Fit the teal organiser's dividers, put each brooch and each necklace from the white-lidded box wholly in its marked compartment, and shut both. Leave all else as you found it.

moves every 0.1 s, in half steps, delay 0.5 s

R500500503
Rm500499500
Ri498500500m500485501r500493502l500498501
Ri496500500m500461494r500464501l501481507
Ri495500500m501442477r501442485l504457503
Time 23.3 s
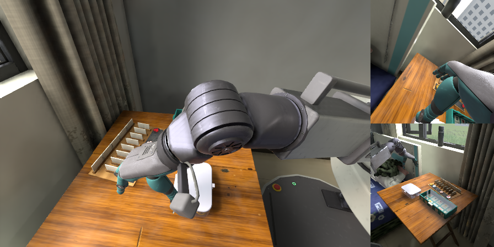C539 R485585299500600500403500526093t515490622i521603619m504605623r487605619l472601598e536541303

Rm502448466r503439464l509439482
Rm502470470r504461461l509451468
Ri499500500m501489483r503483472l507474470
Rm501497493
Rr500499495
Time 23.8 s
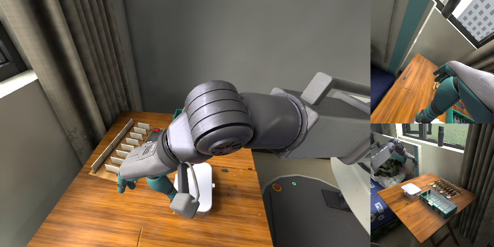C539 R485585299500600500403500526086t515490622i518603619m504578622r487584623l472591603e536541303

R498496501r500499498l501499498
R498490501r500500498l501499498e499490498
R498480501e499480498
R500470503l501500499e500470500
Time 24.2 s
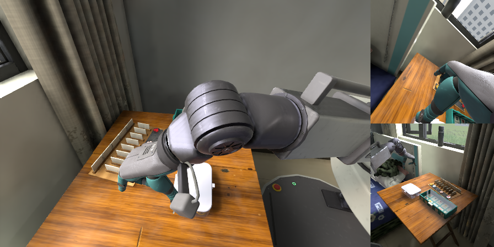C539 R485585299500600500403500526065t515490622i516603619m506537588r491532582l481533575e536542303

R501462502e500462500
R501452502e500454500
R498444501e499446498
R498444501e497446500
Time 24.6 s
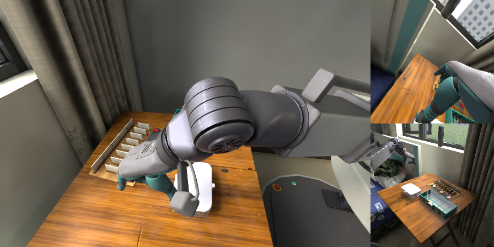C539 R485583299500600500403500526065t515490622i516603619m506536587r491531579l481532571e536540303

R500452503e500452500
R500454503e500454500
R500454503e498456501
R500454503e498454501
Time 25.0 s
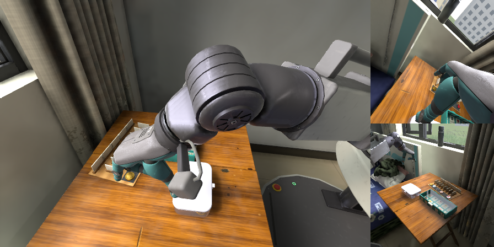C539 R485574299500600500403500526065t515490622i516603619m506536587r491532578l482532571e536532303

R500456503e500456500
R498456501e499456498
R498456501e499456498
R500456503e500456500
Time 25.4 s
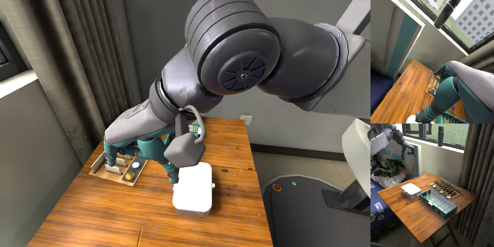C539 R485563299500600500403500526065t515490622i516603619m506536587r491532578l482532571e536521303

R500454503e500454500
R498456501e499456498
R498456501e499456498
R500454503e500454500
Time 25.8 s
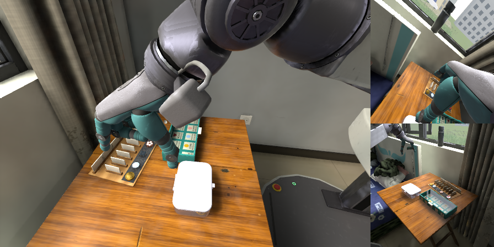C539 R485554299500600500403500526065t515490622i516603619m506536587r491532578l482532571e536511303

R500452503e502452499
R500458503e500458500
R500460503e500460500
R500460503e500460500
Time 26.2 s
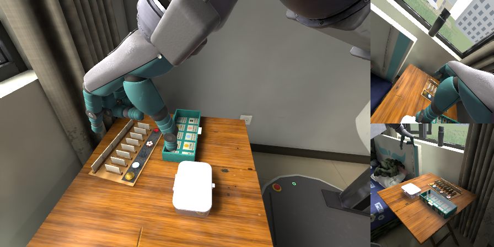C539 R485544299500600500403500526065t515490622i516603619m506536587r491532578l482532571e536501303

R498468501e500466500
R498478501e499478498
hold
R500496503
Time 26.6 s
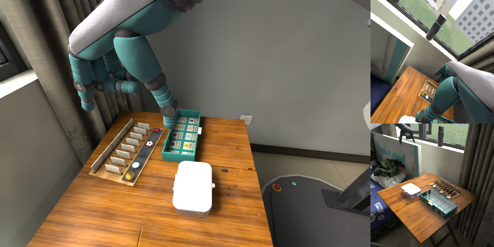C539 R485534299500600500403500526065t515490622i516603619m506536587r491532578l482532571e536492303

hold
hold
hold
R510522530t500502500i500498501
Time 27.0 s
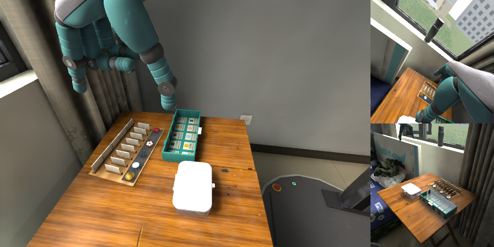C539 R485528299500600500403500526065t515490622i516603619m506536587r491532578l482532571e536485303

R518548559500498503500t500506500i500495502
R523562575500496503500t500509500i500492502
R526564580501496502500t500510500i499491502
R527566582501498502500t500510498i499491500
R526568580500498503500t500511492i500491496
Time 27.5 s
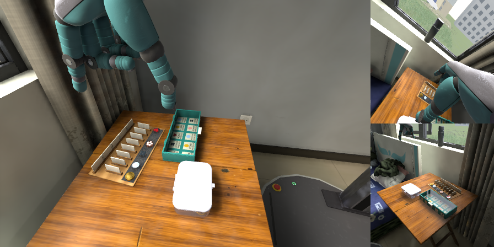C539 R485528299500600500403500526065t515490622i516603619m506536587r491532578l482532571e536484303

R526568580500498503500t500511487i500491490
R527566582502496503500t501509487i501491486
R527566582t501509491i501490488
R527568582501498502500t501509494i502490493
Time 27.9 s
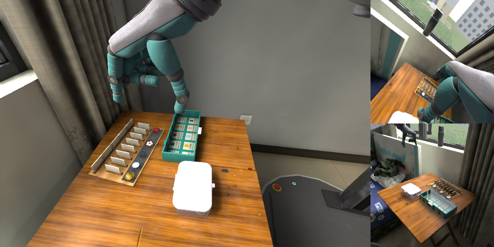C539 R490540313499600500403499524052t515499622i516595621m506536587r491532578l482532571e542496316

R526568583501498502500t501510496i501490497
R523568582501498502500t500505499i500498499
R517568581500498503500t501508498i501494498m500499498r500499498l501500499
R511568583501496504500t500500499i500499500m499500500r500500499l501500500
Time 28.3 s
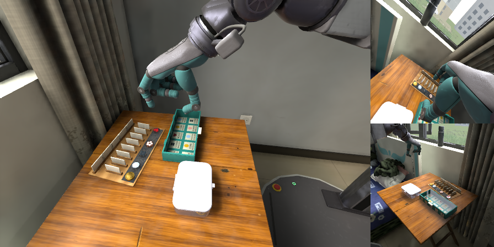C539 R496555330496600500402496521032t516512610i515583612m506536587r491532578l482532571e550509330

R513568585t500502499i500496500
R517566584501498502500t500501499i500497499m500500501
R523566582501498502500t501511497i502487495m501499497r500499496l501500498
R527568582502496503500t500500501i500499500m500500501r500499500l500501501
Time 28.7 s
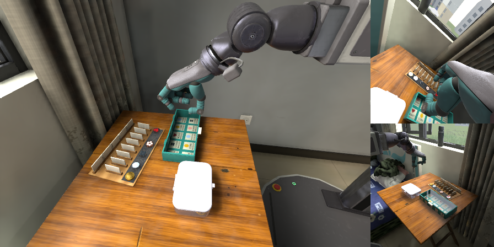C539 R502570348495600501402495520016t517523605i517572605m507536587r491532578l482532571e557521344

R533568580t500503500i500497500m500501500r500500499l500501500
R538566576501498502500t500496502i499506503m500501502r500500501l500501502
R537556564501498502500
R531544549
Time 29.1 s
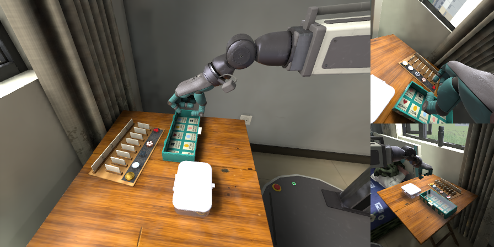C539 R505585366493600501402493517012t517526603i517569605m506536586r491532578l482532570e560533359

R518524524
R506508508
R500502500500500500500
R498500501
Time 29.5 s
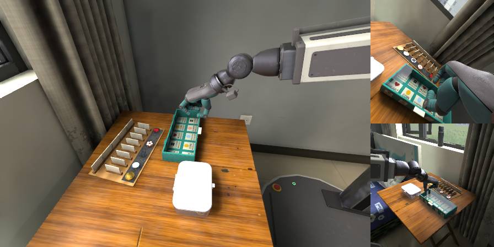C539 R512599383490600501402490515006t517530603i518565604m506536586r492531577l482532570e567546373

hold
Ri503495502m499496502r500498503l502497500
Ri503494503m499501506r499503508l502498501
Ri503494502m499508511r498506511l498504509
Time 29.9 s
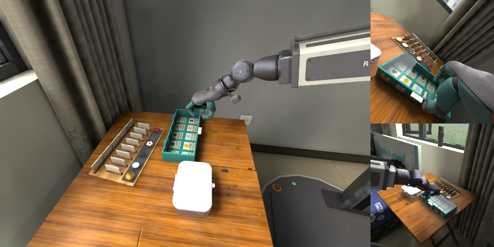C539 R516605389490599501402490514010t518527604i518568605m507536587r492531578l482533570e570551378

Ri501500503m499509511r498507511l497505510
Ri501514504m499510511r498508511l497505510
Ri501514504m500511510r499509510l498507509
Ri501514503m500512509r500510510l499508508
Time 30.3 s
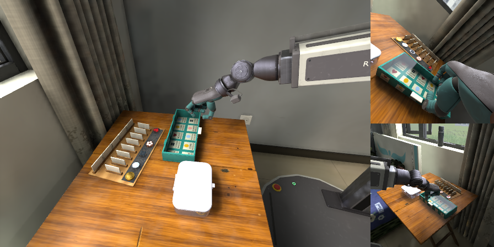C539 R516605389490599501402490514008t518527604i519566606m506534588r492530580l482531571e570551378

Ri501515502m499512509r500511509l499509508
Ri501515501m500513508r500512508l499509507
Ri501515500m500514507r499513508l497509507
Ri501515499m500515506r499513507l499511506
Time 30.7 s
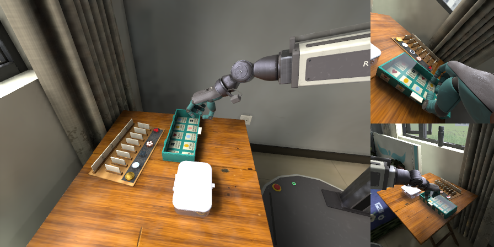C539 R516605389490599501402490514015t517527604i521570611m505545602r489539594l480536581e570551378

Ri501515498m500515505r499514506l499511505
Ri501515497m500516504r499514505l500512504
Ri501515495m500516503r499515504l499512503
Ri501515494m500516501r499515503l498512503
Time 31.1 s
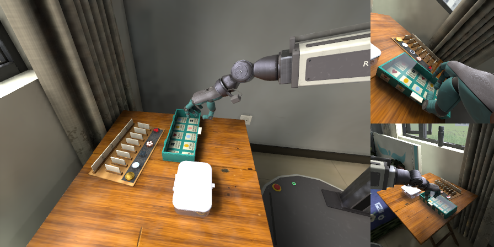C539 R516605389490599501402490514033t517527604i523589613m505561613r489553605l478547591e570551378

Ri501514493m500517500r499516502l498512502
Ri501511494m500517499r499516500l498513501
Ri501508496m500517498r499516499l498513500
Ri501506498m500517496r499516498l497513499
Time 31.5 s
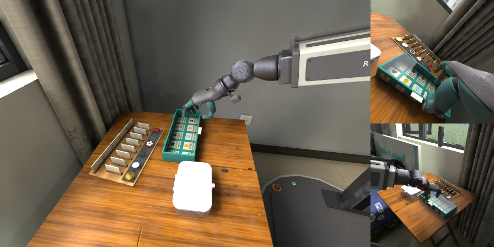C539 R516605389490599501402490514051t517527604i524607611m505580619r488570613l476561598e570551378

Ri501505498m500517495r499516497l497513498
Ri501505497m500516494r499516496l497513497
Ri500506496m500516493r499516494l497513496
Rm500512494r499515493l497512495
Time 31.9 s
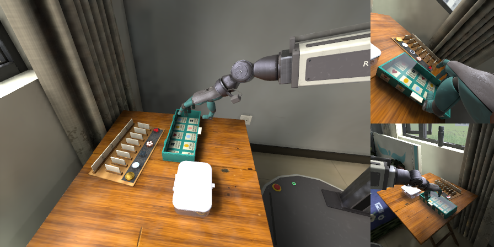C539 R516605389490599501402490514070t517527604i525624603m505601620r486590615l474576600e570551378

Ri500504497m500509496r499514493l497511495
Ri501504497m500506497r499510495l498508496
Ri501504496m500505498r499507496l499505498
R500506500i501504496m500505497r500506497l499504498
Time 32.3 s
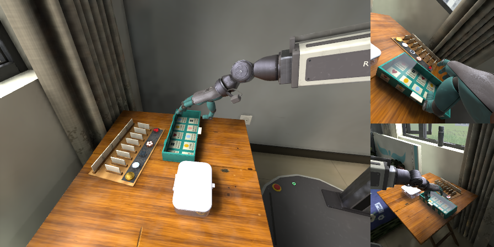C539 R516605389490599501402490514084t517527604i526631600m505622614r485610611l470593598e570551378

R506530498i500503497m500505498r500505497l499504498
R509554496m500505497r500504498l499504498
R508558497m500504498r499504497l499503498
R504548499m500505497r499504497l499503498
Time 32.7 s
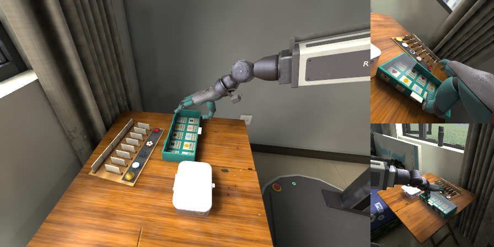C539 R516605389490599501402490514093t518527604i526637596m504634608r484626604l467605593e570551378

R503526500m500504497r500504497l499503498
R500508500m500505496r500503498
Rm500505495r500503498l499502499
Rr500503498l499502498
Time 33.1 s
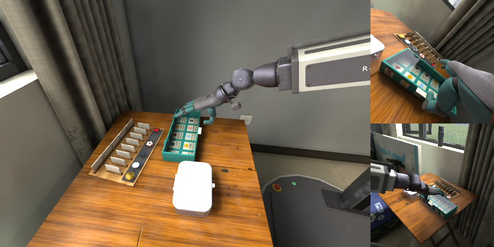C539 R518613388490599501402490514093t518527604i527640592m504640605r484632600l466610590e571556378

Rm500503497r500503497l499503498
Rr500503497l500503498
Rl500502498
hold
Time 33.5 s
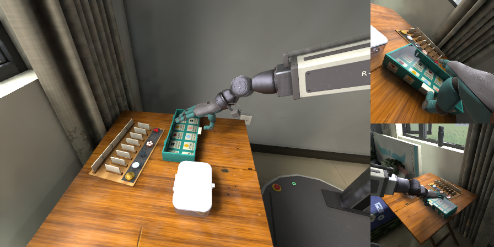C539 R518618388490599501402489514093t518527604i527640592m504646601r483637597l465614588e572561378

hold
R498516501501500502500
R496532501501500504500
R493536500500500507500
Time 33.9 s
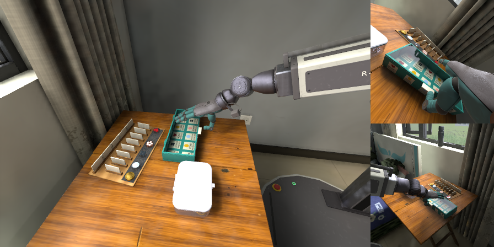C539 R518618388490599501402490514093t518527604i527640592m504650597r483641593l464617585e572561378

R491532501500500507500
R482518503
R475508503
R480500503500498493500
R491500501497498485500
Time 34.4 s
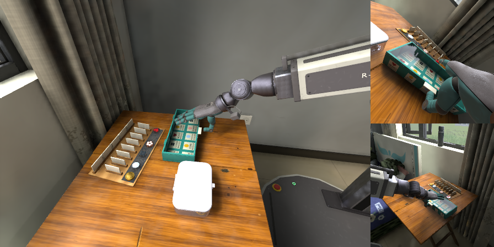C539 R518621388488599502402488514093t518527604i527640592m504650597r483641593l464618585e572564378

R497504502497500485500
R498508501499502488500
R501508502500500490500
R503508500499500488500m499495506r499500500
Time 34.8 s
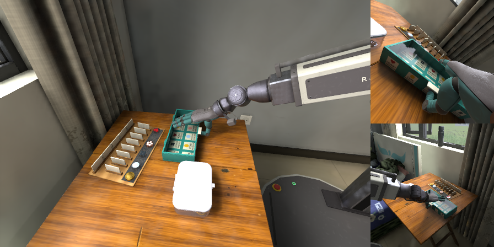C539 R514626388485599502402485514093t518527604i527640592m504650597r483641593l464618585e569569378

R503504500497500485500m499492509r499499501
R502500499496500481500i500499501m498490512r499498503
R500498500496500478500i501499500m498488514r499496505
R501496502495500476500r500494506
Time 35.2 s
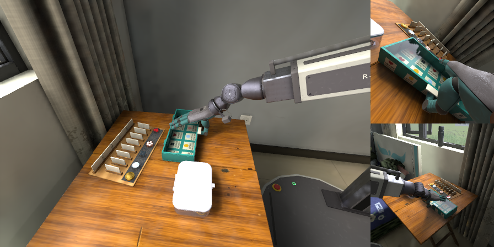C539 R513626389494600501401494514093t517527604i527640592m505652594r483642592l464618585e565567379

R501494502495500476500i502497503r500496505
R503494500495500476500i501496505m499488514r501496505
R510496500496500481500i500499503m500487514r501495505
R516498498i498496505r501496504
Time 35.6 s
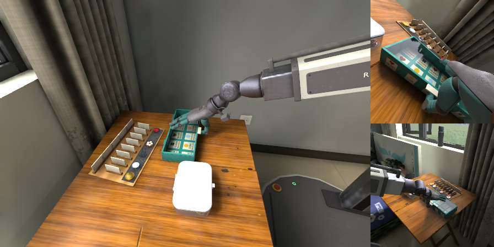C539 R514625388500600500401500514093t517527605i526642590m504653592r482643591l464618585e563565379

R523502498i498496505r501498502
R528504497497500490500
R525506497i500503496m501499501r500503497
R519506499i500505493
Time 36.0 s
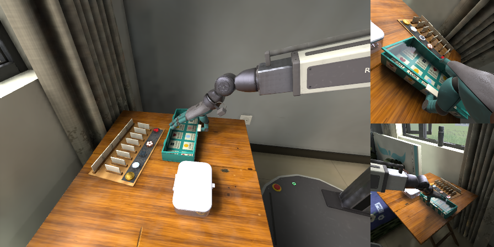C539 R514622388510599499401510514093t517527605i528640591m504653593r482642592l464618585e558560380

R510504500498500494500i500506492m502498502r500503496
R503500500499500498500i500503497m502495507r500502497
R498498501498500501500i500499502m502492510r501500500
R498496501i500497505m502492510r500499502
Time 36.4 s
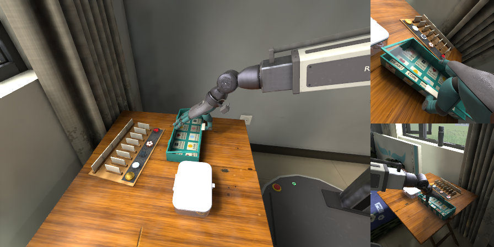C539 R518620388513599498402513514093t518526605i527638595m504650597r482640595l464618585e561558379

R498496501
hold
hold
hold
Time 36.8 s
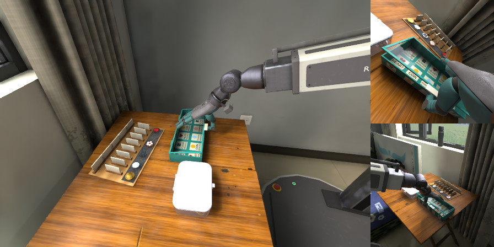C539 R521620387514599498402514514093t518527604i527644587m505652594r482643590l464618585e563558379

hold
R494482499503500520500
R490462500506500538500
R484448502506500528500m498505494
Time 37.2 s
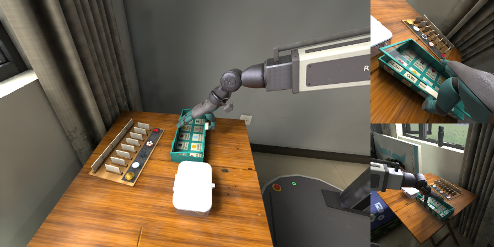C539 R521619387513599498402513514093t517527604i527641592m506648600r482642592l464618585e563557379

R472444506503500510500m498505494
R460444507500500500500m498505494
R453446507499500496500
R446450507499500496500
R440456509499500496500
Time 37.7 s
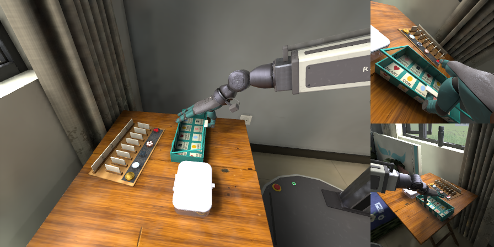C539 R519614387496600500401496514093t517527604i527641592m507644604r482642592l464618585e569556378

R435464510498500494500
R433472510498500494500
R431482511499500496500
R432490512
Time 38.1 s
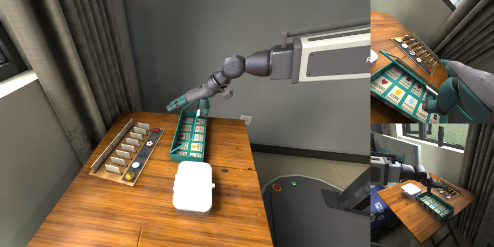C539 R510602389496600501401496514093t517527604i527641592m504650597r482642592l464618585e563547378

R437498509
R443500507
R462484506
R481464504
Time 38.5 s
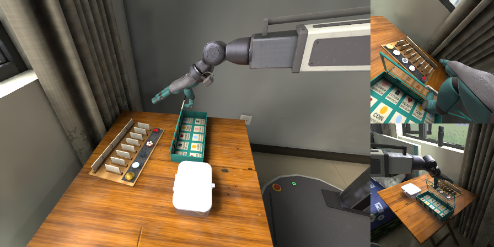C539 R496594390501600500401500514093t517527604i527641592m504650597r482642592l464618585e549540381

R487450502
R485450503
R488468504
hold
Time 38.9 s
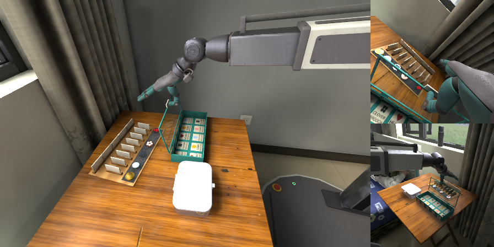C539 R483593392501600500401501513093t517527604i527641592m504650597r482642592l464618585e535539383

hold
hold
hold
Rt503499503i499494507m500494506r501494507l501498503
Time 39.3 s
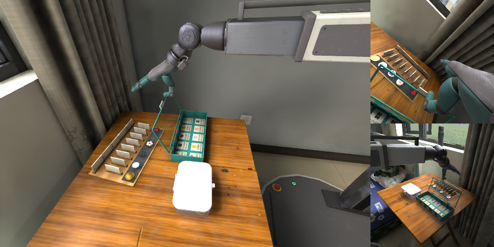C539 R480583393501600500401501514093t517527604i527641592m504650597r482642592l464618585e531532384

Rt507513502i498491511m500487513r502488513l505493507
Ri496492508m499487513r503488512
Rt504512501i497492508m499486512r502487511l501493507
Rt501504502i499487510m499485510r500486510l496488508
Rt501501503i502488509m498484510r497485510l494490507
Rt500500503i501489508m498483508r495484508l496486508
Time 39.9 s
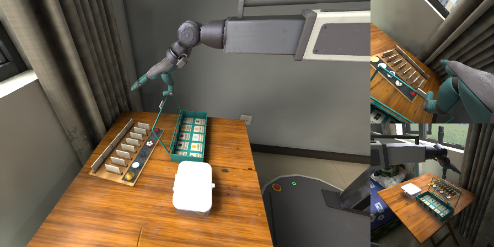C539 R480583393501600500401501514093t519527606i526638595m504647600r483639596l464616586e531531384

Rt500499503i501491505m500483507r497483507l497485506
Rt499499503i499491505m501483506r499483506l499486506
Rt497499503i499490505m501482504r502483505l502486504
Rt497499503i499492504m501482503r502483503l504487503
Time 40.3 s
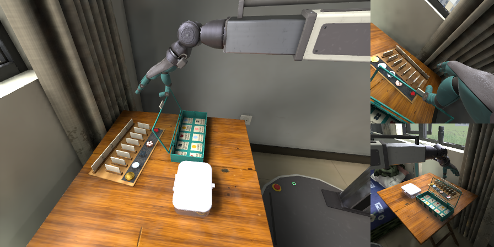C539 R480583393501600500401501514071t524540608i523625608m503628616r485622611l465605596e531531384

Rt498499503i500490504m501482502r502483502l505487502
R494500499t499498503i499488504m501482500r502483501l505487501
R466500488500502500500i499487504m500482499r502483500l506487500
R435500476500504500500t499498503i499489503m500482498r503483498l506487499
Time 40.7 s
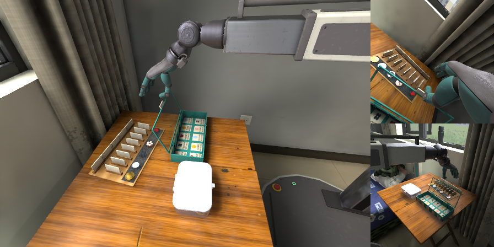C539 R480583393501600500401501514056t524539612i524613615m503607625r481601620l461588604e531531384

R415500468500506500500t500497503i500488502m500483497r503483497l506487498
R406502467498506501500t499496504i499486502m501483495r502484496l505487497
R406512467498506501500t499495503i499487501m501484494r502484495l505488496
R413526469501506502500t499496503i499489501m501484493r502485494l505488495
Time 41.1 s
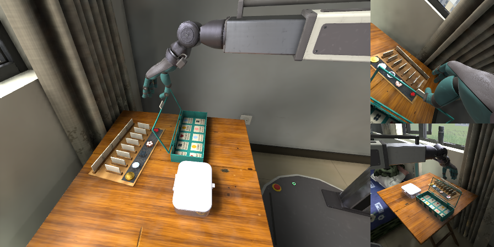C539 R479583392501600500401501514039t521538616i523599620m504584627r484580623l467571607e530531384

R426550473501506502500t500497502i499488500m500485492r502485493l505488494
R439572478500506503500i499489500m500486491r502486492l504489493
R445584479498506501500i499489499m501486490r502486491l504489493
R447580482498506501500i500493499m501487489r502489491l503491493
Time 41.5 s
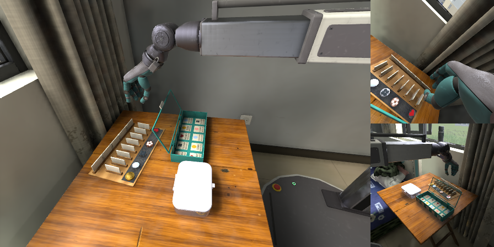C539 R460583386501600500402501518024t520534620i522583623m504562623r487559620l474555605e514531378

R454568484501504502500m500491491r501492493l503494494
R466552488501504502500m500495493r501496494l502497496
R482528493m500497494r500497495l501498496
Rm500498495r500498495l501499496
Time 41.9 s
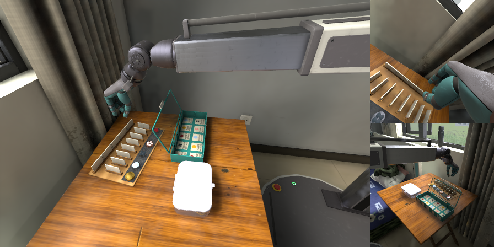C539 R445596380501600500403501522011t520530622i521569624m505544613r490540611l480540597e498540373

Rm500499495r500498495l501499496
Rm500499495r500498495l501499496
Rm500499495r500498495l501499496
Rm500499495r500498494l501499496
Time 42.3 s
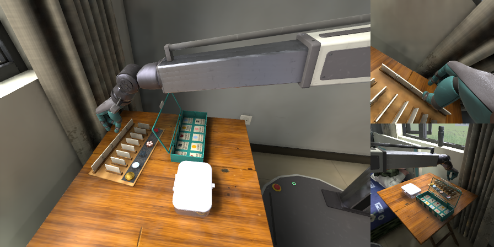C539 R436609376500600500403500526003t520530622i521564623m505533602r491531602l483532590e488553369

R500498503m500500496r500498494l501499496
Rr501499494l500499496
Rr501499494l500499496
Rr500499494l500500496
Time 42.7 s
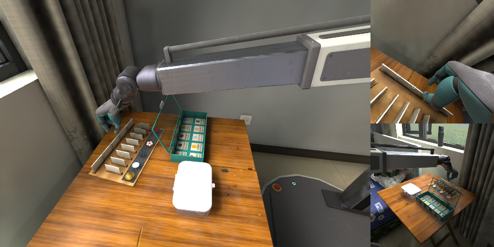C539 R436610376500600500403500526002t520530622i521564623m505531595r491529597l483530585e488554368

Rr500499494l501500496
Rr500499494l501500496
R500504503r500500494l500500496
R500516503e501518502
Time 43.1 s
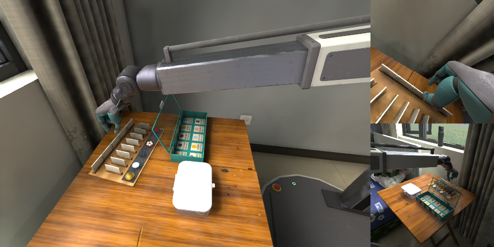C539 R436609376500600500403500526002t520530622i521564623m505530591r491527590l484529579e488554368

R500528500e500528500
R500530500e500530500
R500518500e500518503
hold
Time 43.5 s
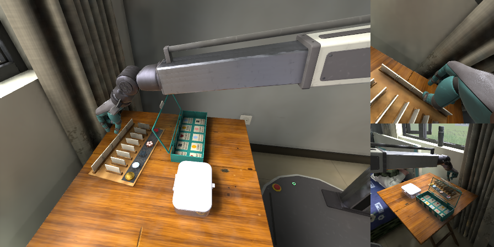C539 R436610376500600500403500526002t520530622i521564623m505530591r492526583l484528573e488554368

hold
hold
hold
hold
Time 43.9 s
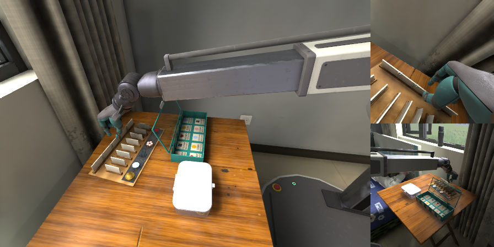C539 R436615376500600500403500526002t520530622i521564623m505530591r492526581l483528571e487559368

R503500500
R503502500
R502502499
R500500500
hold
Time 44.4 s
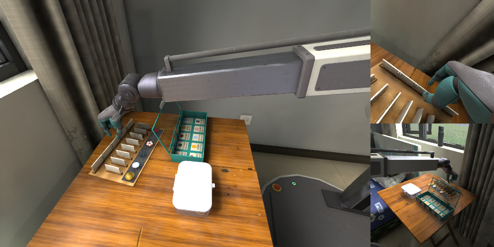C539 R436615376500600500403500526002t520530622i521564623m505530591r492526581l483528571e488560368

hold
hold
hold
hold
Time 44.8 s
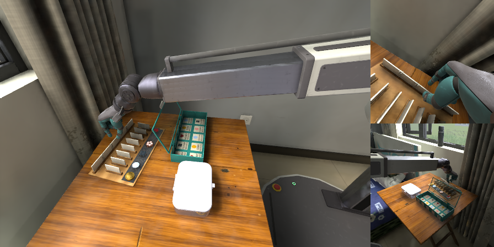C539 R436616376500600500403500526002t520530622i521564623m505530591r492526581l483528571e488560368

R501512502i500498500
R501524502
R498526501i500499500
R498522501i500501500
hold
R501504502i500502500
Ri500501500
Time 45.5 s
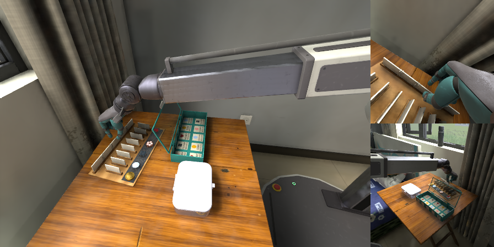C539 R436617376500600500403500526002t520530622i521563623m505530591r492526581l483528571e488561368

hold
Rt499504500i500498500
R500500500t499506499i500496499
hold
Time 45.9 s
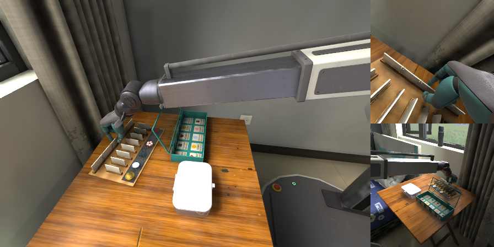C539 R436621376500600500403500526002t520530622i521563623m505530591r492526581l483528571e488565368

Rt500506499i500496499
Rt501505499
Rt501505499
Rt501505499i500498499
Rt500505499i500497499
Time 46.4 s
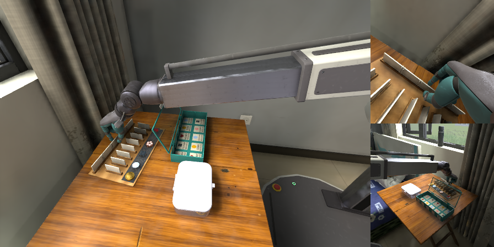C539 R436621376500600500403500526000t519533622i521562623m505530591r492526581l483528571e488565368

Rt500505499i500498500
Rt500505499i500498500
Rt501505499
Rt501506498i500496499
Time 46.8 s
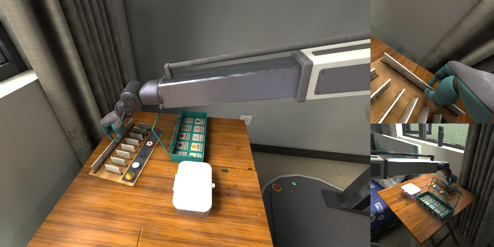C539 R436621376500600500403500526000t520539621i521558622m505531591r492526581l483528571e488565368

Rt501507497
R501496502t502508496
R501480502t502508496
R501460502
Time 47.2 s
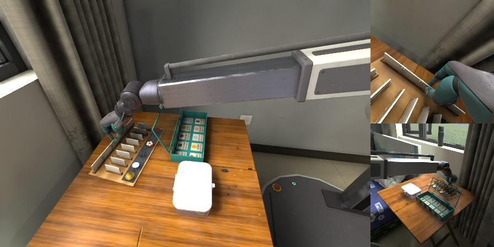C539 R436621376500600500403500526000t520542621i521557622m505531591r492526581l483528571e488565368

R503446500
R510440503
R533434508500498500500
R558426512500496503500
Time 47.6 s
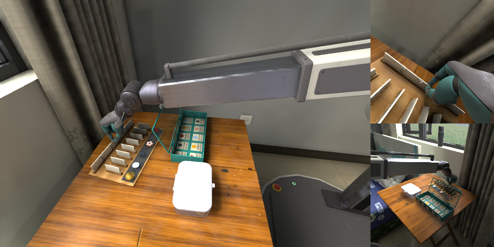C539 R436621376500600500403500526000t521544621i521558622m505531591r492526581l483528571e488565368

R572422514501496504500
R575420514
R575422514501498502500
R575424514500496503500
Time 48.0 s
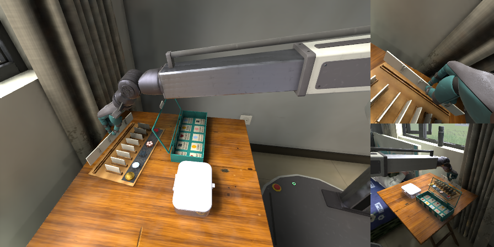C539 R437611376500600500403500526000t522545620i521558622m505531591r492526581l483528571e489556368

R581434515500496503500
R587448518500496503500
R595476517501496502500
R600506518501496502500
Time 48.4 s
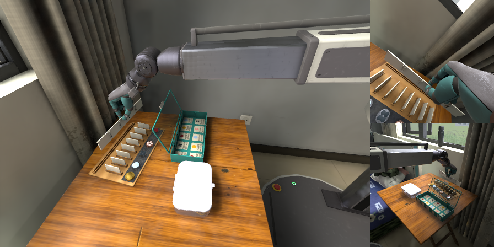C539 R451594379497600501403497523000t522545620i521558622m505531591r492526581l483528571e505542370

R596536519500496503500
R587558518500496503500
R581570515
R579574517501498502500
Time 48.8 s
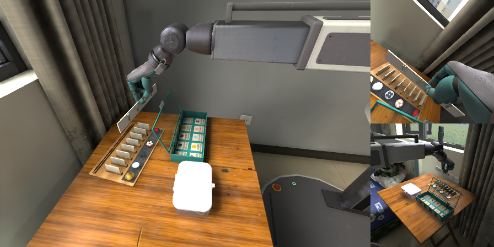C539 R469580382494600501402494521000t522545620i521558622m505531591r492526581l483528571e523530373

R578574515501496502500
R575572514500496503500
R558566512
R536556508500498500500
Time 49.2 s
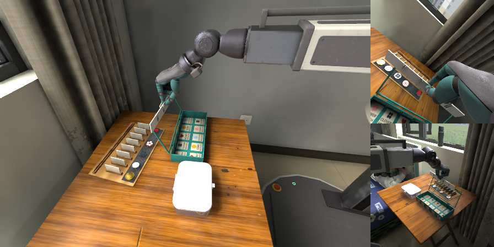C539 R489586385492600501402492518000t522545620i521558622m505531591r492526581l483528571e545536376

R516532505
R504510502
hold
hold
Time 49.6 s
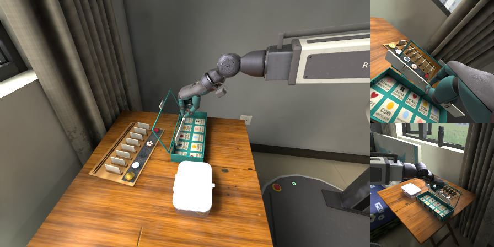C539 R506602388489599501402489515000t522545620i521558622m505531591r492526581l483528571e562549378

hold
hold
hold
hold
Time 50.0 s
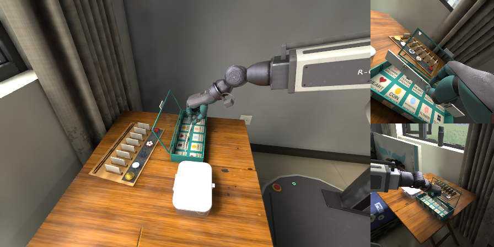C539 R511609389489599501402489514000t522545620i521558622m505531591r492526581l483528571e566555379

hold
hold
R498502501
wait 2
R500500500
hold
R497506502506492501500
R495514504511486502500
R497514502508490501500
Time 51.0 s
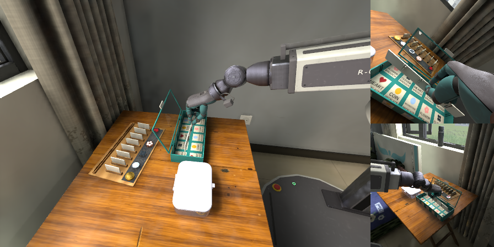C539 R511609389489599501402489514000t522545620i522558622m505531591r492526581l483528571e566555379

R498510501
R498506501
R500506500
hold
R499504498
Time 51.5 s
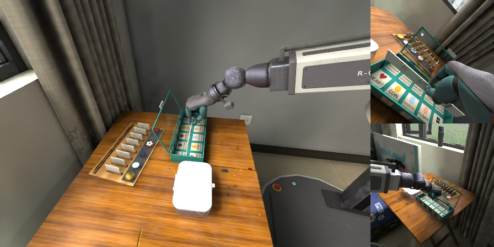C539 R511611390488599505401488508000t522545620i521558622m505531591r492526581l483528571e566557379

R499506498
R498510501497500500500
R500512503496500501500
R500514503496500501500
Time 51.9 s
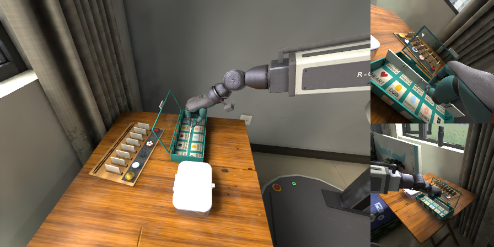C539 R511612390488599506401488507000t522545620i522558622m505531591r492526581l483528571e566558379

R500516503
R498522501
R500526503
R501526502
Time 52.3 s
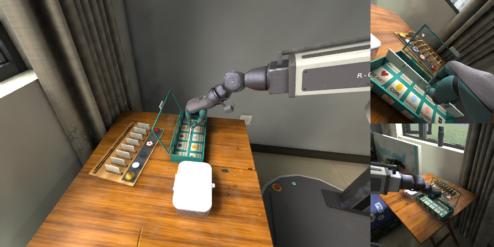C539 R511614389488599505401488507000t522545620i521558622m505531591r492526581l483528571e566559379

R498520501
R498514501
hold
hold
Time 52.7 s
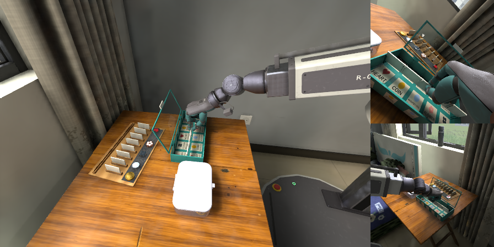C539 R511618390488599503401488508000t522545620i521559622m505531591r492526581l483528571e566562380

hold
Rt502494501i500502500
Rt503494501i499502500
Rt504493502
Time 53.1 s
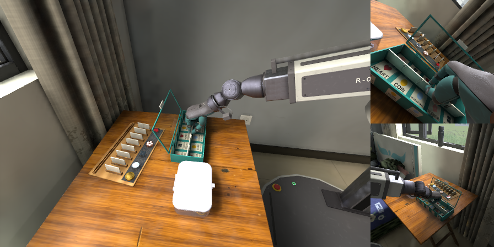C539 R511622390488599503401488508000t522545619i522559622m505531591r492526581l483528571e565566380

Rt501493502i500503501
Rt497494501i500501500
Rt495495501i500501500
Rt496495500i500502500
Rt497496501i500499500
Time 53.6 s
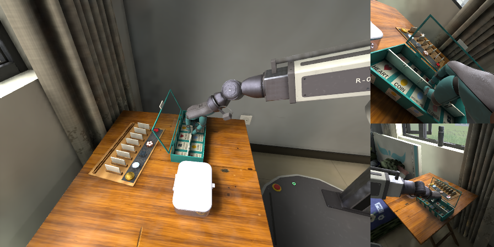C539 R511622390488599503401488508000t525541620i521560622m505531591r492526581l483528571e565566380

hold
Ri500498500
Ri500501500
Ri500503501
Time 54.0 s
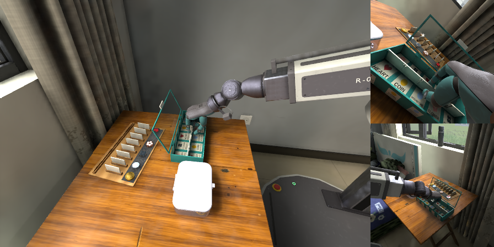C539 R511622390488599503401488508000t522534622i521562622m505531591r492526581l483528571e565566380

R498496501
R495470504500492500500
R490438507502482499500
R482418513503468498500i500501500
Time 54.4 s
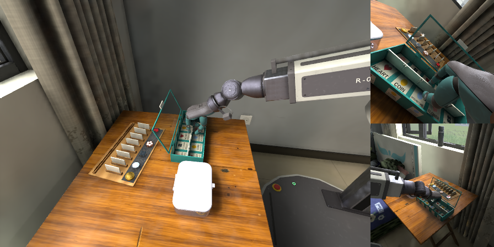C539 R511622390488599503401488508000t520531623i521561622m505531591r492526581l483528571e565566380

R473410517505454496500
R468408521505446496500
R469408522504444495500
R468408521504444495500
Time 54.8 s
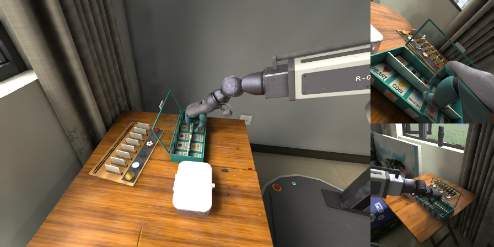C539 R510617390488599503401488503002t520531623i521564623m505531591r492526581l483528571e565564381

R467410522505444496500
R457424529505444496500
R446446535505444496500
R431470545505444496500
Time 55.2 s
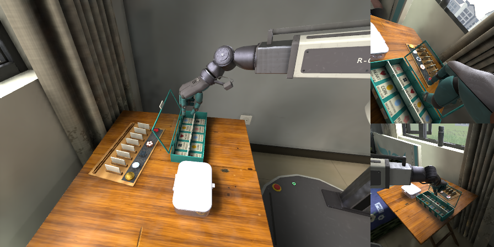C539 R505598394489599503405491469002t520531623i521565623m505531591r492526581l483528571e558548391

R423490551506446498500
R428498548504454499500
R444500536504464499500
R470500520503480500500
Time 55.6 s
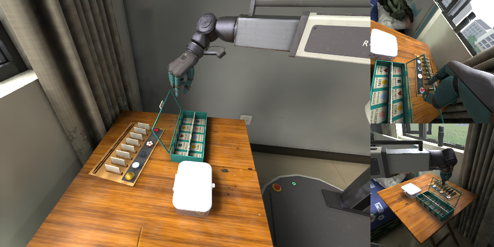C539 R497580399491600503426496433002t520531623i521565623m505531591r492526581l483528571e543532404

hold
hold
hold
hold
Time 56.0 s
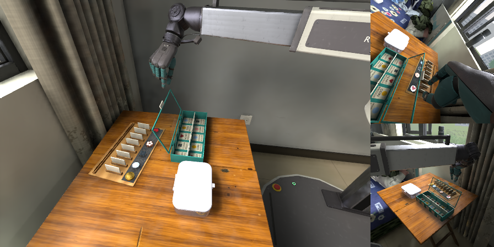C539 R482578409491600504456499410002t520531623i521565623m505531591r492526581l483528571e519527419

hold
B503497505
B513489517
B526480532
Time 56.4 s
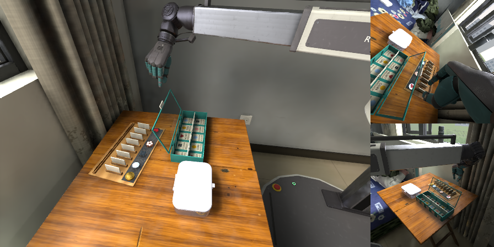C539 R480578410490599504461500408002t520531623i521565623m505531591r492526581l483528571e513527422

B534474542
B533474542
R500500500 B526480533
B513490518
hold
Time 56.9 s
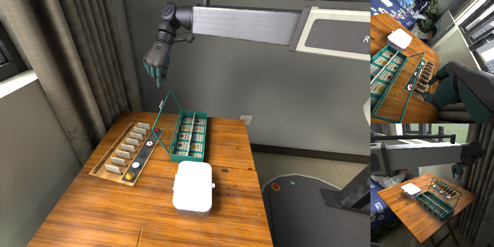C539 R477577408490599504463500407002t520531623i521565623m505531591r492526581l483528571e510527421

hold
hold
hold
R498536504
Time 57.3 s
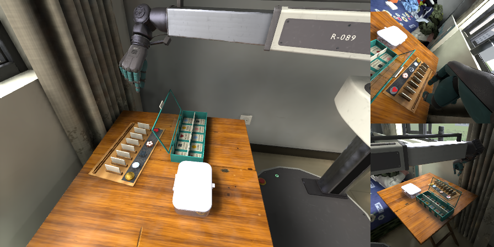C539 R458578400490599503474500403002t520531623i521565623m505531591r492526581l483528571e490527416

R498570504
R498590504
R498598504
R498600507
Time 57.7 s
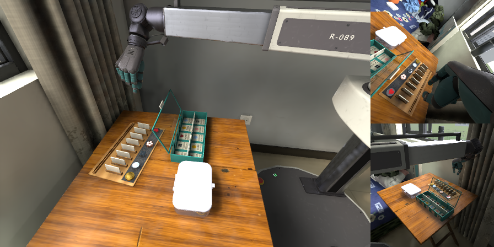C539 R458578398490599503475500403002t520531623i521565623m505531591r492526581l483528571e489527415

R499596506500502500500
R500582503
R498562501
R498534501
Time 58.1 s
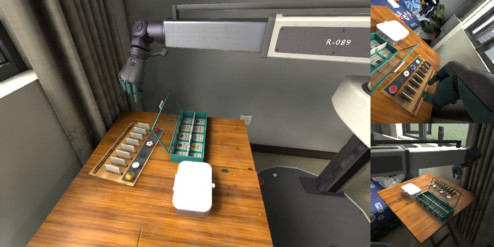C539 R458590398490599503475500403002t520531623i521565623m505531591r492526581l483528571e489538415

hold
hold
hold
hold
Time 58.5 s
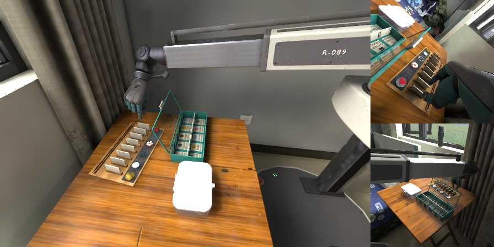C539 R457611399490599503474500403002t520531623i521565623m505531591r492526581l483528571e488556416

hold
hold
hold
hold
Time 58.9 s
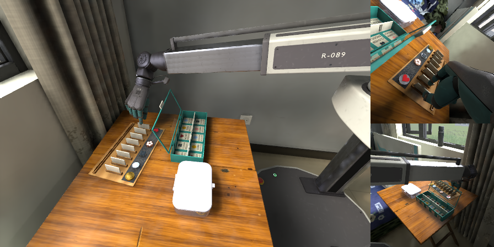C539 R457615400490599503474500403002t520531623i521565623m505531591r492526581l483528571e488560416

R500500500
hold
hold
R499514498
R496528495
R496530498
R497524500
R500514500
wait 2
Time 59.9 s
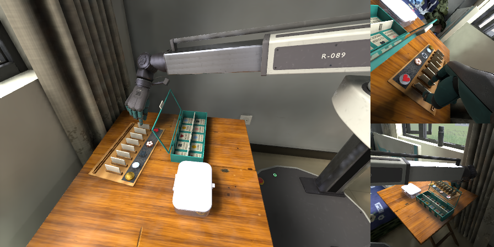C539 R457617399490599503474500403002t520531623i521565623m505531591r492526581l483528571e488561416

hold
Rt500506499i501496499
hold
Rt500506499i501496499
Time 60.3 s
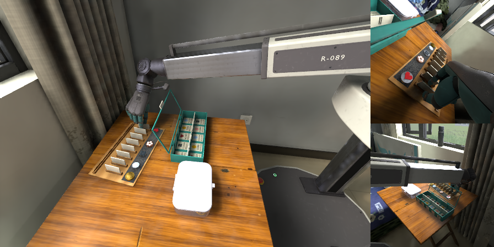C539 R457621399490599503474500403002t520531623i521565623m505531591r492526581l483528571e487565416

Rt500506499i500496499
Rt500506499i500498500
Rt500506499i499498500
Rt500506498i499497499
Ri499496499
Rt500504499i500496499
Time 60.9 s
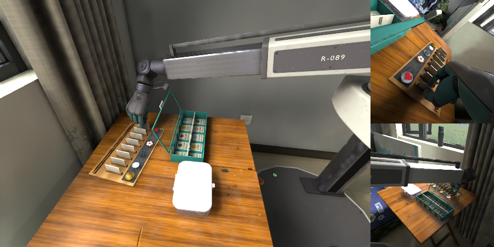C539 R457621399490599503474500403000t520536622i522561622m505531591r492526581l483528571e488565416

Rt501505499
Ri500496499
Rt501507498
R500496500t502508497
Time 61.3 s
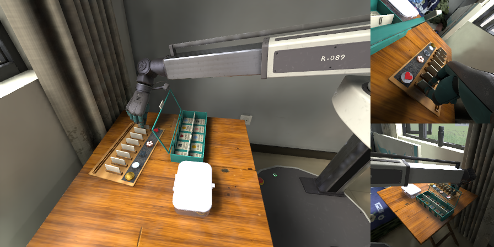C539 R457621399490599503474500403000t520542621i521558622m505531591r492526581l483528571e488565416

R501474502500498500500
R506448501
R518422504497498500500
R529404506496496501500
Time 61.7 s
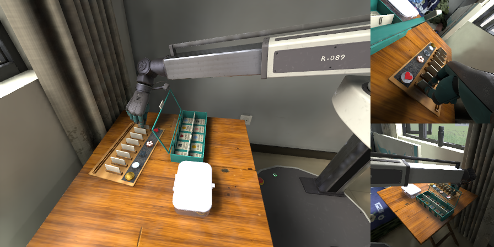C539 R457621399490599503474500403000t521543621i521557622m505531591r492526581l483528571e488565416

R534398505
R534398505497496500500
R538400507497494500500
R546404509496494501500
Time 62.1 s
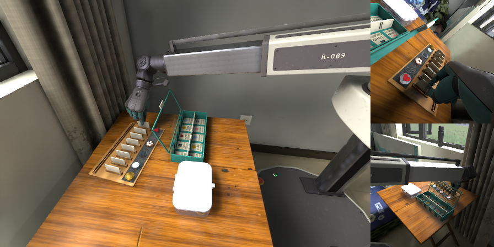C539 R457616399490599503475500403000t521544621i521557622m505531591r492526581l483528571e488560416

R565424512494496499500
R585448515496496498500
R597480518497494500500
R602510517496494501500
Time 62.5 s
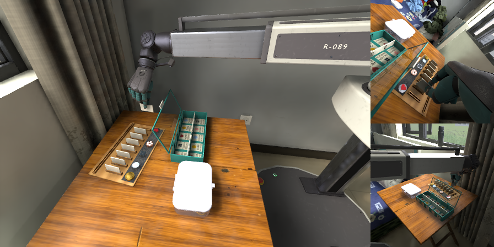C539 R464594400489599500477498403000t522544621i521557622m505531591r492526581l483528571e495542417

R596540516494496499500
R588562515496496498500
R577578513496494498500
R569584514
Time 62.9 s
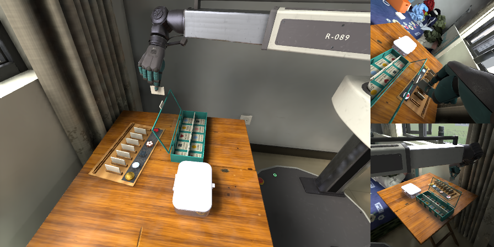C539 R478577402489599497481495402000t522544621i521557622m505531591r492526581l483528571e507528420

R567586513499496498500
R563584511497494500500
R546576509
R529562506499498498500
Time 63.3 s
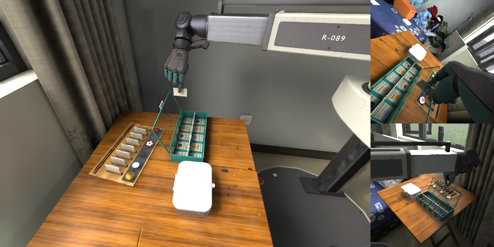C539 R499584405488599494484492402000t522544621i521557622m505531591r492526581l483528571e526535423

R514536502
hold
hold
hold
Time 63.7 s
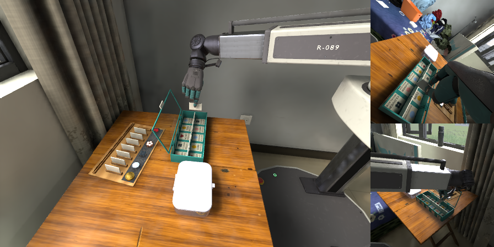C539 R513602408488599491488489401000t522544621i521557622m505531591r492526581l483528571e539550426

hold
hold
hold
R503502500504498509500
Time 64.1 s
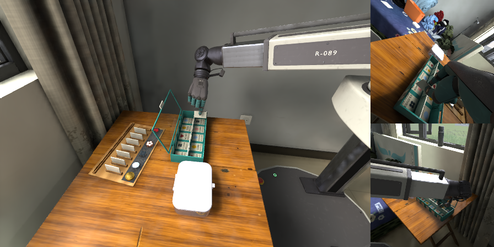C539 R518611408489599490489489401000t522544621i521557622m505531591r492526581l483528571e542558427

R504504499506498515500
R503506498504498512500
R499508498
R498508501
R498506501
R500504500
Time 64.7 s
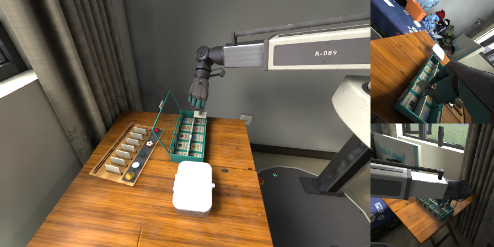C539 R518611409485598492490490401000t522544621i521557622m505531591r492526581l483528571e543557426

R502504499
R500504500499500496500
R497506502499500491500
R496510501500500490500
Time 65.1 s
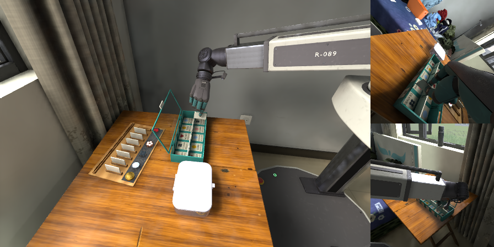C539 R518613408481598493491491401000t522544621i521557622m505531591r492526581l483528571e545558425

R496512501500500493500
R497516500499500496500
R498522501
R498526501
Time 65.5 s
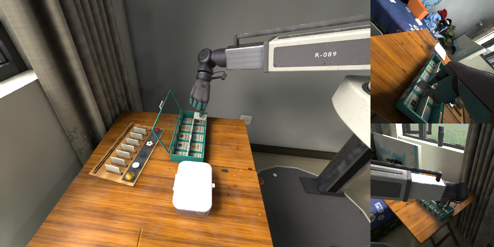C539 R518613408483598493491491401000t522544621i521557622m505531591r492526581l483528571e545559425

R498526501
R500520500
R500512500
R498506501
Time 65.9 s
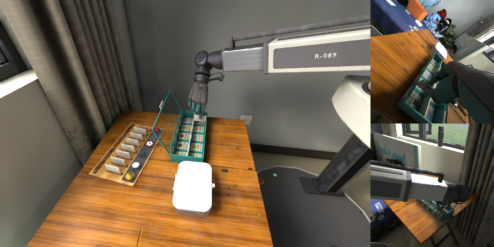C539 R518617408488599492490491401000t521544621i521557622m505531591r492526581l483528571e542561426

hold
hold
hold
Rt503496500i500502500
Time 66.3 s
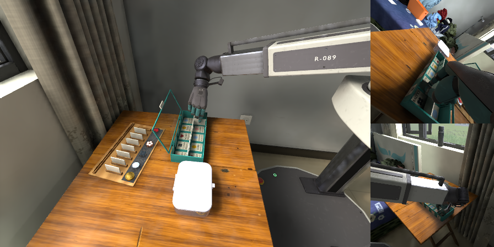C539 R518621408488599492490491401000t522544621i521557622m505531591r492526581l483528571e542566426

Rt504496500i499502500
Rt504496500
Rt501495500i500502500
Rt498495501i501503501
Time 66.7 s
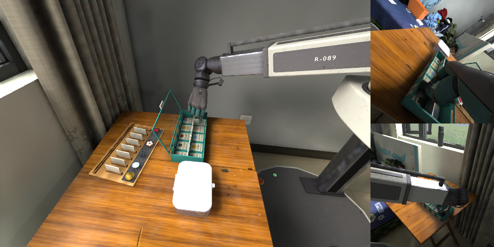C539 R518622409488599492490491401000t522544621i521557622m505531591r492526581l483528571e542566426

Rt496495501i500501500
Rt496494501i500501500
Rt497495501i500502501
Ri500501500
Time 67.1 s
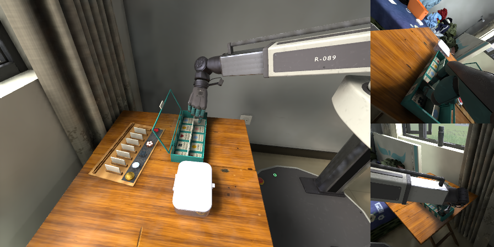C539 R518622409488599492490491401000t525540621i520559622m505531591r492526581l483528571e542566426

Rt499498500
Ri500501500
Ri500499500
R499496498
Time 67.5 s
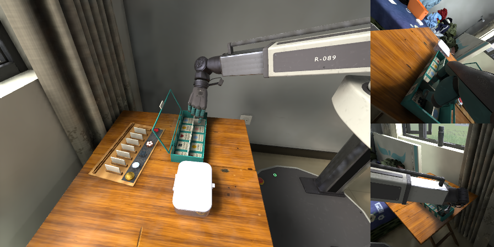C539 R518622409488599492490491401000t522534622i521561622m505531591r492526581l483528571e542566426

R492472496i500499500
R481444494500502500500i500501500
R463426490501504502500i500502500
R447422485503504500500
R438420483503504500500i500499500
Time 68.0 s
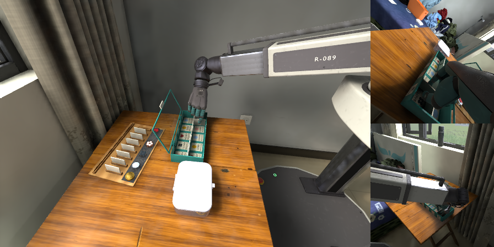C539 R518622409488599492490491401001t521531622i521563622m505531591r492526581l483528571e542566426

R438422483501506502500
R437424482502506503500
R433428480502504503500i500501500
R425440478502504503500
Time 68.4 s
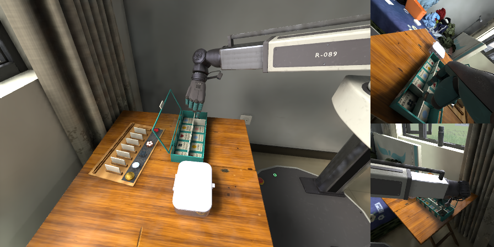C539 R514611407487599493489492401001t521531622i521562622m505531591r492526581l483528571e539557425

R416456477501506502500
R408476476503506500500i500499500
R404496474504506502500
R407520474502506503500
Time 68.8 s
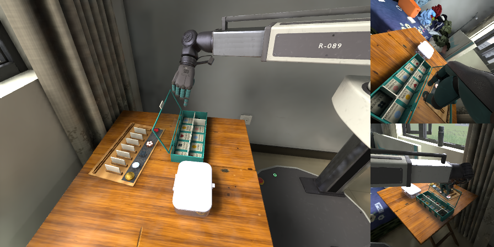C539 R501594404486599496485494401000t521531622i521562622m505531591r492526581l483528571e529543421

R416544477502506503500i500501500
R431566481502506503500i500502500
R444582484502504503500
R452590488504504502500i500499500
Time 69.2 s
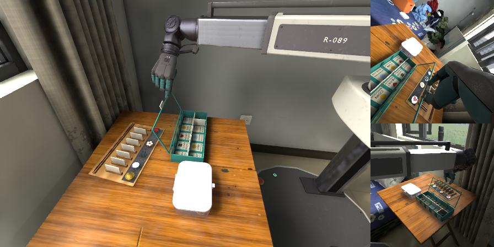C539 R483584399486599498482496402001t520531622i521563622m505531591r492526581l483528571e513534416

R457590489504504502500
R470578492502504503500
R482560496i500501500
R493534498
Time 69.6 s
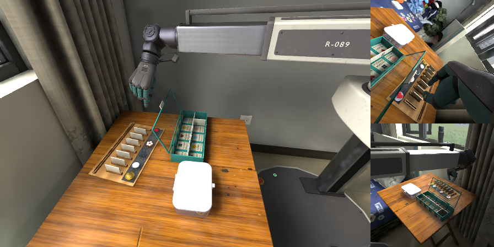C539 R465593393485599501478498403001t520531622i521563622m505531591r492526581l483528571e498540411

hold
Ri500499500
hold
hold
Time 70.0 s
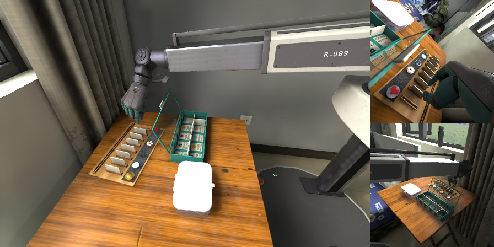C539 R456611391484599504475500403000t520531622i521562622m505531591r492526581l483528571e490556408

Ri500501500
hold
hold
R500514503i500499500
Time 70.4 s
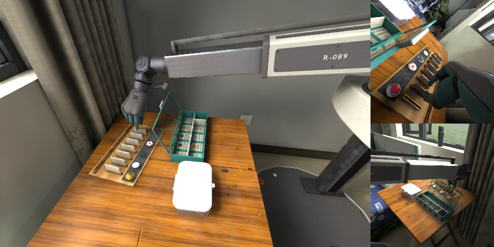C539 R455615391483599504475500403001t520531622i521563623m505531591r492526581l483528571e489560408

R498526504500502500500
R498530504
R498524501i500501500
R500514500i500502500
hold
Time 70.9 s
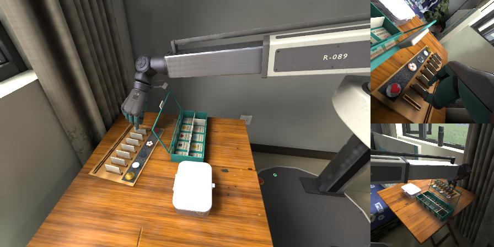C539 R455615391483599504475500403001t520531622i521563623m505531591r492526581l483528571e489560408

Ri500499500
hold
Rt499503501i501498500
Rt499505500i501496499
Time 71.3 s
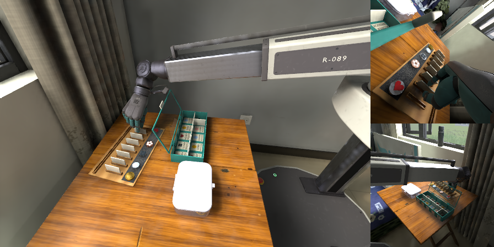C539 R455621391483599504474500403000t520531622i521562623m505531591r492526581l483528571e489565409

Rt499505499i500496499
Rt500507498i500496499
Rt501506499i500497499
Ri500497499
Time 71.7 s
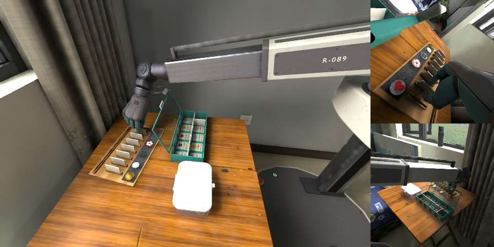C539 R455621391483598504474500403001t520531622i521563623m505531591r492526581l483528571e489565408

Rt501505499
Rt501505499
Rt500506498i499498500
Rt501507498i499498500
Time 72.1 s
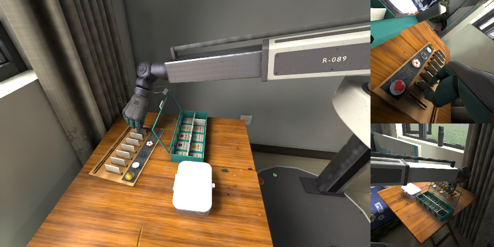C539 R455621391483598504474500403000t520536622i521558622m505531591r492526581l483528571e489565408

Rt501507497
Rt502508497i500496499
Rt502509496
R500496500
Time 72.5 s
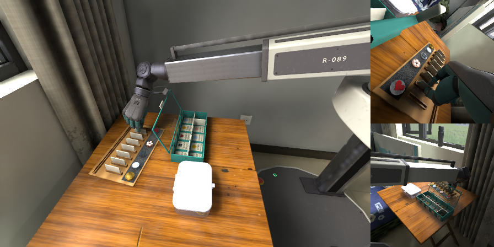C539 R455621391483598504474500403000t521541621i522556621m505531591r492526581l483528571e489565408

R501476502
R504450502
R514426505500498500500
R521408509498496501500
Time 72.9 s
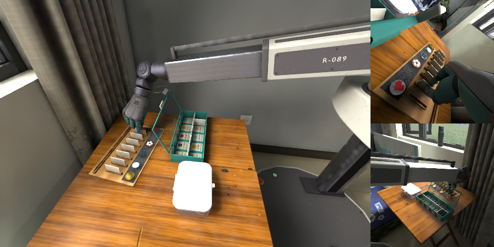C539 R455621391483598504474500403000t521543621i521557622m505531591r492526581l483528571e489565408

R527400513497494500500
R529398513497494500500
R532402514496496501500
R540408518496496501500
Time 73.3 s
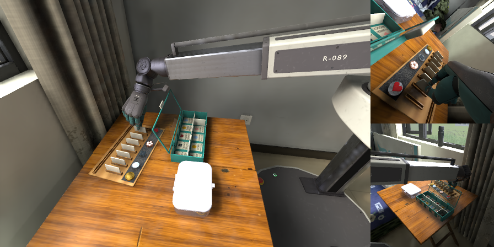C539 R455616391483598504474500403000t521544620i521557622m505531591r492526581l483528571e490560408

R558422525494494499500
R577442530496494498500
R589472537497494500500
R593496539497494500500
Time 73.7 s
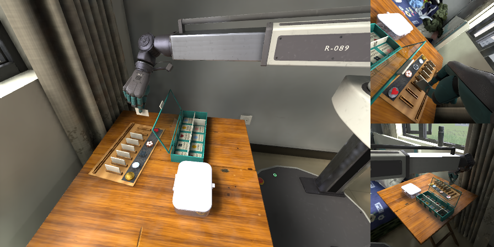C539 R460595394482598502477498403000t521544620i521557622m505531591r492526581l483528571e495542411

R590526538496494498500
R582550534496494498500
R566574529497494500500
R550590521497494500500
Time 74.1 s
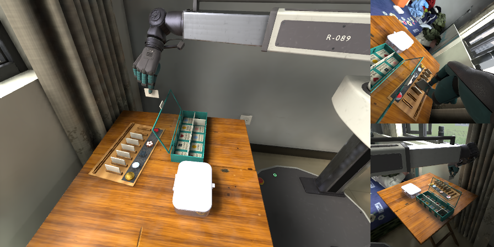C539 R473578398482598499481495402000t521544620i521557622m505531591r492526581l483528571e506529416

R540598518497496500500
R533596515497496500500
R525584511499496498500
R515566507
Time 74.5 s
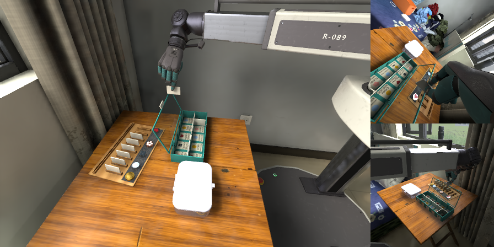C539 R492582406481598495485493401000t521544620i521557622m505531591r492526581l483528571e523533423

R505536504
R501512502500500500500
hold
hold
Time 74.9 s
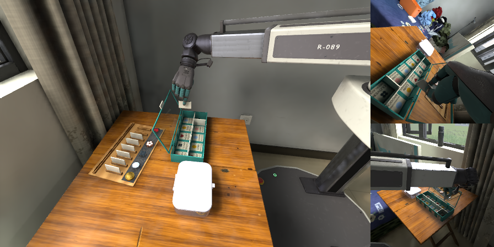C539 R502602410481598492489490401000t521544620i521557622m505531591r492526581l483528571e531550428

hold
hold
hold
R496502498500500493500
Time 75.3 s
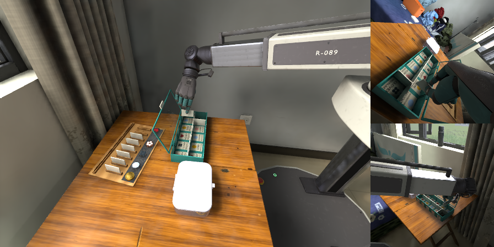C539 R504611411482598492490490401000t521544620i521557622m505531591r492526581l483528571e532558429

R493504498498500487500
R494506499
R500508500
R500508500
R498506501
R497504500
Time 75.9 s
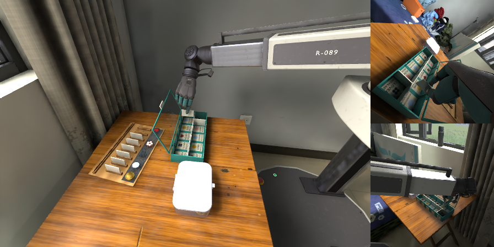C539 R504611411483598492489490401000t521544620i521557622m505531591r492526581l483528571e531558429

R497502500
R500504500501500504500
R502506499501500509500
R503508500501500509500
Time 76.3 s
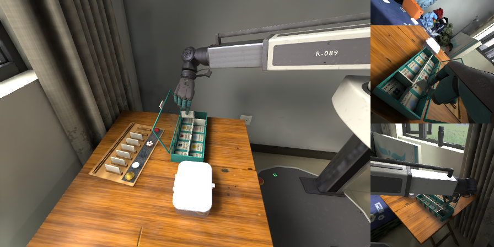C539 R503612410487599491489489401000t521544620i521557622m505531591r492526581l483528571e529559429

R501512502500500507500
R500518500
R500522500
R500524500
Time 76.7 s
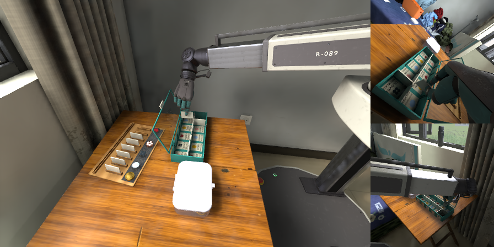C539 R503613410486599491489489401000t521544620i521557622m505531591r492526581l483528571e529560429

R500524500
R500520500
R500514500
R500508500
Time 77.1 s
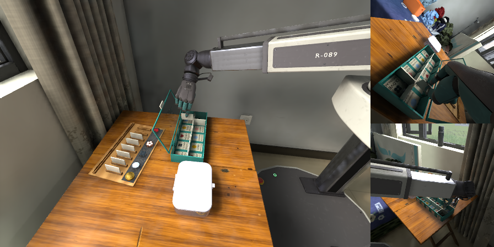C539 R504616410481598491490489401000t521544620i521557622m505531591r492526581l483528571e532562429

hold
hold
hold
Rt502495500i500502500
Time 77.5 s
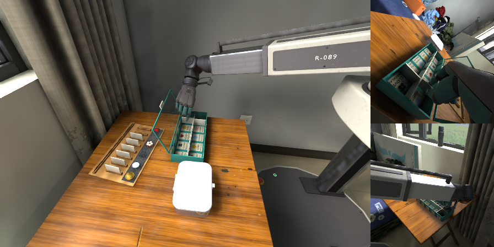C539 R504621410481598491490489401000t521544620i521557622m505531591r492526581l483528571e532567429

Rt503495501
Rt504494501i499502500
Rt501494501i499504501
Rt498495501i500502500
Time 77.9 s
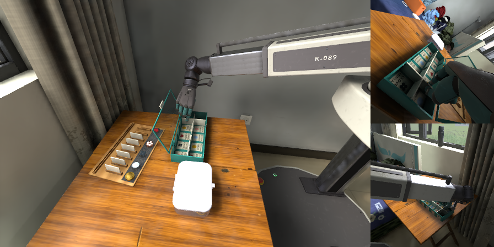C539 R504622410481598491490489401000t521544620i521557622m505531591r492526581l483528571e532567429

Rt496495501i500502501
Rt496494501i500502501
Ri500501500
Ri500501500
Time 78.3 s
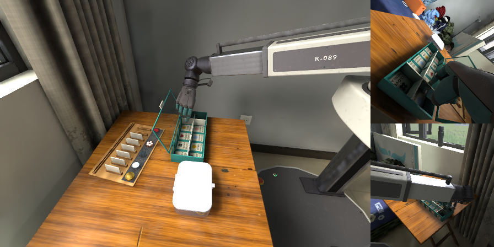C539 R504622410481598491490489401000t524539621i521559622m505531591r492526581l483528571e532567429

Rt499499500i500501500
Ri501500500
Ri500499500
R497494500i500499500
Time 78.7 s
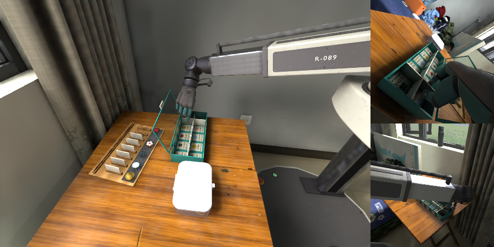C539 R504622410481598491490489401000t521533622i521562623m505531591r492526581l483528571e532567429

R493466498
R488436494502500499500i500501500
R479414488502502496500
R468404484501506494500
R464400482501506494500
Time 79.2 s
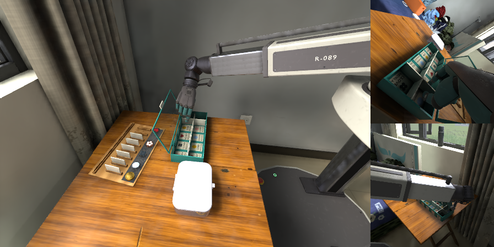C539 R504622410481598491490489401001t520530622i521563623m505531591r492526581l483528571e532567429

R460404480504506495500i500499500
R447416472502506493500
R431436464502506493500
R414466457501506494500i500501500
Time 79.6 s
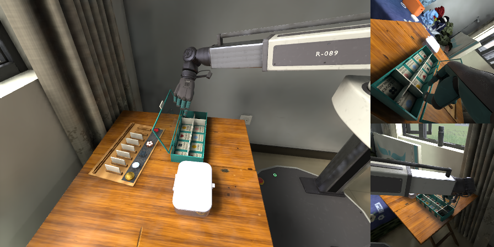C539 R501610409482598493489491401001t520530622i521563623m505531591r492526581l483528571e529557427

R406494453502506496500
R410524455502506496500
R416548457502506496500i500499500
R427568462501506494500
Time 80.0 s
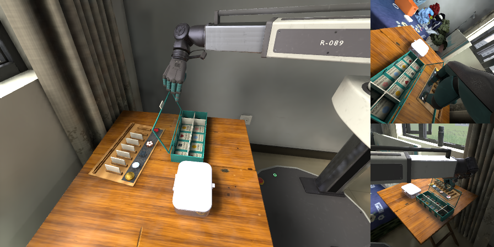C539 R492589404486599496484493402001t520530622i521563623m505531591r492526581l483528571e521538422

R435580466502504496500i500499500
R438586469502504496500i500501500
R442582471502506496500
R455574476
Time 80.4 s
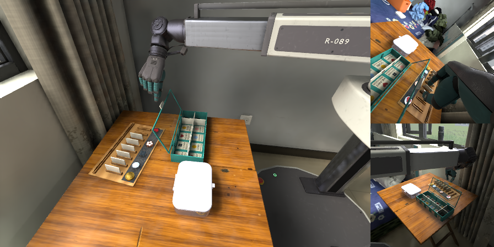C539 R474587395491600498480496402002t520530622i521563623m505531591r492526581l483528571e503536413

R473560487502502499500
R488536494i500499500
hold
hold
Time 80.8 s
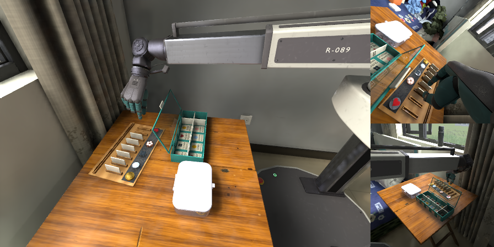C539 R459603387495600500476499403001t520530622i521562623m505531591r492526581l483528571e488549407

Ri500501500
hold
hold
Ri500499500
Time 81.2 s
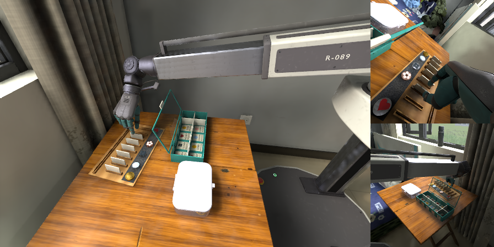C539 R452615383497600501474500403002t520530622i521563623m505531591r492526581l483528571e480560403

hold
Ri500499500
Ri500501500
R500502500
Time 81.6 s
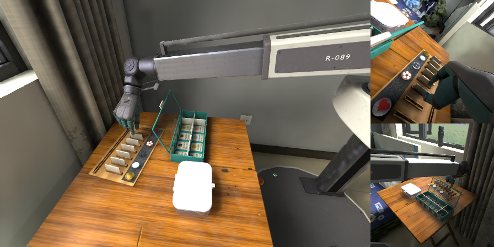C539 R452615383497600501474500403002t520530622i521563623m505531591r492526581l483528571e481560403

R500514500
R498526501
R498526501i500499500
R501522502
R501514502
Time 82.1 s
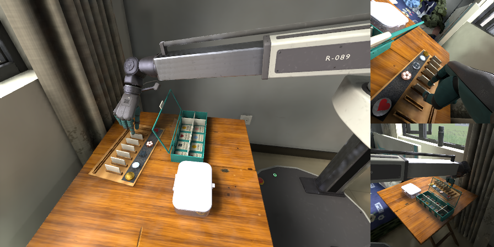C539 R452615383497600501474500403001t520530622i521563623m505531591r492526581l483528571e481560403

Ri500501500
hold
Ri500501500
Rt499504500i500498500
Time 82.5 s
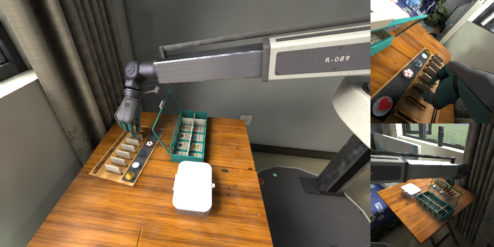C539 R452620383497600501474500403002t520530622i521564623m505531591r492526581l483528571e480564403

Rt500505499i501496499
Rt500506499
Rt500506499i500496499
Rt500505499
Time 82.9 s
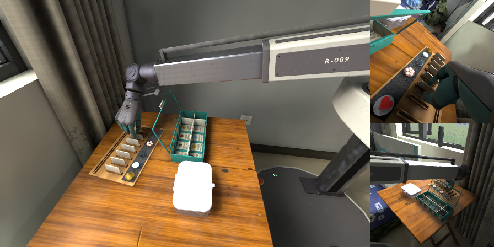C539 R452621383497600501474500403002t520530622i521564623m505531591r492526581l483528571e480565403

Rt501505499
Rt501505499i500498499
Rt501505499i500497499
Rt500505499
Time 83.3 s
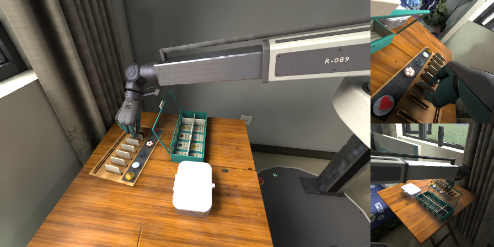C539 R452621383497600501474500403000t520535622i522560622m505531591r492526581l483528571e480565403

Rt500505499
Rt501505499
Rt501505499
Rt502506498
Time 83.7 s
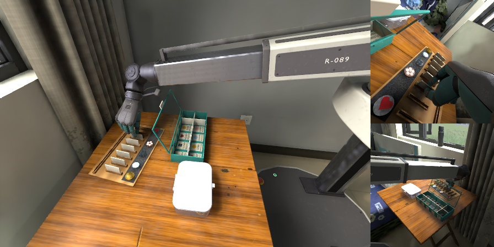C539 R452621383497600501474500403000t520540621i521558621m505531591r492526581l483528571e480565403

R500496500t502507497i500498500
R500476500
R504454502
R515432504498498501500
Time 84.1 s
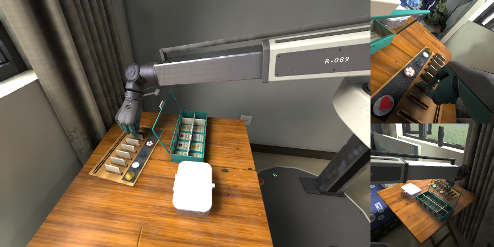C539 R452621383497600501474500403000t521543621i521557621m505531591r492526581l483528571e480565403

R526414506
R532406506497496500500
R533406508496496501500
R533406508496496501500
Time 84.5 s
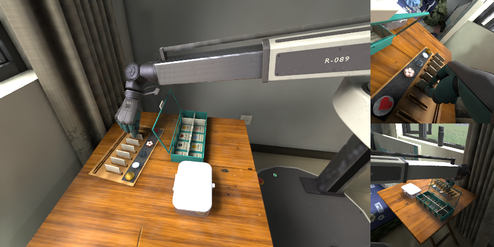C539 R452619383497600501474500403000t522545620i522559622m505531591r492526581l483528571e481563403

R539408509497496500500
R550418511498494501500
R567432513498494504500
R582458517498496504500
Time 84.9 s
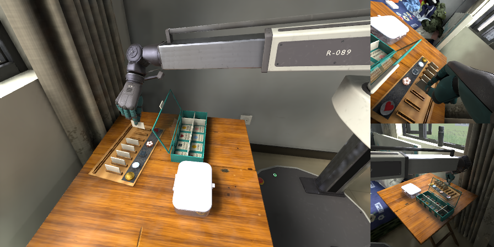C539 R457602384496600500476499403000t523546620i522560622m505531591r492526581l483528571e486548404

R593484519498496504500
R596510519497494500500
R590532518496494495500
R580552518495496494500
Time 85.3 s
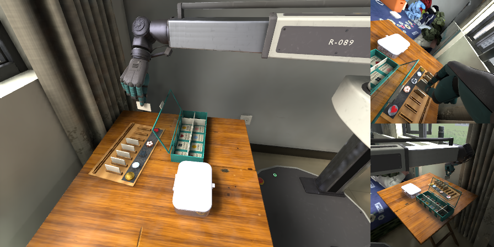C539 R466582386495600498479497402000t523546620i522560622m505531591r492526581l483528571e494532406

R572566517494496495500
R566574516495496496500
R562578514499496498500
R561580512499494498500
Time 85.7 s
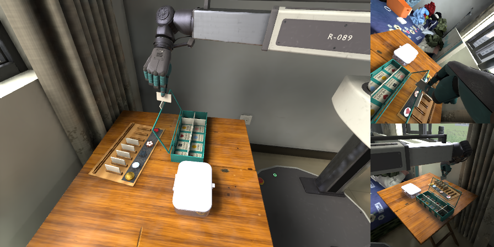C539 R485578390492600496483495402000t523546620i522560622m505531591r492526581l483528571e513528409

R558578512497494500500
R543568511
R526554506
R511530502
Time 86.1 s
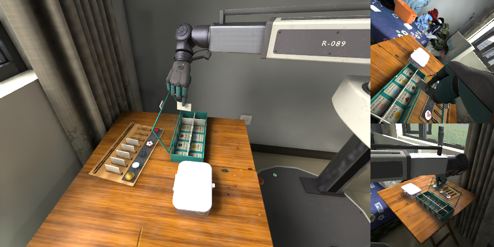C539 R502591393494599492485491401000t523546620i522560622m505531591r492526581l483528571e527540413

R503510500
hold
R498500501
hold
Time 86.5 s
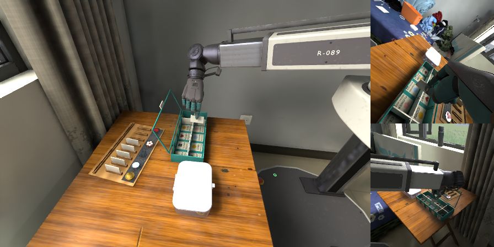C539 R514607395494599490489489401000t523546620i522560622m505531591r492526581l483528571e537554416

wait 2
R501496502501496504500
R503494500501492509500
R503498500500494507500
R500504500
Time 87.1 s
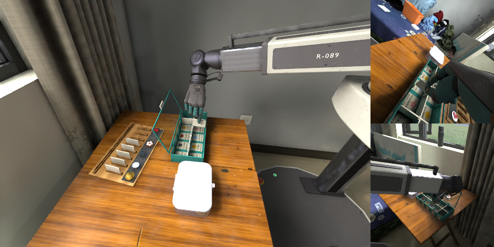C539 R516611395495599490489490401000t523546620i522560622m505531591r492526581l483528571e538558416

R498508501
R498508501
R500504500
R502502499
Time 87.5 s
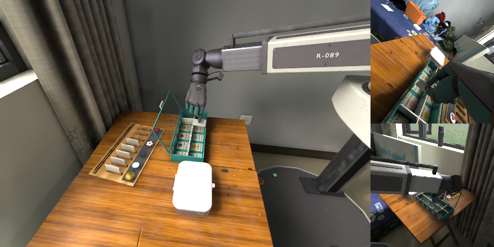C539 R516610395491599491492490401000t523546620i522560622m505531591r492526581l483528571e539557415

R500504500499500496500
R496508501500500490500
R496510501500500490500
R496512501500500493500
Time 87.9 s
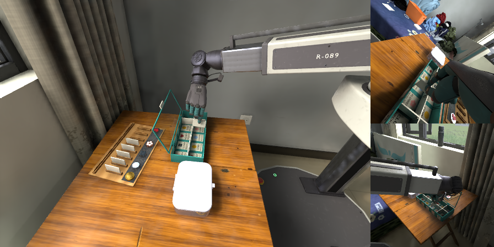C539 R516612396491599490493490401000t523546620i522560622m505531591r492526581l483528571e539558416

R498516501
R498522501499500498500
R498524501
R498524501
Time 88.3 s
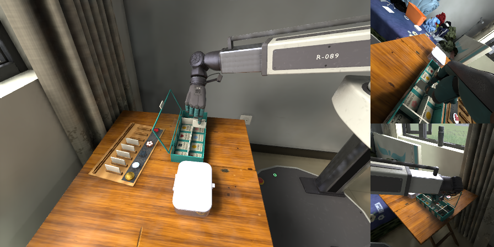C539 R516613395495599490492490401000t523546620i522560622m505531591r492526581l483528571e538559416

R498520501
R498514501
hold
R500502500
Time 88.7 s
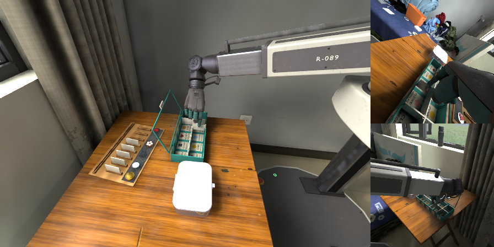C539 R516617396497599490492489401000t523546620i522560622m505531591r492526581l483528571e536562416

hold
hold
Rt500494502i500502500
Rt502494501
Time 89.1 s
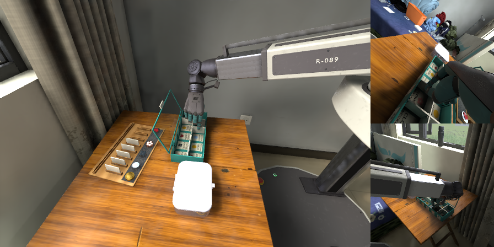C539 R516621396497599490492489401000t523546620i522560622m505531591r492526581l483528571e535566416

Rt503493501
Rt501495501i500502500
Rt498495501i499500500
Rt496495501i499499500
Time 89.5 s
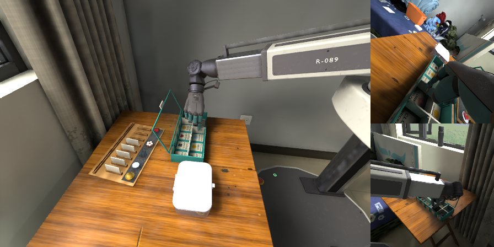C539 R516621396497599490492489401000t523546620i522560622m505531591r492526581l483528571e536566416

Rt496495501
Rt498495500
Rt499496500i500501500
Ri500502500
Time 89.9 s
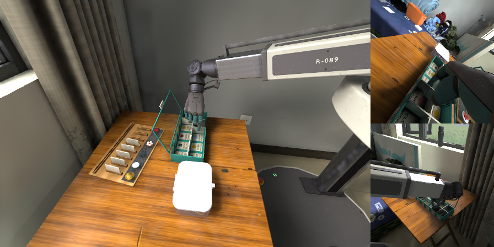C539 R516621396497599490492489401000t525538621i522562622m505531591r492526581l483528571e536566416

Ri500501500
Ri500499500
R497496500
R490470497
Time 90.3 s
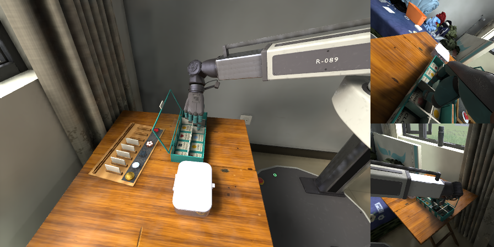C539 R516621396497599490492489401000t521533622i521561622m505531591r492526581l483528571e536566416

R480442493i500501500
R461428487503504500500i500502500
R443426483503506500500
R437424482503506500500i500499500
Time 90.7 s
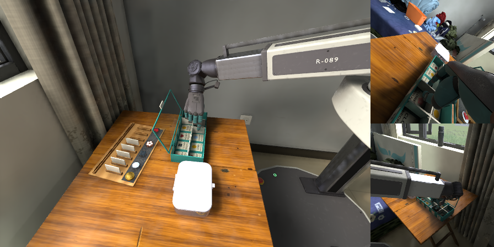C539 R516621396497599490492489401000t520531622i521562622m505531591r492526581l483528571e536566416

R436424480504506502500
R433424480502506503500
R429430478501506502500i500501500
R421444476501506502500
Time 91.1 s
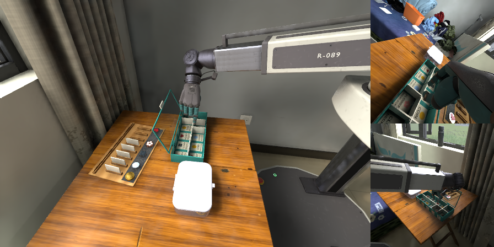C539 R510608393497600491490491401001t520531622i521562622m505531591r492526581l483528571e532557415

R413460472504506502500
R407480471504506502500i500499500
R404498471502506503500
R408522473502506503500
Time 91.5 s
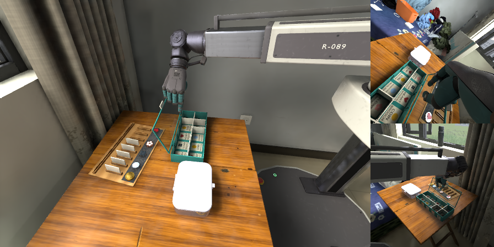C539 R495592389496600494486493401000t520531622i521561622m505531591r492526581l483528571e521542410

R415544475504506502500i500501500
R429566478504506502500
R441582481504506502500
R449590485502506503500i500499500
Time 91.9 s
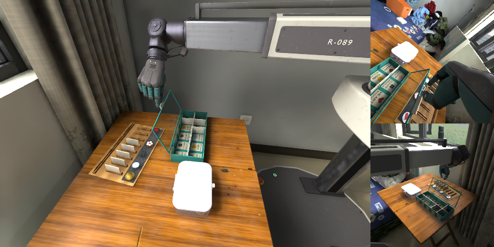C539 R476584383495600497482496402000t520531622i521562622m505531591r492526581l483528571e505534405

R456590487502506503500
R469578491
R482562496501504502500i500501500
R493536500i500502500
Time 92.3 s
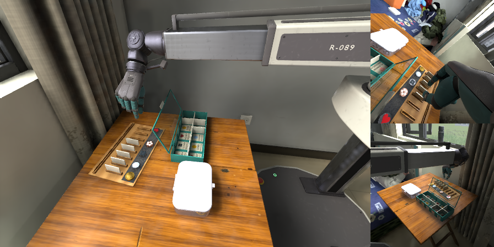C539 R459595378495600499478498402001t520531622i521562622m505531591r492526581l483528571e489540399

hold
Ri500499500
hold
hold
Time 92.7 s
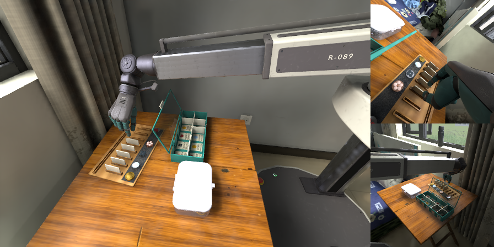C539 R451612375494600501475499403000t520531622i521561622m505531591r492526581l483528571e481556396

Ri500501500
R500500500
hold
Ri500499500
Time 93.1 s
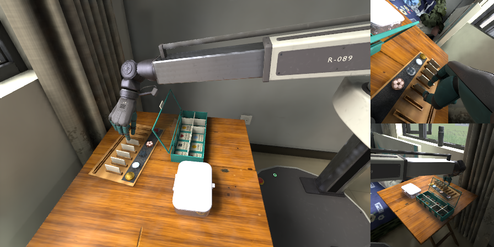C539 R450615375493600501474500404001t520531622i521562622m505531591r492526581l483528571e481560396

hold
R498502501
R498514501500498500500i500501500
R499526498i500502500
R499528498
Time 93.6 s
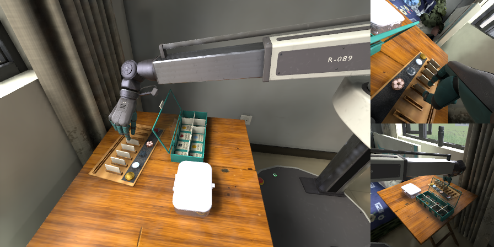C539 R450615375493600501474500404001t520531622i521563622m505531591r492526581l483528571e481560396

R500524500i500499500
R501514502
hold
Ri500501500
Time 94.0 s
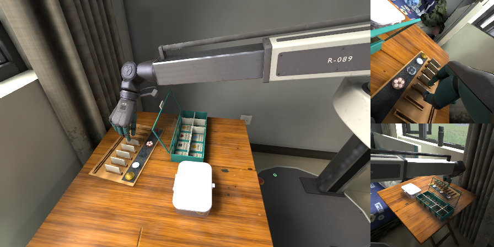C539 R450617375493600501474500403000t520531622i521562622m505531591r492526581l483528571e481561396

hold
Rt499503501i501498500
Rt499505500
Rt499505499i500496499
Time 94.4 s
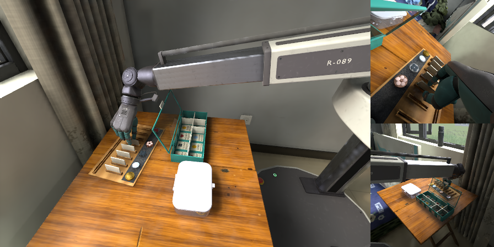C539 R450622375493600501474500403000t520531622i521562622m505531591r492526581l483528571e480565396

Rt500507498i500496499
Rt501506499i500496499
Ri500496499
Rt500505499i499496499
Rt500505499i499496499
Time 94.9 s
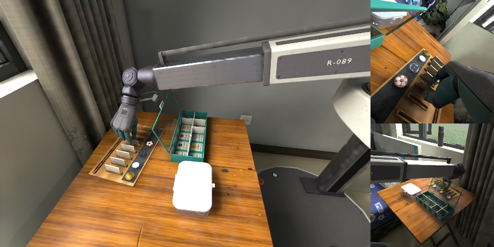C539 R450622375493600501474500403000t520533623i522561622m505531591r492526581l483528571e480565396

Rt500506498
Rt502507498i500496499
Rt502508497i500498499
Ri501499500
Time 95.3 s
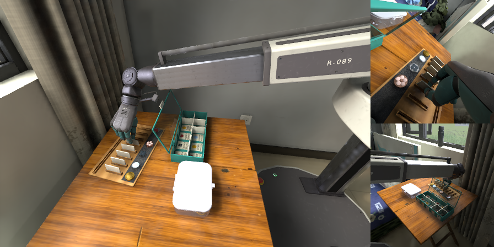C539 R450622375493600501474500403000t520539621i522556621m505531591r492526581l483528571e480565396

Rt502509496i501500500
R500496500
R501476502
R506452501
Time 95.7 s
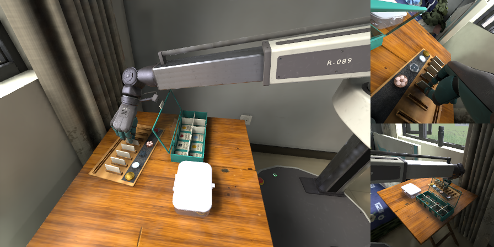C539 R450621375493600501474500403000t520541621i521555621m505531591r492526581l483528571e480565396

R518428501500498500500
R530410503497496500500
R536402506496496501500
R538402507496496501500
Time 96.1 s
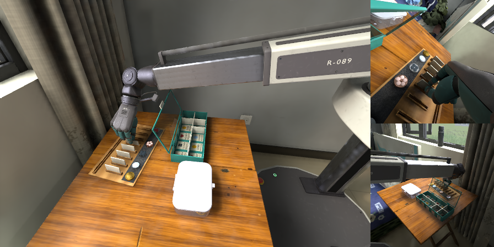C539 R450621375493600501474500403000t522544620i522558622m505531591r492526581l483528571e480565396

R544406505497494500500
R552412507497494500500
R569432509496494501500
R587456511496494501500
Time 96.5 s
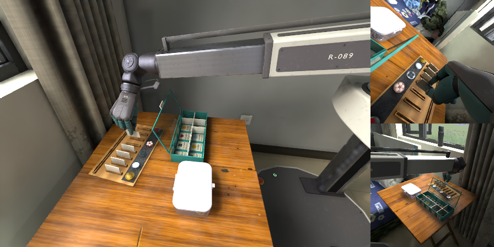C539 R454607375493600501476499403000t522544620i522558622m505531591r492526581l483528571e484552396

R597484511497496500500
R601510513496496498500
R595534512496494498500
R590554511497494500500
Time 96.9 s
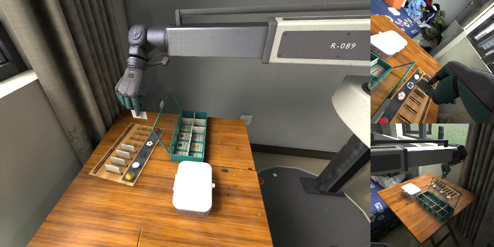C539 R464586376492600498479497402000t522544620i522558622m505531591r492526581l483528571e493535398

R580568511497496500500
R574576510496496498500
R570578508496494498500
R568578508497494500500
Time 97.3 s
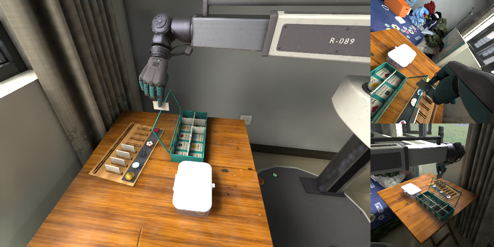C539 R484581379491599495483494402000t522545620i522558622m505531591r492526581l483528571e512532400

R550570508
R531556505499498498500
R514534502
hold
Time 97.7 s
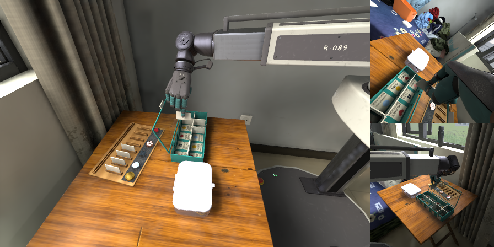C539 R502595381491599492486491401000t522545620i522558622m505531591r492526581l483528571e529543402

hold
hold
hold
hold
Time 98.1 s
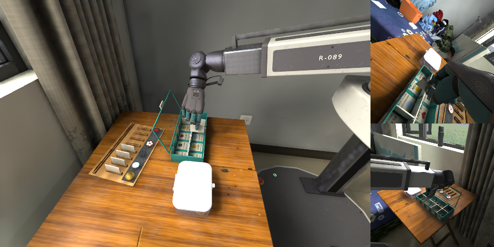C539 R513610382491599490489489401000t522545620i522558622m505531591r492526581l483528571e538556404

hold
R503502500500504510500
R504506502499508518500
R504508502498506514500
R500508500
R498508501
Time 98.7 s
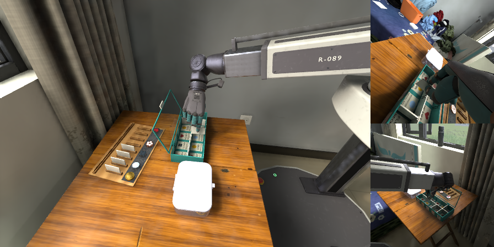C539 R514611382492599490489489401000t522545620i522558622m505531591r492526581l483528571e538557404

R500506500
R501504502
R503504500
R500506500499500496500
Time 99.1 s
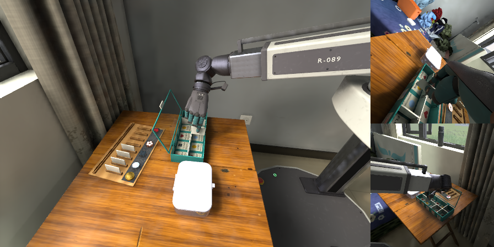C539 R514612382483598490487487402000t522545620i522558622m505531591r492526581l483528571e544559404

R496506501500500490500
R494508502499500488500
R496512501
R497518500499500496500
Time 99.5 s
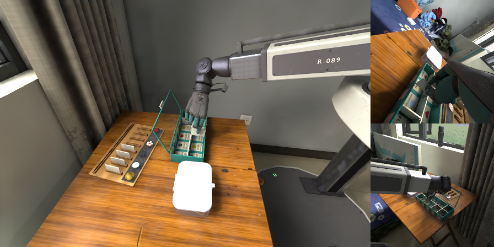C539 R514613382482598490487487402000t522545620i522558622m505531591r492526581l483528571e544560404

R498522501
R498524501
R500524500
R500520500
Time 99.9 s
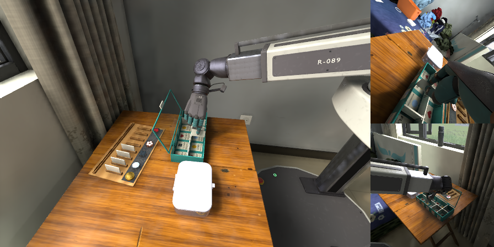C539 R514615382488599489486488402000t522545620i522558622m505531591r492526581l483528571e541561404

R498514501
R498508501
hold
hold
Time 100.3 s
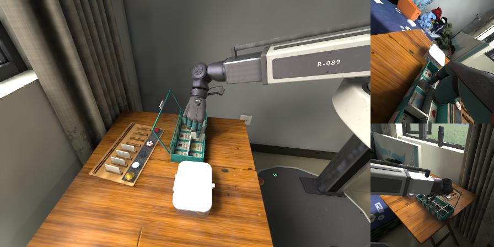C539 R514619382490599489486488402000t522545620i522558622m505531591r492526581l483528571e540565405

Rt501495501i500502501
Rt503495501
Rt504495501i499502500
Rt501495501i499502500
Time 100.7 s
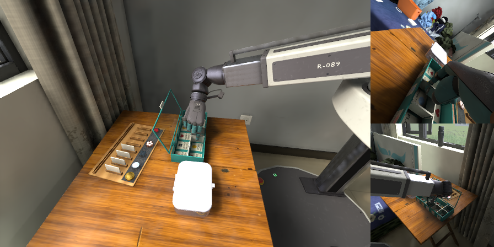C539 R514622382490599489486488402000t522545620i523558622m505531591r492526581l483528571e540567405

Rt498495501
Rt496495501i500502500
Rt496494501
Rt497494501
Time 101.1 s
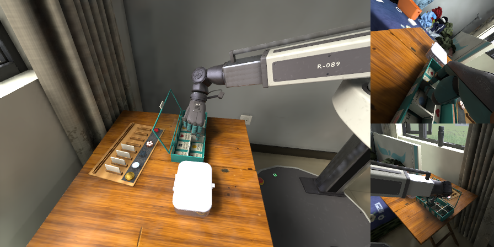C539 R514622382490599489486488402000t523542620i523560622m505531591r492526581l483528571e540567405

Ri499500500
Ri499499500
hold
Ri500501500
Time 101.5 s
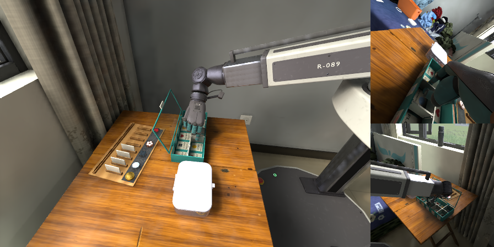C539 R514622382490599489486488402000t523536621i522562623m505531591r492526581l483528571e540567405

R497494500
R492470499
R482444496i500499500
R461428491502502499500
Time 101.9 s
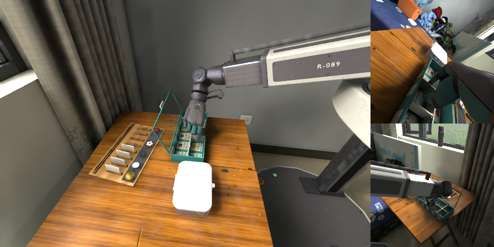C539 R514622382490599489486488402001t520531622i521562623m505531591r492526581l483528571e540567405

R446424487503504500500
R438424486504504499500i500501500
R438424486
R436422487502504499500
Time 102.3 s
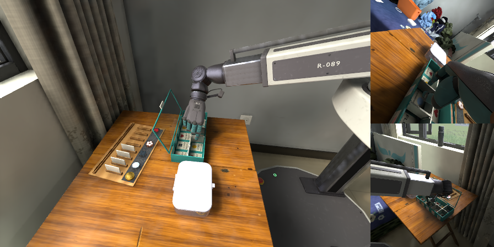C539 R513620382490599489486488402001t520531622i521563623m505531591r492526581l483528571e539565404

R435424486503504500500i500499500
R429436485504504499500
R420452482504504499500i500499500
R411482481502504499500i500501500
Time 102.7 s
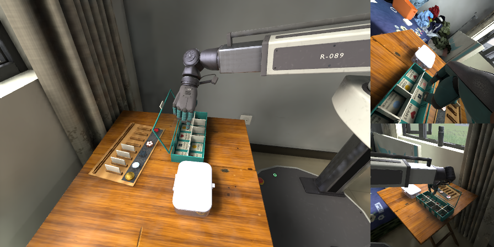C539 R503603379490599492484490402001t520531622i521562623m505531591r492526581l483528571e531551402

R409514480502504499500
R415544483503504500500
R425562483503504500500
R431570484504504499500i500499500
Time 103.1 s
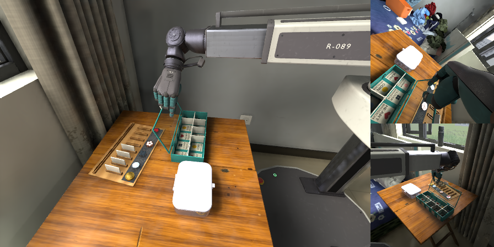C539 R489588376491599495481493402001t520531622i521562623m505531591r492526581l483528571e518537398

R432574485504504499500
R433574487503504500500
R436574487503504500500i500501500
R453564490
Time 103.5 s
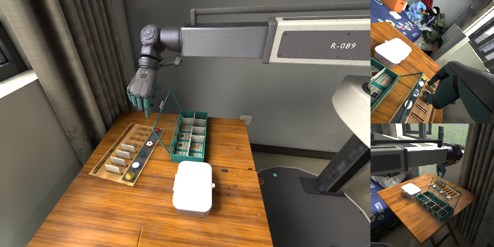C539 R470589372492600497478496402001t520531622i521563623m505531591r492526581l483528571e500538394

R474554494
R489530498501500502500i500499500
R497512500
Ri500499500
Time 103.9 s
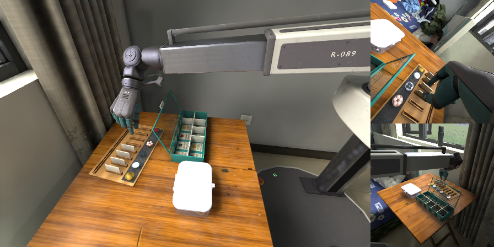C539 R455604369494600500476498403001t520531622i521562623m505531591r492526581l483528571e485550391

Ri500501500
hold
hold
hold
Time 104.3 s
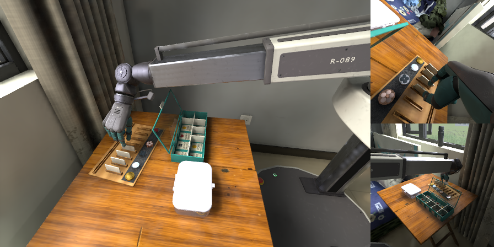C539 R448615367494600501475500403001t520531622i521563623m505531591r492526581l483528571e478560389

R498512501500502500500i500499500
R498526501
R498528501
R500522503i500501500
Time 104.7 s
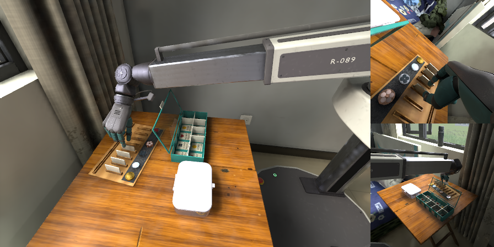C539 R448616367493600502475500403001t520531622i521563623m505531591r492526581l483528571e479560389

R501514502
hold
Ri500499500
hold
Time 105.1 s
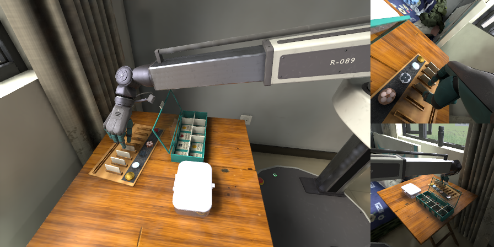C539 R448618367493600502474500403001t520531622i521563623m505531591r492526581l483528571e479563389

Rt499504500
Rt499505499i500496499
Rt500506499
Rt500506499i500496499
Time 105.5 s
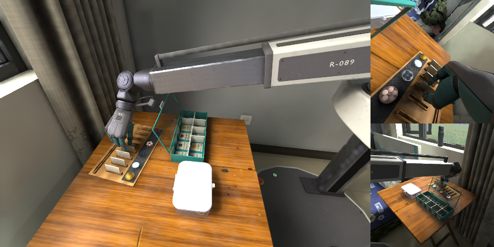C539 R448622367493600502474500403002t520531622i521564623m505531591r492526581l483528571e479565389

Rt500505499i500496499
Rt500505499
Rt500505499i500497499
Rt501505499i500497499
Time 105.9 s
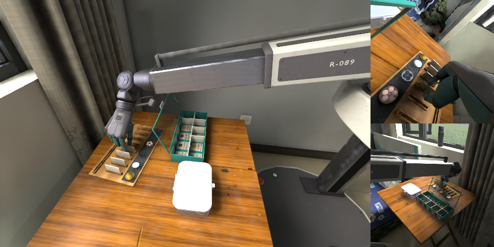C539 R448622367493600502474500403000t520533622i521562623m505531591r492526581l483528571e479565389

Rt501505499
Rt501505499i500498500
Rt501505499
Rt501506498i500497499
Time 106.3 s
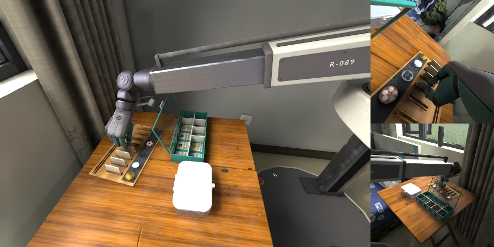C539 R448622367493600502474500403000t520539621i521557621m505531591r492526581l483528571e479565389

Rt501508497i500496499
R500496500t502509496
R501476502
R506450501
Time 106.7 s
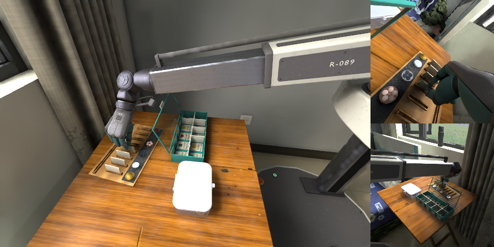C539 R448622367493600502474500403000t520542621i521556621m505531591r492526581l483528571e479565389

R518426501498498501500
R528410502498496501500
R537404503497496500500
R540402503496496501500
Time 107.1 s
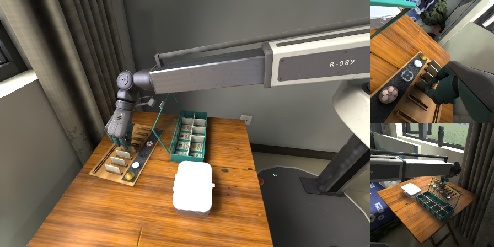C539 R448621367493600502474500403000t521543621i521557622m505531591r492526581l483528571e479565389

R544404503496494501500
R551410502496494501500
R570432504496494501500
R588456502
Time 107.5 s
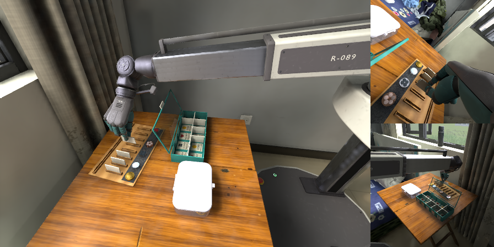C539 R452607367492600501475499403000t521544621i521557622m505531591r492526581l483528571e482552389

R598484502497496500500
R602510504496494498500
R598536505494494499500
R590554504496494501500
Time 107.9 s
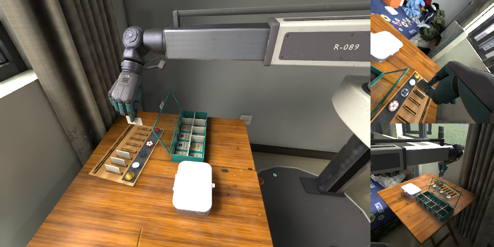C539 R461586367491600498479496402000t521544621i521557622m505531591r492526581l483528571e492535390

R580566504497494500500
R574576503497494500500
R571580502497496500500
R567576503497496500500
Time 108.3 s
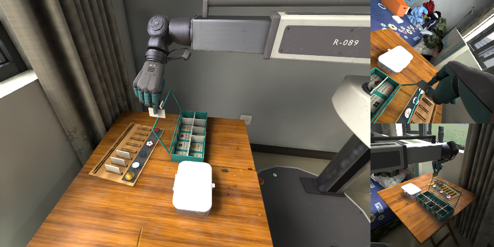C539 R482581368491599495482494402000t521544621i521557622m505531591r492526581l483528571e511531391

R551568502499496498500
R534556502
R514532502499498498500
R503512500
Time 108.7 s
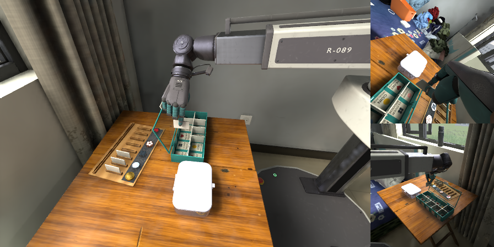C539 R500595368490599492487491401000t521544621i521557622m505531591r492526581l483528571e528543392

hold
hold
hold
hold
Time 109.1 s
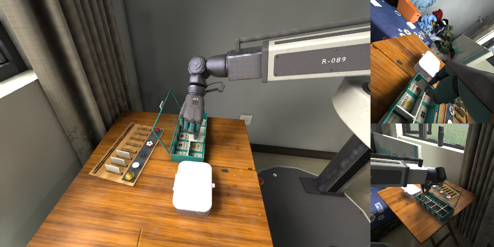C539 R512609368490599490489489401000t521544621i521557622m505531591r492526581l483528571e538556392

hold
R500504500500502507500
R500506497502502513500
R502508496503502510500
R500508500
R498508501
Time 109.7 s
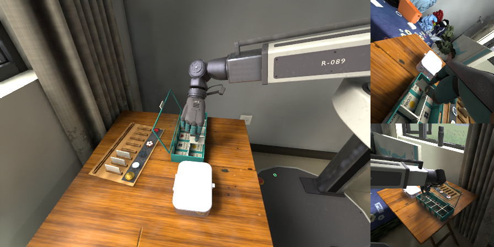C539 R512611368491599490489489401000t521544621i521557622m505531591r492526581l483528571e538557393

R498506501
R503504500
R503504500
R498504501499500496500
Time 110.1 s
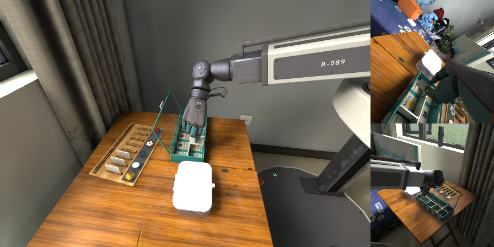C539 R512612368484598491489489401000t521544621i521557622m505531591r492526581l483528571e542558392

R496506501499500491500
R496510501497500490500
R496512501499500491500
R498516501
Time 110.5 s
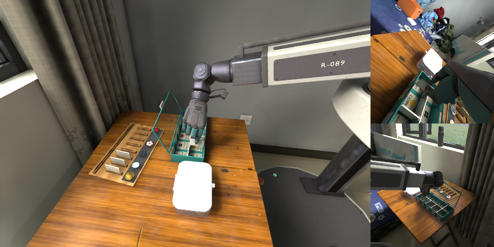C539 R512613368484598491489490401000t521544621i521557622m505531591r492526581l483528571e542559392

R498522501
R498524501
R498526501
R498520501
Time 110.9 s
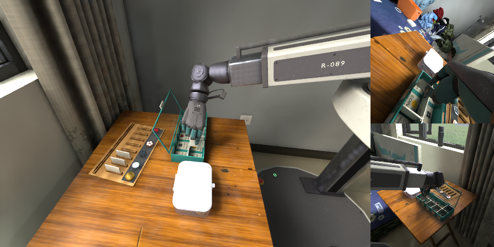C539 R512615368489599490488489401000t521544621i521557622m505531591r492526581l483528571e539560392

R498514501
hold
hold
hold
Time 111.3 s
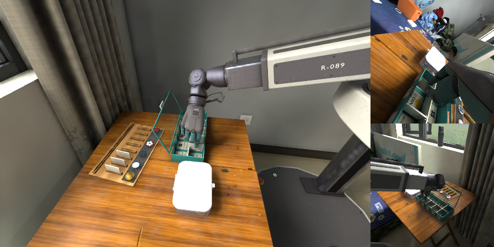C539 R512619368491599490488489401000t521544621i521557622m505531591r492526581l483528571e538564392

hold
hold
Rt503495501i500502501
Rt504495501
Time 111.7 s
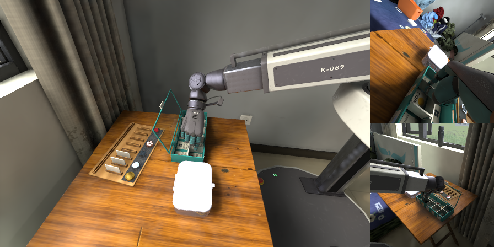C539 R512622368491599490488489401000t521544621i521557622m505531591r492526581l483528571e538566392

Rt504495501
Rt501495500i499502500
Rt497495500
Rt496495500i500502500
Rt496494501
Ri500502500
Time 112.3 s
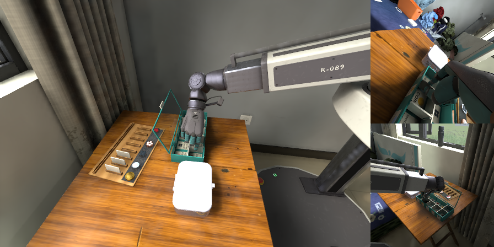C539 R512622368491599490488489401000t524541621i522558622m505531591r492526581l483528571e538566392

hold
Ri500502500
hold
Ri500502500
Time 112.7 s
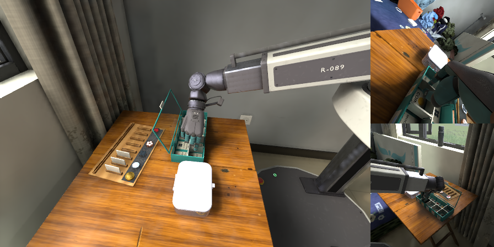C539 R512622368491599490488489401000t523535621i521560622m505531591r492526581l483528571e538566392

R497496500i500500501
R492472499i500498500
R482444499i500499500
R463428497501502502500i500501500
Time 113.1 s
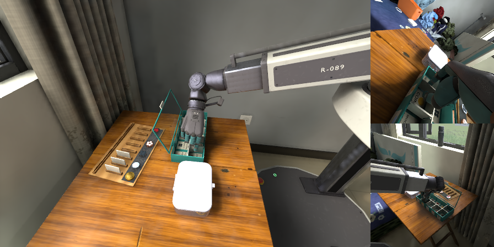C539 R512622368491599490488489401000t521531622i521562623m505531591r492526581l483528571e538566392

R447424492502504503500
R439422490504506505500
R437422492504506505500i500502500
R437422492504504505500
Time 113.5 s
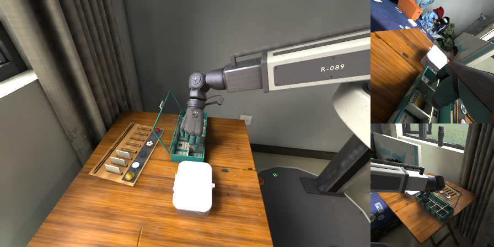C539 R511620368491599490488489401001t521531622i521563623m505531591r492526581l483528571e537564392

R437426492502504503500
R430436492502506503500
R420450489504506505500
R413482487504504505500
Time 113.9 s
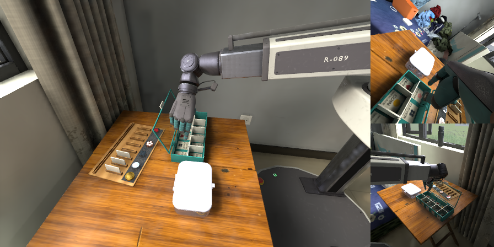C539 R501603366489599493485491401001t521531622i521564623m505531591r492526581l483528571e530551390

R409512487504504505500
R416542490505506504500
R424562491505506504500
R430572492504504505500
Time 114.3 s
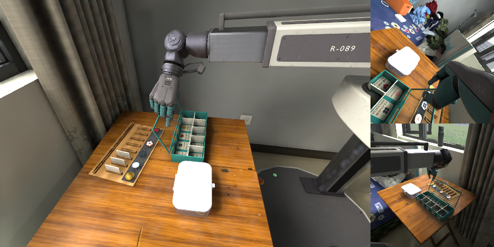C539 R487587365486599496482493402002t521531622i521565623m505531591r492526581l483528571e519537388

R431574491504504505500
R433574490504506505500
R437574492505506504500
R454568494
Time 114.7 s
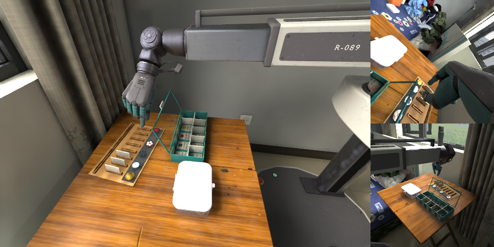C539 R468589362484599500479496402002t521531622i521565623m505531591r492526581l483528571e503537384

R473556497
R490532500
hold
hold
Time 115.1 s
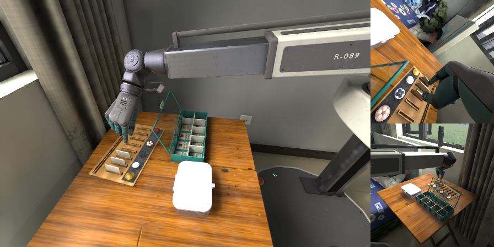C539 R453604360482598503475498403002t521531622i521565623m505531591r492526581l483528571e490550381

hold
hold
hold
hold
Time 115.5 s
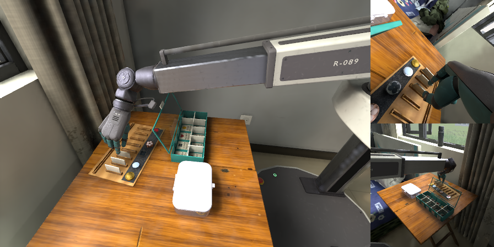C539 R446615359481598505474500403002t521531622i521565623m505531591r492526581l483528571e483560380

R500514503
R499526506
R499528506
R501524502
R500514500
hold
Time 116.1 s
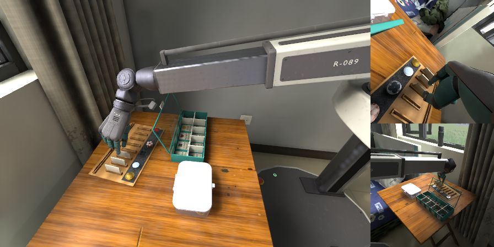C539 R446615359481598505474500403002t521531622i521565623m505531591r492526581l483528571e483560380

hold
hold
Rt499505499i501496499
hold
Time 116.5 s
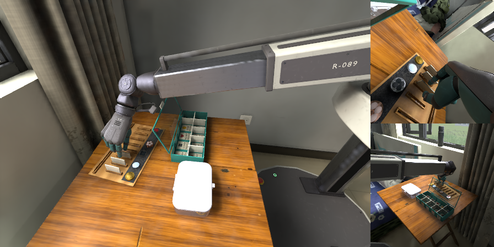C539 R446621360481598505474500403002t521531622i521565623m505531591r492526581l483528571e483565380

Rt499505499i500496499
Rt500505499i500497499
Rt500505500
hold
Rt501504500i500498500
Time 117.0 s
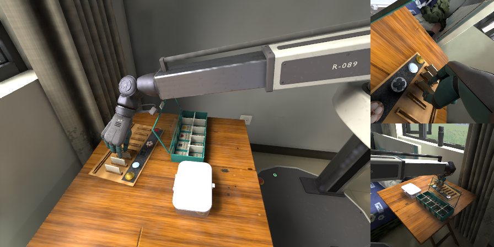C539 R446621359481598505474500403000t520533622i522563623m505531591r492526581l483528571e483565380

Rt501505499
Rt501505499
Rt500504499i499496499
Rt500505498
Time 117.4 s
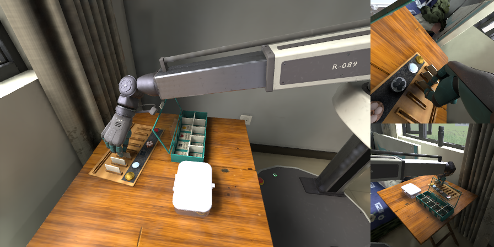C539 R446621359481598505474500403000t520538621i522559622m505531591r492526581l483528571e483565380

Rt501507497
R500496500t502508496i500496499
R502476503t502508496
R508454507
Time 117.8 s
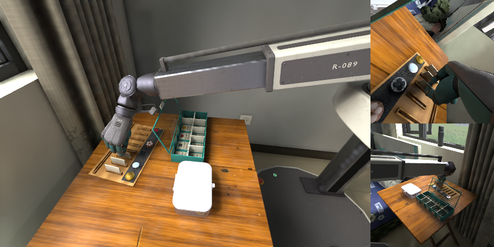C539 R446621359481598505474500403000t521542621i522558622m505531591r492526581l483528571e483565380

R522434516498498501500i500496499
R538422524498496501500
R545416531498496501500
R546416533498496501500
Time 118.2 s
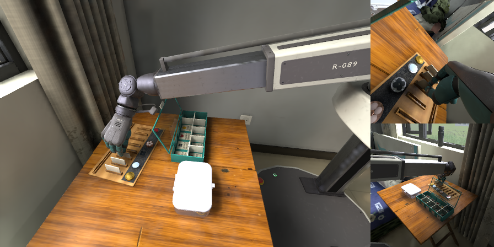C539 R446621359481598505474500403000t521544620i521558622m505531591r492526581l483528571e483565380

R546418533496494501500
R548418535
R550422538497496500500
R556430539497494500500
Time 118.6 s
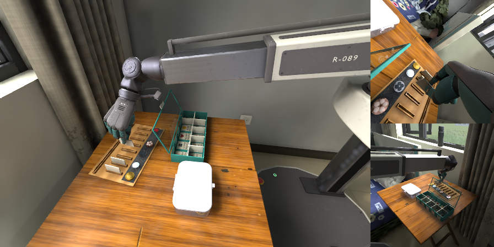C539 R452605363479598504476499403000t522545620i522558622m505531591r492527581l483528571e488554383

R566444546497494500500
R573462553497496500500
R579486557497494500500
R581508557497494500500
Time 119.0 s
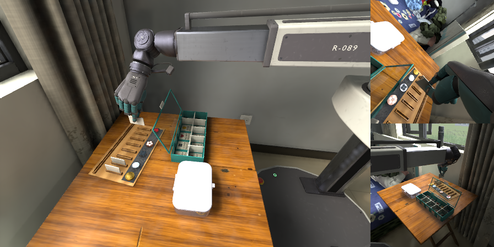C539 R463587370478598501479497402000t522545620i522558622m505531591r492527581l483528571e498538390

R575536554497496500500
R565558549497496500500
R553578538497494500500
R541588529497494500500
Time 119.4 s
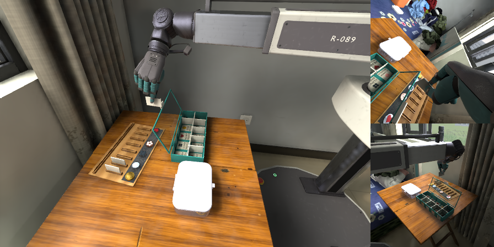C539 R477576380477597498483494402000t522545620i522558622m505531591r492526581l483528571e511528399

R536592526497496500500
R533590525499496498500
R524578519500496500500
R515562514
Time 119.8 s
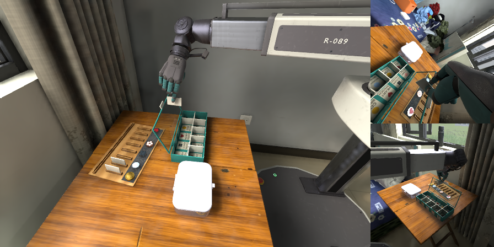C539 R493585391477597495486492401000t522545620i522558622m505531591r492526581l483528571e525534409

R506534505
hold
hold
hold
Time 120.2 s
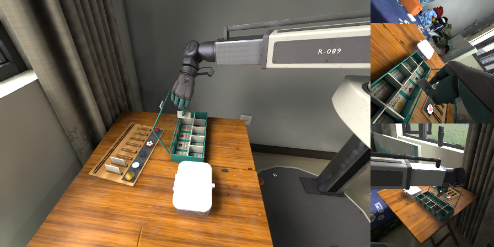C539 R501605396477597492490490401000t522545620i522558622m505531591r492527581l483528571e532551415

hold
R500500500
hold
hold
hold
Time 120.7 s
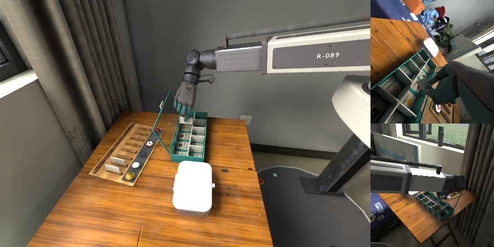C539 R502611397476597492490490401000t522545620i522558622m505531591r492527581l483528571e533558417

R496504501496498491500
R493508500493498483500
R496508501493498488500
R498508501
R500508500
R499506498
R497504500
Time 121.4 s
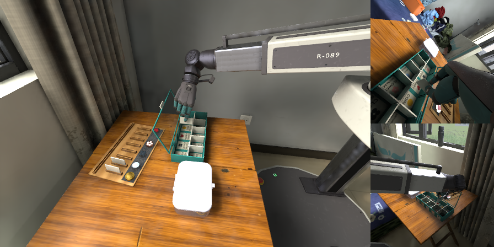C539 R502611397479597491491489401000t522545620i522558622m505531591r492527581l483528571e532558417

R496504501
R498504501501500504500
R501506502501500509500
R503508500501500509500
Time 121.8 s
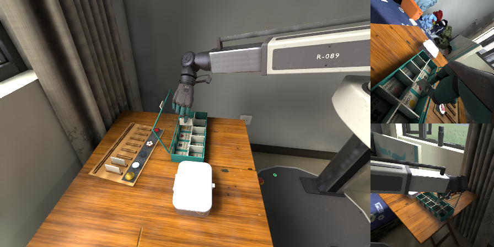C539 R502613397484598488491487401000t522545620i522558622m505531591r492527581l483528571e529560419

R503510500500500507500
R500516500501500504500
R500522500
R500526500
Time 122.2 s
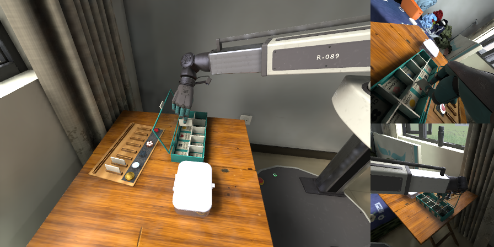C539 R501614397483598488491487401000t522545620i522558622m505531591r492527581l483528571e529561419

R500526500
R500520500
R500514500
hold
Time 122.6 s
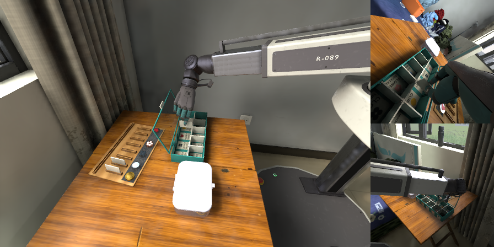C539 R502616397478597489492487401000t522545620i522558622m505531591r492527581l483528571e532563418

hold
hold
Rt502495501i499502501
Rt504495501
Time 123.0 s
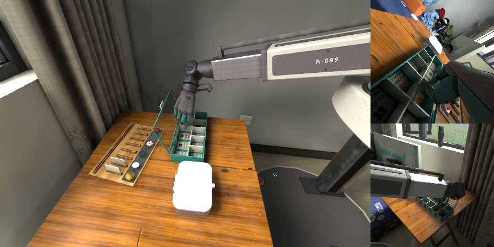C539 R502621397478597489492487401000t522545620i522558622m505531591r492527581l483528571e532568418

Rt504495501
Rt501495501i500502500
Rt497495501
Rt495494501i500502500
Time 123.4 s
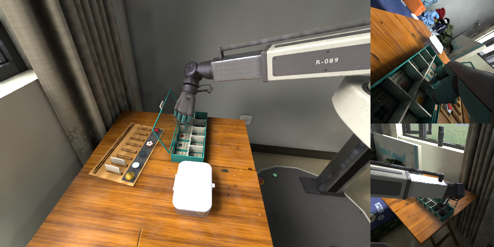C539 R502622397478597489492487401000t522545620i522558622m505531591r492527581l483528571e532568418

Rt496494501
Rt497494501i500502500
hold
Rt499498500
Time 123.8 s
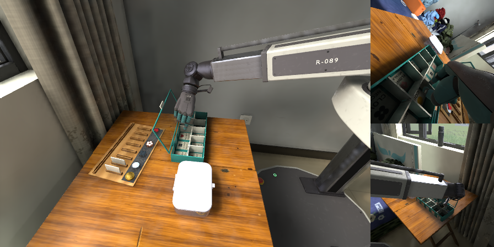C539 R502622397478597489492487401000t525538621i521561622m505531591r492527581l483528571e532568418

Ri500499500
hold
R497496500
R493468498i500501500
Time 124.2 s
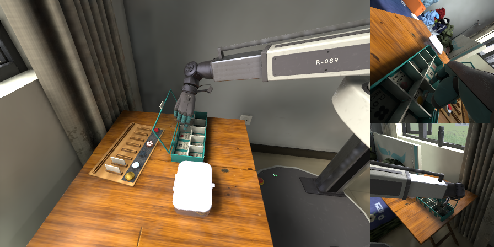C539 R502622397478597489492487401000t521532622i521563623m505531591r492527581l483528571e532568418

R489436491500502500500
R477414482503504500500
R466406473504504499500
R460406470504504499500i500499500
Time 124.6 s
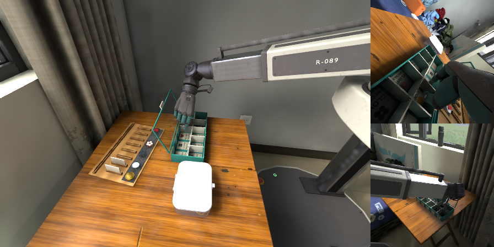C539 R502622397478597489492487401001t520531622i521562623m505531591r492527581l483528571e532568418

R458408466503506500500
R449416461502506499500
R437432452502506499500i500501500
R426456443503506500500
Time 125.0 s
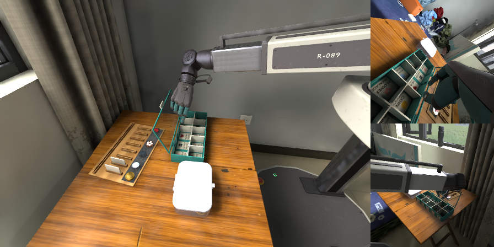C539 R498607394478597491490489401001t520531622i521563623m505531591r492527581l483528571e530558416

R420478437503506500500
R417502434503506500500
R418520436503506500500i500499500
R421540439503506500500
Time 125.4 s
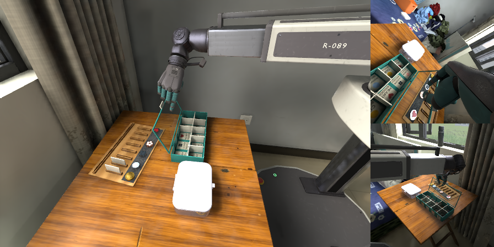C539 R488588386479598495486492401001t520531622i521562623m505531591r492527581l483528571e523540408

R426556443503506500500
R432566448506506501500i500501500
R436574453506506501500
R437576452503506500500
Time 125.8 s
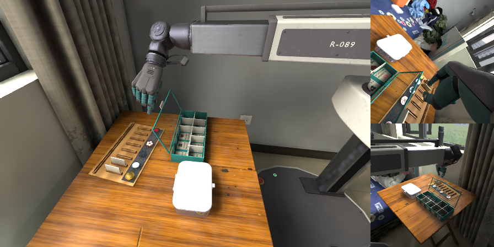C539 R471585373479598498482494402001t520531622i521564623m505531591r492527581l483528571e509535396

R443576455503506500500i500499500
R455570466
R472560478501502502500i500499500
R487536492i500501500
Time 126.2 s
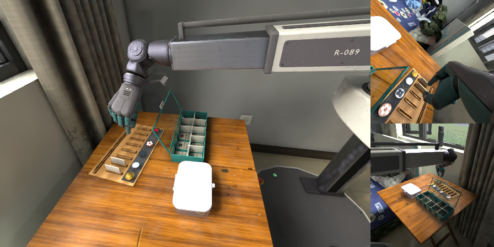C539 R456597361480598503477498403001t520531622i521563623m505531591r492527581l483528571e494543384

hold
hold
hold
Ri500499500
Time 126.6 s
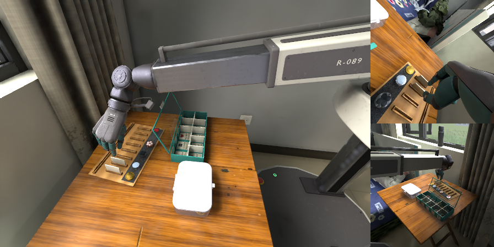C539 R445612352480598505474500403001t520531622i521563623m505531591r492527581l483528571e483556374

hold
hold
R500514500i500501500
R500528500i500501500
R500530500
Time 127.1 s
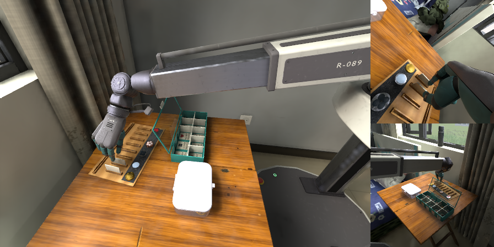C539 R444615351480598505474500403002t520531622i521564623m505531591r492527581l483528571e482560373

R500524500
R498514501i500499500
R498504501
hold
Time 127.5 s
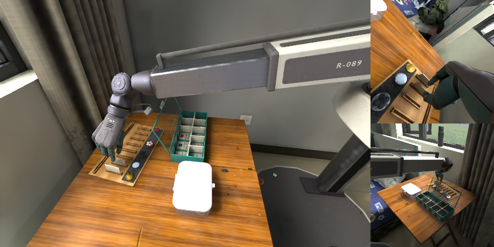C539 R444616351480598505474500403001t520531622i521563623m505531591r492527581l483528571e482561373

Ri500501500
Rt499503501i500498500
Rt499504500i500496499
Rt500505499i501496499
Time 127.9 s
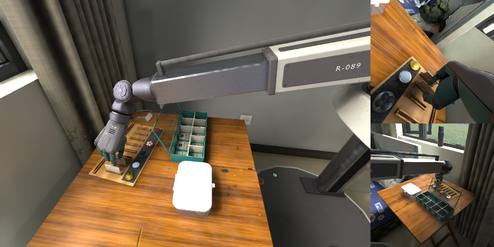C539 R444622351480598505474500403002t520531622i521564623m505531591r492527581l483528571e482566373

Rt500506499i500496499
Rt500506499i500496499
Rt501505499i500497499
Rt501505499i500497499
Rt501505499i500498499
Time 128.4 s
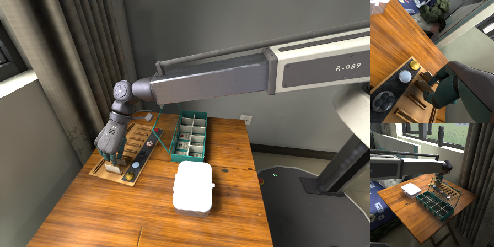C539 R444622351480598505474500403000t519533623i521562623m505531591r492527581l483528571e482566373

hold
Rt501505499
Rt501505499
Rt502506498
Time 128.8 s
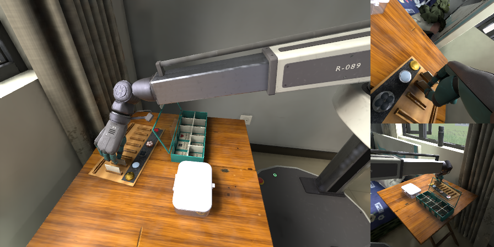C539 R444622351480598505474500403000t520539621i521557621m505531591r492527581l483528571e482566373

Rt502507498
R500496500t502508497i500498500
R501476502t502508496i500498500
R506454505
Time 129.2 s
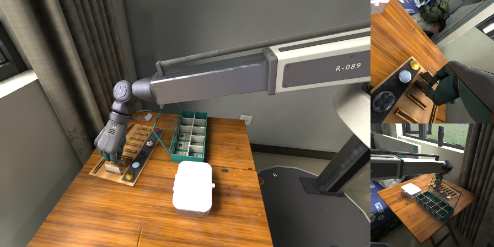C539 R444622351480598505474500403000t521541621i521556621m505531591r492527581l483528571e482566373

R522434513500498500500
R538424522497496500500
R546418529496496501500
R547416530497496500500
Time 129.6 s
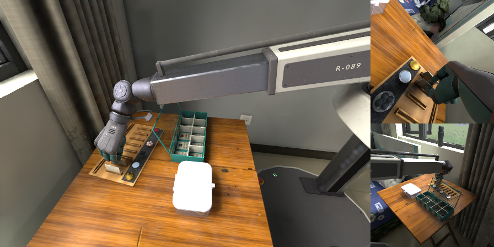C539 R444621351480598505474500403000t522544621i522558621m505531591r492527581l483528571e482565373

R546416529497494500500
R547418530
R551422532497496500500
R558428535497494500500
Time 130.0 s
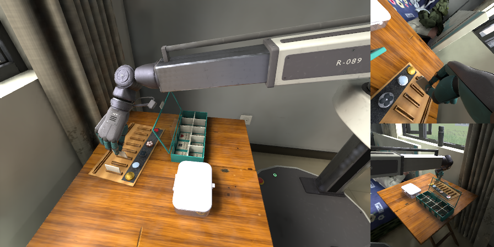C539 R448608354480598504475499403000t523547619i522560622m505531591r492527581l483528571e486554376

R567442540496494501500
R574462547
R581486550497496500500
R583508549497494500500
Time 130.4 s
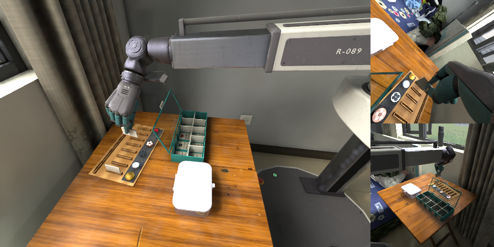C539 R459590360479598502478497402000t523547619i522560622m505531591r492527581l483528571e496539382

R576536546497494500500
R565558542497494500500
R552578534497494500500
R542588526497494500500
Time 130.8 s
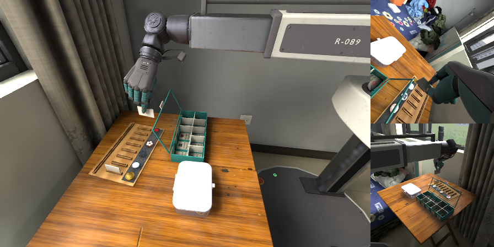C539 R473577368478597499482495402000t523547619i522560622m505531591r492527581l483528571e510528390

R537592523
R533588521499496498500
R525576517
R514560509500498500500
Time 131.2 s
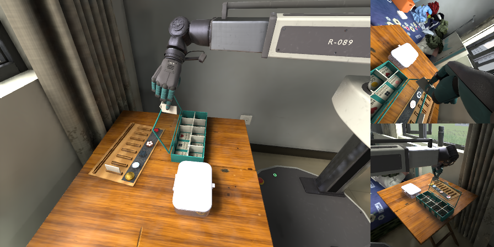C539 R490583377477597495486492401000t523547619i522560622m505531591r492527581l483528571e524534399

R506534505500498500500
hold
hold
hold
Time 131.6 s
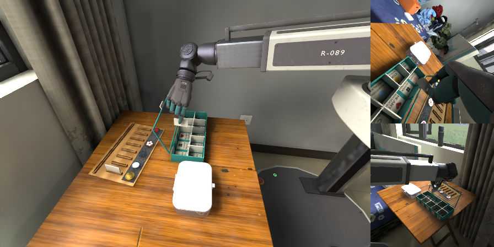C539 R498603383477597493489490401000t523547619i522560622m505531591r492527581l483528571e531551404

hold
hold
hold
R496504501495492489500
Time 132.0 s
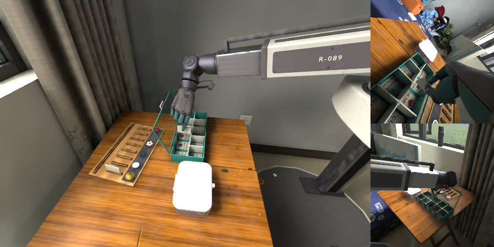C539 R500611384477597492491490401000t523547619i522560622m505531591r492527581l483528571e532558405

R492506503491484481500
R492506506492488486500
R497508502
R500508500
R499506498
R497504500
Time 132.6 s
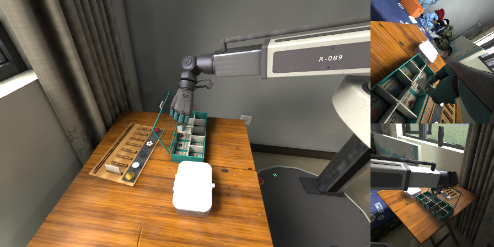C539 R500611384482598489494488401000t523547619i522560622m505531591r492527581l483528571e530558406

R496504501
R498504501501500504500
R501506502503500510500
R503508500503500510500
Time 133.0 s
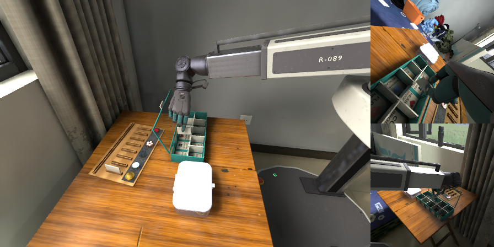C539 R500613384487598486497485401000t523547619i522560622m505531591r492527581l483528571e525560408

R503510500500500507500
R503516500
R500522500
R500524500
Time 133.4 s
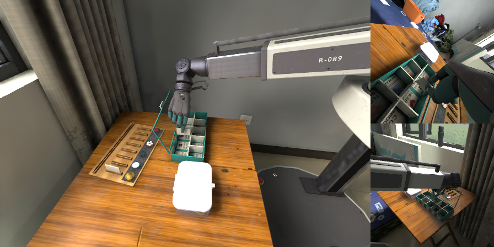C539 R499614384484598486497486401000t523547619i522560622m505531591r492527581l483528571e525561408

R500524500
R498520501
R498514501
R500508500
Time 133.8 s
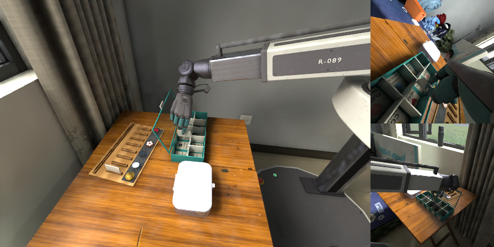C539 R500617384480597487498486401000t523547619i522560622m505531591r492527581l483528571e528563408

hold
hold
Rt500494502i500502500
Rt502494501
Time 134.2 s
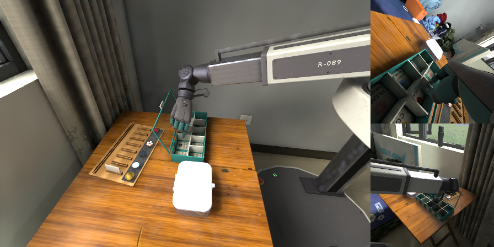C539 R500621384480597487498486401000t523547619i522560622m505531591r492527581l483528571e528567408

Rt503493502
Rt501494501i500503500
Rt497494501i499500500
Rt496494501i499498500
Rt496494501i499498500
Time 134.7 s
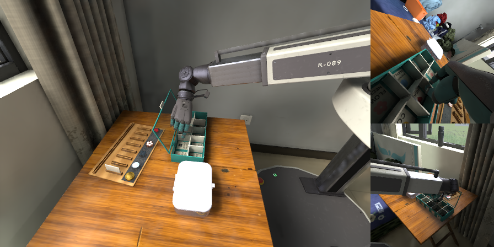C539 R500622384480597487498486401000t523545620i522561622m505531591r492527581l483528571e528568408

Rt498495501
Ri500501501
hold
Rt499499500i500502500
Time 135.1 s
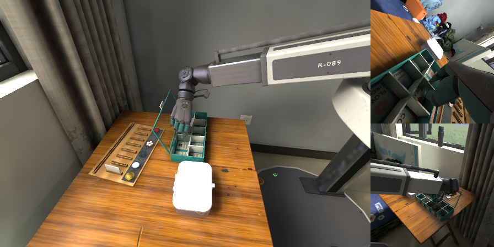C539 R500622384480597487498486401000t523537621i521563622m505531591r492527581l483528571e528568408

hold
Ri500502500
R497494500
R493468498
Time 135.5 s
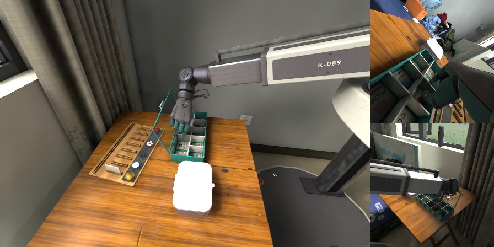C539 R500622384480597487498486401000t521532622i521562623m505531591r492527581l483528571e528568408

R490438493503502500500i500502500
R478416484503504500500
R468408476503506500500i501500500
R461408474504508499500i500498500
R459410471504508499500i500498500
R448418463503508500500
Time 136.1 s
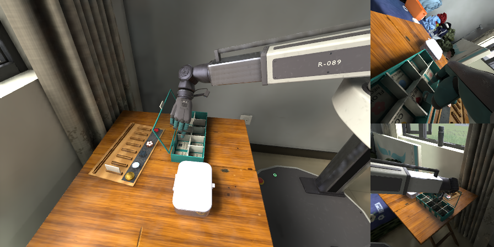C539 R499619384480597487498486401001t520531622i521564623m505531591r492527581l483528571e527566408

R439432458503508500500i500501500
R426454450503508500500
R417478441503508500500
R413502439504508502500i500501500
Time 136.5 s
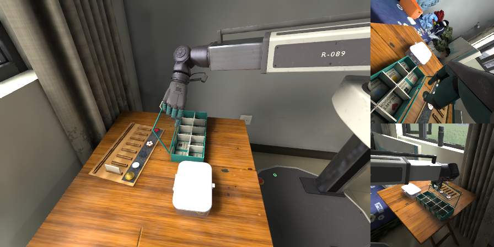C539 R493600379480597491494490401002t520531622i521565623m505531591r492527581l483528571e524549402

R417522441504508502500
R423540445503508500500
R428556449503508500500
R431568454503508500500
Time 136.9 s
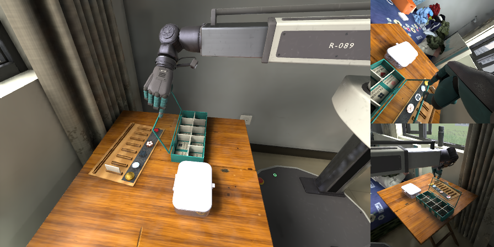C539 R481585370480598495488493401001t520531622i521564623m505531591r492527581l483528571e514535393

R435574456503508500500
R439576458504506502500
R443576460504506502500
R456570470503506500500
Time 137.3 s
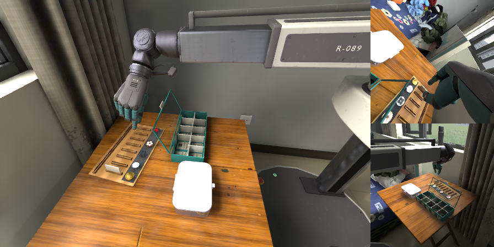C539 R463589358480598499482496402002t520531622i521565623m505531591r492527581l483528571e498538381

R473560483
R487536492
hold
hold
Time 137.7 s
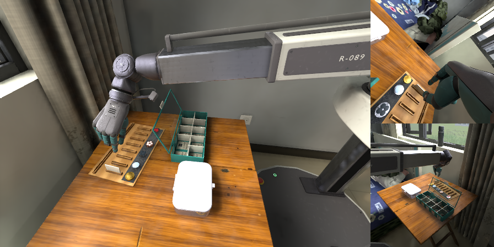C539 R449603348480598503477498403002t520531622i521565623m505531591r492527581l483528571e486550371

hold
hold
hold
hold
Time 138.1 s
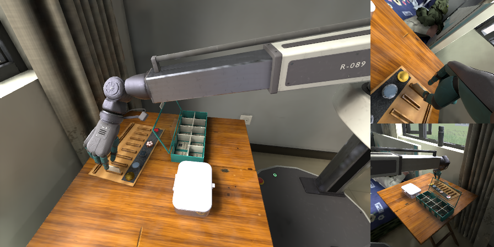C539 R442615343481598505474500403002t520531622i521565623m505531591r492527581l483528571e479560366

R502512503
R502522506
R501524504
R501522502
R501514502
hold
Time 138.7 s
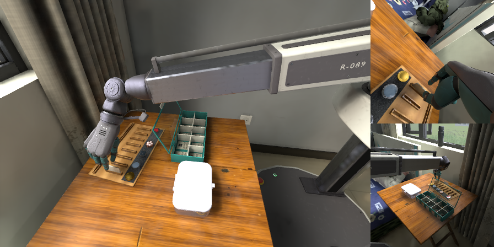C539 R442615343480598505474500403002t520531622i521565623m505531591r492527581l483528571e480560366

hold
hold
Rt499505500i500496500
hold
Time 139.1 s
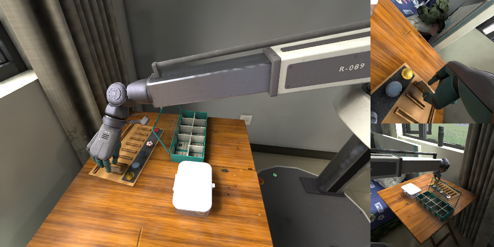C539 R442620344480598505474500403002t520531622i521565623m505531591r492527581l483528571e480564367

Rt500505499i501496499
Rt501506499i501496499
Rt501506499i500496499
Ri500496499
Rt500505499i499497499
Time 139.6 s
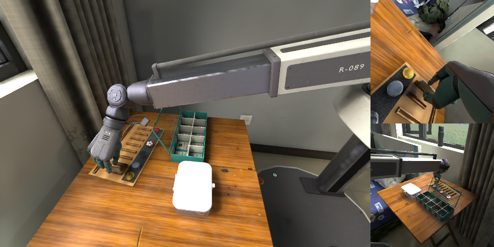C539 R442621344480598505474500403000t520533622i521563623m505531591r492527581l483528571e480565367

Rt501505499i500496499
Rt501506498
Rt501506498i500498499
Rt501507498i499496499
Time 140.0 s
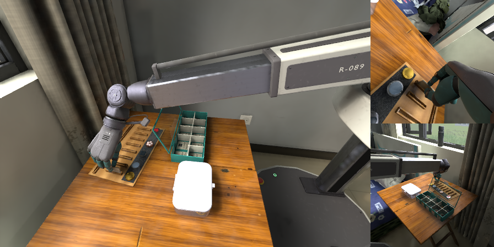C539 R442621344480598505474500403000t520540621i522558622m505531591r492527581l483528571e480565367

Rt502507497
R500496500t502508497i499497499
R501476502t502508496i500496499
R509452506
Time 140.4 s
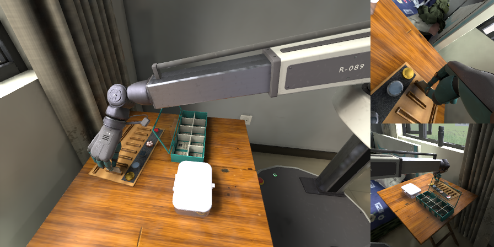C539 R442621344480598505474500403000t521542621i522557621m505531591r492527581l483528571e480565367

R528430514498498501500
R544418523498496501500
R552414527498496501500
R553414528497496500500
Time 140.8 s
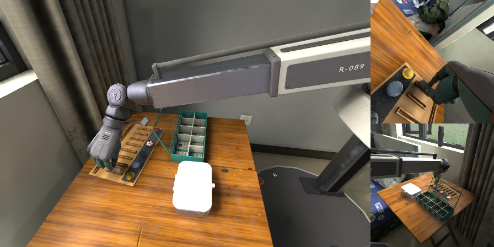C539 R442620344480598505474500403000t521544621i521558622m505531591r492527581l483528571e480565367

R557416530497494500500
R561422530496494501500
R570432535496494501500
R578444539497494500500
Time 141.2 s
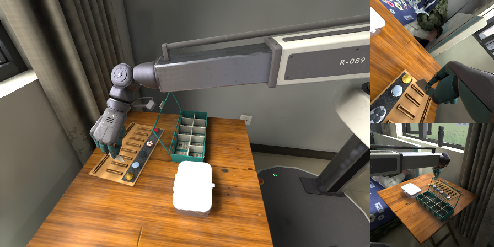C539 R449604347479598504476499403000t523546619i522559622m505531591r492527581l483528571e486553369

R586466543497494500500
R590484545497494500500
R591506547497494500500
R590526545496494498500
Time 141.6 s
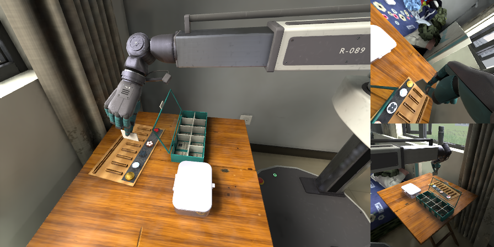C539 R462587353478598501480496402000t523546619i522559622m505531591r492527581l483528571e498538376

R573554538496494498500
R553580528497494500500
R534598520497494500500
R522600513497496500500
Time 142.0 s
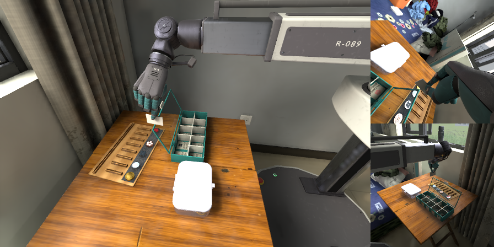C539 R481580362477597498484494401000t523546619i522559622m505531591r492527581l483528571e515531384

R512588506497496500500
R505568504
R502538503
hold
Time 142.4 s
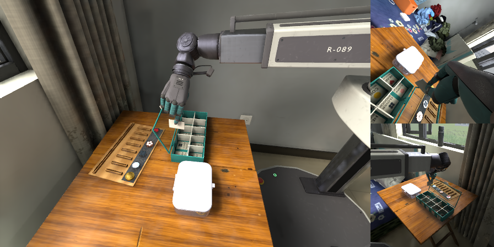C539 R496593369477597494488491401000t523546619i522559622m505531591r492527581l483528571e529540391

hold
hold
hold
hold
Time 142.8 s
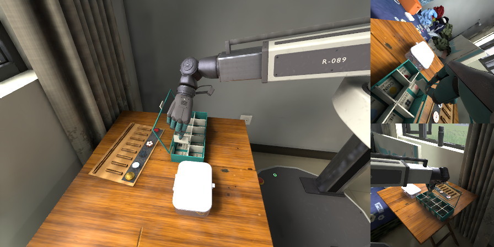C539 R498610370477597492491489401000t523546619i522559622m505531591r492527581l483528571e531556394

hold
R498498504499494491500
R496494505498490484500
R495498504498492487500
R498506501
R500508500
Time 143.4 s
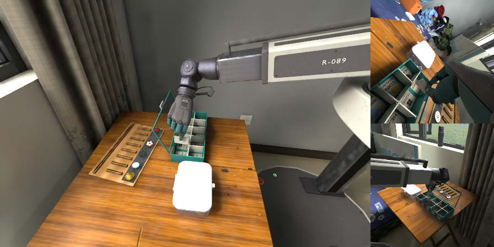C539 R498611370477597492490490401000t523546619i522559622m505531591r492527581l483528571e531557394

R498506501
R496504501
hold
R500504500501500504500
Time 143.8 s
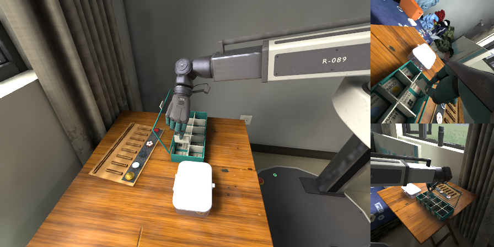C539 R498610371485598490495489401000t523546619i522559622m505531591r492527581l483528571e526557395

R503508500501500509500
R503510500500500510500
R503510500501500509500
R501516502
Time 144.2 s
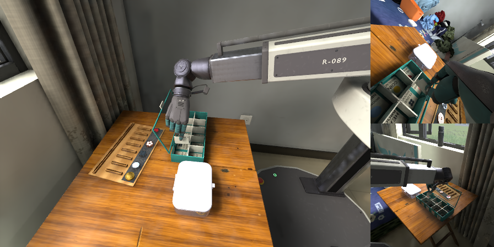C539 R498611371485598490495489401000t523546619i522559622m505531591r492527581l483528571e525558395

R500522500
R500524500
R500524500
R500520503
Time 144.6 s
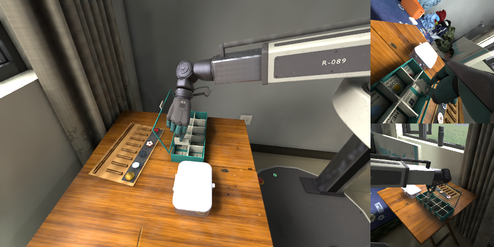C539 R498613371481598490495489401000t523546619i522559622m505531591r492527581l483528571e528559395

R498514501
R500508500
hold
hold
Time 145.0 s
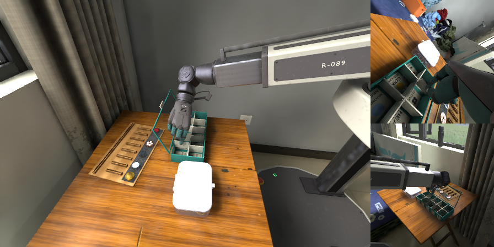C539 R499617371479597491495490401000t523546619i522559622m505531591r492527581l483528571e529563395

hold
R498500501t502495501i500502500
Rt503494501
Rt503493502i499502500
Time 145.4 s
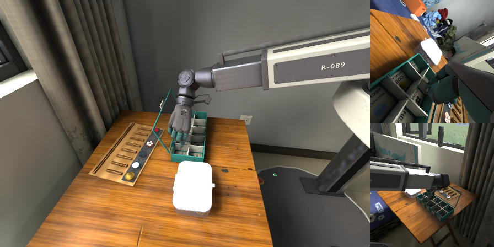C539 R499620371479597491496490401000t523546619i522559622m505531591r492527581l483528571e529566395

Rt501493501i500502500
Rt497494501i499500500
Rt496494501i500499500
Rt496494501
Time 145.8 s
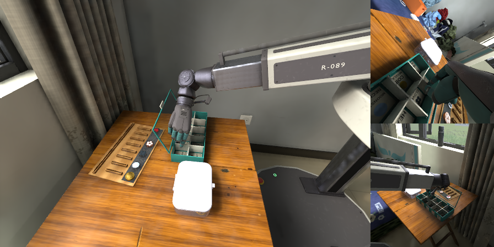C539 R499620371479597491496490401000t524544620i522560622m505531591r492527581l483528571e529566395

Rt497495501
Ri500501500
Ri500502500
Ri500501500
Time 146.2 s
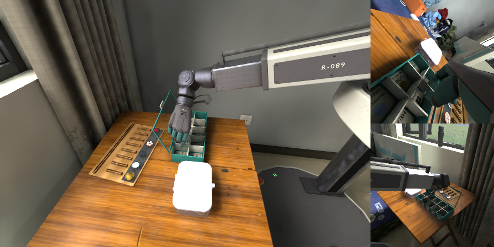C539 R499620371479597491496490401000t524536621i521562622m505531591r492527581l483528571e529566395

Ri500499500
R500498500
R500482500
R498464501i500501500
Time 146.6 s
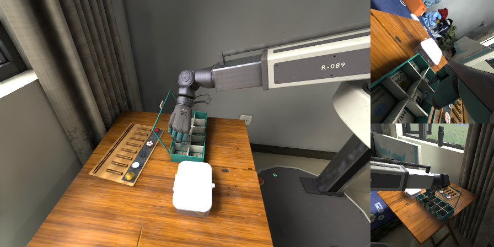C539 R499620371479597491496490401000t521531622i521561622m505531591r492527581l483528571e529566395

R498452501
R500452500
R500470500i500499500
hold
hold
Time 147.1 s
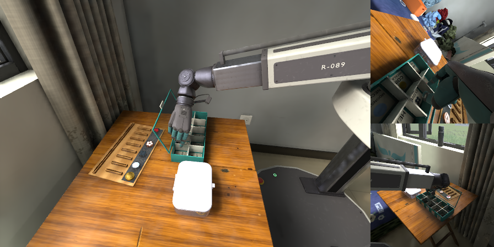C539 R499619371479597491495490401000t520530622i521561622m505531591r492527581l483528571e529564395

Ri500501500
Rt497484501i497522501m501505498r500505497l499504500
Rt495468500i497534499
Rt495470500i496528499r500502496
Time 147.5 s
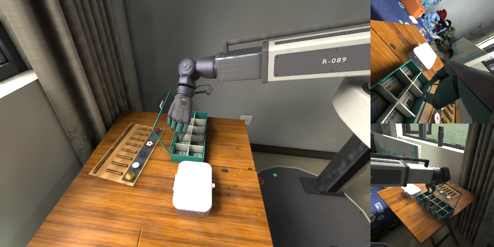C539 R499610371479597491495490401001t520530622i521562622m505531591r492527581l483528571e529557394

Rt497478499i496523496m500502498r500501500
Rt499485498i497514496m500501498r500501500
Rr500501500
hold
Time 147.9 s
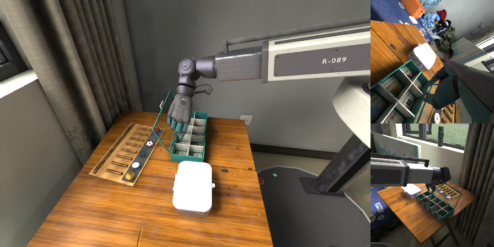C539 R499610371479597491496490401006t520528623i521566623m506532590r492527580l483529571e529557395

Rt500498500i500501500
hold
R497496500500502500500t500504500i500498500
R487472492500510500500t500507500i500495501
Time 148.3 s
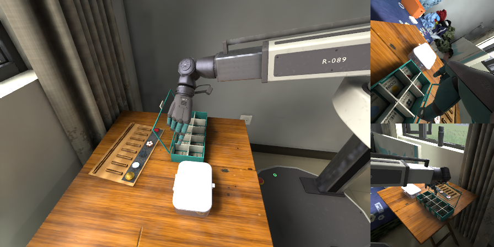C539 R499610371479597491496490401057t515495623i516600620m506536587r492531579l482532571e529557395

R474446482502522499500t500510500i500493502
R458438466504538499500t500511500i500491503
R443442455506550498500t500510497i500491502
R433450450508556497500t500511489i500489494
R431458446506558498500t500510487i500489489
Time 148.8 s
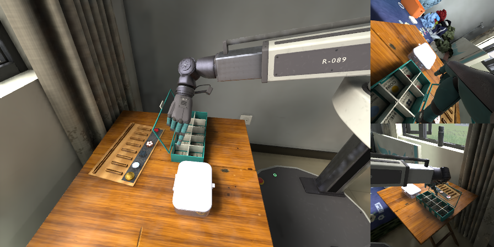C539 R498609371478597491495490401064t515490622i515603619m506536587r492532578l482532571e529556394

R426472443506560498500t501509488i501489484
R423488442506558498500i501490489
R421514443506552498500t501506496i501497494
R425540446504544499500t500505498i500497498
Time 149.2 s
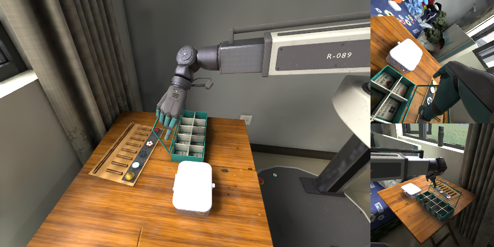C539 R490597364479598500469493405046t515503621i515593621m506536587r492532578l482532571e529545385

R440570455503528500500t500505499i500498499
R456592467t500509498i501491497m500499497r500499496l501500497
R465604476t500501500i500499500m500501500r500500499l500501500
R470602480t500499500m500500501
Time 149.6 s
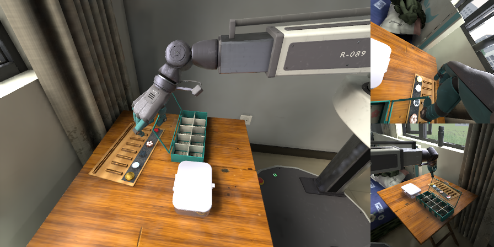C539 R475591353485598513432499426027t516515607i516579607m506536587r492532578l482532571e523539367

R479588485500500500500
R487570492t500498500
R493538498
R498512501
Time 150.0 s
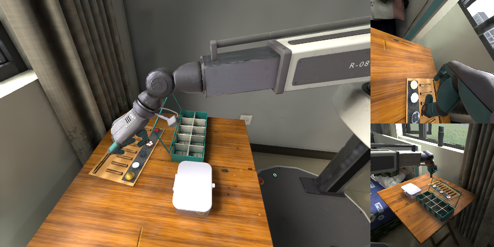C539 R462605343490598518418502443018t516522605i517575605m506536586r492531578l482532570e512550353

R501500502
hold
hold
hold
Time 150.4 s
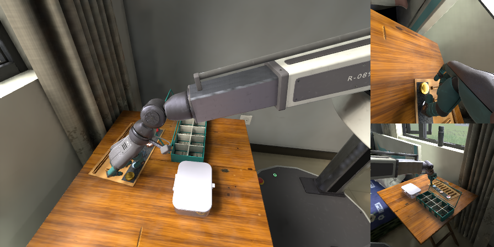C539 R457624340490598518418502443020t516521605i517575605m506536587r492532578l482533570e507566350

hold
R501512502
R503522500
R501522502
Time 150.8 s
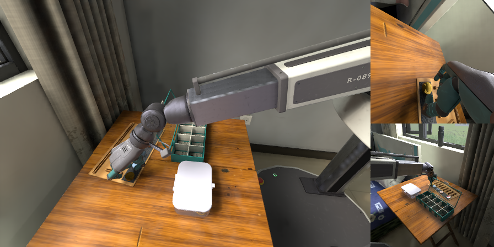C539 R457625340490598518418502443020t516521605i517575605m506536587r492532578l482533570e507567350

R500516500
R500510500
hold
hold
R500504503t501503499i501497500
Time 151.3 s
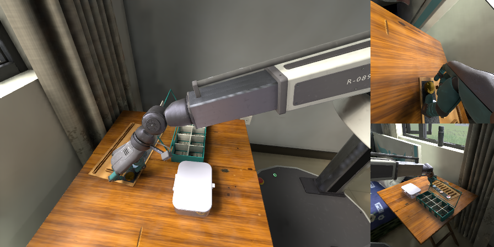C539 R458628340490598518418502443020t516521605i517575605m506536587r492532578l482533570e507569350

R497504502t501506499i501493500
Rt501509499i501490500
R500504503t500510499i501489499
Ri501489499
Rt500499500i500499499
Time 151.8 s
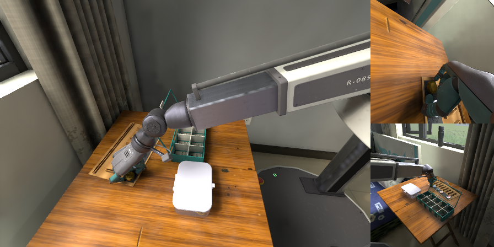C539 R458630339489598518418502443020t516521605i517575605m506536587r492532578l482533570e507571350

Rt500496499i501496498m500500497r500499498l501499499
Rt500498499i501495498m500498496r500499496l501499496
Rt500501498i501493498m500498496l502499496
Rm500498496r500499496l502499496
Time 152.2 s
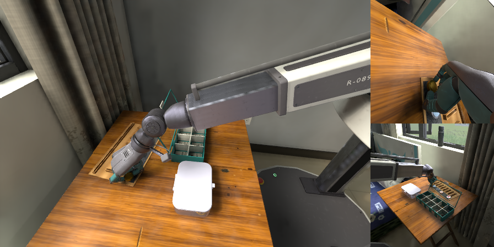C539 R457630339489598518418501443009t517529605i517571606m506536587r492532578l482533570e507571350

Rm500498496r500499496l502500496
Rm500498496r500499496l501499496
R501500504m500499496r500499496l501499496
R502476506m500499496r500499496l500500497
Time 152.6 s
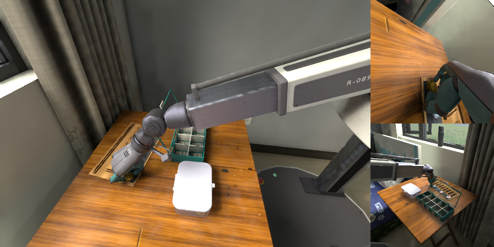C539 R457630339489598518418501443011t517527604i517570605m506535584r492531575l482532568e507571350

R503444508503500500500m500499496r500499496
R507416510504498499500t500502499m500500497r500499496l500501498
R511400515506498501500
R514394519506498501500m500501498r500500497
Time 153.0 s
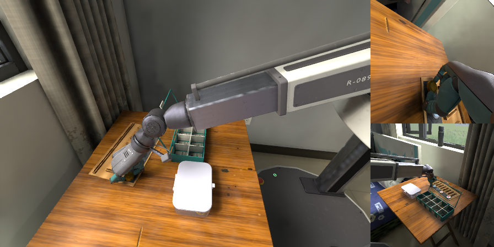C539 R457630339489598518418501443008t517527603i517569604m506532579r492530571l483531563e507571350

R518398524508496501500
R528410542510496500500
R540426558510496500500
R552452574507496500500
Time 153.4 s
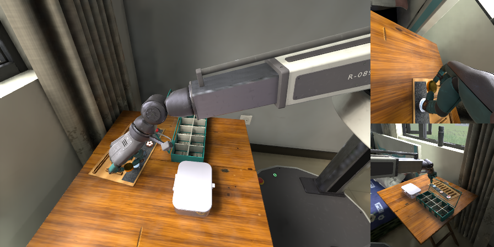C539 R458616341489597520419503442008t517527604i518568604m507532575r492529567l483531559e508562350

R559476583507498500500
R562492588507498500500
R563500590509498499500
R563504590509498499500
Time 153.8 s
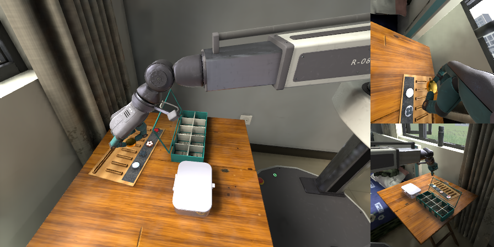C539 R464595348488596526420506440008t517527604i518568604m507533573r492529566l483531558e513543354

R562506588507496500500
R561514587507496500500
R559528583510498500500
R554548577510498500500
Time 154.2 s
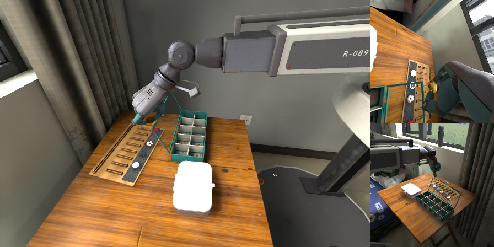C539 R477590366486594530421508439008t517527604i518568604m507533573r492529566l483531558e526537366

R548564569509498499500
R542578561509498499500
R538584552509496499500
R527576537
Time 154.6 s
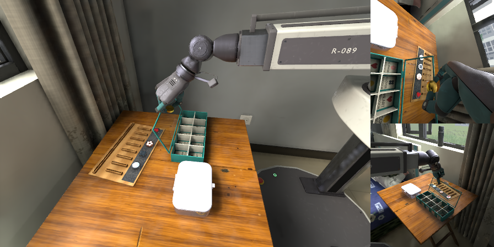C539 R490592385485592535423511437008t517527604i518568604m507533573r492529566l483531558e539538380

R516560525504500499500
R507534512
R504512505
hold
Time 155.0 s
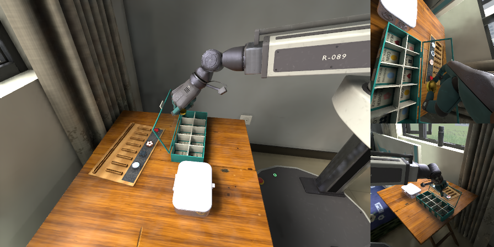C539 R501607400484590541424515437008t517527604i518568604m507533573r492529566l483531558e549548389

hold
hold
hold
hold
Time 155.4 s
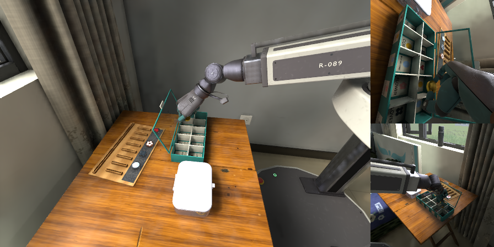C539 R504618404484589543425517436008t517527604i518568604m507533573r492529566l483531558e552559393

R499514498
R499526498
R499522498
R499512498
R500506500
hold
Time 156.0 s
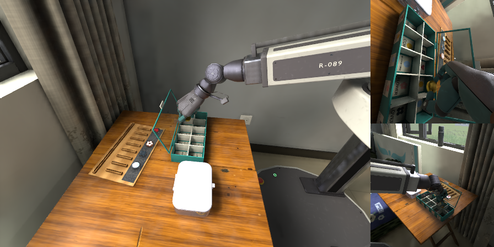C539 R504618404484589543425517437008t517527604i518568604m507533573r492529566l483531558e552559393

hold
hold
Rt500501500i501498500
Rt501500500i500499500r500499500
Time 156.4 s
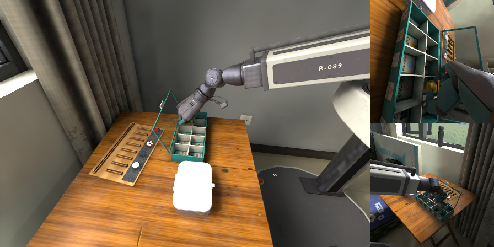C539 R504622404484589543425517437008t517527604i518568604m507533573r492529566l483531558e552562393

Rt500499500i500501500r500499500
Rr500501500
Rt499498500i500501500r500501500
hold
Rm500501505r500500503l500500502
Ri500501500m500501507
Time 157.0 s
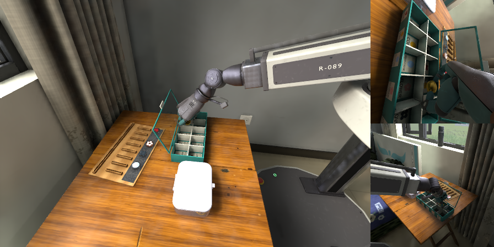C539 R504622404484589543425517437008t518527604i518568605m507533573r492529566l483531558e552562393

Rr499500503l500500502
Rr499501503l500500505
Rl500500502
Rl500500502
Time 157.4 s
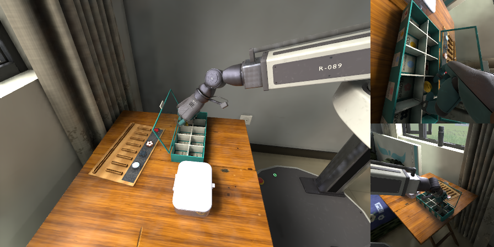C539 R504622404484589543425517437011t517525604i518569605m507533573r492529567l483531559e552562393

Ri499501500l500500502
R496484498500502500500t500497500i499504500
R492454493498510501500t500496501i499506500m500501503r500500502l500500502
R487428485496524501500i499504500r500501503l500501502
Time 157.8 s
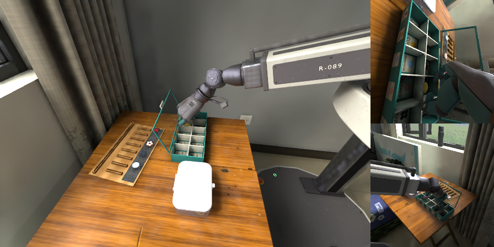C539 R504622404484589543425517437012t517525604i518570605m507533580r492529571l483531562e552562393

R478412477496542501500i500502500m500502505r500501503l500501502
R470406470494552502500m500502504r500501503l500501502
R470408465492554503500r500501503l500501505
R467414462492556503500
R462426458495556504500
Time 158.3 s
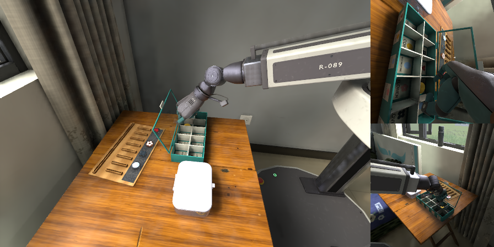C539 R504617403485589543423517439016t517523604i517574605m507534581r492530573l482531564e552559392

R456440453495556504500m500500501
R450454445494556505500
R446470436494556505500
R441484429495556506500
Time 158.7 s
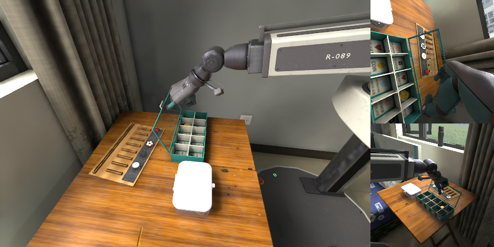C539 R499598397499591541406514468020t517521605i517576605m507536586r492531577l482532567e547543381

R438496426495556506500
R440510428496554505500
R443524433498554507500
R449536441498554507500
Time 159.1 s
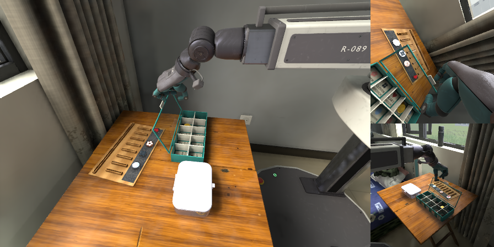C539 R491584386513593535401511509020t517521605i517576605m507536587r492532578l482532570e536532367

R456550450498556507500
R462568458498556507500
R470582465499554508500
R475590469499554508500
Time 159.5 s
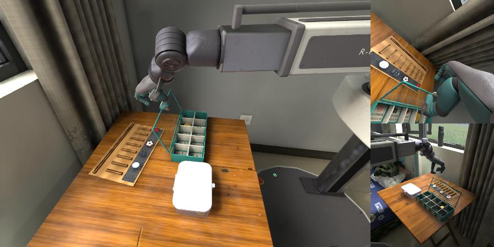C539 R478583370522595524413508548020t517521605i517576605m507536587r492532578l482532570e518531349

R477592472499556508500
R477594475500556507500
R480588480499546506500
R486572488498530504500
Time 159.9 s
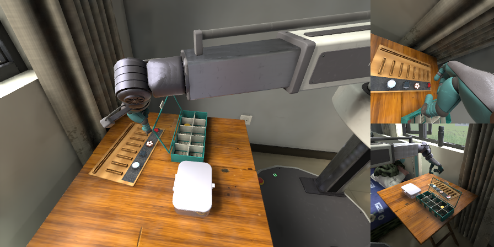C539 R469594358525596513440504580020t517521605i517576605m507536587r492532578l482532570e500541335

R494548495500516503500
R498522497
R500504500
hold
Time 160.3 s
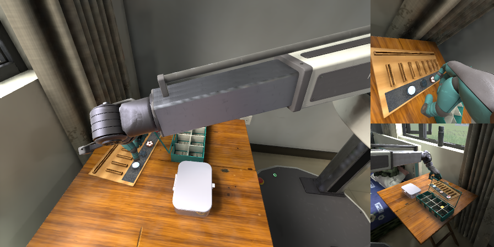C539 R464614351522597504477501597020t517521605i517576605m507536587r492532578l482532570e486559327

hold
hold
hold
hold
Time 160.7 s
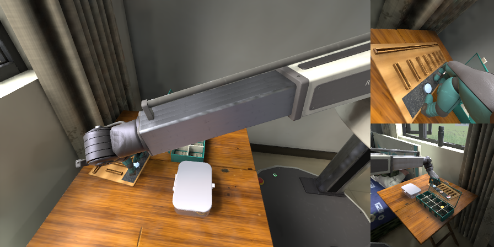C539 R462625349520598501492501600020t517521605i517576605m507536587r492532578l482532570e481568325

R500514500
R502526499
R500526500
R498516501
R500508503
hold
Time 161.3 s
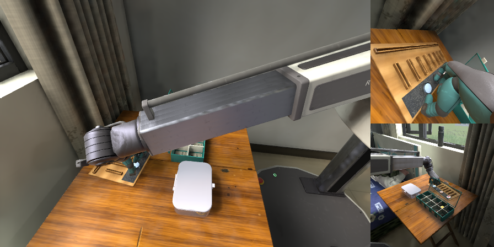C539 R462625349520598501491501600020t517521605i517576605m507536587r492532578l482532570e481568325

R500504500i500500501
hold
Rt500502499i500499501
Rt500505499i500496501
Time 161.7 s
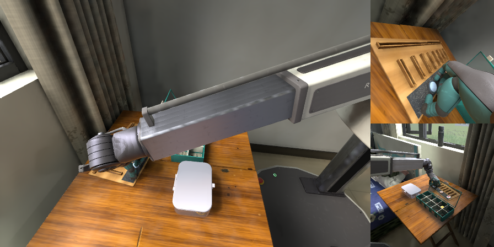C539 R462630349520598501491501600020t517521605i517575604m507536587r492532578l482532570e481572325

R501506502t500508499i501492501
Rt500510499i501489500
Rt500509500i501489500
Rt500503500i500500501
Rt500497499i500498499m500500498r500499498l500500499
Rt501499498i501497498m500498496r500499496l501499496
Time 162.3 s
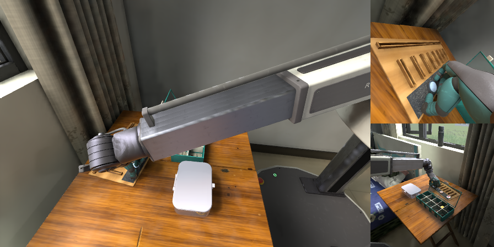C539 R462630349520598501491501600016t517524604i517574605m507536587r492532578l482532570e481573325

Rm500498496
Rt501502499i501495500m500498496r500499496l501499496
Rm500498496r500499496l501499496
Rt500502499m500498496r500499496
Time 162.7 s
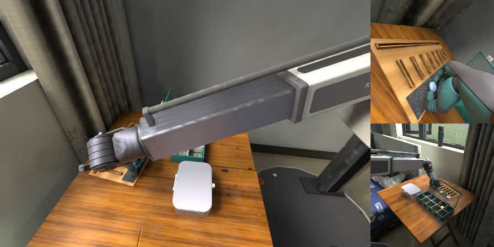C539 R462630349520598501491501600009t517529605i517570605m507536587r492532578l482532570e481572325

Rt500503500m500499496r500499496l501500496
Rt500503499m500499496r500499496
Rm500499496r500499496l501500497
Rm500500497r500499496l500500498
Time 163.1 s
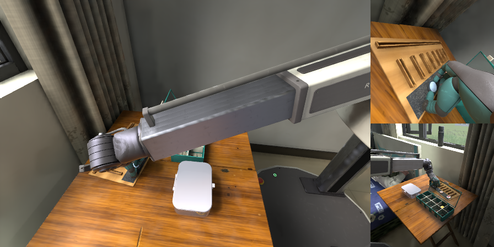C539 R462630349520598501491501600009t518527603i518569604m507534582r492530574l483531565e481573325

hold
Rt500503499m500501498r500500497
hold
R500502500
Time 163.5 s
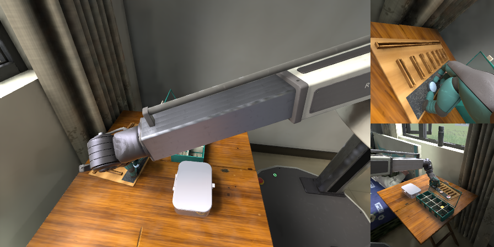C539 R462630349520598501491501600008t518527604i518568604m507532576r492529569l484531560e481573325

R500478500
R502450503
R507422510r500501498
R509406516t500502500i500497499m500500501r500501500l501500502
R511398519500502500500m500500503r499501501l500500504
R515400524500506503500t500502499r499500502
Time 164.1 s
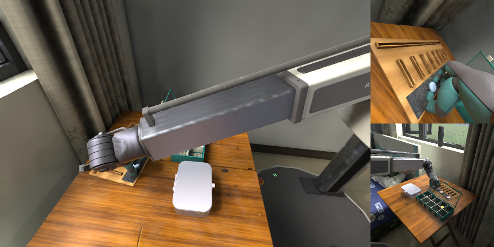C539 R462629349520598501491501600008t518527604i518568605m507533573r492529567l483531559e481573325

R524410537500514507500m500501503
R536424553502524513500t500503499i501496499
R546446566504534522500t500504499i501495498m500501500r500500498l501500501
R552468574504542526500m500500498r500500497l501500500
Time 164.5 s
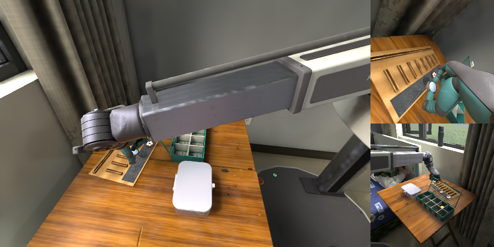C539 R463612351520598500491501600008t518527604i518568605m507533574r492529567l483531559e483559327

R555486579506546528500m500499497l501500499
R554496577506546528500t500505498r500500496
R553500575504546529500t500504499
R553502575504546529500
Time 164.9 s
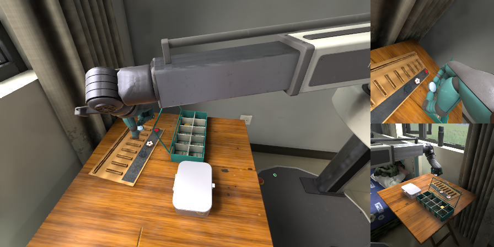C539 R469594360512599499505500600009t518527604i518568605m507533577r492529569l482531561e489542334

R553504575506546528500t500505498m500500499l501500500
R553506575506546528500
R553518575504542526500m500500499r500500498
R554534577504538522500
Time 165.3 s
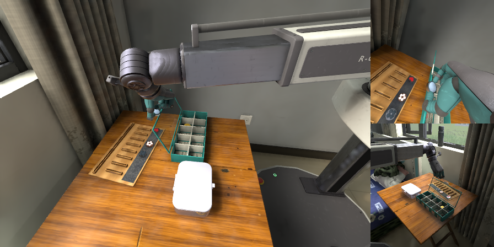C539 R480591376490599502538502592008t518527604i518568605m507533574r492529567l483531560e501538347

R549550573502526516500
R543564565501516509500
R537576557
R531578549
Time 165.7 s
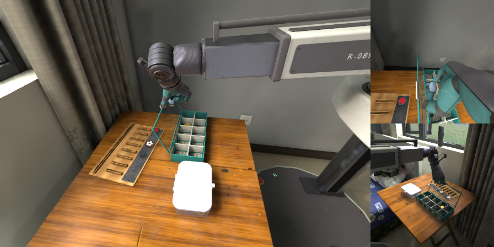C539 R491592393470595512566511575008t517527604i518568605m507533573r492529567l483531559e513539360

R523570538500500500500
R515556524
R508532511
R502510503
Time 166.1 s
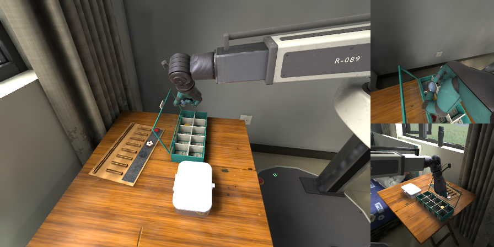C539 R501604408463591519576518562008t517527604i518568605m507533573r492529566l483531559e524548373

Rt500503499
R498500501t500502499i500497499m500500502r499500500l501500502
Rm500501503r499500501l501501503
Rt500503499m500501504r499500502l500501504
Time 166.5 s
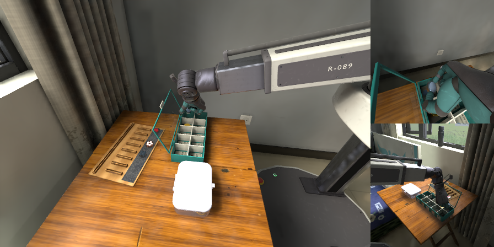C539 R506617415463591519576518562008t517527604i518568605m507533573r492529566l483531559e528560380

hold
hold
R499518498
R499534496
R499530498
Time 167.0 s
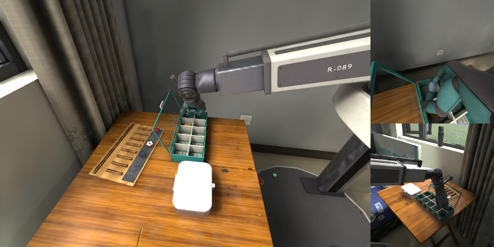C539 R506618415463591519576518562009t518527604i517568605m507533576r492529568l483531561e528561380

R500516500
hold
hold
Rt500502499i500498499m500500501r500501500
Rt500501500i500499500r500501500
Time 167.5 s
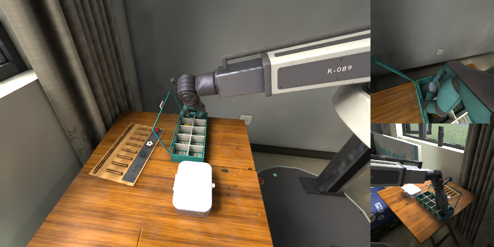C539 R506621415463591519576518562009t517527604i517568605m507533577r491529570l482531562e528564380

Rt500499500i500501500m500500499r500500499l500500499
Rm500500499r500499499l500500499
Rt500499500i500501500
Rt500499499i500502500l500500501
Rt500498500l500500501
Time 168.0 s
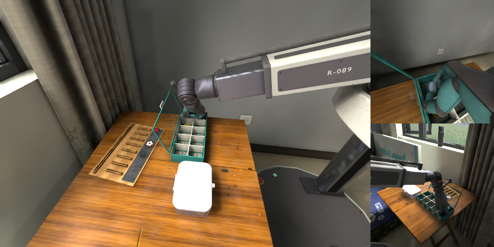C539 R506623415463591519576518562009t518527604i518568605m507533577r491530570l482531562e528566380

Ri499503501
Ri499503501
Ri499503501
Ri499503501
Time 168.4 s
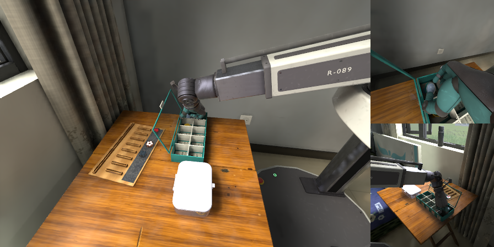C539 R506623415463591519576518562010t517526605i518568605m507533577r492529569l482531561e528566380

Ri499503501
hold
Ri499503501
hold
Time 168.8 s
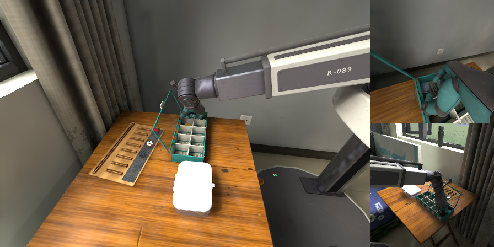C539 R506623415463591519576518562012t518524604i518569605m507533577r492529570l482531562e528566380

R498496501t499499500i499505501
R494470495t499496501i498508500m500501503r500501503l500500502
R485440483i499506500m500502506l501500505
R474422467i500501499m499502508r500501506l500501504
R464416454
R461416450i500498500m500501504r500501503l500501502
R457416447r500501502l501501504
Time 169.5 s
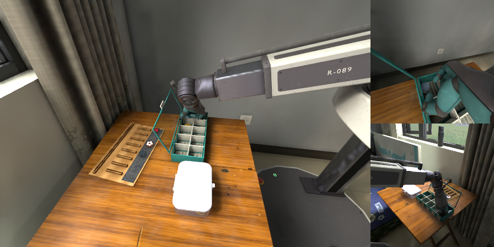C539 R506623415463591519576518562014t517524605i517572606m507533577r492529570l482531562e528566380

R454420444499494496500i500499500m500501502r500501502
R449428441497484490500t500501500l500500503
R443442435496472481500
R439456430496462474500
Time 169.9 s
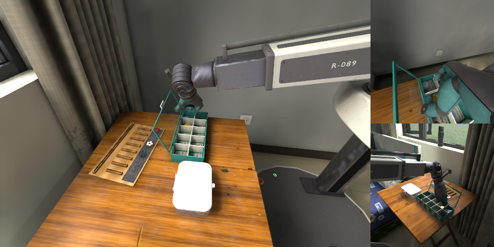C539 R501607408463591519576518562021t517520606i516577605m506535584r492530575l482532566e524553374

R440472432496456471500
R443486440495452469500
R447494445492452469500
R450500445492452469500
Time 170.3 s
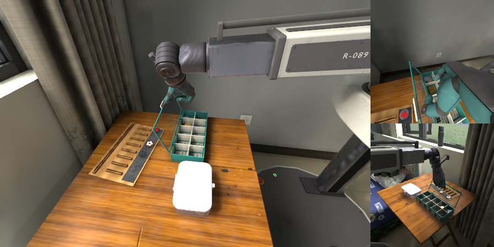C539 R492590396466592517574515566021t517520606i517576605m506536586r492531578l482532569e515538364

R450510445494452468500
R451522447494454468500
R456548450493458470500
R461572457494464475500
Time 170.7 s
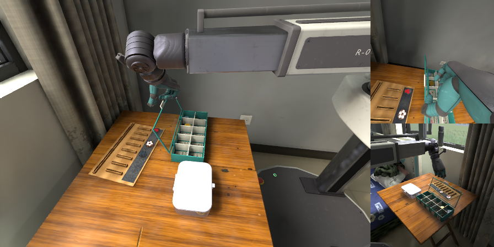C539 R480584381483598506552504585020t517521606i517575605m506536587r492531578l482532570e502532353

R476592473497476485500
R490602490
R499606498497496500500
R498604501
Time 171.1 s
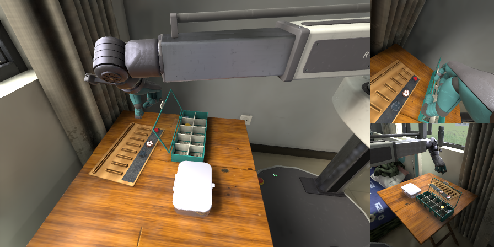C539 R470586369508600499519500598020t517521606i517575605m506536587r492531578l482532570e489534343

R498590501
R498568501
R501536502
R501512502
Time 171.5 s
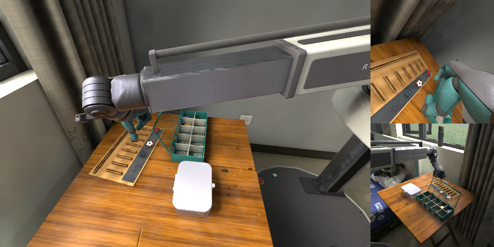C539 R465605362521598499501501600020t517521606i517575605m506536587r492531578l482532570e483550337

hold
hold
hold
hold
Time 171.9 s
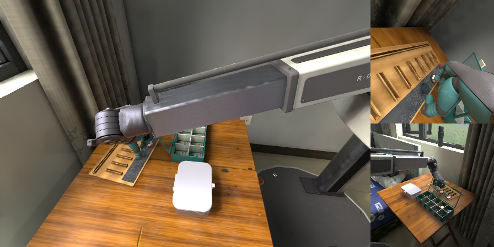C539 R465624362521598498500502600020t517521606i517575605m506536587r492531578l482532570e482567338

hold
R500510500
R499520498
R499522498
R497516500
R498508501
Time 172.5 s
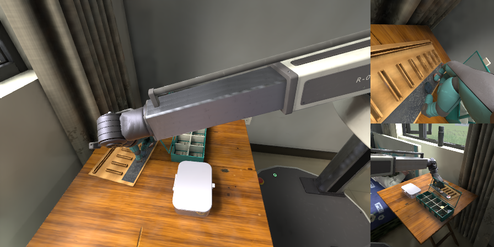C539 R465626362521598498500502600020t517521606i517575605m506536587r492531578l482532570e482568338

hold
hold
Rt500502499i500497501
R501504502t501506498i501494500
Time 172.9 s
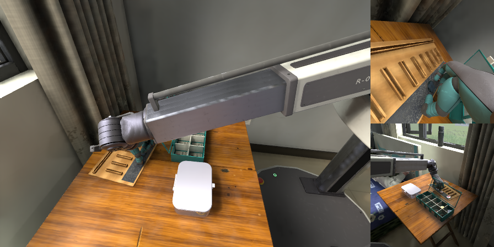C539 R465629362521598498500502600020t517521606i517575605m506536587r492531578l482532570e482571337

Rt501509499i501490500
R500504500t501511499i502488499
Rt500509500i501490500
Rt500498500i500500499
Rt500499498i500497498m500499496r500499496l501500498
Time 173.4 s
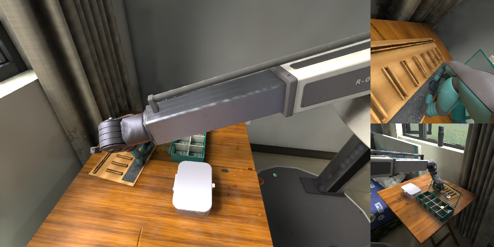C539 R465630362520598498500502600019t517522605i517575605m506536587r492531578l482532570e482572337

Rm500498496l502499496
Rt501503498i501495499m500498496r500499496
Rm500498496r500499496l501499496
Rm500498496r500499496l501499496
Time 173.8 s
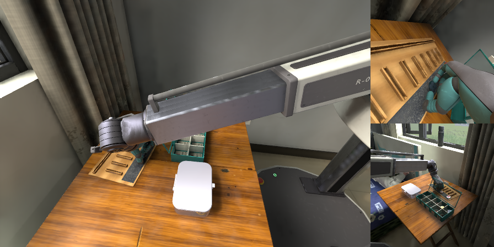C539 R465629362520598498500502600009t517528606i517568606m506536587r492531578l482532570e482572337

Rt500504499m500499496r500499496
Rm500499496r500499496l501500497
Rm501499496r500499496
hold
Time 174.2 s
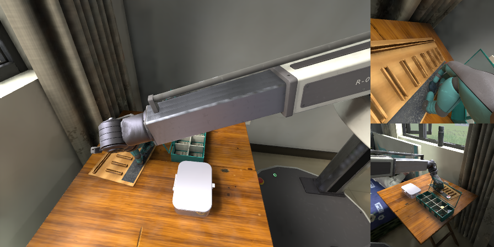C539 R465630362520598498500502600009t517527604i518567604m506534583r492531575l483531566e482572337

Rm500500497r500500496l500501498
hold
hold
R500476500m500500498r500500497l501500500
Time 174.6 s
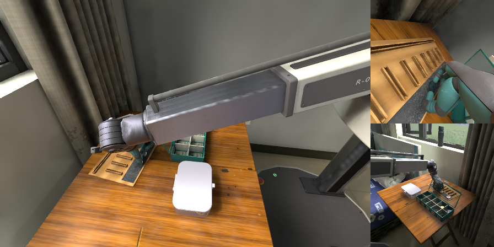C539 R465630362520598498500502600008t518527604i518568605m506533578r492529570l483530562e482572337

R500446500
R500420500
R501404502t500503498i500497499
R500396503t500502499i500498500m500500502r499500500l500500502
R502398503501502502500m500501503r499500501l500500504
R509402506502510506500i500497499m500501503
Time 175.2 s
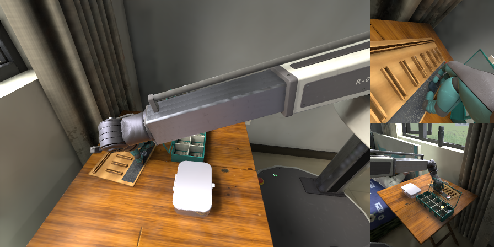C539 R465628362521598498500502600008t518527604i518567605m507533574r492529567l483531559e482571337

R520410507501518514500t501504498i501495498l501500502
R534436512503530525500m500500499
R543462515504538532500i501495498r500500497l501500500
R546484516503542535500l501500499
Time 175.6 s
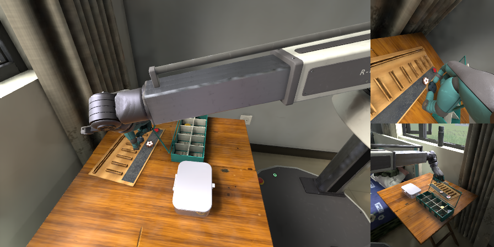C539 R465608362520598498500502600008t518527604i518567605m507532573r492529566l483531559e483553337

R546496516503542535500i500496499m500500499
R546502516503542535500t499502499i500497500m500500501r500500499l501500501
R550508518503542535500m500500502r500501501l501500503
R556522519503542535500t499503499i500497499m500500503
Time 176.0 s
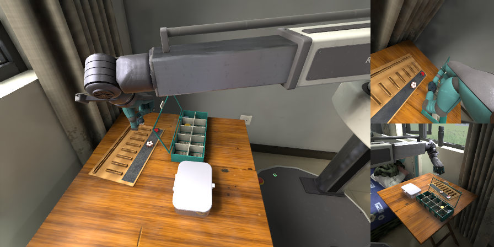C539 R469590363509600498513501599008t518527604i518567605m507533575r492529568l483531561e489537339

R559538519502540530500r500500501l500501503
R557560520503528520500
R554578520501514512500
R549588519501506504500
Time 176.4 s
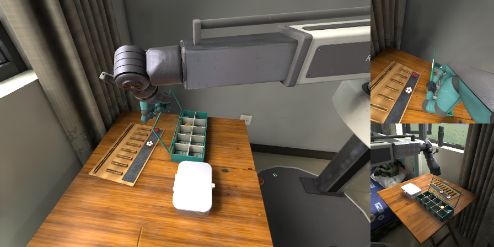C539 R478588366482598501542506590008t518527604i518567605m507533574r492529567l483531559e503535341

R545586517t501503498i501496498l501500501
R532576514t501504498
R521560509i501495498m500500499r499500498l501500500
R511534505t500505498m500500498r499500497l501500499
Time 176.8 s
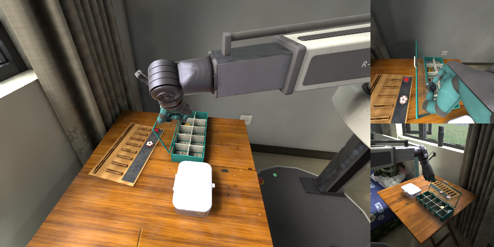C539 R490596371462592512563516576008t517527605i518567606m507533577r492529569l483531562e518543343

Rm500500497l501500498
Rt500504498i500496499r500500497
Rt500502498i500497499m499500500r500500498l501500500
Rm500500502r500501500l501500502
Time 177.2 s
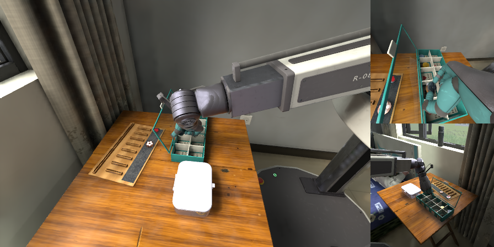C539 R499614374460591513564518575008t518527605i518567605m507533577r492529570l483531562e528558346

R498500501t500503498m500500503r500500501l501500503
hold
hold
R498516501
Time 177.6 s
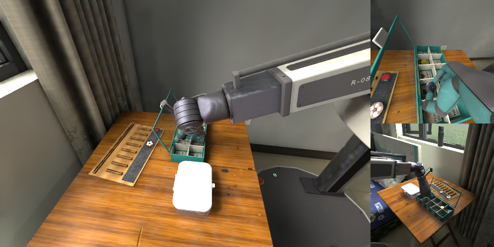C539 R501618374460591513564517575008t518527605i518567605m507533574r492529568l483531560e529562346

R498532501
R498528501
R501516502
hold
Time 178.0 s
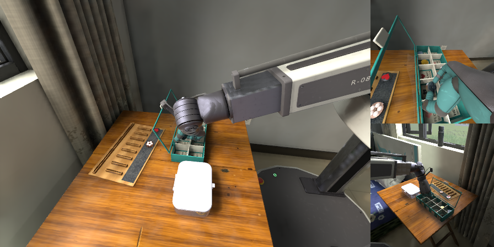C539 R501618374461591513564517575008t518527605i518567605m507533577r492529569l483531562e529562346

hold
hold
hold
Rt500502499i500497499m500500501r499500500
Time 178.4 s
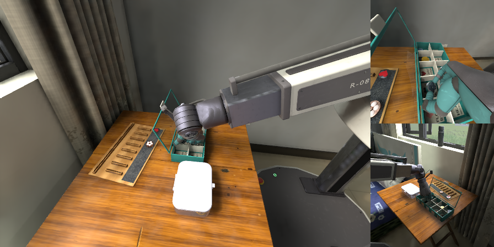C539 R501623374460591513564517575008t518527604i518567605m507533577r492529570l483531562e528565346

Rt500501500i500499500r499500500l500500501
Rt500499500i500501500m500500499r500500499l500500499
Rm500500499r500500499l501500500
Rt500499500i500501500l501500500
Rt500498500i500501500
Rt500497500i500502500
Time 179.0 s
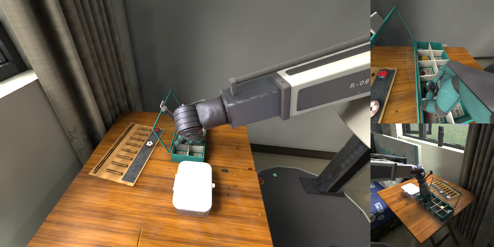C539 R501623375460591513564517575008t518527604i518567605m507533577r492529570l483531562e528566346

hold
Rt499497500i499502500
hold
hold
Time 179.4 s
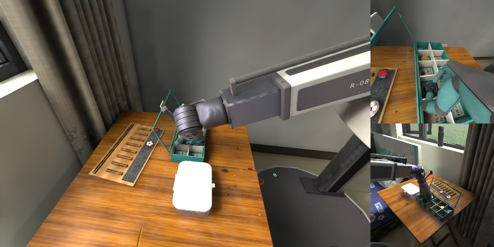C539 R501623375460591513564517575009t518526604i518568605m507533577r492529570l483530562e528566346

hold
R493470500498492494500t499496501i499504500
R487440502498484487500t498494502i499507500m500501505r500501503l500500502
R478430504498474477500t499497501i499505500m500502507r500502504
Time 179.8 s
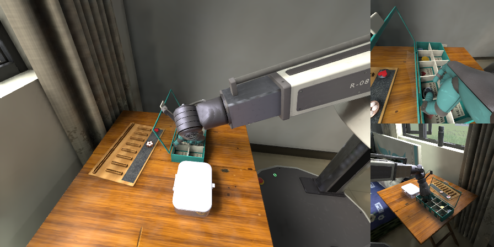C539 R501623375461591513564517575012t518524604i517570605m507533577r492529570l483530562e528566346

R471432504498464470500i500502500m500503508r499502505l500500502
R466434505497460465500t500501500i500499500r499501503l500501502
R464436504496458464500m500501503r500500504l500502507
R462438503496458464500r500500503
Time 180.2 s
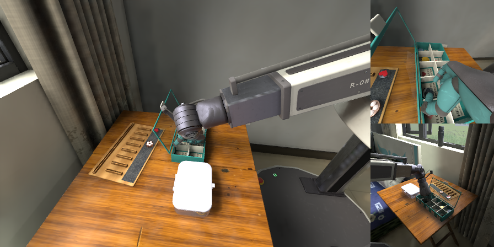C539 R500621374462592512563517576014t517523604i517571605m507533577r492529570l483530562e528564346

R461440504497458465500m499501501l500501502
R455452503498458464500r500500501l500501502
R448464501498458464500
R438478500500458466500m500500501
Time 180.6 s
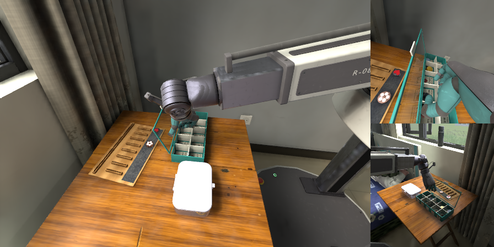C539 R496606375480598502545507589021t516520605i516576605m507536585r491531574l482531564e520551348

R433494500501458464500
R428518500502460466500
R434542501502464469500
R458570501501476482500
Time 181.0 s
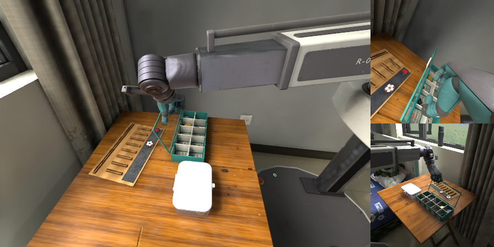C539 R488594375508600498517501599020t516520606i517575605m506536586r491531578l482532569e508541349

R483592500500488493500
R497602502
R500600503
R501584502
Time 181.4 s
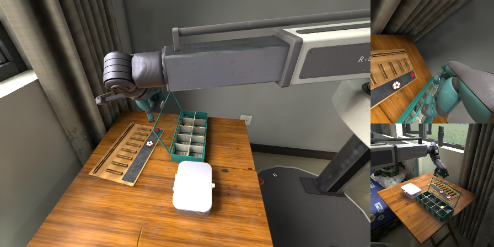C539 R475592375534594505486500599020t516520606i517575605m506536587r491531579l482532570e490541346

R500564500
R500534500
hold
hold
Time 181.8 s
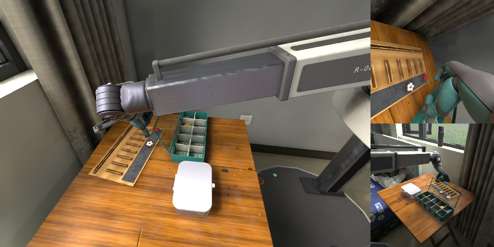C539 R470610375542590509474502597020t516520606i517575605m506536587r491531579l482532570e483558345

hold
R498500501
hold
hold
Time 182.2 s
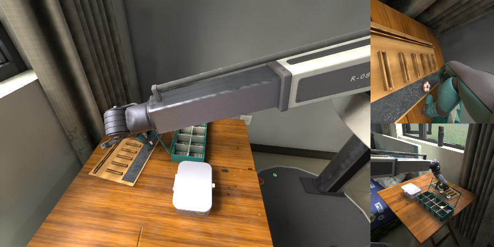C539 R470625375542590509475502597020t516520606i517575605m506536587r491531579l482532570e483570345

hold
R501514504
R501528504
R501528502
R501520502
hold
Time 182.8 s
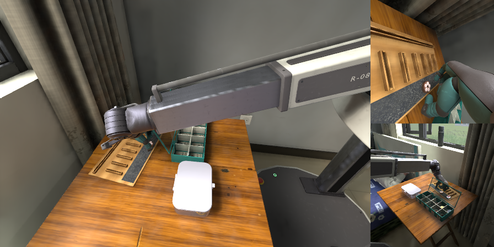C539 R470625375541591509475502597020t516520606i517575605m506536587r491531579l482532570e483570345

hold
R500506500
Ri500501501
Rt500501499i500499501
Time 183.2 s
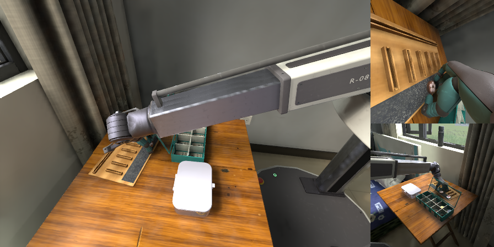C539 R470629375541591509475502597020t516520606i517575605m506536587r491531579l482532570e483574346

Rt501504499i501495501
Rt501508498i501492500
Rt501510499i501489500
Rt501509499i502489499
Rt500505500i500495500
Rt500497499i500498499m500500499r500500498l501500500
Rt500499498i501497498m500498496r500499496l501499496
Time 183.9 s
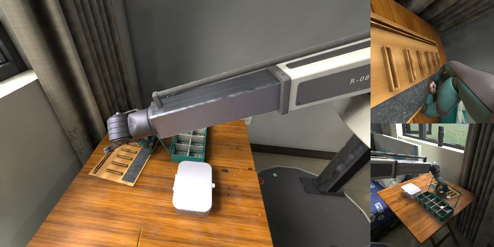C539 R470629375541591510475501597019t516522605i517574605m506536587r491531579l482532570e483575345

hold
Rt501503499i501495499m500498496r500499496l501499496
Rm500498496r500499496l501499496
Ri500496500m501498496r500499496
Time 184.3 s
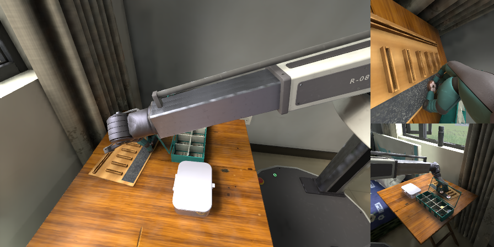C539 R470629376541591510475501597009t517528605i517569605m506536587r491531579l482532570e483574346

Rm501499496r500499496l501500496
Rm500499496r500499496l501500497
Rm500499496r500499496l501500497
Rt500503499m500499496r500499496l500500498
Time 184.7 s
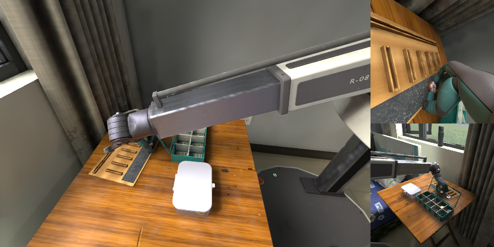C539 R470630375541591510475501597009t517527603i518568604m506534583r492530575l483531566e483575346

hold
hold
R500480500m500501498r500501498
R502450499
R504422499500500500500r500501498
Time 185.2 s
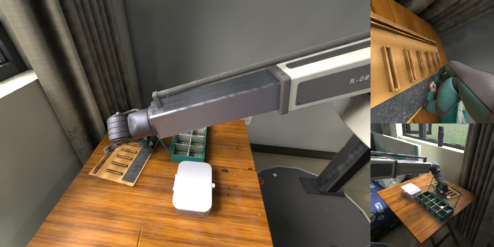C539 R470629375541591510475501597008t517527604i518568604m507532576r492529569l484531560e483575346

R506408498t500501499i500498500m500501502r500501499l501500502
R507402500m500501503r500500501l501500503
R507402500m500501504l500500504
R509402499t500502499i500497499r499500501
R515406494498500501500t501503499i501496499
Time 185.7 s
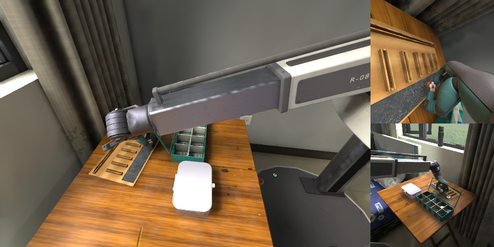C539 R470625375541591509475502597008t517527604i518568605m507532573r492529567l483531559e483570345

R541428482494502509500i501495498r500500499l501500501
R569458472490502517500t501504499m500499499r500500497l501500500
R581498468484502522500m500499497l501500499
R576532469482502523500t500505498r500500496l501500498
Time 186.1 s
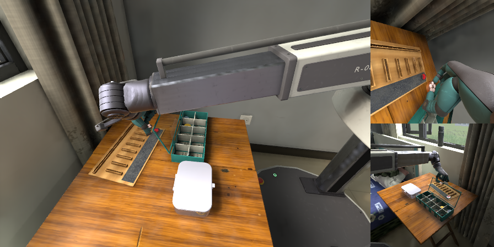C539 R471604375541591509475501597008t517527604i517568605m507533575r492529569l483531561e486552345

R563562474482502523500
R549580482482502523500m500500498r500500497
R542588486481502521500
R539586486483502520500
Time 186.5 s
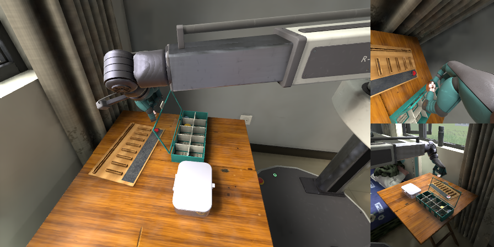C539 R480589371534594506475503597008t518527604i518567605m507533577r492529569l483531562e498537343

R530574490486502515500
R518558494490502510500
R507534500
hold
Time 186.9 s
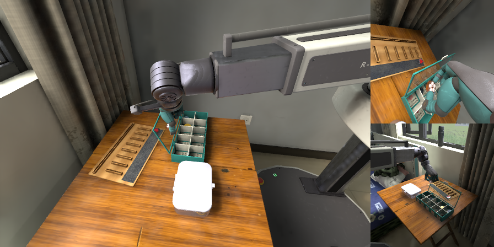C539 R493600364517598493475512596008t518527604i518567605m507533574r492529566l483530559e520544344

Rt500503498
R500498500t499502499i500497500m500500502r499500500l501501502
Rm500500504r499500501l500501503
Ri500497499m500501504r499500502l500501504
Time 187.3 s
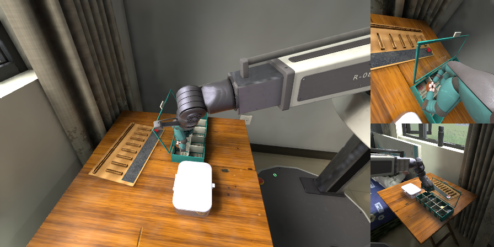C539 R500616361505598482475518595008t518527604i518567605m507533573r492529566l483530559e531555346

Rm500501503
hold
hold
R501516502
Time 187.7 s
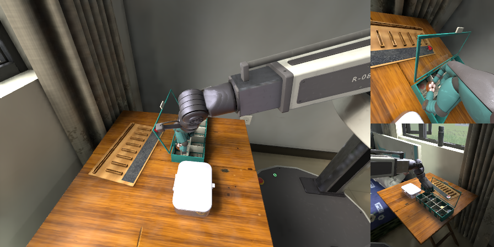C539 R500618361505598482475519595008t518527604i518568605m507533573r492529567l483531559e532557347

R501528502t501503498m500500501r500501500l501500502
R501524502
R500514500
R498506501
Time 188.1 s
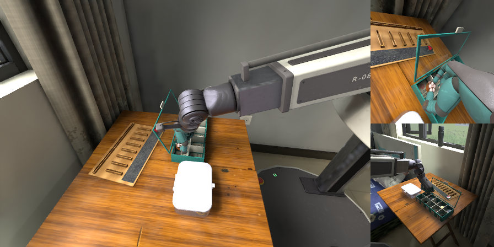C539 R500618361505598482475519595008t517527605i518567605m507533577r492529569l482531562e532557346

hold
hold
hold
Rt499501499i500498499
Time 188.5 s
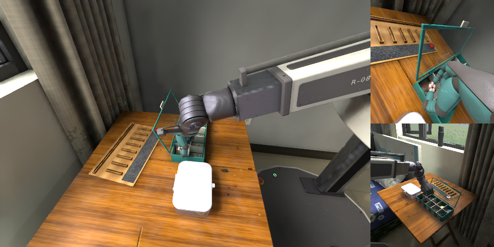C539 R500622361505598482475519595008t518527604i517568605m507533578r492530570l482531563e532560346

Rt499500500i500499500r500500499l500500499
Rt500499500i500501500r500500499l500500499
Rr500500501l500500501
Rt500498500i500502500r500500501l500500501
Rt500498500
Ri500502500r500500499
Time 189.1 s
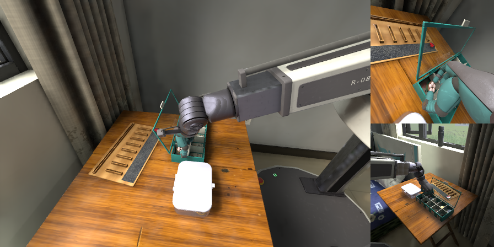C539 R500623361505598482475519595008t518527604i517568605m507533578r492530571l482531563e532561346

hold
Ri499502500
hold
hold
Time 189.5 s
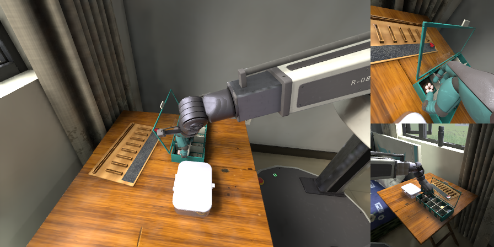C539 R500623361505598482475519595010t518526604i517569605m507533578r492530571l482531563e532561346

hold
hold
Ri499502501
R500502503
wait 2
R496472508t500499500i499504501
R492440513t499496501i498508500m500501503r500500502l500500502
R483422525i499505500m499502506r500500504l501500504
R473416534i500501499m499502507r500500505l500501506
R470414540r500501503l500501505
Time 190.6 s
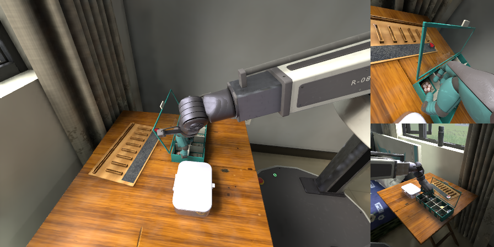C539 R500623361505598482475519595012t518524604i517570605m507533578r492530571l482531563e532561346

R466416542502500499500m500501503r499501503l500501502
R461424548505498494500m500501502l500501502
R454434556509496489500
R446452565516492481500
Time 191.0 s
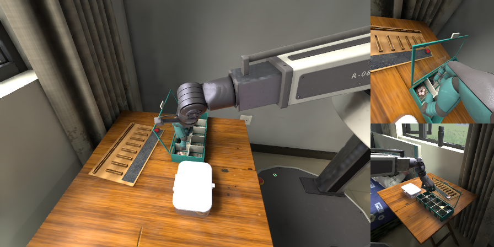C539 R499612364505598482475519595019t517521605i516577606m507534581r492530573l482531565e531552349

R439472572521490475500l501500501
R436494574525490469500
R438514570526490468500
R448546558524490472500
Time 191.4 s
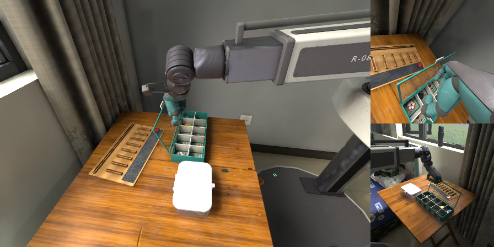C539 R491594373507598483475518595020t517520605i517576605m506536586r491531577l482532569e523537356

R464574539519492479500
R483592517512496489500
R498598501
R507600492
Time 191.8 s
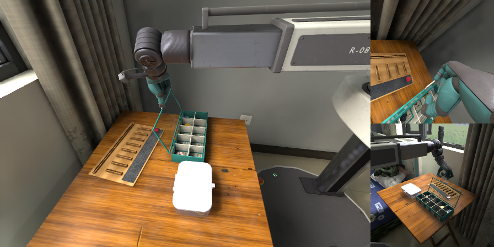C539 R480587388525597498471510595020t517520605i517576605m506536586r491531578l482532570e503533362

R507596492
R505582494
R502562496
R502534499
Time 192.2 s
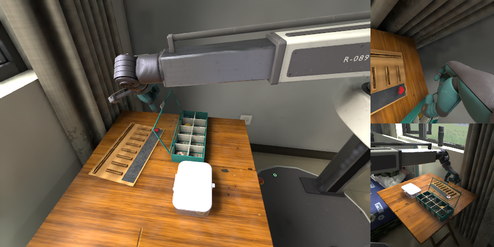C539 R472601398540591512467502594020t517520605i517576605m506536586r491531578l482532570e489549365

R500512500
hold
hold
hold
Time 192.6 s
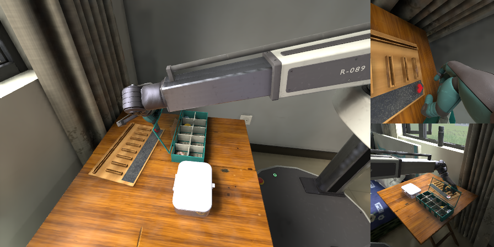C539 R474621396540591513467501594020t517520605i517576605m506536586r491531578l482532570e490567363

hold
hold
R499508498
R498518497
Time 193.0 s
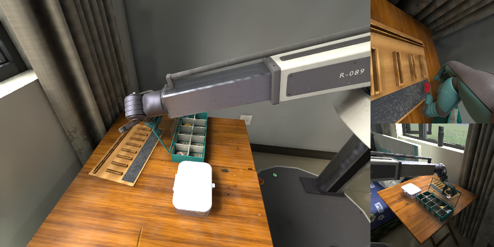C539 R474625396540591513467501594020t517520605i517576605m506536586r491531578l482532570e490571363

R498520497
R499516498
R500510500
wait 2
R501502504
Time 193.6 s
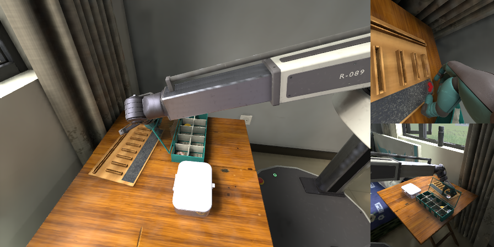C539 R474628395540591513467501594020t517520605i517576605m506536586r491531578l482532570e490572362

R502504506
hold
hold
Rt500502499i500499500
R501504502t501505499i501495501
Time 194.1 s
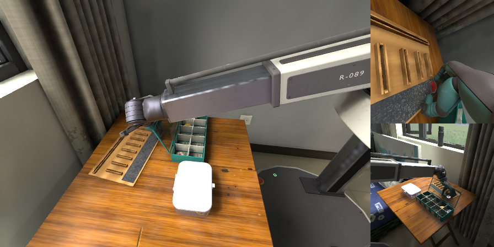C539 R474629395540591513467501594020t517520605i517576605m506536586r491531578l482532570e490574362

Rt501508499i501492500
Rt501510500i502489500
Rt500509500i501488499
Rt500504500i501495500
Rt499497499i500498499m500500499r500500499l501500500
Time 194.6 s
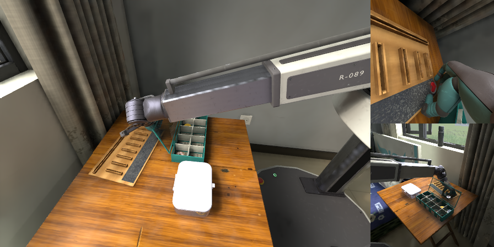C539 R474630396540591513467501594019t517521605i517575605m506536586r491531578l482532570e490574363

Rt500498498i501496497m500498496r501499496l501499497
Rl502499496
R500506500t501503498i501494498m500498496r500499496
Rt501503499m500498496r500499496l502500496
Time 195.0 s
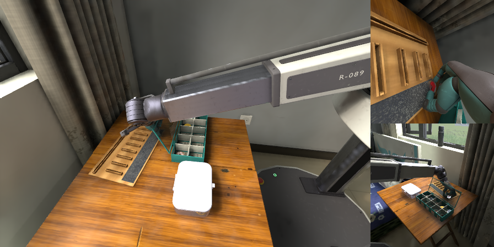C539 R474629396540591513467501594009t517529605i517570606m506536586r491531578l482532570e490574363

Rm500499496r500499496l501499496
R499500498m500499496r500499496
R499476498m500499496r500499496l501500497
R497444500497500502500m500499496r500499496
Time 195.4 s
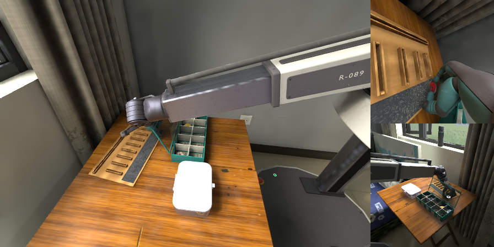C539 R474630396540591513467501594010t517527604i517569604m506534583r492531575l483531567e490574363

R497414502493502508500i500498500r500499496l500501499
R496398505493504510500t499501500m500501499r500500498l500501501
R496392505491504511500m500501501l500501502
R496392505491504511500m500501502r500501500
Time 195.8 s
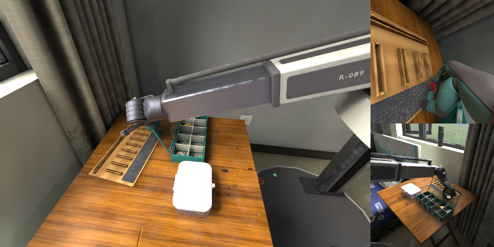C539 R474629396540591513467501594008t518527604i518568605m506533578r492529571l483530562e490574363

R502394503491504511500t500502499i500496499l500500502
R513398501489504513500t501503499i501496499
R546424491488504514500i501495499r499500498
R580458484489504515500t501504498i501495498m500500499r499500497l501500499
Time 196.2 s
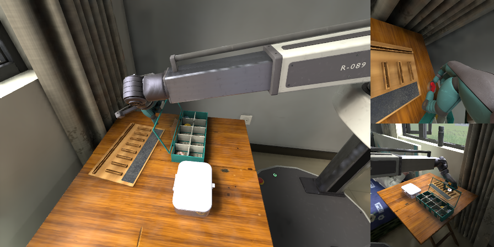C539 R473610396534594508468504595008t518527604i517568605m506533575r492529569l483531561e491559364

R595500480489504513500t500505498m500500498
R590538481488506511500m500500497r500500496l501500498
R571570485488506511500t500504499
R552590489488504511500r500500497
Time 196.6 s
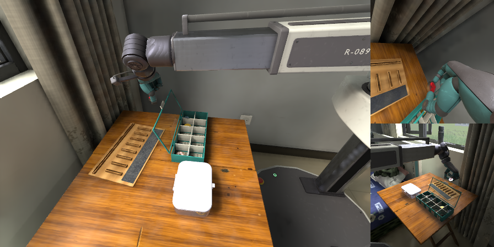C539 R474588396525597500471508595009t518527604i518568606m506533577r492530569l483531562e496537368

R541598492490504510500
R537598493490504510500
R529586496491502509500
R520566497495502506500
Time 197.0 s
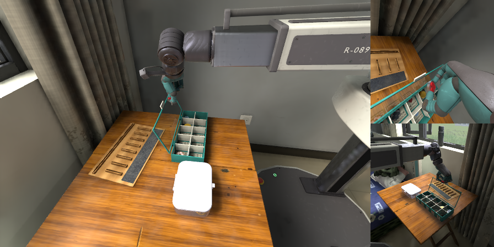C539 R493591391515599491473513595008t518527604i518568605m506533574r492529567l483531560e519534367

R509536499
hold
hold
R498500501t499503499i500497499m500500501r499500500l501500502
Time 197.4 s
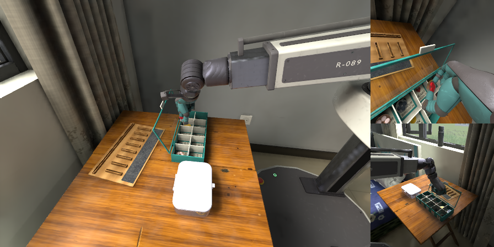C539 R502611389507598483474518595008t518527604i518567605m506533574r492529566l483531559e532549368

Rm500500502r500500501l501500503
Rt500503499m500500503r500500502l501500504
Rm500500503
hold
hold
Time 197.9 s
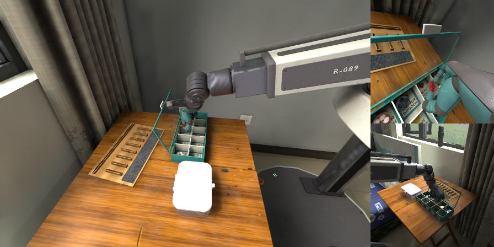C539 R504618388504598482475519595008t518527604i518567605m506533574r492529566l483531559e536557369

R500514500
R502526499r499500500
R500522500
R500512500
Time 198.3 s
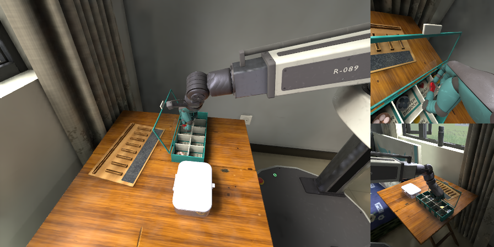C539 R504618388505598482475519595008t518527604i517568606m507533576r492529569l483530562e536557369

hold
hold
R498502501
hold
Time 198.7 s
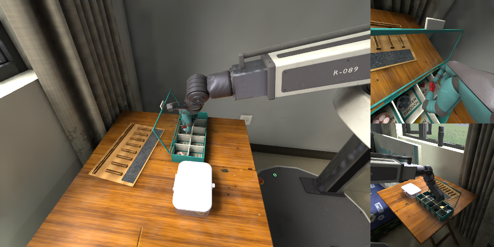C539 R504621388505598482475519595008t518527604i517568606m507533577r492529570l483530562e536559368

hold
hold
Rt500501499i500498499l500500501
Rt500501500i500501500r501500500l501500500
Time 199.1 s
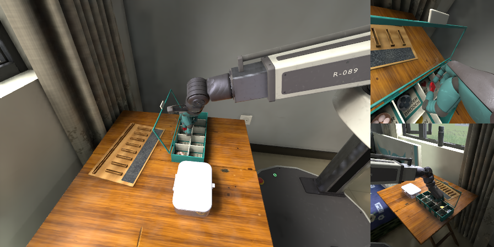C539 R504622388505598482475519595008t518527604i517568606m507533577r492529570l483530562e536560368

Rt500499500r501500500l501500500
Rr499500500l501500500
Rt500498500i500501500r499500500
hold
Rt500498500i500502500
hold
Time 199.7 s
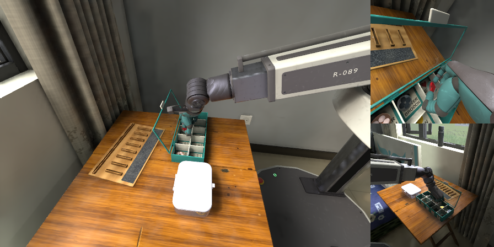C539 R504623388505598482475519595009t518527604i517569606m507533577r492529570l482530562e536560368

hold
hold
Ri499501500
hold
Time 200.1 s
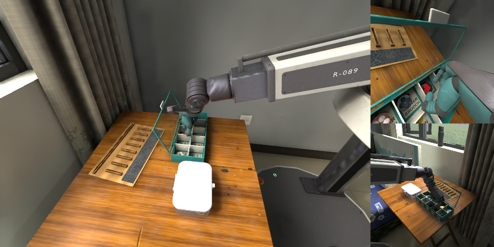C539 R504623388505598482475519595011t518525604i517570606m507533577r492529571l483530562e536560368

hold
R500486503t499501500i500499500m500503509r500502507l499502508
R500470503t500505498i501495498m500503508r500502506l500502507
R500464500t500510497i502489496m500501503r500500501l501501503
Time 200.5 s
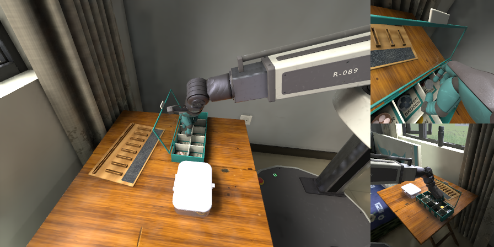C539 R504623388505598482475519595013t518524604i517570606m507533577r492529571l483530562e536560368

R500468500t501515495i503485493m500498496r500499496l502500497
R498480501t500498501i500502501m500501503r500500502l500501503
Rt499494502m500501503r500501503l500501502
Rt499492503l500500503
Ri499504502m500501502l500501502
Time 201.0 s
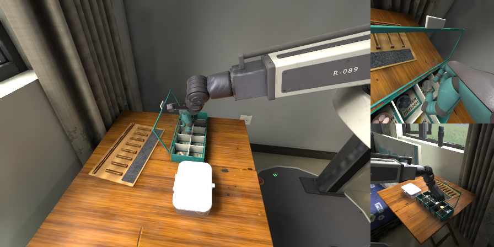C539 R504619388505598482475519595012t517525604i517569605m507535584r492531576l482531568e536558369

hold
R500500500
R500490500e502490499
R498474501e500474500
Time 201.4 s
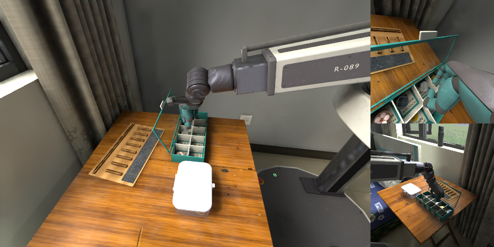C539 R504615388505598482475519595004t518530603i519564604m507535585r492531577l482532569e536554368

R498460501e500460500
R498454501e500454500
R500456500e500454503
R500468500e500466500
R498486501
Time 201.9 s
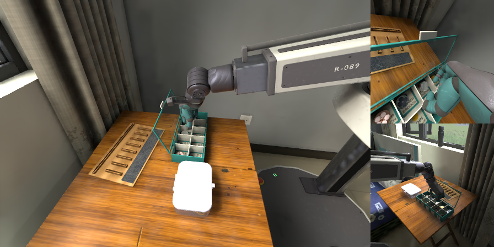C539 R504614388505598482475519595010t517527604i518568605m507536587r492531578l482532570e536553368

hold
hold
hold
hold
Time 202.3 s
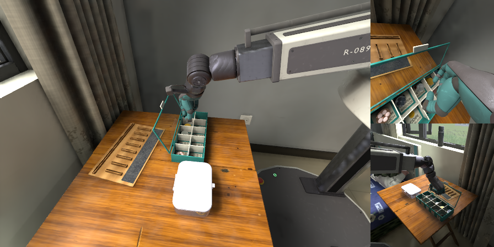C539 R504604388505598482475519595010t517527604i518568605m507536587r492531578l482533570e536544368

Ri503494502m499498503r499499505l502497501
Rm499505509r498504510l501499502
Ri502494502m499508511r498506511l497505510
Ri501507504m499509511r498508511l497505510
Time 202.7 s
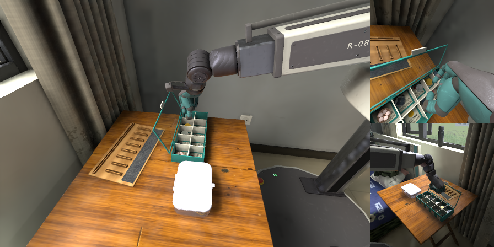C539 R504603388505598482475519595010t517527604i518568605m507536587r492531578l482533570e536542368

Ri501514504m499510510r499509511l497506509
Ri502514504m499511510r500510510l498507509
Ri502514503m500512509r500511509l499508508
Ri501515501m500513508r500511509l499509508
Ri501515501m500513507r499512508l500510507
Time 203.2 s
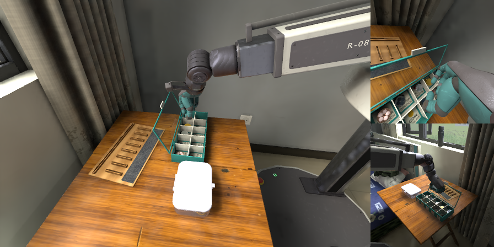C539 R504603388505598482475519595009t517527604i520563608m506540595r490534587l482532574e536542368

Ri501515499m500514506r499513507l499510506
Ri501515498m500515505r499514506l499511506
Ri501515497m500515504r499514505l498511505
R499500496i501515496m500516503r499515504l498512504
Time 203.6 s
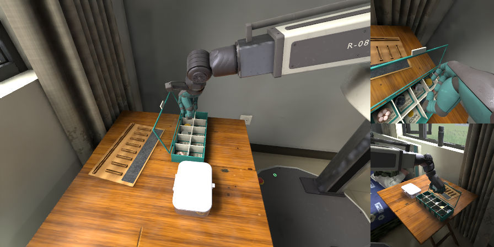C539 R504603388505598482475519595023t517527604i522578613m505553607r489546600l478541586e536542368

R500500466i501515495m500516502r499515503l498512503
R498500430500498500500i501515494m500516501r499515502l498512502
R497500408501490502500i501512494m500516500r499516501l498513501
R497500398504482505500i501509496m500517499r499516500l498513501
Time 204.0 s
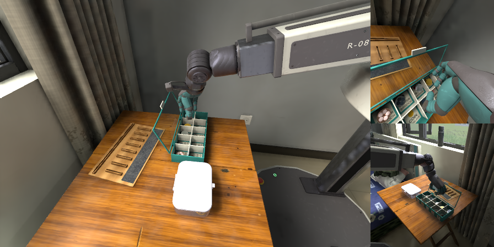C539 R504603388505598482475519595041t517527604i523597612m505570615r488562609l477553595e536542368

R498500395508468507500i500506497m500517497r499516499l498513500
R498500395510454510500i500505498m500517496r499516497l498513499
R499500397510448510500i500505498m500516495r499516496l497513498
R500500398511446512500i500505498m500516494r499516495l497513497
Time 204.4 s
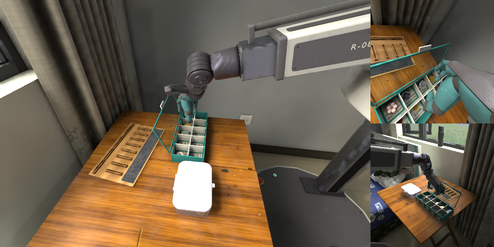C539 R504603380505598482474518595061t517527604i525616607m505590619r487580614l475568599e536542362

R498500400511446512500i501505497m500513495r499515494l497512496
R497500398509446513500i501505497m500509496r499513494l497512495
R494500398509446513500i501505496m500507497r499510495l498510495
R494502398511446512500i500505496m500506498r500507497l498507497
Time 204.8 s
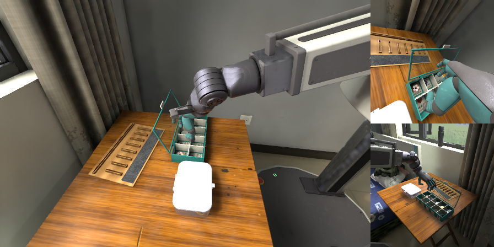C539 R504603358503599489452511587076t517527604i525626602m505611616r486600613l472584600e542543343

R495512405509446513500i500505496m500505498r500505498l499505498
R497526415508446514500i500504496m500505498r500505498l499504498
R504538438504454512500m500505498r499505498l499504498
R506542461500464510500m500505498r499505497l499504497
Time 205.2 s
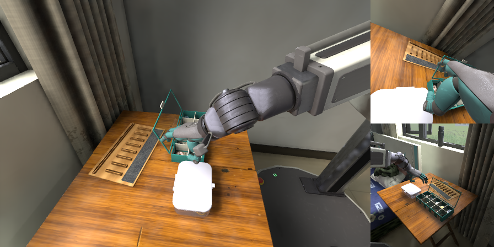C539 R503603336497600499422498562088t517527604i526632599m505628610r484619606l468600595e552545329

R503528483499480506500m500505497r499505497l499504498
Rm500505496r500505497l499503498
Rm500505496r500504497l499503498
Rm500504497r500505496l499504497
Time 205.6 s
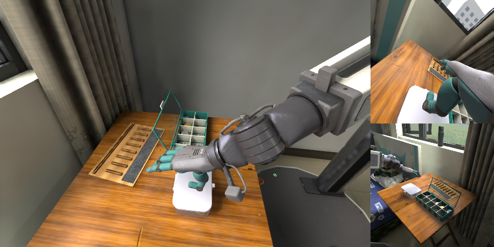C539 R502605316487599504404486526093t517527604i526639594m505635608r484628603l467608592e558550319

Rm500503497r500505495
Rm500503497l499503497
Rm500503497r500503497
R497500502
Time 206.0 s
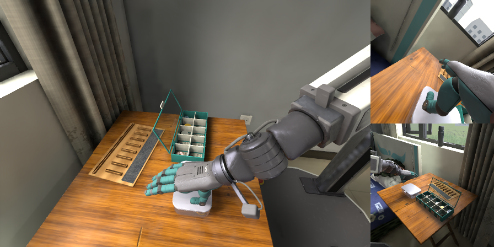C539 R503611310482598502402481509093t517527604i526640593m505641604r483634599l465613589e560556319

Rm500502499
Rm500502499
hold
hold
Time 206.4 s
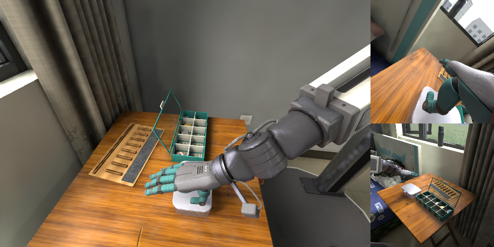C539 R503611310482598502402482510093t517527604i526640593m505646600r483640594l464617586e560556319

B497497500
B489489500
B478478499
Rm500500499 B470470498
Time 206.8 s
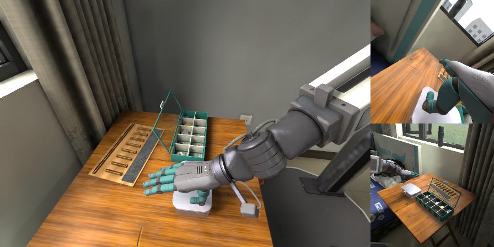C539 R503611310482598502402482510093t517527604i526640593m505649598r483642592l464618584e560556319

B467468498
B470471499
B478478499
B489488500
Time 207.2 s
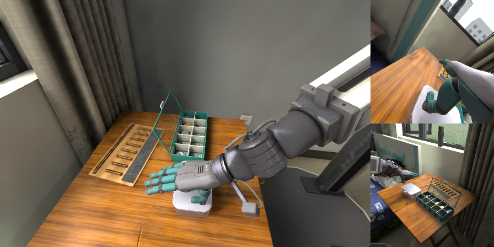C539 R505611311482598502402482510093t517527604i526640593m505650597r483642592l464618584e562556321

hold
hold
hold
hold
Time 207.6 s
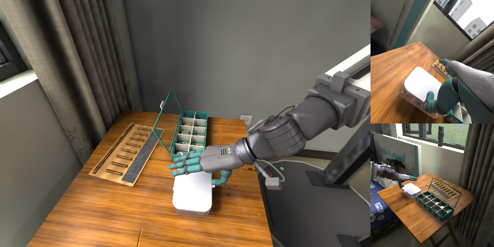C539 R520611324482598502402481510093t517527604i526640593m505650597r483642592l464618584e577556332

hold
hold
R500516503
R500530503
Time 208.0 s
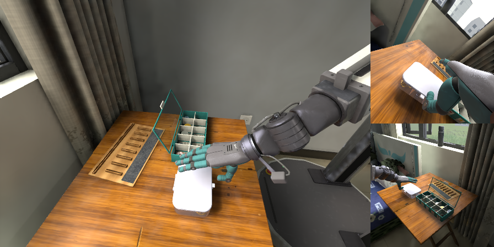C539 R522611326482598502402482510093t517527604i526640593m505650597r483642592l464618584e580556335

R500530503
R500524503
R500514503
hold
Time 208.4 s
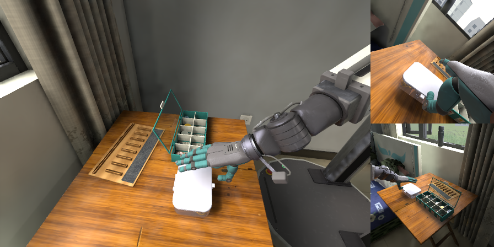C539 R523611326482598502402482510093t517527604i526640593m505650597r483642592l464618584e580556335

hold
hold
hold
hold
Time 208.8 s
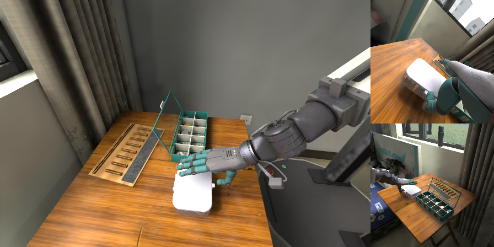C539 R523617327482598502402482510093t517527604i526640593m505650597r483642592l464618584e580561335

hold
R498518501500500503500
R498536501500500507500
R498542501500500507500
R494534502499500506500
R485520503500500503500
R478508504
R484502505500500490500
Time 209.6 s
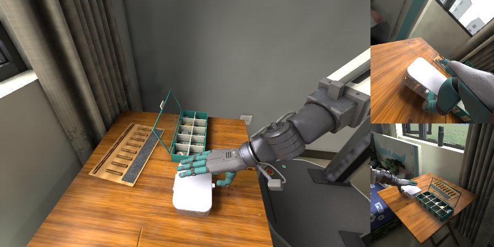C539 R523619327481598502402481510093t517527604i526640593m505650597r483642592l464618584e580563335

R492500503499500481500
R497504502497500480500
R500510500497500482500
R501510502499500486500m500501499
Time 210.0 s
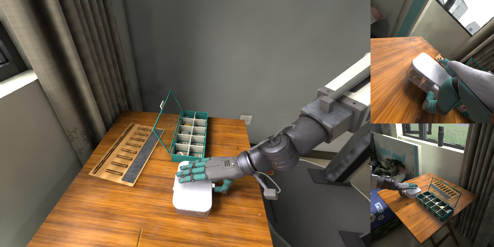C539 R521626327477597502403476510093t517527604i526640593m505650597r483642592l464618584e579570335

R503510500498500484500i501498503m500501498r499498503
R503508500497500482500i502495506m500501498
R504506502497500480500i502494508m500501499r499497504l499501499
R502502503498500477500i503491511m501499501l499502497
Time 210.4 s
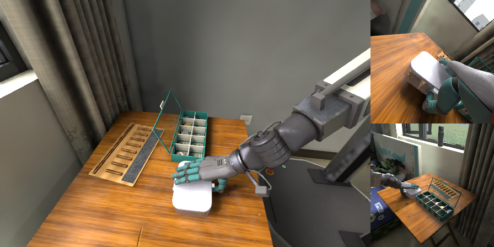C539 R519627327487599502401487510093t517527604i526640592m505651596r483642592l464618584e574568335

R501500502497500475500i503490512m501498503l498503496
R501500502497500475500i503489513m501495507l500499500
R501500502498500474500i504489513m501491512r499495506l501498503
R501500502497500472500i504489513m500489513r498495506
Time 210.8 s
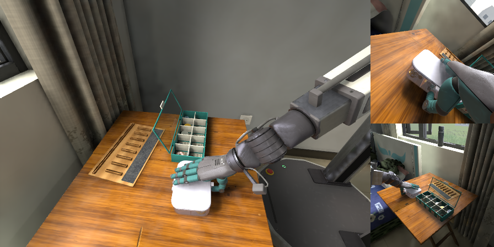C539 R520626327494600501401494510093t517527604i526644587m504654591r482645588l463619584e571566335

R501500502497500472500m500489513r498495506
R503502500499500471500i503491510r498491511
R503504500498500474500i503494507m499488513r499488512
R504504502500500483500i504496504m499488513r499488513
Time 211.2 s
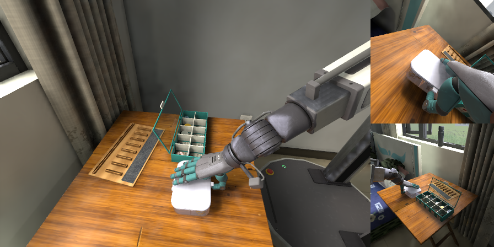C539 R521624327504600499401504510093t517527604i527643588m505654591r482645588l462621581e567562336

R506502501500500493500i504498502m499488512r500488512
R507502500500500500500i502500499
R506500501499500506500
R502500503500500503500i496501499m503506493r503506493
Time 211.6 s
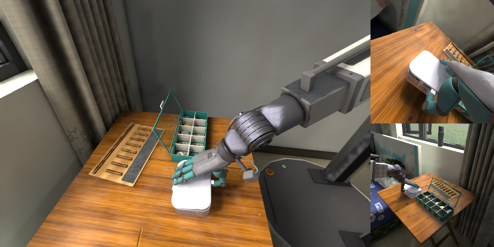C539 R521621327515599498402515510093t517526605i527641591m505652595r482643590l463618584e562557336

Rm505509489r505510488
Rm506510487r506511486
Rm501503496r501503496
Rm498497503r497498503
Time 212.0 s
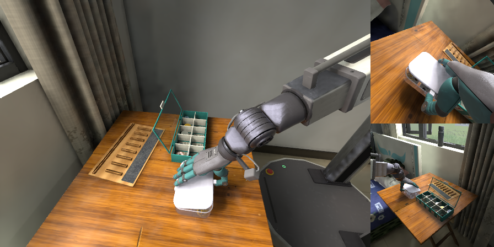C539 R521619326514599499402514510093t518523606i530639593m503646601r481638597l463618584e563556336

Rm497495506r496496506
Rm498496505
Rr499498502
R498496501500502503500r500499501
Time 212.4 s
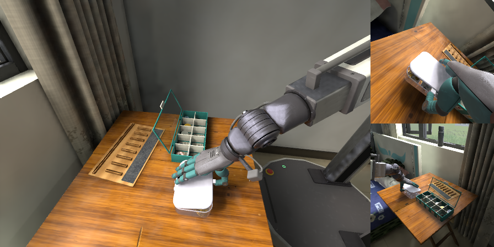C539 R522619327512599499401513510093t517526604i527640592m507654592r486645588l463618584e565556336

R494482502501502509500
R490466503502504516500
R485454503501504519500
R481450504503500518500
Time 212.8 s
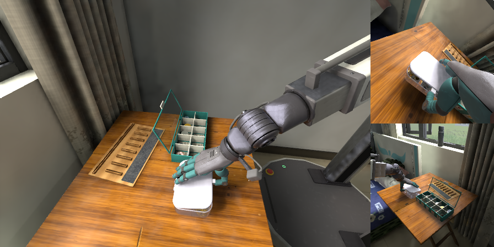C539 R522619327513599499401513510093t517527604i527640592m505650596r483642592l463618584e565556336

R474448504502500513500
R466448505500500510500
R458450506
R449454508499500498500
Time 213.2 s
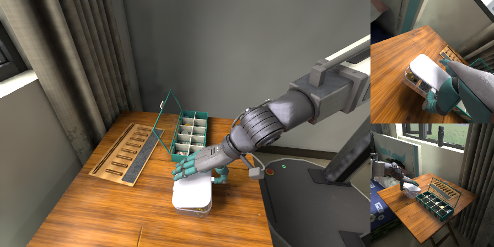C539 R520615327507600499401507512093t517527604i527640592m505650597r482642593l463618584e567554335

R440460509500500493500
R433464510500500493500
R427474512499500491500
R430482516499500491500
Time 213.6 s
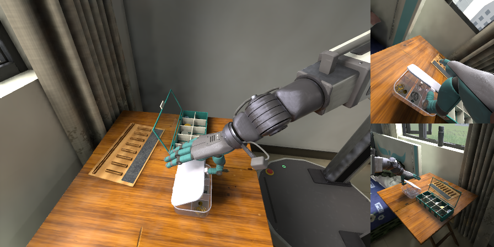C539 R515604327496600500401496512093t517527604i527640592m505650597r482642593l463618584e567547335

R464492529
R502500540
R514502529
R507502512
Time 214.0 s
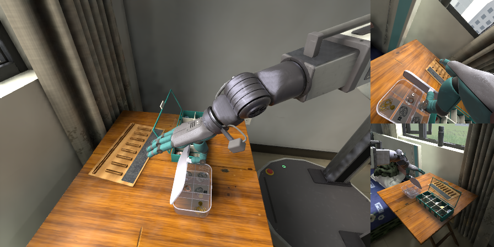C539 R502595329499600500401499512093t517527604i527640592m505650597r482642593l463618584e554539336

hold
hold
hold
Rt501497503i500496505m500498502r500499502
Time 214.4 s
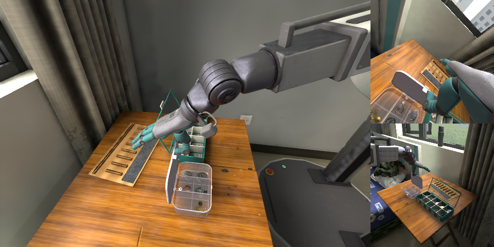C539 R494593334504600499401504512093t517527604i527640592m505650597r482642593l463618584e544537341

Rt501489512i499487514m500488512r500484514l501493506
Rt500476517i498472523m501476520r503434524l506466518
Rt498469514i498471520m502467520r507405502l513432509
Rt494474502m501470515r508413475l516426483
Rt497486496i499488505m501478507r508452467
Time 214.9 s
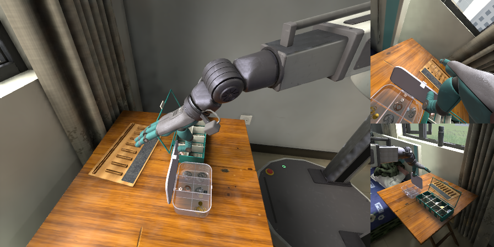C539 R495593336503600499401503512093t517527604i526640592m505650597r482642593l463618584e545537342

Rt499493498r504485478l507479475
Rt502497499m500495501r501494489
Rt500501499i500497501m500497500r500497492l501498494
R498500501499500496500t499505500i500495502m500494500l501499497
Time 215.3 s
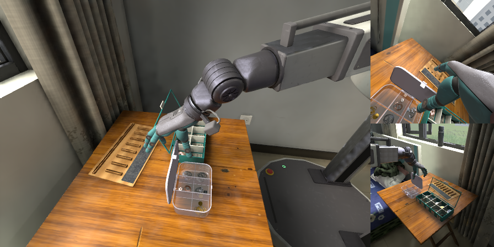C539 R495593335503600499401503512093t517499624i524612616m506622618r484562613l471568602e545537342

R498500501499500491500t499508500i500492503m500491500
R498502501499500491500t499510500i500491503m500489500
R498502501499500491500t500511500m500489500
R498500501499500491500t500511499i500493501m500489500
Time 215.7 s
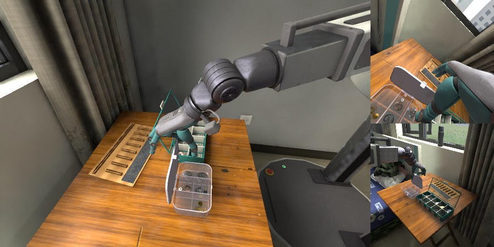C539 R495593335503600499401503512093t516490622i524604618m506606623r491533582l482533573e545537342

R498500501499500491500t500511500i500492501m500489500
R498502501499500488500t500509500i500490501m500489500
R496502501499500488500t500507500i500492500m500495500
R490502503499500491500t500505500i500494500m500495500
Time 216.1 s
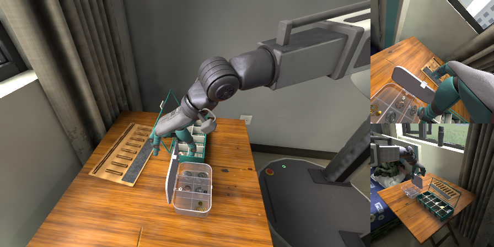C539 R495593335509600499401509512080t515500622i524595622m506595623r491532579l482532571e543536342

R485504503498500494500t500505500i500495500m500496500
R484506505500500493500t500499500m500498500
R482508506499500491500t501511498i499490500m500491499r500499497l501499498
R481506504499500491500t500497500i500498500m500499500r500500499l500500501
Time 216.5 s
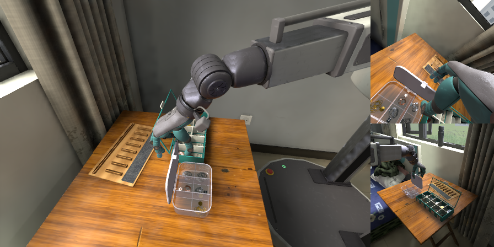C539 R496594335516599498402516512056t515512622i524585623m506582623r491532579l482532570e540535342

R481508504499500491500t499500500l500500501
R472516506498500487500t499497501
R460524507497500482500
R458532506497500480500t500501500
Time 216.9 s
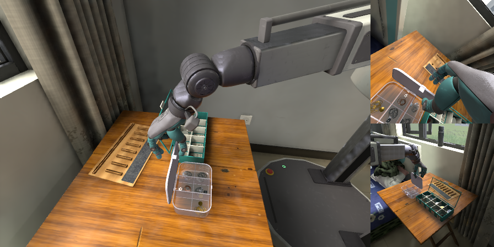C539 R493595335522598497403522512047t515516622i524579623m506578623r491532578l482532570e534535342

R462538506499500481500
R466540505499500486500
R470540507499500488500
R476544505497500490500
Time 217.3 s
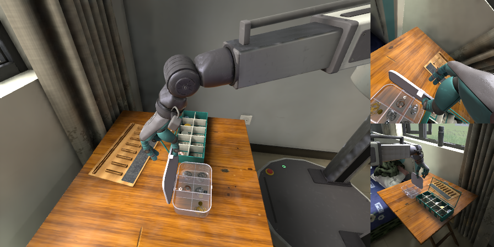C539 R488597336530595496406531512045t515517622i524577623m506576623r491532578l481532570e525536343

R480548503497500490500
R485550503499500491500
R490548503498500494500
R482530503
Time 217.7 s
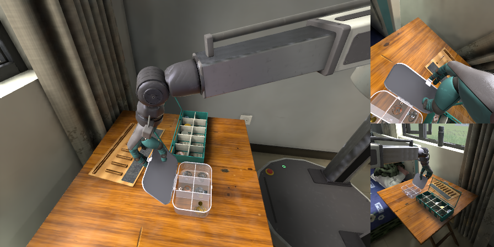C539 R480606337542590495410543511044t515518622i524577623m506577623r491532578l481532570e510542344

R474504504500500500500
R476472505
R486448505
R495458504
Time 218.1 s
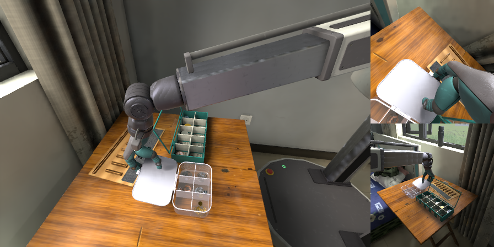C539 R477616337549587494414550511044t515518622i524577623m506577623r491532578l481532571e501551345

hold
hold
hold
R513498491502516506500t500503500i500497500m500497500
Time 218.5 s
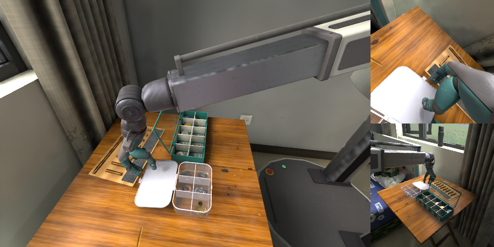C539 R472615338550586494414550510044t515518622i524577623m506577623r491532578l481532571e496553345

R525498479505534514500t500507500i500493500m500493500
R533498474506542518500t500510500i500490500m500490500
R536498471507546520500t500511500i500489500m500489500
R539498472509548519500t500505499i500497500m500498500l501500500
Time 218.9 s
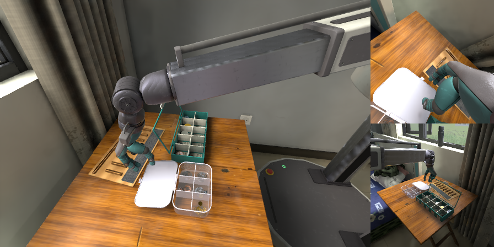C539 R472611338550587494414550510044t515518622i524577623m506577623r491532578l481532571e495548345

R538498470510548517500t502517494i499491498m499491497r500499496l501500497
R536498468512548516500t500501500i500497500m500498500r500499500l501500500
R536498468513548515500t500498501i500498500m500499500
R536498468515550514500t501509497i499494499m500495498r500500499l501500500
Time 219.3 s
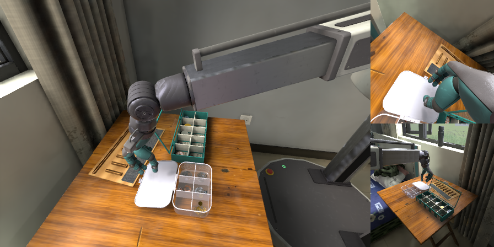C539 R477611333538591486415541533029t515525622i524569623m506569623r491532578l481532571e505548340

R535498467515550514500t499498501i500501500m500501501r500501500l500501501
R535500467515548511500t500504499i500497500m500498500r500500499
R535500467518548507500t499493503i501504501m500503502r500500501
R534500465519548506500
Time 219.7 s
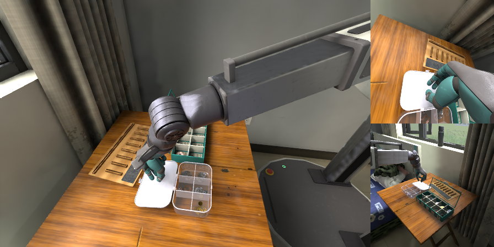C539 R484611326520597483428526565012t516535620i523562623m506562622r491531577l482532569e519549328

R532500466519548506500
R532500466520550503500
R532502466518548501500
R524514472516540501500
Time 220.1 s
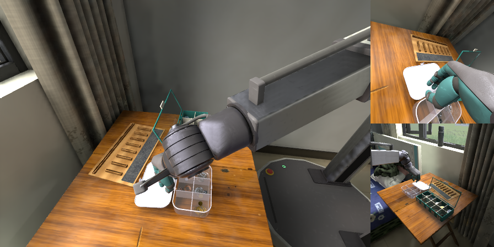C539 R492611319505599490455511589010t516536620i523561622m506561622r491531578l482532570e527551313

R517524480512528499500
R509520491506516498500
R503508498
hold
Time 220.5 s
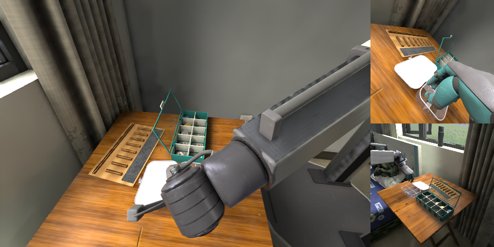C539 R499610312499600505490495599016t515532622i524563623m506563623r491531578l482533570e527554296

hold
hold
hold
hold
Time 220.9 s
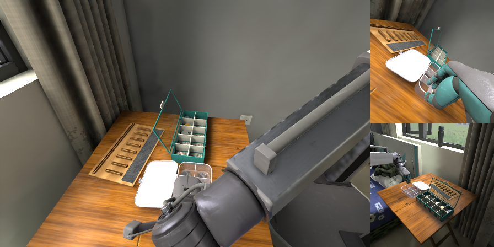C539 R503614309500599512508488599016t515532622i524563623m506563623r491531578l482533570e525560287

R494520499
R493538498
R494540499
R497530500
R498516501
hold
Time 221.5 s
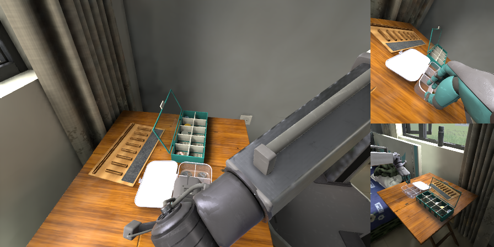C539 R503614309501599512508488599016t515532622i524563623m506563623r491531578l482533570e524560287

hold
hold
hold
Rt500505500i500495499m500496500
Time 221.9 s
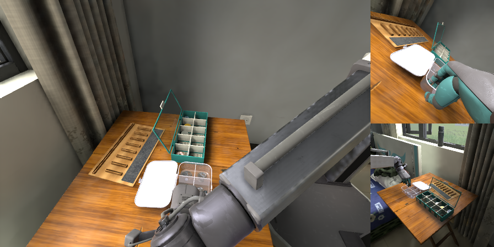C539 R502622308501599512508488599016t515532622i524563623m506563623r491531578l482533570e523567286

Rt500506500i500494499m500495500
Rt500506500m500495500
Rt500505500i500502501m500495500
Rt500505500m500495500
Rt500505500m500495500
Rt500501499i500498499m500499499
Rt501511494i499492498m500494496r500499497l501499499
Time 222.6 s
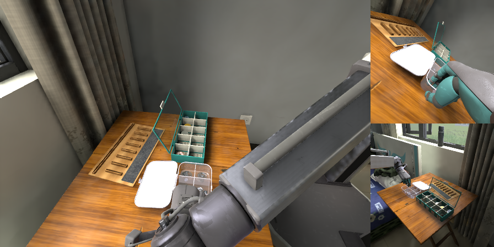C539 R502622308501599512508488599009t515535622i524560622m506560623r491531578l482533570e523567286

Rt503522488i498487496m499489493r500499496l501499496
Rt504528485i497486496m499485492r500499496l502499496
Rt504526486r500499496l502500496
Rr500499496l502500496
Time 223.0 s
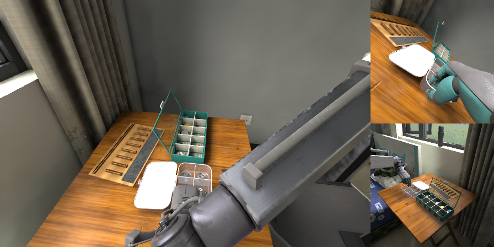C539 R502622308501599512508488599003t515540623i524561623m506555624r491531578l482533570e523567286

Rr500499496l501500496
Rr500499496l501499496
Rt504526485r500499496l500499496
Rr500499496l500500496
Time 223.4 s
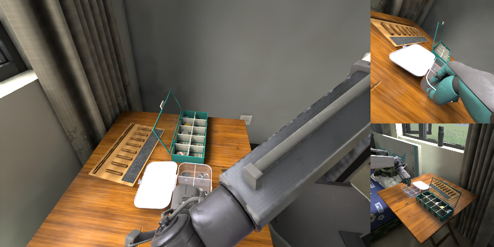C539 R502622308501599512508488599000t515542621i523556622m505554622r492530575l482531567e523567286

Rr500499496
Rt504526486r500500496l500500498
Rt502519491i500493498m504490495r500500496
Rt502518491m504491495
Rr500500497
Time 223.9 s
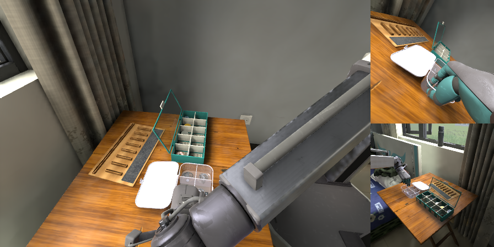C539 R502622308501599512508488599000t514542621i522556621m502553622r492529570l483531561e523567286

Rm499492496
hold
hold
R504492499496500501500
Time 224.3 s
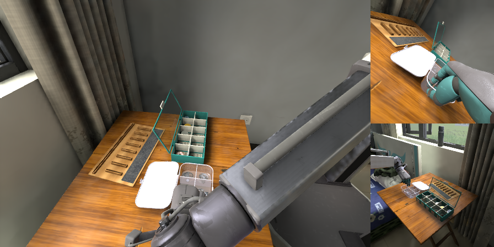C539 R502622308501599512508488599000t514542621i522556621m503553622r492528566l483531557e523567286

R508482497491500501500
R515472489486500501500
R524466482478500501500t500518492m498490495r500501498
R536458474471500504500
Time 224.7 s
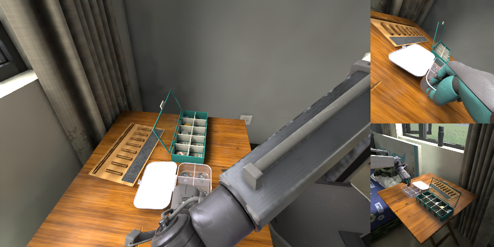C539 R502622308501599512508488599000t516541621i523556621m507554622r492528564l483531557e523567286

R545454470465500503500t501520491i498493498m498488494
R551450468459500505500t503523488i498491497m499487493
R556448471455500506500t504526486i498490496m500485492
R554448483452500505500
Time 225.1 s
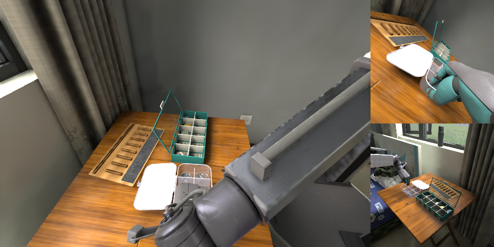C539 R503619307500600506508494599000t515542621i523555621m507554623r492528564l483531557e525563288

R552450494449500505500i498489496m502485492
R546454506448500506500t503525487
R541462519449498505500
R532470534449498505500
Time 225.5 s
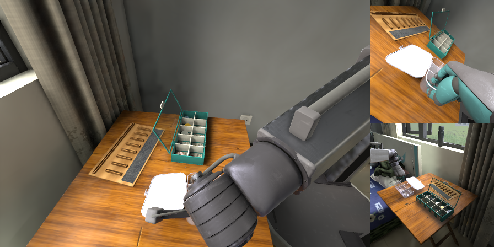C539 R513609299497598481508519598000t514542621i523555621m504554623r492529564l483531557e537549294

R524474547446500505500
R518480559446500505500
R514488567449500505500
R510496572450500507500
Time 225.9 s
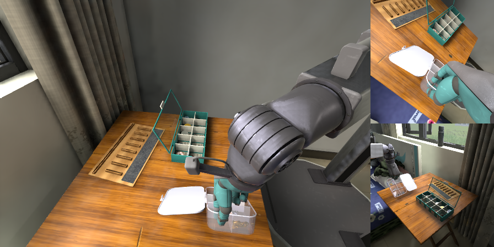C539 R524598295492584447506553584000t515542621i522556621m505554623r492529564l483531557e551537310

R509500573450500507500t502523487i499487495
R508506571452500505500
R505510568455500506500
R504510564458500506500
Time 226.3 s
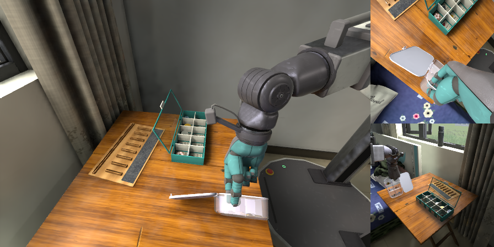C539 R530592303490558419503582558000t515543621i522557622m505554623r492529564l483531557e561535335

R507508560458498506500
R507510554461498504500
R505512551462500503500
R504514546465500503500
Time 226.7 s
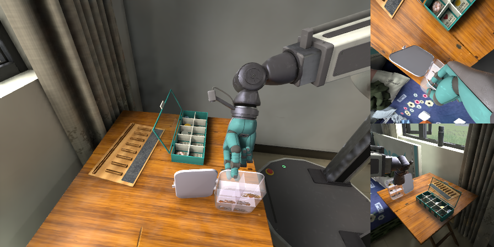C539 R532591318487524404499597524000t515542621i523556621m505554623r492529564l483531557e566544361

R504518542466500505500
R503520538469500505500
R503522535472498503500
R502522530475498503500
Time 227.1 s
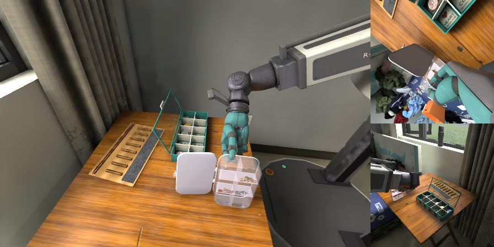C539 R534591330487492401495600493000t515542621i523556621m505554623r492529564l483531557e567557379

R503520528477500502500
R502518523480500503500
R500516520482498503500
R498510511488498501500
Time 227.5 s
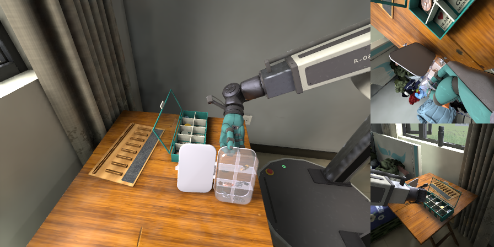C539 R535594340487467406491594468000t515542621i523556621m505554623r492529564l483531557e568571390

hold
hold
hold
hold
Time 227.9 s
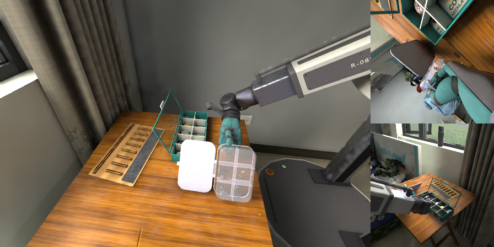C539 R536598346488451414489587452000t515542621i523556621m505554623r492529564l483531557e567584396

hold
hold
hold
hold
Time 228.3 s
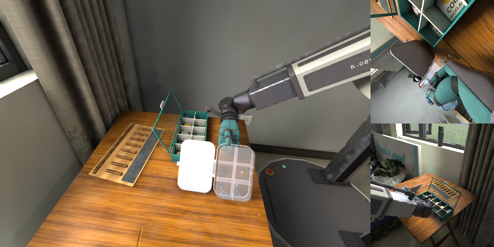C539 R536599347489446416489584447000t515542621i523556621m505554623r492529564l483531557e566587398

Rt501524488i498489496
hold
hold
hold
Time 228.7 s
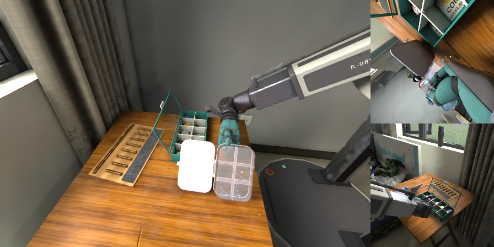C539 R536599347489447416489584448000t515542621i523556621m505554623r492529564l483531557e566587398

hold
hold
hold
hold
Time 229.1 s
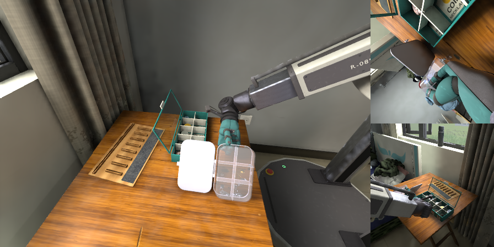C539 R536599347489447416489584448000t515542621i523556621m505554623r492529564l483531557e566587398

hold
hold
hold
hold
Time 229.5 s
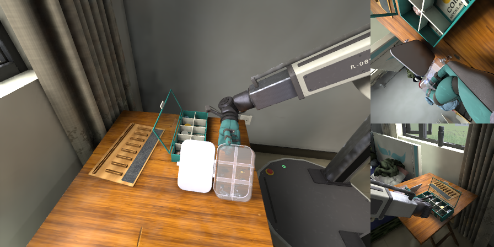C539 R536599347489447416489584448000t515542621i523556621m505554623r492529564l483531557e566587398

hold
hold
hold
hold
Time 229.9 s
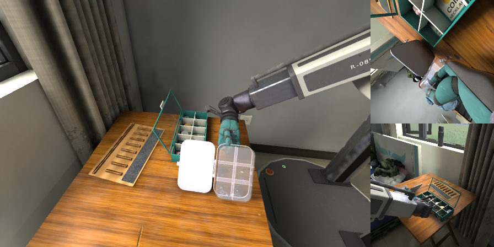C539 R536599347489447416489584448000t515542621i523556621m505554623r492529564l483531557e566587398

hold
hold
hold
R499496498
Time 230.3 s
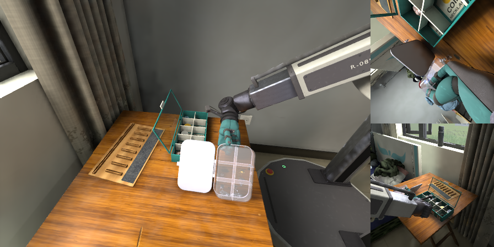C539 R536599347489447416489584448000t515542621i523556621m505554623r492529564l483531557e566587398

R500490493
R499482481506500498500
R495474469513500498500
R492466452528500497500
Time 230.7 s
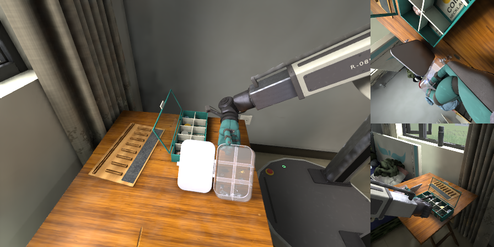C539 R536599347489447416489584448000t515542621i523556621m505554623r492529564l483531557e566587398

R492460434541500495500
R490462423551502495500
R487468418557502493500
R485476419558500492500
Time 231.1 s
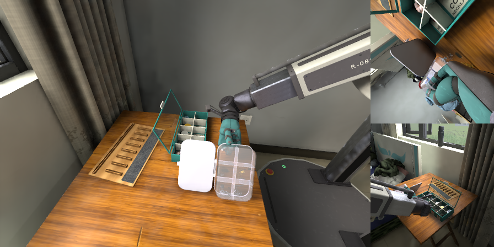C539 R535597345489448415490585449000t515542621i523556621m505554623r492529564l483531557e566584396

R484482425558500492500t500523488i498488496m500485491
R482484431558502492500
R477484438560502493500
R472490451557500493500
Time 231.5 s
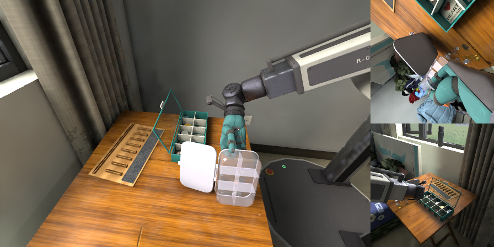C539 R534590331488474404492597475000t515542621i523556621m505554622r492529564l483531557e567565383

R467500462554500493500
R463510470555502494500
R459516478555502494500
R456524487554500493500
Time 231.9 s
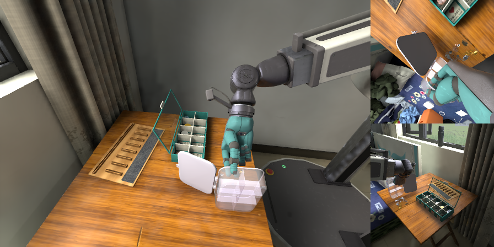C539 R531588314488519403498598519000t514541621i522555621m505553622r492529564l483531557e564544360

R452532495554500493500
R450542502557500493500
R450550507557500493500
R453556510554500493500
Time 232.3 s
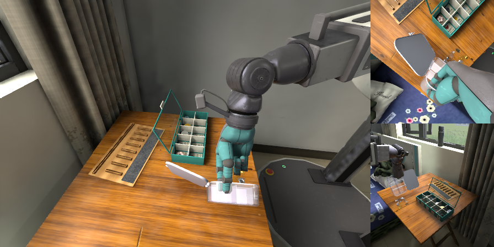C539 R524589306490558419503581558000t514541621i522555621m505553622r492529564l483531557e555533337

R457560512551500495500
R464562512548500495500
R471562508542502494500
R479558505536502496500
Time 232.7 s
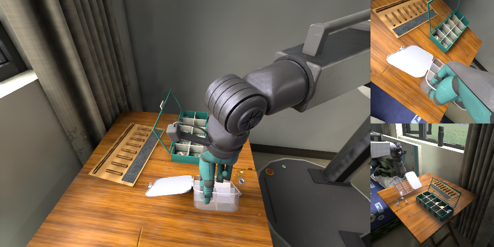C539 R514596305493586449506551586000t514541621i522555621m505553622r492529564l483531557e542535316

R487552502529500496500
R494540499522500496500
R498530497516500498500
R499514498509500499500
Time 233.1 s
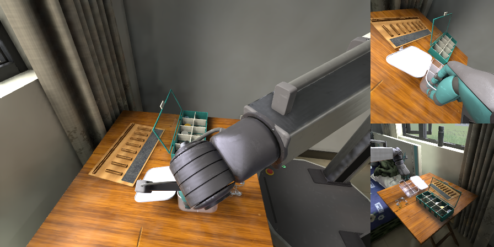C539 R505609308497599485507515599000t514541621i522555621m505554622r492529564l483531557e529549299

hold
hold
hold
Rt500512495i500495498m500492496r500500499
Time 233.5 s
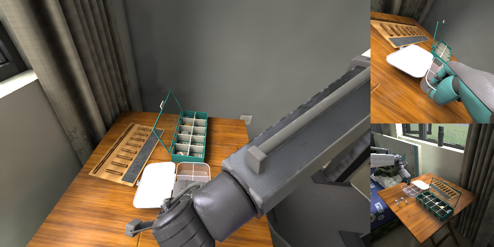C539 R502620309500600508508492599000t514541621i522554621m505554622r492529564l483531557e524564289

Rt500501500i500501500m500501500r500500499
Rt500499500r499500500
Rr499500500
Rt500499499i499500500m500500499r500500499
Ri500501500m500501499r500500499
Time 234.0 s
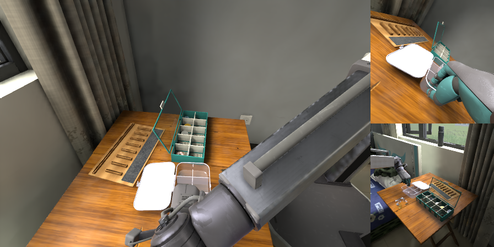C539 R502622309501599512508488599000t514541621i522554621m505554622r492529564l483531557e523567287

Rt500495499i500505501m500505499r500500501l500500501
Rt500492500i501507501m500506500r500501507l500500502
Rt501494501m501506501r499501505l500501508
Ri501502501r500500506l501500508
Rr499502508l500501509
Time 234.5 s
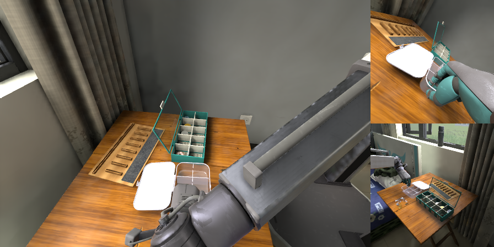C539 R502622309501599512508488599002t514539622i522556621m505556623r492529564l483531557e523567287

hold
R498496501r499501503l500501505
R498486501r500501502
R500470503r500500501l500501502
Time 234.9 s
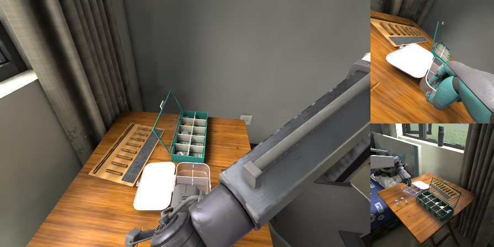C539 R502622309501599512508488599014t514533621i523563622m505561622r492529569l482531559e523567287

R501456502l500501502
R500458500
R498478501
hold
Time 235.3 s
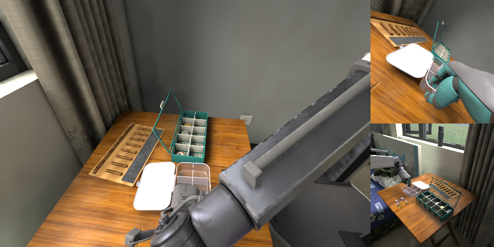C539 R502622308501599512508488599016t515532622i523563623m506563623r491531577l482531568e523567287

hold
hold
Rt500499500i500503500
Rt500490502i500513501m500493496
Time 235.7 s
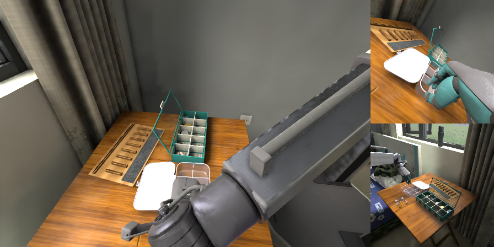C539 R502614308501599512508488599016t515532622i523563623m506563623r491531578l482532570e523560287

Rt500476503i498527500m499483486
Rt500468501i496534497m499478476
Rt500470499i493528495m501483471
Rt500479497m501490478
Rm501495488
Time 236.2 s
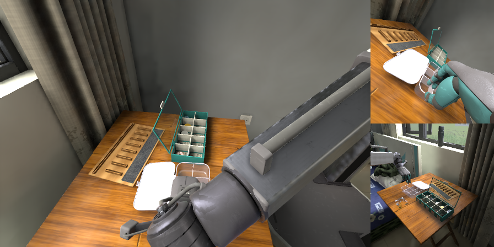C539 R502614309501599512508488599017t515531622i523564623m506563623r491531578l482532570e523560287

Rm500498495
Ri499501500
R501486504500494500500t500503500i499497501
R501464512500486500500t500507500i499494502
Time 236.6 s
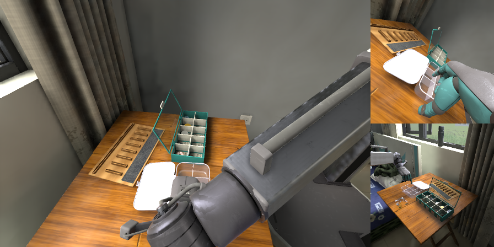C539 R502614309501599512508488599057t515498624i518600620m506539595r491531578l482532570e523560287

R503462525497474500500t501510500i500491503
R504478539497458500500t500510500i500490502
R504496546497450500500t500509497i500489496
R505502548497446500500t500511489i500490491
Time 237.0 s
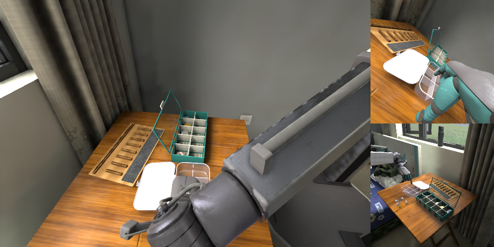C539 R502613309501599512508488599064t515490622i516603619m506537587r491531578l482532570e523560287

R505502548497446500500t500510487i500490486
R505502548497446500500t500509488i501491487
R505502551497444500500t501508492i501490492
R505502551497444500500t502509495i502490497
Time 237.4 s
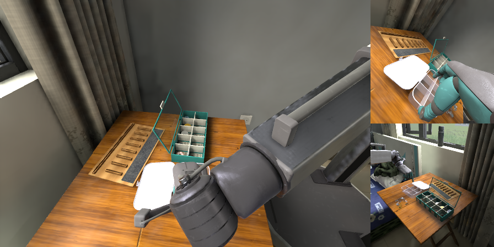C539 R502607314499599510483489598048t515501622i515592621m506537587r491531578l482532570e530554293

R504502549497446500500t501510496i501490499
R504502549499446498500t501510498i501495500
R504504549498446497500t500504499i500496500
R504504549498446497500t500503500
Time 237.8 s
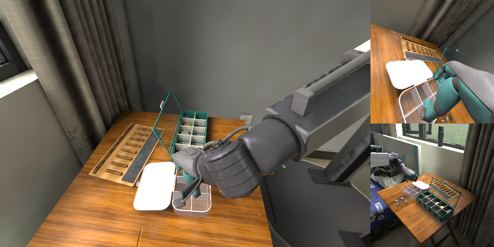C539 R503608324496600507446492584029t515514609i516579607m506537587r491531578l482532570e543553308

R504504549498446497500t500501500
R504502549498446497500t500499500i500499499
R504502549499446498500t501501499i501495498m500499498r500500498l501500500
R504502549499446498500t501500500i500499500m501500500r500500499l500500501
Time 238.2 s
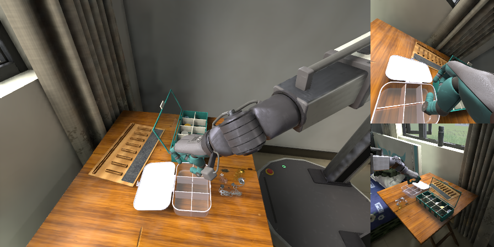C539 R504608335496600504417494555012t517526604i517570606m506536587r491531578l482532570e553552326

R504502549500446497500t500502499i500498499
R504502549500446497500t500501500i500502500m500501501
R502502543500450497500i500501500
R500502534500458497500
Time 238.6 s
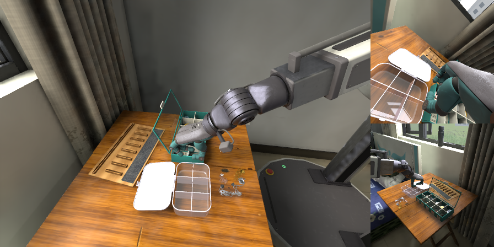C539 R506609345497600501402497518010t517527604i517568605m506536587r491531578l482532570e557551345

R501502524500472497500
R501500512499486498500
hold
hold
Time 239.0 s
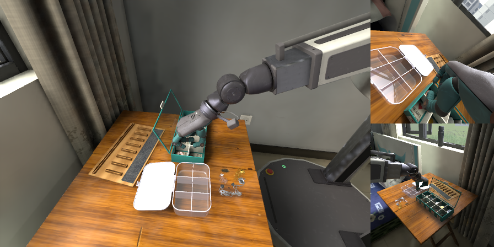C539 R507609355499600500402499478008t518528603i518566604m507536587r491531578l481532570e557551363

hold
hold
B499500500
B493503500
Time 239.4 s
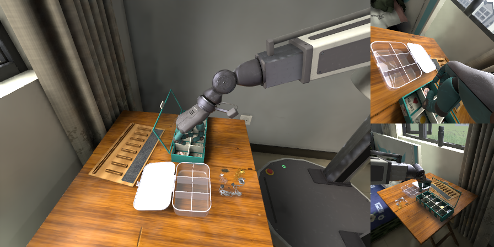C539 R507610359500600500408500462008t518528604i518567605m506537587r491531578l481532570e554551372

B481507500
B468512500
B456516500
B449519500
B444521500
B444521500
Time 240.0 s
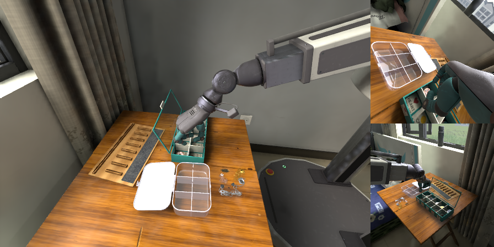C539 R508610358500600500408500462008t518528604i518567605m506537587r491531578l481532570e555551372

B447520500
B455517500
B465513500
B477509500
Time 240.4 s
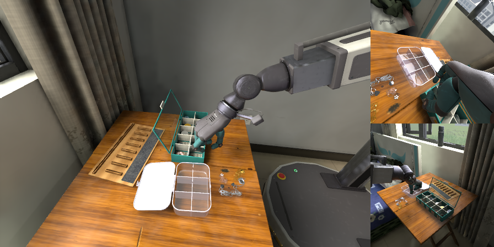C539 R525610350500600500408500462008t518528604i518567605m506537587r491532578l481532570e572551363

B490504500
hold
hold
hold
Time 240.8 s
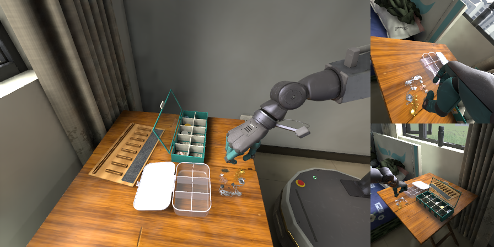C539 R546609338500600500408500462008t518528604i518567605m506537587r491531578l481532570e593551352

hold
R501526502
R500554503
R502570503
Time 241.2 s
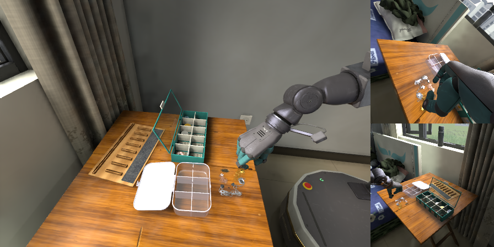C539 R551610336500600500408500462008t518528604i518567605m506537587r491532578l481532570e599551349

R502570503
R501558502
R501542502
R501522502
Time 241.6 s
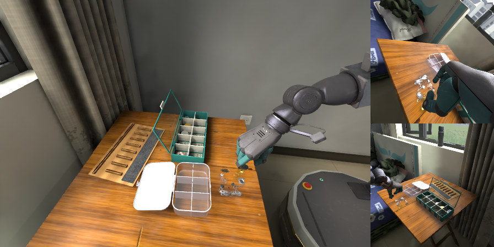C539 R552612336500600500408500462008t518528604i518567605m506537587r491532578l481532570e599553349

R498506501
hold
hold
hold
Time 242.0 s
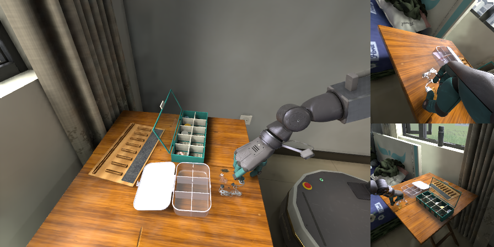C539 R552626336500600500408500462008t518528604i518567605m506537587r491532578l481532570e599565349

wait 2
R492500506
R484502509
R488510507
R495518504
R500516503
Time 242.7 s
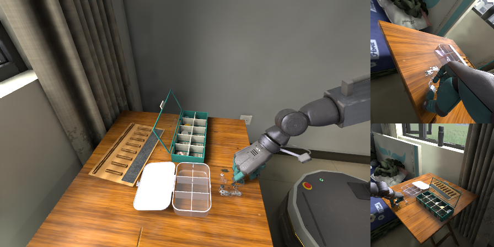C539 R552629336500600500408500462008t518528604i518567605m506537587r491532578l481532570e598567349

R500512500
R500506500
R500504500500500500500
Ri500501501
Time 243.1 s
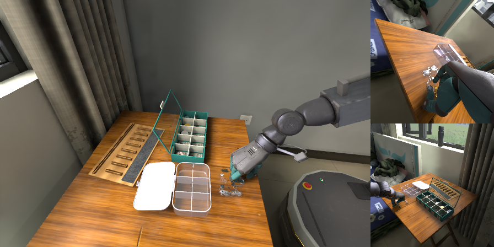C539 R550630337500600500408500462008t518528604i518567605m506537587r491532578l481532570e596568350

hold
Rt500501500i500500501
Rt500505500i500496500
hold
hold
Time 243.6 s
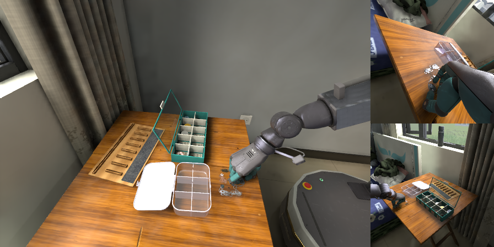C539 R550632337500600500408500462008t518528604i518566604m506537587r491532578l481532570e596570350

Rt500502500i501496500
R500502503
Rt500502500i500496500
Rt500503501i500496500
Rt500503500i500496499
R500502500t500503500i501496499
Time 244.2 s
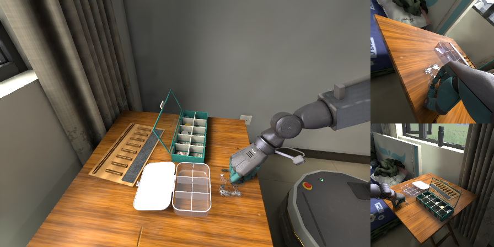C539 R550632337500600500408500462002t518533604i518563604m506537587r491532578l481532570e596570350

Ri500500499
Rt500502499i500497499m500499498r500499499l501500499
Rm500498496r500499496l501500497
Rm500498496l502500497
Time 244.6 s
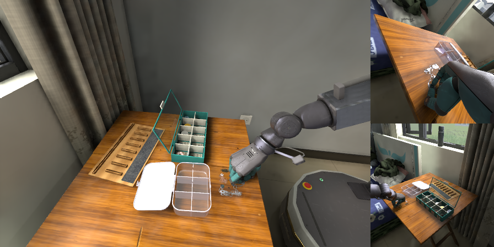C539 R550632337500600500408500462000t518535604i519559604m506537587r491532578l481532570e596570350

Rm500498496r500499496l502500497
Rt501502499i501497498m500499496r500499496l501500497
Rm500499496r500499496l501500497
hold
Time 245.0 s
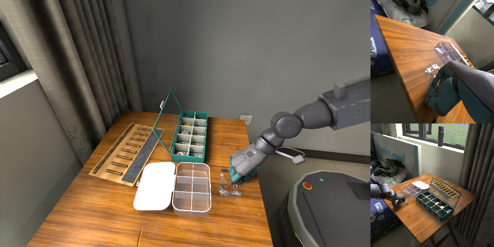C539 R550632337500600500408500462000t517536604i519559604m506537587r491531578l482532570e596570350

Rr500500497
hold
Rt500502499m500500499
hold
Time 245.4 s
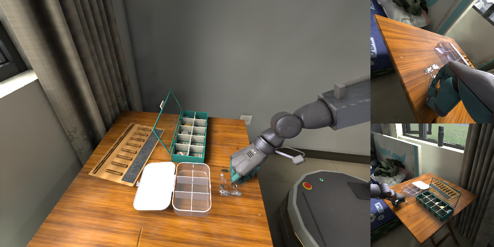C539 R550632337500600500408500462000t517536604i519558604m506534581r492530573l482531565e596570350

hold
hold
hold
hold
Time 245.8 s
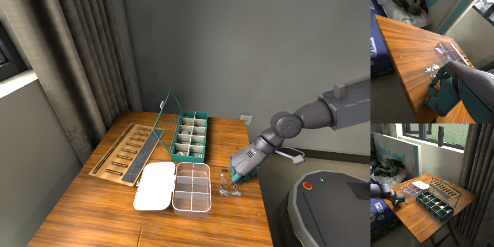C539 R550632337500600500408500462000t518536604i519558603m506534579r492530571l482531564e596570350

hold
R498502501
hold
hold
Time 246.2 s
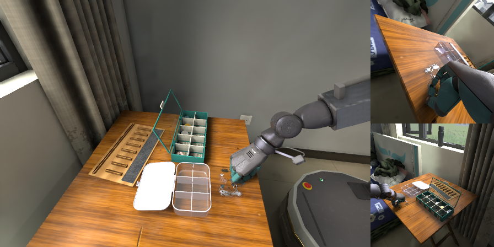C539 R550632337500600500408500462000t518537604i520558603m506534578r492530571l482531564e596570350

hold
R500498500
R500494500
R498490501i500497499
R498488501
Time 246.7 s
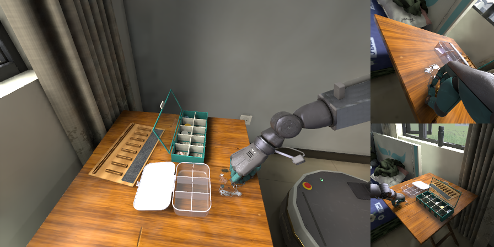C539 R550632337500600500408500462000t518537604i520558603m506534578r492530571l482531564e596570350

R500482503
R500476503
R498476501t500502499
R500480500
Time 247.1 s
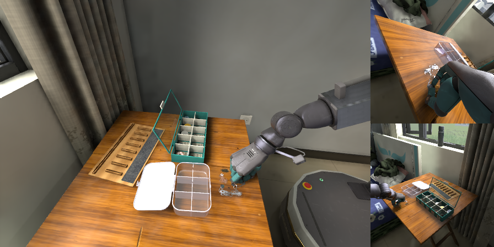C539 R550631337500600500408500462000t518537604i520557603m506534578r492530571l482531564e596570350

R500490500
hold
R498500501
hold
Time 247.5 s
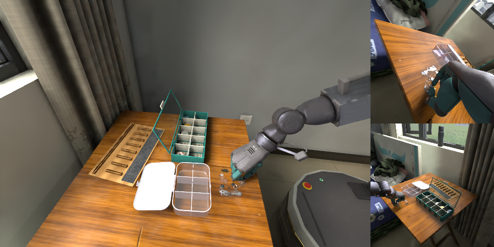C539 R550627337500600500408500462000t518537604i519557604m506534578r492530571l482531564e597566350

R498496501
R498478501
R498456501
R501434502
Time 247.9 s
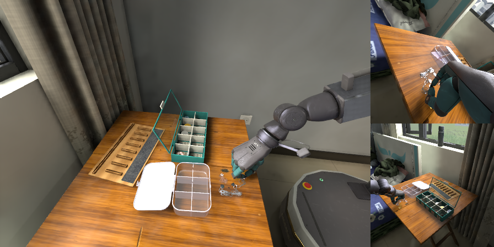C539 R550625337500600500408500462000t518537604i519557604m506534578r492530571l482531564e597564350

R501420502
R498406501
R498400501
R498396507
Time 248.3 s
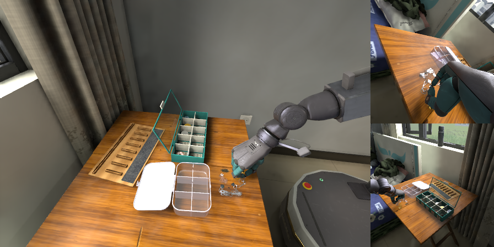C539 R550623337500600500408500462000t518537604i519557604m506534578r492530571l482531564e597562350

R495396516
R488398531
R483404545
R478420561
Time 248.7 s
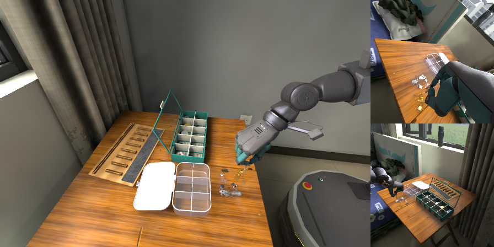C539 R550606337500600500408500462000t518537604i519557604m506534578r492530571l482531564e598548350

R474438576
R467462591
R461478603
R460492611
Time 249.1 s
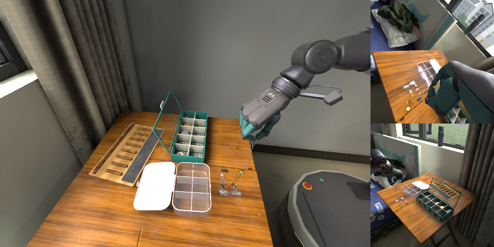C539 R549583340500600500408500462000t518537604i519557604m506534578r492530571l482531564e598529353

R459498614
R458500615
R459500614t500502500i500499500m500502509r499501507l500501507
R460502611t500505500i501496499
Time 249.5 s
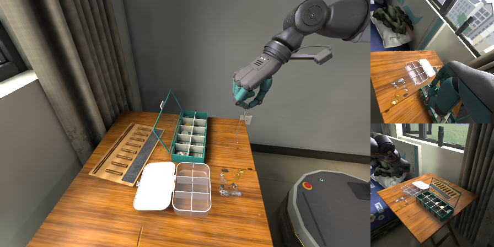C539 R544569356500600500408500462000t518537604i519557604m506534578r492530571l482531564e592518366

R464502606
R466500596t500505499i501495498
R470498581t501502497i500497498m500500499r500500499
R477500564t501503496m500499497r500499496l501500498
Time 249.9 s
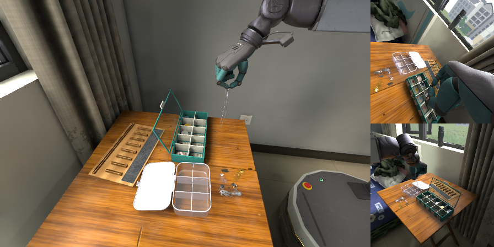C539 R535568380500600499408500461000t518537604i519557604m506534578r492530571l482531564e583517386

R482500550i500497498m500498496l501499497
R488500534m500498496r501499496l502499496
R491500519m500499496r501499496l501500497
R496500508r500499496
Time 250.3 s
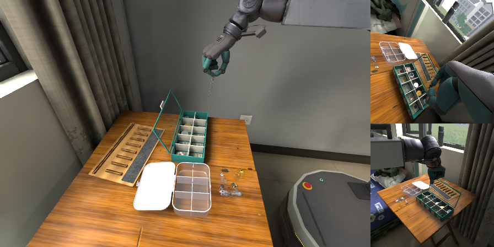C539 R527568403500600499408500461000t517538606i520556604m506536587r491531578l482532570e574517407

R500500503m500500497l501500498
Rm500500497r500500497
hold
hold
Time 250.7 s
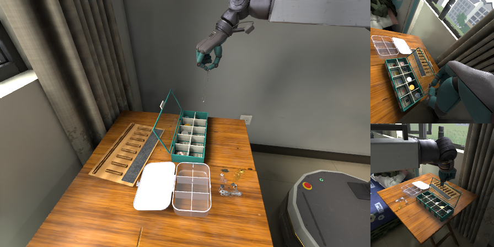C539 R523568414500600500408500462000t517537604i519556604m507534583r491530575l482531567e569517417

hold
hold
hold
R502500499
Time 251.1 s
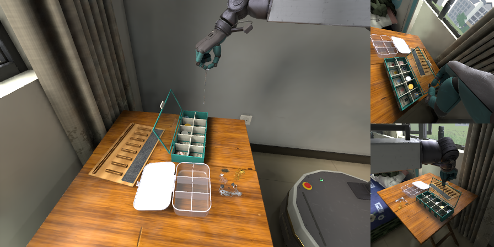C539 R523568415500600500408500462000t518537604i519556604m507534579r492529572l483531564e569517417

hold
hold
R497500500
hold
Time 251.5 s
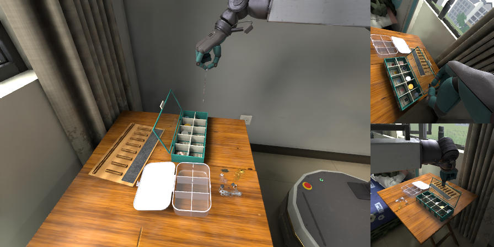C539 R523568415500600500408500462000t518537604i519556604m507534578r492530571l483531563e569517417

hold
hold
hold
hold
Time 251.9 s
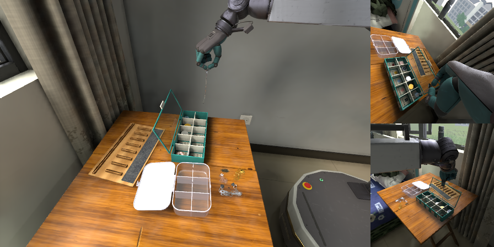C539 R523568415500600500408500462000t518537604i519556604m507534578r492530571l483531563e569517417

hold
hold
hold
hold
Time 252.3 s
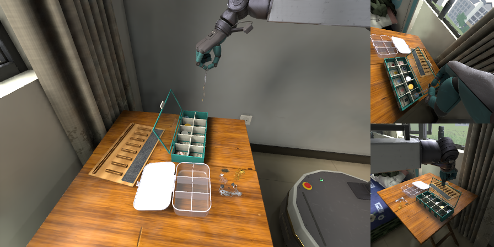C539 R523568415500600500408500462000t518537604i519556604m507534578r492530571l483531563e569517417

hold
hold
hold
hold
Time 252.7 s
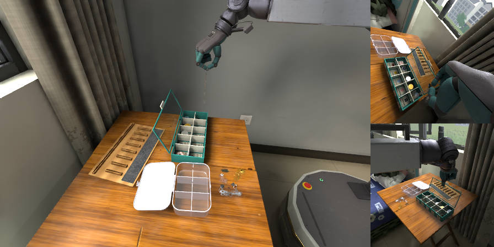C539 R523568415500600500408500462000t518537604i519556604m507534578r492530571l483531563e569517417

hold
hold
R498500501
R497500502
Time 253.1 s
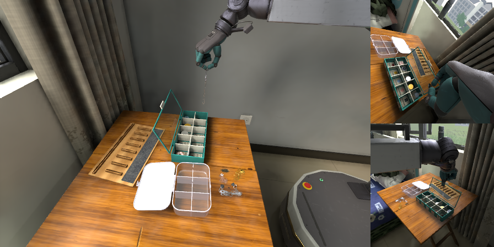C539 R523568415500600500408500462000t518537604i519556604m507534578r492530571l483531563e569517417

R494500502
hold
R494500499
R493500500
R494500502
R496500501
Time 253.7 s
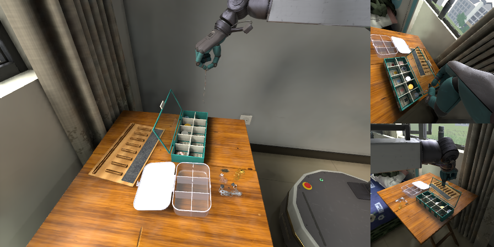C539 R522568415500600500408500462000t518537604i519556604m507534578r492530571l483531563e569517417

hold
R498500501
hold
hold
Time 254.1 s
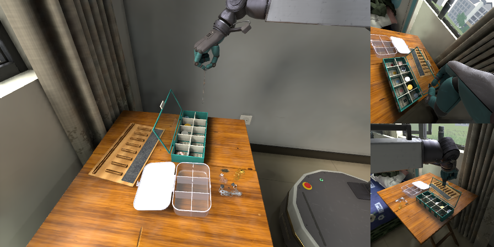C539 R521568415500600500408500462000t518537604i519556604m507534578r492530571l483531563e567517417

hold
hold
hold
R500534500
R500570500
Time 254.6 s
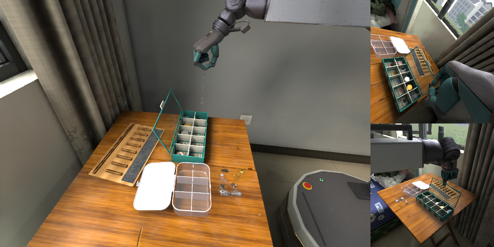C539 R521568415500600500408500462000t518537604i519556604m507534578r492530571l483531563e567517418

R498592501
R498596501
R500600500
R500600500
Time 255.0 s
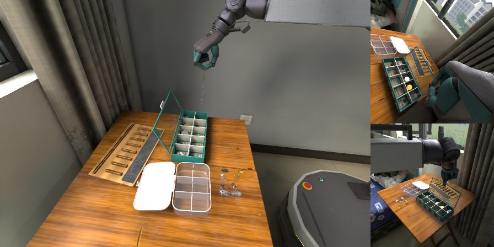C539 R521569415500600500408500462000t518537604i519556604m507534578r492530571l483531563e567517418

R500598500
R498596501
R498588501
R500574500
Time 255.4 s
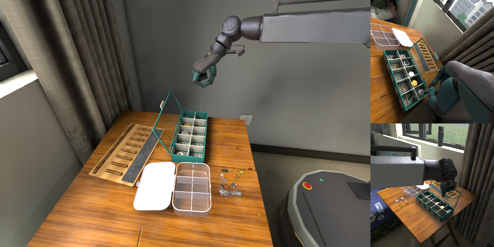C539 R521589415500600500408500462000t518537604i519556604m507534578r492530571l483531563e567533418

R502558499
R500540500
R500520500
hold
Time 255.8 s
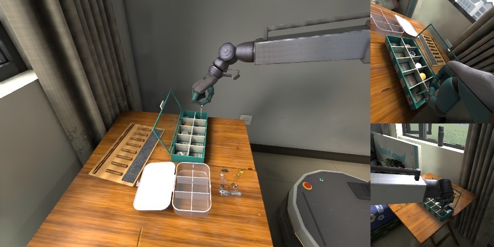C539 R521610415500600500408500462000t518538604i519556604m507534578r492530571l483531563e566551418

R500500500
hold
hold
hold
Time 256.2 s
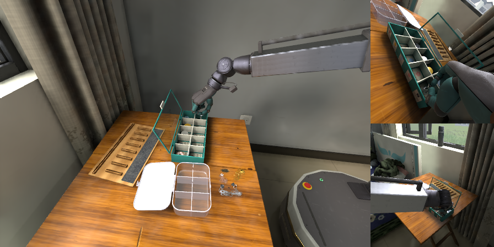C539 R521621415500600500408500462000t518538604i519556604m507534578r492530571l483531563e566563418

hold
Rt500503499
Rt500501499i500499499
Rt500499500i500501500r500501500l500501500
Rr500500499l501500500
Rt500498500r500499500l500499500
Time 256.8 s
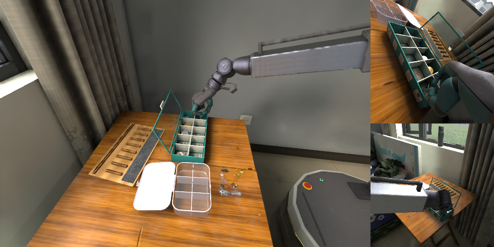C539 R521622415500600500408500462000t518538604i519556604m507534578r492530571l483531563e566564418

Rt500497500i499504501m500501503r500500502l500500502
Rt500494500i499507501m500501505r499501503l500501505
Rt500496500m500501506r499501503
Rt500498500m500501505r499501503l500501505
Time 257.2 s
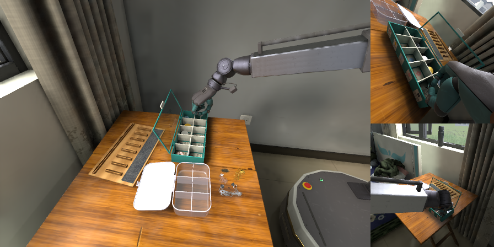C539 R521622415500600500408500462000t517537604i519557604m507534578r492530571l483531563e566564418

Ri500501500r500501503l500501502
Rm499501502l500501502
Rl500501502
Rr500500501
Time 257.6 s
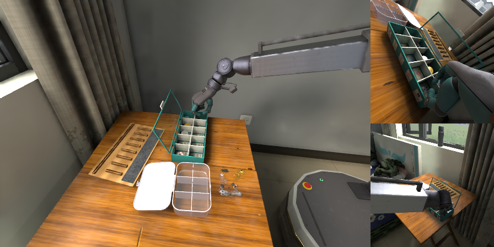C539 R521622415500600500408500462001t517533604i518562605m507535582r492530574l482531566e566564418

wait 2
R511488475500504500500t500497500i499503500
R524478448500506500500t500496500i499504500
R537484426500508500500
R543494414500508500500
R544500408500510500500
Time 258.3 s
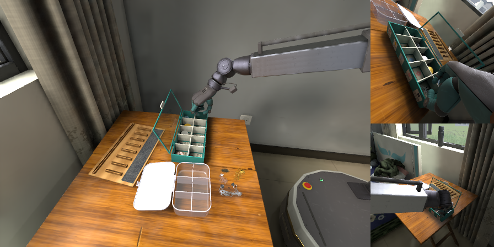C539 R521622415500600500408500462003t518532604i518564605m506536586r492532578l482532570e566564418

R544502408500510500500
R546502407500510500500
R545502405499510498500
R543506406499510498500
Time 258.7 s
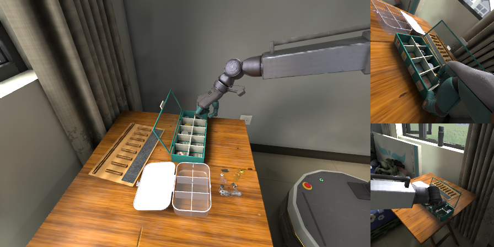C539 R527619403500600500406500466009t518528604i518567605m506536586r492532578l482532570e572561408

R544512408500508500500
R544516411500508500500
R544522411499510498500
R543524409499510498500
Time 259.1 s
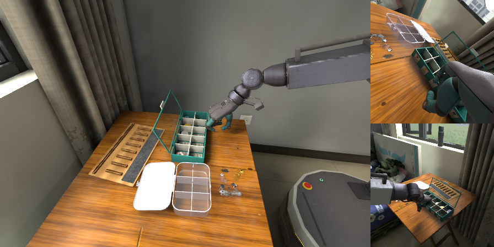C539 R537619383499600500403500474009t518528604i518567605m506536586r492532578l482532570e583560388

R541526413498510501500
R528532440
R516538468499502498500
R506528488
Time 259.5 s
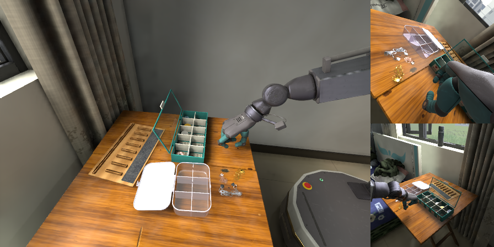C539 R547621363500600501402500481009t518528604i518567605m506536586r492532578l482532570e594561369

hold
hold
hold
hold
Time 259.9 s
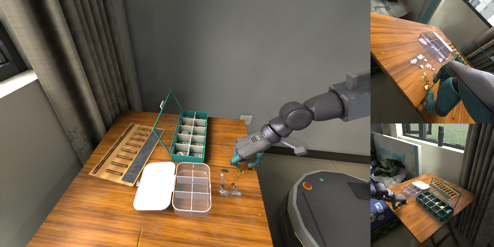C539 R554628347499600500401499487009t518528604i518568605m506536586r492532578l482532570e603565354

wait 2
R494508505t500503500i500497500
R489516505t500505500i501495500
R491512504
Ri501496500
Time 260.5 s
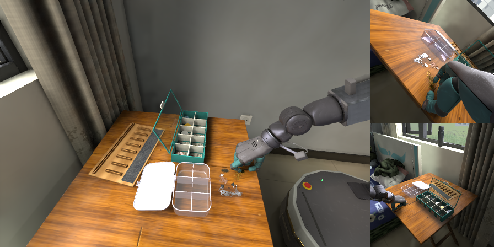C539 R555630346500600500401500487009t518528604i518568605m506536586r492532578l482532570e603568352

R501504502t500502500i500496500
Ri500496500
Rt500502500i500496500
Rt500503500i501496499
Rt500504500i501496499
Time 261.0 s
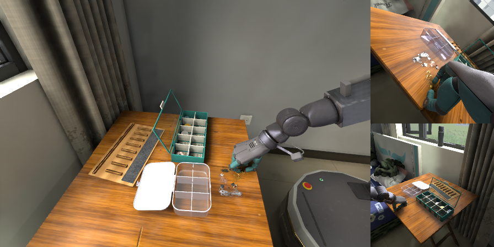C539 R553632347500600500401500487003t518532604i518563604m506536586r492532578l482532570e602570353

Rt500504500i500498500
Rt500502500i499500500
Rt500502498i500498499m500499499r500499498l501500499
Rm501499496r500499496l501499497
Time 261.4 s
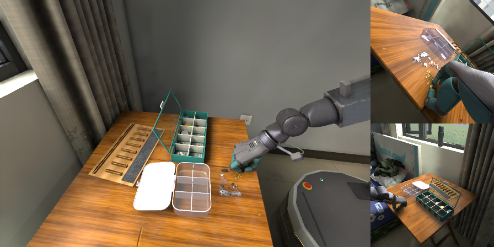C539 R553632347500600500401500487000t518534604i519559604m506536586r492532578l482532570e602570353

Rm501498496l501499496
Ri500497499m500498496r500499496l501499496
Rm500499496r500499496
Rr500499496l501500498
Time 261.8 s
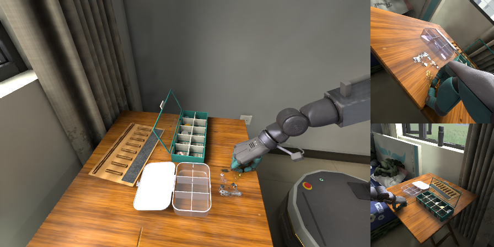C539 R553632347500600500401500487000t517536604i519557603m506536586r492532578l482532570e602570353

Rm500500497
R498500501
R498496501
R498492501r500500498
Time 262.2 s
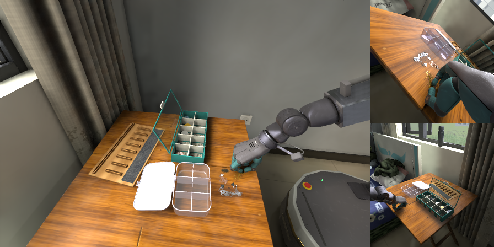C539 R553632347500600500401500487000t518537603i519557603m507534582r492530575l482531566e602570353

R500486503t500501500i501497498
R501480502
R500476500
R498478501
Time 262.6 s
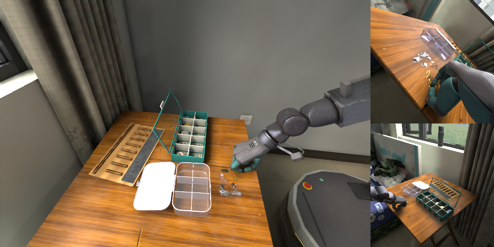C539 R553632347500600500401500487000t518537603i519557604m507534579r492530572l483531564e602570353

R498480501
Rt499502499
R500496500
hold
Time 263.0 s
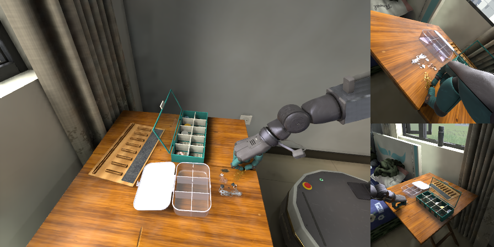C539 R553628347500600500401500487000t518537603i519557604m507534578r492530571l483531563e602567353

hold
hold
R498480501
R498456501
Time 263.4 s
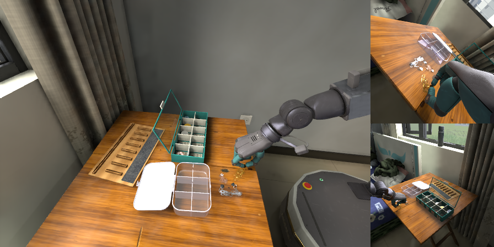C539 R553625347500600500401500487000t518537603i519557604m507534578r492530571l483531563e602564353

R500434503
R500418503
R500404500
R498398501
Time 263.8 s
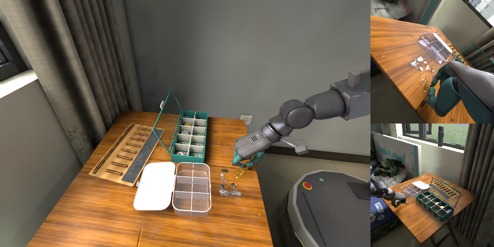C539 R553624347500600500401500487000t518538603i519557604m507534578r492530571l483531563e602564353

R494396505
R489396508
R479400515
R468406524
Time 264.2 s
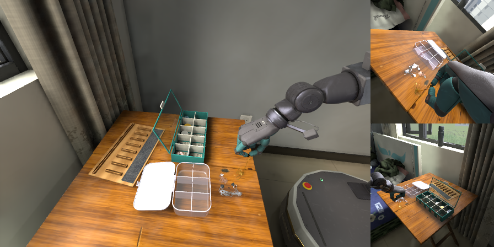C539 R553609347500600500401500487000t518538603i519557604m507534578r492530571l483531563e603552353

R455420533
R445438540
R434460548
R426478554
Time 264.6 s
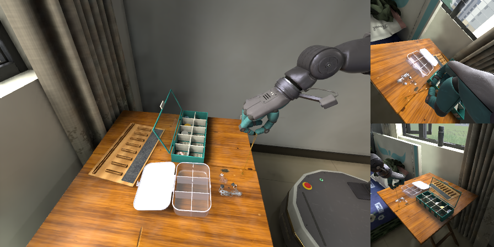C539 R552586348500600500401500487000t518538603i519557604m507534578r492530571l483531563e603534353

R421492558
R424498558
R431500551
R440500544501502502500
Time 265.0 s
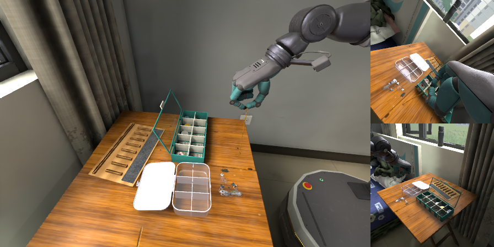C539 R542570355500600500401500487000t518538603i519557604m507534578r492530571l483531563e595520359

R453500534
R466500528
R477500519
R484500512
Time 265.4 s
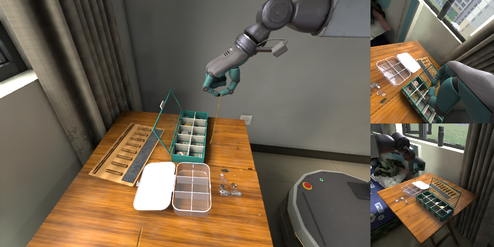C539 R525568367501600500401501486000t518538603i519557604m507534578r492530571l483531563e578517369

hold
hold
hold
hold
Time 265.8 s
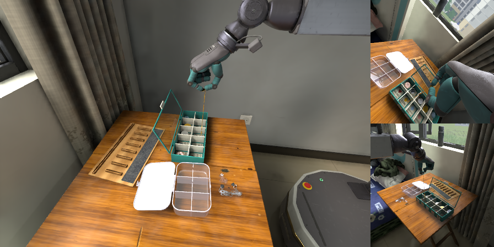C539 R516568374500600500401500487000t518538603i519557604m507534578r492530571l483531563e568517375

hold
hold
hold
hold
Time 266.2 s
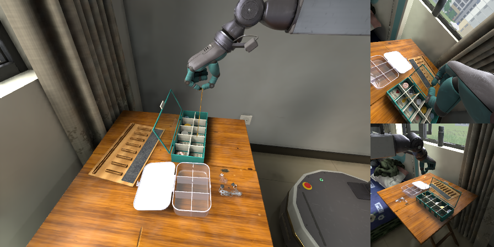C539 R515568375500600500401500487000t518538603i519557604m507534578r492530571l483531563e566517377

hold
hold
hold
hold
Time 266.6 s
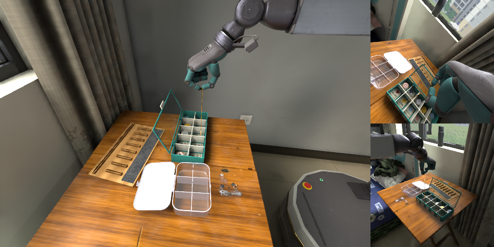C539 R515568375500600500401500487000t518538603i519557604m507534578r492530571l483531563e566517377

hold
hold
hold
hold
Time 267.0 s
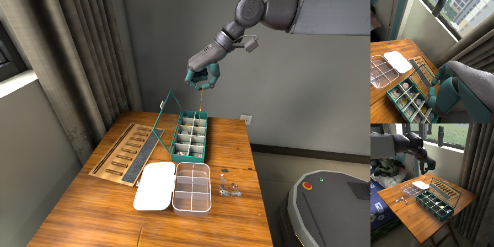C539 R515568375500600500401500487000t518538603i519557604m507534578r492530571l483531563e566517377

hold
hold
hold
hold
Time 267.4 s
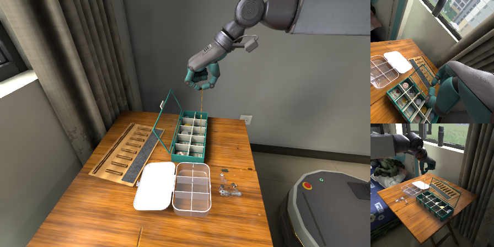C539 R515568375500600500401500487000t518538603i519557604m507534578r492530571l483531563e566517377

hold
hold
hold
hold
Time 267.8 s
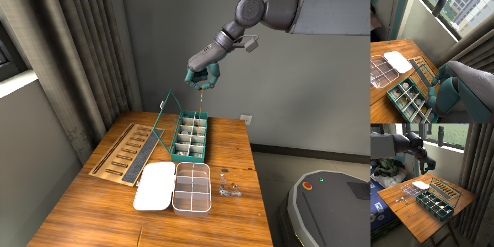C539 R515568375500600500401500487000t518538603i519557604m507534578r492530571l483531563e566517377

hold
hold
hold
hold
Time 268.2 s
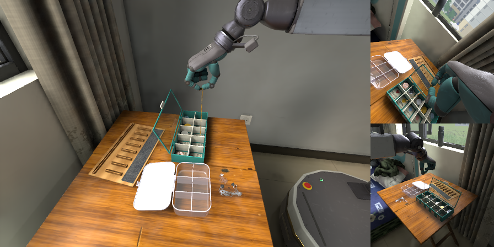C539 R515568375500600500401500487000t518538603i519557604m507534578r492530571l483531563e566517377

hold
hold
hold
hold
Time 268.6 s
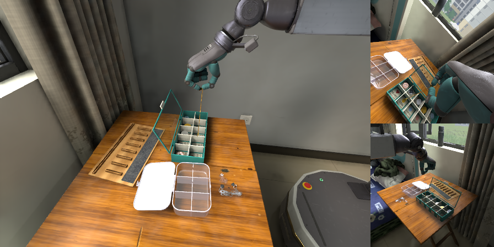C539 R515568375500600500401500487000t518538603i519557604m507534578r492530571l483531563e566517377

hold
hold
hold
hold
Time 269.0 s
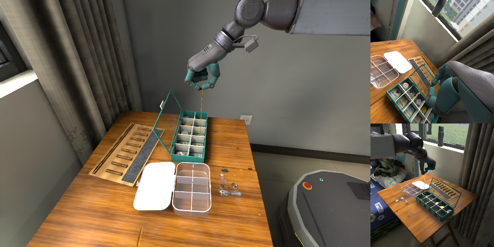C539 R515568375500600500401500487000t518538603i519557604m507534578r492530571l483531563e566517377

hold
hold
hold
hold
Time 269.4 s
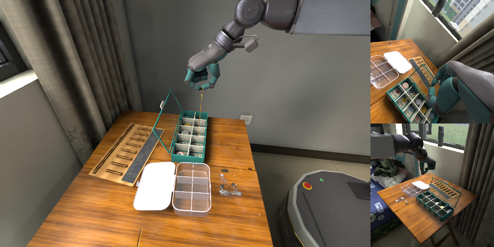C539 R515568375500600500401500487000t518538603i519557604m507534578r492530571l483531563e566517377

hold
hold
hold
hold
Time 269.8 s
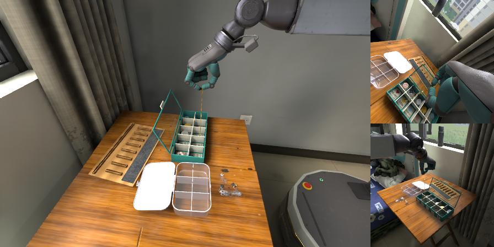C539 R515568375500600500401500487000t518538603i519557604m507534578r492530571l483531563e566517377

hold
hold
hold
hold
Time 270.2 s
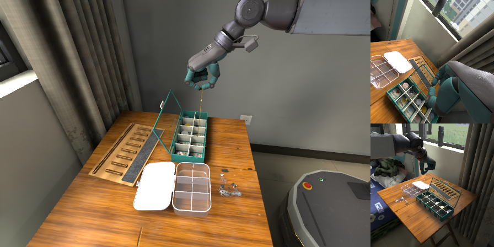C539 R515568375500600500401500487000t518538603i519557604m507534578r492530571l483531563e566517377

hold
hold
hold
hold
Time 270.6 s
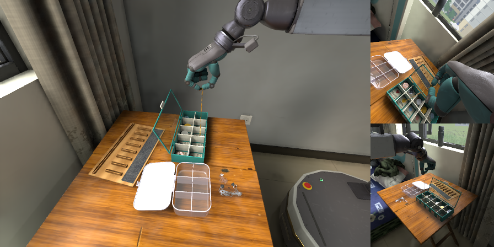C539 R515568375500600500401500487000t518538603i519557604m507534578r492530571l483531563e566517377

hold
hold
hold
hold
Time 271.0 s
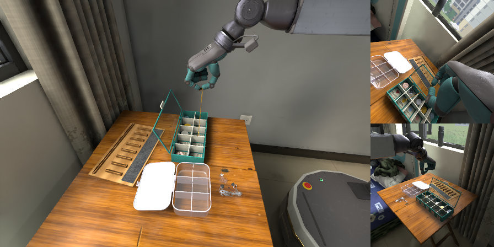C539 R515568375500600500401500487000t518538603i519557604m507534578r492530571l483531563e566517377

R502534499
R503570498
R503592498
R502596499
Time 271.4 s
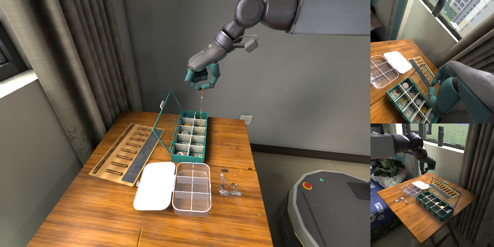C539 R515568375500600500401500487000t518538603i519557604m507534578r492530571l483531563e566517377

R500600500
R501600502
R501598502
R498596501
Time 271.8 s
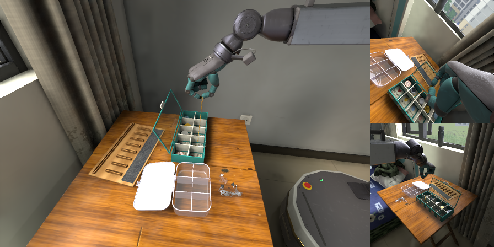C539 R515578374500600500401500487000t518538603i519557604m507534578r492530571l483531563e566523376

R498588501
R500576500
R500556500
R500540500
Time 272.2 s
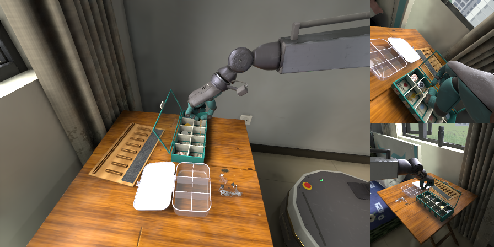C539 R516600374500600500401500487000t518538603i519557604m507534578r492530571l483531563e566542376

R501520502
hold
R498500501
hold
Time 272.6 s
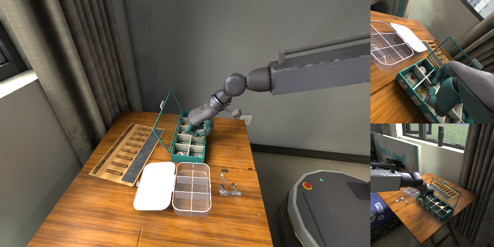C539 R516618374500600500401500487000t518538603i519557604m507534578r492530571l483531563e565558376

hold
hold
hold
hold
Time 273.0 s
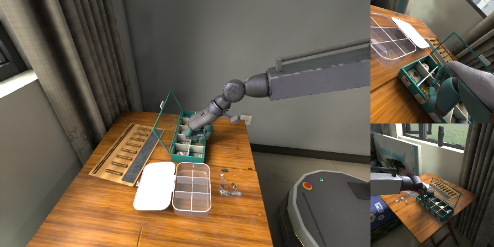C539 R516622374500600500401500487000t518538603i519557604m507534578r492530571l483531563e565563376

Rt500499500i500498499m500500502r499500500l500500502
Rt500497501i499502500m500501505r499501503l500500504
Rt500495501i499506501m500502507l500501506
Rt500495501m500502506r500501503l500501506
Rt500497500m500501503r500501503l500501502
Rm500501502l500501502
Rr500500501l500501502
Rr500500501
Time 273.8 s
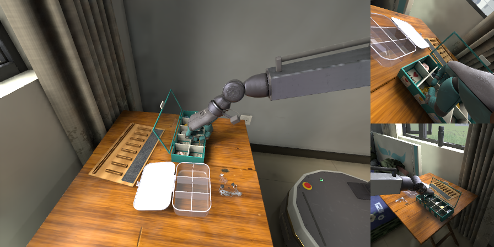C539 R515622374500600500401500487000t518536604i519557604m507534580r491530572l482531565e565563376

hold
hold
R511488482500516500500t500497500i499503500
R524478462500534500500t500496500i499504500
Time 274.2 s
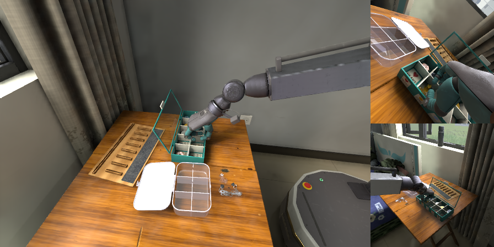C539 R515622374500600500401500487003t518532604i518563605m507536586r491531577l482532569e565563376

R534482448500546500500
R536494441500552500500
R537502436500554500500
R537504436500556500500
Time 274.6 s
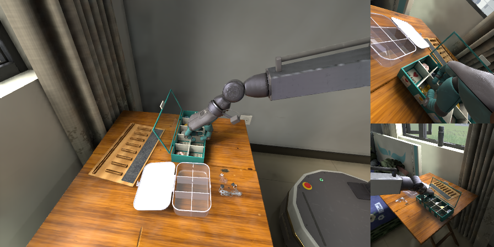C539 R516621374500600500401500489003t518532604i518563605m507537587r491532578l482532570e565563376

R535512440500556500500
R535520442500556500500
R536528444500556500500
R533532446500554500500
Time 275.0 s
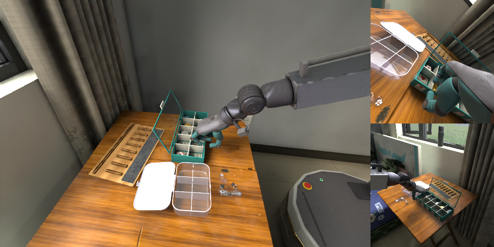C539 R523619362500600500403500523009t518528604i518567605m507537587r491532578l482532570e573560360

R523540461499542498500
R513544478499526498500
R506530491
hold
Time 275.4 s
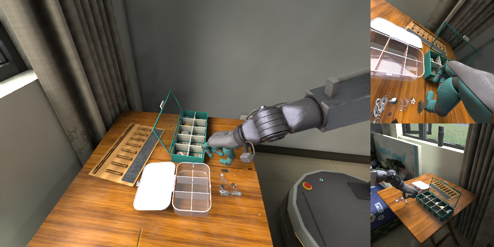C539 R531622349500600500420500561009t518528604i518567605m507537587r491532578l482532570e578562339

hold
hold
hold
hold
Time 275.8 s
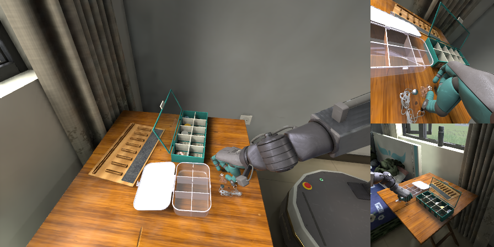C539 R536630342500600500439499579009t518528604i518567605m507537587r491532578l482532570e578569326

hold
R499510506t500504500i501497500
R499516508t500505500i501495500
hold
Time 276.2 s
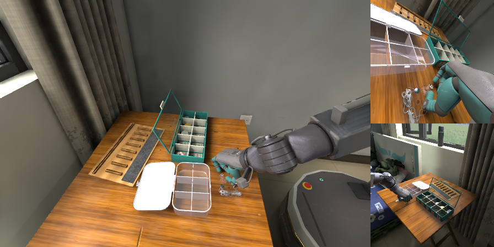C539 R536630341500600500439500579009t518528604i518567605m507537587r491532578l482532570e578570325

R500504503t500503500i500495499
Ri501495499
Rt500502500
Rt500503500i501496499
Rt500504500i500496499
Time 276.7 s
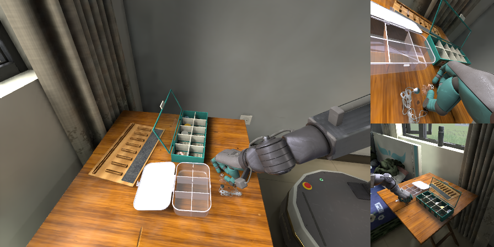C539 R536632342500600500439500579004t518531604i518564605m507537587r491532578l482532570e578571326

Rt500504500i500496499
Rt500501500i499500500
Rt500502499i500498499m500499498r500499497l501500499
Rm500498496r500499496l501499497
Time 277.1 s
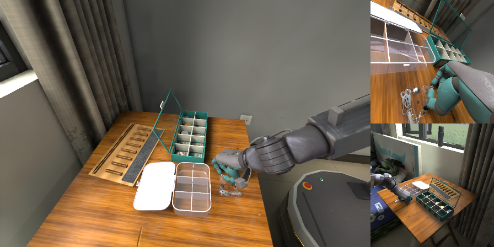C539 R536632342500600500439500579000t518533604i519558604m507537587r491532578l482532570e578571326

Rt500502499m500498496r500499496l501499496
Ri501497499m500498496r500499496l501499496
Rm500499496r500499496l501500497
hold
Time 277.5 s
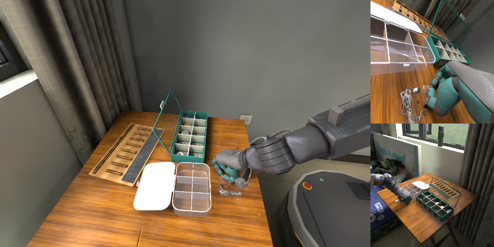C539 R536632342500600500439500579000t518535604i519556603m507537587r491531578l482532570e578571326

R498500501m500499497r500500497l501500499
R498496501
R498492501
R500486500
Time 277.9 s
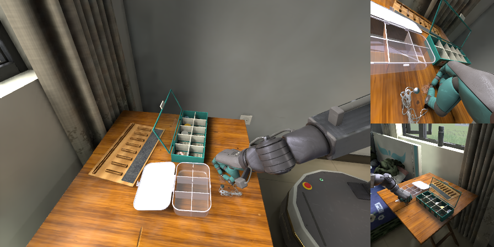C539 R536632342500600500439500579000t518536604i519557603m507534582r492530574l482531566e578571326

R500480500
R498472501
R500458503
R500444503t500502499i500496498r500500498
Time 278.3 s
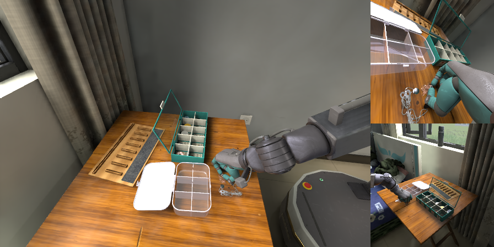C539 R536631342500600500439500579000t518536604i520557604m507533579r492530572l483531564e578571326

R501426502
R500410500
R498402501t500502498
R500396503
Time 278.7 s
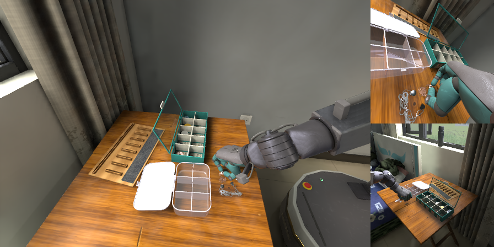C539 R536626342500600500439500579000t518536604i520556604m507533579r492530572l483531564e578567326

R499394508
R496396515
R492400526
R487406539
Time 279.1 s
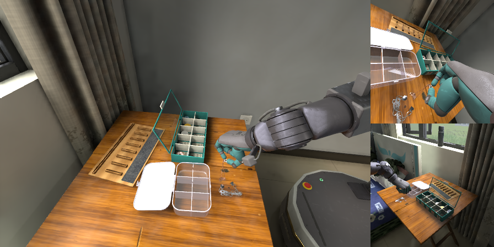C539 R536609342500600500439500579000t518536605i519556604m507533579r492530571l483531564e579554326

R484420556
R482438567
R479460583
R474478593
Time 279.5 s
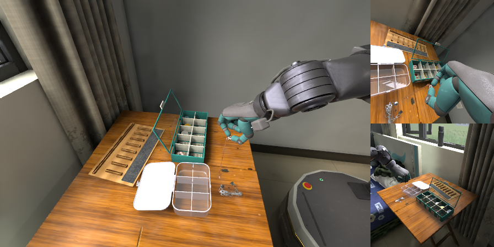C539 R535586344500600500439500579000t518537605i519556604m507533579r492530571l483531564e580534327

R472492600
R473498602
R473500599
R475500595
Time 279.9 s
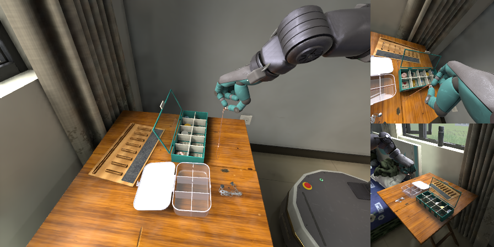C539 R532570356500600500439500579000t518537605i519556604m507533579r492530571l483531564e577520337

R477500584
R480500574
R484500559
R489500545
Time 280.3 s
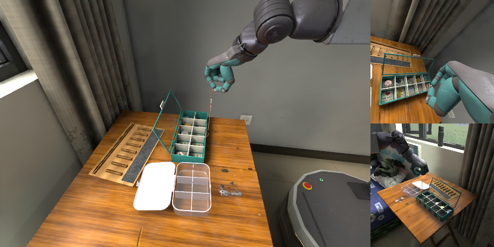C539 R526568378500600500439501579000t518537605i519556604m507533579r492530571l483531564e571517354

R492500530
R494500519
hold
hold
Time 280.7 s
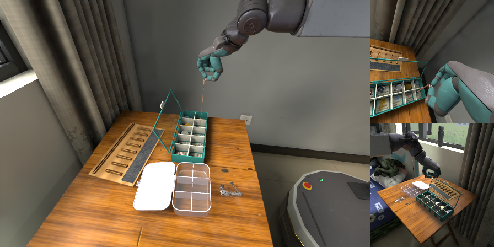C539 R521568395500600500439500579000t518537605i519556604m507533579r492530571l483531564e566517370

hold
hold
hold
hold
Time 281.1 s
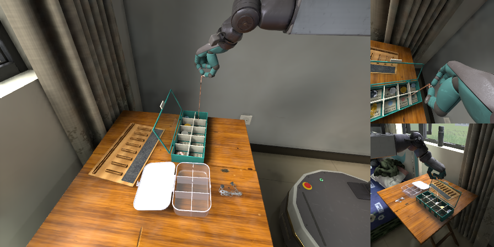C539 R520568401500600500439500579000t518537605i519556604m507533579r492530571l483531564e564517376

hold
hold
hold
hold
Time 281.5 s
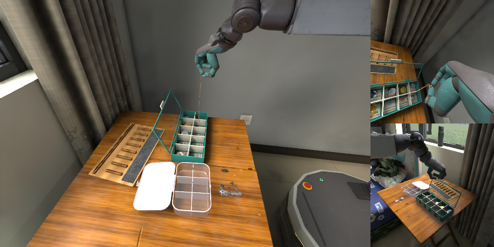C539 R520568401500600500439500579000t518537605i519556604m507533579r492530571l483531564e564517376

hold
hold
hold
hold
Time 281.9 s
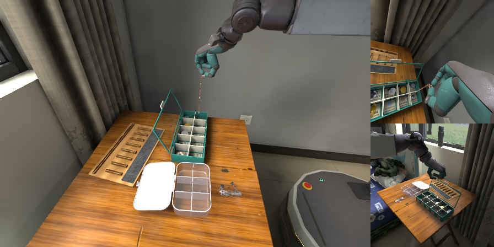C539 R520568401500600500439500579000t518537605i519556604m507533579r492530571l483531564e564517376

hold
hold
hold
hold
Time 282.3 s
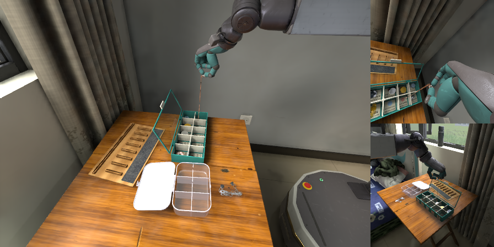C539 R520568401500600500439500579000t518537605i519556604m507533579r492530571l483531564e564517376

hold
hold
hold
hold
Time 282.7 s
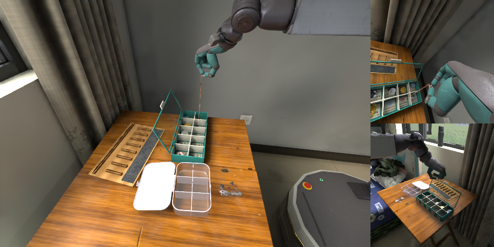C539 R520568401500600500439500579000t518537605i519556604m507533579r492530571l483531564e564517376

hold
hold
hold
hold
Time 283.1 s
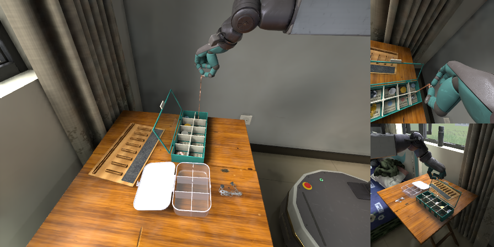C539 R520568401500600500439500579000t518537605i519556604m507533579r492530571l483531564e564517376

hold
R498534501
R500570500
R500592500
R500596500
R498598501
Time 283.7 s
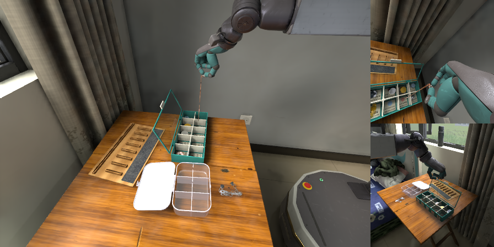C539 R520568401500600500439500579000t518537605i519556604m507533579r492530571l483531564e564517376

R500598503
R501600502
R500598500
R500586500
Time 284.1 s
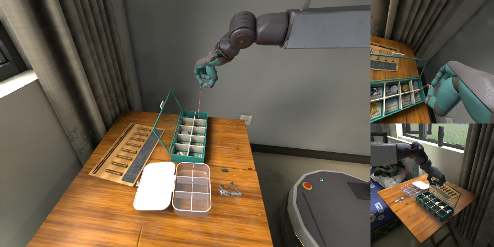C539 R520581401500600500439500579000t518537605i519556604m507533579r492530571l483531564e564528376

R500574500
R498556501
R498540501
R500520500
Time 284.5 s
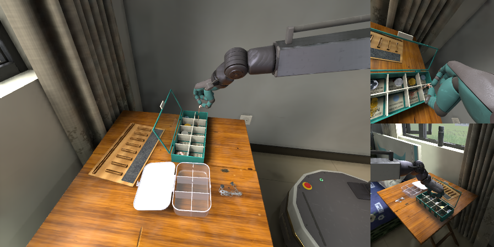C539 R520602401500600500439500579000t518537605i519556604m507533579r492530571l483531564e563547376

hold
R501500502
hold
hold
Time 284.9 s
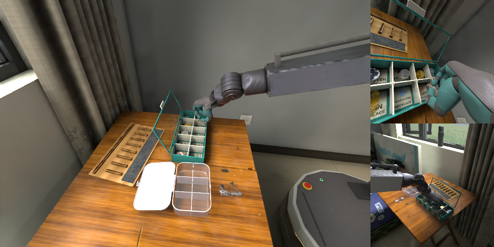C539 R520619401500600500439500579000t518537605i519556604m507533579r492530571l483531564e563561376

hold
hold
hold
hold
Rt499501499i500498499r500500499
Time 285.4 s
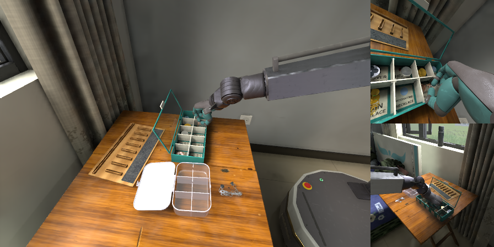C539 R520621401500600500439500579000t518537605i519556604m507533579r492530571l483531564e563563376

Rt500501500i500499500r500500499
Rt500499500i500501500r499500500
Rr499500500
Rt500498500i500502500r500500499
Rt500496501i499505501m500501503r500500502l500500502
Rt500495500i499507501m500501504r500501503l500500504
Rt500497500m500501505r500500504l500500504
Rt500499499m500501503r500501503l500501504
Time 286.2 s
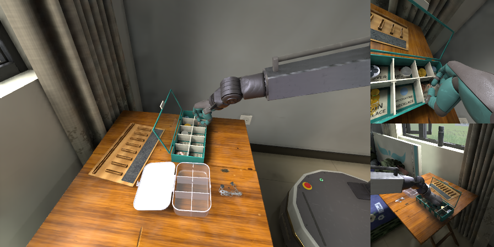C539 R520621401500600500439500579000t518536605i519556604m507533579r492530571l483531564e563563376

Rm500501503r500501503
Rm499501503l500501502
Ri500499500m499501503l500501502
Rm500501502
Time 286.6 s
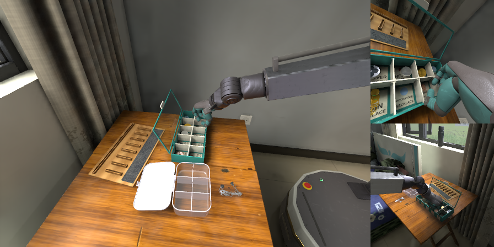C539 R520621401500600500439500579000t518533605i518561605m507534581r492530573l482531565e563563376

Rm500501501
hold
R502496489500504500500t500497500i500503500
R510484466500510500500i500504500
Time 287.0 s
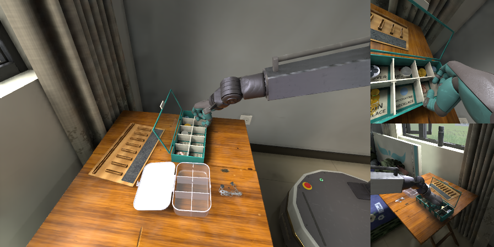C539 R520621401500600500439500579003t518531604i518564605m506535586r492532578l482532569e563563376

R519480441500516500500t500497500
R527488421500522500500
R528498410500524500500i499501500
R530502406499524498500
R530502406499526498500
R530500406499526498500
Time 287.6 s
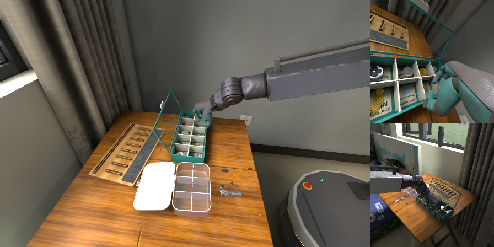C539 R521620397500600500442500581006t518529604i518566605m506536587r492532578l482532570e563562372

R530504406499526498500
R529510407499526498500
R529516407499524498500
R529520407499524498500
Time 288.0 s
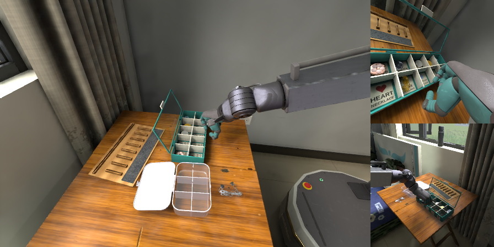C539 R527618379499600500456500590009t518528604i518567605m506536587r492532578l482532570e566560354

R528524410499526498500
R528526410499526498500
R523530423499522498500
R515538452497514500500
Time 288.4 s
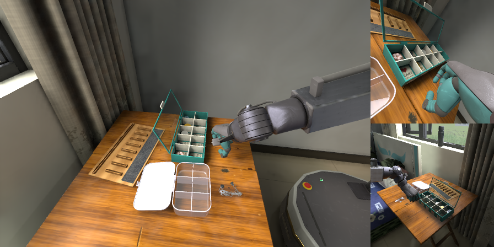C539 R534619359500600501475499597009t518528604i518567605m506536587r492532578l482532570e568561334

R506536478497506500500
R502520493
R500506500499500498500
hold
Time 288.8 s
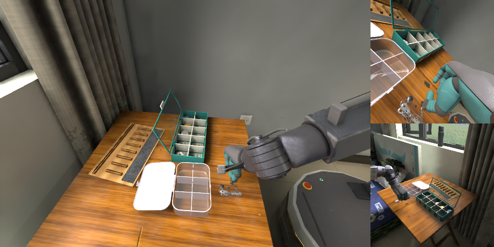C539 R540624339500600501494499600009t518528604i518567605m506536587r492532578l482532570e569565316

hold
hold
hold
hold
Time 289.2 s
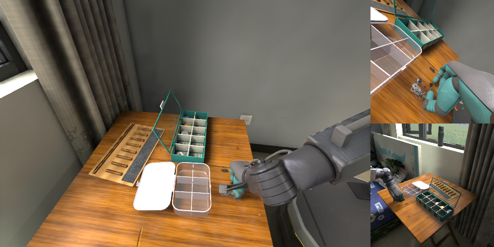C539 R543630332499600500500500600009t518528604i518567605m506536587r492532578l482532570e569571310

R500508507t500503500i501497500
R501514514t500505500i501495500
R499510513
R499504506i500496500
Ri500496500
Rt500502500i501496499
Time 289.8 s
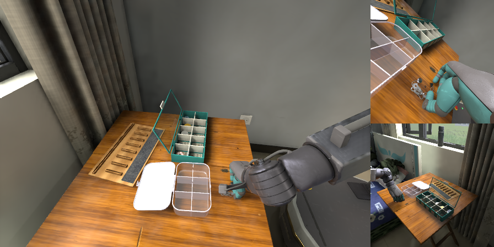C539 R543630332500600500500500600009t518528604i518567605m506536587r492532578l482532570e569571310

Rt500503500i501496499
Rt500504500i501496499
Ri500496499
Ri499500500
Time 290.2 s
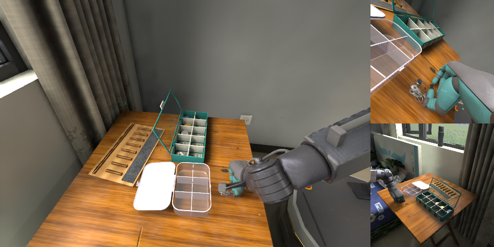C539 R543632334500600500500500600002t518533604i519562604m506536587r492532578l482532570e569572311

Rt500502499i500498499m500499498r500499498l501500499
Rm500498496r500499496l501500497
Rm500498496l501499496
Rm500498496r500499496
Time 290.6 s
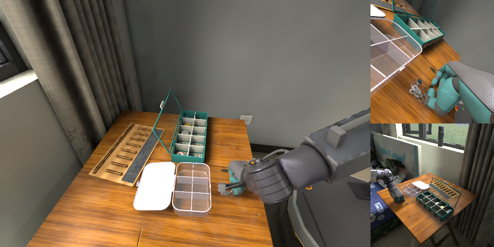C539 R543632334500600500500500600000t518535604i520557603m506536587r492532578l482532570e569572311

Rm500499496r500499496l501500497
R500500503
R500494503m500500497r500499496
R500490503
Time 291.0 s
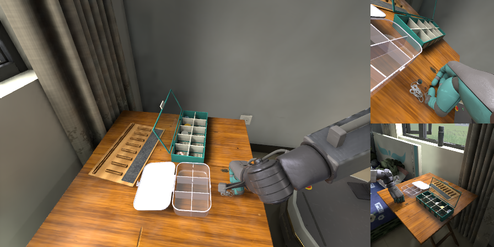C539 R543632334500600500500500600000t518537604i519557603m506535585r492531577l482532569e569572311

R500486500
R500480500
R498472501
R500460503
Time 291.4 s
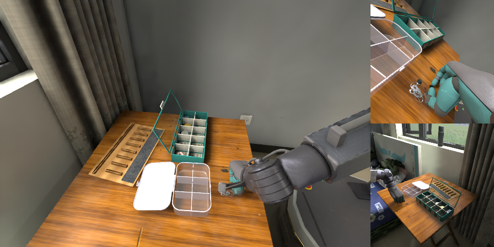C539 R543632334500600500500500600000t518537604i519557603m506534580r492530572l483532564e569572311

R500444503
R501426502
R500410500
R500400500t500502499i500497499l501500500
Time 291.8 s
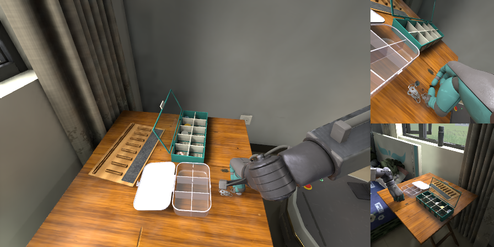C539 R543628334500600500500500600000t518537604i519557603m506534579r492529571l483531564e569569311

R498396504
R495396506
R488394511
R480398520
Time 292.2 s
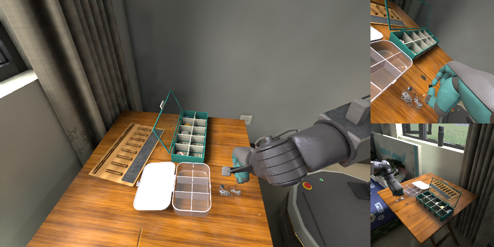C539 R543614334500600500500500600000t518537604i519556603m506534579r492529571l483531564e569559312

R470406530
R458420541
R448438548
R438460558
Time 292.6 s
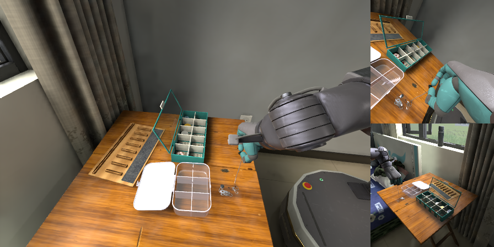C539 R542592334500600500500500600000t518537604i519556604m506534579r492529571l483531563e570540312

R433476561
R438490560
R443498554
R455500543
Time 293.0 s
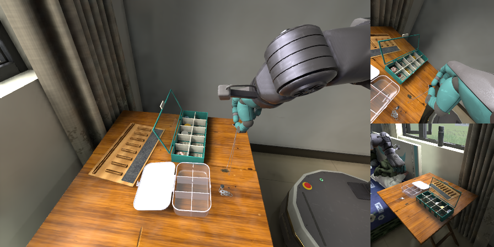C539 R535573341500600500500500600000t518537604i519556604m506534579r492529571l483531563e564522317

R466500535
R477500522
R485500513
R493500508
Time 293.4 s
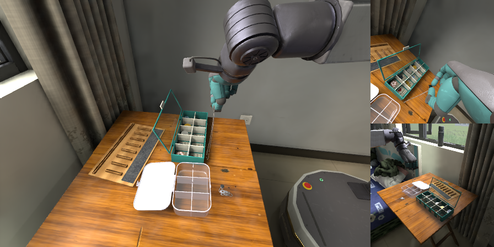C539 R522568353501600500500500600000t518537604i519556604m506534579r492529571l483531563e551517327

hold
hold
hold
hold
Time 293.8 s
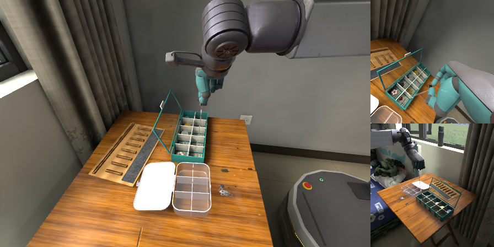C539 R515568359500600500500500600000t518537604i519556604m506534579r492529571l483531563e543517333

hold
hold
hold
hold
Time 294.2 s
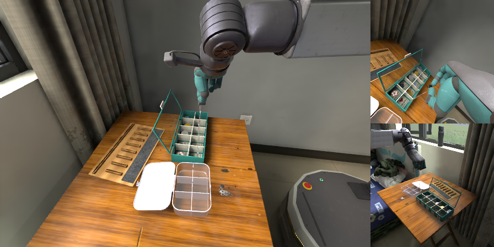C539 R514568360500600500500500600000t518537604i519556604m506534579r492529571l483531563e543517334

hold
hold
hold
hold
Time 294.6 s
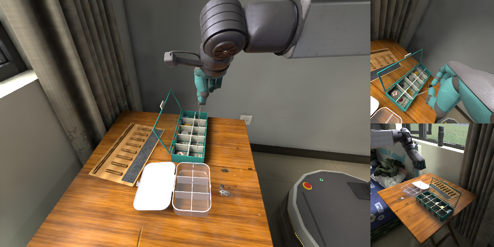C539 R514568360500600500500500600000t518537604i519556604m506534579r492529571l483531563e543517334

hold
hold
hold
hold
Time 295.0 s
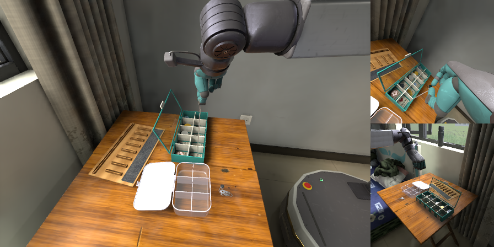C539 R514568360500600500500500600000t518537604i519556604m506534579r492529571l483531563e543517334

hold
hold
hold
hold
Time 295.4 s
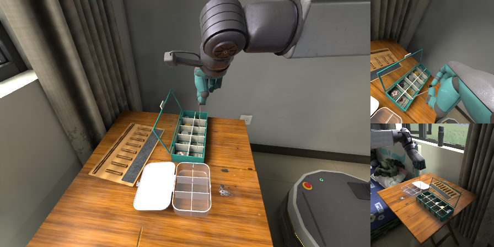C539 R514568360500600500500500600000t518537604i519556604m506534579r492529571l483531563e543517334

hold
R500534503
R500570503
R498590501
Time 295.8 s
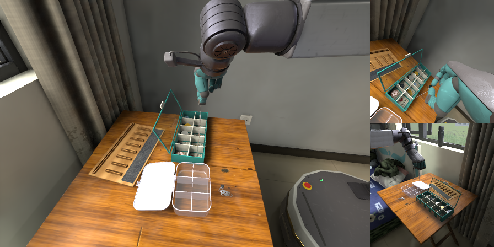C539 R514568360500600500500500600000t518537604i519556604m506534579r492529571l483531563e543517334

R498596501
R500600500
R501600502
R500598503
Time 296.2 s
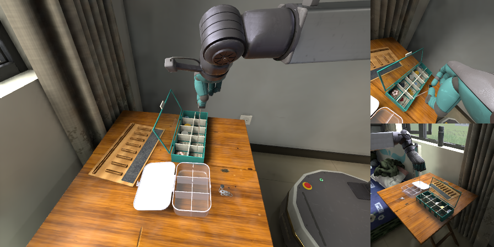C539 R514573360500600500500500600000t518537604i519556604m506534579r492529571l483531563e543520334

R500596503
R500588500
R500576500
R500556500
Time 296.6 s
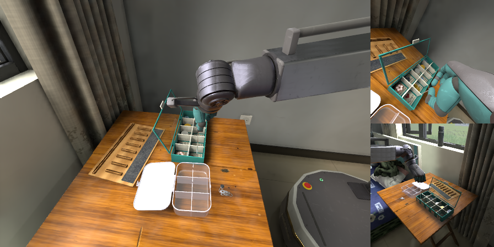C539 R514595360500600500500500600000t518537604i519556604m506534579r492529571l483531563e542538334

R501538502
R501520502
hold
hold
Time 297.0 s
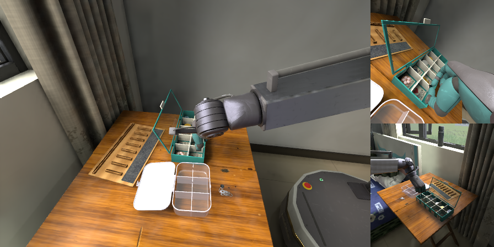C539 R514615360500600500500500600000t518537604i519556604m506534579r492529571l483531563e542556334

R498498501
hold
hold
hold
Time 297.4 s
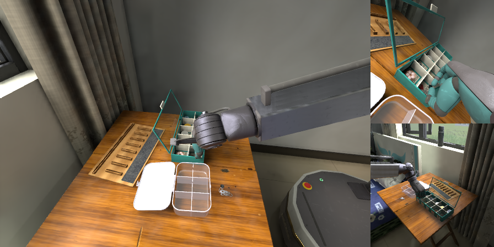C539 R514622360500600500500500600000t518537604i519556604m506534579r492529571l483531563e542564333

Rt500501499i500498499
Rt501500500i500500499r500500499l501500500
Rt500499500i500501500r500500499l500500499
Rr499500500l500500501
Rt500498500i500502501r500500501l500500501
Rt500495500i499506501m500501503r500501503l500500502
Ri499506501m500501505r500501503l500501502
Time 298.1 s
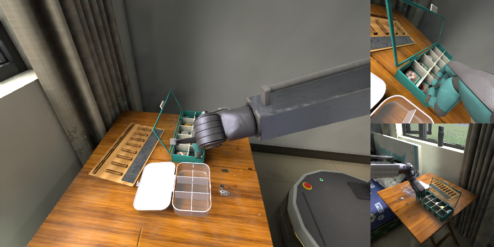C539 R514622360500600500500500600000t518537604i519556604m506534579r492529571l483531563e541564333

Rt500497500m500501505r499501503l500501504
Rm500501504r499501503l500501504
Rm500501503r500501503
Rr500501503l500501502
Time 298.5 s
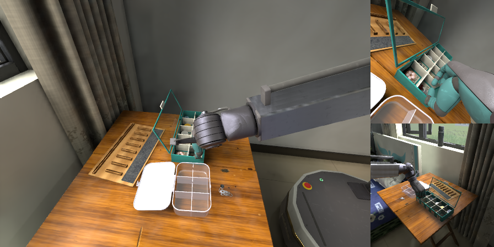C539 R514622360500600500500500600000t518536604i519558604m506534579r492529571l482531563e541564333

Rm500501502l500501502
Rl500500503
hold
Rl500500501
R507490492t499497500i499504501l500500501
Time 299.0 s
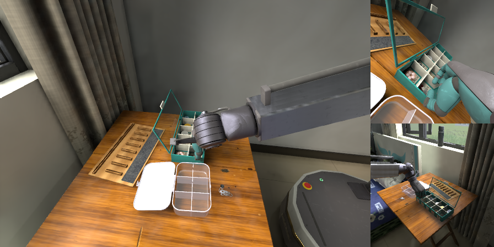C539 R514622360500600500500500600003t518532604i518563605m506536586r491531577l482532568e541564333

R518474474500496500500t499496500
R532468452500494500500t500497500
R544474435500492500500
R548492427500492500500
R548514427500490500500
R546534434499490498500
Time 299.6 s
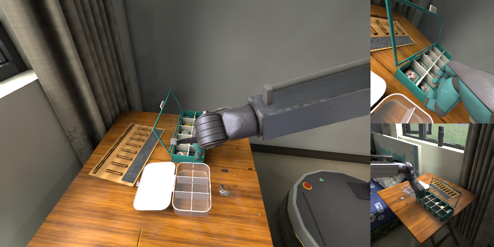C539 R515620358500600500500500600005t517530604i518565605m507536587r491532578l482532570e542563333

R544548438499492498500
R532554452499494498500
R517552473499496498500
R507538490
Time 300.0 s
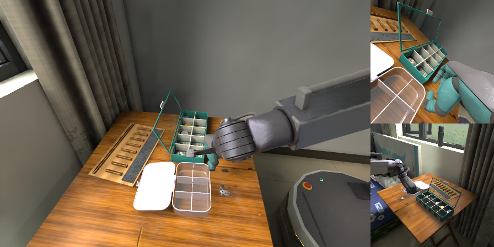C539 R525616344499600501494499600008t518528604i518567605m507536587r491532578l482532571e552559322

hold
R498502501498498501500
hold
R500500503500500500500
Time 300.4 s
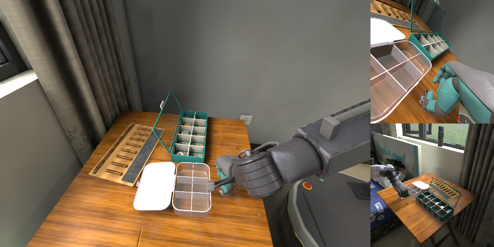C539 R533627332500600501488499599008t518528604i518567606m506536587r491532578l482532571e562567311

hold
hold
hold
hold
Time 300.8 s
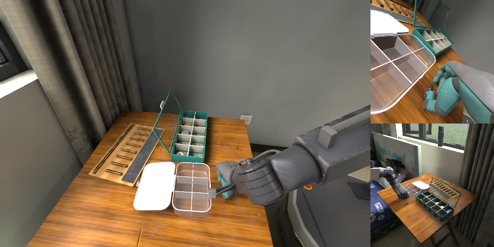C539 R533630331500600500487500599008t518528604i518567606m507536587r491532578l482532571e563571310

hold
hold
R500500503
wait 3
R502506503t500504500i501496499
R506514505t500505500i501495499
Ri501495499
R502504503i501495499
Ri501495499
Rt500502500
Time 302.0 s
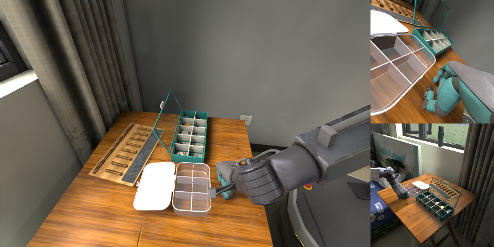C539 R533630332500600500487500599008t518528604i518567605m506536587r491532578l482532571e563571310

Rt499503500i500496499
Rt500504501i500496499
Rt500504501i499500500
Rt500501500i500499500
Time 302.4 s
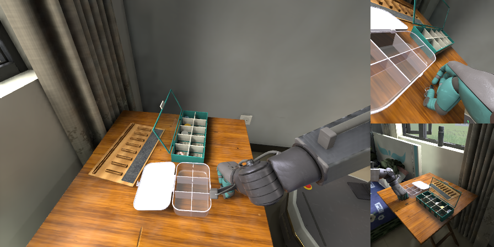C539 R534632332500600500487500599000t518533603i519561604m506536587r491532578l482532571e564572310

Rt500502499i500497499m500499497r500499497l501500498
Rm500498496r500499496l501499497
Rm500498496r500499496l501499496
Rt500502499i501497498m500498496r500499496l501499496
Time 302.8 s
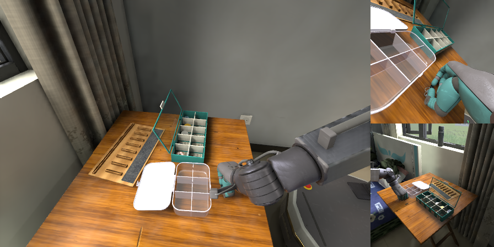C539 R534632332500600500487500599000t517535604i519557604m506536587r491532578l482532571e564572310

Ri501496498m500499496r500499496l501500497
Rr500499496l501500498
Rm500500497r500499497
Rr500500497
R498500501
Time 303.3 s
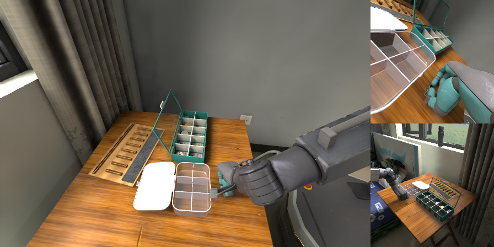C539 R534632332500600500487500599000t518536604i519557604m507535584r492531575l482531568e564572310

R498496501
R501492502
R501486502
R498480501
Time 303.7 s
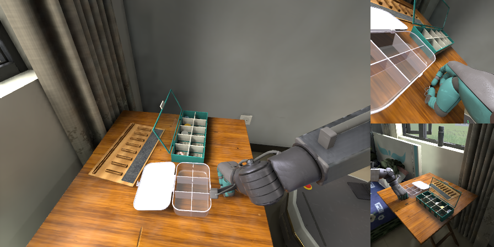C539 R534632332500600500487500599000t518537604i519557604m507534579r492530572l483531564e564572310

R498472501
R500458503
R500444503
R501426502
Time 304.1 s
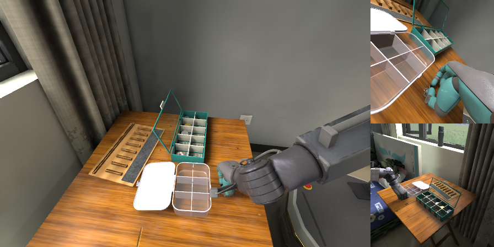C539 R534631332500600500487500599000t518537604i519557604m507534578r492530571l483531564e564571310

R500410500
R498400501
R500396503
R497396510
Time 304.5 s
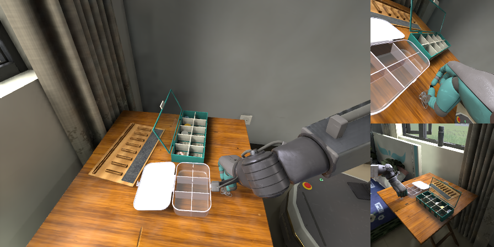C539 R534623332500600500487500599000t518537604i519557604m507534578r492530571l483531564e564566310

R496396518
R491398531
R487404547
R482422563
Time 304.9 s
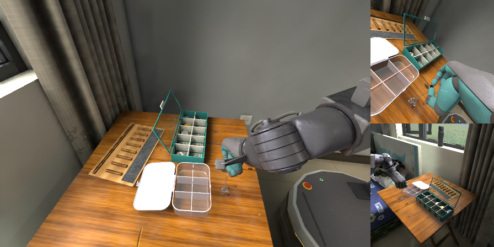C539 R534603332500600500487500599000t518537604i519557604m507534578r492530571l483531564e565550311

R475438578
R471460593
R469478607
R467492614
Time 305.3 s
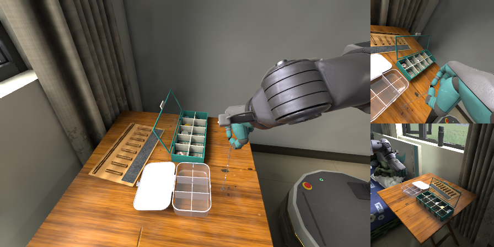C539 R533581337500600500487500599000t518537604i519557604m507534578r492530571l483531564e565530314

R467498611
R470500598
R475500585
R480500567
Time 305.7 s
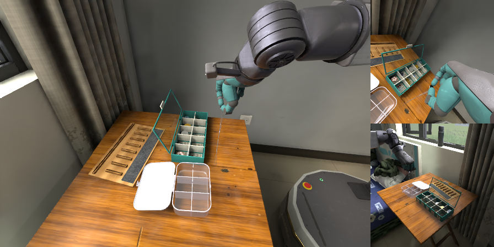C539 R528569354500600500487500599000t518537604i519557604m507534578r492530571l483531564e560518327

R485500553
R490500537
R494500522
hold
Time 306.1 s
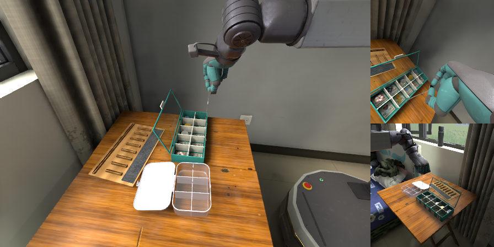C539 R521568376500600500487500599000t518537604i519557604m507534578r492530571l483531564e554517347

hold
hold
hold
hold
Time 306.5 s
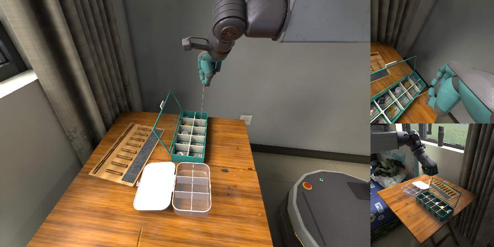C539 R518568386500600500487500599000t518537604i519557604m507534578r492530571l483531564e550517357

hold
hold
hold
hold
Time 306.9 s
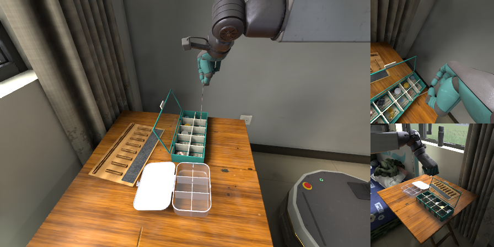C539 R518568387500600500487500599000t518537604i519557604m507534578r492530571l483531564e550517358

hold
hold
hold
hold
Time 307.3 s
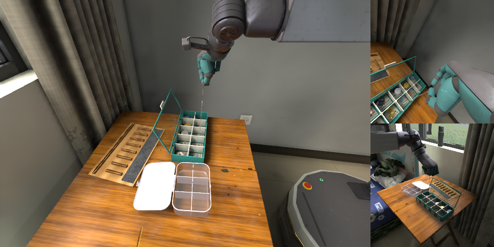C539 R518568387500600500487500599000t518537604i519557604m507534578r492530571l483531564e550517358

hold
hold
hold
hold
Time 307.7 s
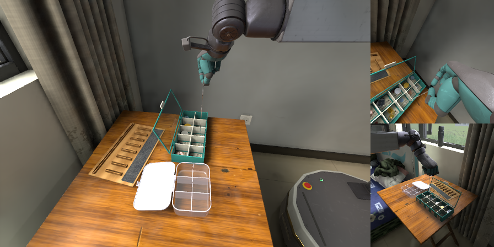C539 R518568387500600500487500599000t518537604i519557604m507534578r492530571l483531564e550517358

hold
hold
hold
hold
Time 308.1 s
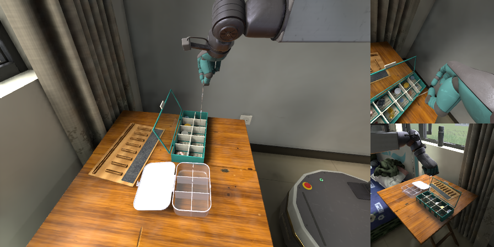C539 R518568387500600500487500599000t518537604i519557604m507534578r492530571l483531564e550517358

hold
R498534501
R498570501
R500590500
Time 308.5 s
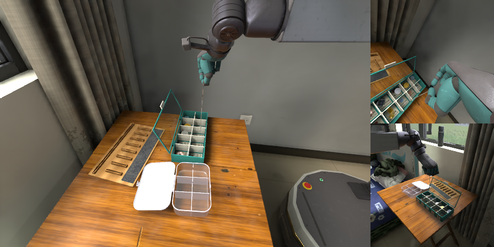C539 R518568387500600500487500599000t518537604i519557604m507534578r492530571l483531564e550517358

R500596500
R500598500
R498600501
R498600501
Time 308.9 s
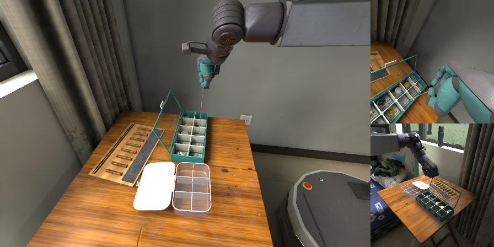C539 R518573387500600500487500599000t518537604i519557604m507534578r492530571l483531564e550520358

R500596500
R500586500
R500574500
R501556502
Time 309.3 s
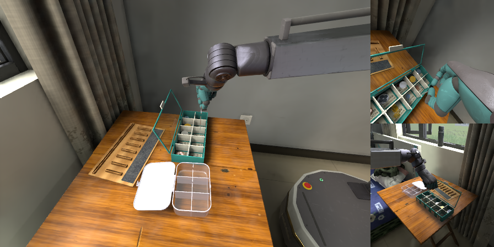C539 R518594387500600500487500599000t518537604i519557604m507534578r492530571l483531564e550537358

R500538503
R500520503
R500506500
R500500500
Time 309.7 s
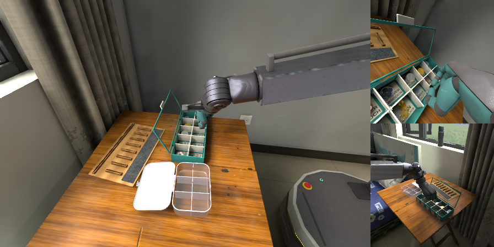C539 R518614387500600500487500599000t518537604i519557604m507534578r492530571l483531564e549555357

hold
hold
hold
hold
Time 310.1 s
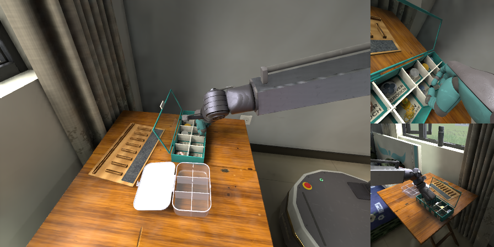C539 R518621387500600500487500599000t518537604i519557604m507534578r492530571l483531564e549563358

hold
Rt500500499i500499499m500500502r500500501l501501502
Rt500498500i499503500m500501505r500501503l500501505
Rt500496500i499506501m500501506r500500505l500501506
Rt500496501i499506501m500501505r499500505l500501506
Rt500497500m500501503r499501503l500501502
Rm499501502l500501502
Rm499501502
hold
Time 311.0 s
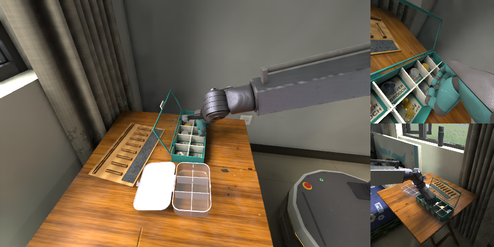C539 R518621387500600500487500599000t518536604i519557604m507534580r492530573l483531565e549563358

Rm500501501
hold
hold
R500478500
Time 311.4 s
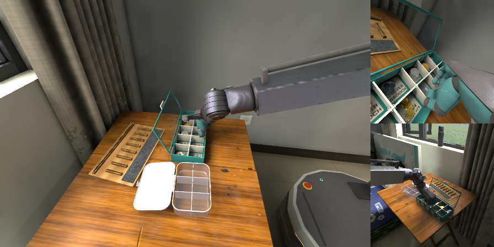C539 R518621387500600500487500599002t518532604i518563605m507535585r491531578l482532570e549563358

R500454500
R501442502
R501446502
R498464501
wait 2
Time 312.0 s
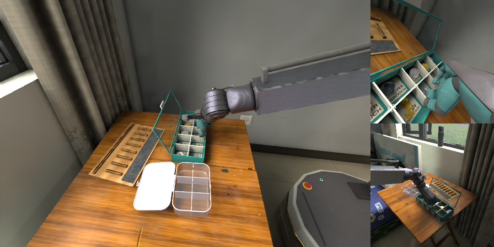C539 R518619387500600500487500599003t518532604i518563605m506536587r491532578l482532570e549562358

hold
Rt500499501i500502502
Rt500493508i499510510m499505508
Rt501479515i501524515m498524528
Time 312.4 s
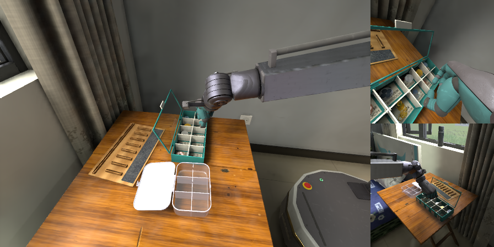C539 R518609387500600500487500599003t518532604i518563605m506536587r491532578l482532570e549552358

Rt501469516i504534512m498544534
Rt498467510i504528505m500556526
Rt499478503i505514500m502542510
Rt499488500i503507498m502527501
Rt500495500i502503499m501513499
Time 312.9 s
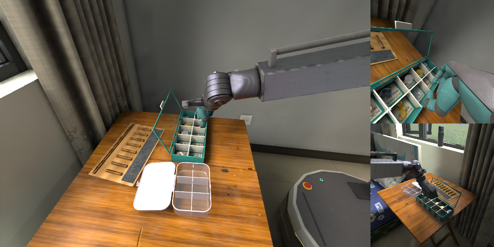C539 R518609387500600500487500599011t518528609i518569611m506539592r491532578l482532570e549552357

Rt498498500
R500488493497494500500t498505500i500498501m500494500
R499468476493486498500t498509500i500494502m500488500
R499464454486474495500t499511500i500491503m500488500
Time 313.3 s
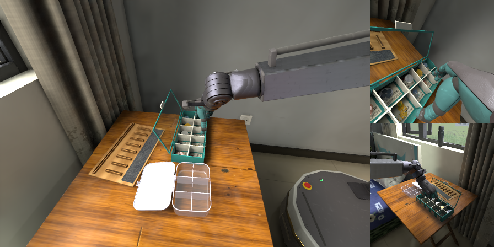C539 R518609387500600500487500599090t517493622i523601620m506596623r491532578l482532570e549552357

R496480434478460494500t500511500i500491503m500489500
R494492420474452492500t500511500i500491502m500490500
R493494416475452489500t500511500i500490501m500489500
R492494414476452488500t500509500i500489501m500489500
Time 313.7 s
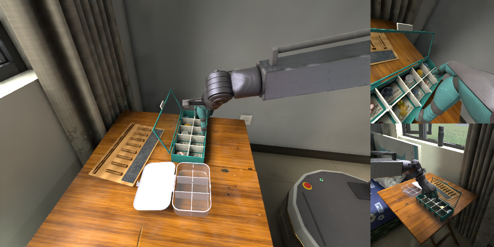C539 R518607385500600499484501599093t516493622i524602620m506600623r491532578l482532570e550551357

R492496414477452485500t500507500i500489500m500495500
R492496412477450482500t500505500i500495500m500496500
R492496412480450480500t500505500i500497500
R491496413482450479500t500498500i500498500m500497500
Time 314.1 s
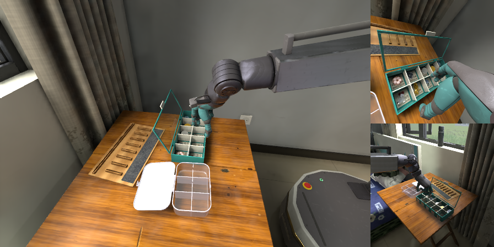C539 R517603370508598485456517588067t515507622i524591623m506586623r491532578l482532570e553544354

R489496411483450477500t501512497i499490499m500491498r500499497l501500498
R493496419486456478500t500499500i500498500m501500500r500499500l501500501
R493498433489464481500t500499500i500499500m500502500
R494498455492476486500t499497501i501503500m500505501r500500501
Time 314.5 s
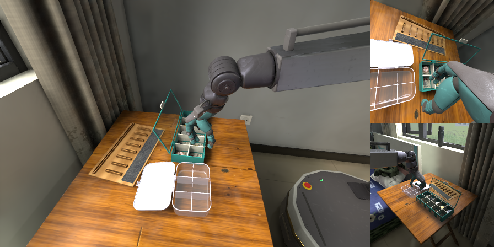C539 R517601350527593476432537563048t515515622i524580623m506578623r491532578l482532570e550540348

R497498482
R500498497499498498500t500501500i500501500
R501500502
hold
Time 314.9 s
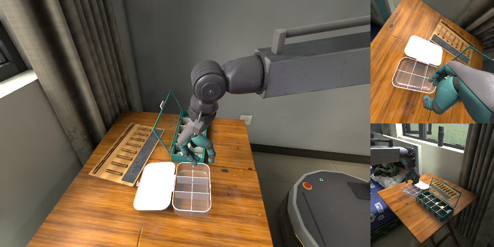C539 R516600332550585480422553533039t516520621i523575623m506574622r491531578l482532570e540539339

B503500500
B513500500
B526500500
B539500500
B548500500
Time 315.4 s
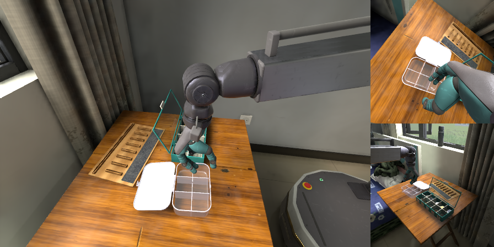C539 R516600328555582482423558526044t515518622i524577623m506577623r491531579l482532571e535539335

B553500500
B555500499
B554500499
B548500500
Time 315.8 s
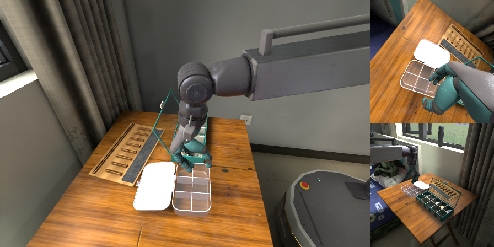C539 R511600329554582482422557526044t515518622i524577623m506577623r491531579l482532571e530539336

B539500500
B527499500
B514499500
hold
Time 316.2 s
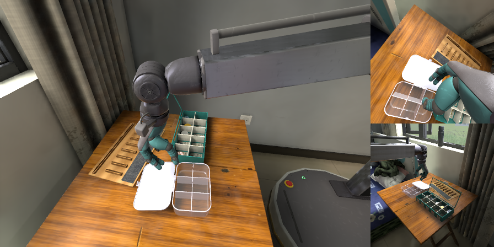C539 R488600332555582482423558526044t515518622i524577623m506577623r491531579l482532571e508539338

hold
hold
hold
R500534503
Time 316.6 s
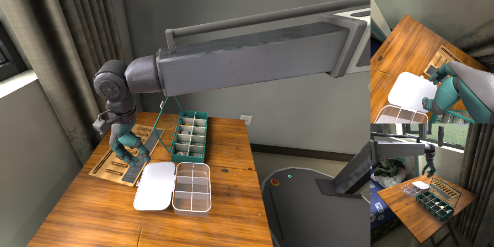C539 R470601334555582482423558526044t515518622i524577623m506577623r491531579l482532571e491539341

R498568504
R498572504
R500558503
R501532502
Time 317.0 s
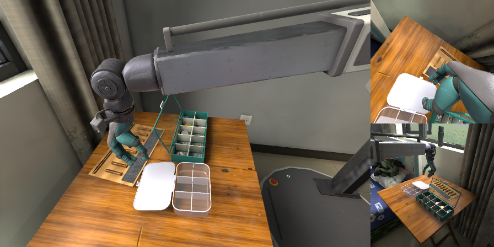C539 R470600334555582482423558526044t515518622i524577623m506577623r491531579l482532571e490539341

R500510500
hold
hold
hold
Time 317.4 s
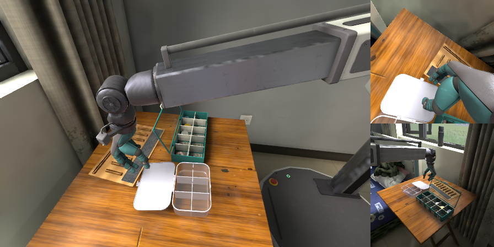C539 R470611334555582482423558526044t515518622i524577623m506577623r491531579l482532571e489549341

R500500503
hold
hold
hold
R504526499
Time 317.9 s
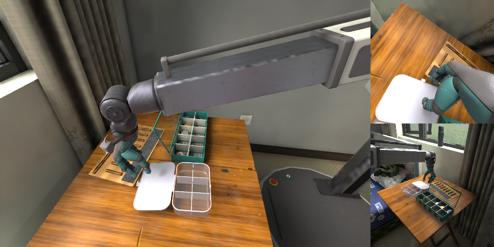C539 R470615334555582482423558526044t515518622i524577623m506577623r491531579l482532571e489552341

R509550499
R519540499497500500500
R526512498
R520500500
R508494501501496502500
R502474503503484508500
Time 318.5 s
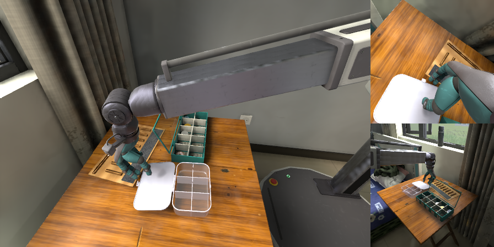C539 R471619334555582482423558526044t515518622i524577623m506577623r491531579l482532571e489554341

R502452503504474512500
R507442502501470512500
R510444500501474509500
R516448495502482506500
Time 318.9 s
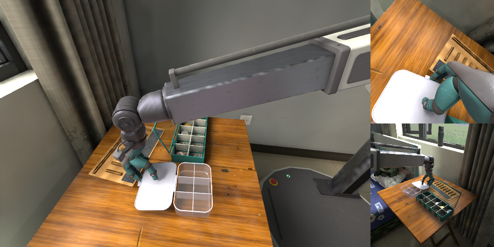C539 R474622334555582481422558526044t515518622i524577623m506577623r491531579l482532571e494559341

R521452492499488506500
R527454490500494510500
R532458489501498514500
R535460490501500519500
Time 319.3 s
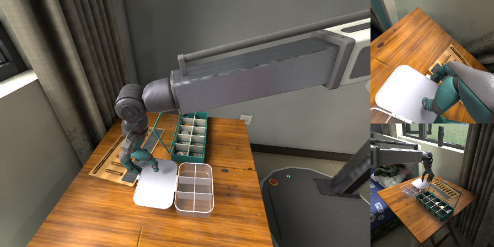C539 R475613335550586493415551511044t515518622i524577623m506577623r491531579l482532571e498551340

R539464489501500522500
R545470487501500522500
R548476487501500522500
R549480489499500523500
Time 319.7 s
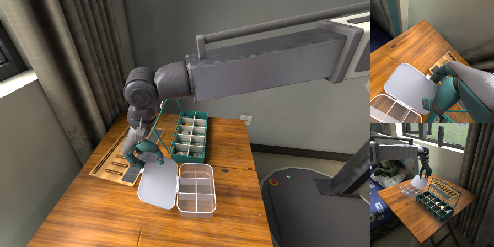C539 R480603333545589497411545505044t515518622i524577623m506577623r491531579l482532571e505542339

R551486492499500523500
R554492495501500522500
R552496497501502522500
R544500500503504520500
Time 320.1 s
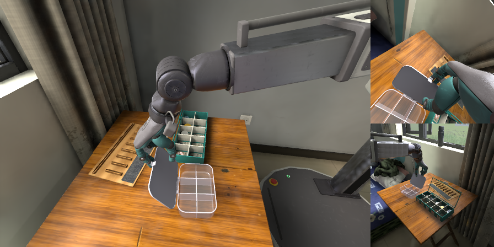C539 R489595330530595498405530506044t515518622i524577623m506577623r491531579l482532571e522535336

R536504501501508519500
R531514505501520514500
R530522508501532512500
R536532508505542514500
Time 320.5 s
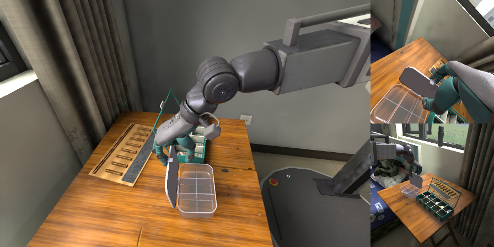C539 R499593328513599499401513506044t515518622i524577623m506577623r491531579l482532571e542535334

R541540509507548520500
R544546505513548528500
R542548504519546533500
R536550501523540535500
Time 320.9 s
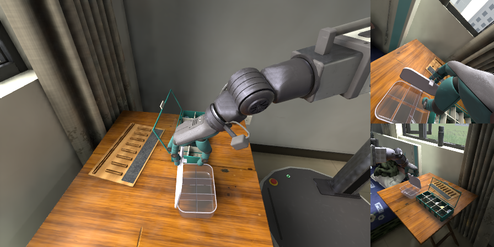C539 R507595328500600499401500517044t515518622i524577623m506577623r491531579l482532571e557538333

R529548499525534534500
R520530497517520523500
R519512499506508508500
R523502501
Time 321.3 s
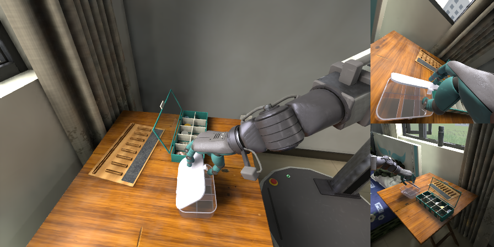C539 R515603330484598509414481548044t515518622i524577623m506577623r491531579l482532571e569548324

R527500500
R524500499
R517500500
R508500501
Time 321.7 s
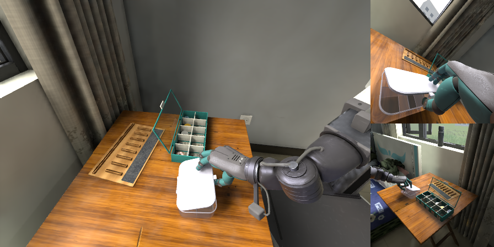C539 R521611330468591527431458559044t515518622i524577623m506577623r491531579l482532571e578564313

hold
hold
hold
hold
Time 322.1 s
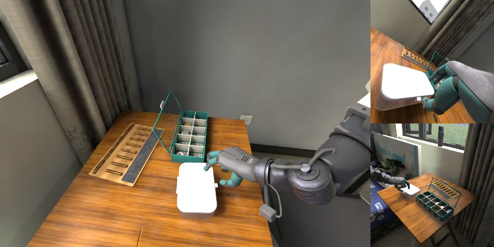C539 R526611330468591527431458560044t515518622i524577623m506577623r491531579l482532571e582564312

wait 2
R498512501
R500524503
R500526503
R498524501
R498522501
R498522501
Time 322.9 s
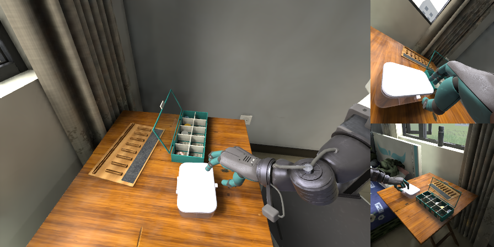C539 R527611330468591527431458560044t515518622i524577623m506577623r491531579l482532571e583564312

R498518501
R498512501
R500508503
hold
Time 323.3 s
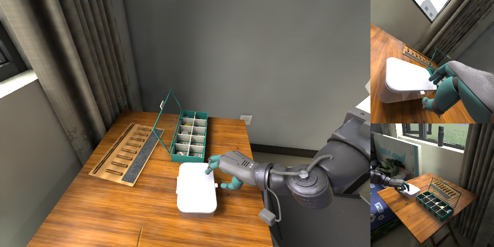C539 R527616330468591527431458560044t515518622i524577623m506577623r491531579l482532571e583568312

hold
R491476511498498497500t500504500i500497500m500497500
R481444524495494494500t500505500i500495500m500496500
R462424540492488489500t500505500i500495500m500495500
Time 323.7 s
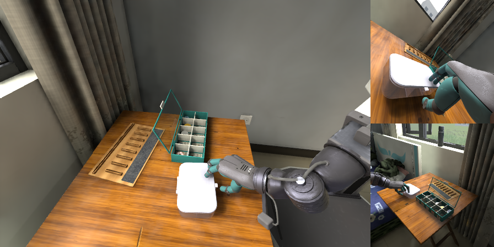C539 R527619330468591528432458559044t515518622i524577623m506578623r491531579l482532571e583571312

R447420553491484487500i500496500m500495500
R438422560491480487500t500509498i500496500m500496499r500500498l500500499
R436422562492480486500t499500500i500499500m500499500r500500499l500501500
R444422566492480486500t500505499i500497500m500497500r500500499
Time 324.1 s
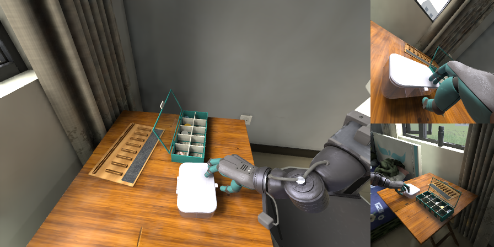C539 R527617330468591527431458559043t515519622i524577623m506577623r491531579l482532571e583570313

R455424570489480485500t500497501i500501500m500500501
R463438579491480484500
R465456585492480486500l501500501
R453478589494480485500
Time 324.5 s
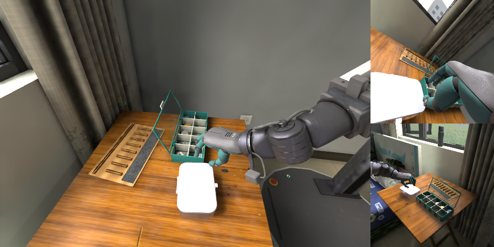C539 R517601340475595518421469553031t515525622i524571623m506571623r491531579l482532570e575552326

R441494588495480484500
R433500588495480484500
R433500588495480484500
R435500590495480484500
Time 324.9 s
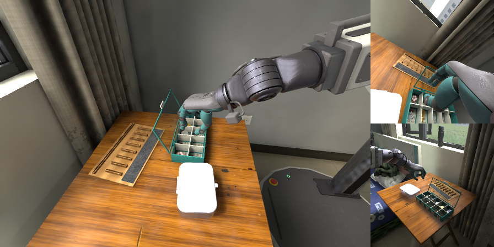C539 R507585354485598508411483542030t515526622i524570623m506570623r491531578l482533570e565535344

R438502585497482485500
R450514567499486488500
R467524544499490491500
R484518522
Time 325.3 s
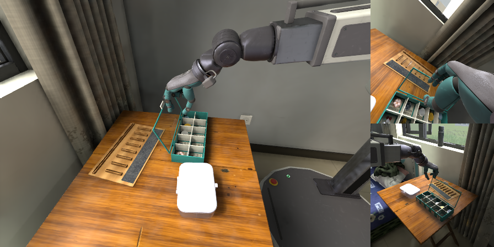C539 R496583373496600502404496529031t515525622i524571623m506571623r491531578l482532570e550530365

hold
hold
hold
hold
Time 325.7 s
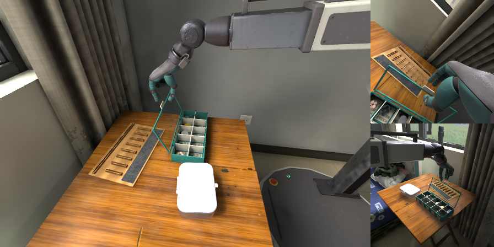C539 R483584390507600499402507516031t515525622i524571623m506571623r491531578l482532570e531529384

hold
hold
R514522502
R526542501
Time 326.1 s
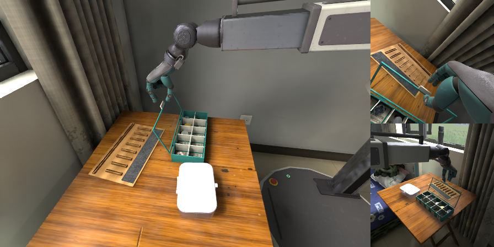C539 R481586393509600499401509514031t515525622i524571623m506571623r491531578l482532570e528530387

R523542501
R514528499
R507514500
R506502501
R525490494501500502500
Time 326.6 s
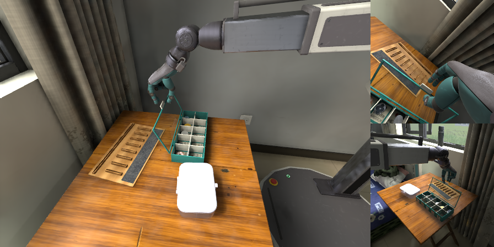C539 R483589393509600499401509514031t515525622i524571623m506571623r491531578l482532570e529532387

R547480486502500506500
R548478487501500512500
R537484493501498514500
R532494494501496519500
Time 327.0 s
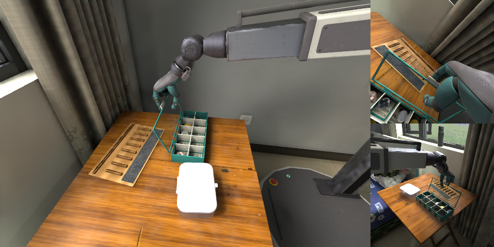C539 R486594393509600499401509514031t515525622i524571623m506571623r491531578l482532570e533537387

R534502492503492520500
R545512490501480522500
R556520489499468523500
R559528489499458526500
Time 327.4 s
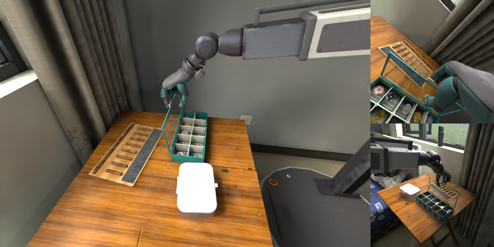C539 R495591391503600500401503514032t515525622i524571623m506571623r491531578l482532570e543535384

R556534489497452527500
R552540489494456532500
R548544492488462538500
R545548497487474539500
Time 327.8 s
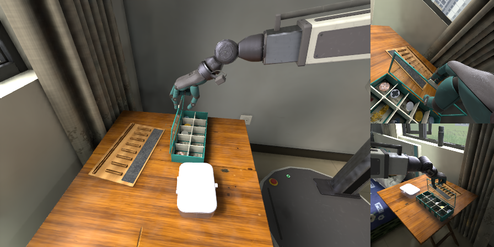C539 R503591388487599500401487503032t515525622i524571623m506571623r491531578l482532570e557538383

R540552500486486538500
R536556501486494532500
R528554502487498527500
R522536499493500515500
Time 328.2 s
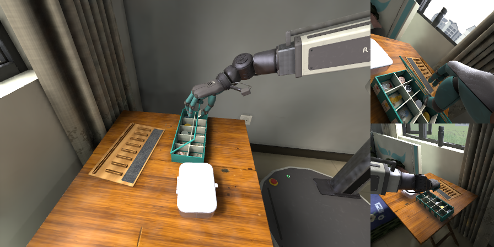C539 R514599385466594490410465473032t515524622i524571623m506571623r491531578l482532570e574550390

R518514497
R519502496500498500500
R523500498
R516500498
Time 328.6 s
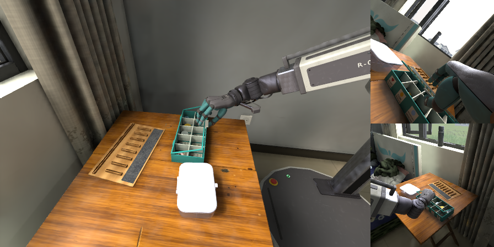C539 R522609385444580478426440470032t515524622i524571623m506571623r491531578l482532570e586570396

R504500499
hold
hold
hold
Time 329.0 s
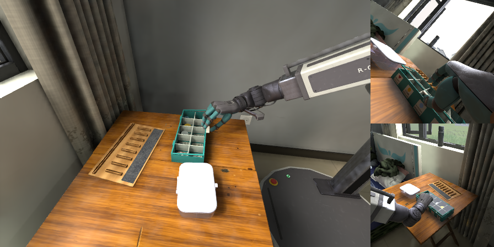C539 R527612384440577476429436471032t515524622i524571623m506571623r491531578l482532570e591576397

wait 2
R498518501
R498534501
R498534501
R500526500
R500524500
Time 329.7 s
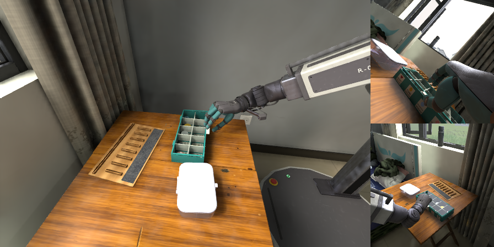C539 R528612384441577476429436471032t515524622i524571623m506571623r491531578l482532570e592576397

R498524501
R498524501
R497524500
R496520501i500498500m500497499
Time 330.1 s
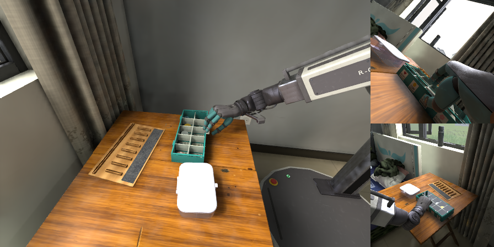C539 R528617384441577476429436471032t515524622i524571623m506571623r491531578l482532570e592581397

Ri500496500m500495499
Rm500493499
Ri499494500
R493512498t500497500i499497500m499494500
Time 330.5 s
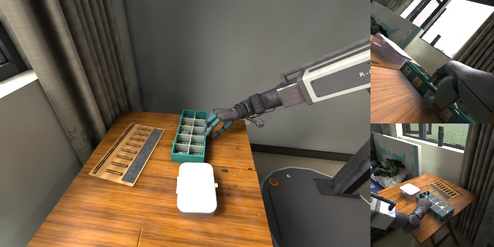C539 R529621384440576476429435471034t515524622i524573623m506574623r491531578l482532570e592585397

R493496498t500493500i499500500m499498500
R493474498t500490500i499505499m500502500
R494446499t500489500i499511499m500509500
R497422502t500489500i500514500m500513500
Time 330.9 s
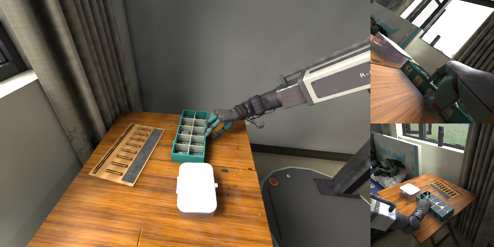C539 R529622384439575475430434471036t515524622i524574623m507576623r491531578l482532570e592586398

R492412506t500490500i500511500m500513500
R482410513
R475424516
R475444516
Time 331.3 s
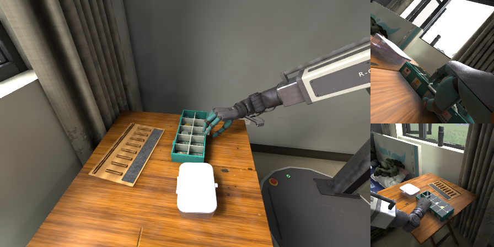C539 R528618384440577476429436471044t515517622i523576623m506576623r491531578l482532570e592583397

R483470510
R494490505
hold
hold
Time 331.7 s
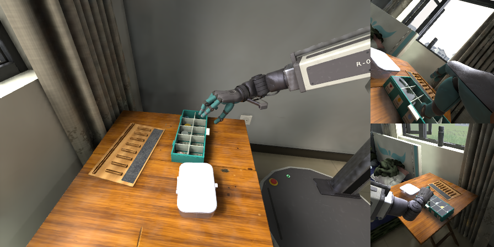C539 R526599386441577476429436471069t515506622i523589623m506590623r491531578l482532570e591567397

hold
hold
R497502500
R497504500
hold
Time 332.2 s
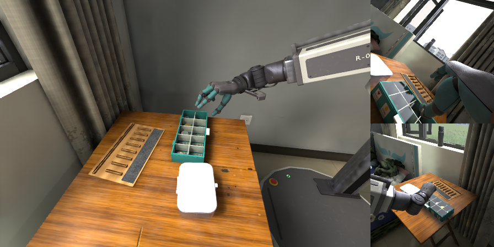C539 R523593387441577476429436471070t515505622i523590623m506590623r491531578l482532570e589561399

hold
hold
hold
hold
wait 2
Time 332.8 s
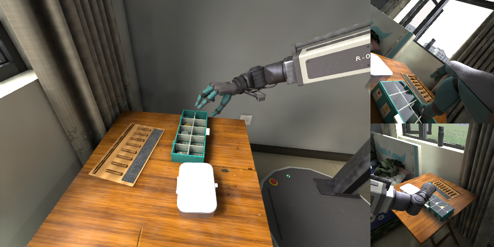C539 R523594387441577476429436471070t515505622i523590623m506590623r491531578l482532570e589561399

hold
hold
hold
hold
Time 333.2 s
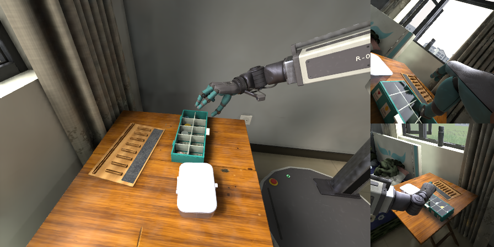C539 R523594387441577476429436471070t515505622i523590623m506590623r491531578l482532570e589561399

hold
hold
hold
hold
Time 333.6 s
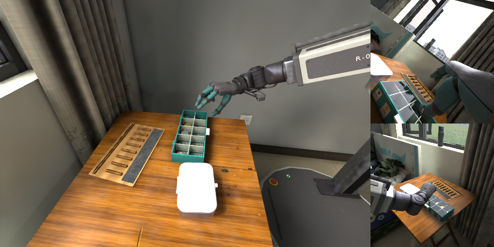C539 R523594387441577476429436471070t515505622i523590623m506590623r491531578l482532570e589561399

done
